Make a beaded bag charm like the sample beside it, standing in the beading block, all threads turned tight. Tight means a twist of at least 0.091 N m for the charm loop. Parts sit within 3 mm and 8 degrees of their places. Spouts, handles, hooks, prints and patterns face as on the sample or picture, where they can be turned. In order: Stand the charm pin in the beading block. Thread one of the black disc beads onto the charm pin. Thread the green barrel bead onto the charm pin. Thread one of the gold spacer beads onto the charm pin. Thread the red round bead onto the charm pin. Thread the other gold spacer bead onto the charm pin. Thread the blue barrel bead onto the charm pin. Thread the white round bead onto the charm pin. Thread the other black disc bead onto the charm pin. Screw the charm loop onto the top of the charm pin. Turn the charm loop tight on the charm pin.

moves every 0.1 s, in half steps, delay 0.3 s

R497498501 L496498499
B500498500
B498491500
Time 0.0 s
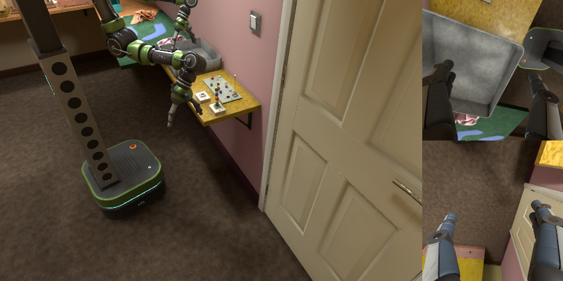C542 R460674481500600500580500560126t500425646i512574647m488574647e396611530 L447663644500600500420500440126t500575645i512426647m488426647e380578642

B497482500
B495473500
B493465500
B491458500
B491452500
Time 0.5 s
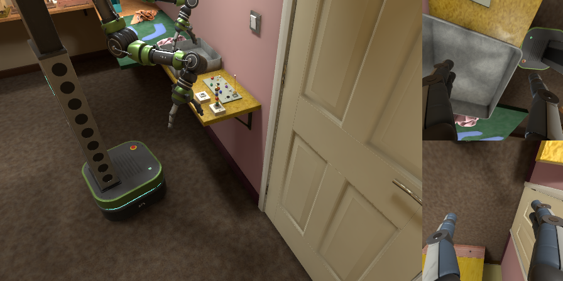C542 R461674478500600500580500560126t500425646i512574647m488574647e398611527 L449663641500600500420500440126t500575645i512426647m488426647e382578639

B490447500
B490443500
B489441500
B489441500
B489441500
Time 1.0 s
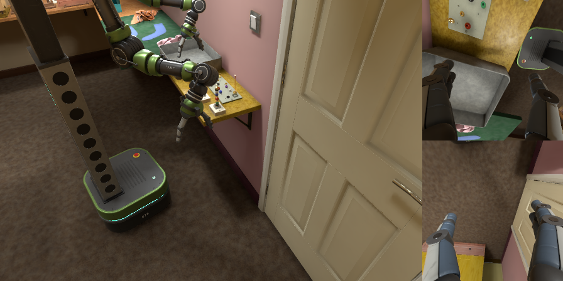C542 R472674455500600500580500560126t500425646i512574647m488574647e408611506 L460663618500600500420500440126t500575645i512426647m488426647e392578618

B489443500
B490447500
B491453500
B492459500
B493465500
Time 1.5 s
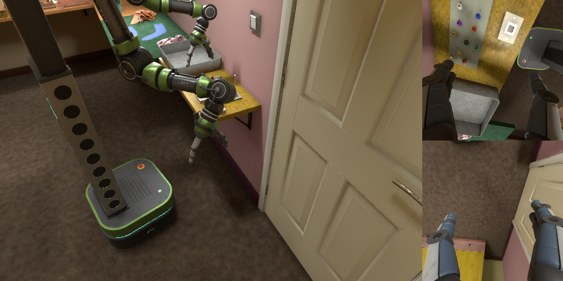C542 R486675427500600500580500560126t500425646i512574647m488574647e422611479 L473663590500600500420500440126t500575645i512426647m488426647e406578591

B495473500
B497482500
B499491500
hold
hold
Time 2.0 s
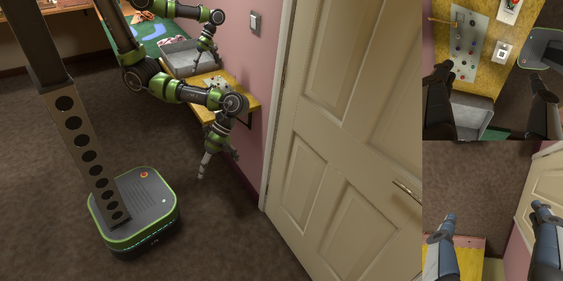C542 R495675410500600500580500560126t500425646i512574647m488574647e430611460 L482663573500600500420500440126t500575645i512426647m488426647e415578572

hold
hold
hold
L498496496
hold
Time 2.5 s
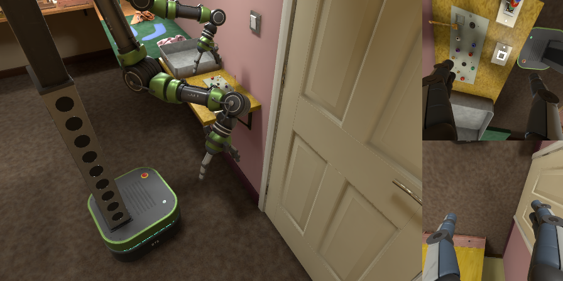C542 R495674410500600500580500560126t500425646i512574647m488574647e432611458 L482664573500600500420500440126t500575645i512426647m488426647e416578570

hold
hold
hold
hold
hold
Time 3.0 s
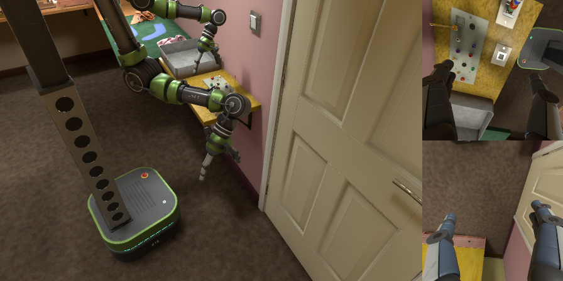C542 R495675409500600500580500560126t500425646i512574647m488574647e432611458 L482663572500600500420500440126t500575645i512426647m488426647e416578570

L498498499499498497500t500498500i500502500m500502500
L502498501497496493500t500490500i500510500m500510500
L508498506495494487500t500488500i500512500m500512500
L514498507489490480500t500489500i500511500m500511500
L519492511485486473500t500489500i500511500m500511500
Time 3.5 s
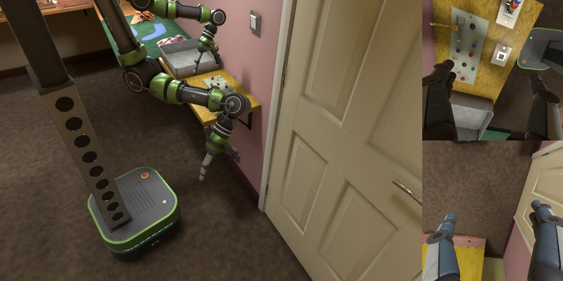C542 R495674409500600500580500560126t500425646i512574647m488574647e432611458 L483663572500600500420500440126t500574646i512428647m488428647e416578570

L524486511479482466500t500489500i500511500m500511500
L526476515476482461500t500489500i500511500m500511500
L526468515472482459500t500489500i500511500m500511500
L525462517470482460500t500489500i500511500m500511500
L522458518468484458500t500489500i500511500m500511500
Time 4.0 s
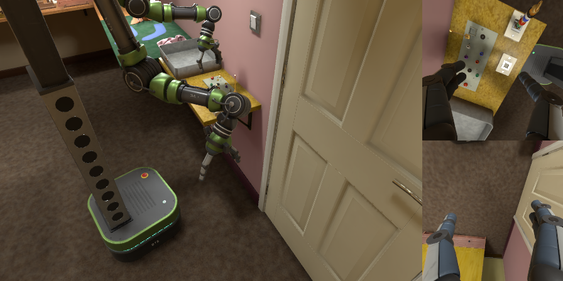C542 R495674409500600500580500560126t500425646i512574647m488574647e432611458 L487662573517598491426507433091t500555646i512447647m488447647e409585572

L522456518468484458500t500489500i500512500m500512500
L519456515469484457500t500489500i500512500m500512500
L518458513469482457500t500488500i500512500m500512500
L514460512472480456500t500488500i500512500m500512500
L513460509475480456500t500487500i500513500m500513500
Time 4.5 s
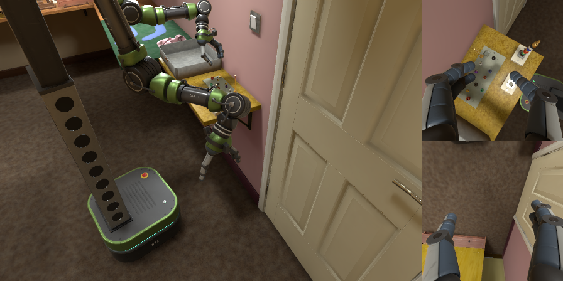C542 R495674409500600500580500560126t500425646i512574647m488574647e432611458 L494654576546585475438511422057t500538646i512464647m488464647e398594576

L510460507477478455500t500493500i500505500m500505500
L507458505477476455500t500495499i500504499m500504499
L504456501477474455500t500496500i500504500m500504500
L501452498477474455500t500497499i500503499m500503499
L497448498480474455500t500494498i500504499m500504499
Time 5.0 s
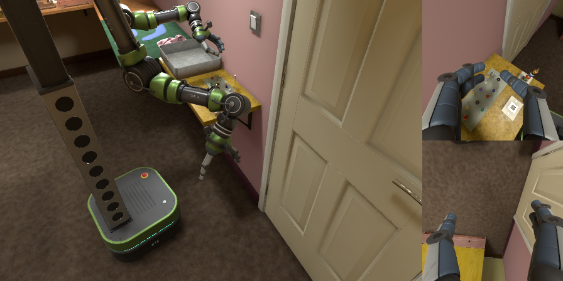C542 R495674409500600500580500560126t500425646i512574647m488574647e432611458 L498645578573561470453512412026t500522646i512479647m488479647e387601577

L495446497480474455500t500499500i500501500m500501500
L493446495480474455500t500497499i500502499m500502499
L493448495481474458500t500501501i500501501m500501501
L492450497481474460500t500499500i500501500m500501500
L493456500483476464500t500496499i500503499m500503499
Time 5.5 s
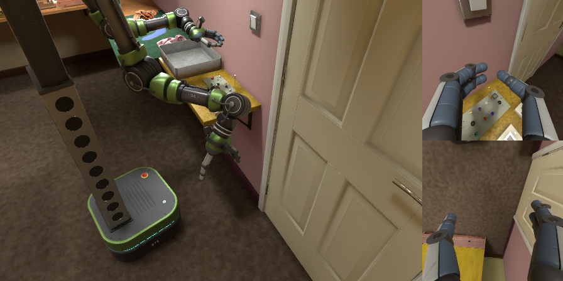C542 R495674409500600500580500560126t500425646i512574647m488574647e432611458 L499635578593531478474510404017t500517645i512483646m488483646e374608573

L493466500486480471500t500501500i500501500m500501500
L494476501490484479500t500502501
L494484501495490487500
L494492501496494492500
L496496502
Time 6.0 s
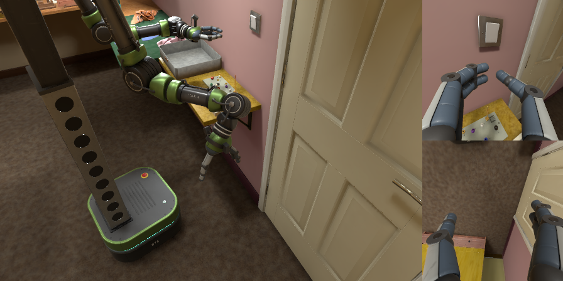C542 R495674409500600500580500560126t500425646i512574647m488574647e432611458 L498625578600504492492502400014t500515645i512485646m488485646e365612568

hold
hold
hold
hold
hold
L496496499
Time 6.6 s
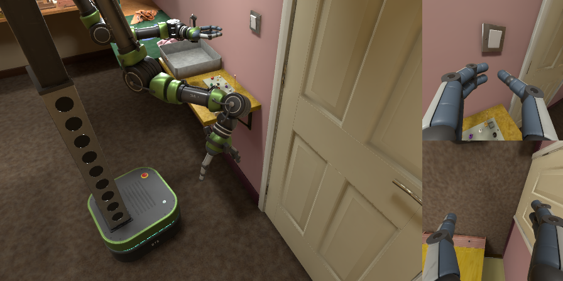C542 R495674409500600500580500560126t500425646i512574647m488574647e432611458 L498624578600500496496500400016t500517646i512484646m488484646e363612567

L493496500
hold
hold
L497498501
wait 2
R497500501 L497500501
R497508501e500508500 L497508501e502508501
R497518501e500520500 L496518499e502520501
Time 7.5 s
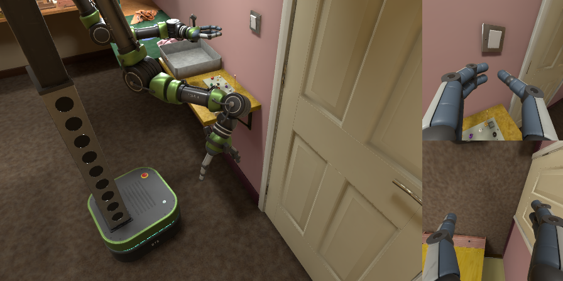C542 R495674409500600500580500560126t500425646i512574647m488574647e432611458 L498623578600500496496500400016t500517646i512484646m488484646e363612567

R497532501e500534500 L496532499e502534501
R497542501e500544500 L497544501e502544501
R497554501e503550499 L497556501e503550502
R497562501e503552499 L497562501e503552502
R497560501e503552499 L497560501e502552501
R497554501e503552499 L497554501e502552501
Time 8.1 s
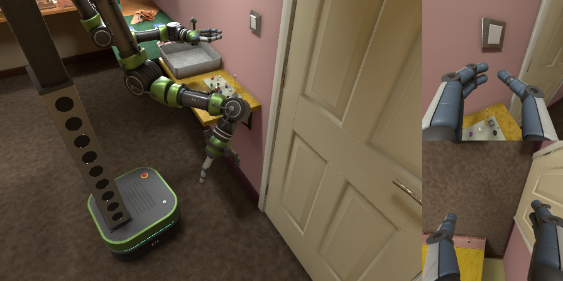C542 R495679409500600500580500560126t500425646i512574647m488574647e432615458 L498628578600500496496500400016t500517646i512484646m488484646e363617567

R497550501e500552500 L497550501e502552501
R497548501e500552500 L497548501e502552501
R497550501e500552500 L497550501e502552501
R497550501e503552499 L497550501e502552501
R497550501e503552499 L497550501e502552501
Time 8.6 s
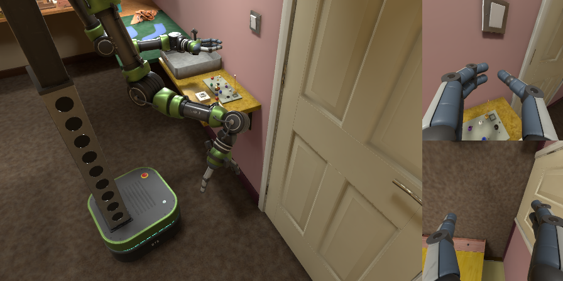C542 R495692409500600500580500560126t500425646i512574647m488574647e432626458 L498641578600500496496500400016t500517646i512484646m488484646e363627567

R497550501e503552499 L497550501e502552501
R497550501e503552499 L497550501e502552501
R497552501e503552499 L497552501e502552501
R497550501e501552498 L497550501e502552501
R498550499e503552499 L497550501e502552501
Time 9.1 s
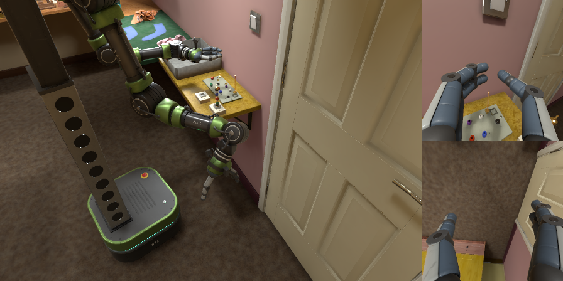C542 R495702409500600500580500560126t500425646i512574647m488574647e432637458 L498651578600500496496500400016t500517646i512484646m488484646e363638567

R498550499e503552499 L497550501e500552500
R498550499e503552499 L496550499e500554500
R497550501e500554500 L496550499e500554500
R499548502e500554500 L497550501e500554500
R497550501e500554500 L497550501e502554501
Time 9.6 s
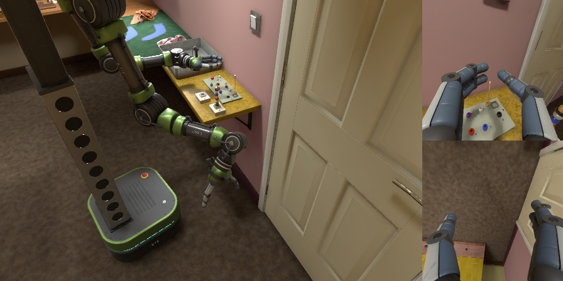C542 R495713409500600500580500560126t500425646i512574647m488574647e432648458 L498662578600500496496500400016t500517646i512484646m488484646e363649567

R497550501e500554500 L497552501e502554501
R497550501e500554500 L497550501e502554501
R497544501e500554500 L497544501e500554500
R499534502e500548500 L497534501e500548500
R499522502e500532500 L497522501e500532500
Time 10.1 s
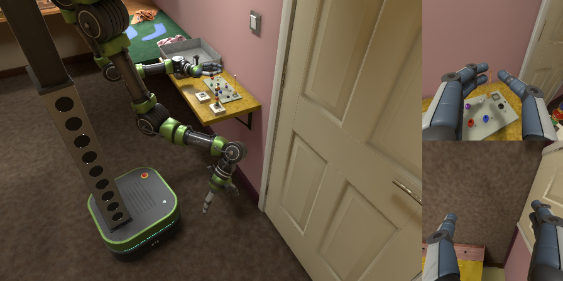C542 R495724409500600500580500560126t500425646i512574647m488574647e432659458 L498673578600500496496500400016t500517646i512484646m488484646e363660567

L497510501
R497502501
hold
hold
L507506500
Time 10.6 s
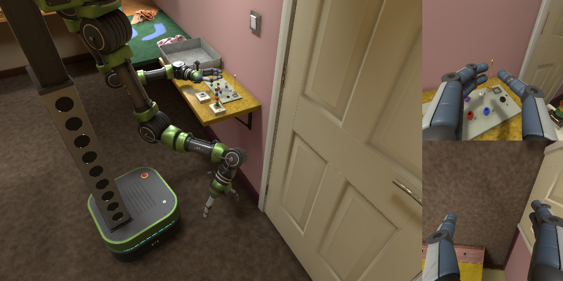C542 R495731409500600500580500560126t500425646i512574647m488574647e432668458 L498680578600500496496500400016t500517646i512484646m488484646e363669567

L520514499500498500500
L546530497500494500500
L567540498502492501500
L580540497502492501500
L580532500
L562518499
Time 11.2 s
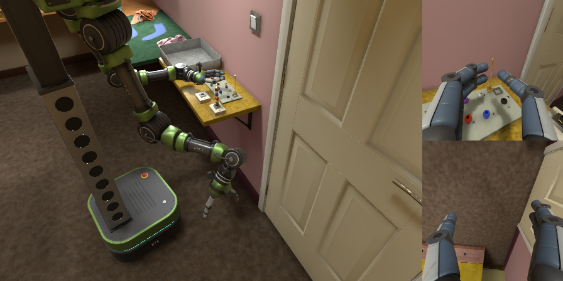C542 R495731409500600500580500560126t500425646i512574647m488574647e432668458 L502683578600500498498500400016t500517646i512484646m488484646e366668567

L540508501500498500500
L519502501
L509498501
hold
hold
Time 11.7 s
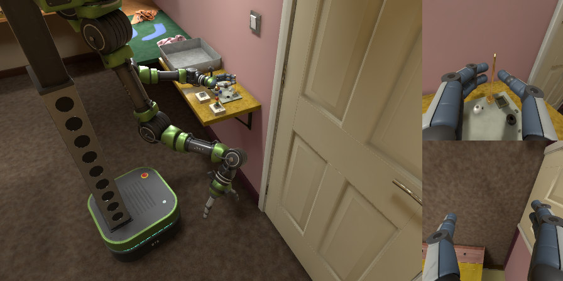C542 R495731409500600500580500560126t500425646i512574647m488574647e432668458 L516688578600500501501501400016t500517646i512484646m488484646e381662570

hold
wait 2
Lt500495500i500505500m500505500
hold
Lt500494500i500505500m500505500
Lt500494500i500505500m500505500
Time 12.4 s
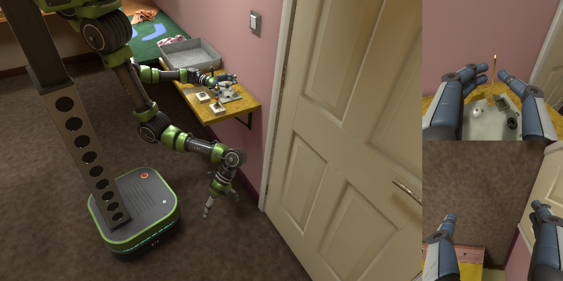C542 R495731409500600500580500560126t500425646i512574647m488574647e432668458 L517688578600500501501501400016t500517646i512484646m488484646e382662571

Lt500494500i500505500m500505500
Lt500494500i500505500m500505500
L497494501t500498499i500501499m500501499
L497486501t500495497i500503498m500503498
L491474499499502502500t500494496i500504497m500504497
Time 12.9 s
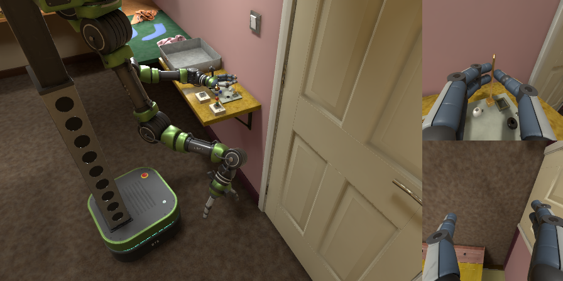C542 R495731409500600500580500560126t500425646i512574647m488574647e432668458 L517688578600500501501501400001t500509646i512491647m488491647e382662571

L479458495501502503500t500494497i500505498m500505498
L452456489503506509500
L420460481504510515500
L393470475507512522500
L378478472507514525500
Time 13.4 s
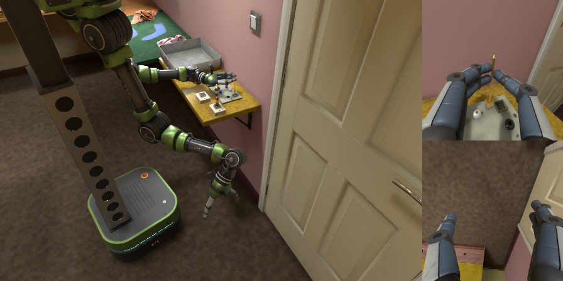C542 R495731409500600500580500560126t500425646i512574647m488574647e432668458 L516684577600501500500501400000t500508645i512491646m488491646e380663570

L374484471507514525500
L377488471507514525500
L386494472505514521500
L404500477504510515500
L429506483
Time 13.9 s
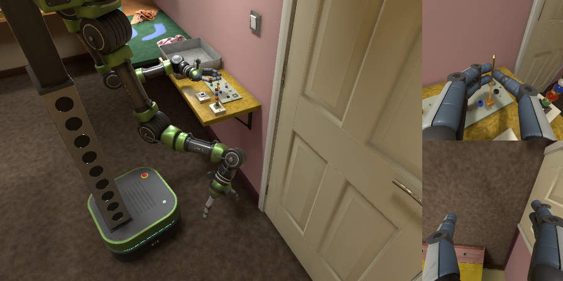C542 R495731409500600500580500560126t500425646i512574647m488574647e432668458 L494679572598517492491505401000t500508645i512491646m488491646e361669565

L455510488502504504500
L476510493
L489508498
hold
L497502501
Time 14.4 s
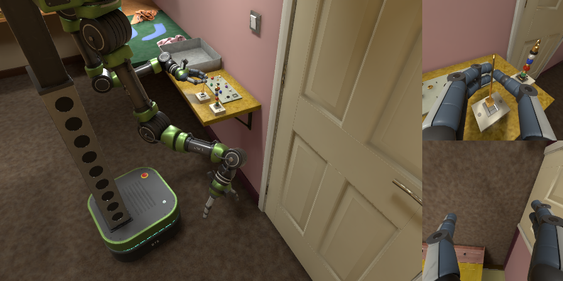C542 R495731409500600500580500560126t500425646i512574647m488574647e432668458 L477680568596526487485506401000t500508645i512491646m488491646e347671561

hold
hold
hold
hold
L497500501500498500500
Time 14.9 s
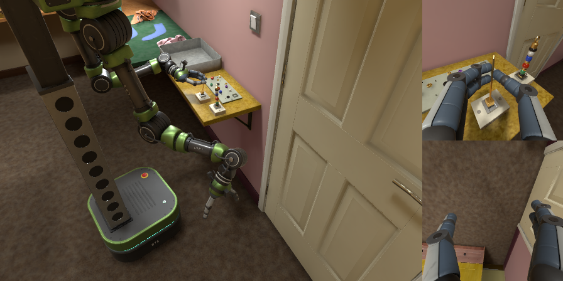C542 R495731409500600500580500560126t500425646i512574647m488574647e432668458 L477681567596526487485506401000t500508645i512491646m488491646e346671560

L496502499501498498500
L497506498
L497508498
L501506498498498499500
L503502499
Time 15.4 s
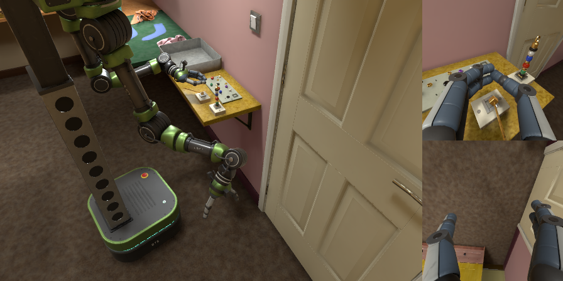C542 R495731409500600500580500560126t500425646i512574647m488574647e432668458 L477682567596526488485507401000t500505644i512494645m488494645e346671560

L504500498
L504500498
L498500499498500496500t500500501i500500501m500499500
L493500503497500491500
L487502505494500484500m500500501
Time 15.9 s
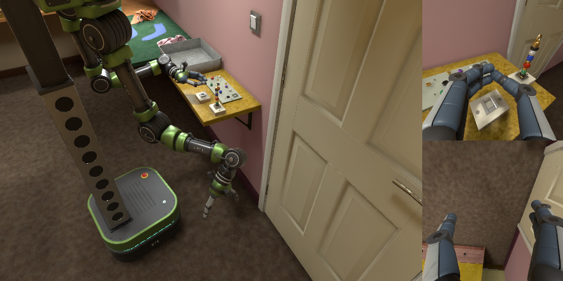C542 R495731409500600500580500560126t500425646i512574647m488574647e432668458 L478683567596526488486506401000t500505644i512494645m488494645e346672560

L481502506493500478500t500497499i500503499m500503500
L478504507491500474500
L478504507491500474500t500496499m500504499
L481504506493500475500t500499500i500501500m500501500
L481504506492500480500m500501499
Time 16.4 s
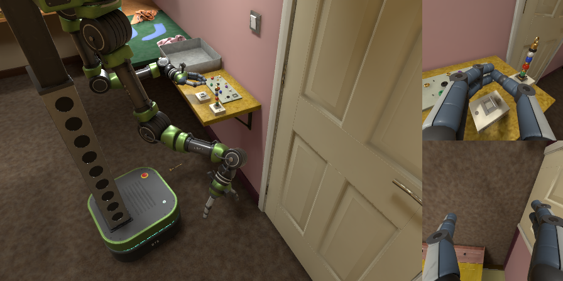C542 R495731409500600500580500560126t500425646i512574647m488574647e432668458 L476683568598517488487504401000t500504645i512494646m488494646e344672559

L487504505495500487500t500498499i500502499m500502499
hold
hold
hold
hold
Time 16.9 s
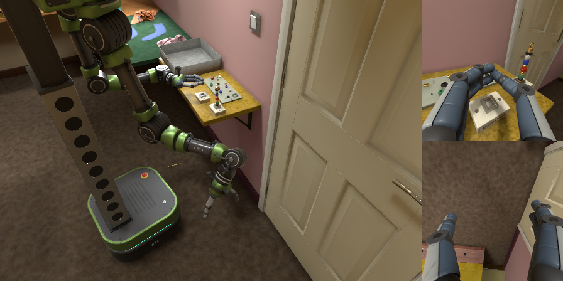C542 R495731409500600500580500560126t500425646i512574647m488574647e432668458 L473684569599502487487501401000t500504645i512495646m488495646e342672558

Lt500502501i500498501m500499501
Lt500515505i500486504m500486504
Lt500545507i500462507m500462507
Lt500554503i500440501m500440501
Lt500551496i500453498m500453498
Li500471495m500471495
L497498501t500517495i500484495m500484495
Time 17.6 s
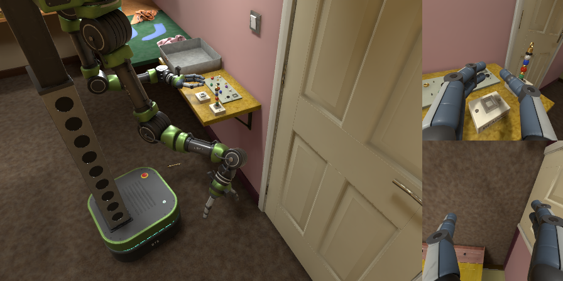C542 R495731409500600500580500560126t500425646i512574647m488574647e432668458 L473684569599501487487501401045t500532652i512470653m488470653e342672558

hold
hold
L486502500t500493499i500506499m500506499
L471508500501502506500t500489500i500511500m500511500
L443518497502504511500t500489500i500511500m500511500
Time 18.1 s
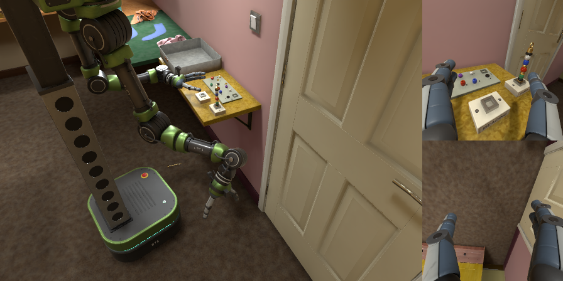C542 R495731409500600500580500560126t500425646i512574647m488574647e432668458 L473684569599501487487501401126t500574646i512427647m488427647e342672558

L420526496502504518500t500489499i500510499m500510499
L395532493502506526500t500489499i500510499m500510499
L381536493501506530500t500489500i500511500m500511500
L373540497501504534500t500488500i500512500m500512500
L372542502499502536500t500487495i500512496m500512496
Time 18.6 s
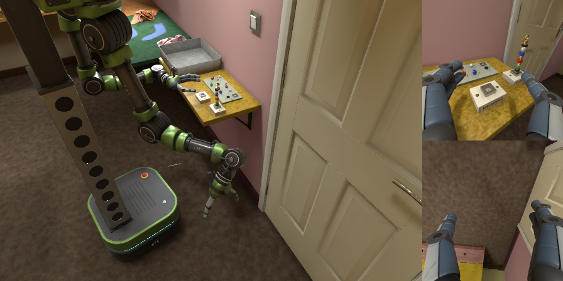C542 R495731409500600500580500560126t500425646i512574647m488574647e432668458 L464687568599508485485501401099t500559646i512442647m488442647e337671556

L374546513499500540500t500488491i500512491m500512491
L383554526496498544500t500487485i500514485m500513485
L396566545495494545500t500489488i500512488m500511488
L415576560494490544500t500489493i500510493m500511493
L434584574498488542500t500490498i500509498m500510498
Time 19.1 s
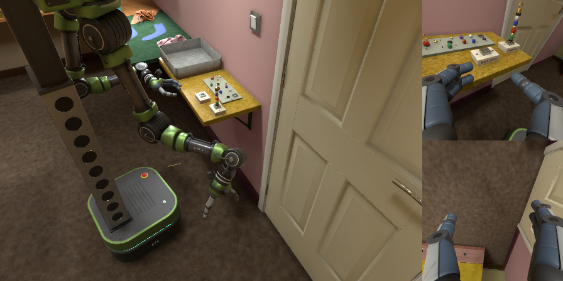C542 R495731409500600500580500560126t500425646i512574647m488574647e432668458 L438696569593533483483496401060t500539639i512462640m488462640e323669544

L449592581499486540500t500497499i500502499m500503499
L458594585503486538500t500497500i500503500m500503500
L461596588505484538500t500498499i500501499m500501499
L460592589508482535500t500496498i500503499m500503499
L459590591509482533500t500499500i500501500m500501500
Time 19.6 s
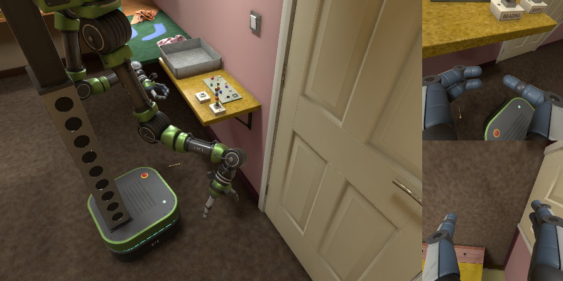C542 R495731409500600500580500560126t500425646i512574647m488574647e432668458 L422713582580559488492490401034t500526629i512475631m488475631e326668539

L452582594510482531500t500498500i500502500m500502500
L450576597508482530500t500500501i500500501m500500501
L441568600508480527500t500498499i500502499m500502499
L433560600505480525500t500501500i500501500m500501500
L426550600502478521500
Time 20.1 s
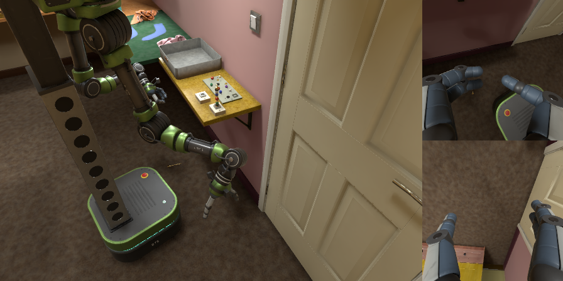C542 R495731409500600500580500560126t500425646i512574647m488574647e432668458 L414733601565576500506495400028t500523629i512477630m488478630e334670545

L420542598501478520500t500501501m500500501
L419536590500478517500
L422528577498482513500
L437520559499486509500
L455512540498490506500
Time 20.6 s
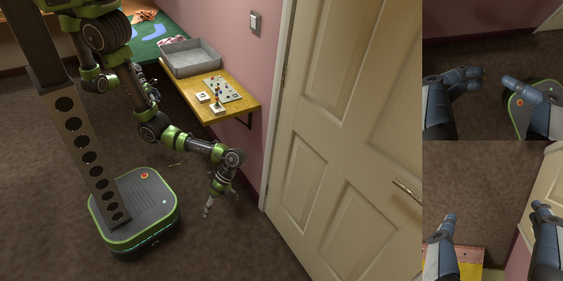C542 R495731409500600500580500560126t500425646i512574647m488574647e432668458 L400744622551585510521499402028t500523629i512478630m488478631e340672555

L474506521499494504500
hold
hold
hold
hold
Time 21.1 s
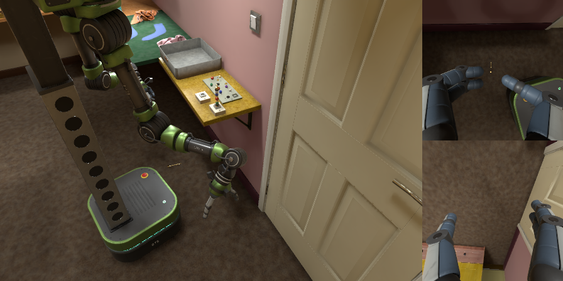C542 R495731409500600500580500560126t500425646i512574647m488574647e432668458 L389748632545588513529499404028t500523629i512478630m488478631e342672561

hold
hold
L500500500
L501500498
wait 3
R498500499
R498504499 L499504502
R498512499e500512500 L499512502e500514500
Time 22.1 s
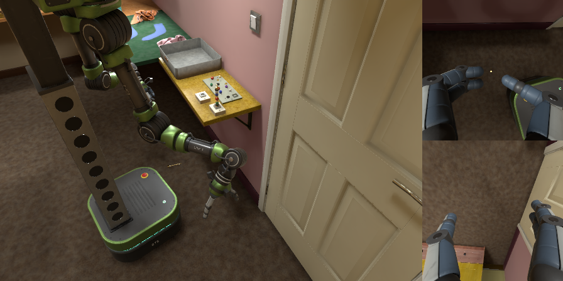C542 R495731409500600500580500560126t500425646i512574647m488574647e432668458 L389748632545588514530500404028t500523629i512478630m488478631e342672561

R498522499e500524500 L499522502e500524500
R498532499e500538500 L498534499e499538497
R498542499e500546500 L498544499e499546497
R499552502e500552500 L498554499e500552500
R499562502e500554500 L498562499e501554503
R499562502e500554500 L500562500e501554503
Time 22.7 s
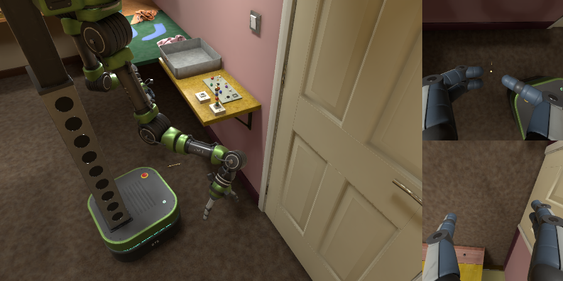C542 R495734409500600500580500560126t500425646i512574647m488574647e432671458 L389751632545588514530500404028t500523629i512478630m488478631e342675562

R498560499e500554500 L500562500e501554503
R498556499e500554500 L498556499e500554500
R498554499e500554500 L497554501e500554500
R498554499e500554500 L497554501e500554500
R498552499e500554500 L497552501e500554500
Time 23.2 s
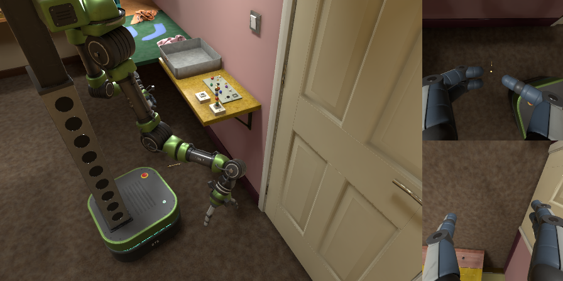C542 R495747409500600500580500560126t500425646i512574647m488574647e432682458 L389764632545588514530500404028t500523629i512478630m488478631e342686562

R500552500e500554500 L500554500e500554500
R500550500e500554500 L500552500e500554500
R499550502e500554500 L500552500e499554497
R497552501e500554500 L498554499e500554500
R497552501e500554500 L498552499e500554500
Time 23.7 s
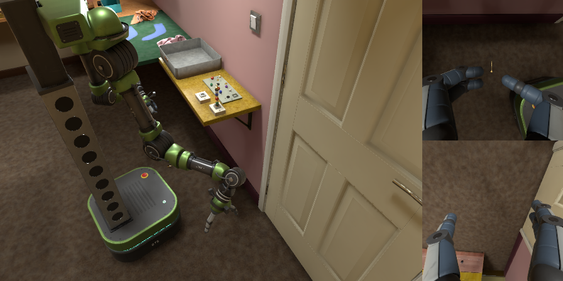C542 R495758409500600500580500560126t500425646i512574647m488574647e432693458 L389775632545588514530500404028t500523629i512478630m488478631e343697562

R498552499e500554500 L498552499e499554497
R498552499e500554500 L499552502e500554500
R498552499e500554500 L500552500e500554500
R500552500e500554500 L500554500e500554500
R500554500e500554500 L498554499e500554500
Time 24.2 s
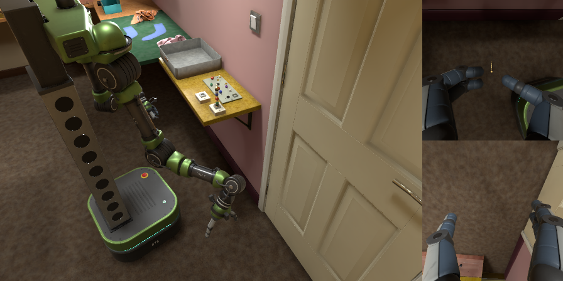C542 R495769409500600500580500560126t500425646i512574647m488574647e432704458 L389786632545588514530500404028t500523629i512478630m488478631e342708562

R500554500e500554500 L498556499e500554500
R497552501e500554500 L497554501e500554500
R497550501e500554500 L498552499e500554500
R497552501e500554500 L499552502e500554500
R500552500e500554500 L500552500e500554500
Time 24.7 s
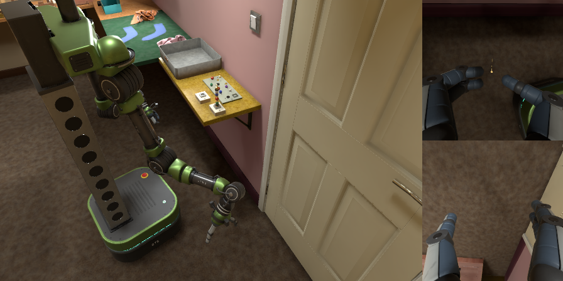C542 R495780409500600500580500560126t500425646i512574647m488574647e432715458 L389798632545588514530500404028t500523629i512478630m488478631e343719562

R500552500e500554500 L500552500e500554500
R500552500e500554500 L500552500e500554500
R498550499e500554500 L498552499e499554497
R498546499e500554500 L498548499e499554497
R498538499e499554502 L498540499e499552494
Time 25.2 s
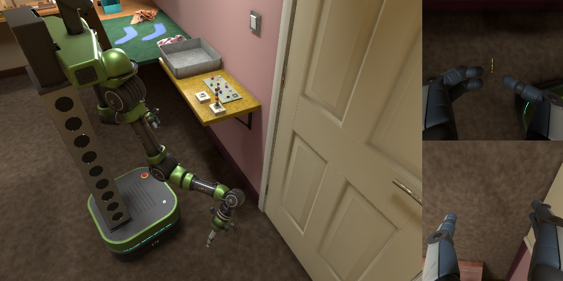C542 R495792409500600500580500560126t500425646i512574647m488574647e432726458 L389809632545588514530500404028t500523629i512478630m488478631e343730562

R500528500e499540502 L500528500e499540497
R500516500e500524500 L500516500e499524497
hold
hold
hold
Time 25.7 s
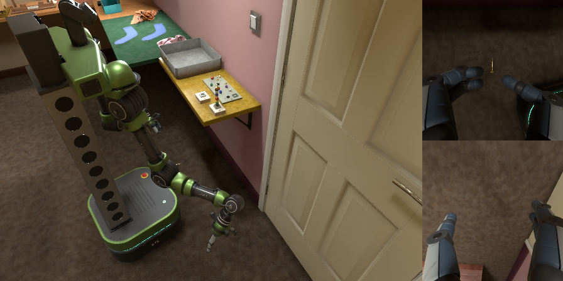C542 R495801409500600500580500560126t500425646i512574647m488574647e432737458 L389818632545588514530500404028t500523629i512478630m488478631e342741561

R497502501
R497506501 L499506502
R497514501e500514500 L497514501e500514500
R500524500e500526500 L497524501e500526500
R500534500e500540500 L498536499e499540497
R500542500e500548500 L500544500e499548497
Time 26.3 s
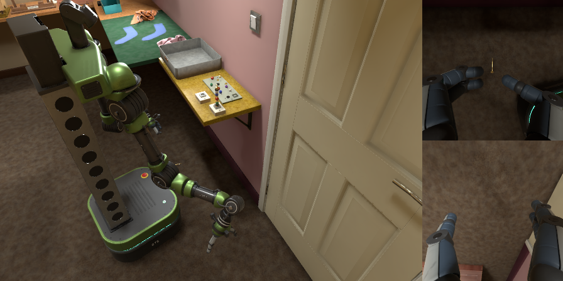C542 R495802409500600500580500560126t500425646i512574647m488574647e432738458 L389819632545588514530500404028t500523629i512478630m488478631e342742562

R498554499e500552500 L500554500e500552500
R498564499e500554500 L500564500e501554503
R498566499e501554498 L500568500e502554504
R500562500e500554500 L500564500e501554503
R500556500e500554500 L498558499e500554500
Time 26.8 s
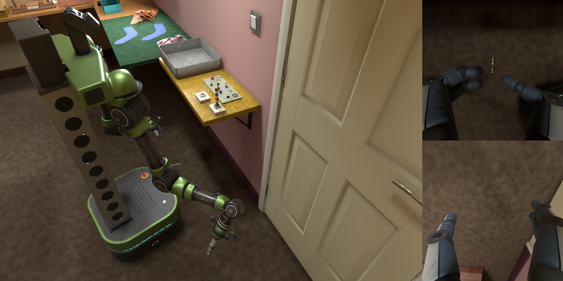C542 R495809409500600500580500560126t500425646i512574647m488574647e432746458 L389827632545588514530500404028t500523629i512478630m488478631e342750562

R500554500e500554500 L498554499e500554500
R500550500e500554500 L498550499e499554497
R499552502e500554500 L500552500e500554500
R499550502e500554500 L500552500e500554500
R497554501e500554500 L500554500e500554500
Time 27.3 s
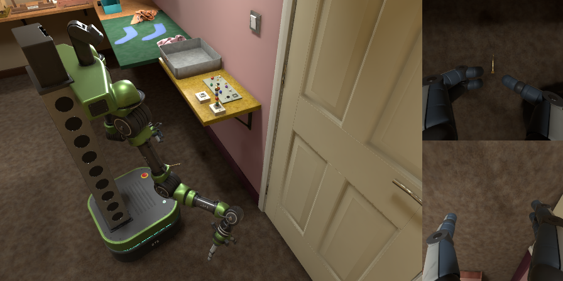C542 R495822409500600500580500560126t500425646i512574647m488574647e432757458 L389840632545588514530500404028t500523629i512478630m488478631e343761562

R498552499e500554500 L500552500e500554500
R498552499e500554500 L500552500e500554500
R500552500e500554500 L500554500e500554500
R500552500e500554500 L500554500e500554500
R500554500e500554500 L500556500e500554500
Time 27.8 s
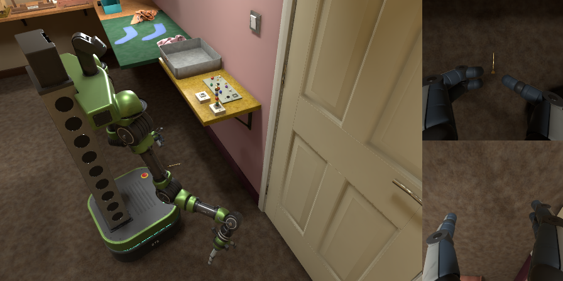C542 R495833409500600500580500560126t500425646i512574647m488574647e432768458 L389851632545588514530500404028t500523629i512478630m488478631e342772562

R500552500e500554500 L499552502e500554500
R500554500e500554500 L498554499e500554500
R500554500e500554500 L497554501e500554500
R498554499e500554500 L498554499e500554500
R498552499e500554500 L500554500e500554500
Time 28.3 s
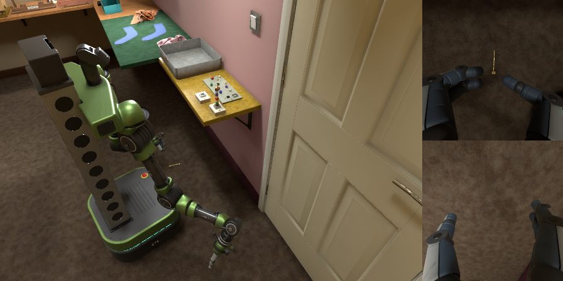C542 R495845409500600500580500560126t500425646i512574647m488574647e432779458 L389862632545588514530500404028t500523629i512478630m488478631e343783562

R498550499e500554500 L500552500e500554500
R500550500e500554500 L500552500e500554500
R500550500e500554500 L500550500e499554497
R500552500e500554500 L500552500e499554497
R500554500e500554500 L500554500e500554500
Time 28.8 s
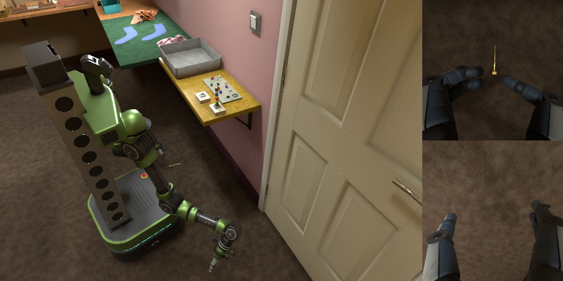C542 R495856409500600500580500560126t500425646i512574647m488574647e432791458 L389873632545588514530500404028t500523629i512478630m488478631e343795562

R500552500e500554500 L500554500e500554500
R500546500e499554502 L500546500e499554497
R500536500e499552502 L500536500e499552494
R499526502e499538502 L500526500e499538494
hold
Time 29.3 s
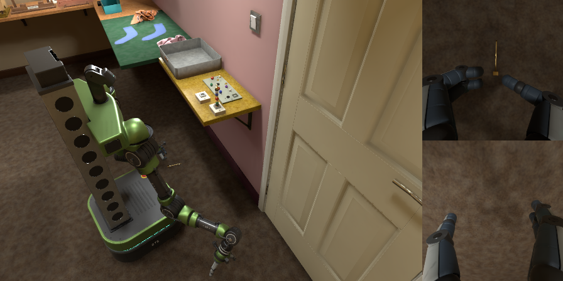C542 R495867409500600500580500560126t500425646i512574647m488574647e432802458 L389884632545588514530500404028t500523629i512478630m488478631e342806562

hold
hold
L500506500499500504500
L501512498498498511500
L503522495494498520500
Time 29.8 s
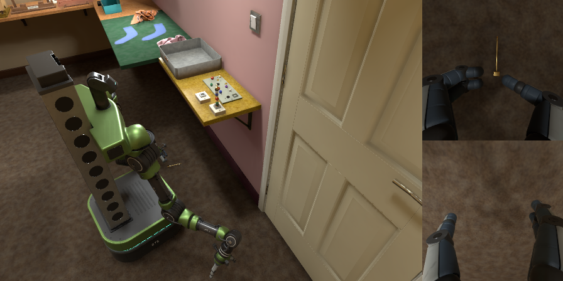C542 R495872409500600500580500560126t500425646i512574647m488574647e432809458 L389889632545588514530500404028t500523629i512478630m488478631e342813561

L505532493491498528500
L506540492487496537500
L506546492486496541500
L507548493485496546500
L507550493485496546500
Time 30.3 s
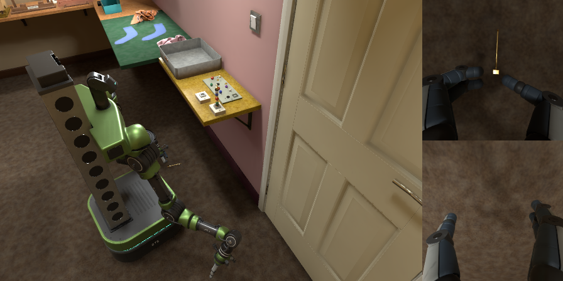C542 R495872409500600500580500560126t500425646i512574647m488574647e432809458 L389893631534593511531500405028t500523629i512478630m488478631e343813563

L506552495487496537500
L503552495492498526500
L502546497495498514500
L501538498
L500526500
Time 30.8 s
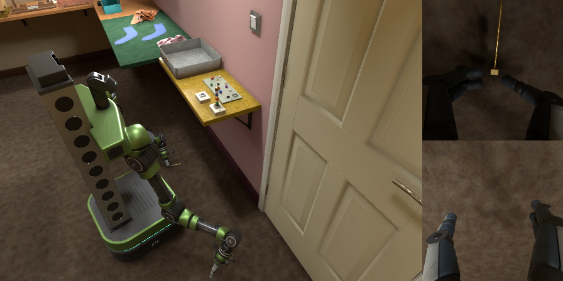C542 R495872409500600500580500560126t500425646i512574647m488574647e432809458 L390904630504600502534500406028t500523629i512478630m488478631e349811574

L500518500
L500508500500500500500
hold
L500504500
hold
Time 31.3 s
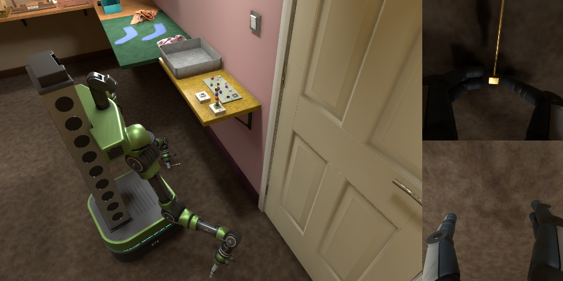C542 R495872409500600500580500560126t500425646i512574647m488574647e432809458 L390910629500600500534500406028t500523629i512478630m488478631e352810579

hold
Lt500496501i500505500m500505500
hold
Lm500505500
Lt500495500i500505500m500505499
Li500505500m500505499
Lt500495500i500505500m500505500
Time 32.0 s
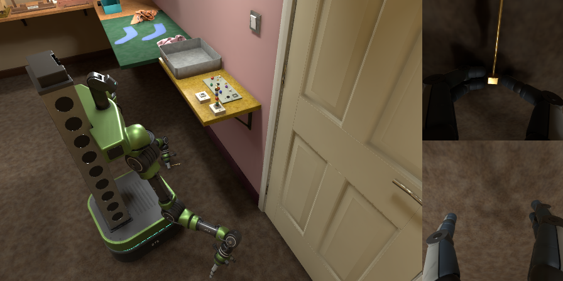C542 R495872409500600500580500560126t500425646i512574647m488574647e432809458 L390910629500600500534500406022t500522629i512482630m488482631e352810580

Lt500495500i500505500m500505500
Li500505500m500505500
Lt500495500i500505500m500505500
Lt500500501i500505500m500505500
Lt500499499i500500499m500500499
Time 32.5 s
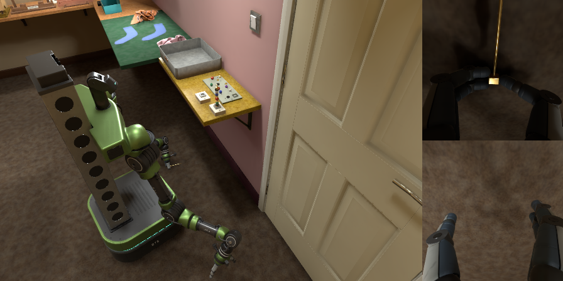C542 R495872409500600500580500560126t500425646i512574647m488574647e432809458 L390910629500600499534500406013t500519629i512489630m488489631e352810580

Lt500496498i500501498m500501498
Li500500499
hold
hold
hold
L499500502
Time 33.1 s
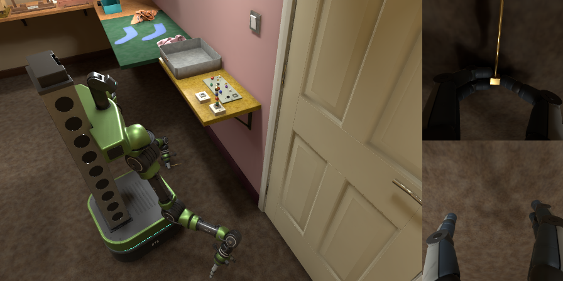C542 R495872409500600500580500560126t500425646i512574647m488574647e432809458 L390910629500600500534500406010t500519628i512491630m488492630e352810580

L499496502m500501500
L499490502
L500480500
L500468500i500503498m500502499
L498456499
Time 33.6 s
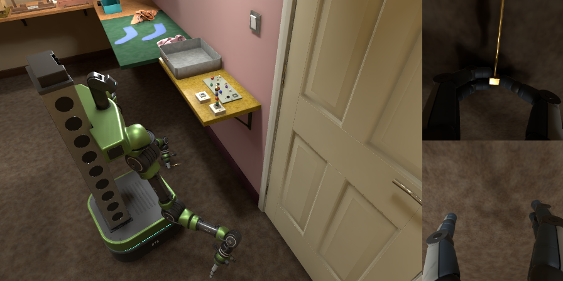C542 R495872409500600500580500560126t500425646i512574647m488574647e432809458 L390910629500600500534500406009t500518628i512490630m488491630e352810580

L489444495
L476432489
L469432486
L470444487
L478464490
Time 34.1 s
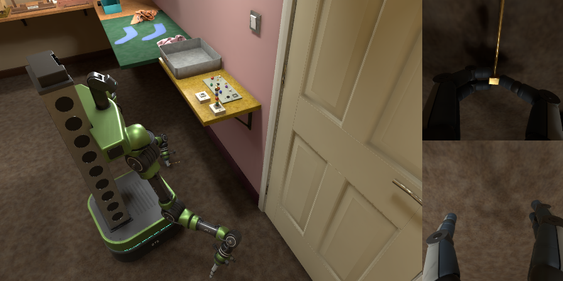C542 R495872409500600500580500560126t500425646i512574647m488574647e432809458 L389902629500600500534500406009t500517629i512490630m488492630e350811576

hold
hold
hold
hold
hold
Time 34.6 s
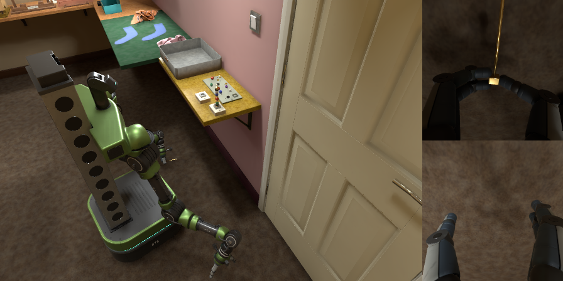C542 R495872409500600500580500560126t500425646i512574647m488574647e432809458 L384893627500600500534500406009t500517629i512490630m488492630e346812568

R498498499 L500498500
R498492499e500494500 L500492500e500494500
R498482499e500484500 L500482500e500484500
R500470500e500470500 L500470500e500470500
R500458500e500458500 L500460500e500460500
R500450500e500450500 L500450500e500452500
R500440500e500448500 L500440500e498448499
R500434500e500446500 L500434500e499446497
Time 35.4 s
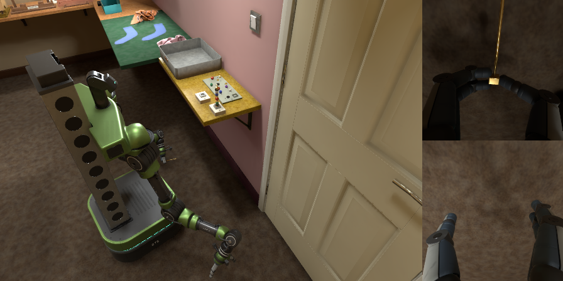C542 R495870409500600500580500560126t500425646i512574647m488574647e432807458 L384891627500600500534500406009t500517629i512490630m488492630e346810568

R500434500e500446500 L498434499e499446497
R500438500e500446500 L498440499e500446500
R500444500e500446500 L497444501e500446500
R500448500e500446500 L499448502e501446503
R500446500e500446500 L499448502e501446503
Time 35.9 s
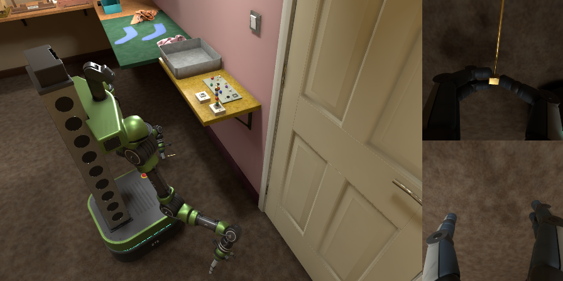C542 R495858409500600500580500560126t500425646i512574647m488574647e432796458 L384879627500600500534500406009t500517629i512490630m488492630e346800567

R500444500e500446500 L500446500e500446500
R500444500e500446500 L500446500e500446500
R498446499e500446500 L500446500e500446500
R498446499e500446500 L500446500e500446500
R498446499e500446500 L500446500e500446500
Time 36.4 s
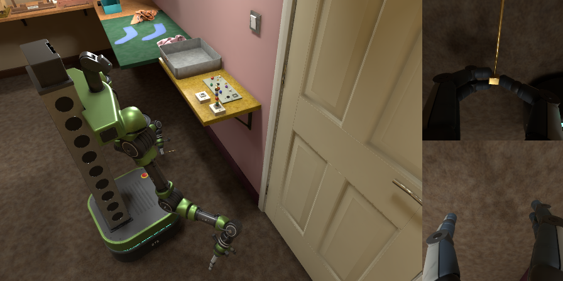C542 R495847409500600500580500560126t500425646i512574647m488574647e432785458 L384868627500600500534500406009t500517629i512490630m488492630e346789567

R499446502e500446500 L500446500e500446500
R499444502e500446500 L500446500e500446500
R499446502e500446500 L500446500e500446500
R500444500e500446500 L500444500e500446500
R500446500e500446500 L500446500e500446500
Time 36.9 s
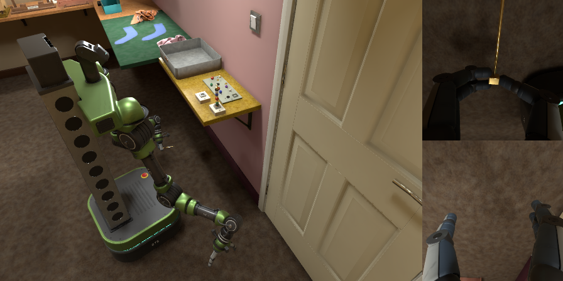C542 R495836409500600500580500560126t500425646i512574647m488574647e432774458 L384857627500600500534500406009t500517629i512490630m488492630e346777567

R500446500e500446500 L498446499e500446500
R498446499e500446500 L498446499e500446500
R498446499e500446500 L498446499e500446500
R498444499e500446500 L500446500e500446500
R500444500e500446500 L500446500e502446501
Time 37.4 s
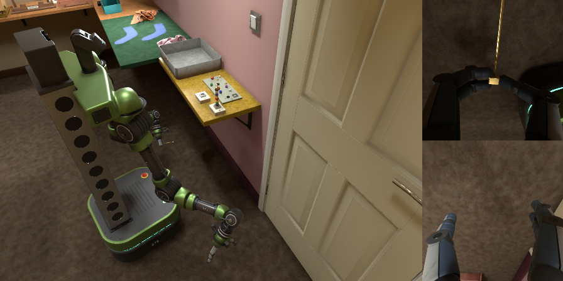C542 R495824409500600500580500560126t500425646i512574647m488574647e432763458 L384845627500600500534500406009t500517629i512490630m488492630e346766567

R500446500e500446500 L500446500e502446501
R500446500e500446500 L500446500e502446501
R500446500e500446500 L500446500e500446500
R500446500e500446500 L499448502e502446501
R498452499e500446500 L497454501e501446503
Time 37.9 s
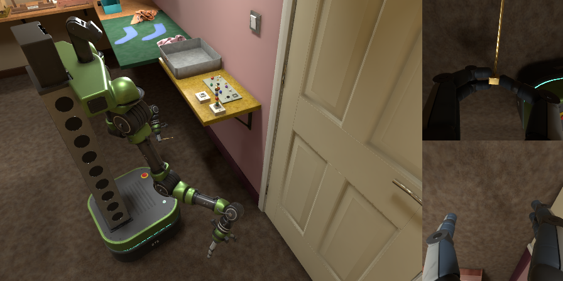C542 R495813409500600500580500560126t500425646i512574647m488574647e432752458 L384834627500600500534500406009t500517629i512490630m488492630e346755567

R497462501e500452500 L497464501e502450504
R497474501e500466500 L498474499e501464503
hold
R500494500
hold
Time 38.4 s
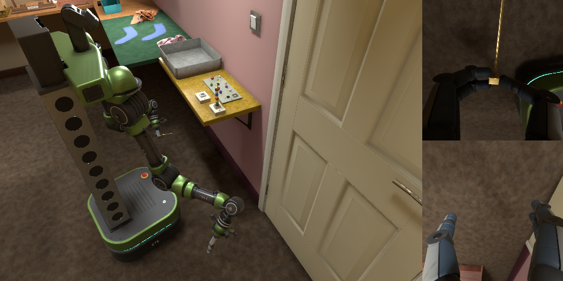C542 R495803409500600500580500560126t500425646i512574647m488574647e432741458 L384825627500600500534500406009t500517629i512490630m488492630e346744568

hold
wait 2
R498494499 L500494500
R498486499e500488500 L500486500e500488500
R498474499e500476500 L500476500e502476501
R500464500e500462500 L500464500e502462501
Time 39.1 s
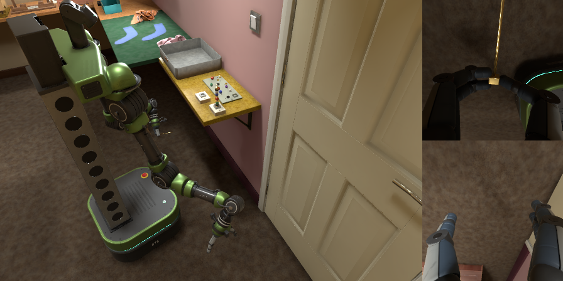C542 R495802409500600500580500560126t500425646i512574647m488574647e432738458 L384823627500600500534500406009t500517629i512490630m488492630e346742568

R499454502e500454500 L500454500e502454501
R499444502e500448500 L500444500e500448500
R497434501e500446500 L497434501t500498500i500504498e499446497
R498432499e500446500 L497432501e499446497
R498436499e500446500 L497436501e498446499
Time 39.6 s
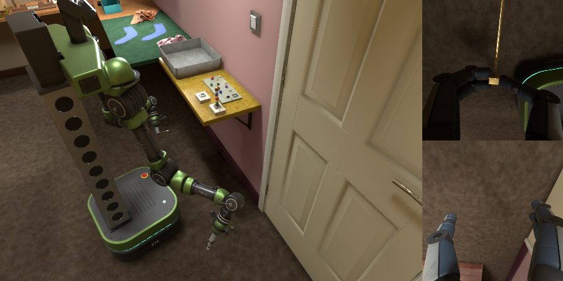C542 R495796409500600500580500560126t500425646i512574647m488574647e432733458 L385817627500600500534500406009t500517629i512490630m488492630e346737568

R500442500e500446500 L500442500e500446500
R500444500e500446500 L500446500e500446500
R500448500e500446500 L500448500e502446501
R498446499e500446500 L498446499e500446500
R497446501e500446500 L498448499e500446500
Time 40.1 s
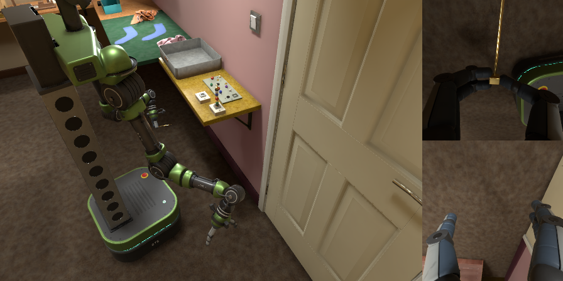C542 R495783409500600500580500560126t500425646i512574647m488574647e432722458 L384804627500600500534500406009t500518629i512491630m488492630e346726567

R497444501e500446500 L498444499e500446500
R499444502e500446500 L500446500e502446501
R500446500e500446500 L500446500e502446501
R500444500e500446500 L500446500e502446501
R498446499e500446500 L497446501e500446500
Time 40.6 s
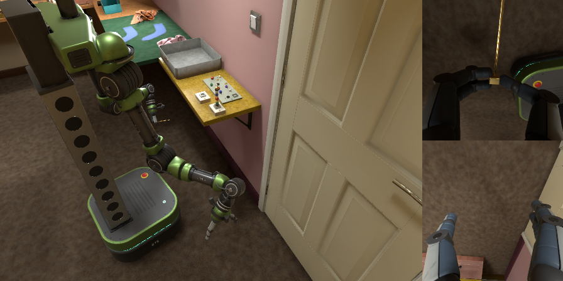C542 R495772409500600500580500560126t500425646i512574647m488574647e432711458 L384793627500600500534500406009t500518629i512491630m488492630e346715567

R498442499e500446500 L497444501e500446500
R498446499e500446500 L497446501e500446500
R498444499e500446500 L498444499e500446500
R497446501e500446500 L500446500e502446501
R499446502e500446500 L500446500e502446501
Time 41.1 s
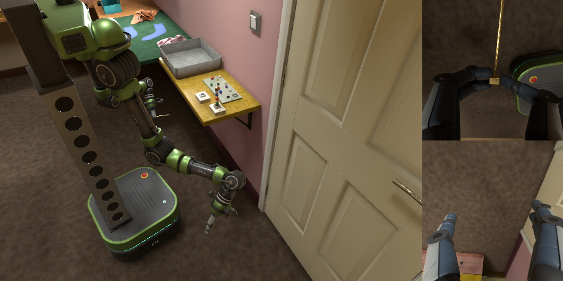C542 R495760409500600500580500560126t500425646i512574647m488574647e432700458 L384781627500600500534500406009t500518629i512491630m488492630e346703567

R499446502e500446500 L500446500e502446501
R500444500e500446500 L498444499e500446500
R498446499e500446500 L498446499e500446500
R498446499e500446500 L498446499e500446500
R498446499e500446500 L497448501e502446501
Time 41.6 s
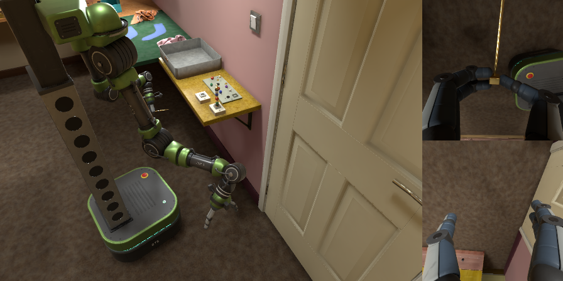C542 R495749409500600500580500560126t500425646i512574647m488574647e432689458 L385770627500600500534500406009t500518629i512491630m488492630e346692567

R498444499e500446500 L499446502e502446501
R498444499e500446500 L499446502e502446501
R497450501e500446500 L500450500e501446503
R497458501e500446500 L498458499e502446504
R497470501e500458500 L498468499e502458504
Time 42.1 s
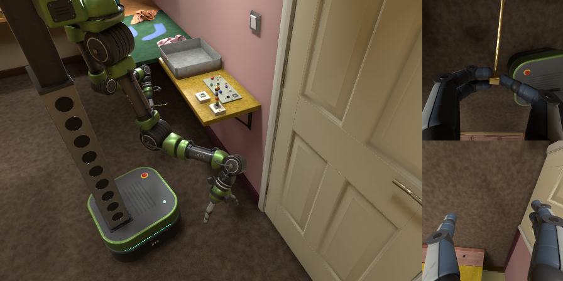C542 R495738409500600500580500560126t500425646i512574647m488574647e432678458 L384759627500600500534500406009t500518629i512491630m488492630e346681567

R500480500e503474499 Lt500496498i500502499m500501500e501474503
hold
hold
hold
L501490491503498502500
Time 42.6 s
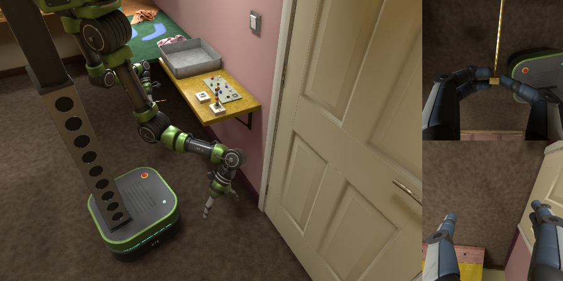C542 R495732409500600500580500560126t500425646i512574647m488574647e432668458 L384753627500600500534500406009t500518629i512491630m488492630e346671568

L503480478505492506500
L506460456509486511500
L510442436511478515500
L511422420514474515500
L513410411515470513500
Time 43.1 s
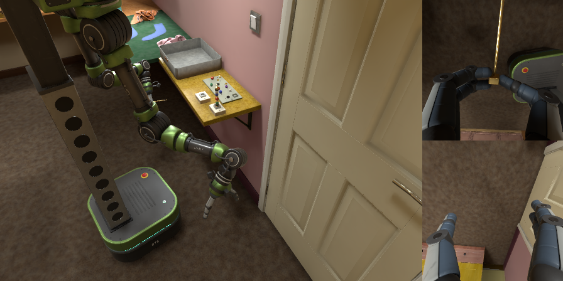C542 R495731409500600500580500560126t500425646i512574647m488574647e432668458 L385751625498600502536503407009t500517629i512491630m488491630e345671566

L514400410513472506500
L517396412509474501500
L524392417505478493500
L530392421501482488500
L537392429500488483500
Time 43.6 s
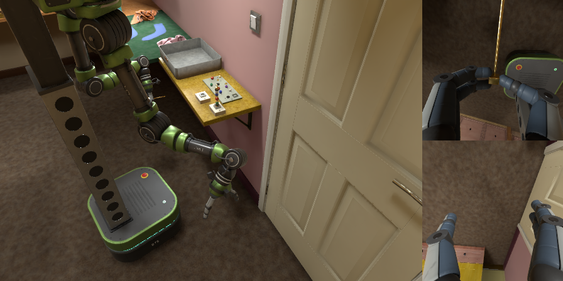C542 R495731409500600500580500560126t500425646i512574647m488574647e432668458 L387734609487599511552516416009t500517629i512491630m488491630e336671550

L547392435496492478500
L560396444494500474500
L573402454492506470500
L589412469493514468500
R497498501 L603424484494518469500
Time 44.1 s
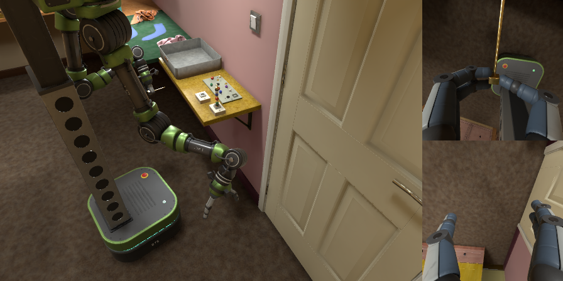C542 R495731409500600500580500560126t500425646i512574647m488574647e432668458 L395712593496599511562511422009t500517629i512491630m488491630e326669543

L616444500497518473500
L625464513498518479500
L628486525501514488500
L629500531502512497500
L630510529503510507500
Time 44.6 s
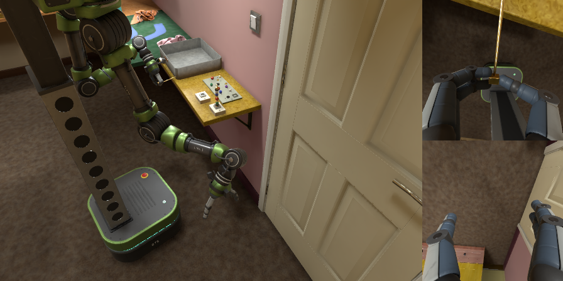C542 R495731409500600500580500560126t500425646i512574647m488574647e432668458 L416696588517598506554496416009t500517629i512491630m488491630e331671550

L629510524500512514500
L618502516499512519500
L602494507497512518500
L572488501498510513500
L547488499499508509500
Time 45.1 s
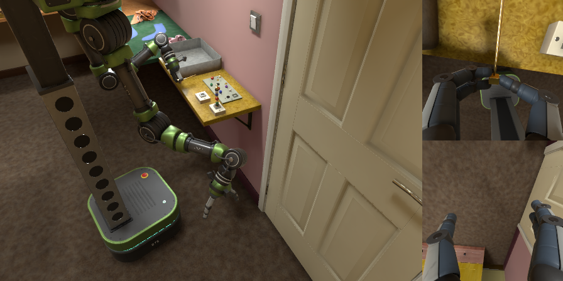C542 R495731409500600500580500560126t500425646i512574647m488574647e432668458 L444697594515599505547497412009t500517629i512491630m488491630e353671565

L523492499
L510494500499502502500
hold
hold
hold
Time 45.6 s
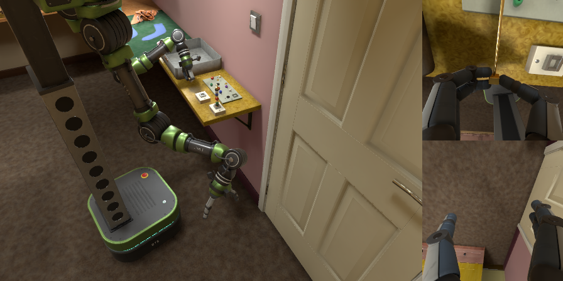C542 R495731409500600500580500560126t500425646i512574647m488574647e432668458 L457695594506600503541500409009t500517629i512491630m488491630e371666573

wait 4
L496498499
hold
hold
hold
L497510501
L496522502
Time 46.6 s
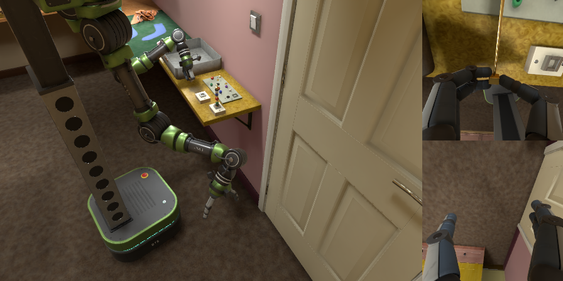C542 R495731409500600500580500560126t500425646i512574647m488574647e432668458 L457695594506600503541500409009t500517629i512491630m488491630e372666573

L496546502
L494560501
L496564499
L496554499
L497540501
L497528501
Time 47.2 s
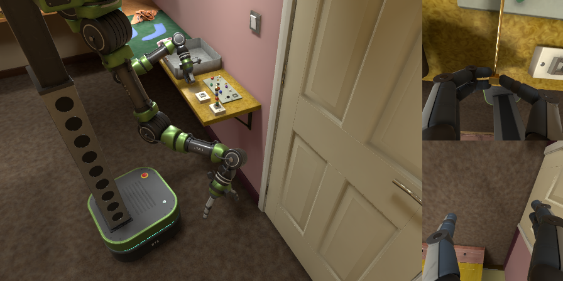C542 R495731409500600500580500560126t500425646i512574647m488574647e432668458 L457701594506600503541500409009t500517629i512491630m488491630e370666572

L497518501
L497510501
Lt500498499i500504498m500502499
hold
hold
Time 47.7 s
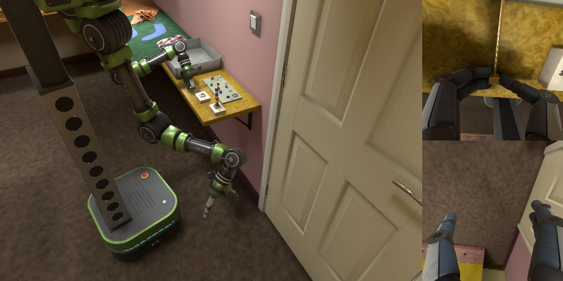C542 R495731409500600500580500560126t500425646i512574647m488574647e432668458 L456710594506600503541500409009t500517629i512491630m488491631e368667571

Lt500499500i500502499m500501499
Lt500499500i500499500m500500501
L498498499t500501500i500498500m500498500
Lt500503500i500497500m500497500
Lt500505500i500496500m500496500
L497498501t500509500i500489500m500488500
L497490501
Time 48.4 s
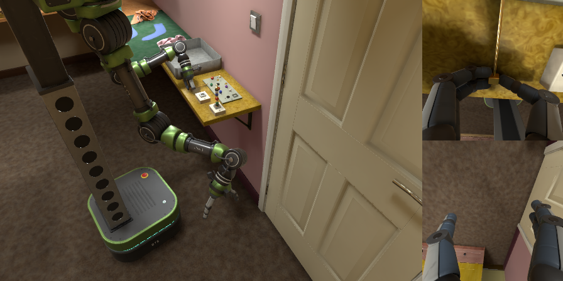C542 R495731409500600500580500560126t500425646i512574647m488574647e432668458 L456710594506600503541500409010t500517629i512490631m488491631e368667571

L497480501
L501458503t500500501
L508442506t500496501
L535434517499500502500t500496500
L563438529498500503500
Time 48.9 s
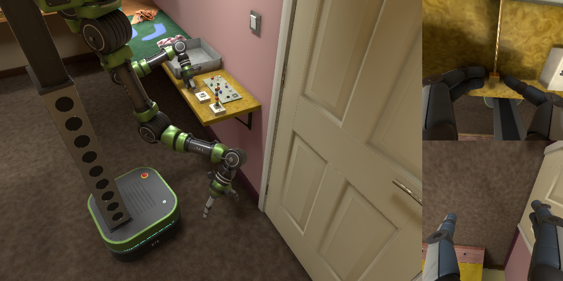C542 R495731409500600500580500560126t500425646i512574647m488574647e432668458 L456709594507600503541500409031t500527629i512479631m488479631e368667571

L577452533498500506500
L572466533
L553480525498500503500
L533486516
L516492509
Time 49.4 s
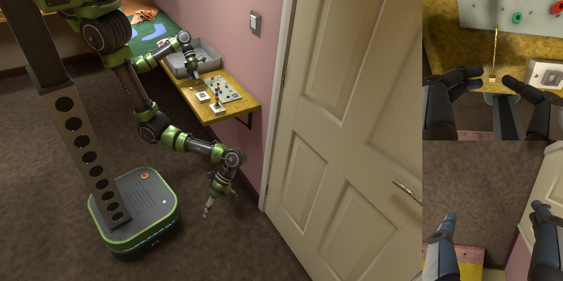C542 R495731409500600500580500560126t500425646i512574647m488574647e432668458 L465698598505600502541500409028t500523629i512478631m488478631e379662576

hold
hold
hold
L499498502
hold
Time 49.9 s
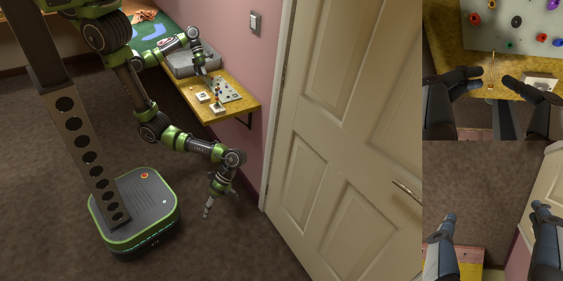C542 R495731409500600500580500560126t500425646i512574647m488574647e432668458 L472695601503600501541500409028t500523629i512478631m488478631e387657580

hold
Lt500502503i500498502m500498502
Lt500514511i500487510m500488510
Lt500532517i500469517m500469517
Lt500543513i500461514m500461514
Lt500536505i500466506m500466506
Lm500482500
Lt500509498i500489498m500489498
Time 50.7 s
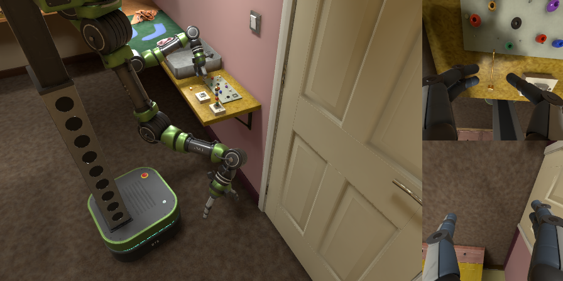C542 R495731409500600500580500560126t500425646i512574647m488574647e432668458 L473695601503600501541500409057t500538641i512464642m488464642e387657580

Lt500503499
hold
Lt500492500i500508500m500508500
Lt500488500i500512500m500511500
Lt500489499i500511499m500510499
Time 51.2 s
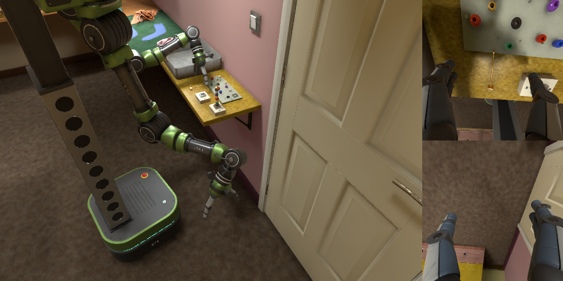C542 R495731409500600500580500560126t500425646i512574647m488574647e432668458 L473695601503600501541500409126t500575646i512428647m488428647e387657580

Lt500490499i500510499m500509499
Lt500489500i500511500m500510500
Lt500488500i500512500m500511500
Lt500488500i500512500m500512500
Lt500488500i500512500m500511500
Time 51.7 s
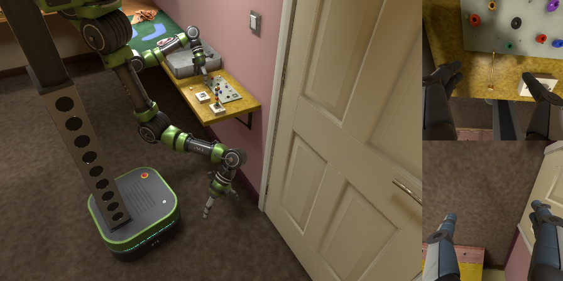C542 R495731409500600500580500560126t500425646i512574647m488574647e432668458 L473695601503600501541500409103t500561645i512441647m488440647e387657580

Lt500488500i500512500m500511500
Lt500488500i500512500m500512500
Lt500488500i500512500m500512500
Lt500488500i500512500m500512500
Lt500488500i500512500m500512500
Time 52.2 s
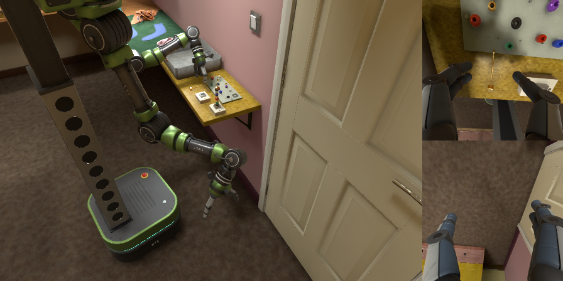C542 R495731409500600500580500560126t500425646i512574647m488574647e432668458 L473695601503600501541500409067t500543645i512459647m488457647e387657580

Lt500488500i500512500m500513500
Lt500489500i500511500m500513500
Lt500497499i500503499m500503499
Lt500497500i500503500m500503500
Lt500498499m500502499
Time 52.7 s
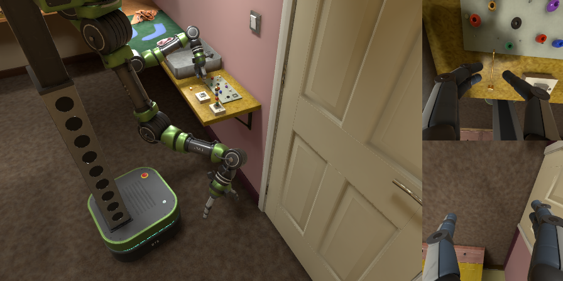C542 R495731409500600500580500560126t500425646i512574647m488574647e432668458 L473695601503600501541500409031t500524646i512477647m488475647e387657580

Lt500494499i500505499m500506499
Lt500499500i500501500m500501500
Lt500497499i500503499m500502499
Lt500501500i500500501m500500501
L497500501t500501501
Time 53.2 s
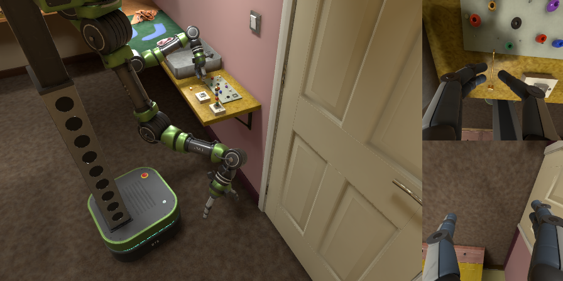C542 R495731409500600500580500560126t500425646i512574647m488574647e432668458 L473695601503600501541500409017t500517645i512483646m488483646e387657580

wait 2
L497500501
L497502501
hold
L497502501
L497502501
L497502501
L497504501
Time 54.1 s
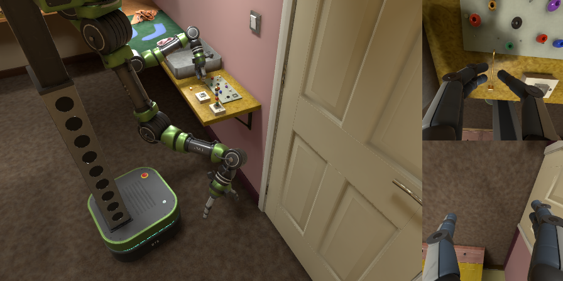C542 R495731409500600500580500560126t500425646i512574647m488574647e432668458 L473695601503600501541500409016t500517646i512484647m488484647e387657580

hold
L497504501
L497504501
L497506501500498500500
L497506501
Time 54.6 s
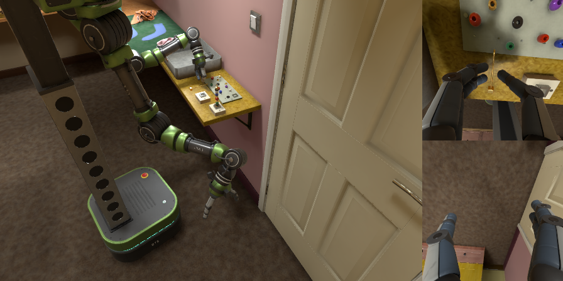C542 R495731409500600500580500560126t500425646i512574647m488574647e432668458 L473696601503600501541500409016t500517646i512484647m488484647e387657580

L497506501
L497504501
L497504501
L497504501
L497506501
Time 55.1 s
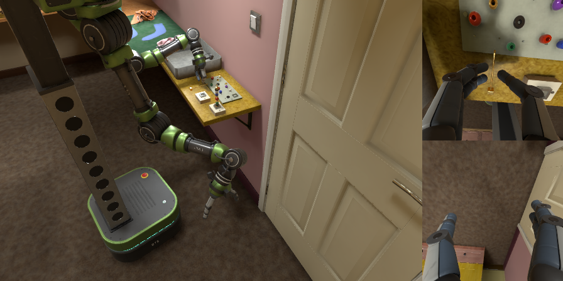C542 R495731409500600500580500560126t500425646i512574647m488574647e432668458 L473698601503600501542500409016t500517646i512484647m488484647e387658580

hold
L497504501
L497502501
L497502501
L497502501
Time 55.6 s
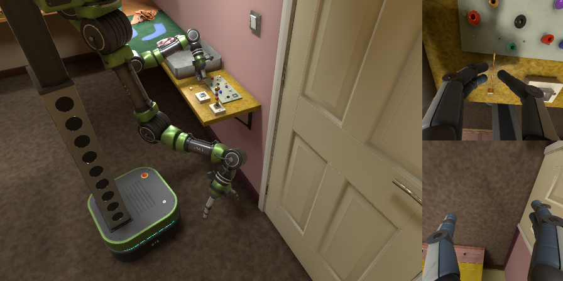C542 R495731409500600500580500560126t500425646i512574647m488574647e432668458 L473699601503600501542500409016t500517646i512484647m488484647e386658580

L497502501
hold
L497500501
L497500501
hold
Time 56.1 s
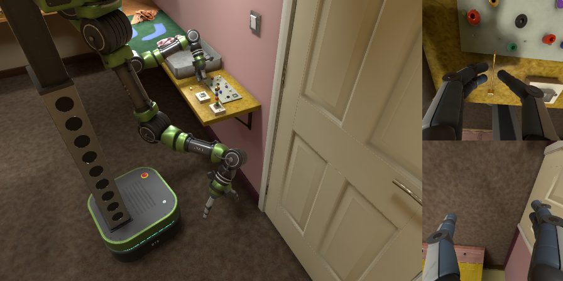C542 R495731409500600500580500560126t500425646i512574647m488574647e432668458 L472700601503600501542500409016t500517646i512484647m488484647e386658580

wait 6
L497510501
L497520501
L497530498
L497530498
L497524498
L497516501
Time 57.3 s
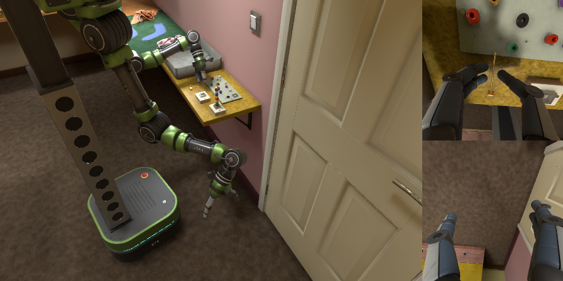C542 R495731409500600500580500560126t500425646i512574647m488574647e432668458 L472701601503600501542500409016t500517646i512484647m488484647e386658580

hold
L497504501
hold
hold
Lt500495500i500506500m500506500
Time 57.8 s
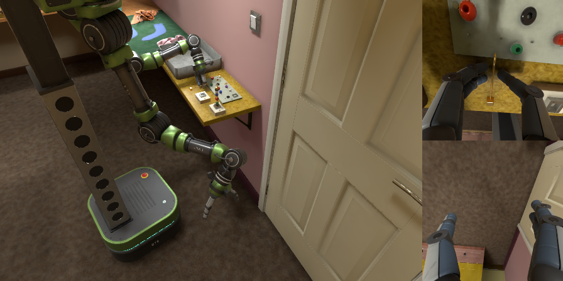C542 R495731409500600500580500560126t500425646i512574647m488574647e432668458 L472706601503600501542500409016t500517646i512484647m488484647e385658579

hold
Lt500495500i500506500
Lt500495500i500506500m500506500
Lt500495500i500506500m500505500
Lt500495500i500505499m500506500
Lt500497499i500503498m500502499
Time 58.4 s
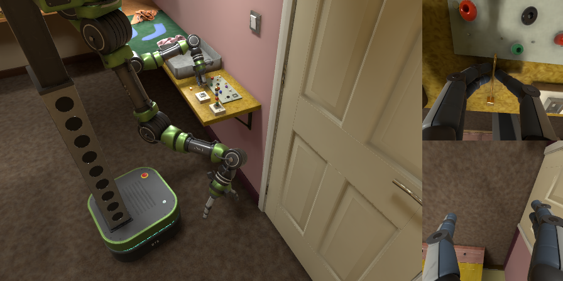C542 R495731409500600500580500560126t500425646i512574647m488574647e432668458 L472706601503600501542500409005t500512646i512490647m488489647e385658579

Lt500495497i500504497m500503498
hold
hold
hold
hold
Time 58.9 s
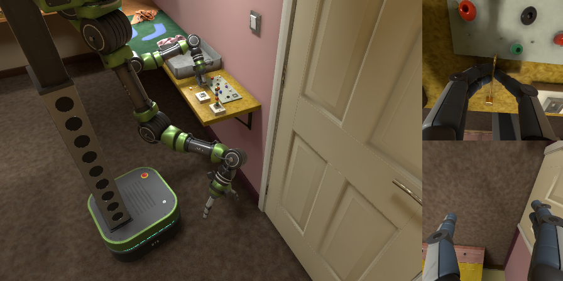C542 R495731409500600500580500560126t500425646i512574647m488574647e432668458 L472706601503600501542500409000t500510646i512493647m488492647e385658579

L497496501502500497500
L496494499505500493500
L494488498507500486500
L492482497510500478500
L489478495513500470500
L486476495516500467500
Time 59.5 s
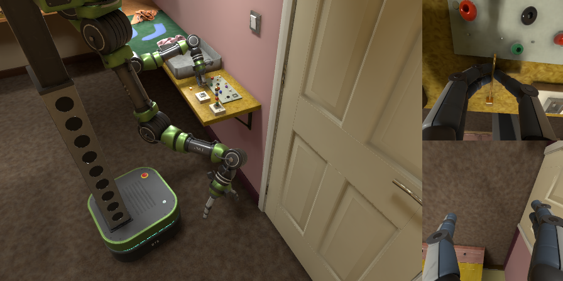C542 R495731409500600500580500560126t500425646i512574647m488574647e432668458 L472706601504600502542500409000t500509645i512492647m488492646e385659579

L485476494517500465500
L483476493516500463500
L481476492516500463500
L481478492516500463500
L478478492517500465500
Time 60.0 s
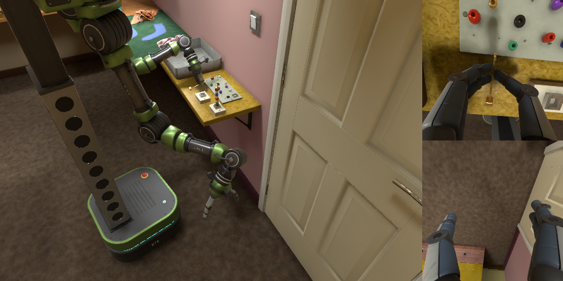C542 R495731409500600500580500560126t500425646i512574647m488574647e432668458 L471702600523597511542500409000t500509645i512492647m488492646e374665574

L478480492517500465500
L477480491517500465500
L477482491518500464500
L475484490516500463500
L475486490516500463500
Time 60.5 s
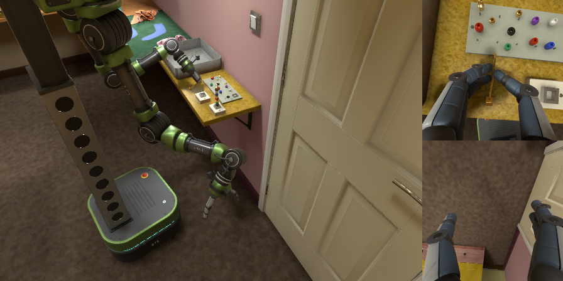C542 R495731409500600500580500560126t500425646i512574647m488574647e432668458 L468697599547585522542500409000t500509645i512492647m488492646e359670567

L475488490516500463500
L475488490518500464500
L474490489518500464500
L474490489517500465500
L472494488517500465500
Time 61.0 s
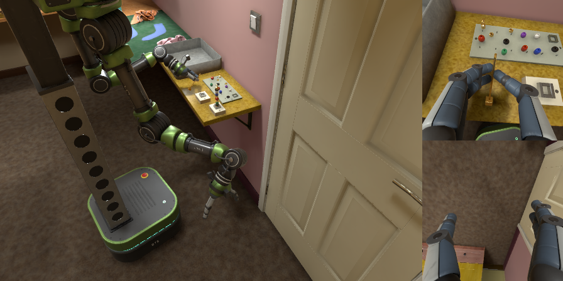C542 R495731409500600500580500560126t500425646i512574647m488574647e432668458 L464694597567567531542500409000t500509645i512493646m488492646e343672559

L472494488517500465500
L474496489517500465500
L475498490514500469500
L480498494510500475500
L485498497507500483500
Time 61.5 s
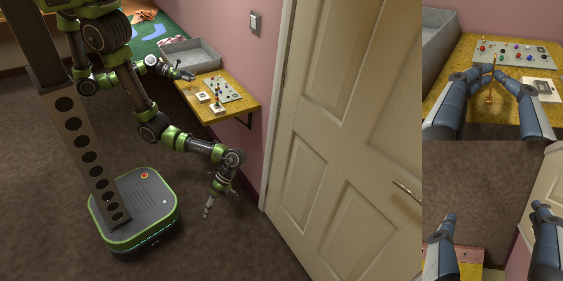C542 R495731409500600500580500560126t500425646i512574647m488574647e432668458 L460691595581544538542500409000t500509645i512493646m488492647e329671552

L491490499
L497476498502500494500
L503454492497500493500
L513438482493498493500i500503499m500504498
L528436463489498488500
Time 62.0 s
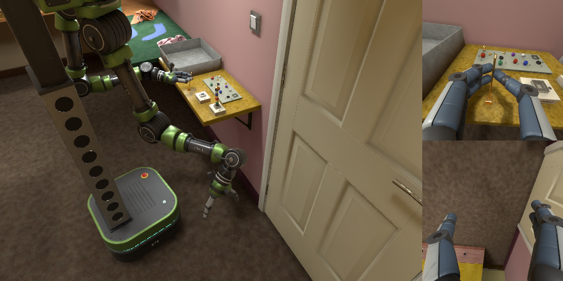C542 R495731409500600500580500560126t500425646i512574647m488574647e432668458 L456691594587528540542500409000t500509645i512493646m488492647e323669549

L544448443487498486500
L557468428484498484500
L563484422484498484500
L563496422486498485500
L557504428487500486500
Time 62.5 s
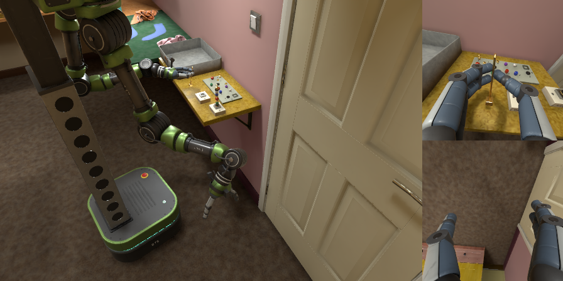C542 R495731409500600500580500560126t500425646i512574647m488574647e432668458 L460680589588524540543493410000t500509645i512492647m488492646e323670551

L538512448491500492500
L519518472
L504516491
L498510499
hold
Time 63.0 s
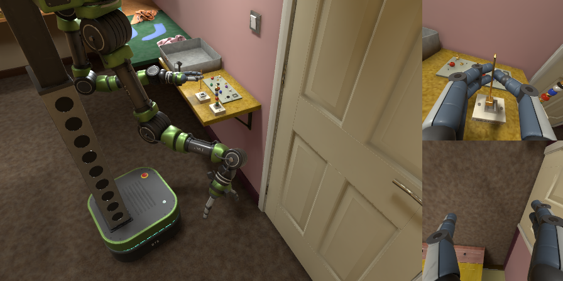C542 R495731409500600500580500560126t500425646i512574647m488574647e432668458 L473679574590519539543480412000t500509645i512492647m488492646e329671557

hold
hold
hold
hold
L499502502500498500500
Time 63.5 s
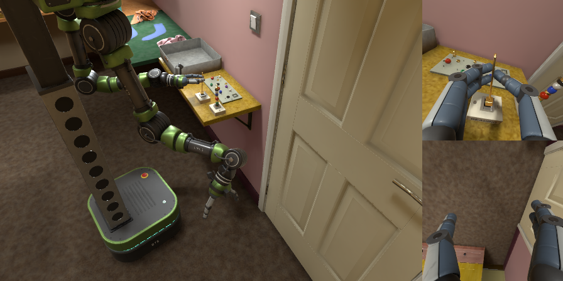C542 R495731409500600500580500560126t500425646i512574647m488574647e432668458 L474682572590519539543479412000t500509645i512492647m488492646e330671557

L500506500498496499500
L500508500
L499508502
L498504503500498500500
L498502506
L498500506
L500500507
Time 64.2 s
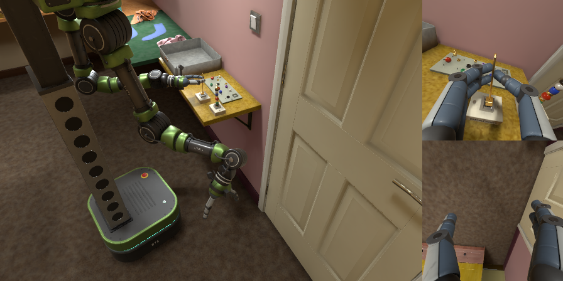C542 R495731409500600500580500560126t500425646i512574647m488574647e432668458 L474683573589519541544479413000t500509645i512492647m488492646e331671557

L498500503504500498500
L498500499507500497500
hold
L497498498
hold
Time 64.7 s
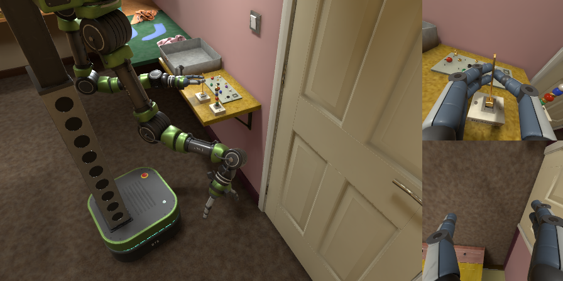C542 R495731409500600500580500560126t500425646i512574647m488574647e432668458 L474683574589519541545479413000t500509645i512492647m488492646e331671557

hold
L495498497504500498500
L495500494509500497500
L494502491513500495500
L494502488516500494500
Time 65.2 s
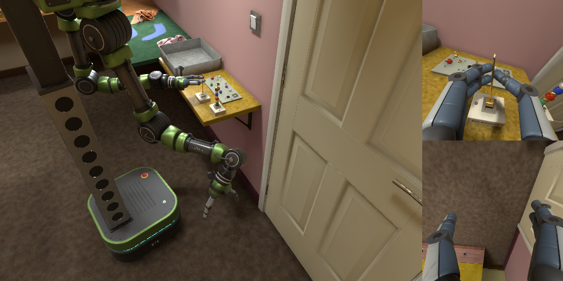C542 R495731409500600500580500560126t500425646i512574647m488574647e432668458 L474683573589517542545481413000t500509645i512492647m488492646e331671557

L494502488516500494500
L492502487516500494500
L492502490516500494500
L492502487516500494500
L494502488515500493500
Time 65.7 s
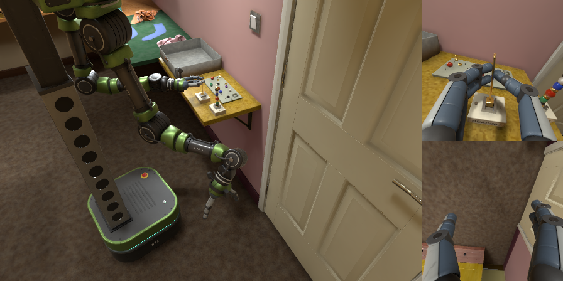C542 R495731409500600500580500560126t500425646i512574647m488574647e432668458 L474684571590511543544487411000t500509645i512492647m488492646e330671558

L492502490513500495500
hold
hold
hold
hold
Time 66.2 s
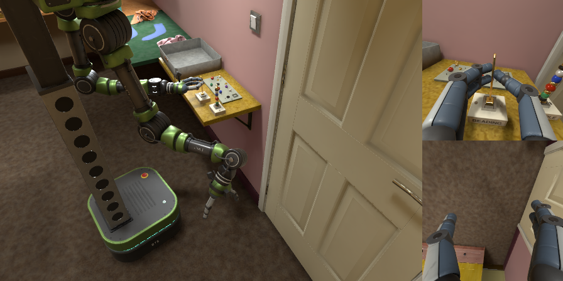C542 R495731409500600500580500560126t500425646i512574647m488574647e432668458 L473684569590502544544495410000t500509645i512492647m488492646e329671558

L497502498501500498500
L497506498
L497508498
hold
hold
hold
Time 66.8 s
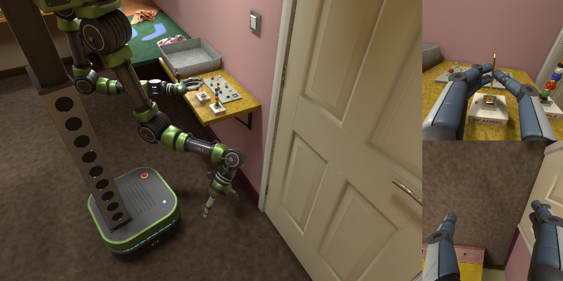C542 R495731409500600500580500560126t500425646i512574647m488574647e432668458 L472685568590501544544497410000t500509645i512492647m488492646e329671558

hold
Lt500498499i500502499m500502499
Lt500501500i500501500m500501500
L497500501t500501500i500498500m500498500
Lt500502500i500497500m500497500
Lt500503500i500495500m500496500
L497498501501502498500t500508500i500491500m500492500
hold
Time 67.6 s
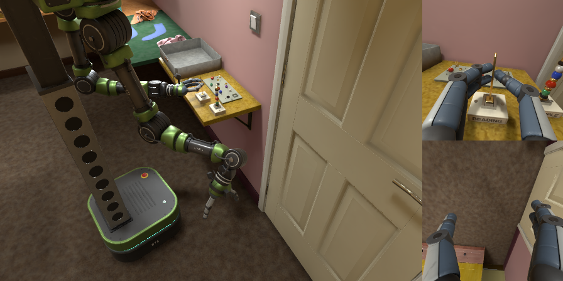C542 R495731409500600500580500560126t500425646i512574647m488574647e432668458 L472686568590500544544497410002t500511645i512492647m488491646e329671558

hold
hold
hold
hold
L496496499
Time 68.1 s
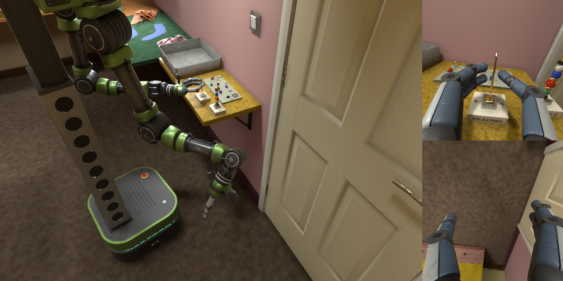C542 R495731409500600500580500560126t500425646i512574647m488574647e432668458 L472686568590500543543497410018t500518645i512483647m488483646e330671558

L486494495
L474492489
L463488484
L461482483
L469480486
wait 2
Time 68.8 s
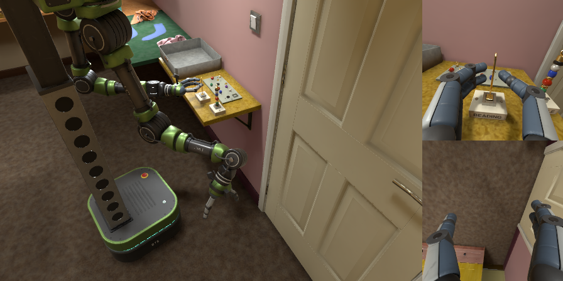C542 R495731409500600500580500560126t500425646i512574647m488574647e432668458 L469685567590500543543497410019t500519645i512482647m488482646e326670558

L496496499
hold
hold
hold
Lt500503501i500497501m500497501
Lt500516505i500484504m500483505
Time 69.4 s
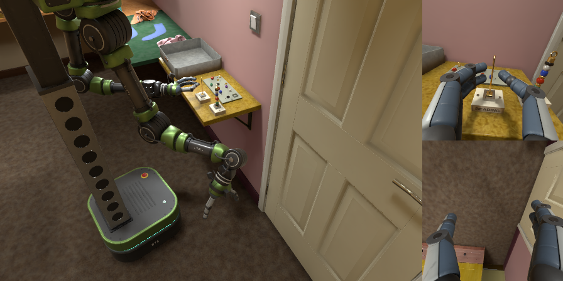C542 R495731409500600500580500560126t500425646i512574647m488574647e432668458 L466682565590500543543497410019t500519645i512482647m488482646e322670559

Lt500535505i500465504m500464505
Lt500545500i500457500m500457500
Lt500539495i500461495m500461495
Lt500524495i500475495m500475495
Lt500511497
hold
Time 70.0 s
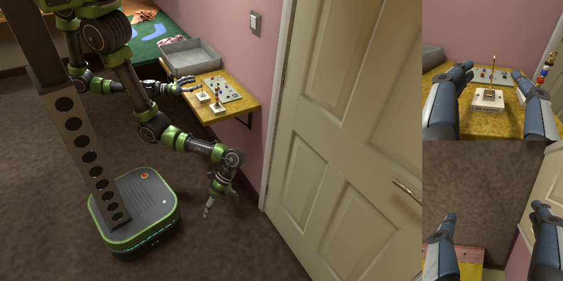C542 R495731409500600500580500560126t500425646i512574647m488574647e432668458 L466682565590500543543497410083t500551651i512451652m488451652e322670559

hold
L497488501t500492500i500508500m500508500
L497474501503500499500t500488500i500512500m500512500
L496460502522504496500t500489500i500511500m500511500
L496452502543508491500t500490499i500510499m500510499
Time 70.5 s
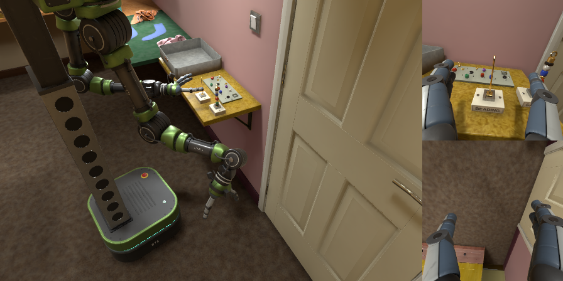C542 R495731409500600500580500560126t500425646i512574647m488574647e432668458 L466682565590500543543497410126t500575646i512427647m488426647e322670559

L498446503566514485500t500490499i500511499m500510499
L498442503579518481500t500489500i500511500m500511500
L497438505586520481500t500488500i500512500m500512500
L497438505587520483500t500488497i500513495m500512496
L497436505589520484500t500489492i500512491m500512492
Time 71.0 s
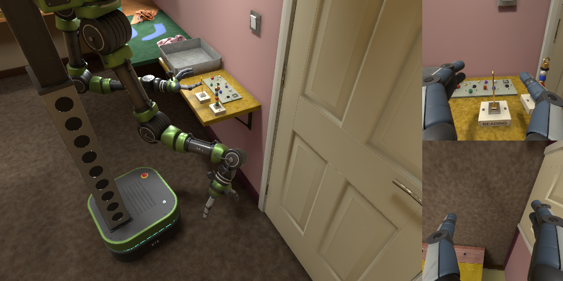C542 R495731409500600500580500560126t500425646i512574647m488574647e432668458 L466673565592485536539518410093t500556645i512446646m488445646e322670558

L498436506589520484500t500487485i500513485m500513485
L502434511589522484500t500488487i500511489m500512488
L506436516590524487500t500489491i500510493m500510492
L513440526588524488500t500489497i500510498m500510498
L519446535589524491500t500489499i500511499m500512499
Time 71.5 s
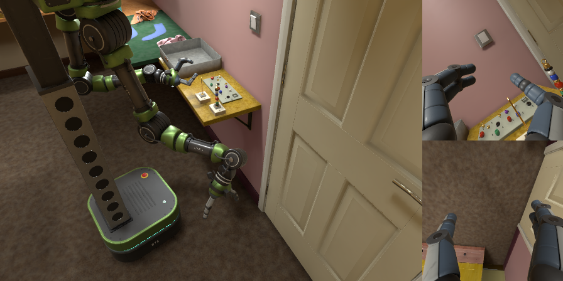C542 R495731409500600500580500560126t500425646i512574647m488574647e432668458 L466660565591459504532566432052t500536635i512467635m488466635e325670555

L527456545588524493500t500498499i500501499m500502499
L534466553588526495500t500497499i500503499m500502499
L538478558587526497500t500499500i500501500
L540486559588528500500t500497500i500503500m500503500
L541492560587528501500
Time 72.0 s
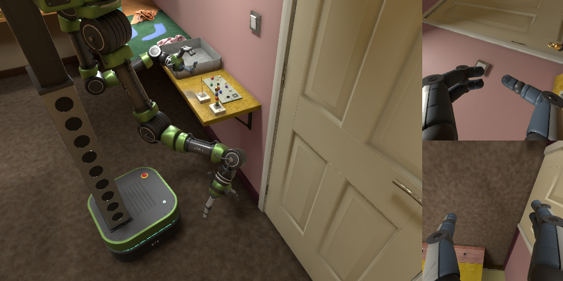C542 R495731409500600500580500560126t500425646i512574647m488574647e432668458 L470649570585464462530593479028t500524629i512478630m488478630e339672557

L542492558587530504500t500498501i500503501
L542494558588530507500t500499500i500501500
L542494558587530511500t500497499i500502499m500502499
L543494557587530514500t500499500i500501500m500500501
L545496555587530519500t500498499i500502500m500501500
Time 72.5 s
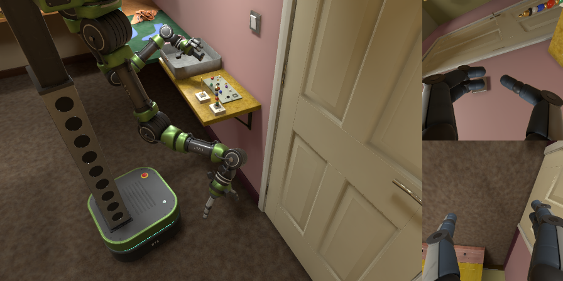C542 R495731409500600500580500560126t500425646i512574647m488574647e432668458 L479647582573498432532590531022t500521629i512481631m488481630e362669571

L545500555585528522500t500500501i500500501m500501501
L545508555584528526500t500499500i500501500m500501500
L542518548584528529500t500500501i500499500
L540530545584528534500
L532544534580526539500
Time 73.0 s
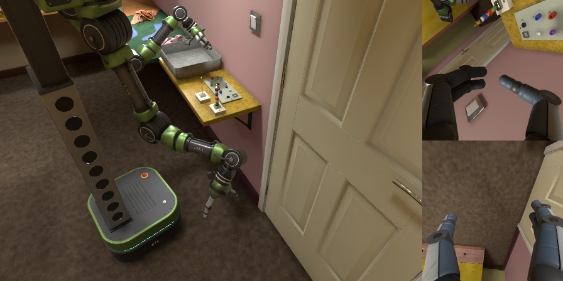C542 R495731409500600500580500560126t500425646i512574647m488574647e432668458 L488649593555549432535560572019t500519629i512483630m488482630e385658583

L525556524580522543500
L516566511577520546500
L511574502574518548500
L505590496561514542500
L501604496546508532500
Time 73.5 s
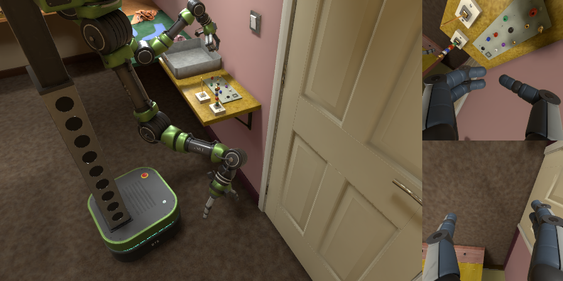C542 R495731409500600500580500560126t500425646i512574647m488574647e432668458 L495658602526590466540522589019t500519630i512482630m488482630e402647581

L498622499526504518500
L497630501
L497626501
L496614499
L496586499
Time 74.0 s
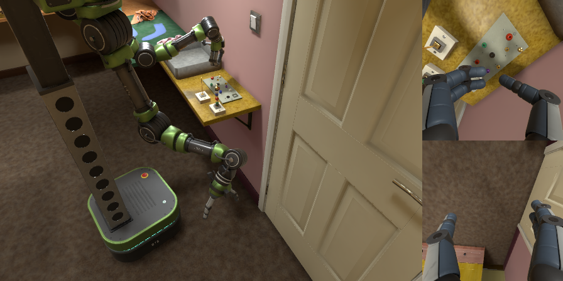C542 R495731409500600500580500560126t500425646i512574647m488574647e432668458 L496679603500600499544501590019t500519630i512482630m488482630e406645571

L496558499
L497532501
L497516501
hold
hold
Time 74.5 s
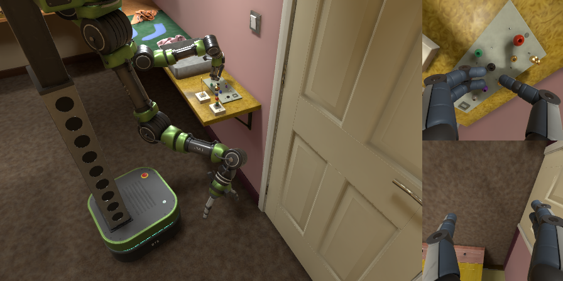C542 R495731409500600500580500560126t500425646i512574647m488574647e432668458 L496698603499600500544500590019t500519630i512482630m488482630e403648570

hold
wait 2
L498510499
L497524498
L497538498
L497544498
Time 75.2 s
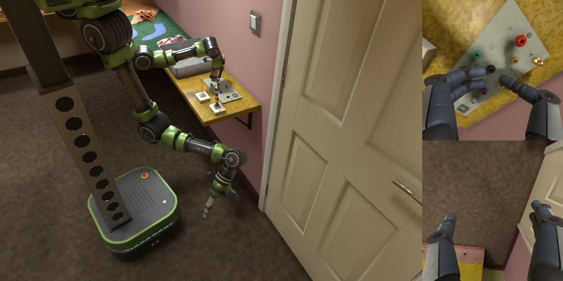C542 R495731409500600500580500560126t500425646i512574647m488574647e432668458 L496700603500600500544500590019t500519630i512482630m488482630e403648570

L498536499
L498524499
hold
L497504501
hold
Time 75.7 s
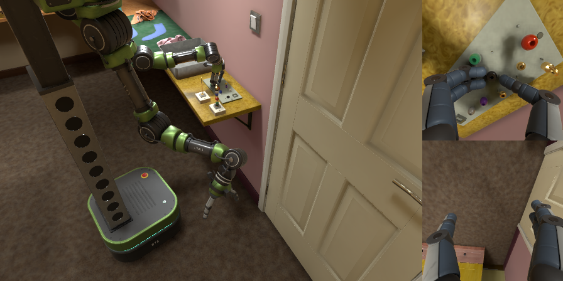C542 R495731409500600500580500560126t500425646i512574647m488574647e432668458 L496707602500600500544500590019t500519630i512482630m488482630e403648570

hold
Lt500496500i500505500m500505500
Lt500496501
Lt500496501i500505500m500505500
Lt500496501i500505500m500505500
Lt500496500i500505500m500505500
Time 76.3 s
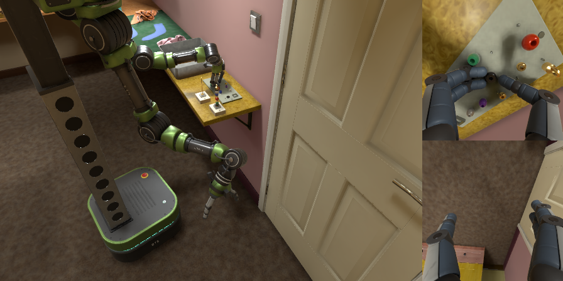C542 R495731409500600500580500560126t500425646i512574647m488574647e432668458 L496708602500600500544500590015t500516629i512484630m488484631e403648570

Lt500501500i500501500m500501500
Lt500500499
Li500500499m500500499
L496498499t500499500
L496486499
L495466497
L493436495
L485412480
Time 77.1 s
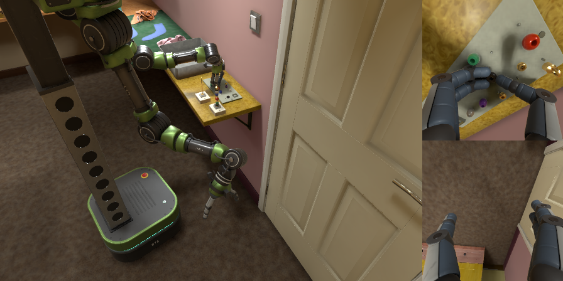C542 R495731409500600500580500560126t500425646i512574647m488574647e432668458 L496708602500600500544500590008t500514628i512488631m488488631e403648570

L471396458
L456396433
L441406413
L433416403
L427424394
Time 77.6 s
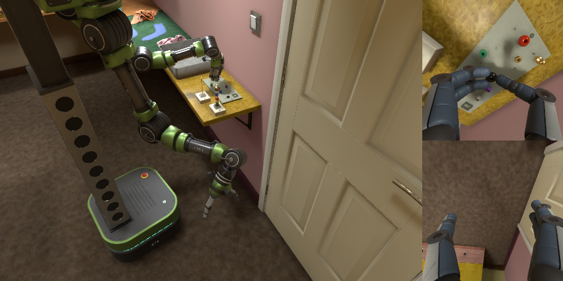C542 R495731409500600500580500560126t500425646i512574647m488574647e432668458 L494696600500600500544500590008t500513629i512488631m488488631e401650569

L431432396
L435444404
L447464422
L462486447
L477500470
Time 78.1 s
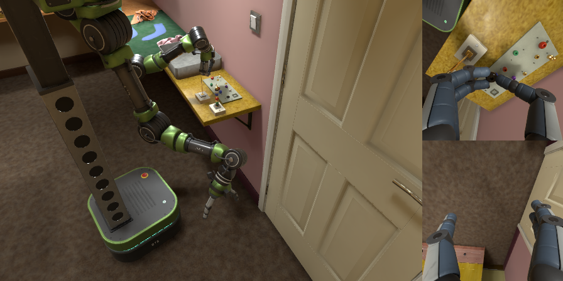C542 R495731409500600500580500560126t500425646i512574647m488574647e432668458 L481678580501600500544500590008t500513629i512488631m488488631e394656561

L489506488
hold
hold
hold
hold
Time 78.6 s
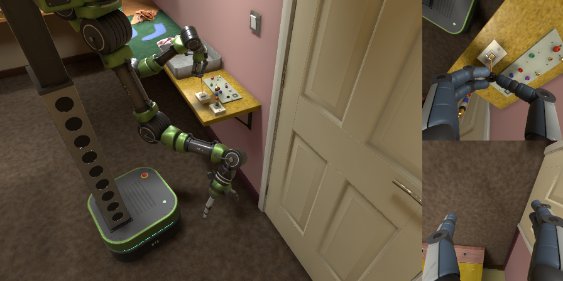C542 R495731409500600500580500560126t500425646i512574647m488574647e432668458 L474674569500600500544500590008t500513629i512488631m488488631e390659557

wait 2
L497502501
L498504499
L498508499
L498510499
L496518499
L496530499
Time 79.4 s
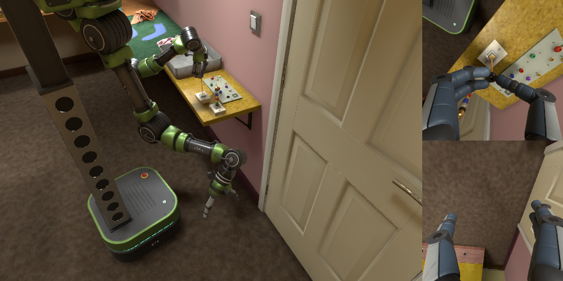C542 R495731409500600500580500560126t500425646i512574647m488574647e432668458 L474675569500600500544500590008t500513629i512488631m488488631e390659557

L497552501
L497572501
L497586501
L497588501
L497570501
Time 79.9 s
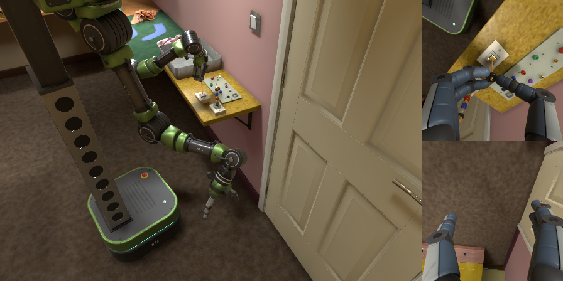C542 R495731409500600500580500560126t500425646i512574647m488574647e432668458 L474680569500600500544500590008t500513629i512488631m488488631e388660556

L497550501
L497524501
hold
L497502501
hold
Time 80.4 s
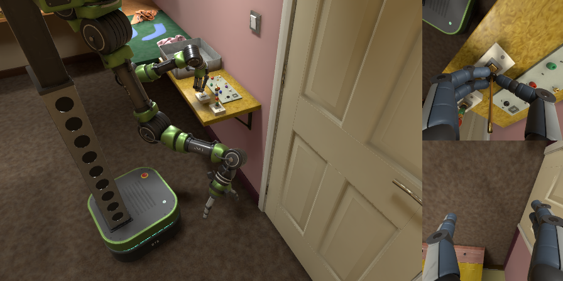C542 R495731409500600500580500560126t500425646i512574647m488574647e432668458 L474696569500600500544500590008t500513629i512488631m488488631e383662557

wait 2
Lt500500499
Lt500502500i500498500m500498500
Lt500503500i500497500m500497500
Lt500504500i500495500m500495500
Lt500503500
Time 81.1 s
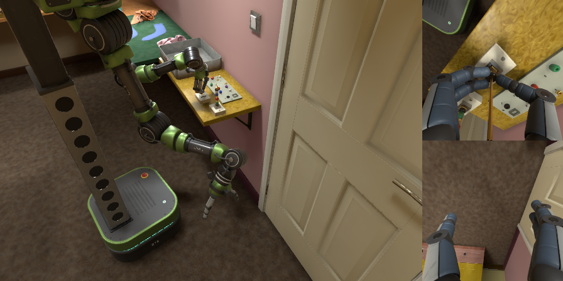C542 R495731409500600500580500560126t500425646i512574647m488574647e432668458 L474697569500600500544500590008t500513629i512488631m488488631e383662557

hold
Lt500501501
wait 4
L497486501t500499500i500501500m500501500
L497470501
L498438499
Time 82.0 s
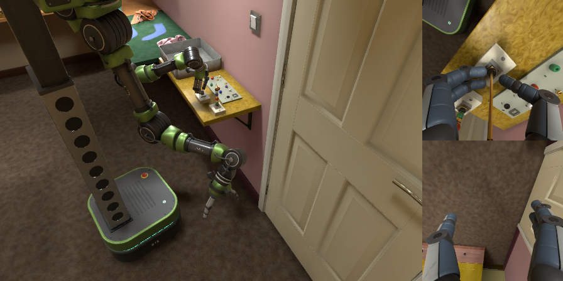C542 R495731409500600500580500560126t500425646i512574647m488574647e432668458 L474697569500600500544500590018t500518630i512483631m488483631e383662557

L497412501500498500500
L499386504500496500500
L503380514500494500500
L516418547500492500500
L530470584500492500500
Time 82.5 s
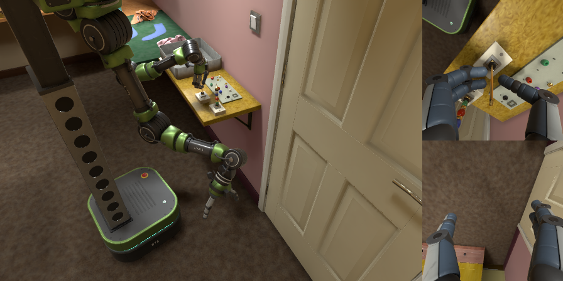C542 R495731409500600500580500560126t500425646i512574647m488574647e432668458 L474687569500600500544500590017t500517630i512483631m488483631e385661557

L539520612502492501500
L543548620500492500500
L541568613500492500500
L535582600501492498500
L525590573501494498500
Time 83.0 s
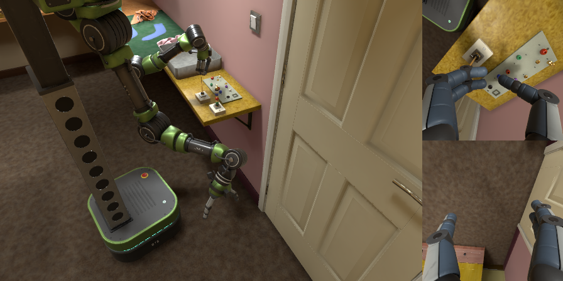C542 R495731409500600500580500560126t500425646i512574647m488574647e432668458 L480677582500600500539500592017t500517630i512483631m488484631e393656561

L515590545
L507572522
L502552508
L498528503
L497514501
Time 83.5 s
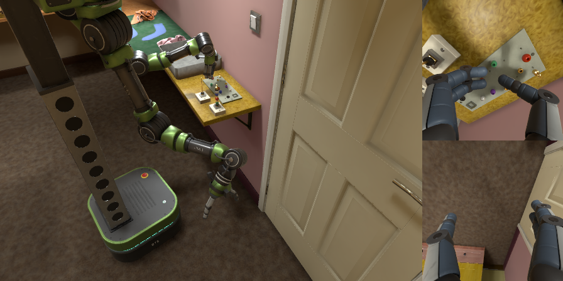C542 R495731409500600500580500560126t500425646i512574647m488574647e432668458 L486694599499600500535500594017t500517630i512484631m488484631e397654568

hold
hold
hold
hold
hold
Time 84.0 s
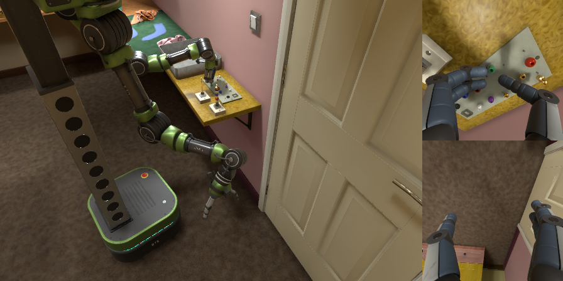C542 R495731409500600500580500560126t500425646i512574647m488574647e432668458 L486700600500600500535500594017t500517630i512484631m488484631e396654568

L497510501
L497522501
L497534501
L498536499
L498530499
L498522499
hold
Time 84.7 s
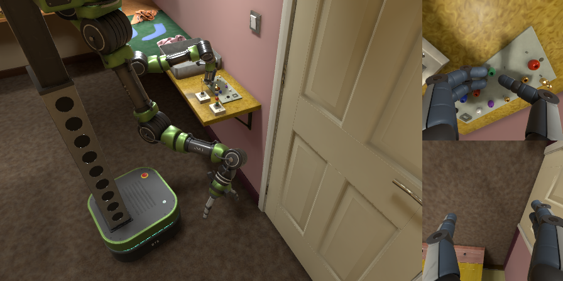C542 R495731409500600500580500560126t500425646i512574647m488574647e432668458 L487703600500600500535500594017t500517630i512484631m488484631e395654568

L497504501
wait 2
Lt500495500i500505500m500505500
hold
Lt500495500i500505500m500505500
Lt500495500i500505500m500505500
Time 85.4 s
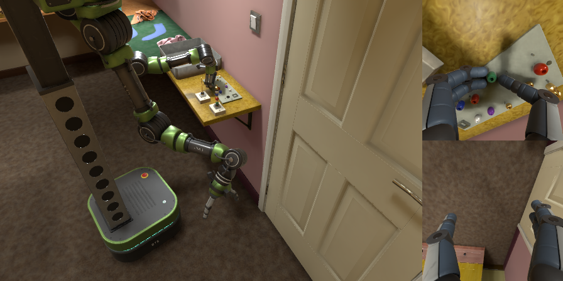C542 R495731409500600500580500560126t500425646i512574647m488574647e432668458 L487707600500600500535500594017t500517630i512484631m488484631e395655568

Lt500497500i500505500m500505500
Lt500499499i500501499m500501499
L497494501
L497486501
L496468499
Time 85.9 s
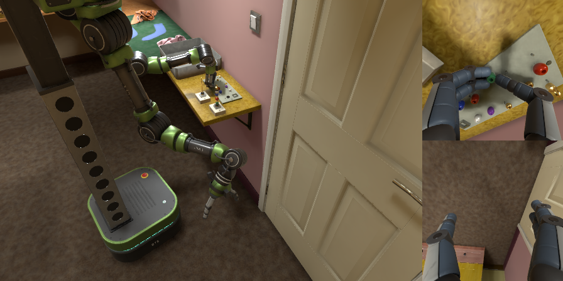C542 R495731409500600500580500560126t500425646i512574647m488574647e432668458 L487707600500600500535500594005t500512630i512489632m488489632e395654568

L495446497
L491422482
L483404461
L474398439
L465402420
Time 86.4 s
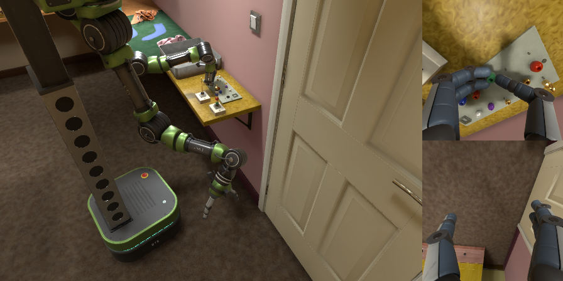C542 R495731409500600500580500560126t500425646i512574647m488574647e432668458 L486703600500600500535500594006t500512630i512489631m488489631e395655568

L460410407
L457418400
L458428403
L461444412
L468464430
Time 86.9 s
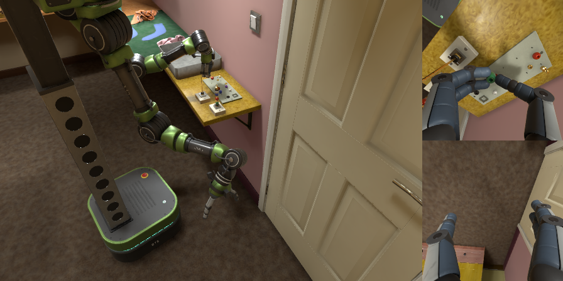C542 R495731409500600500580500560126t500425646i512574647m488574647e432668458 L482684587501600500535499594006t500512630i512489631m488489631e394656563

L479486454
L488500475
L494506491
hold
hold
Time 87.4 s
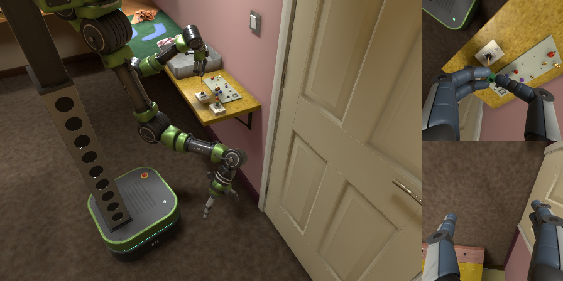C542 R495731409500600500580500560126t500425646i512574647m488574647e432668458 L475673570500600500535499594006t500512630i512489631m488489631e392657557

hold
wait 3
L497502501
L497504501
L497508501
L497510501
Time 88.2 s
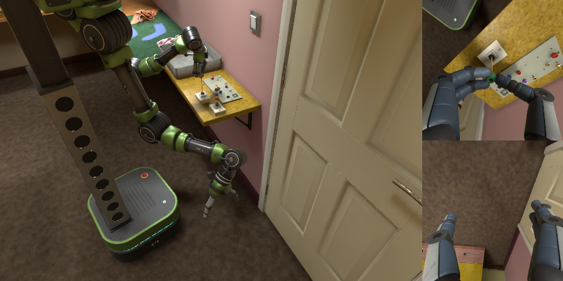C542 R495731409500600500580500560126t500425646i512574647m488574647e432668458 L474674569500600500535500594006t500512630i512489631m488489631e391658556

L497518501
L497530501
L497554501
L496576499
L497588501
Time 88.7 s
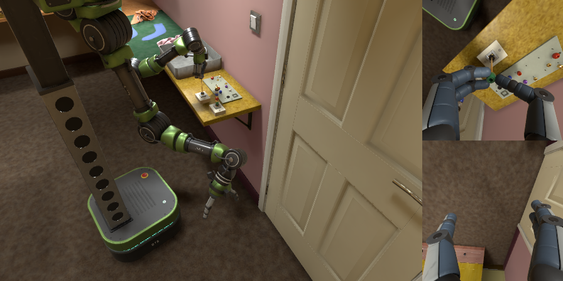C542 R495731409500600500580500560126t500425646i512574647m488574647e432668458 L474676569500600500535500594006t500512630i512489631m488489631e391658556

L497590501
L497572501
L497550501
L496526499
hold
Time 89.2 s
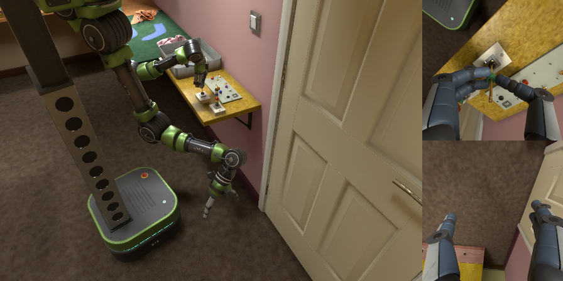C542 R495731409500600500580500560126t500425646i512574647m488574647e432668458 L474691569500600500535500594006t500512630i512489631m488489631e386661556

L497502501
hold
hold
hold
Lt500501500i500501500m500501500
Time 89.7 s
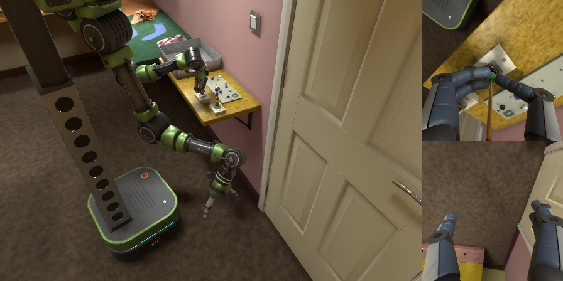C542 R495731409500600500580500560126t500425646i512574647m488574647e432668458 L474697569500600500535500594006t500512630i512489631m488489631e384662556

Lt500502500i500498500m500498500
Lt500503500i500497500m500497500
Lt500504500i500495500m500495500
hold
hold
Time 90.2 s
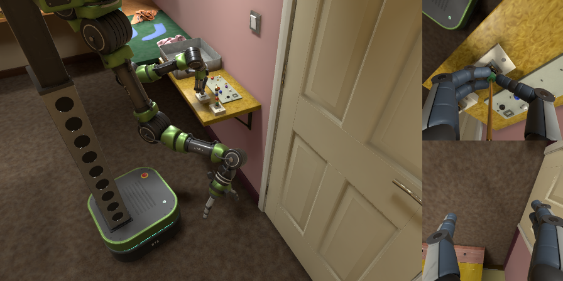C542 R495731409500600500580500560126t500425646i512574647m488574647e432668458 L474697569500600500535500594007t500513630i512489631m488488631e384662556

Lt500501500
hold
hold
L497500501
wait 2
L497486501
L497470501
L498438499500502500500
L497410501500506500500
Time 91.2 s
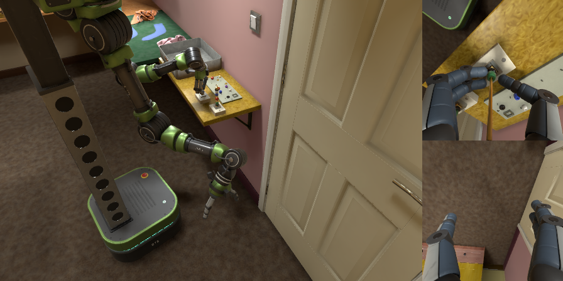C542 R495731409500600500580500560126t500425646i512574647m488574647e432668458 L474698569500600500535500594016t500517630i512484631m488484631e384662556

L499384504500514500500
L504380515500522500500
L520416548500528500500
L537468584500530500500
L547516611500530500500
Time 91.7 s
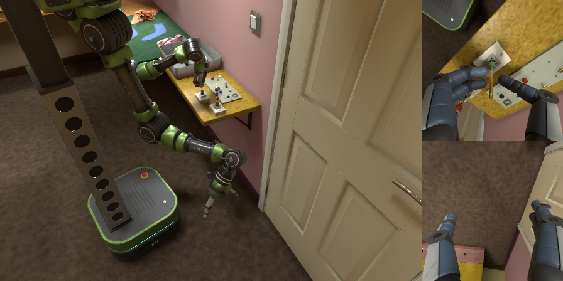C542 R495731409500600500580500560126t500425646i512574647m488574647e432668458 L474685569500600500538500593017t500517630i512484631m488484631e387660556

L553542620500530500500
L553552620500530500500
L552556618501530498500
L552558618499530497500
L548564613499528497500
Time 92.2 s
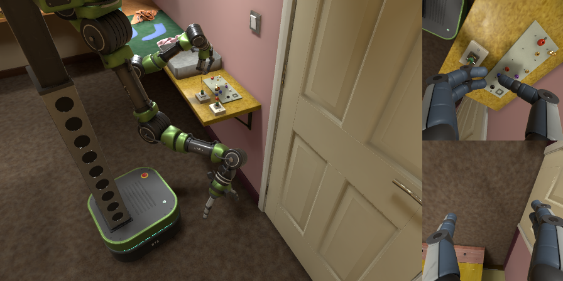C542 R495731409500600500580500560126t500425646i512574647m488574647e432668458 L482678585499600500556500583017t500517630i512484631m488484631e393656563

L542568597499522497500
L533570576
L520560548
L509544526
L502526508
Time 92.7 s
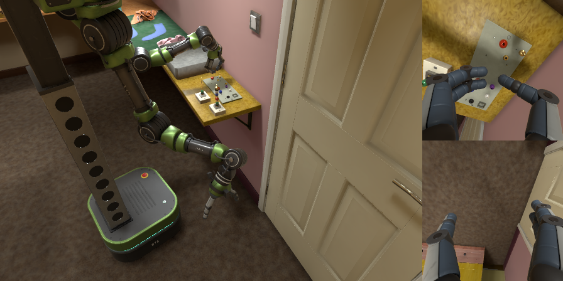C542 R495731409500600500580500560126t500425646i512574647m488574647e432668458 L493690608499600500572501570017t500517630i512484631m488484631e399651574

L498514503
hold
L497502501
hold
hold
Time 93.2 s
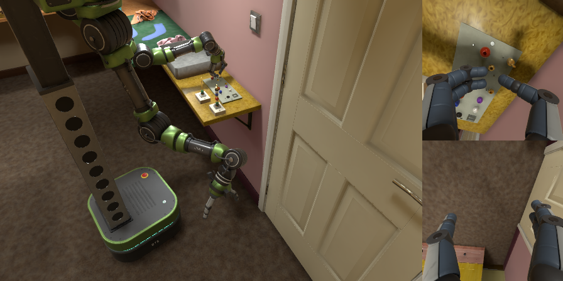C542 R495731409500600500580500560126t500425646i512574647m488574647e432668458 L496699615500600500573500568017t500517630i512484631m488484631e401649577

hold
L497510501
L496524502
L496538502
L496544502
L496536502
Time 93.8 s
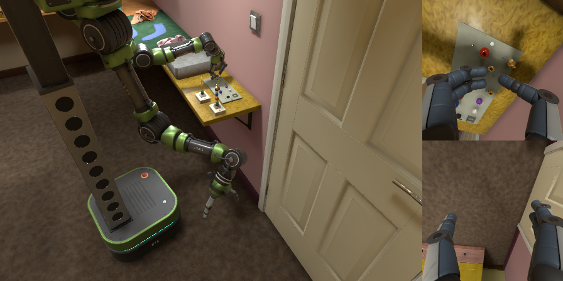C542 R495731409500600500580500560126t500425646i512574647m488574647e432668458 L496701615500600500573500568017t500517630i512484631m488484631e401649577

L497526501
L497512501
hold
L496504499500502500500
hold
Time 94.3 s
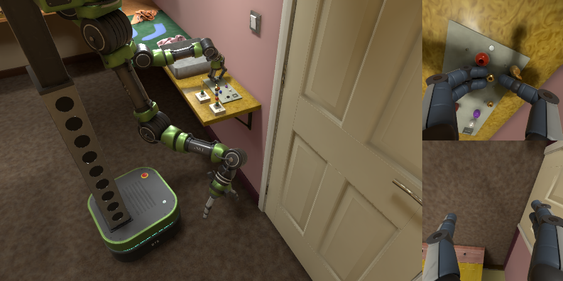C542 R495731409500600500580500560126t500425646i512574647m488574647e432668458 L496708615500600500573500568016t500517629i512484631m488484631e400649577

hold
hold
L496500495
L497500493
hold
L498502496
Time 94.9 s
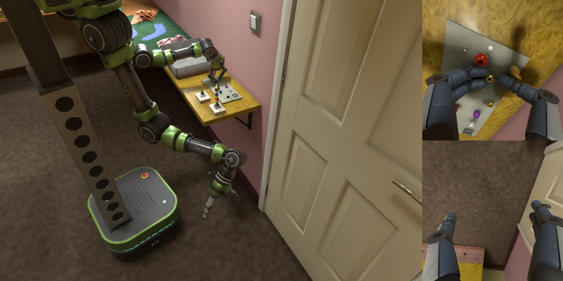C542 R495731409500600500580500560126t500425646i512574647m488574647e432668458 L496708615500600500574500568016t500517629i512484631m488484631e400649577

Lt500501502
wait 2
Lt500495501i500505500m500505500
Lt500495500
Lt500495500i500505500m500505500
Lt500495500i500505500m500505500
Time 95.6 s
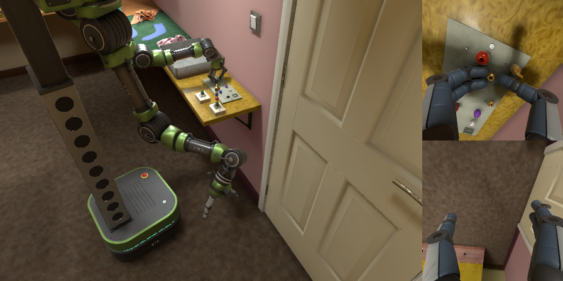C542 R495731409500600500580500560126t500425646i512574647m488574647e432668458 L496708615500600500574500568015t500516630i512484631m488484631e400649577

Lt500495500i500505500m500505500
Lt500495501i500505500m500505500
Lt500500501i500501499m500503499
Lt500500499i500501499m500501499
L496500499
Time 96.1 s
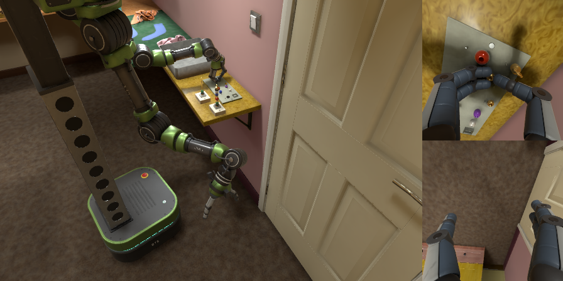C542 R495731409500600500580500560126t500425646i512574647m488574647e432668458 L496708615500600500574500567001t500509629i512491631m488491631e400649577

L496490499
L494468498
L493440495
L488418479t500499500
L477402455
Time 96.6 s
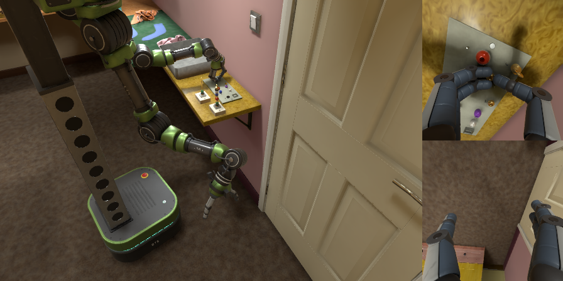C542 R495731409500600500580500560126t500425646i512574647m488574647e432668458 L496707614500600500574500568001t500509629i512491631m488492630e400649577

L465404427i500502499
L454414405
L447428390
L443436385
L443440383
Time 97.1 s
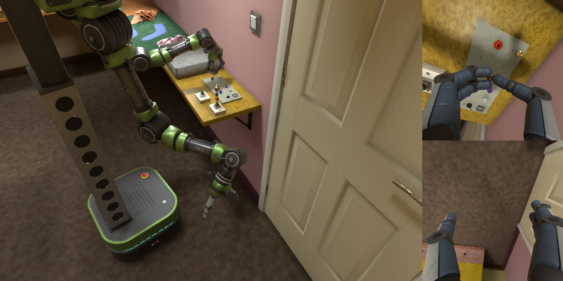C542 R495731409500600500580500560126t500425646i512574647m488574647e432668458 L492690607500600500574500567000t500509629i512491631m488492630e398652574

L441442381
L445448386
L450458397
L459476418
L473494445
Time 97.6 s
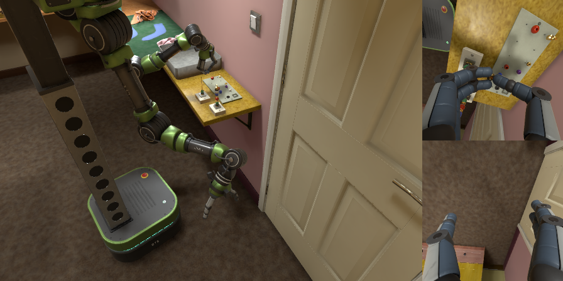C542 R495731409500600500580500560126t500425646i512574647m488574647e432668458 L481677583501600500574499567000t500509629i512491631m488492630e390658564

L483506469
hold
L495504497
hold
hold
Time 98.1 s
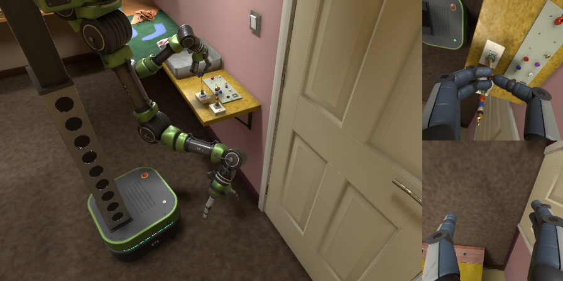C542 R495731409500600500580500560126t500425646i512574647m488574647e432668458 L475674569500600500574500567000t500509629i512491631m488492630e386660558

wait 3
L499502502
L499504502
L499506502
L497510501
L497516501
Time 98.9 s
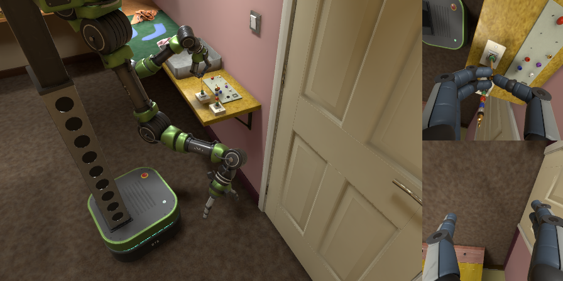C542 R495731409500600500580500560126t500425646i512574647m488574647e432668458 L475675569500600500574500567000t500509629i512491631m488492630e386661558

L496526502
L497546501
L497566501
L497580501
L497580501
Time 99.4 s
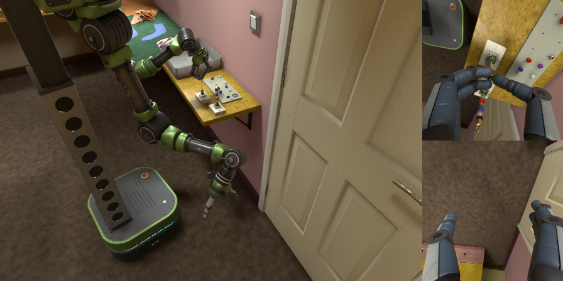C542 R495731409500600500580500560126t500425646i512574647m488574647e432668458 L475678569500600500574500568000t500509629i512491631m488492630e385661558

L497566501
L497544501
L497524501
hold
hold
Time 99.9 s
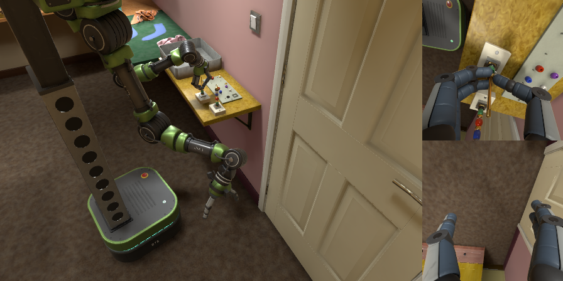C542 R495731409500600500580500560126t500425646i512574647m488574647e432668458 L475693569500600500574500567000t500509629i512491631m488492630e380664558

hold
L497502501i500501499m500499500
L497504501t500503500i500497499m500496500
L497506501t500507501i500494500m500493501
Lt500508500i500493500m500492501
L497500501t500506500i500494500m500493501
L497494501i500497500m500497500
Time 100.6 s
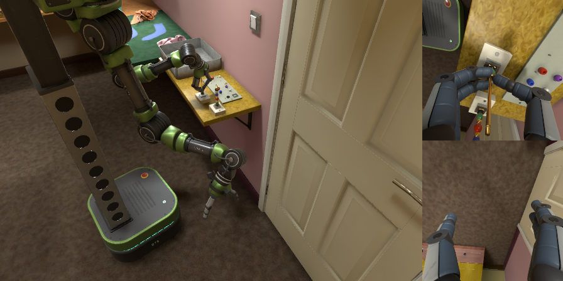C542 R495731409500600500580500560126t500425646i512574647m488574647e432668458 L475696569500600500574500567001t500509629i512491630m488492629e379664558

L497492501t500501500i500499500
L497492501
hold
hold
hold
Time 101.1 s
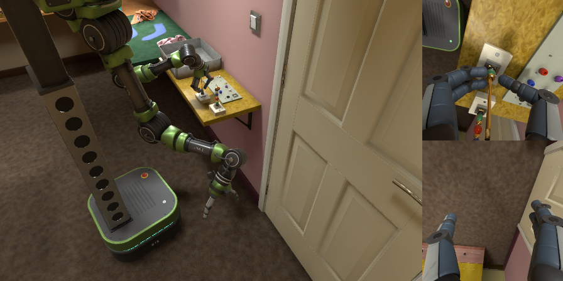C542 R495731409500600500580500560126t500425646i512574647m488574647e432668458 L475696569500600500574500567016t500517629i512484630m488484630e379664558

L498484499t500502500i500498500m500497500
L498468499500498500500
L498444499500486500500m500498500
L497426501500474500500t500501500i500499500
L497410501500462500500
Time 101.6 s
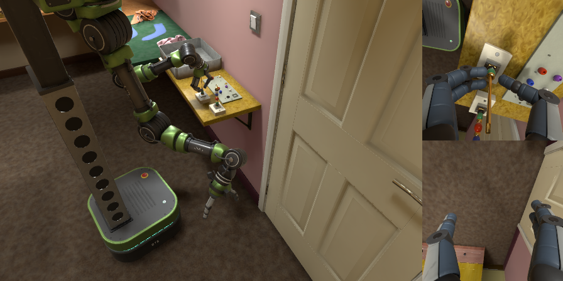C542 R495731409500600500580500560126t500425646i512574647m488574647e432668458 L475694569500600500574500568018t500518629i512483630m488483630e379664558

L498404506500456500500
L503422527500452500500
L511448554500450500500
L517484577500450500500
L521512590500450500500
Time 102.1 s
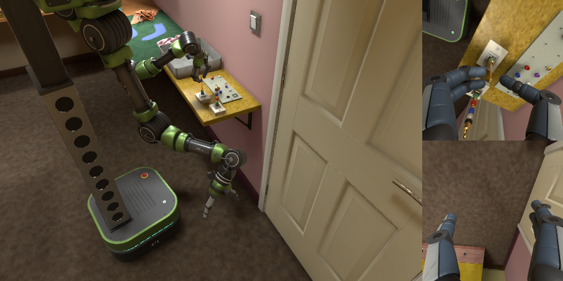C542 R495731409500600500580500560126t500425646i512574647m488574647e432668458 L475679570500600500558500582021t500520629i512482630m488482630e386661557

L520530594500450500500
L521538597502452501500
L523542604502460501500
L526548610502472501500
L527554619
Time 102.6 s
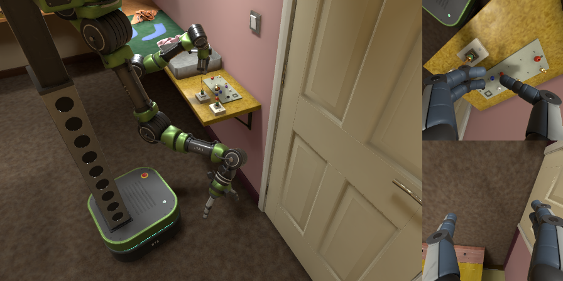C542 R495731409500600500580500560126t500425646i512574647m488574647e432668458 L479678586500600499525501597021t500520629i512482630m488482630e394656562

L526560620501494498500
L523566608
L519568586
L511560554
L505546528
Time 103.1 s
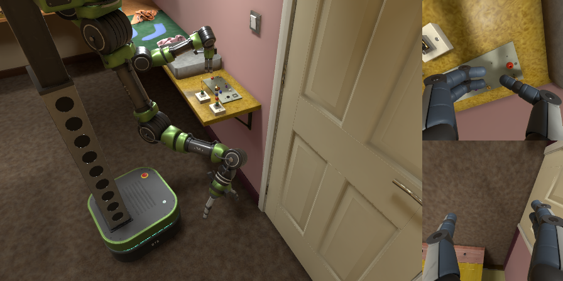C542 R495731409500600500580500560126t500425646i512574647m488574647e432668458 L485689609499600500509500600021t500520629i512482630m488482630e401650571

L500528510
L499514504
hold
hold
L497498501
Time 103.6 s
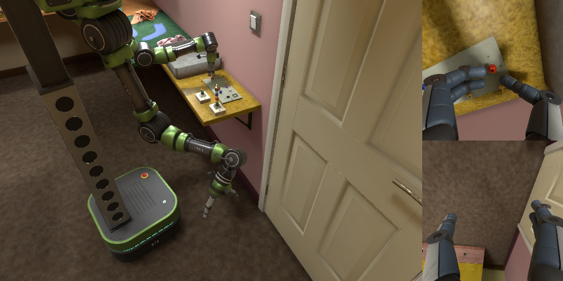C542 R495731409500600500580500560126t500425646i512574647m488574647e432668458 L488699618499600500509500600021t500520629i512482630m488482630e403647576

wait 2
L497510501
L497522501
L499536502
L499538502498500499500
L497532501
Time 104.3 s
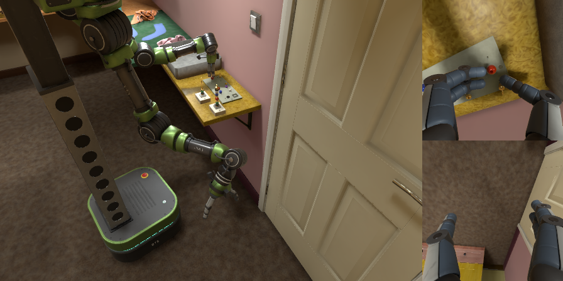C542 R495731409500600500580500560126t500425646i512574647m488574647e432668458 L487700618500600500509500600021t500520629i512482630m488482630e403647576

L497522501
hold
hold
hold
hold
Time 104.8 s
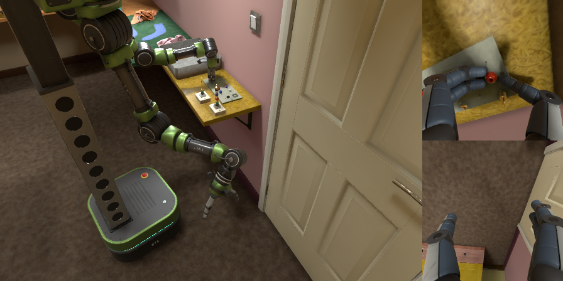C542 R495731409500600500580500560126t500425646i512574647m488574647e432668458 L488707618500600500509500600021t500520629i512482630m488482630e403647577

Lt500495500i500505500m500505500
hold
Lt500495500i500505500m500505500
Lt500495500i500505500m500505500
Lt500495500i500505500m500505500
Lt500499500i500501500m500501500
Lt500499499i500501499m500500499
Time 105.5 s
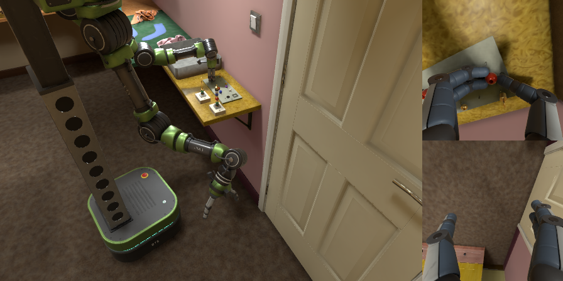C542 R495731409500600500580500560126t500425646i512574647m488574647e432668458 L488707618500600500509500600012t500515629i512486631m488486631e403647577

Lt500499498
L497494501i500501499
L498486499
L497466498
L496442492500502500500
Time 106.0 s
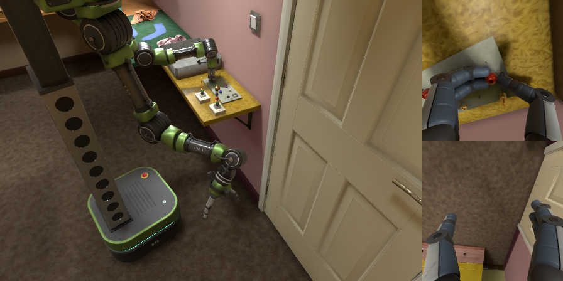C542 R495731409500600500580500560126t500425646i512574647m488574647e432668458 L488707618500600500509500600009t500514630i512487631m488487631e403647577

L490418476500506500500
L484404450500512500500
L475406420500516500500
L470416396500520500500
L465430381500520500500
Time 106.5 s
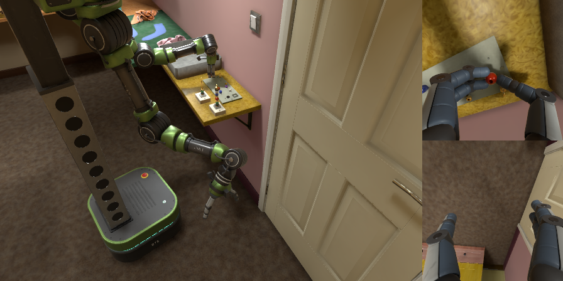C542 R495731409500600500580500560126t500425646i512574647m488574647e432668458 L487700617500600500510500599009t500514629i512487631m488487631e402648576

L464438376500520500500
L464442373499520502500
L463444375499520502500
L465450381499518502500
L469460391499514502500
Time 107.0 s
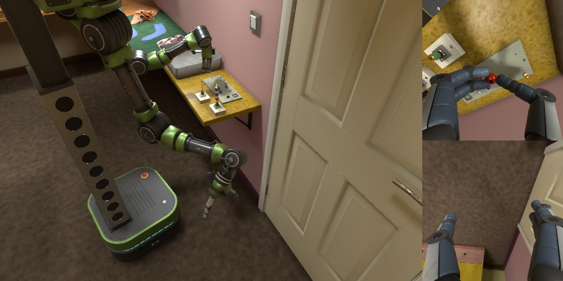C542 R495731409500600500580500560126t500425646i512574647m488574647e432668458 L482683597501600500523499597009t500514629i512487631m488487631e396654567

L475476412
L480492440
L488504468
L494506488
L498506496
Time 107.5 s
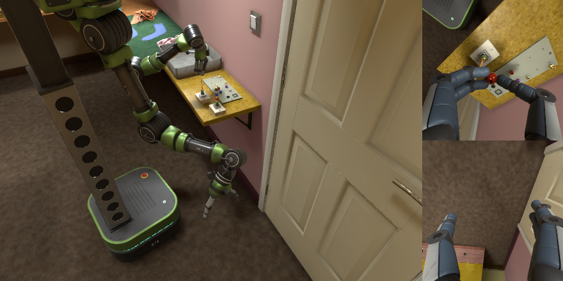C542 R495731409500600500580500560126t500425646i512574647m488574647e432668458 L475673573500600500534500594009t500514629i512487631m488487631e392657558

hold
hold
hold
L497498501
hold
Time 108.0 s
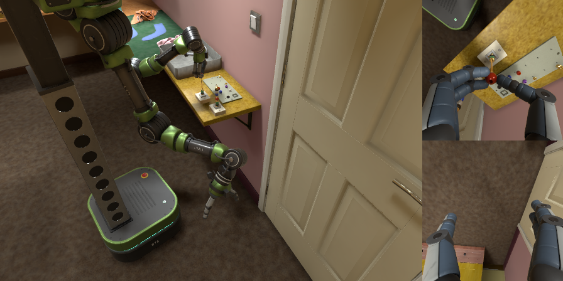C542 R495731409500600500580500560126t500425646i512574647m488574647e432668458 L474674569500600500534500594009t500514629i512487631m488487631e391658556

hold
L496500499
L496502499
L496506499
L497510501
L497516501
L496522502
L496540502
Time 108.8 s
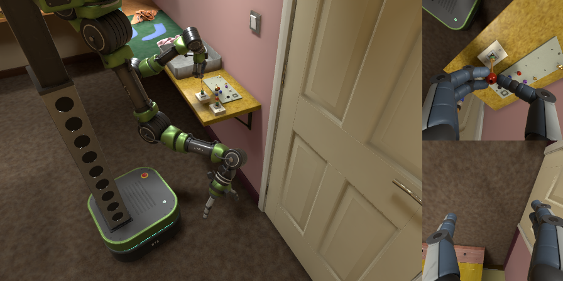C542 R495731409500600500580500560126t500425646i512574647m488574647e432668458 L474675569500600500534500594009t500514629i512487631m488487631e391658556

L497558501
L497572501
L497572501
L497560501
L497540501
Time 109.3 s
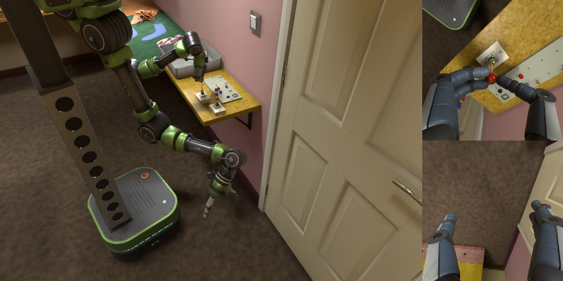C542 R495731409500600500580500560126t500425646i512574647m488574647e432668458 L474681569499600500534500594009t500514629i512487631m488487631e389659556

L497520501
hold
hold
hold
hold
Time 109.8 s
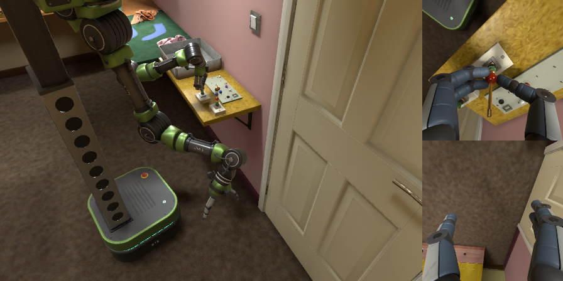C542 R495731409500600500580500560126t500425646i512574647m488574647e432668458 L474693569500600500534500594009t500514629i512487631m488487631e385661556

Lt500499500
L497500501t500501500i500501500
Lt500502500i500498500m500498500
Lt500503500i500497500m500497500
Lt500504500i500495500m500495500
Li500495500
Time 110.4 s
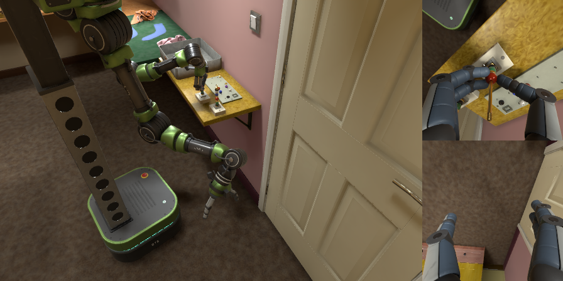C542 R495731409500600500580500560126t500425646i512574647m488574647e432668458 L474693569500600500534500594010t500515629i512487631m488487630e385661556

Li500497500
Lt500501500
Lt500501500
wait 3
L498486499t500499499i500502499m500501499
L498472499500502500500t500498499
L498450499500512500500t500499500m500501500
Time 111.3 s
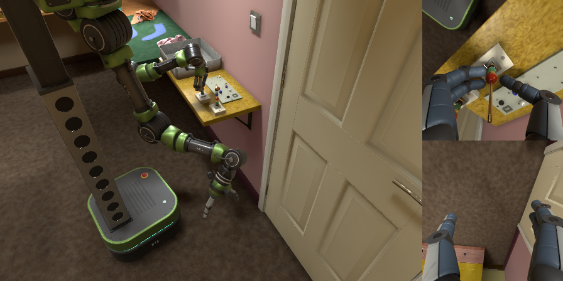C542 R495731409500600500580500560126t500425646i512574647m488574647e432668458 L474693569500600500534500594021t500520630i512482631m488482631e385661556

L497432501500524500500t500499500
L497414501501536498500
L501408506500542500500
L518426523500546500500
L538456543500546500500t500499500
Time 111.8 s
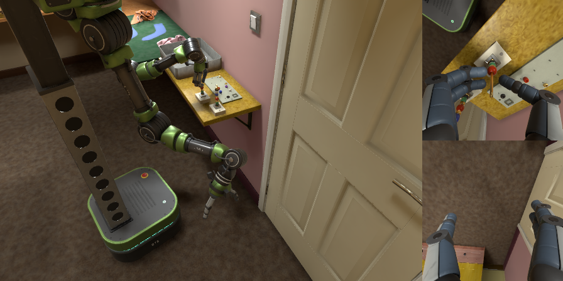C542 R495731409500600500580500560126t500425646i512574647m488574647e432668458 L474685569500600500542500591018t500518629i512483630m488483630e386661556

L554494559498548499500
L561518566498548499500i500501500m500501500
L563534568498548499500
L564538569501546498500t500501500i500499500m500499500
L568544574501536498500t500500501i500500501m500500501
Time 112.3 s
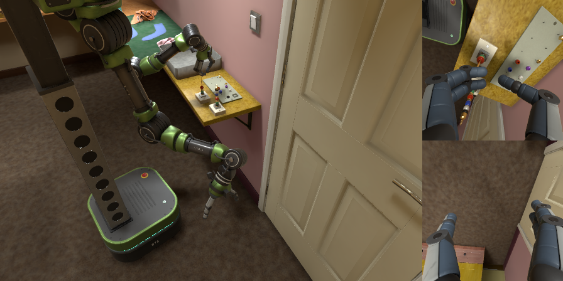C542 R495731409500600500580500560126t500425646i512574647m488574647e432668458 L481675576499600500569501572017t500517629i512483630m488483630e391658559

L575550578499524497500
L578558583i500501500m500501500
L578564583499504497500
L566568573
L549568556
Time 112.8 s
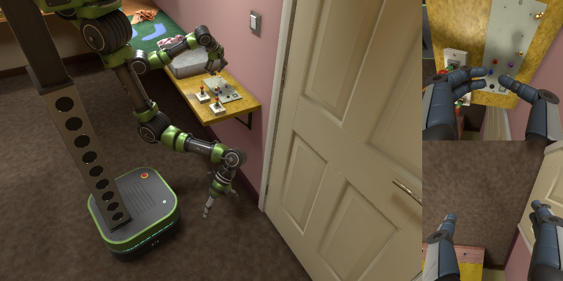C542 R495731409500600500580500560126t500425646i512574647m488574647e432668458 L496684590499600500586501552017t500517630i512484631m488483631e398653567

L529556532
L513540516
L504524505
L499512502
hold
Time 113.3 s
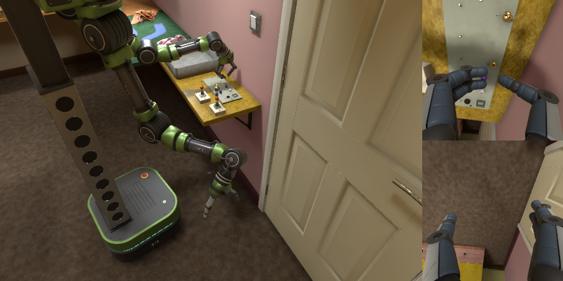C542 R495731409500600500580500560126t500425646i512574647m488574647e432668458 L508697603499600499586501551016t500517630i512484630m488484631e408643574

hold
hold
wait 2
L497512501
L497524501
L497540501
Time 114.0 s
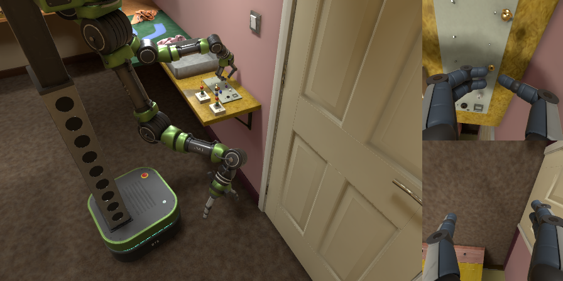C542 R495731409500600500580500560126t500425646i512574647m488574647e432668458 L508699603500600500586500551016t500517630i512484630m488484631e408642574

L497544501
L497538501
L497524501
L496512499
hold
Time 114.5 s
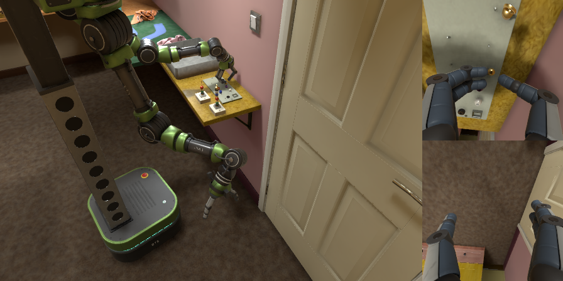C542 R495731409500600500580500560126t500425646i512574647m488574647e432668458 L508705603500600500586500551016t500517630i512484630m488484631e409642574

hold
Lt500496500i500504500m500504500
Lt500495500i500505500m500505500
Lt500495500i500505500m500505500
Lt500496500i500505500m500505500
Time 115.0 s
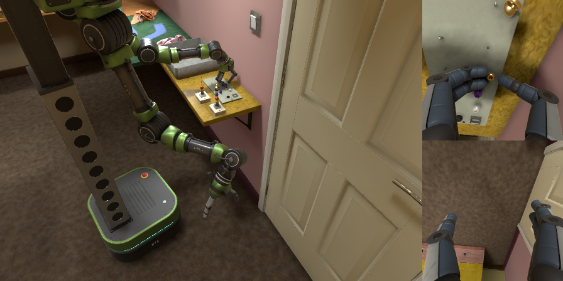C542 R495731409500600500580500560126t500425646i512574647m488574647e432668458 L508708603500600500586500551016t500517629i512484630m488484631e409642575

Lt500496501i500505500m500505500
Lt500496501i500505500m500505500
Lt500501501i500505500m500500499
Lt500500499i500500499m500501499
L496502499
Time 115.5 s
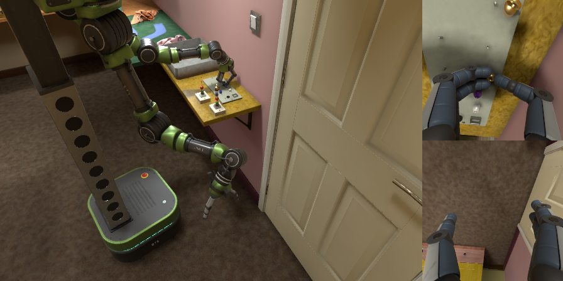C542 R495731409500600500580500560126t500425646i512574647m488574647e432668458 L508708603500600500586500551002t500510629i512491631m488490631e409642575

L496494499i500498500
L496480499t500498500i500499501
L494456498
L490430493t500499500i500501500m500502499
L474410477
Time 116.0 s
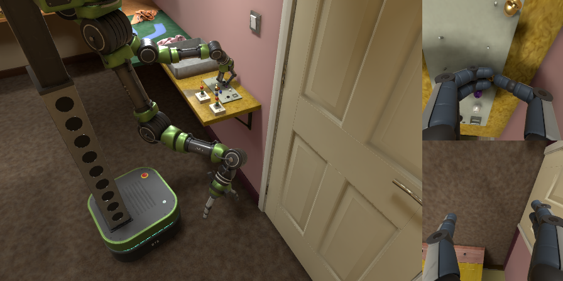C542 R495731409500600500580500560126t500425646i512574647m488574647e432668458 L508708603500600500586500551001t500510629i512492630m488491631e409642574

L456400458
L437408437
L423418422
L414430414t500499500
L409436410
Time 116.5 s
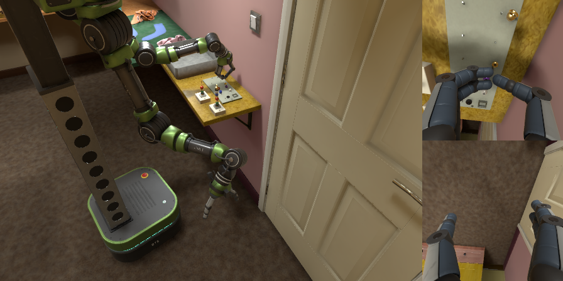C542 R495731409500600500580500560126t500425646i512574647m488574647e432668458 L505695600500600500586500551000t500509629i512493631m488493630e405646573

L408440407
L410444409i500501500
L417454416m500501500
L428466428
L448486449
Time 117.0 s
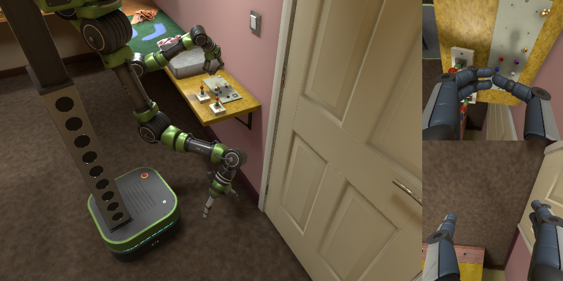C542 R495731409500600500580500560126t500425646i512574647m488574647e432668458 L488680583501600500586499551000t500508629i512493630m488493630e393656565

L468500468
L485506487
hold
L496502499
hold
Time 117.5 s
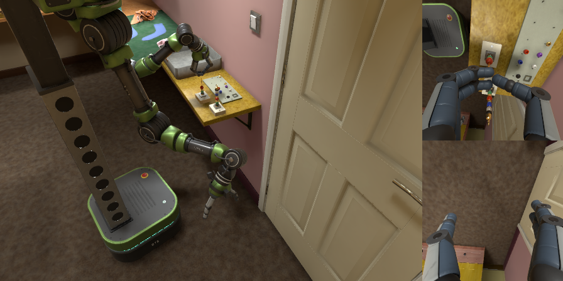C542 R495731409500600500580500560126t500425646i512574647m488574647e432668458 L475674570501600500586500551000t500508629i512494630m488494630e385661559

L497498501
L501490503t500501500i500499500m500499500
L503482507t500505501i500495500m500495501
L520490524500498500500t500508501i500491500m500491501
L542508548500496500500t500508500i500492500m500492500
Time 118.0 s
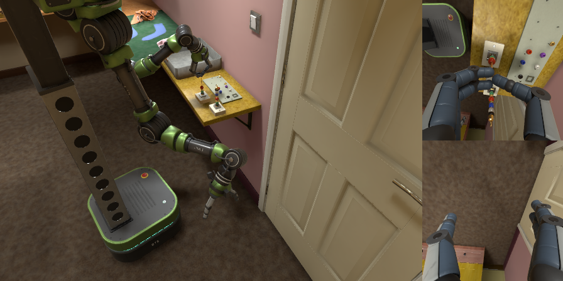C542 R495731409500600500580500560126t500425646i512574647m488574647e432668458 L475674569500600500586500551000t500508629i512494630m488494630e384662559

L563530570500492500500t500505500
L576546587501490498500m500497500
L582556593501486498500
L585560595501486498500
L585562595501486498500
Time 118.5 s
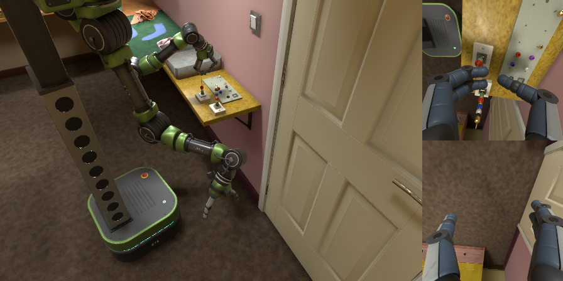C542 R495731409500600500580500560126t500425646i512574647m488574647e432668458 L482676577499600500585501553014t500517629i512485630m488485630e389659561

L582564593499486497500
L571568581499488497500
L557570566499490497500
L536562542
L518548523
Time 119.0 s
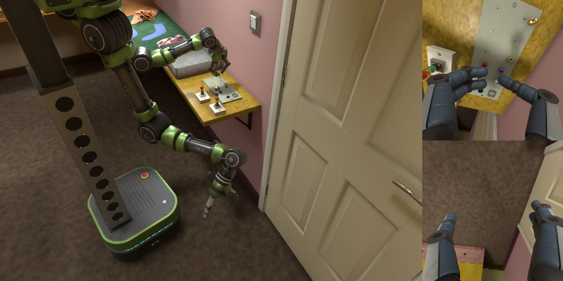C542 R495731409500600500580500560126t500425646i512574647m488574647e432668458 L500688596499600500579501561015t500517629i512484630m488484630e402650569

L506530509
L501516503
hold
hold
hold
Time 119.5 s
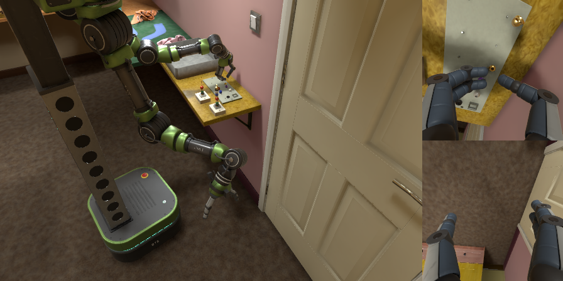C542 R495731409500600500580500560126t500425646i512574647m488574647e432668458 L507699603500600499577501564015t500517629i512484630m488484630e409642573

L497498501
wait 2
L499510502
L500522500
L500536500
L500540500
L497534501
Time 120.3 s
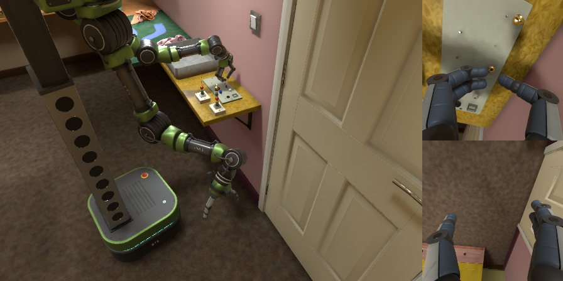C542 R495731409500600500580500560126t500425646i512574647m488574647e432668458 L507701603500600500577500564015t500517629i512484630m488484630e409642573

L497524501503500499500
hold
hold
hold
hold
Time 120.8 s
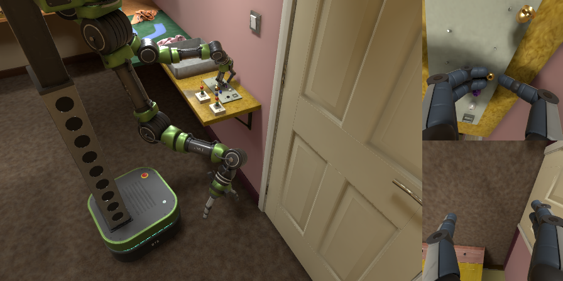C542 R495731409500600500580500560126t500425646i512574647m488574647e432668458 L507708603500600500577500564015t500517629i512484630m488484630e410641574

Lt500496500i500505500m500505500
hold
Lt500496500i500505500m500505500
Lt500496501i500505500m500505500
Lt500496501i500505500m500505500
Lt500496501i500505500m500505500
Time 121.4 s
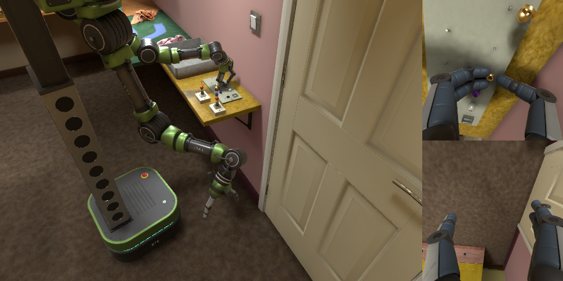C542 R495731409500600500580500560126t500425646i512574647m488574647e432668458 L508708603500600501577499564008t500513629i512488631m488488630e410641573

Lt500500499i500500499m500500499
Lt500500499i500500499
L496498499
L497488501t500499500i500501500m500500501
L497474501m500501501
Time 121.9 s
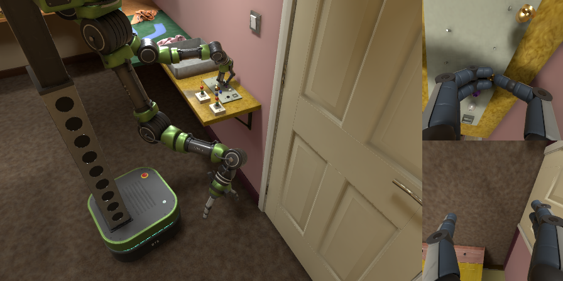C542 R495731409500600500580500560126t500425646i512574647m488574647e432668458 L507708603500600501577499564001t500510629i512492631m488492630e410641573

L497462501
L497458501
L497464501m500501499
L497474501t500499500i500501499
hold
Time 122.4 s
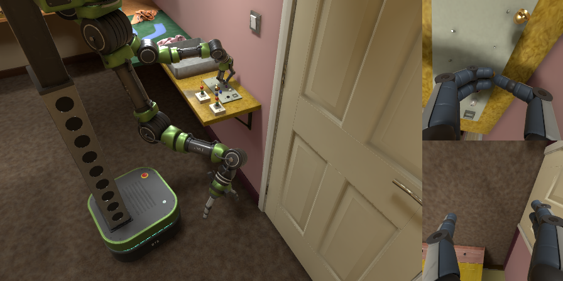C542 R495731409500600500580500560126t500425646i512574647m488574647e432668458 L507704603500600501577499564001t500510629i512492630m488492631e409642573

Li500501500
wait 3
Lt500501500
Lt500504500i500496500m500496500
Lt500507501i500492501m500493501
Lt500507501i500491500m500492501
Li500494500
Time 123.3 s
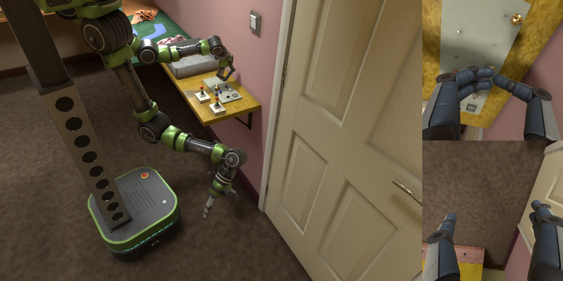C542 R495731409500600500580500560126t500425646i512574647m488574647e432668458 L507700603500600501577499564000t500509629i512493630m488493630e409642573

hold
hold
hold
hold
hold
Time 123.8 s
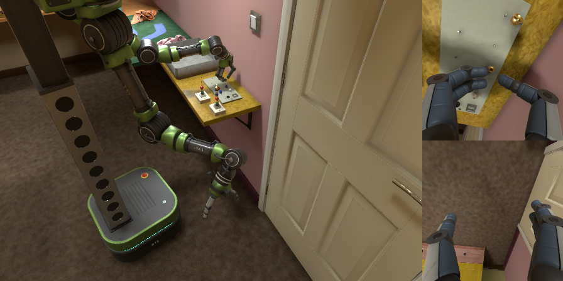C542 R495731409500600500580500560126t500425646i512574647m488574647e432668458 L507700603500600501577499564016t500517630i512484631m488484631e409642573

L497500501500504500500t500499499i500501499m500501499
L497504501500508500500t500498499
L497510501498518499500t500499500i500501500
L496516499498526499500t500499500m500501500
L496520499500530500500
L498522499500526500500m500501500
L498524499500518500500t500498500i500502500m500502500
L497526501t500499500i500501500m500501500
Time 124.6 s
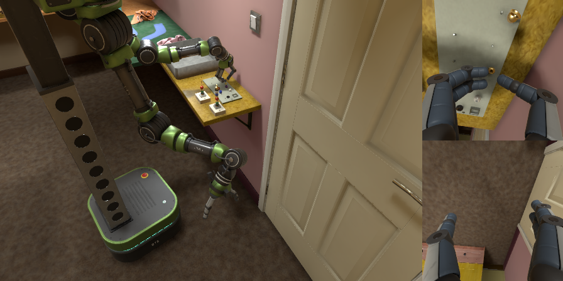C542 R495731409500600500580500560126t500425646i512574647m488574647e432668458 L507702603500600500583500555013t500516629i512485630m488485630e408642574

L497520501
L497514501t500499500
Li500501500
Lm500501500
hold
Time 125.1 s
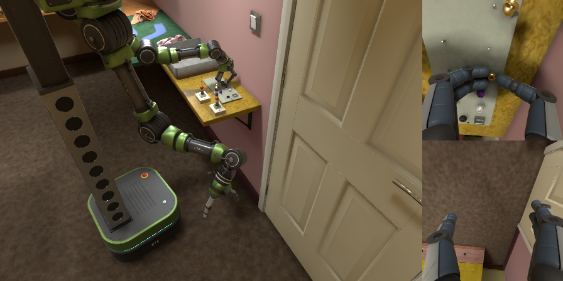C542 R495731409500600500580500560126t500425646i512574647m488574647e432668458 L507708603500600500588500547011t500514629i512486630m488486630e408643575

hold
Lt500496500i500504500m500504500
hold
L496500499t500496500i500505500m500504500
Lt500496500i500505500m500504500
Lt500500501i500500499m500501500
Lt500500499i500499500
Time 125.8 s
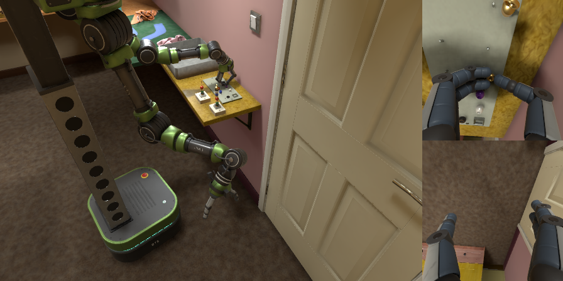C542 R495731409500600500580500560126t500425646i512574647m488574647e432668458 L508708603500600500588500547003t500510629i512490630m488490630e408643575

L497496501t500500499m500500499
L497488501
L497474501
L497462501
L497458501
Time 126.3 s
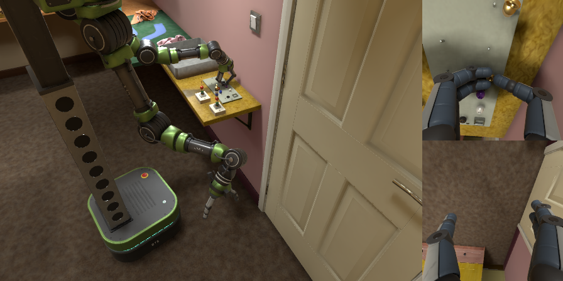C542 R495731409500600500580500560126t500425646i512574647m488574647e432668458 L507708603500600500588500547002t500510629i512491630m488491630e408643574

L497464501
L497476501t500496501i500505500m500504501
L497486501
Lm500504500
Lt500499499i500501499m500501499
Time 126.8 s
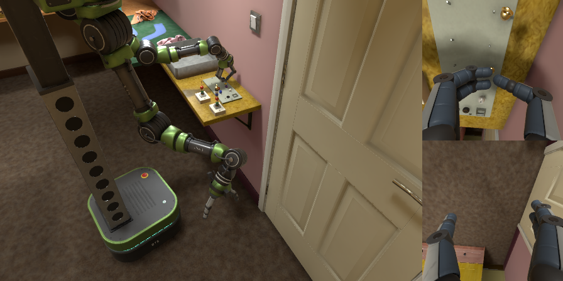C542 R495731409500600500580500560126t500425646i512574647m488574647e432668458 L507701603500600500588500547001t500509628i512491630m488491630e407643574

Lt500499499i500501499m500501499
hold
Lt500499500i500501500m500501500
hold
L497502501t500501500i500499500m500499500
L497508501500502500500t500505500i500495500m500495500
L498520499t500509500i500491500m500491500
L498528499500504500500t500509500i500491500m500492500
L498530499
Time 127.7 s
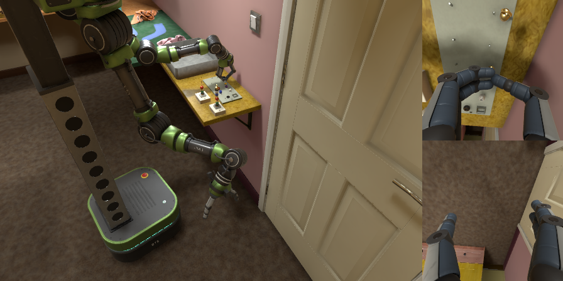C542 R495731409500600500580500560126t500425646i512574647m488574647e432668458 L507701603500600500588500547000t500506629i512495630m488494630e407643574

L497526501
L497520501
L497516501
L497510501
L497506501
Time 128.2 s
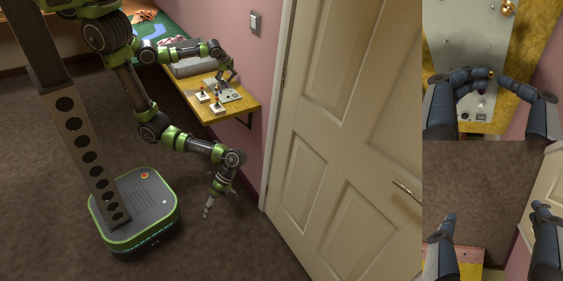C542 R495731409500600500580500560126t500425646i512574647m488574647e432668458 L507706603500600500589500545013t500516629i512485630m488486630e408643575

hold
Lt500500501
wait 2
Lt500496500i500505500m500505500
hold
Lt500496500m500505500
Lt500496501i500505500m500505500
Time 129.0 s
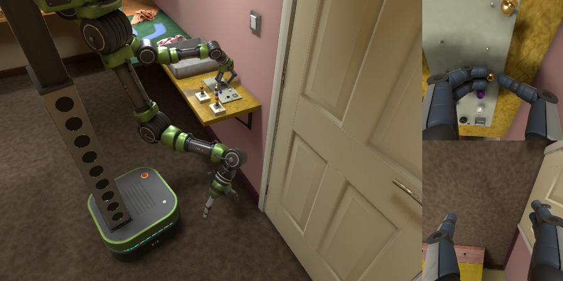C542 R495731409500600500580500560126t500425646i512574647m488574647e432668458 L508708603500600500589500545013t500516629i512485630m488486630e408643575

Lt500496501i500505500m500505500
Lt500501501i500500501m500502500
Lt500500499i500500499m500500499
Li500499499
Lt500499499i500501499m500501499
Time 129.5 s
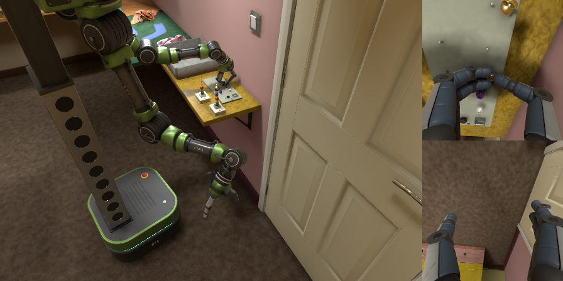C542 R495731409500600500580500560126t500425646i512574647m488574647e432668458 L508708603500600500589500545001t500510629i512491631m488492631e408643575

Lt500499500
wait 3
L497498501
L497494501
L497488501
L498480499
L497474498
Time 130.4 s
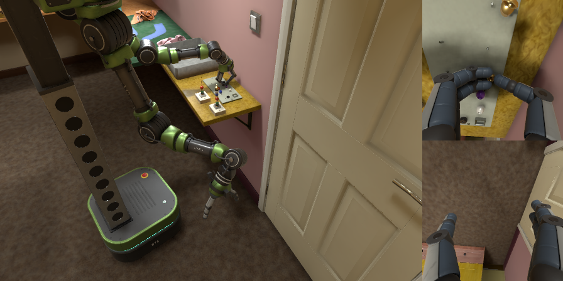C542 R495731409500600500580500560126t500425646i512574647m488574647e432668458 L507708603500600500589500545001t500510629i512491630m488492630e408643575

L498468499
L496466499t500498501i500502501m500503501
L497470501t500496501i500504501
L497478501t500496501
Lt500499499i500501499m500501499
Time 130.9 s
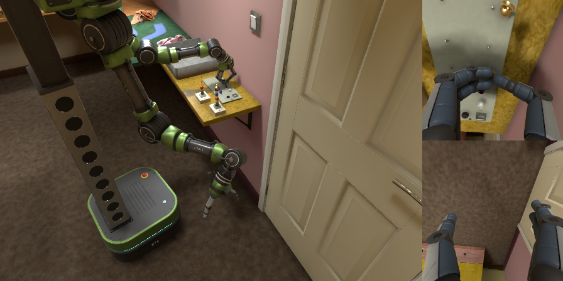C542 R495731409500600500580500560126t500425646i512574647m488574647e432668458 L507705603500600500589500545000t500510629i512492630m488493630e407643574

Lt500499499i500501499m500502499
L497496501t500499499
Li500501500
hold
L497502501i500500501m500499500
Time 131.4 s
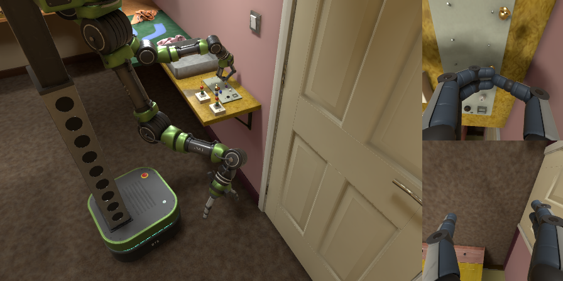C542 R495731409500600500580500560126t500425646i512574647m488574647e432668458 L507700603500600500589500545000t500506629i512495630m488496630e407643574

L499508502t500504500i500495500m500495500
L499518502t500509500i500491500m500490500
L501526503t500510500i500490500m500489500
L501528503
L499526502
L499520502i500498500
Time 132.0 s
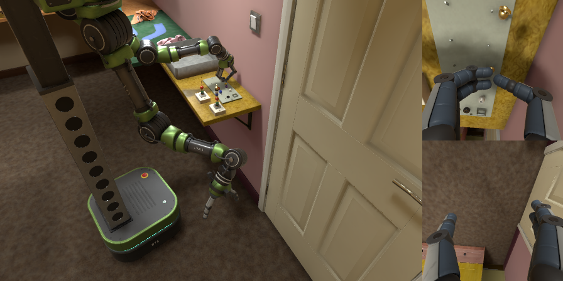C542 R495731409500600500580500560126t500425646i512574647m488574647e432668458 L508702603500600500589500545005t500512629i512490630m488490630e408643575

L497516501
L497510501
L496508499
hold
hold
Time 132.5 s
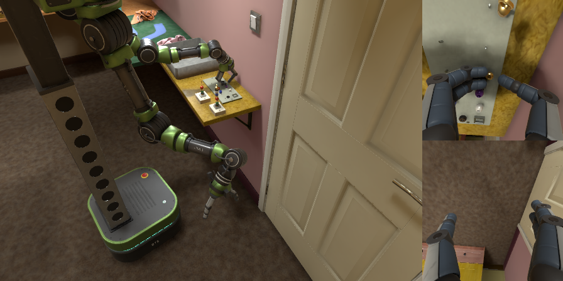C542 R495731409500600500580500560126t500425646i512574647m488574647e432668458 L508707603500600500589500545016t500517629i512484631m488484630e409642575

hold
L497500501
L497502501
Lt500500501
hold
Lm500500501
hold
Li500500501
hold
Lt500495500i500505500m500505500
hold
Lt500500499i500505500m500505500
Lt500501499i500505500m500505500
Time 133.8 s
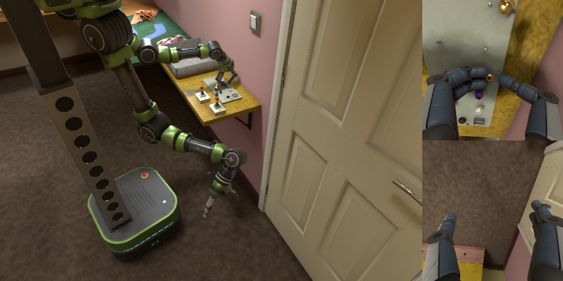C542 R495731409500600500580500560126t500425646i512574647m488574647e432668458 L508708603500600500589500545016t500517630i512484631m488484631e409642575

Li500505500m500505500
Li500505500m500505500
Li500505500m500505500
Lt500498499i500500499m500500499
Lt500496498i500500499m500500499
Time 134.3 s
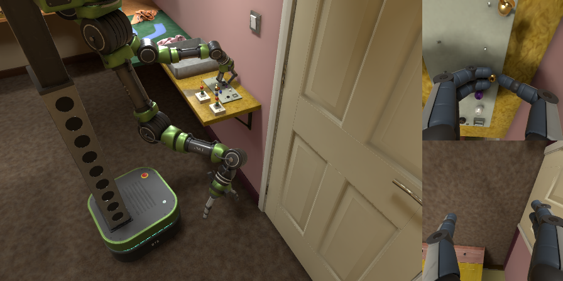C542 R495731409500600500580500560126t500425646i512574647m488574647e432668458 L508708603500600500589500545008t500517630i512491630m488491630e409642575

hold
Lt500495498i500501499m500501499
hold
Li500501500m500501500
hold
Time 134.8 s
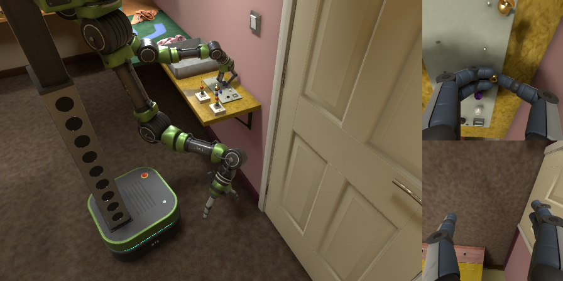C542 R495731409500600500580500560126t500425646i512574647m488574647e432668458 L508708604500600500589500545005t500516629i512494629m488494629e409642575

hold
L497500501
L501500503
L503500502
L505500503i500501500m500501500
Lt500497499
Li500502499m500502499
hold
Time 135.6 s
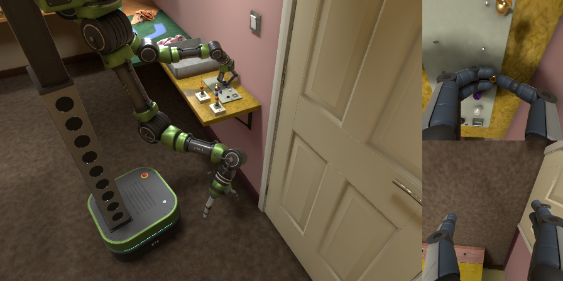C542 R495731409500600500580500560126t500425646i512574647m488574647e432668458 L509708604500600500589500545002t500514628i512495629m488494629e410641575

hold
Li500501500
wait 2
Lm500501500
L497498501t500499500
L497496501
L497492501
L497484501
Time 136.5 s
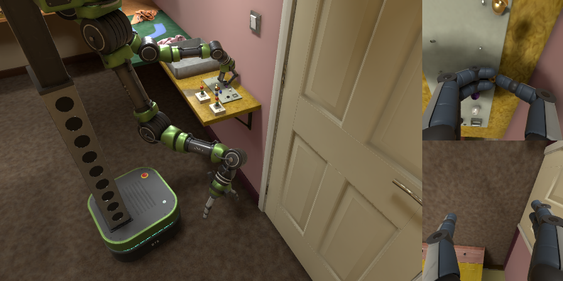C542 R495731409500600500580500560126t500425646i512574647m488574647e432668458 L510708604500600500589500545001t500513628i512495629m488494629e411640576

L497476501
L494468498m500502499
L491466496t500499500i500500501
L488466496
L486472495
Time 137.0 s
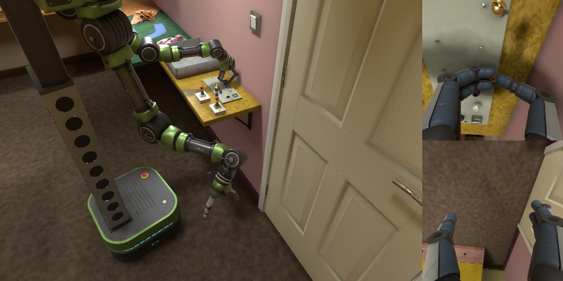C542 R495731409500600500580500560126t500425646i512574647m488574647e432668458 L509706604500600500589500545002t500514629i512495629m488494630e410640575

Li500501499
L492490497
hold
hold
L497498501
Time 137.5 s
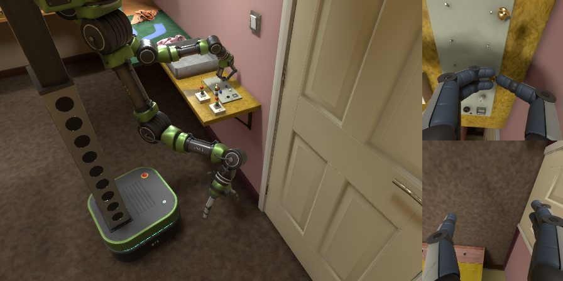C542 R495731409500600500580500560126t500425646i512574647m488574647e432668458 L508701603500600500589500545002t500514629i512495630m488494630e408643575

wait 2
L497484501
L496468499
L488436489
L475414476
L453406453
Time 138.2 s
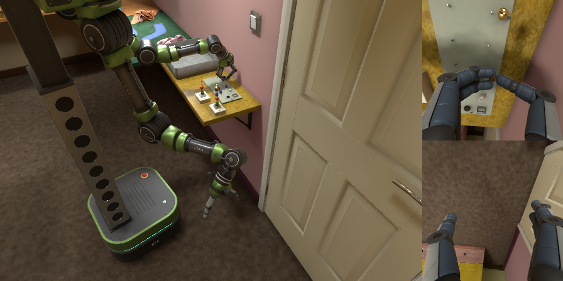C542 R495731409500600500580500560126t500425646i512574647m488574647e432668458 L508700603500600500589500545002t500514629i512495629m488494630e408643575

L430414432
L411432414500498500500
L403444404
L400452399499498502500
L400456399
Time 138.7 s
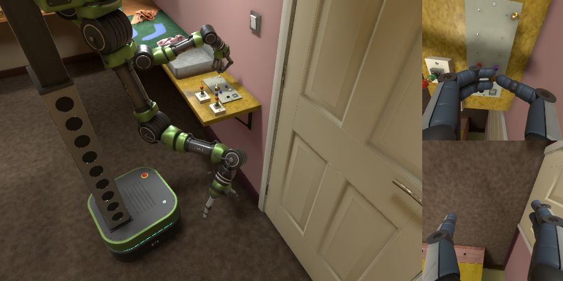C542 R495731409500600500580500560126t500425646i512574647m488574647e432668458 L500683595501600500589499545002t500514629i512495629m488494630e403648571

L405466405
L417476416
L438492438
L460504463
L481510482
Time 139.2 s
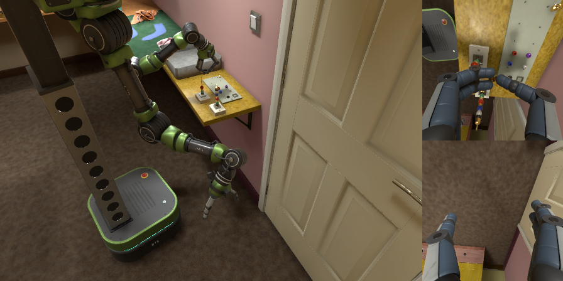C542 R495731409500600500580500560126t500425646i512574647m488574647e432668458 L480674575501600500589499546002t500514629i512495629m488494630e389659562

L490510493
hold
hold
hold
hold
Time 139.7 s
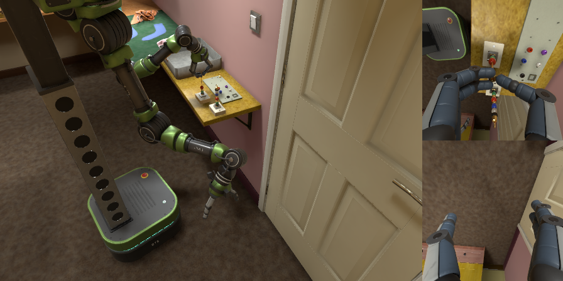C542 R495731409500600500580500560126t500425646i512574647m488574647e432668458 L474675569500600500589500546002t500514629i512496629m488494630e383662559

hold
L499502502
L498504503
L496508502
L497510501
L497518501
L497530501
L497550501i500500501m500502499
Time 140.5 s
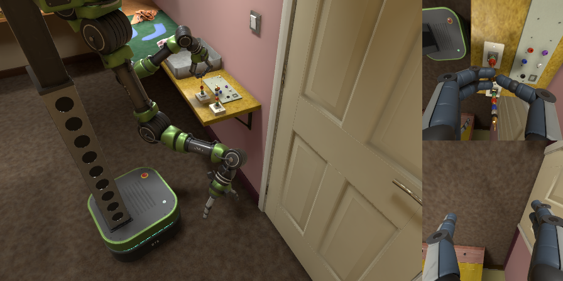C542 R495731409500600500580500560126t500425646i512574647m488574647e432668458 L474676569500600500589500546002t500514629i512495629m488494630e383662559

L497562501
L497558501
L496546499
L497526501t500498499m500501500
hold
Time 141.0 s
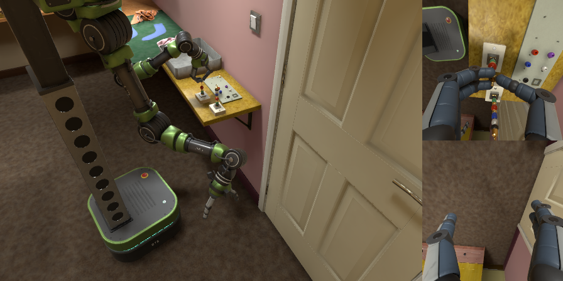C542 R495731409500600500580500560126t500425646i512574647m488574647e432668458 L474683569500600500589500546002t500514629i512495630m488494630e380664559

hold
L497500501
hold
hold
L497502501
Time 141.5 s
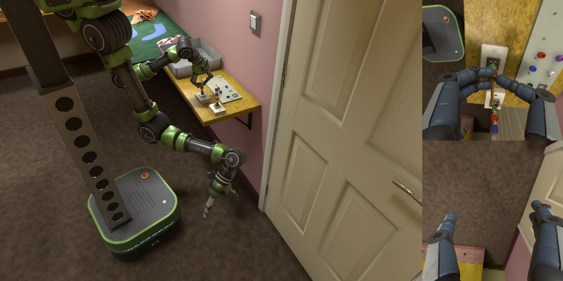C542 R495731409500600500580500560126t500425646i512574647m488574647e432668458 L474689569500600500589500546001t500513629i512495630m488494630e378665559

L497504501t500499500i500498500m500498500
Lt500502500i500493500m500493500
L497504501t500504501i500489501m500490501
L497500501i500490501m500491501
L497496501t500502500
L497492501i500498500m500498500
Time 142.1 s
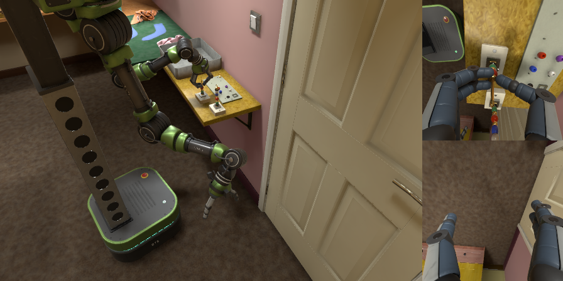C542 R495731409500600500580500560126t500425646i512574647m488574647e432668458 L474690569500600500589500546006t500514629i512492630m488491630e378665559

hold
hold
hold
hold
L498484499t500501500
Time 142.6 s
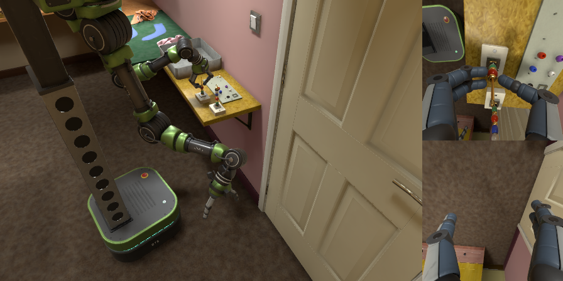C542 R495731409500600500580500560126t500425646i512574647m488574647e432668458 L474689569500600500589500546016t500517629i512484631m488484631e378665559

L498466499
L498434499
L503412502500504500500
L533416516500508500500
L568442532500512500500
L599486547500514500500
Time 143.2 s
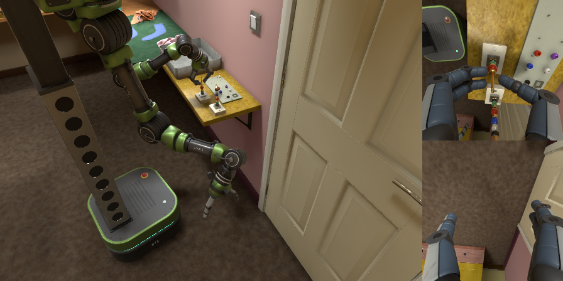C542 R495731409500600500580500560126t500425646i512574647m488574647e432668458 L474683569500600500589500546017t500518629i512484631m488484631e379664559

L612524553500514500500
L602564546498514499500
L583590538498512499500
L549606524499510497500
L523606513499508497500
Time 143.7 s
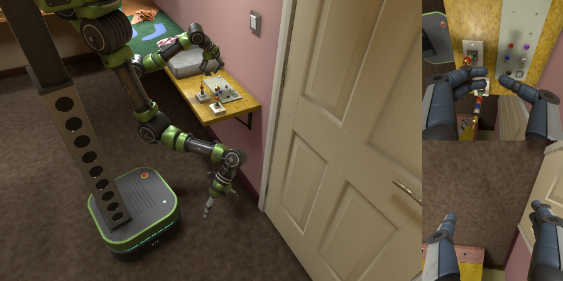C542 R495731409500600500580500560126t500425646i512574647m488574647e432668458 L491677576499600500593501538017t500518629i512484631m488484631e394656562

L505584503
L499560502
L497532501
L497516501501500498500
L497506501
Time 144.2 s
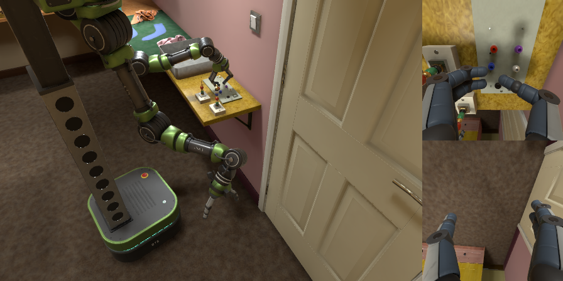C542 R495731409500600500580500560126t500425646i512574647m488574647e432668458 L500696580499600499595501532017t500518629i512484631m488484631e398653565

hold
hold
hold
hold
L497508498
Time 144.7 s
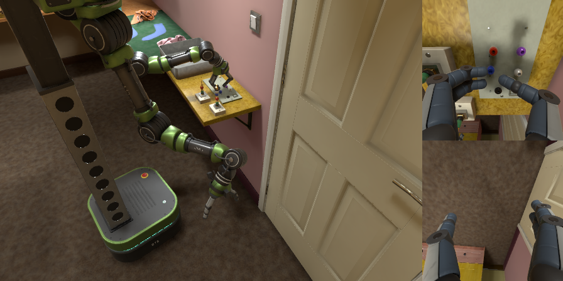C542 R495731409500600500580500560126t500425646i512574647m488574647e432668458 L500700580500600500595500532017t500518629i512484631m488484631e397653565

L498520496
L496534495
L498538496
L497532498
L498520499
L497510501
hold
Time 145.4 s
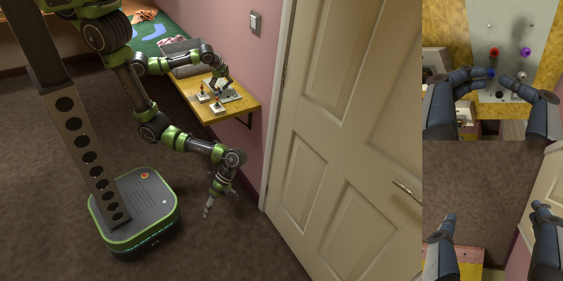C542 R495731409500600500580500560126t500425646i512574647m488574647e432668458 L499704579500600500595500532017t500518629i512484631m488484631e397654564

hold
hold
Lt500496500i500505500m500504500
Lt500495500m500505500
Lt500495500i500505500m500505500
Lt500495500i500505500m500505500
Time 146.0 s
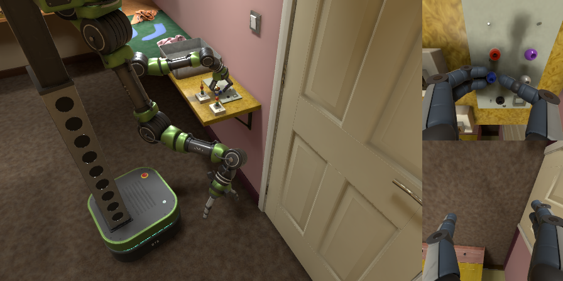C542 R495731409500600500580500560126t500425646i512574647m488574647e432668458 L499707579500600500595500532017t500518629i512484631m488484631e396654564

Lt500495500i500505500m500505500
Lt500499499i500501499m500501499
L497498501
L497490501i500501498
L497478501
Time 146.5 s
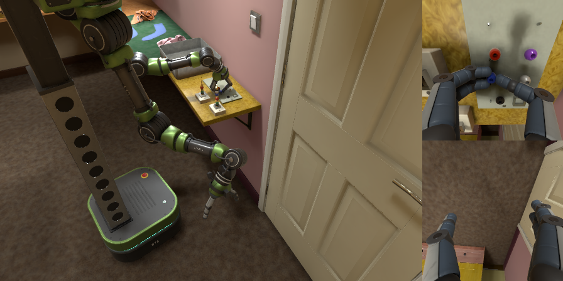C542 R495731409500600500580500560126t500425646i512574647m488574647e432668458 L499707579500600500595500532005t500512630i512490632m488489631e396654564

L497456501
L496436499
L489410495500498500500
L477392491500496500500
L455388481500494500500
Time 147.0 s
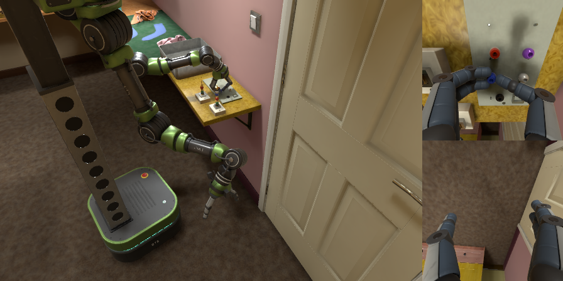C542 R495731409500600500580500560126t500425646i512574647m488574647e432668458 L499704579500600500595500532006t500513629i512490631m488489630e396654564

L432394472
L412410466499494502500
L402424462
L406444464501496503500
L418462468
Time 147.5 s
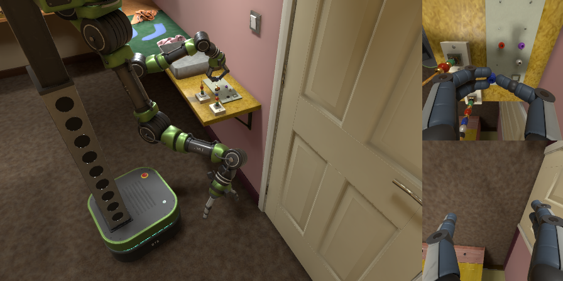C542 R495731409500600500580500560126t500425646i512574647m488574647e432668458 L494684577501600500594499534006t500513629i512490631m488489630e395655563

L440484478
L463500487
hold
L494506498
hold
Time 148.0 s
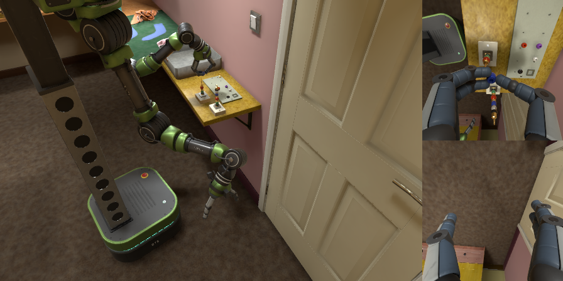C542 R495731409500600500580500560126t500425646i512574647m488574647e432668458 L477673570501600500593499537006t500513629i512490631m488489630e385661560

hold
hold
hold
hold
L494502501
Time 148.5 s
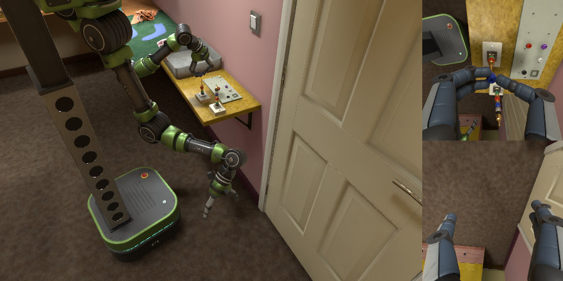C542 R495731409500600500580500560126t500425646i512574647m488574647e432668458 L475674569500600500593500537006t500513629i512490631m488489630e384662560

L494504501
L494508501
L497510501
L497516501
L497524501
L496540499
L496554499
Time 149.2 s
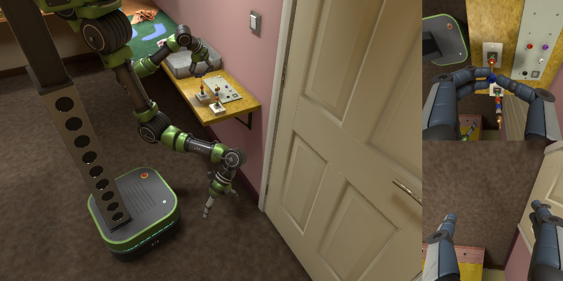C542 R495731409500600500580500560126t500425646i512574647m488574647e432668458 L475675569500600500593500537006t500513629i512490631m488489630e383662560

L497552501
L497540501
L497522501
hold
hold
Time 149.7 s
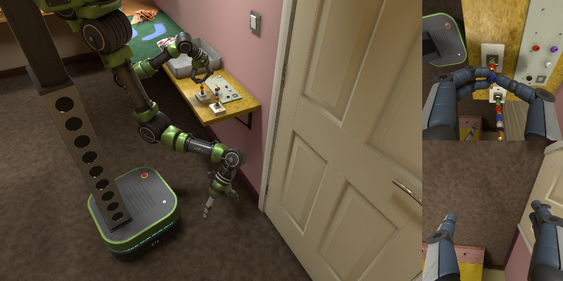C542 R495731409500600500580500560126t500425646i512574647m488574647e432668458 L474684569500600500593500537006t500513629i512490631m488489630e380664560

hold
L497500501i500501500
L497502501i500501500
L497504501t500501500i500499500m500499500
Lt500503500i500498500m500498500
L497500501t500504500i500496500m500496500
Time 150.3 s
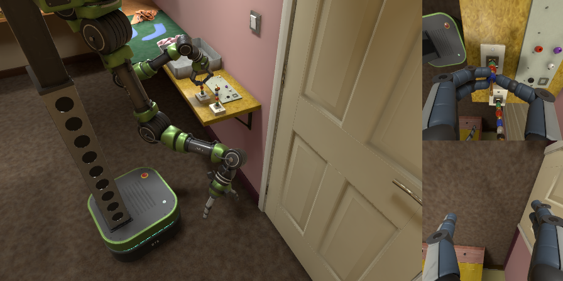C542 R495731409500600500580500560126t500425646i512574647m488574647e432668458 L474686569500600500593500537006t500513629i512490631m488489630e379664560

L497496501t500504500i500496500m500496500
L497492501t500502500i500496500
Lm500498500
L497494501
hold
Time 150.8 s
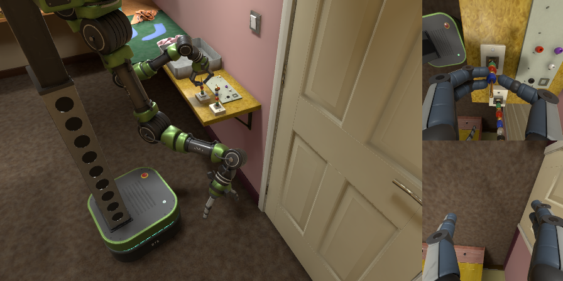C542 R495731409500600500580500560126t500425646i512574647m488574647e432668458 L474687569500600500593500537014t500517629i512486631m488485630e378664560

hold
hold
L497486501
L497472501
L500442500
L505422503
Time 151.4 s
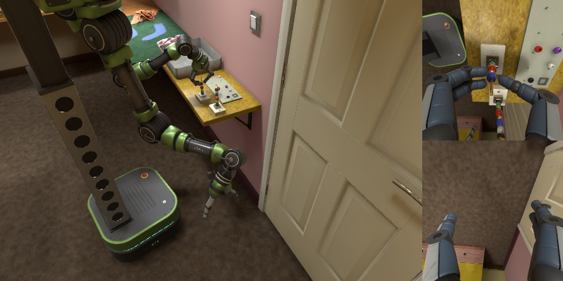C542 R495731409500600500580500560126t500425646i512574647m488574647e432668458 L474686569500600500593500537016t500517629i512484631m488484631e379664560

L537434516498502499500
L574464530
L602502542500504500500
L616526546
L618540547500504500500
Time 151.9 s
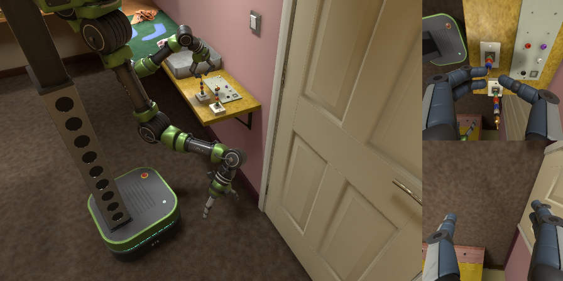C542 R495731409500600500580500560126t500425646i512574647m488574647e432668458 L478675570500600500593500536016t500517629i512484631m488484631e384662560

L615550545499504497500
L605564541499504497500
L591578537
L567584527
L540584516501502498500
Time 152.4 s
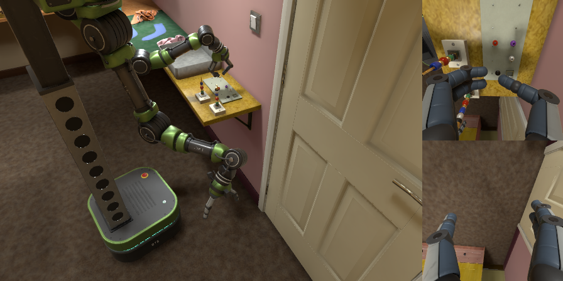C542 R495731409500600500580500560126t500425646i512574647m488574647e432668458 L502681579499600500594501534016t500517629i512484631m488484631e401650564

L516566509
L503546502
L497524501
L497512501499500497500
L497506501
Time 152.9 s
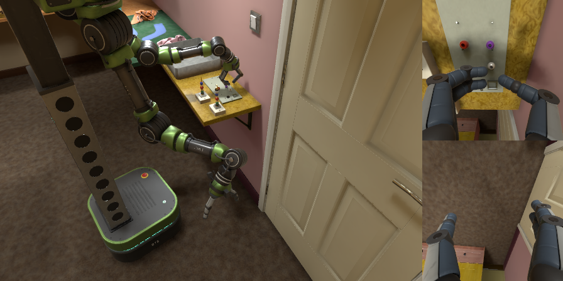C542 R495731409500600500580500560126t500425646i512574647m488574647e432668458 L513697584499600500595501532016t500517629i512484631m488484631e411641567

hold
hold
hold
hold
L496508499
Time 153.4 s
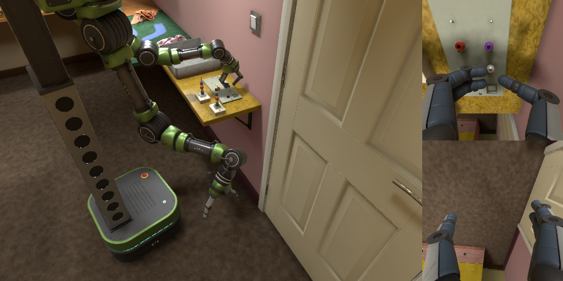C542 R495731409500600500580500560126t500425646i512574647m488574647e432668458 L513700584500600500595500532016t500517629i512484631m488484631e411641567

L496522499
L494534498
L496538499
L496532499
L497522501
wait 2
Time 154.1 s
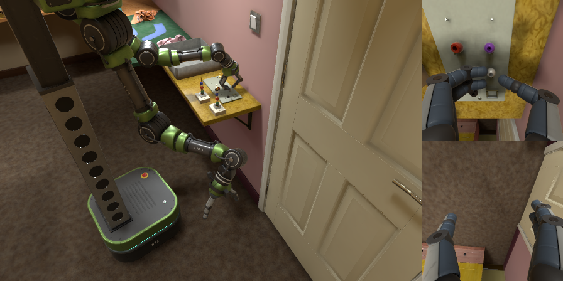C542 R495731409500600500580500560126t500425646i512574647m488574647e432668458 L513705583500600500595500532016t500517629i512484631m488484631e410641567

hold
hold
Lt500495500i500505500m500505500
hold
Lt500495500i500505500m500505500
Lt500495500i500505500m500505500
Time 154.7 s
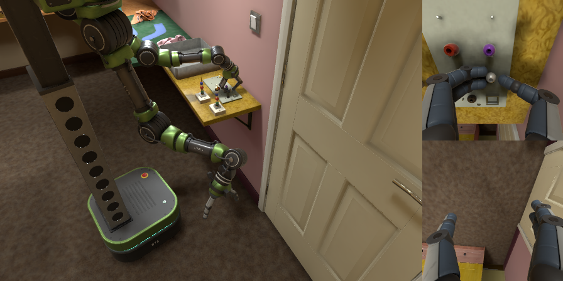C542 R495731409500600500580500560126t500425646i512574647m488574647e432668458 L513708584500600500595500532016t500517629i512484631m488484631e411641567

Lt500501500i500506500m500501500
Lt500499499i500501499m500501499
L497494501
L497484501
L494462498
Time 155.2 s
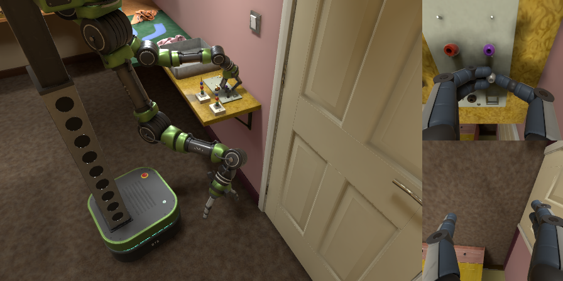C542 R495731409500600500580500560126t500425646i512574647m488574647e432668458 L513707584500600500595500532006t500513630i512491632m488489631e411641567

L488436496
L471414490500498500500
L446398480
L418398470500496500500
L398406461500496500500
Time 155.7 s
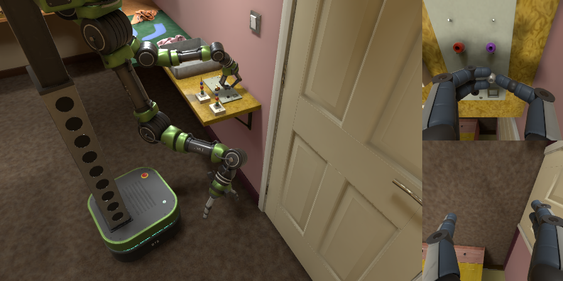C542 R495731409500600500580500560126t500425646i512574647m488574647e432668458 L512701583500600500595500532006t500513629i512489631m488489630e410642567

L384418456500494500500
L377426454
L380434456501496503500
L388444459501496503500
L411462467
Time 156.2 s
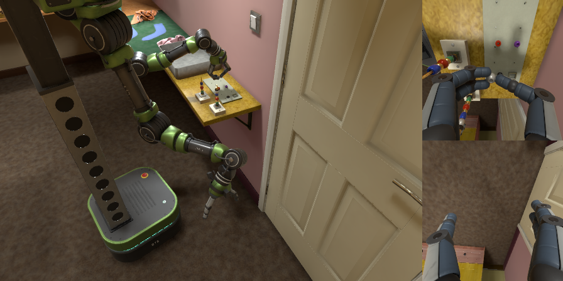C542 R495731409500600500580500560126t500425646i512574647m488574647e432668458 L495682577501600500594499535006t500512629i512489631m488489630e398653564

L437484478
L463500487
L483508493
hold
hold
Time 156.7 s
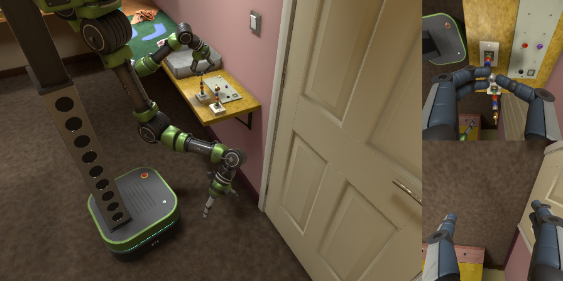C542 R495731409500600500580500560126t500425646i512574647m488574647e432668458 L476673570501600500593499537006t500512629i512489631m488489630e385661560

L497500501
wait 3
L497502501
L497504501
L497506501
L497508501
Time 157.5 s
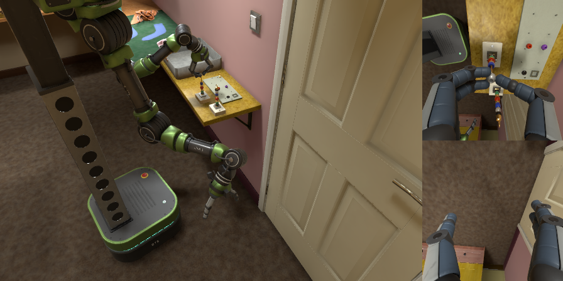C542 R495731409500600500580500560126t500425646i512574647m488574647e432668458 L475674569500600500593500537006t500512629i512489631m488489630e383662560

L497512501
L497516501
L497526501
L497534501
L497534501
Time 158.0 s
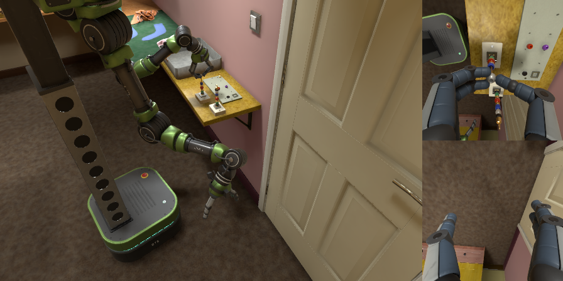C542 R495731409500600500580500560126t500425646i512574647m488574647e432668458 L475676569500600500593500537006t500512629i512489631m488489630e383662560

L497526501
L497514501
hold
hold
hold
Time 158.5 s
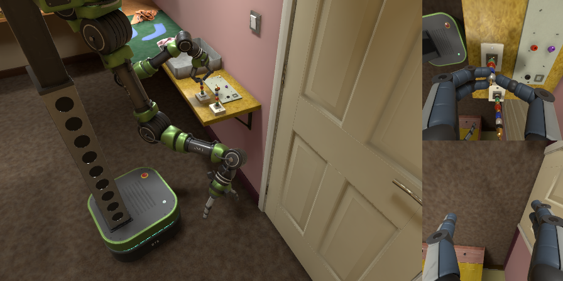C542 R495731409500600500580500560126t500425646i512574647m488574647e432668458 L475682569500600500593500537006t500512629i512489631m488489630e380663560

L497502501
L497504501t500499500
Lt500501500i500499500m500499500
Lt500503500i500497500m500497500
L497498501t500504500i500496500m500496500
L497496501t500504500i500496500m500496500
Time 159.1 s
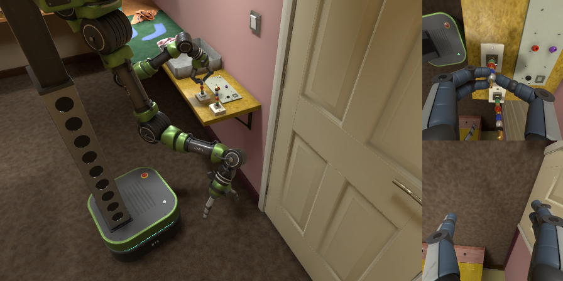C542 R495731409500600500580500560126t500425646i512574647m488574647e432668458 L475683569500600500593500537006t500513629i512489631m488489630e380664560

L497494501i500497500
L497494501i500498500
L497494501
hold
hold
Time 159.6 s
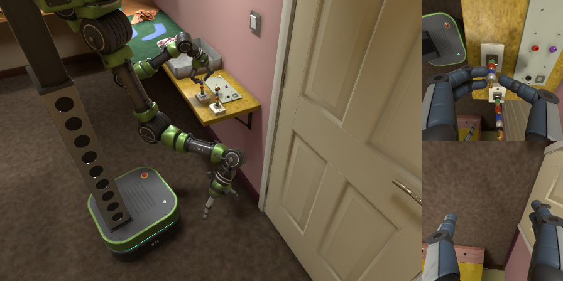C542 R495731409500600500580500560126t500425646i512574647m488574647e432668458 L475683569500600500593500537016t500517630i512484631m488484630e380664560

hold
L497486501t500501500i500499500m500499500
L500472500
L510446500i500499500m500499500
L520430499499496497500
L531436497498468482500
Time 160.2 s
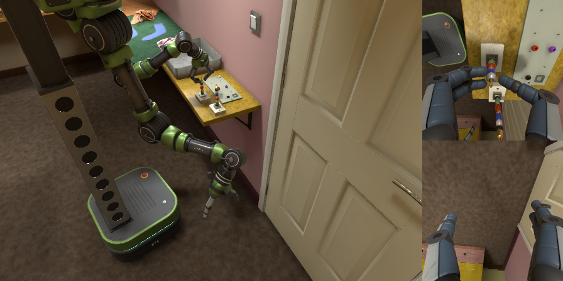C542 R495731409500600500580500560126t500425646i512574647m488574647e432668458 L475682569500600500593500537017t500518630i512484631m488484630e380664560

L534458497496434463500
L534480497489406449500
L531490497482392441500
L530494499472390439500
L531496497464390439500
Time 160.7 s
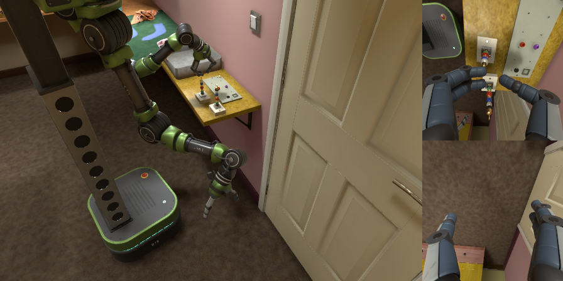C542 R495731409500600500580500560126t500425646i512574647m488574647e432668458 L479672569508600500586493550018t500519630i512483631m488483631e385661559

L531498497453392441500
L533500498445394442500
L533500498434396447500
L534500499429400451500
L534500499420404457500
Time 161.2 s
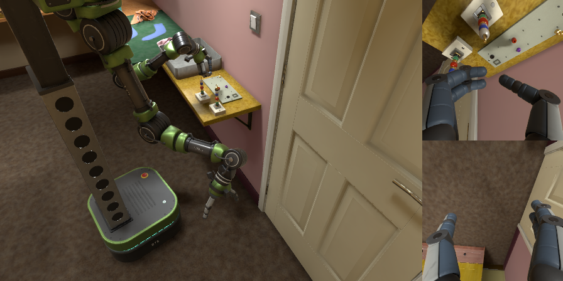C542 R495731409500600500580500560126t500425646i512574647m488574647e432668458 L487670568547588502520486597018t500519630i512483631m488483631e381663555

L536502501414406462500
L537502499408408471500
L537504499405410478500
L537506499401412488500
L536510501400414494500
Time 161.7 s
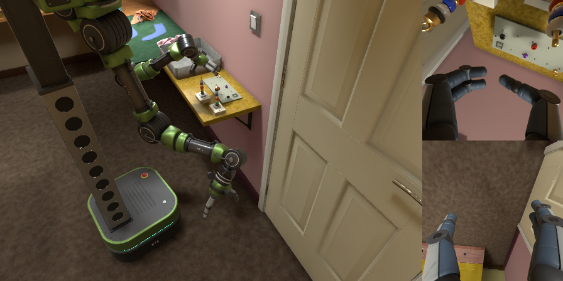C542 R495731409500600500580500560126t500425646i512574647m488574647e432668458 L495671567572569505456540580018t500519630i512483631m488483631e385661556

L533514501401412502500
L532518500403412511500
L527522499407408518500
L523526499410406525500
L517528500415404531500
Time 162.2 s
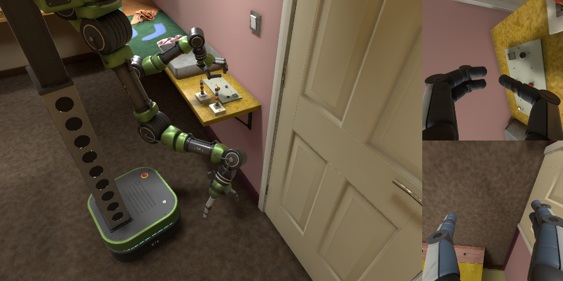C542 R495731409500600500580500560126t500425646i512574647m488574647e432668458 L504672567575566507434575499018t500519630i512483631m488483631e394656560

L512530501421400537500
L507532500430396542500
L503534499438394547500
L501534498448392551500
L502532501455388554500
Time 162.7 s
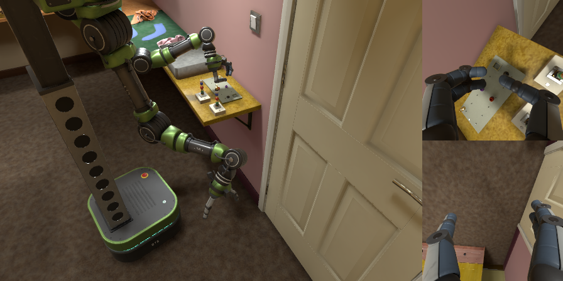C542 R495731409500600500580500560126t500425646i512574647m488574647e432668458 L509679567556582506454538420018t500519630i512483631m488483631e403649567

L502534501466386557500
L502536501477390555500
L501552498487422540500
L498566499494456523500
L496562499
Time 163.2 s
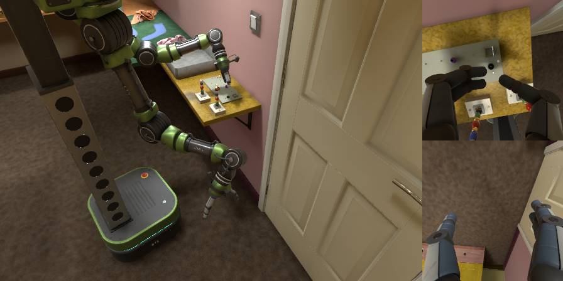C542 R495731409500600500580500560126t500425646i512574647m488574647e432668458 L509686567518598502523498403018t500519630i512483631m488483631e410642569

L496546499
L496526499
hold
L497504501
hold
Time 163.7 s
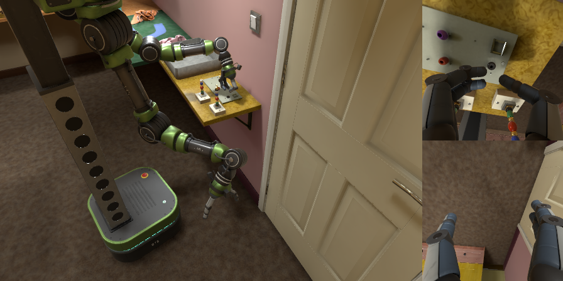C542 R495731409500600500580500560126t500425646i512574647m488574647e432668458 L509698567499600499556500417018t500519630i512483631m488483631e414637569

hold
hold
hold
L497510501
L496524502
L496536502
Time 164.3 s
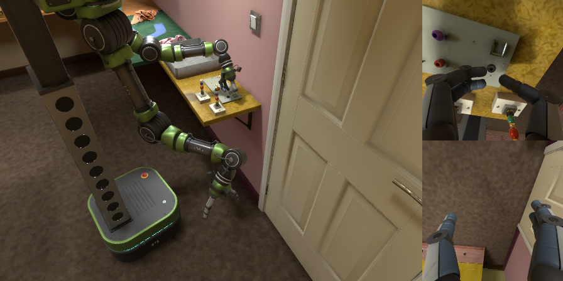C542 R495731409500600500580500560126t500425646i512574647m488574647e432668458 L509700567499600500555500417018t500519630i512483631m488483631e414637569

L496540502
L497534501
L497524501
L497512501501500498500
hold
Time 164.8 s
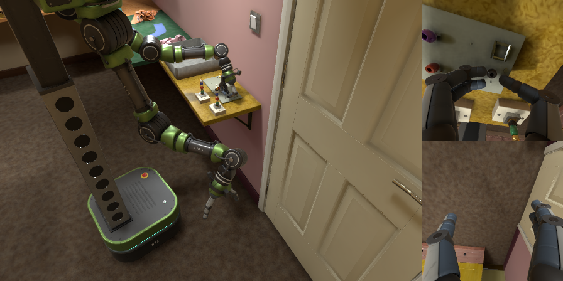C542 R495731409500600500580500560126t500425646i512574647m488574647e432668458 L509706567499600500555500417018t500519630i512483631m488483631e415636569

L494502501
hold
hold
Lt500501501
Lt500496501i500505500m500505500
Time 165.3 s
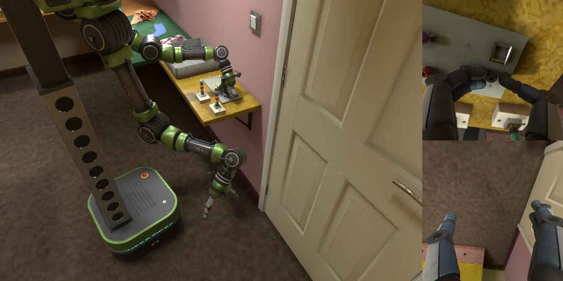C542 R495731409500600500580500560126t500425646i512574647m488574647e432668458 L509708567500600500555500417018t500518629i512483631m488483631e415635569

hold
Lt500495500i500505500m500505500
Lt500495500i500505500m500505500
Lt500495500i500505500m500505500
Lt500501500i500501499m500501499
Lt500500499
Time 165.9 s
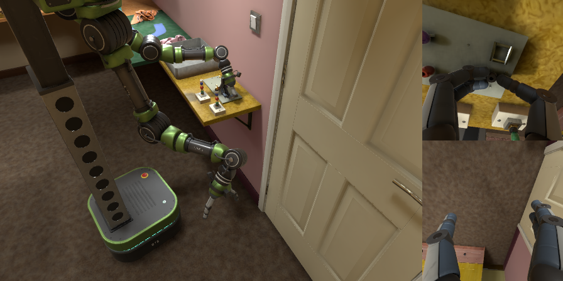C542 R495731409500600500580500560126t500425646i512574647m488574647e432668458 L509708567500600500555500417010t500514629i512487631m488487631e415635569

Li500501498
L496496499
L496486499
L496464499
L497436501
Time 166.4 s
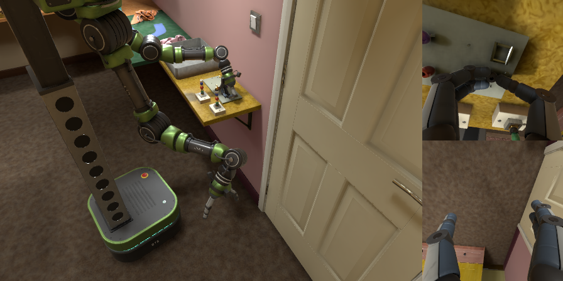C542 R495731409500600500580500560126t500425646i512574647m488574647e432668458 L509708567500600500555500417008t500513628i512488631m488488631e415635569

L490408500
L473388501
L447384502
L416392502
L390410504
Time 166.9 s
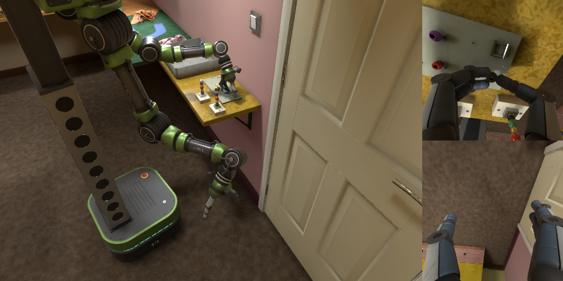C542 R495731409500600500580500560126t500425646i512574647m488574647e432668458 L509700567500600500555500417008t500514629i512488631m488488630e414638569

L373426505
L371442503
L380456505
L403474503
L433492502
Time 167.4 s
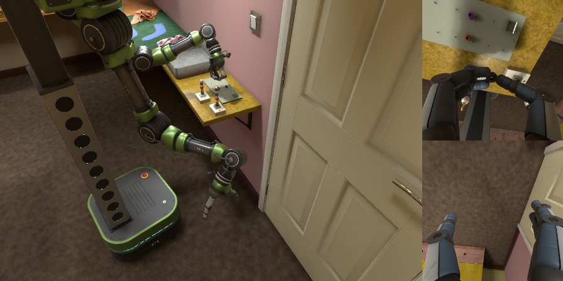C542 R495731409500600500580500560126t500425646i512574647m488574647e432668458 L493679568501600500555500417008t500514629i512488631m488488630e401650569

L463504501
L483508500
hold
hold
hold
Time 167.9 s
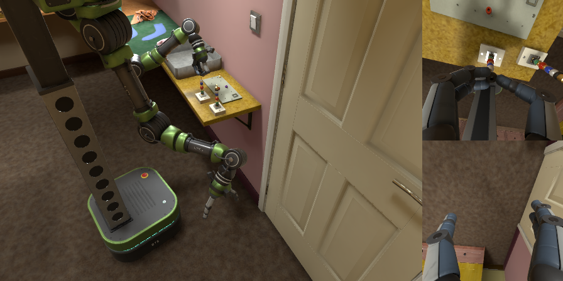C542 R495731409500600500580500560126t500425646i512574647m488574647e432668458 L475674568500600500555500417008t500514629i512488631m488488630e390658568

L497500501
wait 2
L498502503
L498504503
L498506503
L496508502
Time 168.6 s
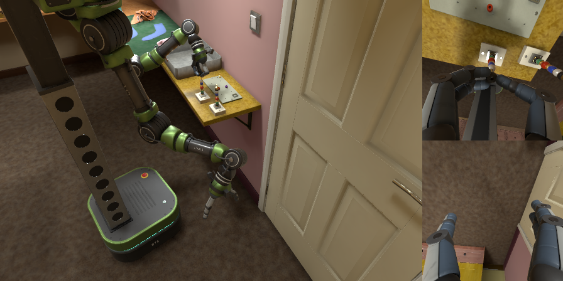C542 R495731409500600500580500560126t500425646i512574647m488574647e432668458 L474675568500600500555500417008t500514629i512488631m488488630e389658568

L497512501
L497516501
L497518501
L497518501
hold
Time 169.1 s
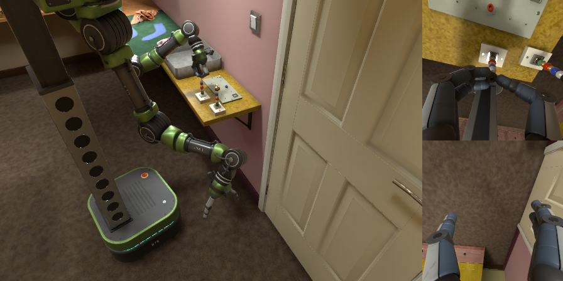C542 R495731409500600500580500560126t500425646i512574647m488574647e432668458 L474677569500600500555500417008t500514629i512488631m488488630e389659568

hold
hold
hold
Li500501500
Lt500500499i500501500m500501500
L497500501t500502500i500498500m500498500
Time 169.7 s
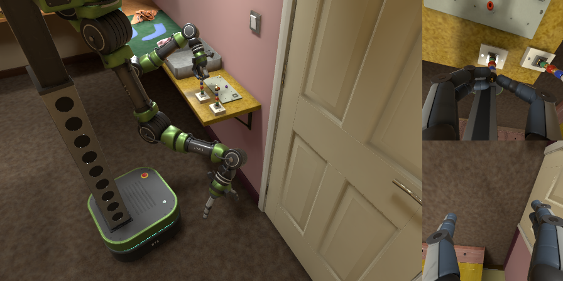C542 R495731409500600500580500560126t500425646i512574647m488574647e432668458 L474680569500600500555500417008t500514629i512488631m488488630e388659568

Lt500503500i500497500m500497500
Lt500504501i500495500m500495500
Li500495500
Li500497500m500497500
hold
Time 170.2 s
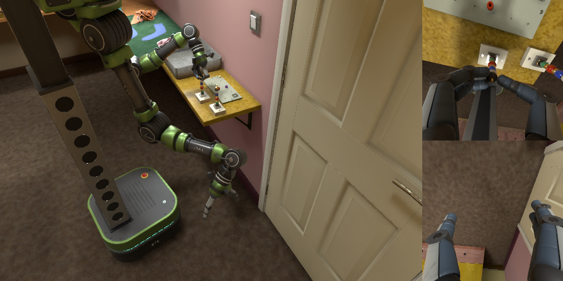C542 R495731409500600500580500560126t500425646i512574647m488574647e432668458 L474680569500600500555500417012t500516629i512486631m488486630e387659568

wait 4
L497486501t500499499i500501499m500501499
L499472504500498500500
L510462528500490500500t500499500m500501500
L522464556500476500500i500501500
L538488589500454500500
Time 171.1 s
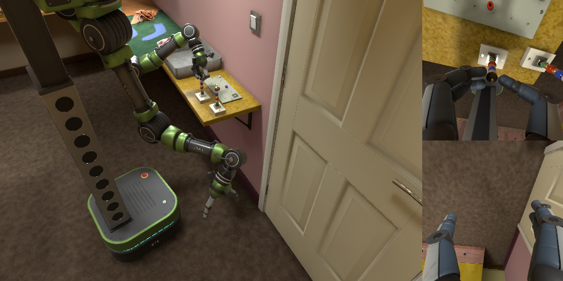C542 R495731409500600500580500560126t500425646i512574647m488574647e432668458 L474679569500600500555500417018t500518629i512483631m488483630e387659568

L547514611500434500500
L552536621500422500500
L553546627501416498500
L553548627501414498500
L555550628502414497500
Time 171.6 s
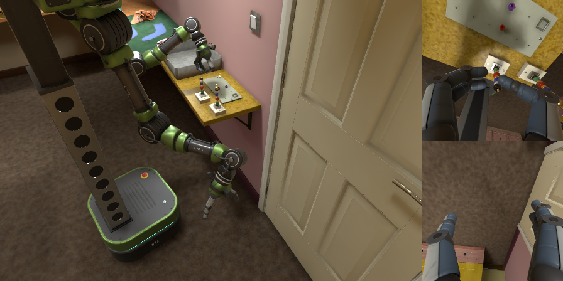C542 R495731409500600500580500560126t500425646i512574647m488574647e432668458 L480675581499600500572500431016t500517629i512484630m488484630e392656572

L555552628502414497500
L553556624502416497500
L544562608501432498500
L536564588503454499500
L522558556503476499500
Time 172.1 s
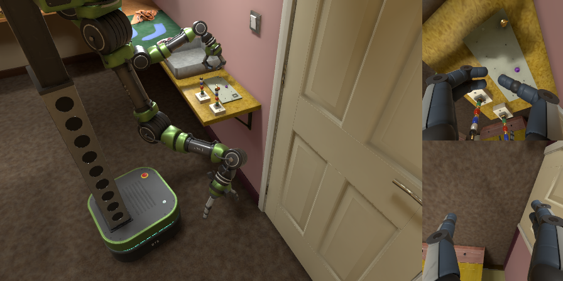C542 R495731409500600500580500560126t500425646i512574647m488574647e432668458 L492685607499600499599501484016t500517629i512484630m488484630e397651580

L511544530
L502528511
L499516502
hold
L497502501
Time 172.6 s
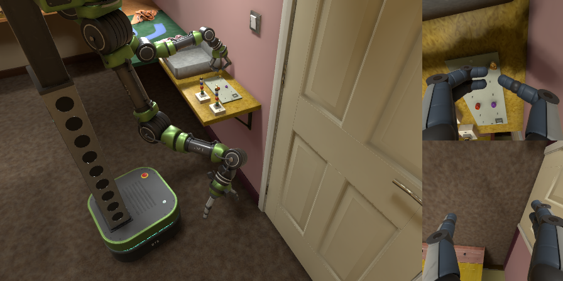C542 R495731409500600500580500560126t500425646i512574647m488574647e432668458 L499698623499600499599501516016t500517629i512484630m488484630e403644586

hold
hold
hold
L498510496
L500522493
L500534490
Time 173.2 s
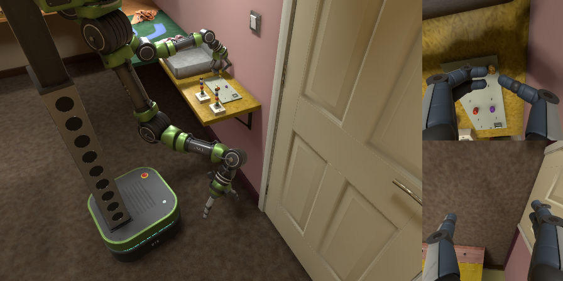C542 R495731409500600500580500560126t500425646i512574647m488574647e432668458 L499700624500600500599500516016t500517629i512484630m488484630e403644586

L500538493
L498532496
L498522499
hold
hold
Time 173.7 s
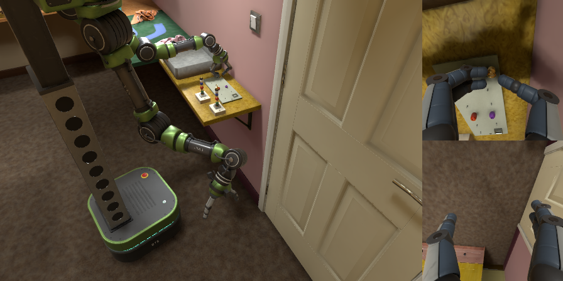C542 R495731409500600500580500560126t500425646i512574647m488574647e432668458 L500705622499600500599501516016t500517629i512484630m488484630e403644585

hold
hold
Lt500496500i500504500m500505500
hold
Lt500496500i500504500m500505500
Lt500496500i500504500m500505500
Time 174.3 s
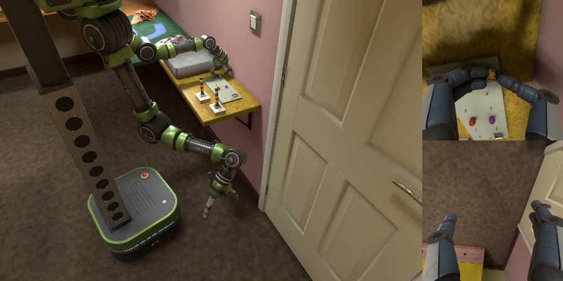C542 R495731409500600500580500560126t500425646i512574647m488574647e432668458 L500707622500600500599500516015t500517629i512484630m488484630e404643585

Lt500501500i500499500m500505500
Lt500501500i500499500m500505500
Lm500505500
Lt500497499i500502499m500500499
L497496501
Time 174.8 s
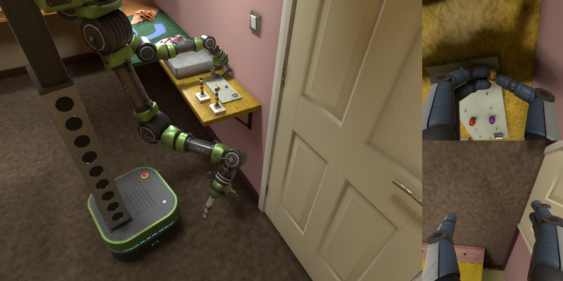C542 R495731409500600500580500560126t500425646i512574647m488574647e432668458 L500707622500600500599500516006t500513629i512487631m488492630e404643585

L497488501
L497480501i500502499
L497476501
L497478501
hold
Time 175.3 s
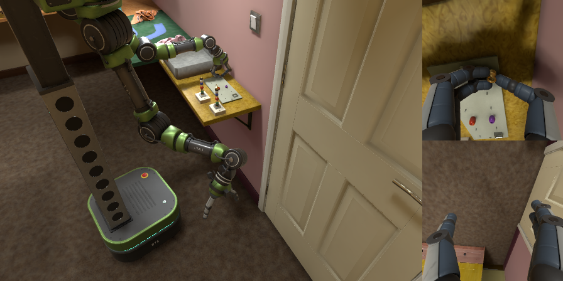C542 R495731409500600500580500560126t500425646i512574647m488574647e432668458 L500707622500600500599500516005t500512629i512487630m488493629e403643585

L496492499
hold
hold
hold
hold
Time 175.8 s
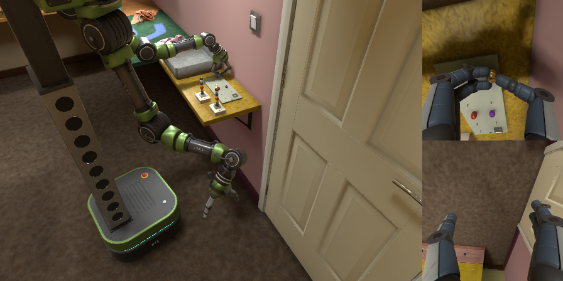C542 R495731409500600500580500560126t500425646i512574647m488574647e432668458 L500704622500600500599500516005t500512629i512487630m488493629e403644585

R497492501 L498492499
R497484501e503486499 L498484499e502484501
R497472501e503472499 L498472499e502472501
R498460499e503458499 L497460501e502456501
R498450499e503450499 L497450501e502450501
R497438501e503448499 L497438501e502446501
R497434501e502446501 L497434501e502446501
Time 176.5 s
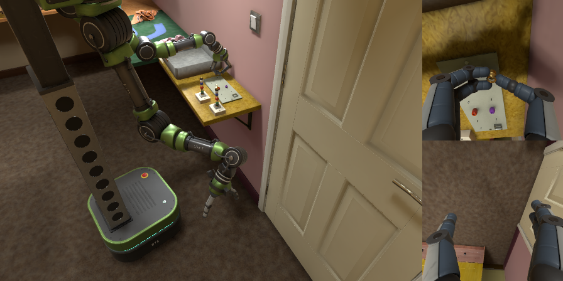C542 R495728409500600500580500560126t500425646i512574647m488574647e432666458 L500701622500600500599500516005t500512629i512487630m488493629e403642585

R497436501e502446501 L497438501e502446501
R497442501e503446499 L497442501e502446501
R497448501e503446499 L497448501e502446501
R499448502e503446499 L497446501e502446501
R499448502e503446499 L497448501e502446501
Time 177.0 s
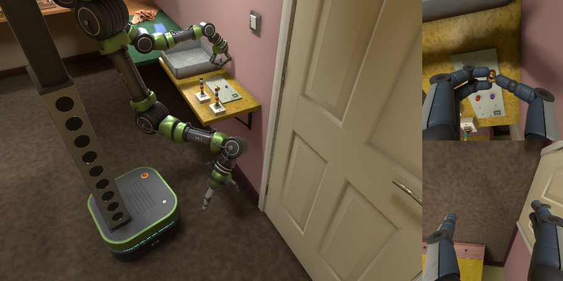C542 R495716409500600500580500560126t500425646i512574647m488574647e432656458 L500689622500600500599500516005t500512629i512487630m488493629e403632585

R497448501e503446499 L497448501e502446501
R497446501e503446499 L497446501e502446501
R497446501e503446499 L497446501e502446501
R497446501e503446499 L497446501e502446501
R497446501e503446499 L497446501e502446501
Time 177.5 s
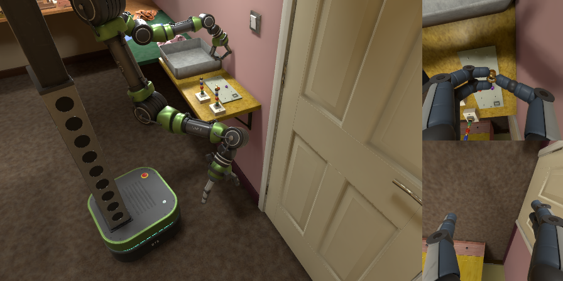C542 R495706409500600500580500560126t500425646i512574647m488574647e432645458 L500678622500600500599500516005t500512629i512487630m488493629e403621585

R497446501e503446499 L497446501e502446501
R497448501e503446499 L497448501e502446501
R497448501e503446499 L497446501e502446501
R497446501e503446499 L496446499e502446501
R497446501e503446499 L496446499e502446501
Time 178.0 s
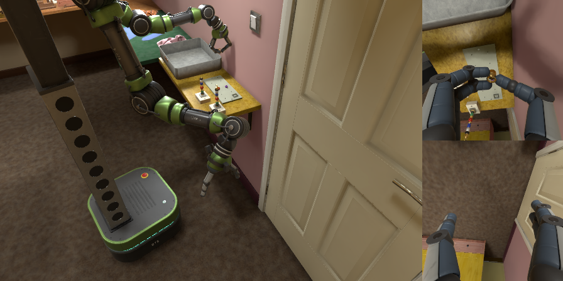C542 R495695409500600500580500560126t500425646i512574647m488574647e432634458 L500667622500600500599500516005t500512629i512487630m488493629e403611585

R497446501e503446499 L496448499e502446501
R497448501e503446499 L497448501e502444501
R497446501e503446499 L497446501e502444501
R497444501e503446499 L497444501e502444501
R497446501e503446499 L497446501e502444501
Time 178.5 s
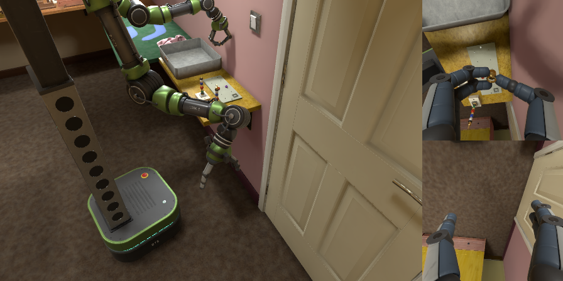C542 R495684409500600500580500560126t500425646i512574647m488574647e432624458 L500656622500600500599500516005t500512629i512487630m488493629e403600585

R497452501e503446499 L497452501e502444501
R497462501e503448499 L497462501e502446501
R497472501e503462499 L497472501e502460501
hold
hold
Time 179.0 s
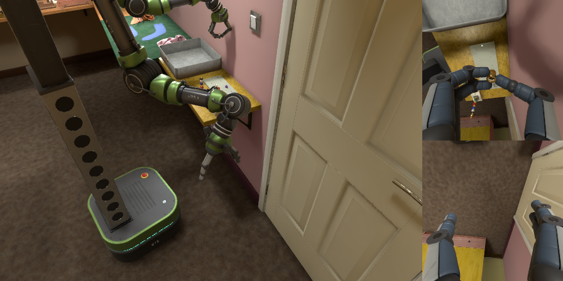C542 R495674409500600500580500560126t500425646i512574647m488574647e432613458 L500646622500600500599500516005t500512629i512487630m488493629e403589585

hold
L494500491498510499500
L488506479498524499500
L475516459500550500500
L466524440500576500500
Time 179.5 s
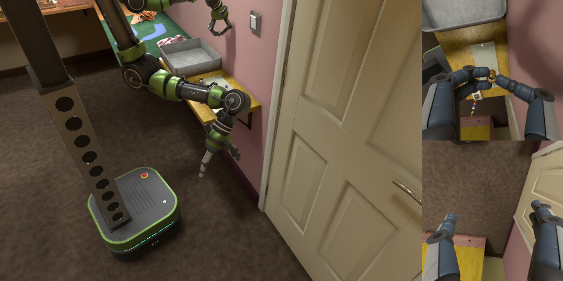C542 R495672409500600500580500560126t500425646i512574647m488574647e432608458 L500644622500600500599500516005t500512629i512487630m488493629e403584585

L455532420500600500500
L452536408498616499500
L449540401498624499500
L451540398497628498500
L450540397498628499500
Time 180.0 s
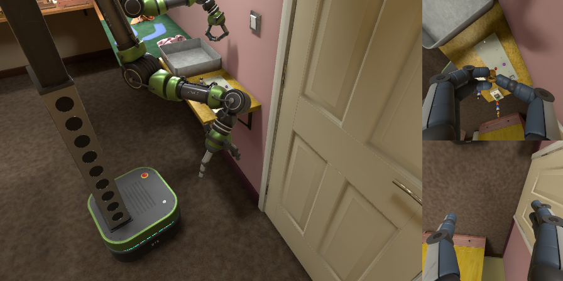C542 R495671409500600500580500560126t500425646i512574647m488574647e432608458 L495648612499600500596501471005t500512629i512487630m488493629e399589583

L450540397497628501500
L447542398497628501500
L447542398497628501500
L449546401499628502500
L451550405499622502500
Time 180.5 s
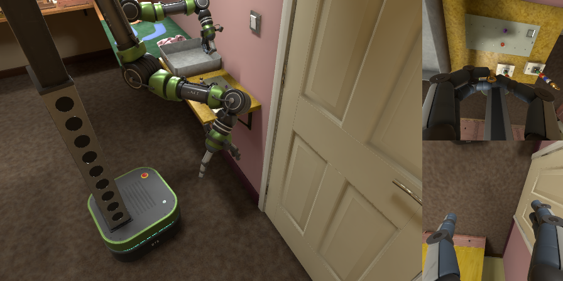C542 R495671409500600500580500560126t500425646i512574647m488574647e432608458 L485657591500600501536500407005t500512629i512487630m488493629e397592579

L458554420499596502500
L467556438499562502500
R497498501 L479546464499532502500
L487534484
L493520495
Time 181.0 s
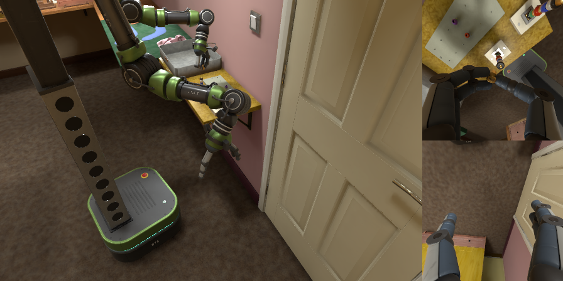C542 R495671409500600500580500560126t500425646i512574647m488574647e432608458 L475668572500600500456500410005t500512629i512487630m488493629e401590571

L496510499
hold
hold
hold
hold
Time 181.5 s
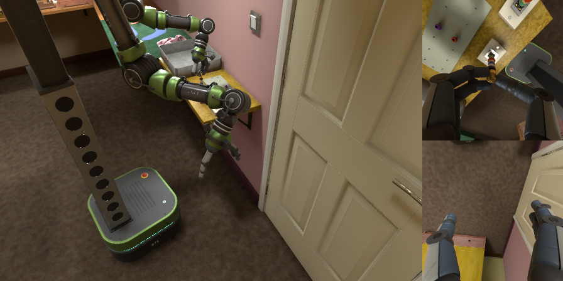C542 R495671409500600500580500560126t500425646i512574647m488574647e432608458 L474674568499600500448499415005t500512629i512487630m488493629e403589569

hold
L493500503501500496500
L492502504501500491500
L491504503
L493504503
L496504502
L497506501
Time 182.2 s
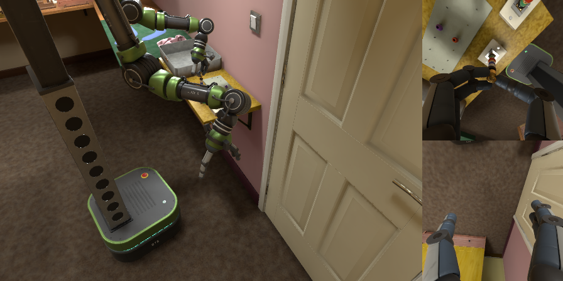C542 R495671409500600500580500560126t500425646i512574647m488574647e432608458 L473674569502600500448501415005t500512629i512487630m488493629e401590569

L497508501
L497508501
hold
hold
L496500499
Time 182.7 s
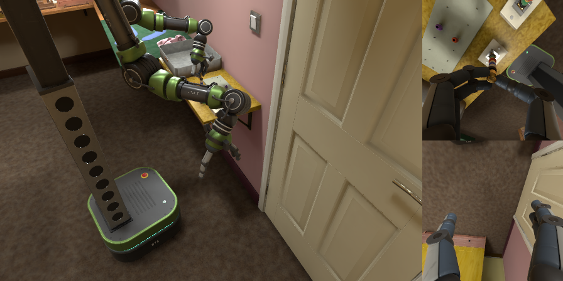C542 R495671409500600500580500560126t500425646i512574647m488574647e432608458 L473676569503600500448502415005t500512629i512487630m488493629e400591569

hold
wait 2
L496500502501528498500i500503499
L498500503502558497500m500501500
L499500504505596496500
L499498504507622497500
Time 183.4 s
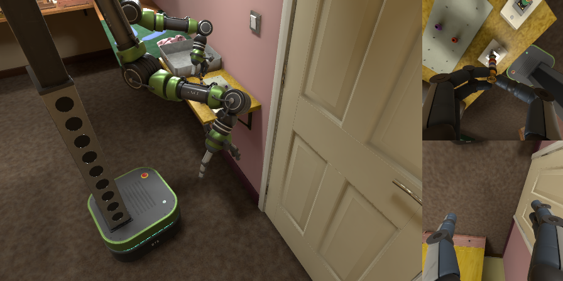C542 R495671409500600500580500560126t500425646i512574647m488574647e432608458 L473677569503600500448502415004t500512629i512487630m488493629e400591569

L499498504506638499500
L499498502506646502500
L499498502508648503500
L500498500508648503500
L500498500507648505500
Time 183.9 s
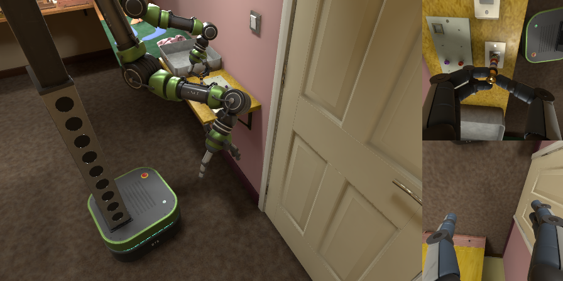C542 R495672409500600500580500560126t500425646i512574647m488574647e432608458 L474677570506600500404506473004t500512629i512488630m488493629e408584567

L501498498507646505500
L501498498505646506500
L499498497504648505500
L499500497504648505500
L498500496503648502500
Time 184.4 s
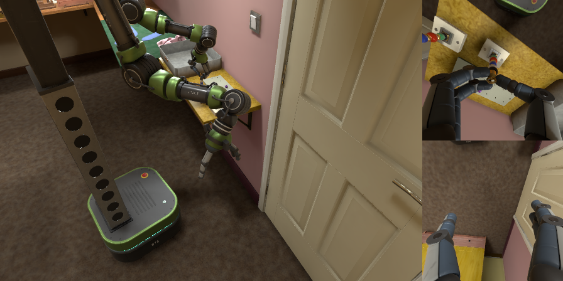C542 R495671409500600500580500560126t500425646i512574647m488574647e432608458 L475677570503600499429503570004t500512629i512487630m488493629e406586559

L498500496503648499500
L496498495501648498500
L496498495501648498500
L496498495499644497500
L497498498499628497500
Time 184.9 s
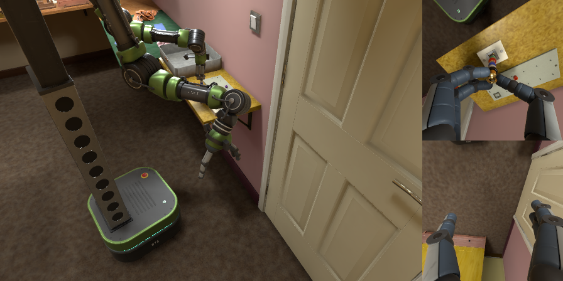C542 R495671409500600500580500560126t500425646i512574647m488574647e432608458 L475677569499600499526501596004t500512629i512487630m488493629e389599556

L497498501499606494500
L498498499499568494500
hold
hold
hold
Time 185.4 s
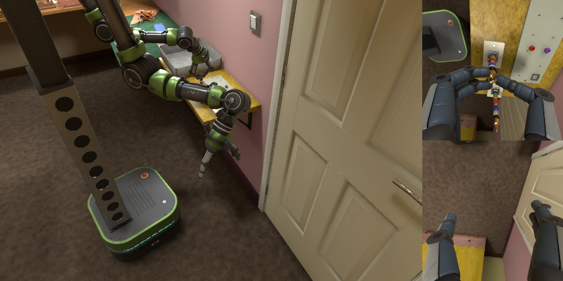C542 R495671409500600500580500560126t500425646i512574647m488574647e432608458 L475677568499600500593501537004t500512629i512488630m488494629e374606559

hold
L497500501500500500500
L496500502t500499500i500501500
Lt500501500i500499500m500499500
Lt500502500i500498500m500497500
Lt500504500i500496500m500496500
Lt500505500i500495500m500495500
Li500497500m500493501
Li500499500m500494501
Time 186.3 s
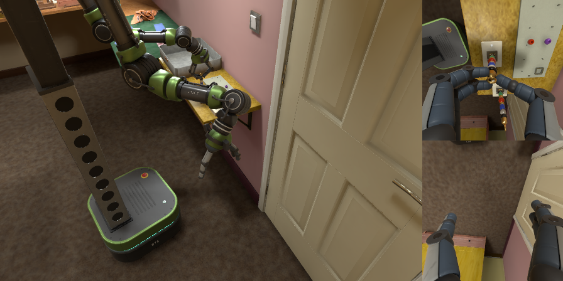C542 R495671409500600500580500560126t500425646i512574647m488574647e432608458 L475677568500600500596500529006t500513629i512486630m488493629e372607560

Lm500495501
L498500503
hold
L498502506
L497502505500496500500
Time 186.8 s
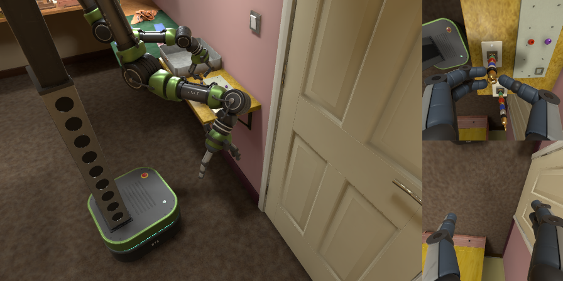C542 R495671409500600500580500560126t500425646i512574647m488574647e432608458 L475677568500600500596500529017t500518629i512483630m488484630e372607560

L497502505500470500500
L495500504500440500500
L496498502500402500500
L496498502500376500500
L498498503500358500500
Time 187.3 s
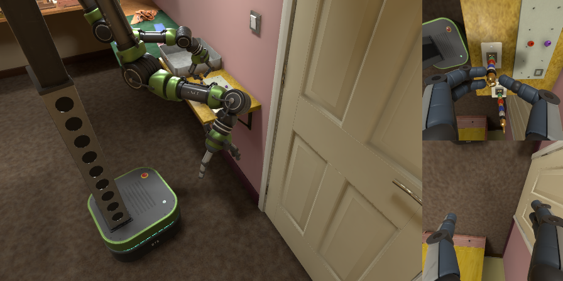C542 R495671409500600500580500560126t500425646i512574647m488574647e432608458 L475678569500600500595500533018t500518629i512483630m488483631e373607560

L498496503501348498500
L498496503501346498500
L496496502501344498500
L494496501499344497500
L493496500499344497500
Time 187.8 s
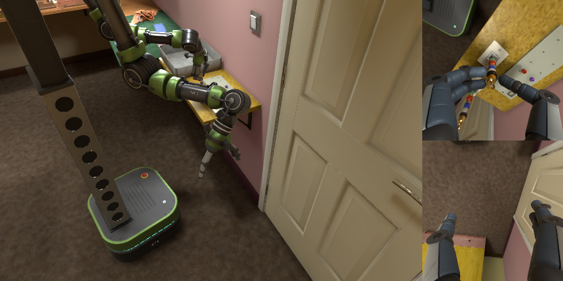C542 R495671409500600500580500560126t500425646i512574647m488574647e432608458 L474678569500600499539501592018t500518629i512483630m488483631e383603557

L493496500498344496500
L493496500495344497500
L494496498495344497500
L494496498492344497500
L494496498493346500500
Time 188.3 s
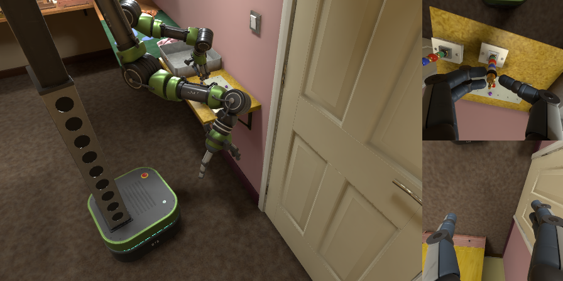C542 R495671409500600500580500560126t500425646i512574647m488574647e432608458 L474678569504600500435503576018t500518629i512483630m488483631e403590557

L494496498490346500500
L497496498492344502500
L497496498491344503500
L498496499492344504500
L498496499492344504500
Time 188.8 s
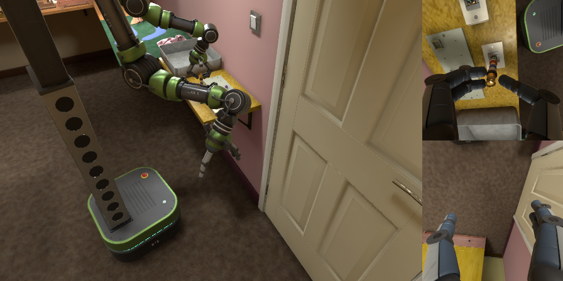C542 R495671409500600500580500560126t500425646i512574647m488574647e432608458 L474678569506600501403506475018t500518629i512483630m488483631e410582565

L498498499495344504500
L498498499495344504500
L498498499497344501500
L500498500498346499500
L498498499498348499500
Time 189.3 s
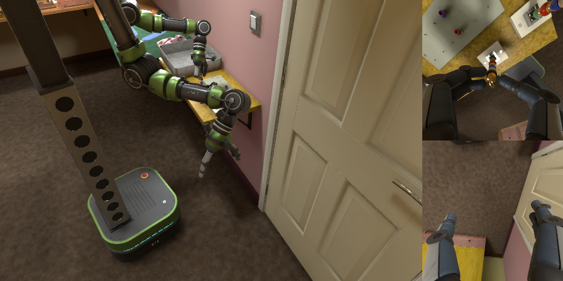C542 R495671409500600500580500560126t500425646i512574647m488574647e432608458 L474677568501600501480501402018t500518629i512483630m488483631e396594569

L499498502499350497500
L499498502499364497500
L502496501501384496500
L502496501501422496500
hold
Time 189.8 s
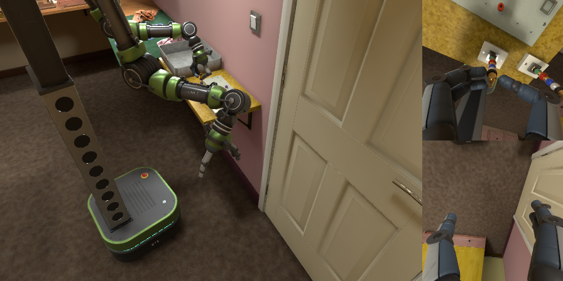C542 R495671409500600500580500560126t500425646i512574647m488574647e432608458 L474677569498600500578501437018t500518629i512483630m488483631e378605565

L500498500501484498500
hold
hold
hold
L496500499t500498500i500502500m500503500
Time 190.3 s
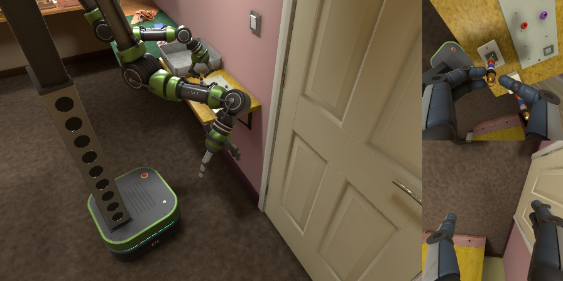C542 R495671409500600500580500560126t500425646i512574647m488574647e432608458 L475677569500600500599500487018t500518629i512483630m488483631e372607562

L494500501499502502500t500495500i500505500m500505500
L494500501499504502500m500505500
Lt500495500i500505500m500505500
L497498501500506500500t500495500i500505500m500505500
L498498499500514500500t500495500i500505500m500505500
L497498498500538500500t500501500i500505500m500500499
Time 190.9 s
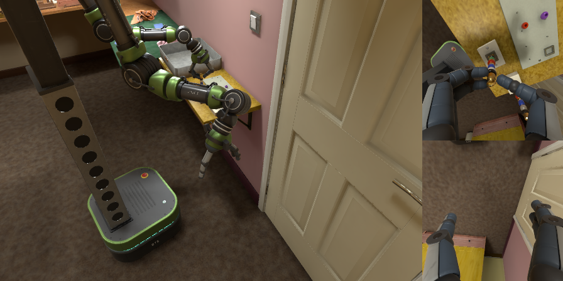C542 R495671409500600500580500560126t500425646i512574647m488574647e432608458 L475677569500600500599500486010t500514629i512486630m488487631e372607562

L496498499500566500500t500499498i500501499m500501498
L496500499500600500500t500497497m500502498
L496498499498628499500t500497498
L497498498498646499500m500502500
L498498499498652499500t500498500
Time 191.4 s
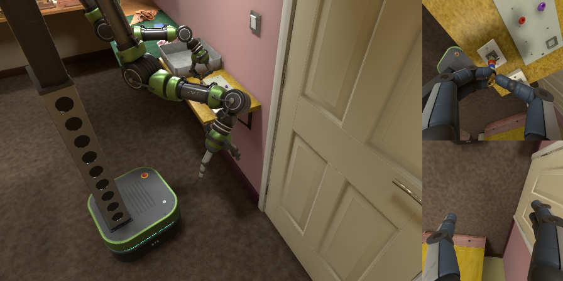C542 R495671409500600500580500560126t500425646i512574647m488574647e432608458 L474677568499600500595501469004t500512630i512491631m488490630e374606563

L497498498499654497500
L496498499499654497500t500497499i500501499m500502499
L493496500501656496500
L493496500501654496500i500502499
L493496500502654497500
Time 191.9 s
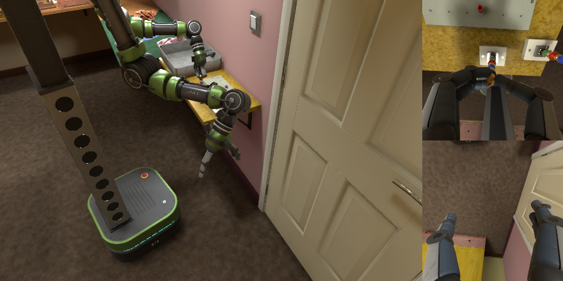C542 R495671409500600500580500560126t500425646i512574647m488574647e432608458 L474677568500600502527502404003t500511629i512490630m488491630e387600568

L494498501504654498500
L494496501507654497500
L493496503507654500500
L493496503509654501500
L496496502509654501500
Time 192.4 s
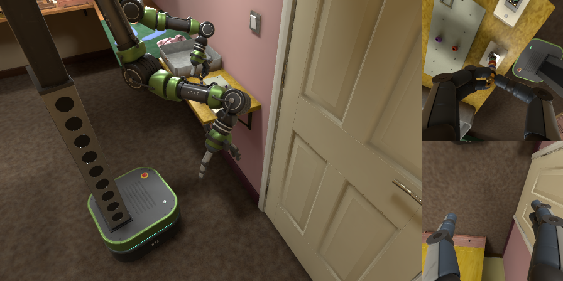C542 R495671409500600500580500560126t500425646i512574647m488574647e432608458 L474678568505600501426504432003t500510629i512490630m488491630e405587568

L498498503508654503500
L498498503507654505500
L498498503507656505500
L499498502505656506500
L499498502504654505500
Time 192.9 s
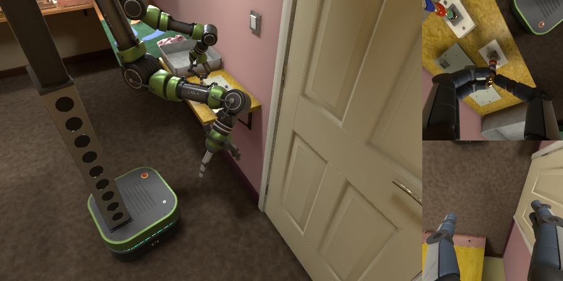C542 R495672409500600500580500560126t500425646i512574647m488574647e432608458 L474677569505600499406505535003t500510629i512490630m488491630e408585561

L499498502505654503500
L499498502503654502500
L498498499503654499500
L498498499501652498500
L498498499499648497500
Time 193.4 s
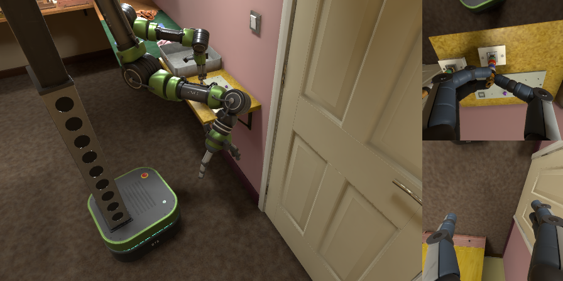C542 R495671409500600500580500560126t500425646i512574647m488574647e432608458 L474678569500600498489502599003t500510629i512490630m488491630e393597556

L500496500499632497500
L502496501499612494500
L503496499499574494500
L500498500
L500498500499514497500
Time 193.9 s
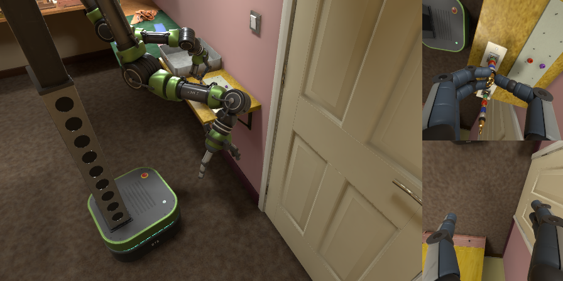C542 R495671409500600500580500560126t500425646i512574647m488574647e432608458 L474677569498600500582502558003t500510629i512490630m488491630e376606559

L497498501
hold
hold
Lt500499500i500501500
L496500499t500499500i500501500m500501500
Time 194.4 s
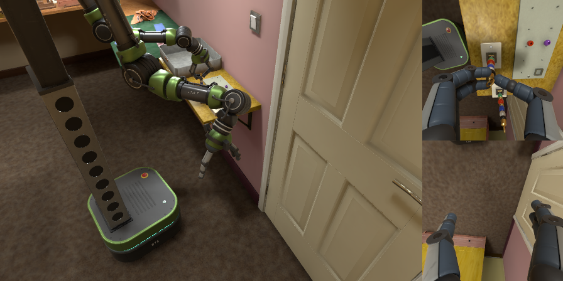C542 R495671409500600500580500560126t500425646i512574647m488574647e432608458 L475677569500600500596500528003t500510629i512490630m488491630e372607560

L496502499t500501500i500499500m500499500
L497502501500496500500t500503500i500497500m500497500
L497502501499470502500t500504500i500496500m500495500
L496500502499440502500t500506500i500494500m500493500
L496500502499402502500i500496500
L496498502500376500500m500497500
L496498502503358499500
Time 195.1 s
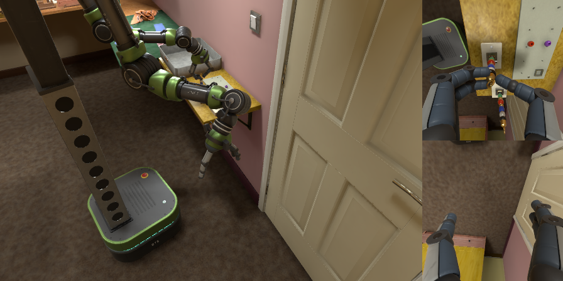C542 R495671409500600500580500560126t500425646i512574647m488574647e432608458 L475678569500600500595500532008t500513630i512487631m488488630e373607560

L498496503503348499500
L498494503503344499500
L496494502502344497500
R497498501 L494496501501344496500
L493496500499344494500
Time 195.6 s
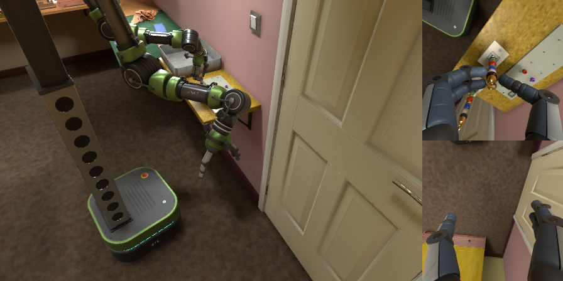C542 R495671409500600500580500560126t500425646i512574647m488574647e432608458 L474678569499600499539501592017t500518630i512483631m488483630e383603557

L493496500496344495500
L494494498495344497500
L494496498494346498500
L494496498491346499500
L494496498491344499500
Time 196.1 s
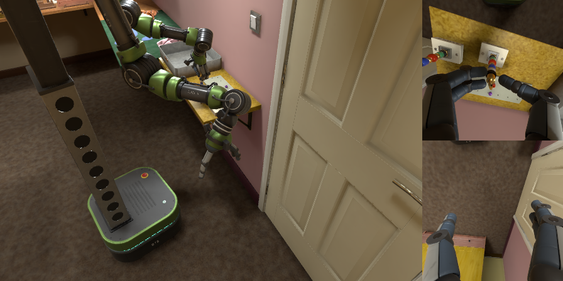C542 R495671409500600500580500560126t500425646i512574647m488574647e432608458 L474678569504600500435503576017t500518630i512483631m488483630e402590557

L496496499490344500500
L497494498492344502500
L498496499491344503500
L497496498492344504500
L498498499494344505500
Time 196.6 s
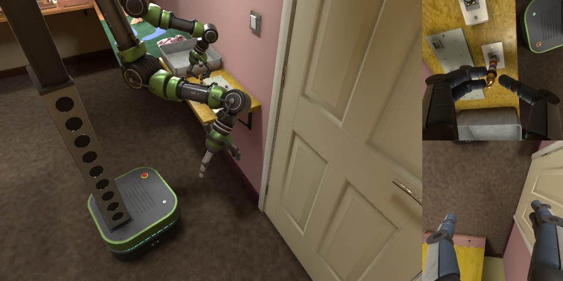C542 R495672409500600500580500560126t500425646i512574647m488574647e432608458 L474678569506600501403506475017t500518630i512483631m488483630e410583565

L498498499495344504500
L498498499495344504500
L500498500497344501500
L500496500498346499500
L500496500498348499500
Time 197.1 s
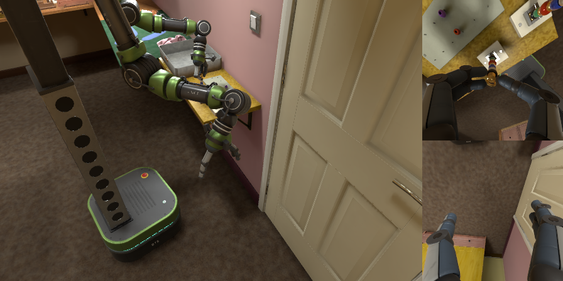C542 R495671409500600500580500560126t500425646i512574647m488574647e432608458 L474677568501600501479502402017t500518630i512483631m488483630e396594569

L499496502499350497500
L499498502499364497500
L500498500501384496500
L502498501501422496500
L500498500
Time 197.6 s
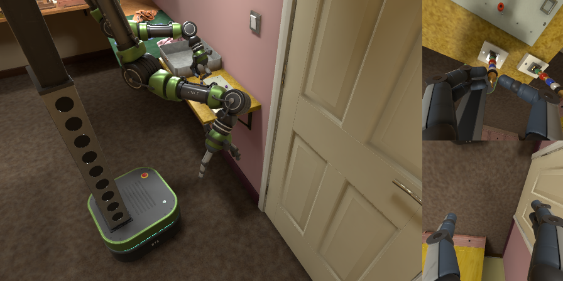C542 R495671409500600500580500560126t500425646i512574647m488574647e432608458 L474677569498600500578501437017t500518630i512483631m488483630e378605565

L500498500501484498500
hold
hold
hold
Lt500497500i500503500m500502500
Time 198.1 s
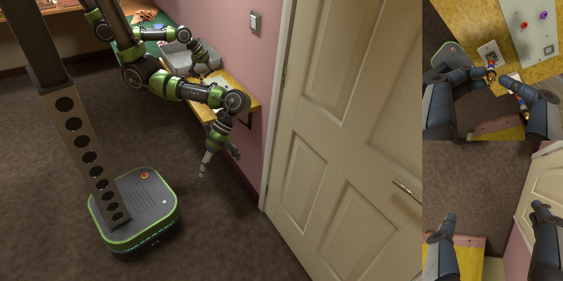C542 R495671409500600500580500560126t500425646i512574647m488574647e432608458 L475677569500600500599500486017t500518630i512483631m488483630e372607562

L494500501500502500500t500495500i500505500m500505500
Lt500495500i500505500
L494500501500504500500t500495500i500505500m500505500
L497498501500506500500t500495500i500505500m500505500
L497498501500514500500t500495500i500505500m500505500
L498498499500536500500t500499499i500501499m500500499
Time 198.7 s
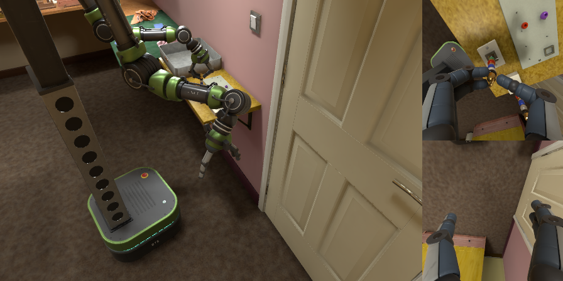C542 R495671409500600500580500560126t500425646i512574647m488574647e432608458 L475677569500600500599500486010t500514630i512487631m488487631e372607562

L496500499500566500500t500498497i500501498m500501498
L496500499499602502500i500501498
L496498499499628502500t500497498i500502499m500503499
L497496498498646499500t500497499
L498496499498652499500
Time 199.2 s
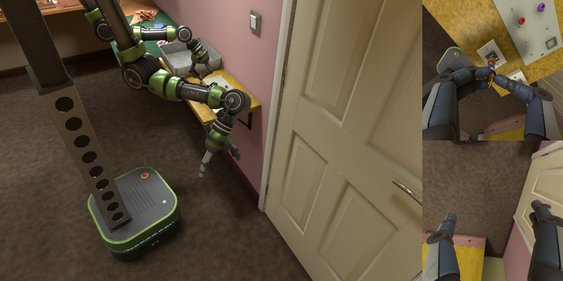C542 R495671409500600500580500560126t500425646i512574647m488574647e432608458 L474677569500600501595501469004t500511629i512490631m488489630e373607563

L497496498498654496500
L496496499499654497500
L494498498501654496500
L494498501502654497500
L494496501502654497500
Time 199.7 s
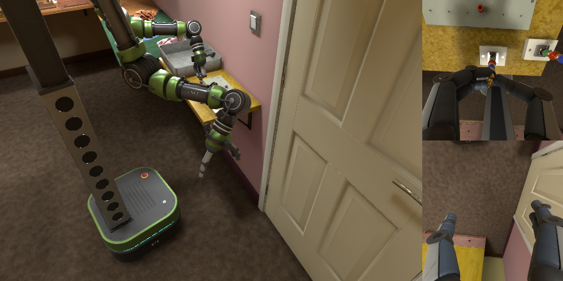C542 R495671409500600500580500560126t500425646i512574647m488574647e432608458 L474678568500600502527502404003t500510629i512490630m488490630e387600568

L494496501504654498500
L494496501506654499500
L493496503508656498500
L493496503507656500500
L494498501509654501500
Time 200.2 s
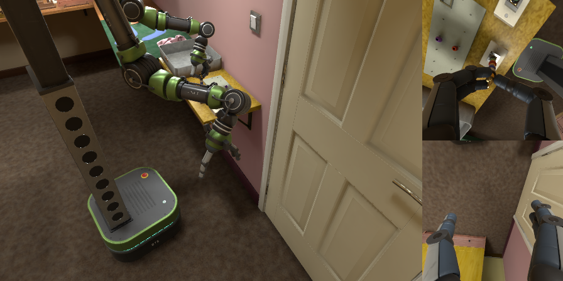C542 R495671409500600500580500560126t500425646i512574647m488574647e432608458 L474678569505600501426504432003t500510629i512490630m488490630e405587568

L496496502508654503500
L496498502508654506500
L498498503507654505500
L499498502505654506500
L499498502504654505500
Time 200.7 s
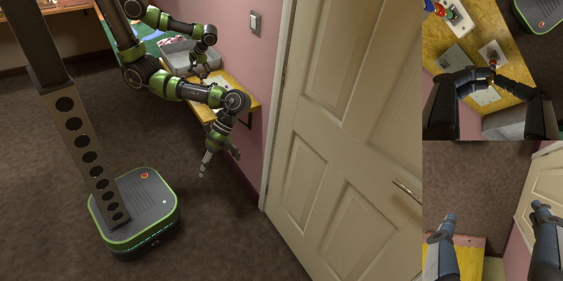C542 R495672409500600500580500560126t500425646i512574647m488574647e432608458 L474678569505600499407505535003t500510629i512490630m488490630e408585561

L499498502504654505500
L499498502503654502500
L499498502503654499500
L498498499501652498500
L498498499499648497500
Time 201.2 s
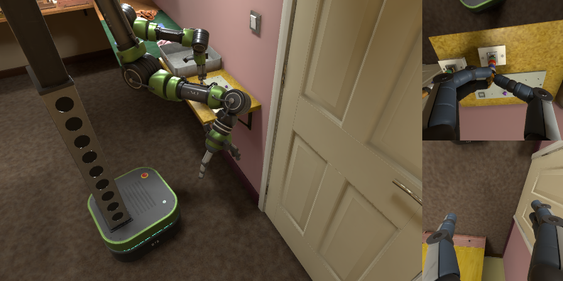C542 R495671409500600500580500560126t500425646i512574647m488574647e432608458 L474678569500600498489502599003t500510629i512490630m488490630e393597556

L500498500499632497500
L502496501499612494500
L503496499499574494500
Lt500498499m500502499
L500498500499514497500m500501499
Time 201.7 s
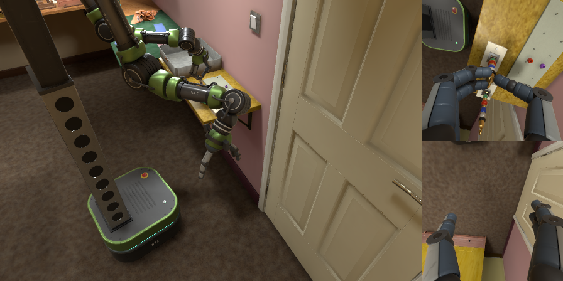C542 R495671409500600500580500560126t500425646i512574647m488574647e432608458 L474678569498600500582502558003t500510629i512490630m488490630e376606559

L497498501
hold
hold
Lt500499499i500501499
Lt500502500i500498500m500498500
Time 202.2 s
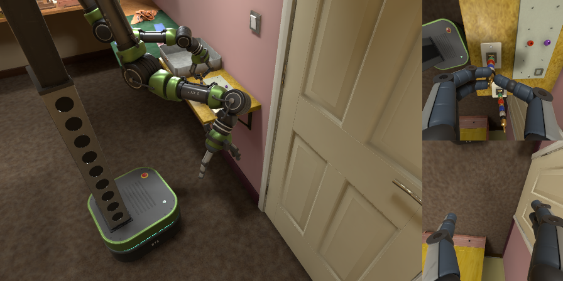C542 R495671409500600500580500560126t500425646i512574647m488574647e432608458 L475677569500600500596500528003t500510629i512490630m488490630e372607560

L496500499t500506500i500494500m500495500
Lt500507500i500493500m500494500
Lm500495500
hold
Lm500499500
L497500501
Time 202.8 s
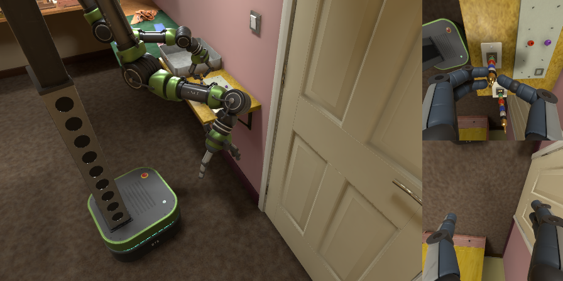C542 R495671409500600500580500560126t500425646i512574647m488574647e432608458 L475677569500600500596500528014t500516629i512485630m488485630e372607560

L497500501500488500500
L496500502499460502500
L496500502499424502500
L496498502500390500500
L499496502503366499500
L498496503503354499500
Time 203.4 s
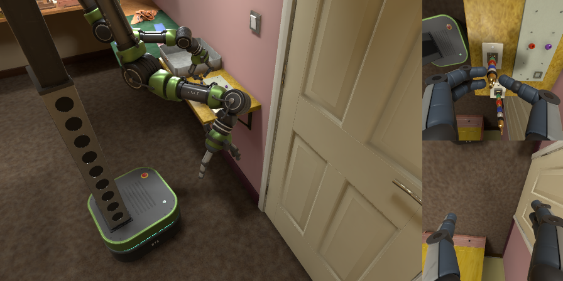C542 R495671409500600500580500560126t500425646i512574647m488574647e432608458 L474678569500600500592501539018t500518629i512483631m488483630e373607560

L499496502501346498500
L496496502501344498500
L494496501499344497500
L494496501499344497500
L494496501498344496500
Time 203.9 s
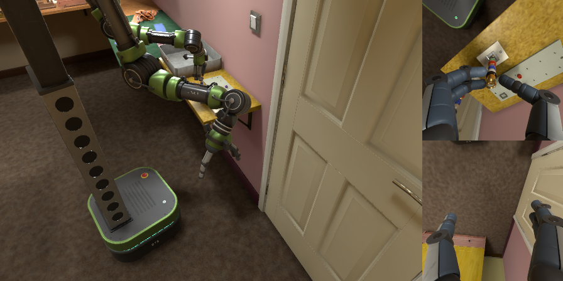C542 R495672409500600500580500560126t500425646i512574647m488574647e432608458 L474678569500600499520501598018t500518629i512483631m488483630e384602557

L493496500498344496500
L493494500495344497500
L494494498494346498500
L494494498491346499500
L495496497493344500500
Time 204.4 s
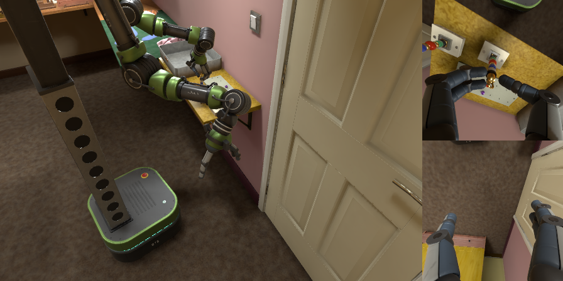C542 R495672409500600500580500560126t500425646i512574647m488574647e432608458 L474678569505600500421504561018t500518629i512483631m488483630e404589558

L497496498492344502500
L498496499492344502500
L498496499492344502500
L496498499492344504500
L497498498494344505500
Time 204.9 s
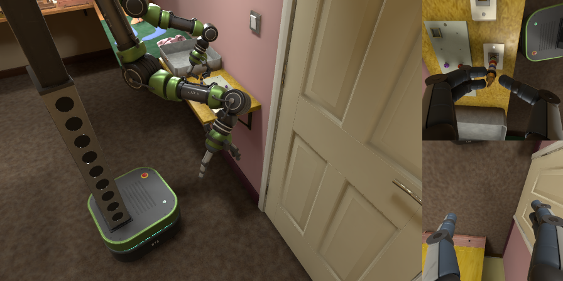C542 R495671409500600500580500560126t500425646i512574647m488574647e432608458 L474678568505600501410505457018t500518629i512483631m488483630e409583565

L498498499495344504500
L498498499496346502500
L500496500497344501500
L499496502498346499500
L499498502498348499500
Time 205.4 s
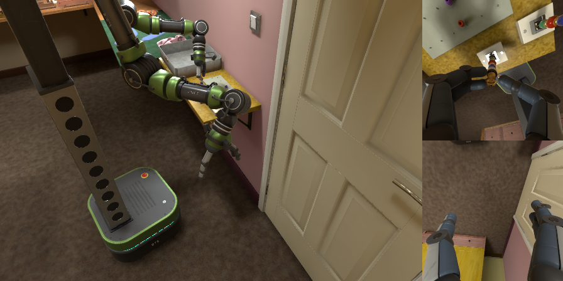C542 R495671409500600500580500560126t500425646i512574647m488574647e432608458 L474677568500600501499501400018t500518629i512483631m488483630e394595569

L499498502499356497500
L500498500501372496500
L502496501501398496500
L502496501501436496500
L500498500
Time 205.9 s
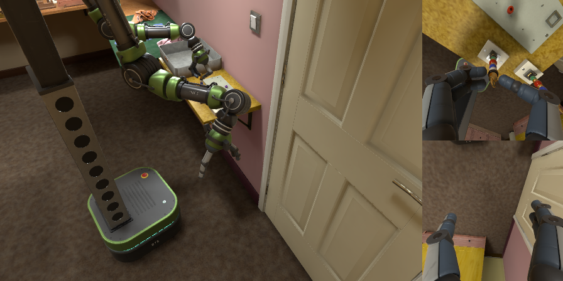C542 R495671409500600500580500560126t500425646i512574647m488574647e432608458 L474677569498600500588501452018t500518629i512483631m488483630e377605564

hold
L496500499500498500500
L497498501
hold
L497498501
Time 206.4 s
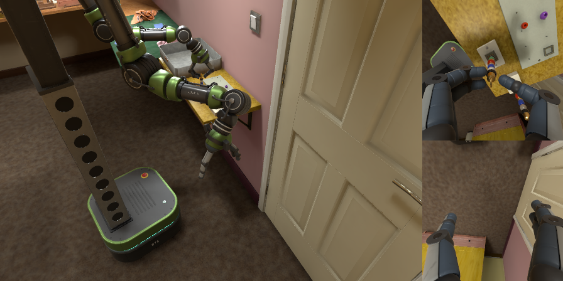C542 R495671409500600500580500560126t500425646i512574647m488574647e432608458 L475677569500600500599500487018t500518629i512483631m488483630e372607562

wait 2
Lt500495500i500505500m500505500
hold
L497500501500502500500t500495500i500505500m500505500
L497500501500504500500t500495500i500505500m500505500
L497500501500508500500t500495500i500505500m500505500
L497498501500514500500t500499500i500505500m500502500
L497498498500536500500t500499499i500501499
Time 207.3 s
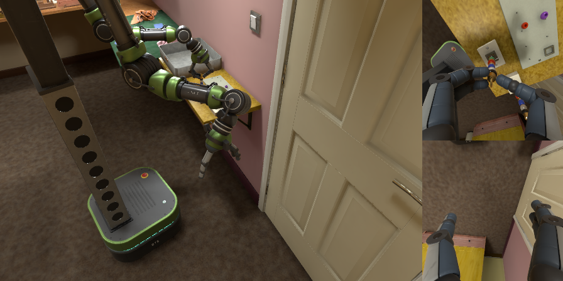C542 R495671409500600500580500560126t500425646i512574647m488574647e432608458 L475677569500600500599500486009t500513629i512487631m488487630e372607562

L496500499500564500500t500497498i500501499m500502499
L496500499500600500500
L496498499500628500500i500502499
L497498498498646499500m500502499
L497498498498654499500
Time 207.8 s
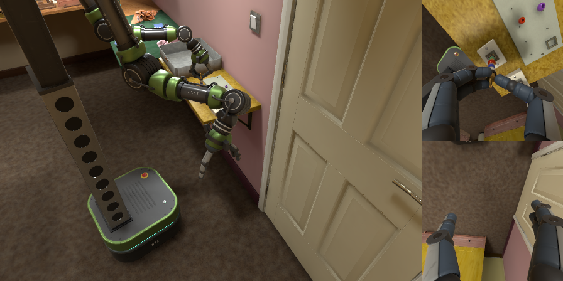C542 R495671409500600500580500560126t500425646i512574647m488574647e432608458 L474677568499600500595501469004t500511629i512491631m488490631e373607563

L497498498499654497500
L496498499499654497500
L496498499501654496500
L493498500502656497500
L493498500502654497500
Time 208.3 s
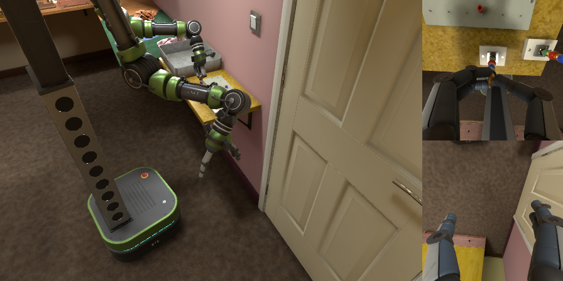C542 R495671409500600500580500560126t500425646i512574647m488574647e432608458 L474677568500600502527501404003t500511629i512491631m488490631e387600568

L492498502504654498500
L494496501506654499500
L493496503507654500500
L496496502509654501500
L496498502509654501500
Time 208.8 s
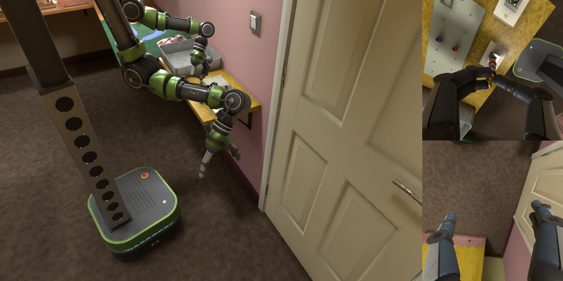C542 R495671409500600500580500560126t500425646i512574647m488574647e432608458 L474678568505600501426504433003t500510629i512491631m488490630e405587568

L496498502508654503500
L496498502507654505500
L496498502505654506500
L498498503505654506500
L499498502504654505500
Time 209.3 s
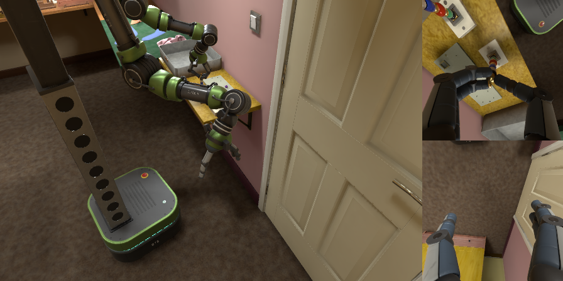C542 R495672409500600500580500560126t500425646i512574647m488574647e432608458 L474677569505600500407505535003t500510629i512491631m488490631e408585561

L499498502505654503500
L499498502503656502500
L499498502503656499500
L500498500501652498500
L498498499499648497500
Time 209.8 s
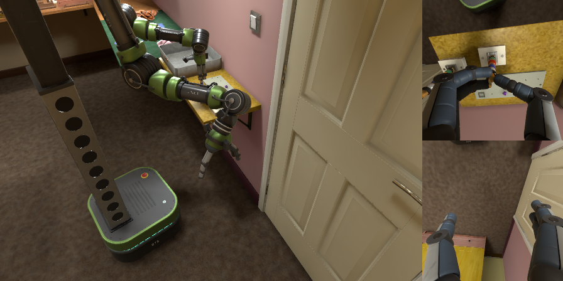C542 R495671409500600500580500560126t500425646i512574647m488574647e432608458 L474677569500600499489501599003t500511629i512491631m488490631e393597556

L501498498499632497500
L501498498499612494500
L503498499499574494500
hold
hold
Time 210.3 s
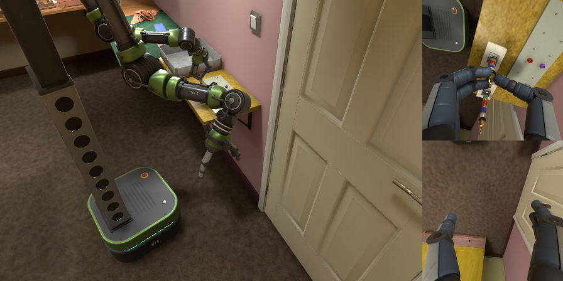C542 R495671409500600500580500560126t500425646i512574647m488574647e432608458 L474677569498600500582502557003t500511629i512491631m488490631e376606559

hold
hold
hold
Lt500499499i500501499m500501499
Lt500499500i500501500m500501500
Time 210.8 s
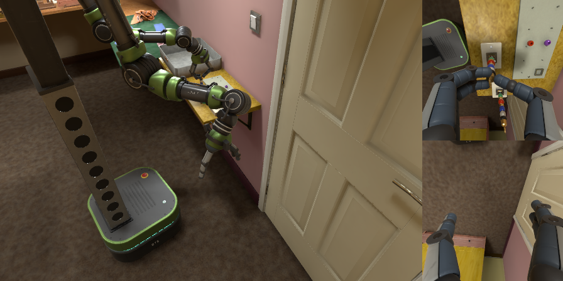C542 R495671409500600500580500560126t500425646i512574647m488574647e432608458 L475677569500600500596500528003t500511629i512491631m488490631e372607560

Lt500501500i500499500m500499500
Lt500503500i500497500m500497500
L497500501t500504500i500495500m500496500
Lt500506500i500493500m500494500
Lm500495500
Li500497500
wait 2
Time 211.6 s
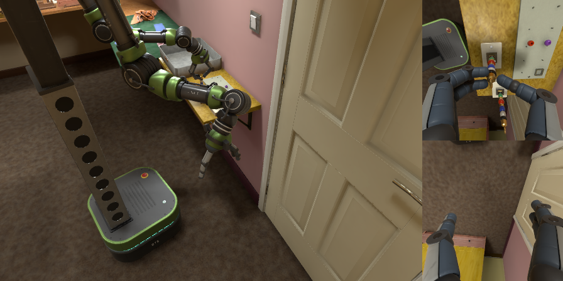C542 R495671409500600500580500560126t500425646i512574647m488574647e432608458 L475678569500600500596500529014t500516629i512485631m488485631e372607560

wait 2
L497500501500488500500
L497500501500462500500
L494500501499428502500
L496498502500394500500
L496496502500372500500
L498496503501360498500
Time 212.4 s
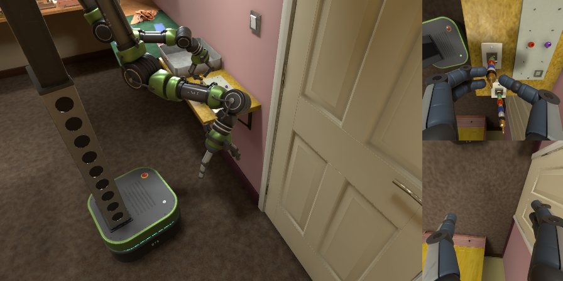C542 R495671409500600500580500560126t500425646i512574647m488574647e432608458 L475678569500600500594500535018t500518629i512483631m488483631e373607560

L498496503501354498500
L498496503501354498500
L496496502501354498500
L496496499499354497500
L493496500499354497500
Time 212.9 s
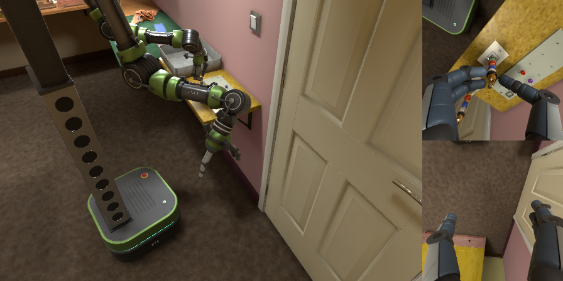C542 R495671409500600500580500560126t500425646i512574647m488574647e432608458 L474678569500600499535501594018t500518629i512483631m488483631e383602557

L493494500498354496500
L493494500496354495500
L494494498495354497500
L494496498494354498500
L496496499493354500500
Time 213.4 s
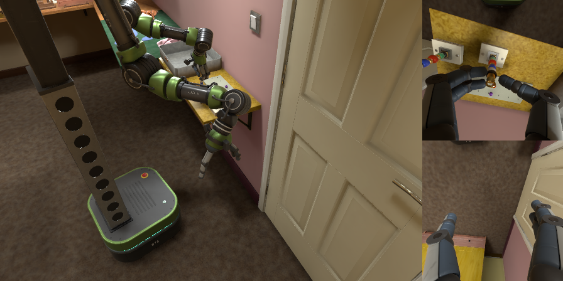C542 R495671409500600500580500560126t500425646i512574647m488574647e432608458 L474678569504600500437503577018t500518629i512483631m488483631e402590557

L496496499493362500500
L496496499493380500500
L496496499494410501500
L496496499494446501500
L496498499497476501500
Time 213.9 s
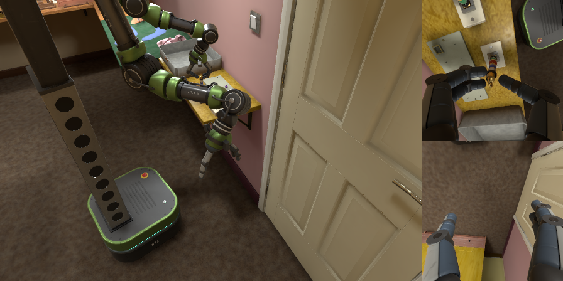C542 R495672409500600500580500560126t500425646i512574647m488574647e432608458 L474677569506600501401506485018t500518629i512483631m488483631e410582564

hold
L497498501
hold
hold
Lt500497500i500504500m500503500
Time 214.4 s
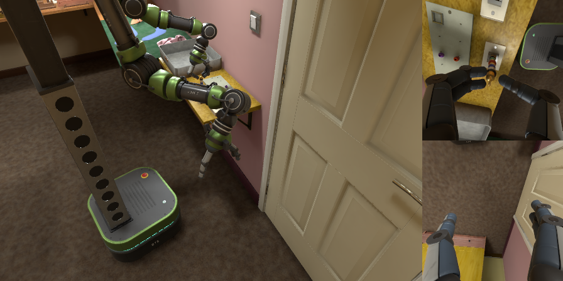C542 R495671409500600500580500560126t500425646i512574647m488574647e432608458 L473677568504600500416504446018t500518629i512483631m488483631e408585567

L497498501500502500500t500495500i500505500m500505500
Lt500495500i500505500m500505500
L497498501500504500500t500495500i500505500m500505500
L496498499501506498500t500495500i500505500m500505500
L494498501501514498500t500495500i500505500m500505500
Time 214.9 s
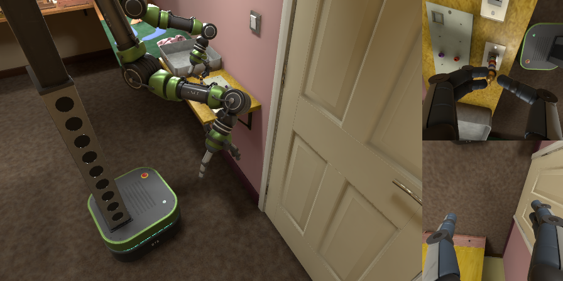C542 R495671409500600500580500560126t500425646i512574647m488574647e432608458 L474677569504600500415504447011t500515629i512487631m488486631e408585567

L494498501501536498500t500499500i500501500m500501500
L496498502503562499500t500498498i500502498m500501498
L496498502506594499500
L496498502507618500500m500501499
L496498502506634502500
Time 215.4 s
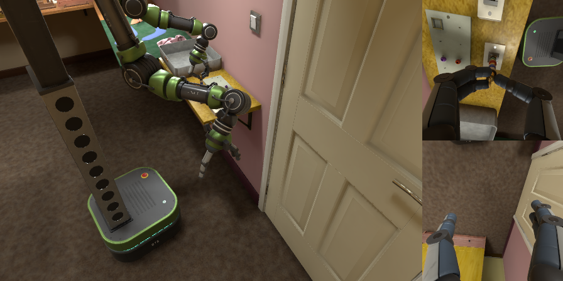C542 R495671409500600500580500560126t500425646i512574647m488574647e432608458 L474677569505600500410505458004t500511630i512490632m488490631e408584567

L496496502508642503500t500499499
L496498502507644505500
L496498502507644505500t500498499
L498498503505642506500
L498498503505642506500
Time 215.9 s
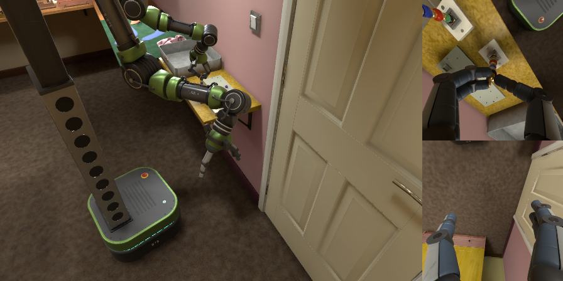C542 R495672409500600500580500560126t500425646i512574647m488574647e432608458 L474677569505600499409505542003t500511629i512490631m488490630e409584561

L499498502504644505500m500502499
L499498502502644504500
L497498501502644501500
L498498499501644498500
L498498499501644498500
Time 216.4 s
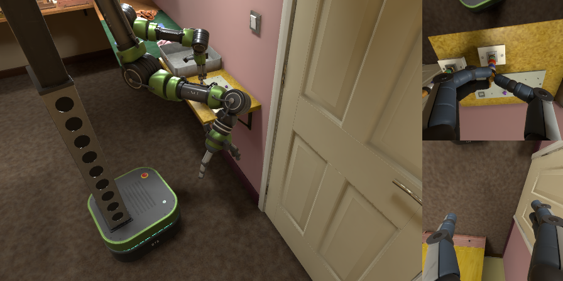C542 R495671409500600500580500560126t500425646i512574647m488574647e432608458 L474677569500600499489501599003t500511629i512490631m488490630e395596556

L498498499501640498500
L500496500501624498500
L500496500501602496500
L501496503501566496500
L499498502499534497500m500501500
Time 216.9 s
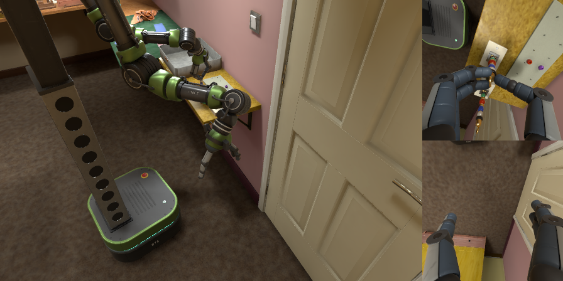C542 R495671409500600500580500560126t500425646i512574647m488574647e432608458 L474677569498600500579502562003t500511629i512490631m488490630e377605558

hold
hold
hold
hold
Lt500499500i500501500
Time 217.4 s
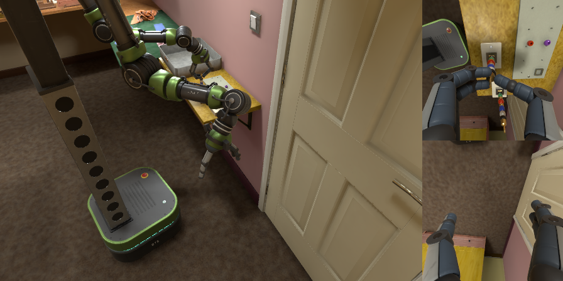C542 R495671409500600500580500560126t500425646i512574647m488574647e432608458 L475677569500600500596500528003t500511629i512490631m488490631e373607560

L496500499t500499500i500501500m500501500
L496502499t500502500i500498500m500498500
L496502499500496500500t500503500i500497500m500497500
L496502502500472500500t500504500i500496500m500495500
L496500502500442500500t500506500i500494500m500494500
L496500502500406500500
L496498502500380500500
L496498502500362500500t500501500
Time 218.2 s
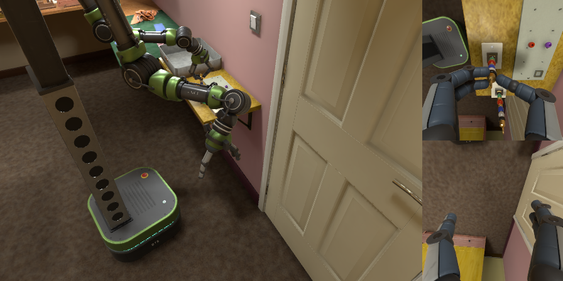C542 R495671409500600500580500560126t500425646i512574647m488574647e432608458 L474678569500600500593500536011t500515630i512487631m488487631e373607560

L498496503501354498500
L498496503501350498500
L496496502501350498500
L494496501501350498500
L494498498499350497500
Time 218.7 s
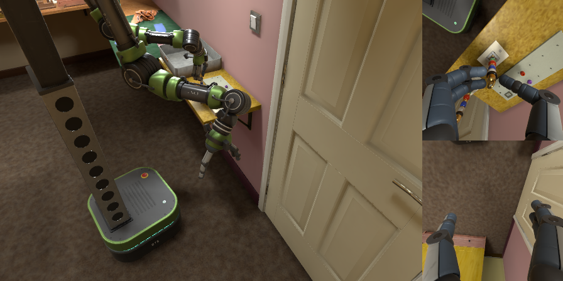C542 R495671409500600500580500560126t500425646i512574647m488574647e432608458 L474678569500600499532501595018t500518630i512483631m488483631e382603557

L493496500498350496500
L493496500496350495500
L493496500495350497500
L494496498494350498500
L496496499493350500500
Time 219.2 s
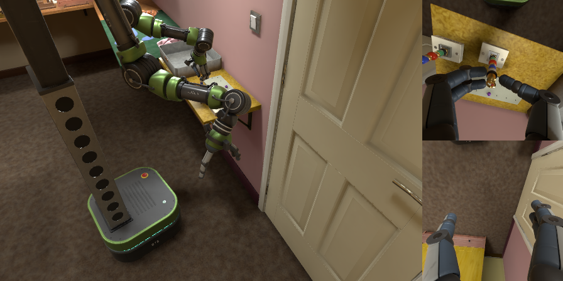C542 R495672409500600500580500560126t500425646i512574647m488574647e432608458 L474678569504600500432503573018t500518630i512483631m488483631e401591557

L496496499493350500500
L497496498492350502500
L497498498492350502500
L497494498493350503500
L497490498492350504500
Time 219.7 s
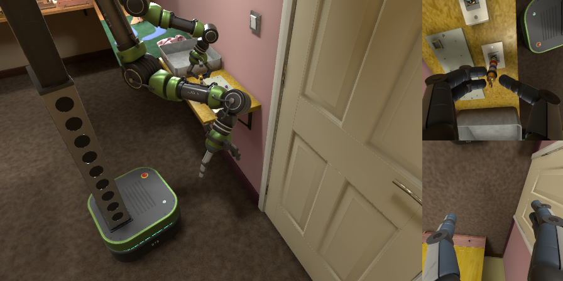C542 R495672409500600500580500560126t500425646i512574647m488574647e432608458 L474678569506600501403506476018t500518630i512483631m488483631e411582564

L497486498494350505500
L498484499494352505500
L498484499495368504500
L498486499497388501500
L498490499498426499500
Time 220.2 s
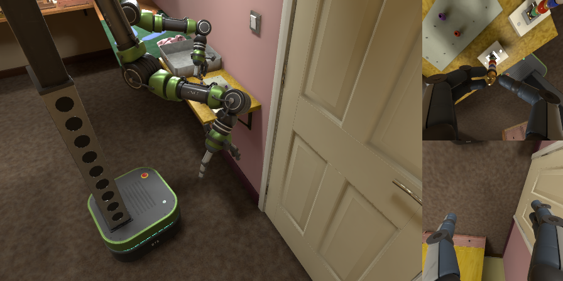C542 R495671409500600500580500560126t500425646i512574647m488574647e432608458 L474677568501600501475502403018t500518630i512483631m488483631e398592569

L497494498
hold
hold
hold
hold
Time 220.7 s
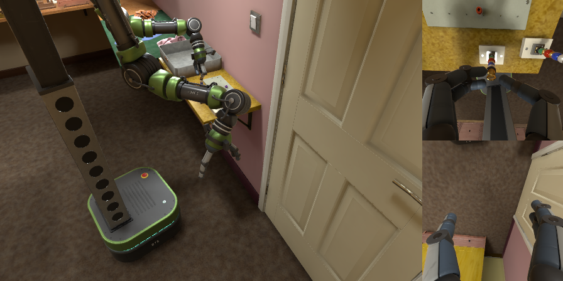C542 R495671409500600500580500560126t500425646i512574647m488574647e432608458 L474674568500600500536500407018t500518630i512483631m488483631e385601567

hold
L501498488
L507498476
L510500471
L508504474
L503504485500502500500
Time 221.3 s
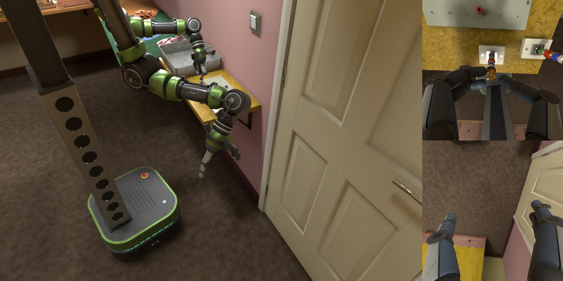C542 R495671409500600500580500560126t500425646i512574647m488574647e432608458 L474675568500600500537500407018t500518630i512483631m488483631e385601567

L498504492500506500500
L494502498500518500500
L489500498500536500500
L484500499499564497500
L478498500502590494500
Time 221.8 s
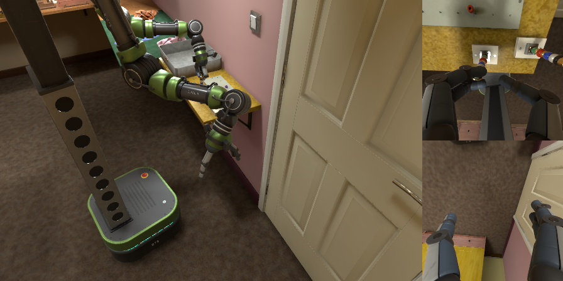C542 R495672409500600500580500560126t500425646i512574647m488574647e432608458 L476675563500600500535500406018t500518630i512483631m488483631e386601566

L474500502504606491500
L473500503505612489500
L474500506508614488500
L476500510508614488500i500501499
L478500514511614491500
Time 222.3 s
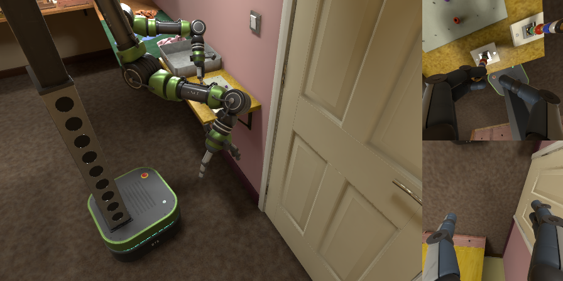C542 R495671409500600500580500560126t500425646i512574647m488574647e432608458 L474676563503600501490501401018t500518630i512483631m488483631e391598566

L481502516512612494500
L485500519513612495500
L488500521514612497500
L491498523514614500500
L496498524516614501500
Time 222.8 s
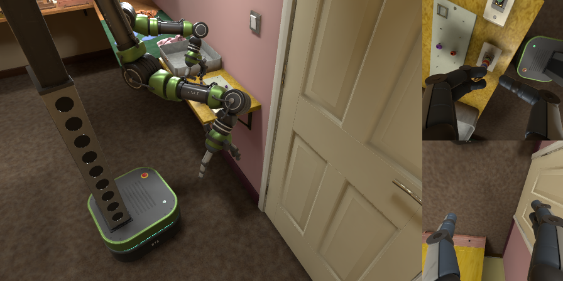C542 R495671409500600500580500560126t500425646i512574647m488574647e432608458 L469676565512599501421511439018t500518630i512483630m488483631e393596565

L498496523517614504500
L502496521515614506500m500499500
L505496521513612509500
L508496520512614511500
L512494518511614512500
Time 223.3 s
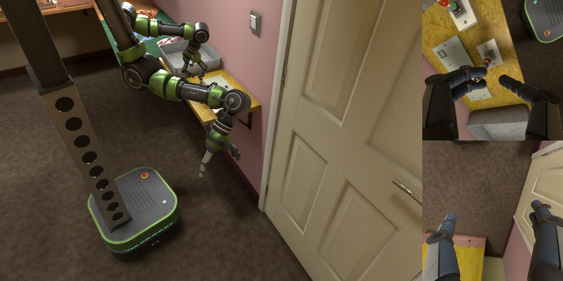C542 R495671409500600500580500560126t500425646i512574647m488574647e432608458 L468677570514599500402514516018t500518630i512483630m488483631e394596562

L513494516509612511500i500501500
L516496511506606512500
L515498510504598512500i500501500
L513498506503586509500i500501500
L511498502501574506500
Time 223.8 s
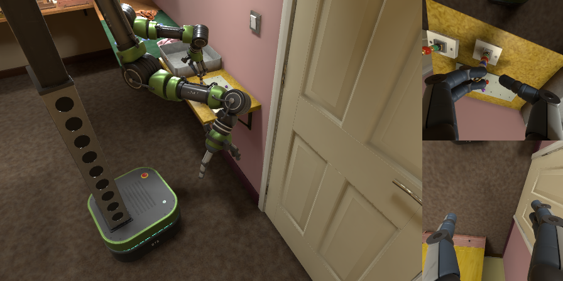C542 R495671409500600500580500560126t500425646i512574647m488574647e432608458 L471676574507600500444504583018t500518630i512483630m488483630e393597559

L509498501501558503500
L506498499500544500500
L503498499501526498500
Li500502499
Lm500499501
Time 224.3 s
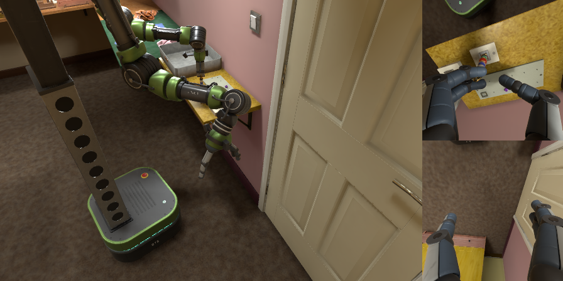C542 R495671409500600500580500560126t500425646i512574647m488574647e432608458 L474676575500600499501501600018t500518630i512482631m488483630e390599558

hold
L497498501500500500500
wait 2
L494498501500488500500
L492498502500476500500m500500501
L487498501499458497500
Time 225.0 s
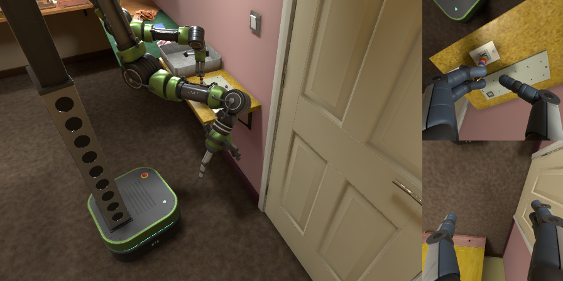C542 R495671409500600500580500560126t500425646i512574647m488574647e432608458 L475676575500600500513500599018t500518630i512483631m488483631e388600558

L486498500499444497500i500502498
L484498499499438494500
L484500499499442494500m500501499
L487500498501460496500i500499501
L493498500499478497500
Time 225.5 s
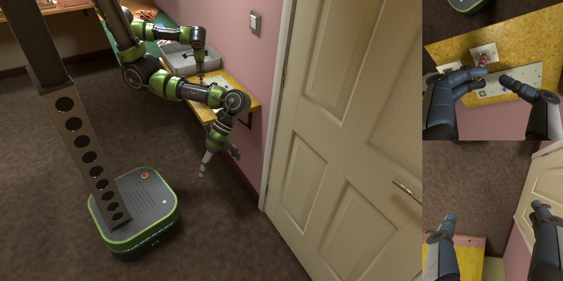C542 R495671409500600500580500560126t500425646i512574647m488574647e432608458 L473676575501600500488500599018t500518630i512484630m488482632e390599558

hold
L497498501
Li500499500
hold
hold
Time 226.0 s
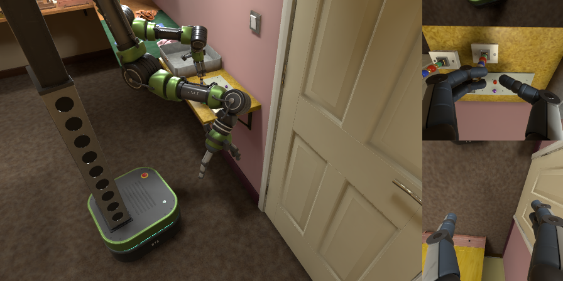C542 R495671409500600500580500560126t500425646i512574647m488574647e432608458 L472676575504600500466501594018t500518630i512484630m488483631e392598558

L497492501501500496500
L497482501500500493500
L497474501501500491500
L496468499501500491500
L496470499
L496474499501500496500
L496486499499490494500
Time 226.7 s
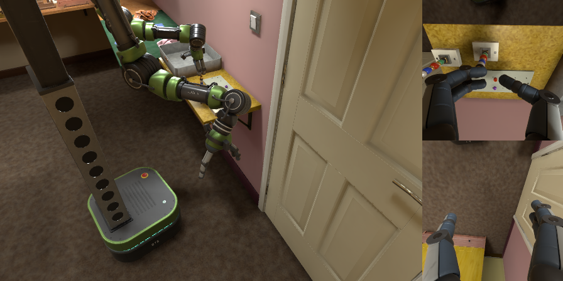C542 R495671409500600500580500560126t500425646i512574647m488574647e432608458 L472673575507600500466502594018t500518630i512483630m488483631e390599558

L494494498497480491500
L492498497496462485500
L488500496494448481500
L483504493490432476500
L482506490484420474500
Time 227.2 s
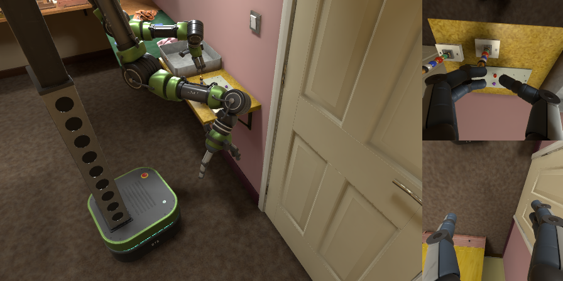C542 R495672409500600500580500560126t500425646i512574647m488574647e432608458 L472669574512599500460505592018t500518630i512483630m488483631e386601558

L483506486478408472500
L487506484472400473500
L489506480465392476500
L492504477461386483500
L495502475456380489500
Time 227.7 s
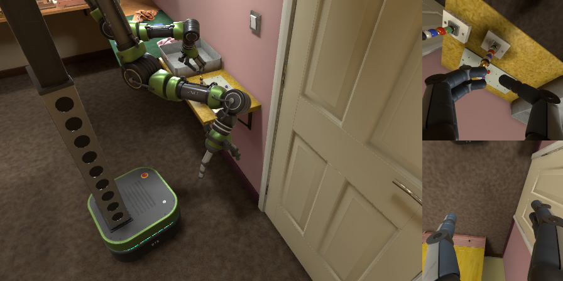C542 R495671409500600500580500560126t500425646i512574647m488574647e432608458 L470670572529596502422523558018t500518630i512483630m488483631e382603559

L499498473453378497500
L503494475452374506500
L507492476454374514500
L512490479458376522500
L515490481463378528500
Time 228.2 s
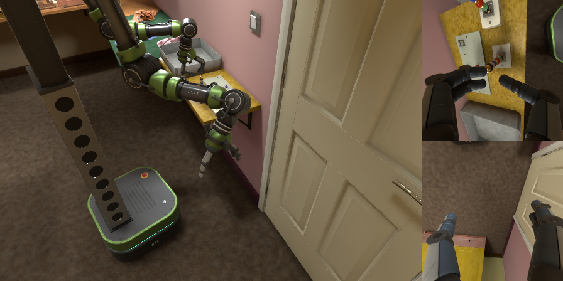C542 R495671409500600500580500560126t500425646i512574647m488574647e432608458 L469671567537593504410536474018t500518630i512483630m488483631e379604562

L516488487470382533500
L517490490476386535500
L516492494483396532500
L514496497488406528500
L512496501493420517500
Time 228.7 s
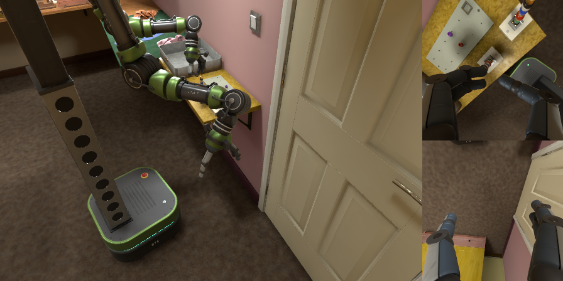C542 R495671409500600500580500560126t500425646i512574647m488574647e432608458 L472670563516599503463509408018t500518630i512483630m488483631e384602565

L509498501496432509500
L506498502499450502500
L503500502500466500500
L502506501
L499514502500492500500
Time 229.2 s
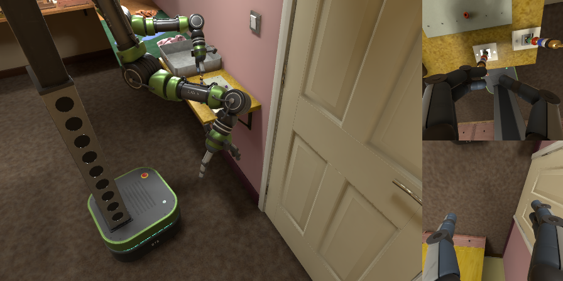C542 R495671409500600500580500560126t500425646i512574647m488574647e432608458 L475669563500600500523500403018t500518630i512483630m488483631e387600566

L497524501
L497526501
L497524501
L497518501
L497512501501502498500
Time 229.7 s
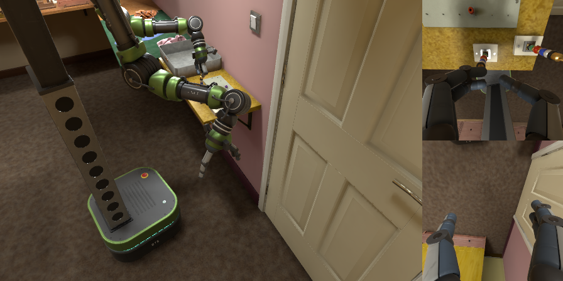C542 R495671409500600500580500560126t500425646i512574647m488574647e432608458 L476672563499600500534500406018t500518630i512483630m488483631e386601566

L496508499501506498500
L494504498500520500500
L489502498500538500500
L484500499501568496500
L477500501503592492500
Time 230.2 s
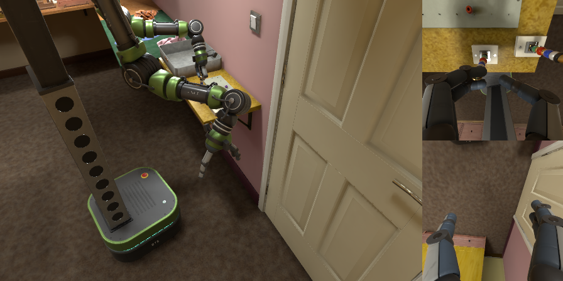C542 R495671409500600500580500560126t500425646i512574647m488574647e432608458 L476675563500600501532501405018t500518630i512483630m488483631e387600566

L473498503502608489500
L472500505505614489500
L474500509508616488500m500499500
L475500512510618490500i500501500
L478500514511618491500
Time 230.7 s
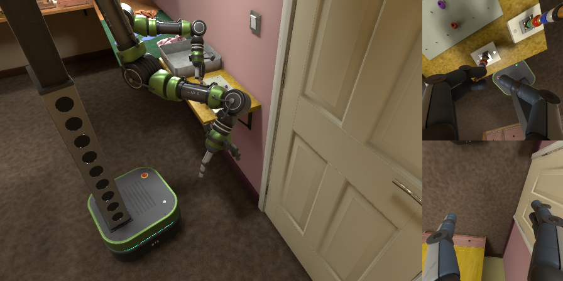C542 R495671409500600500580500560126t500425646i512574647m488574647e432608458 L473676563505600501478502403018t500518630i512482631m488484630e391598566

L481500516513616495500
L486500520515616496500i500502500m500498501
L490500522516616499500
L493498524516618501500i500502499
L496498524515616503500i500502499m500498501
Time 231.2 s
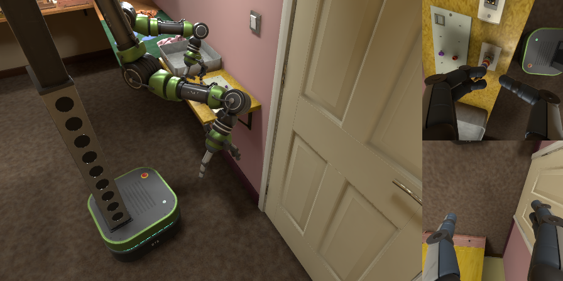C542 R495671409500600500580500560126t500425646i512574647m488574647e432608458 L469676566513599501413512452018t500518630i512482631m488484630e393596565

L500496522514610505500
L502496521513600506500m500497501
L505496518513588506500i500504498
L504496515510574507500i500504498
L502496511508560506500i500504498m500497501
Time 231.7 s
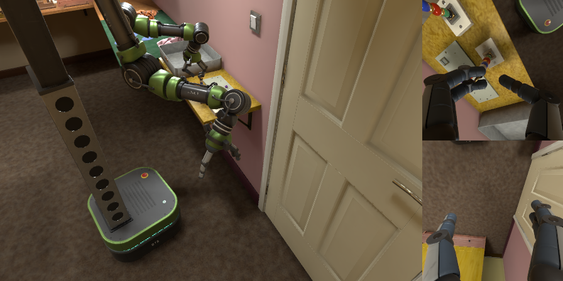C542 R495671409500600500580500560126t500425646i512574647m488574647e432608458 L468676571513599500406512531018t500518630i512481632m488485630e394596561

L502498508505546503500
L501498506503528502500
Li500505497
Li500506497
Li500507497m500496502
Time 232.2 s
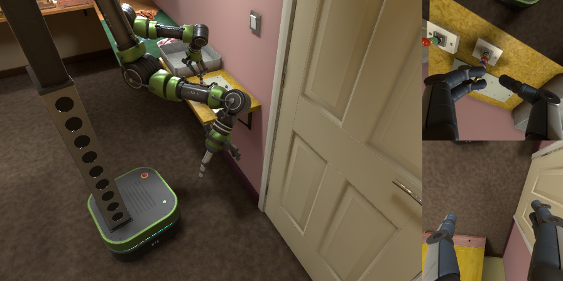C542 R495671409500600500580500560126t500425646i512574647m488574647e432608458 L470676573509600500430506571019t500518630i512481632m488484630e394597559

Li500507496
hold
Li500508496
Lm500495503
L494500498499488497500i500509496
L492500494498466496500i500509495
L489502488493432493500m500494503
L486502481490398490500
L487500476487378491500
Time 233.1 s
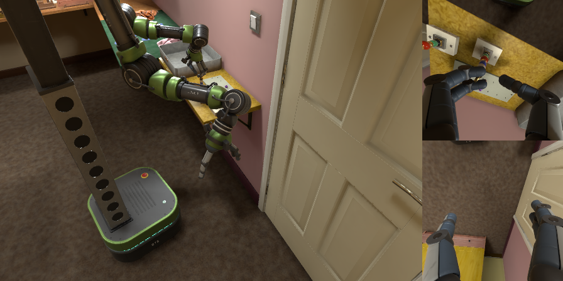C542 R495671409500600500580500560126t500425646i512574647m488574647e432608458 L470676573508600500431506572018t500518630i512481632m488484630e394597559

L490500476485374494500
L492498480487398498500i500502499
L495498487490438500500i500498502m500500499
L496498495494472501500i500495503m500501499
Li500494503m500503498
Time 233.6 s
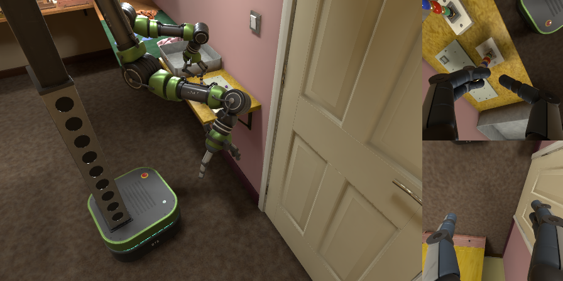C542 R495671409500600500580500560126t500425646i512574647m488574647e432608458 L468676570514599501402514513017t500518630i512489627m488479633e394596562

Lm500503499
Lm500503499
hold
hold
L497494501501500496500
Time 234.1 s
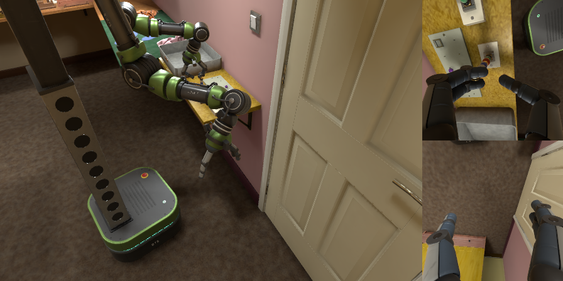C542 R495671409500600500580500560126t500425646i512574647m488574647e432608458 L468676568514599501402514485019t500518630i512484630m488481631e394596563

L497486501501500491500
L496474499503500482500
L493460500503500475500
L493448500504500466500
L492438502503500461500
L492434502502500458500
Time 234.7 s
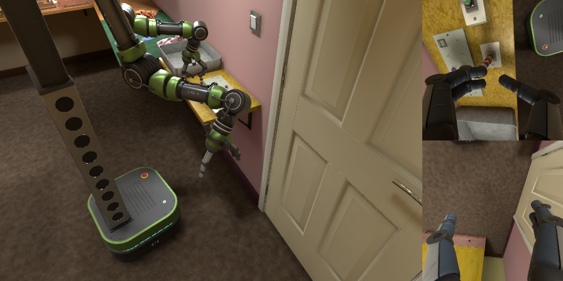C542 R495672409500600500580500560126t500425646i512574647m488574647e432608458 L468675568518598501403518485018t500518630i512483630m488483631e391598563

L491432506504500456500
L490434510504500456500
L491436516504500456500
L491440520504500459500
L491448520503500463500
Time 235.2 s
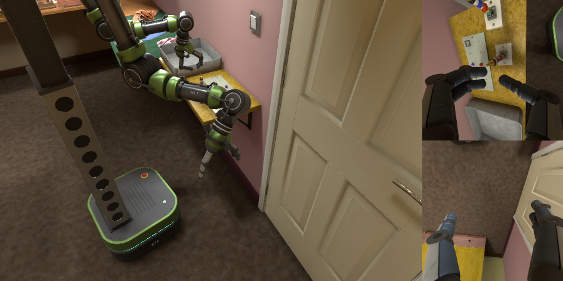C542 R495671409500600500580500560126t500425646i512574647m488574647e432608458 L468663568543590503411543486018t500518630i512483630m488483631e373607561

L492462519502500472500
L493474514501500481500
hold
L497494505501500496500
hold
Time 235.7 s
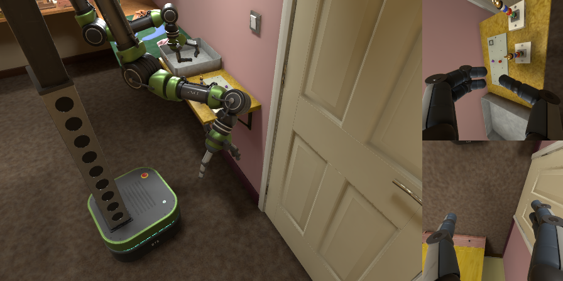C542 R495671409500600500580500560126t500425646i512574647m488574647e432608458 L467651572566575505426566487018t500518630i512483630m488483631e359611561

hold
hold
hold
hold
hold
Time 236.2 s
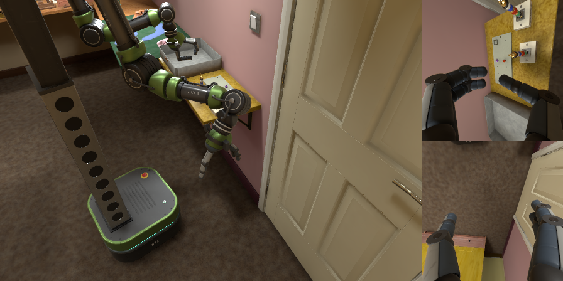C542 R495671409500600500580500560126t500425646i512574647m488574647e432608458 L467649573569572505429569487018t500518630i512483630m488483631e356611560

hold
hold
hold
hold
hold
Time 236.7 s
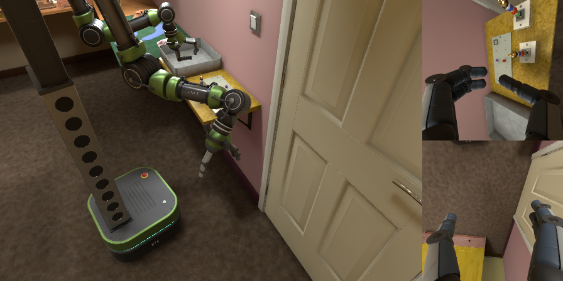C542 R495671409500600500580500560126t500425646i512574647m488574647e432608458 L467649573569572505429569487018t500518630i512483630m488483631e356611560

done
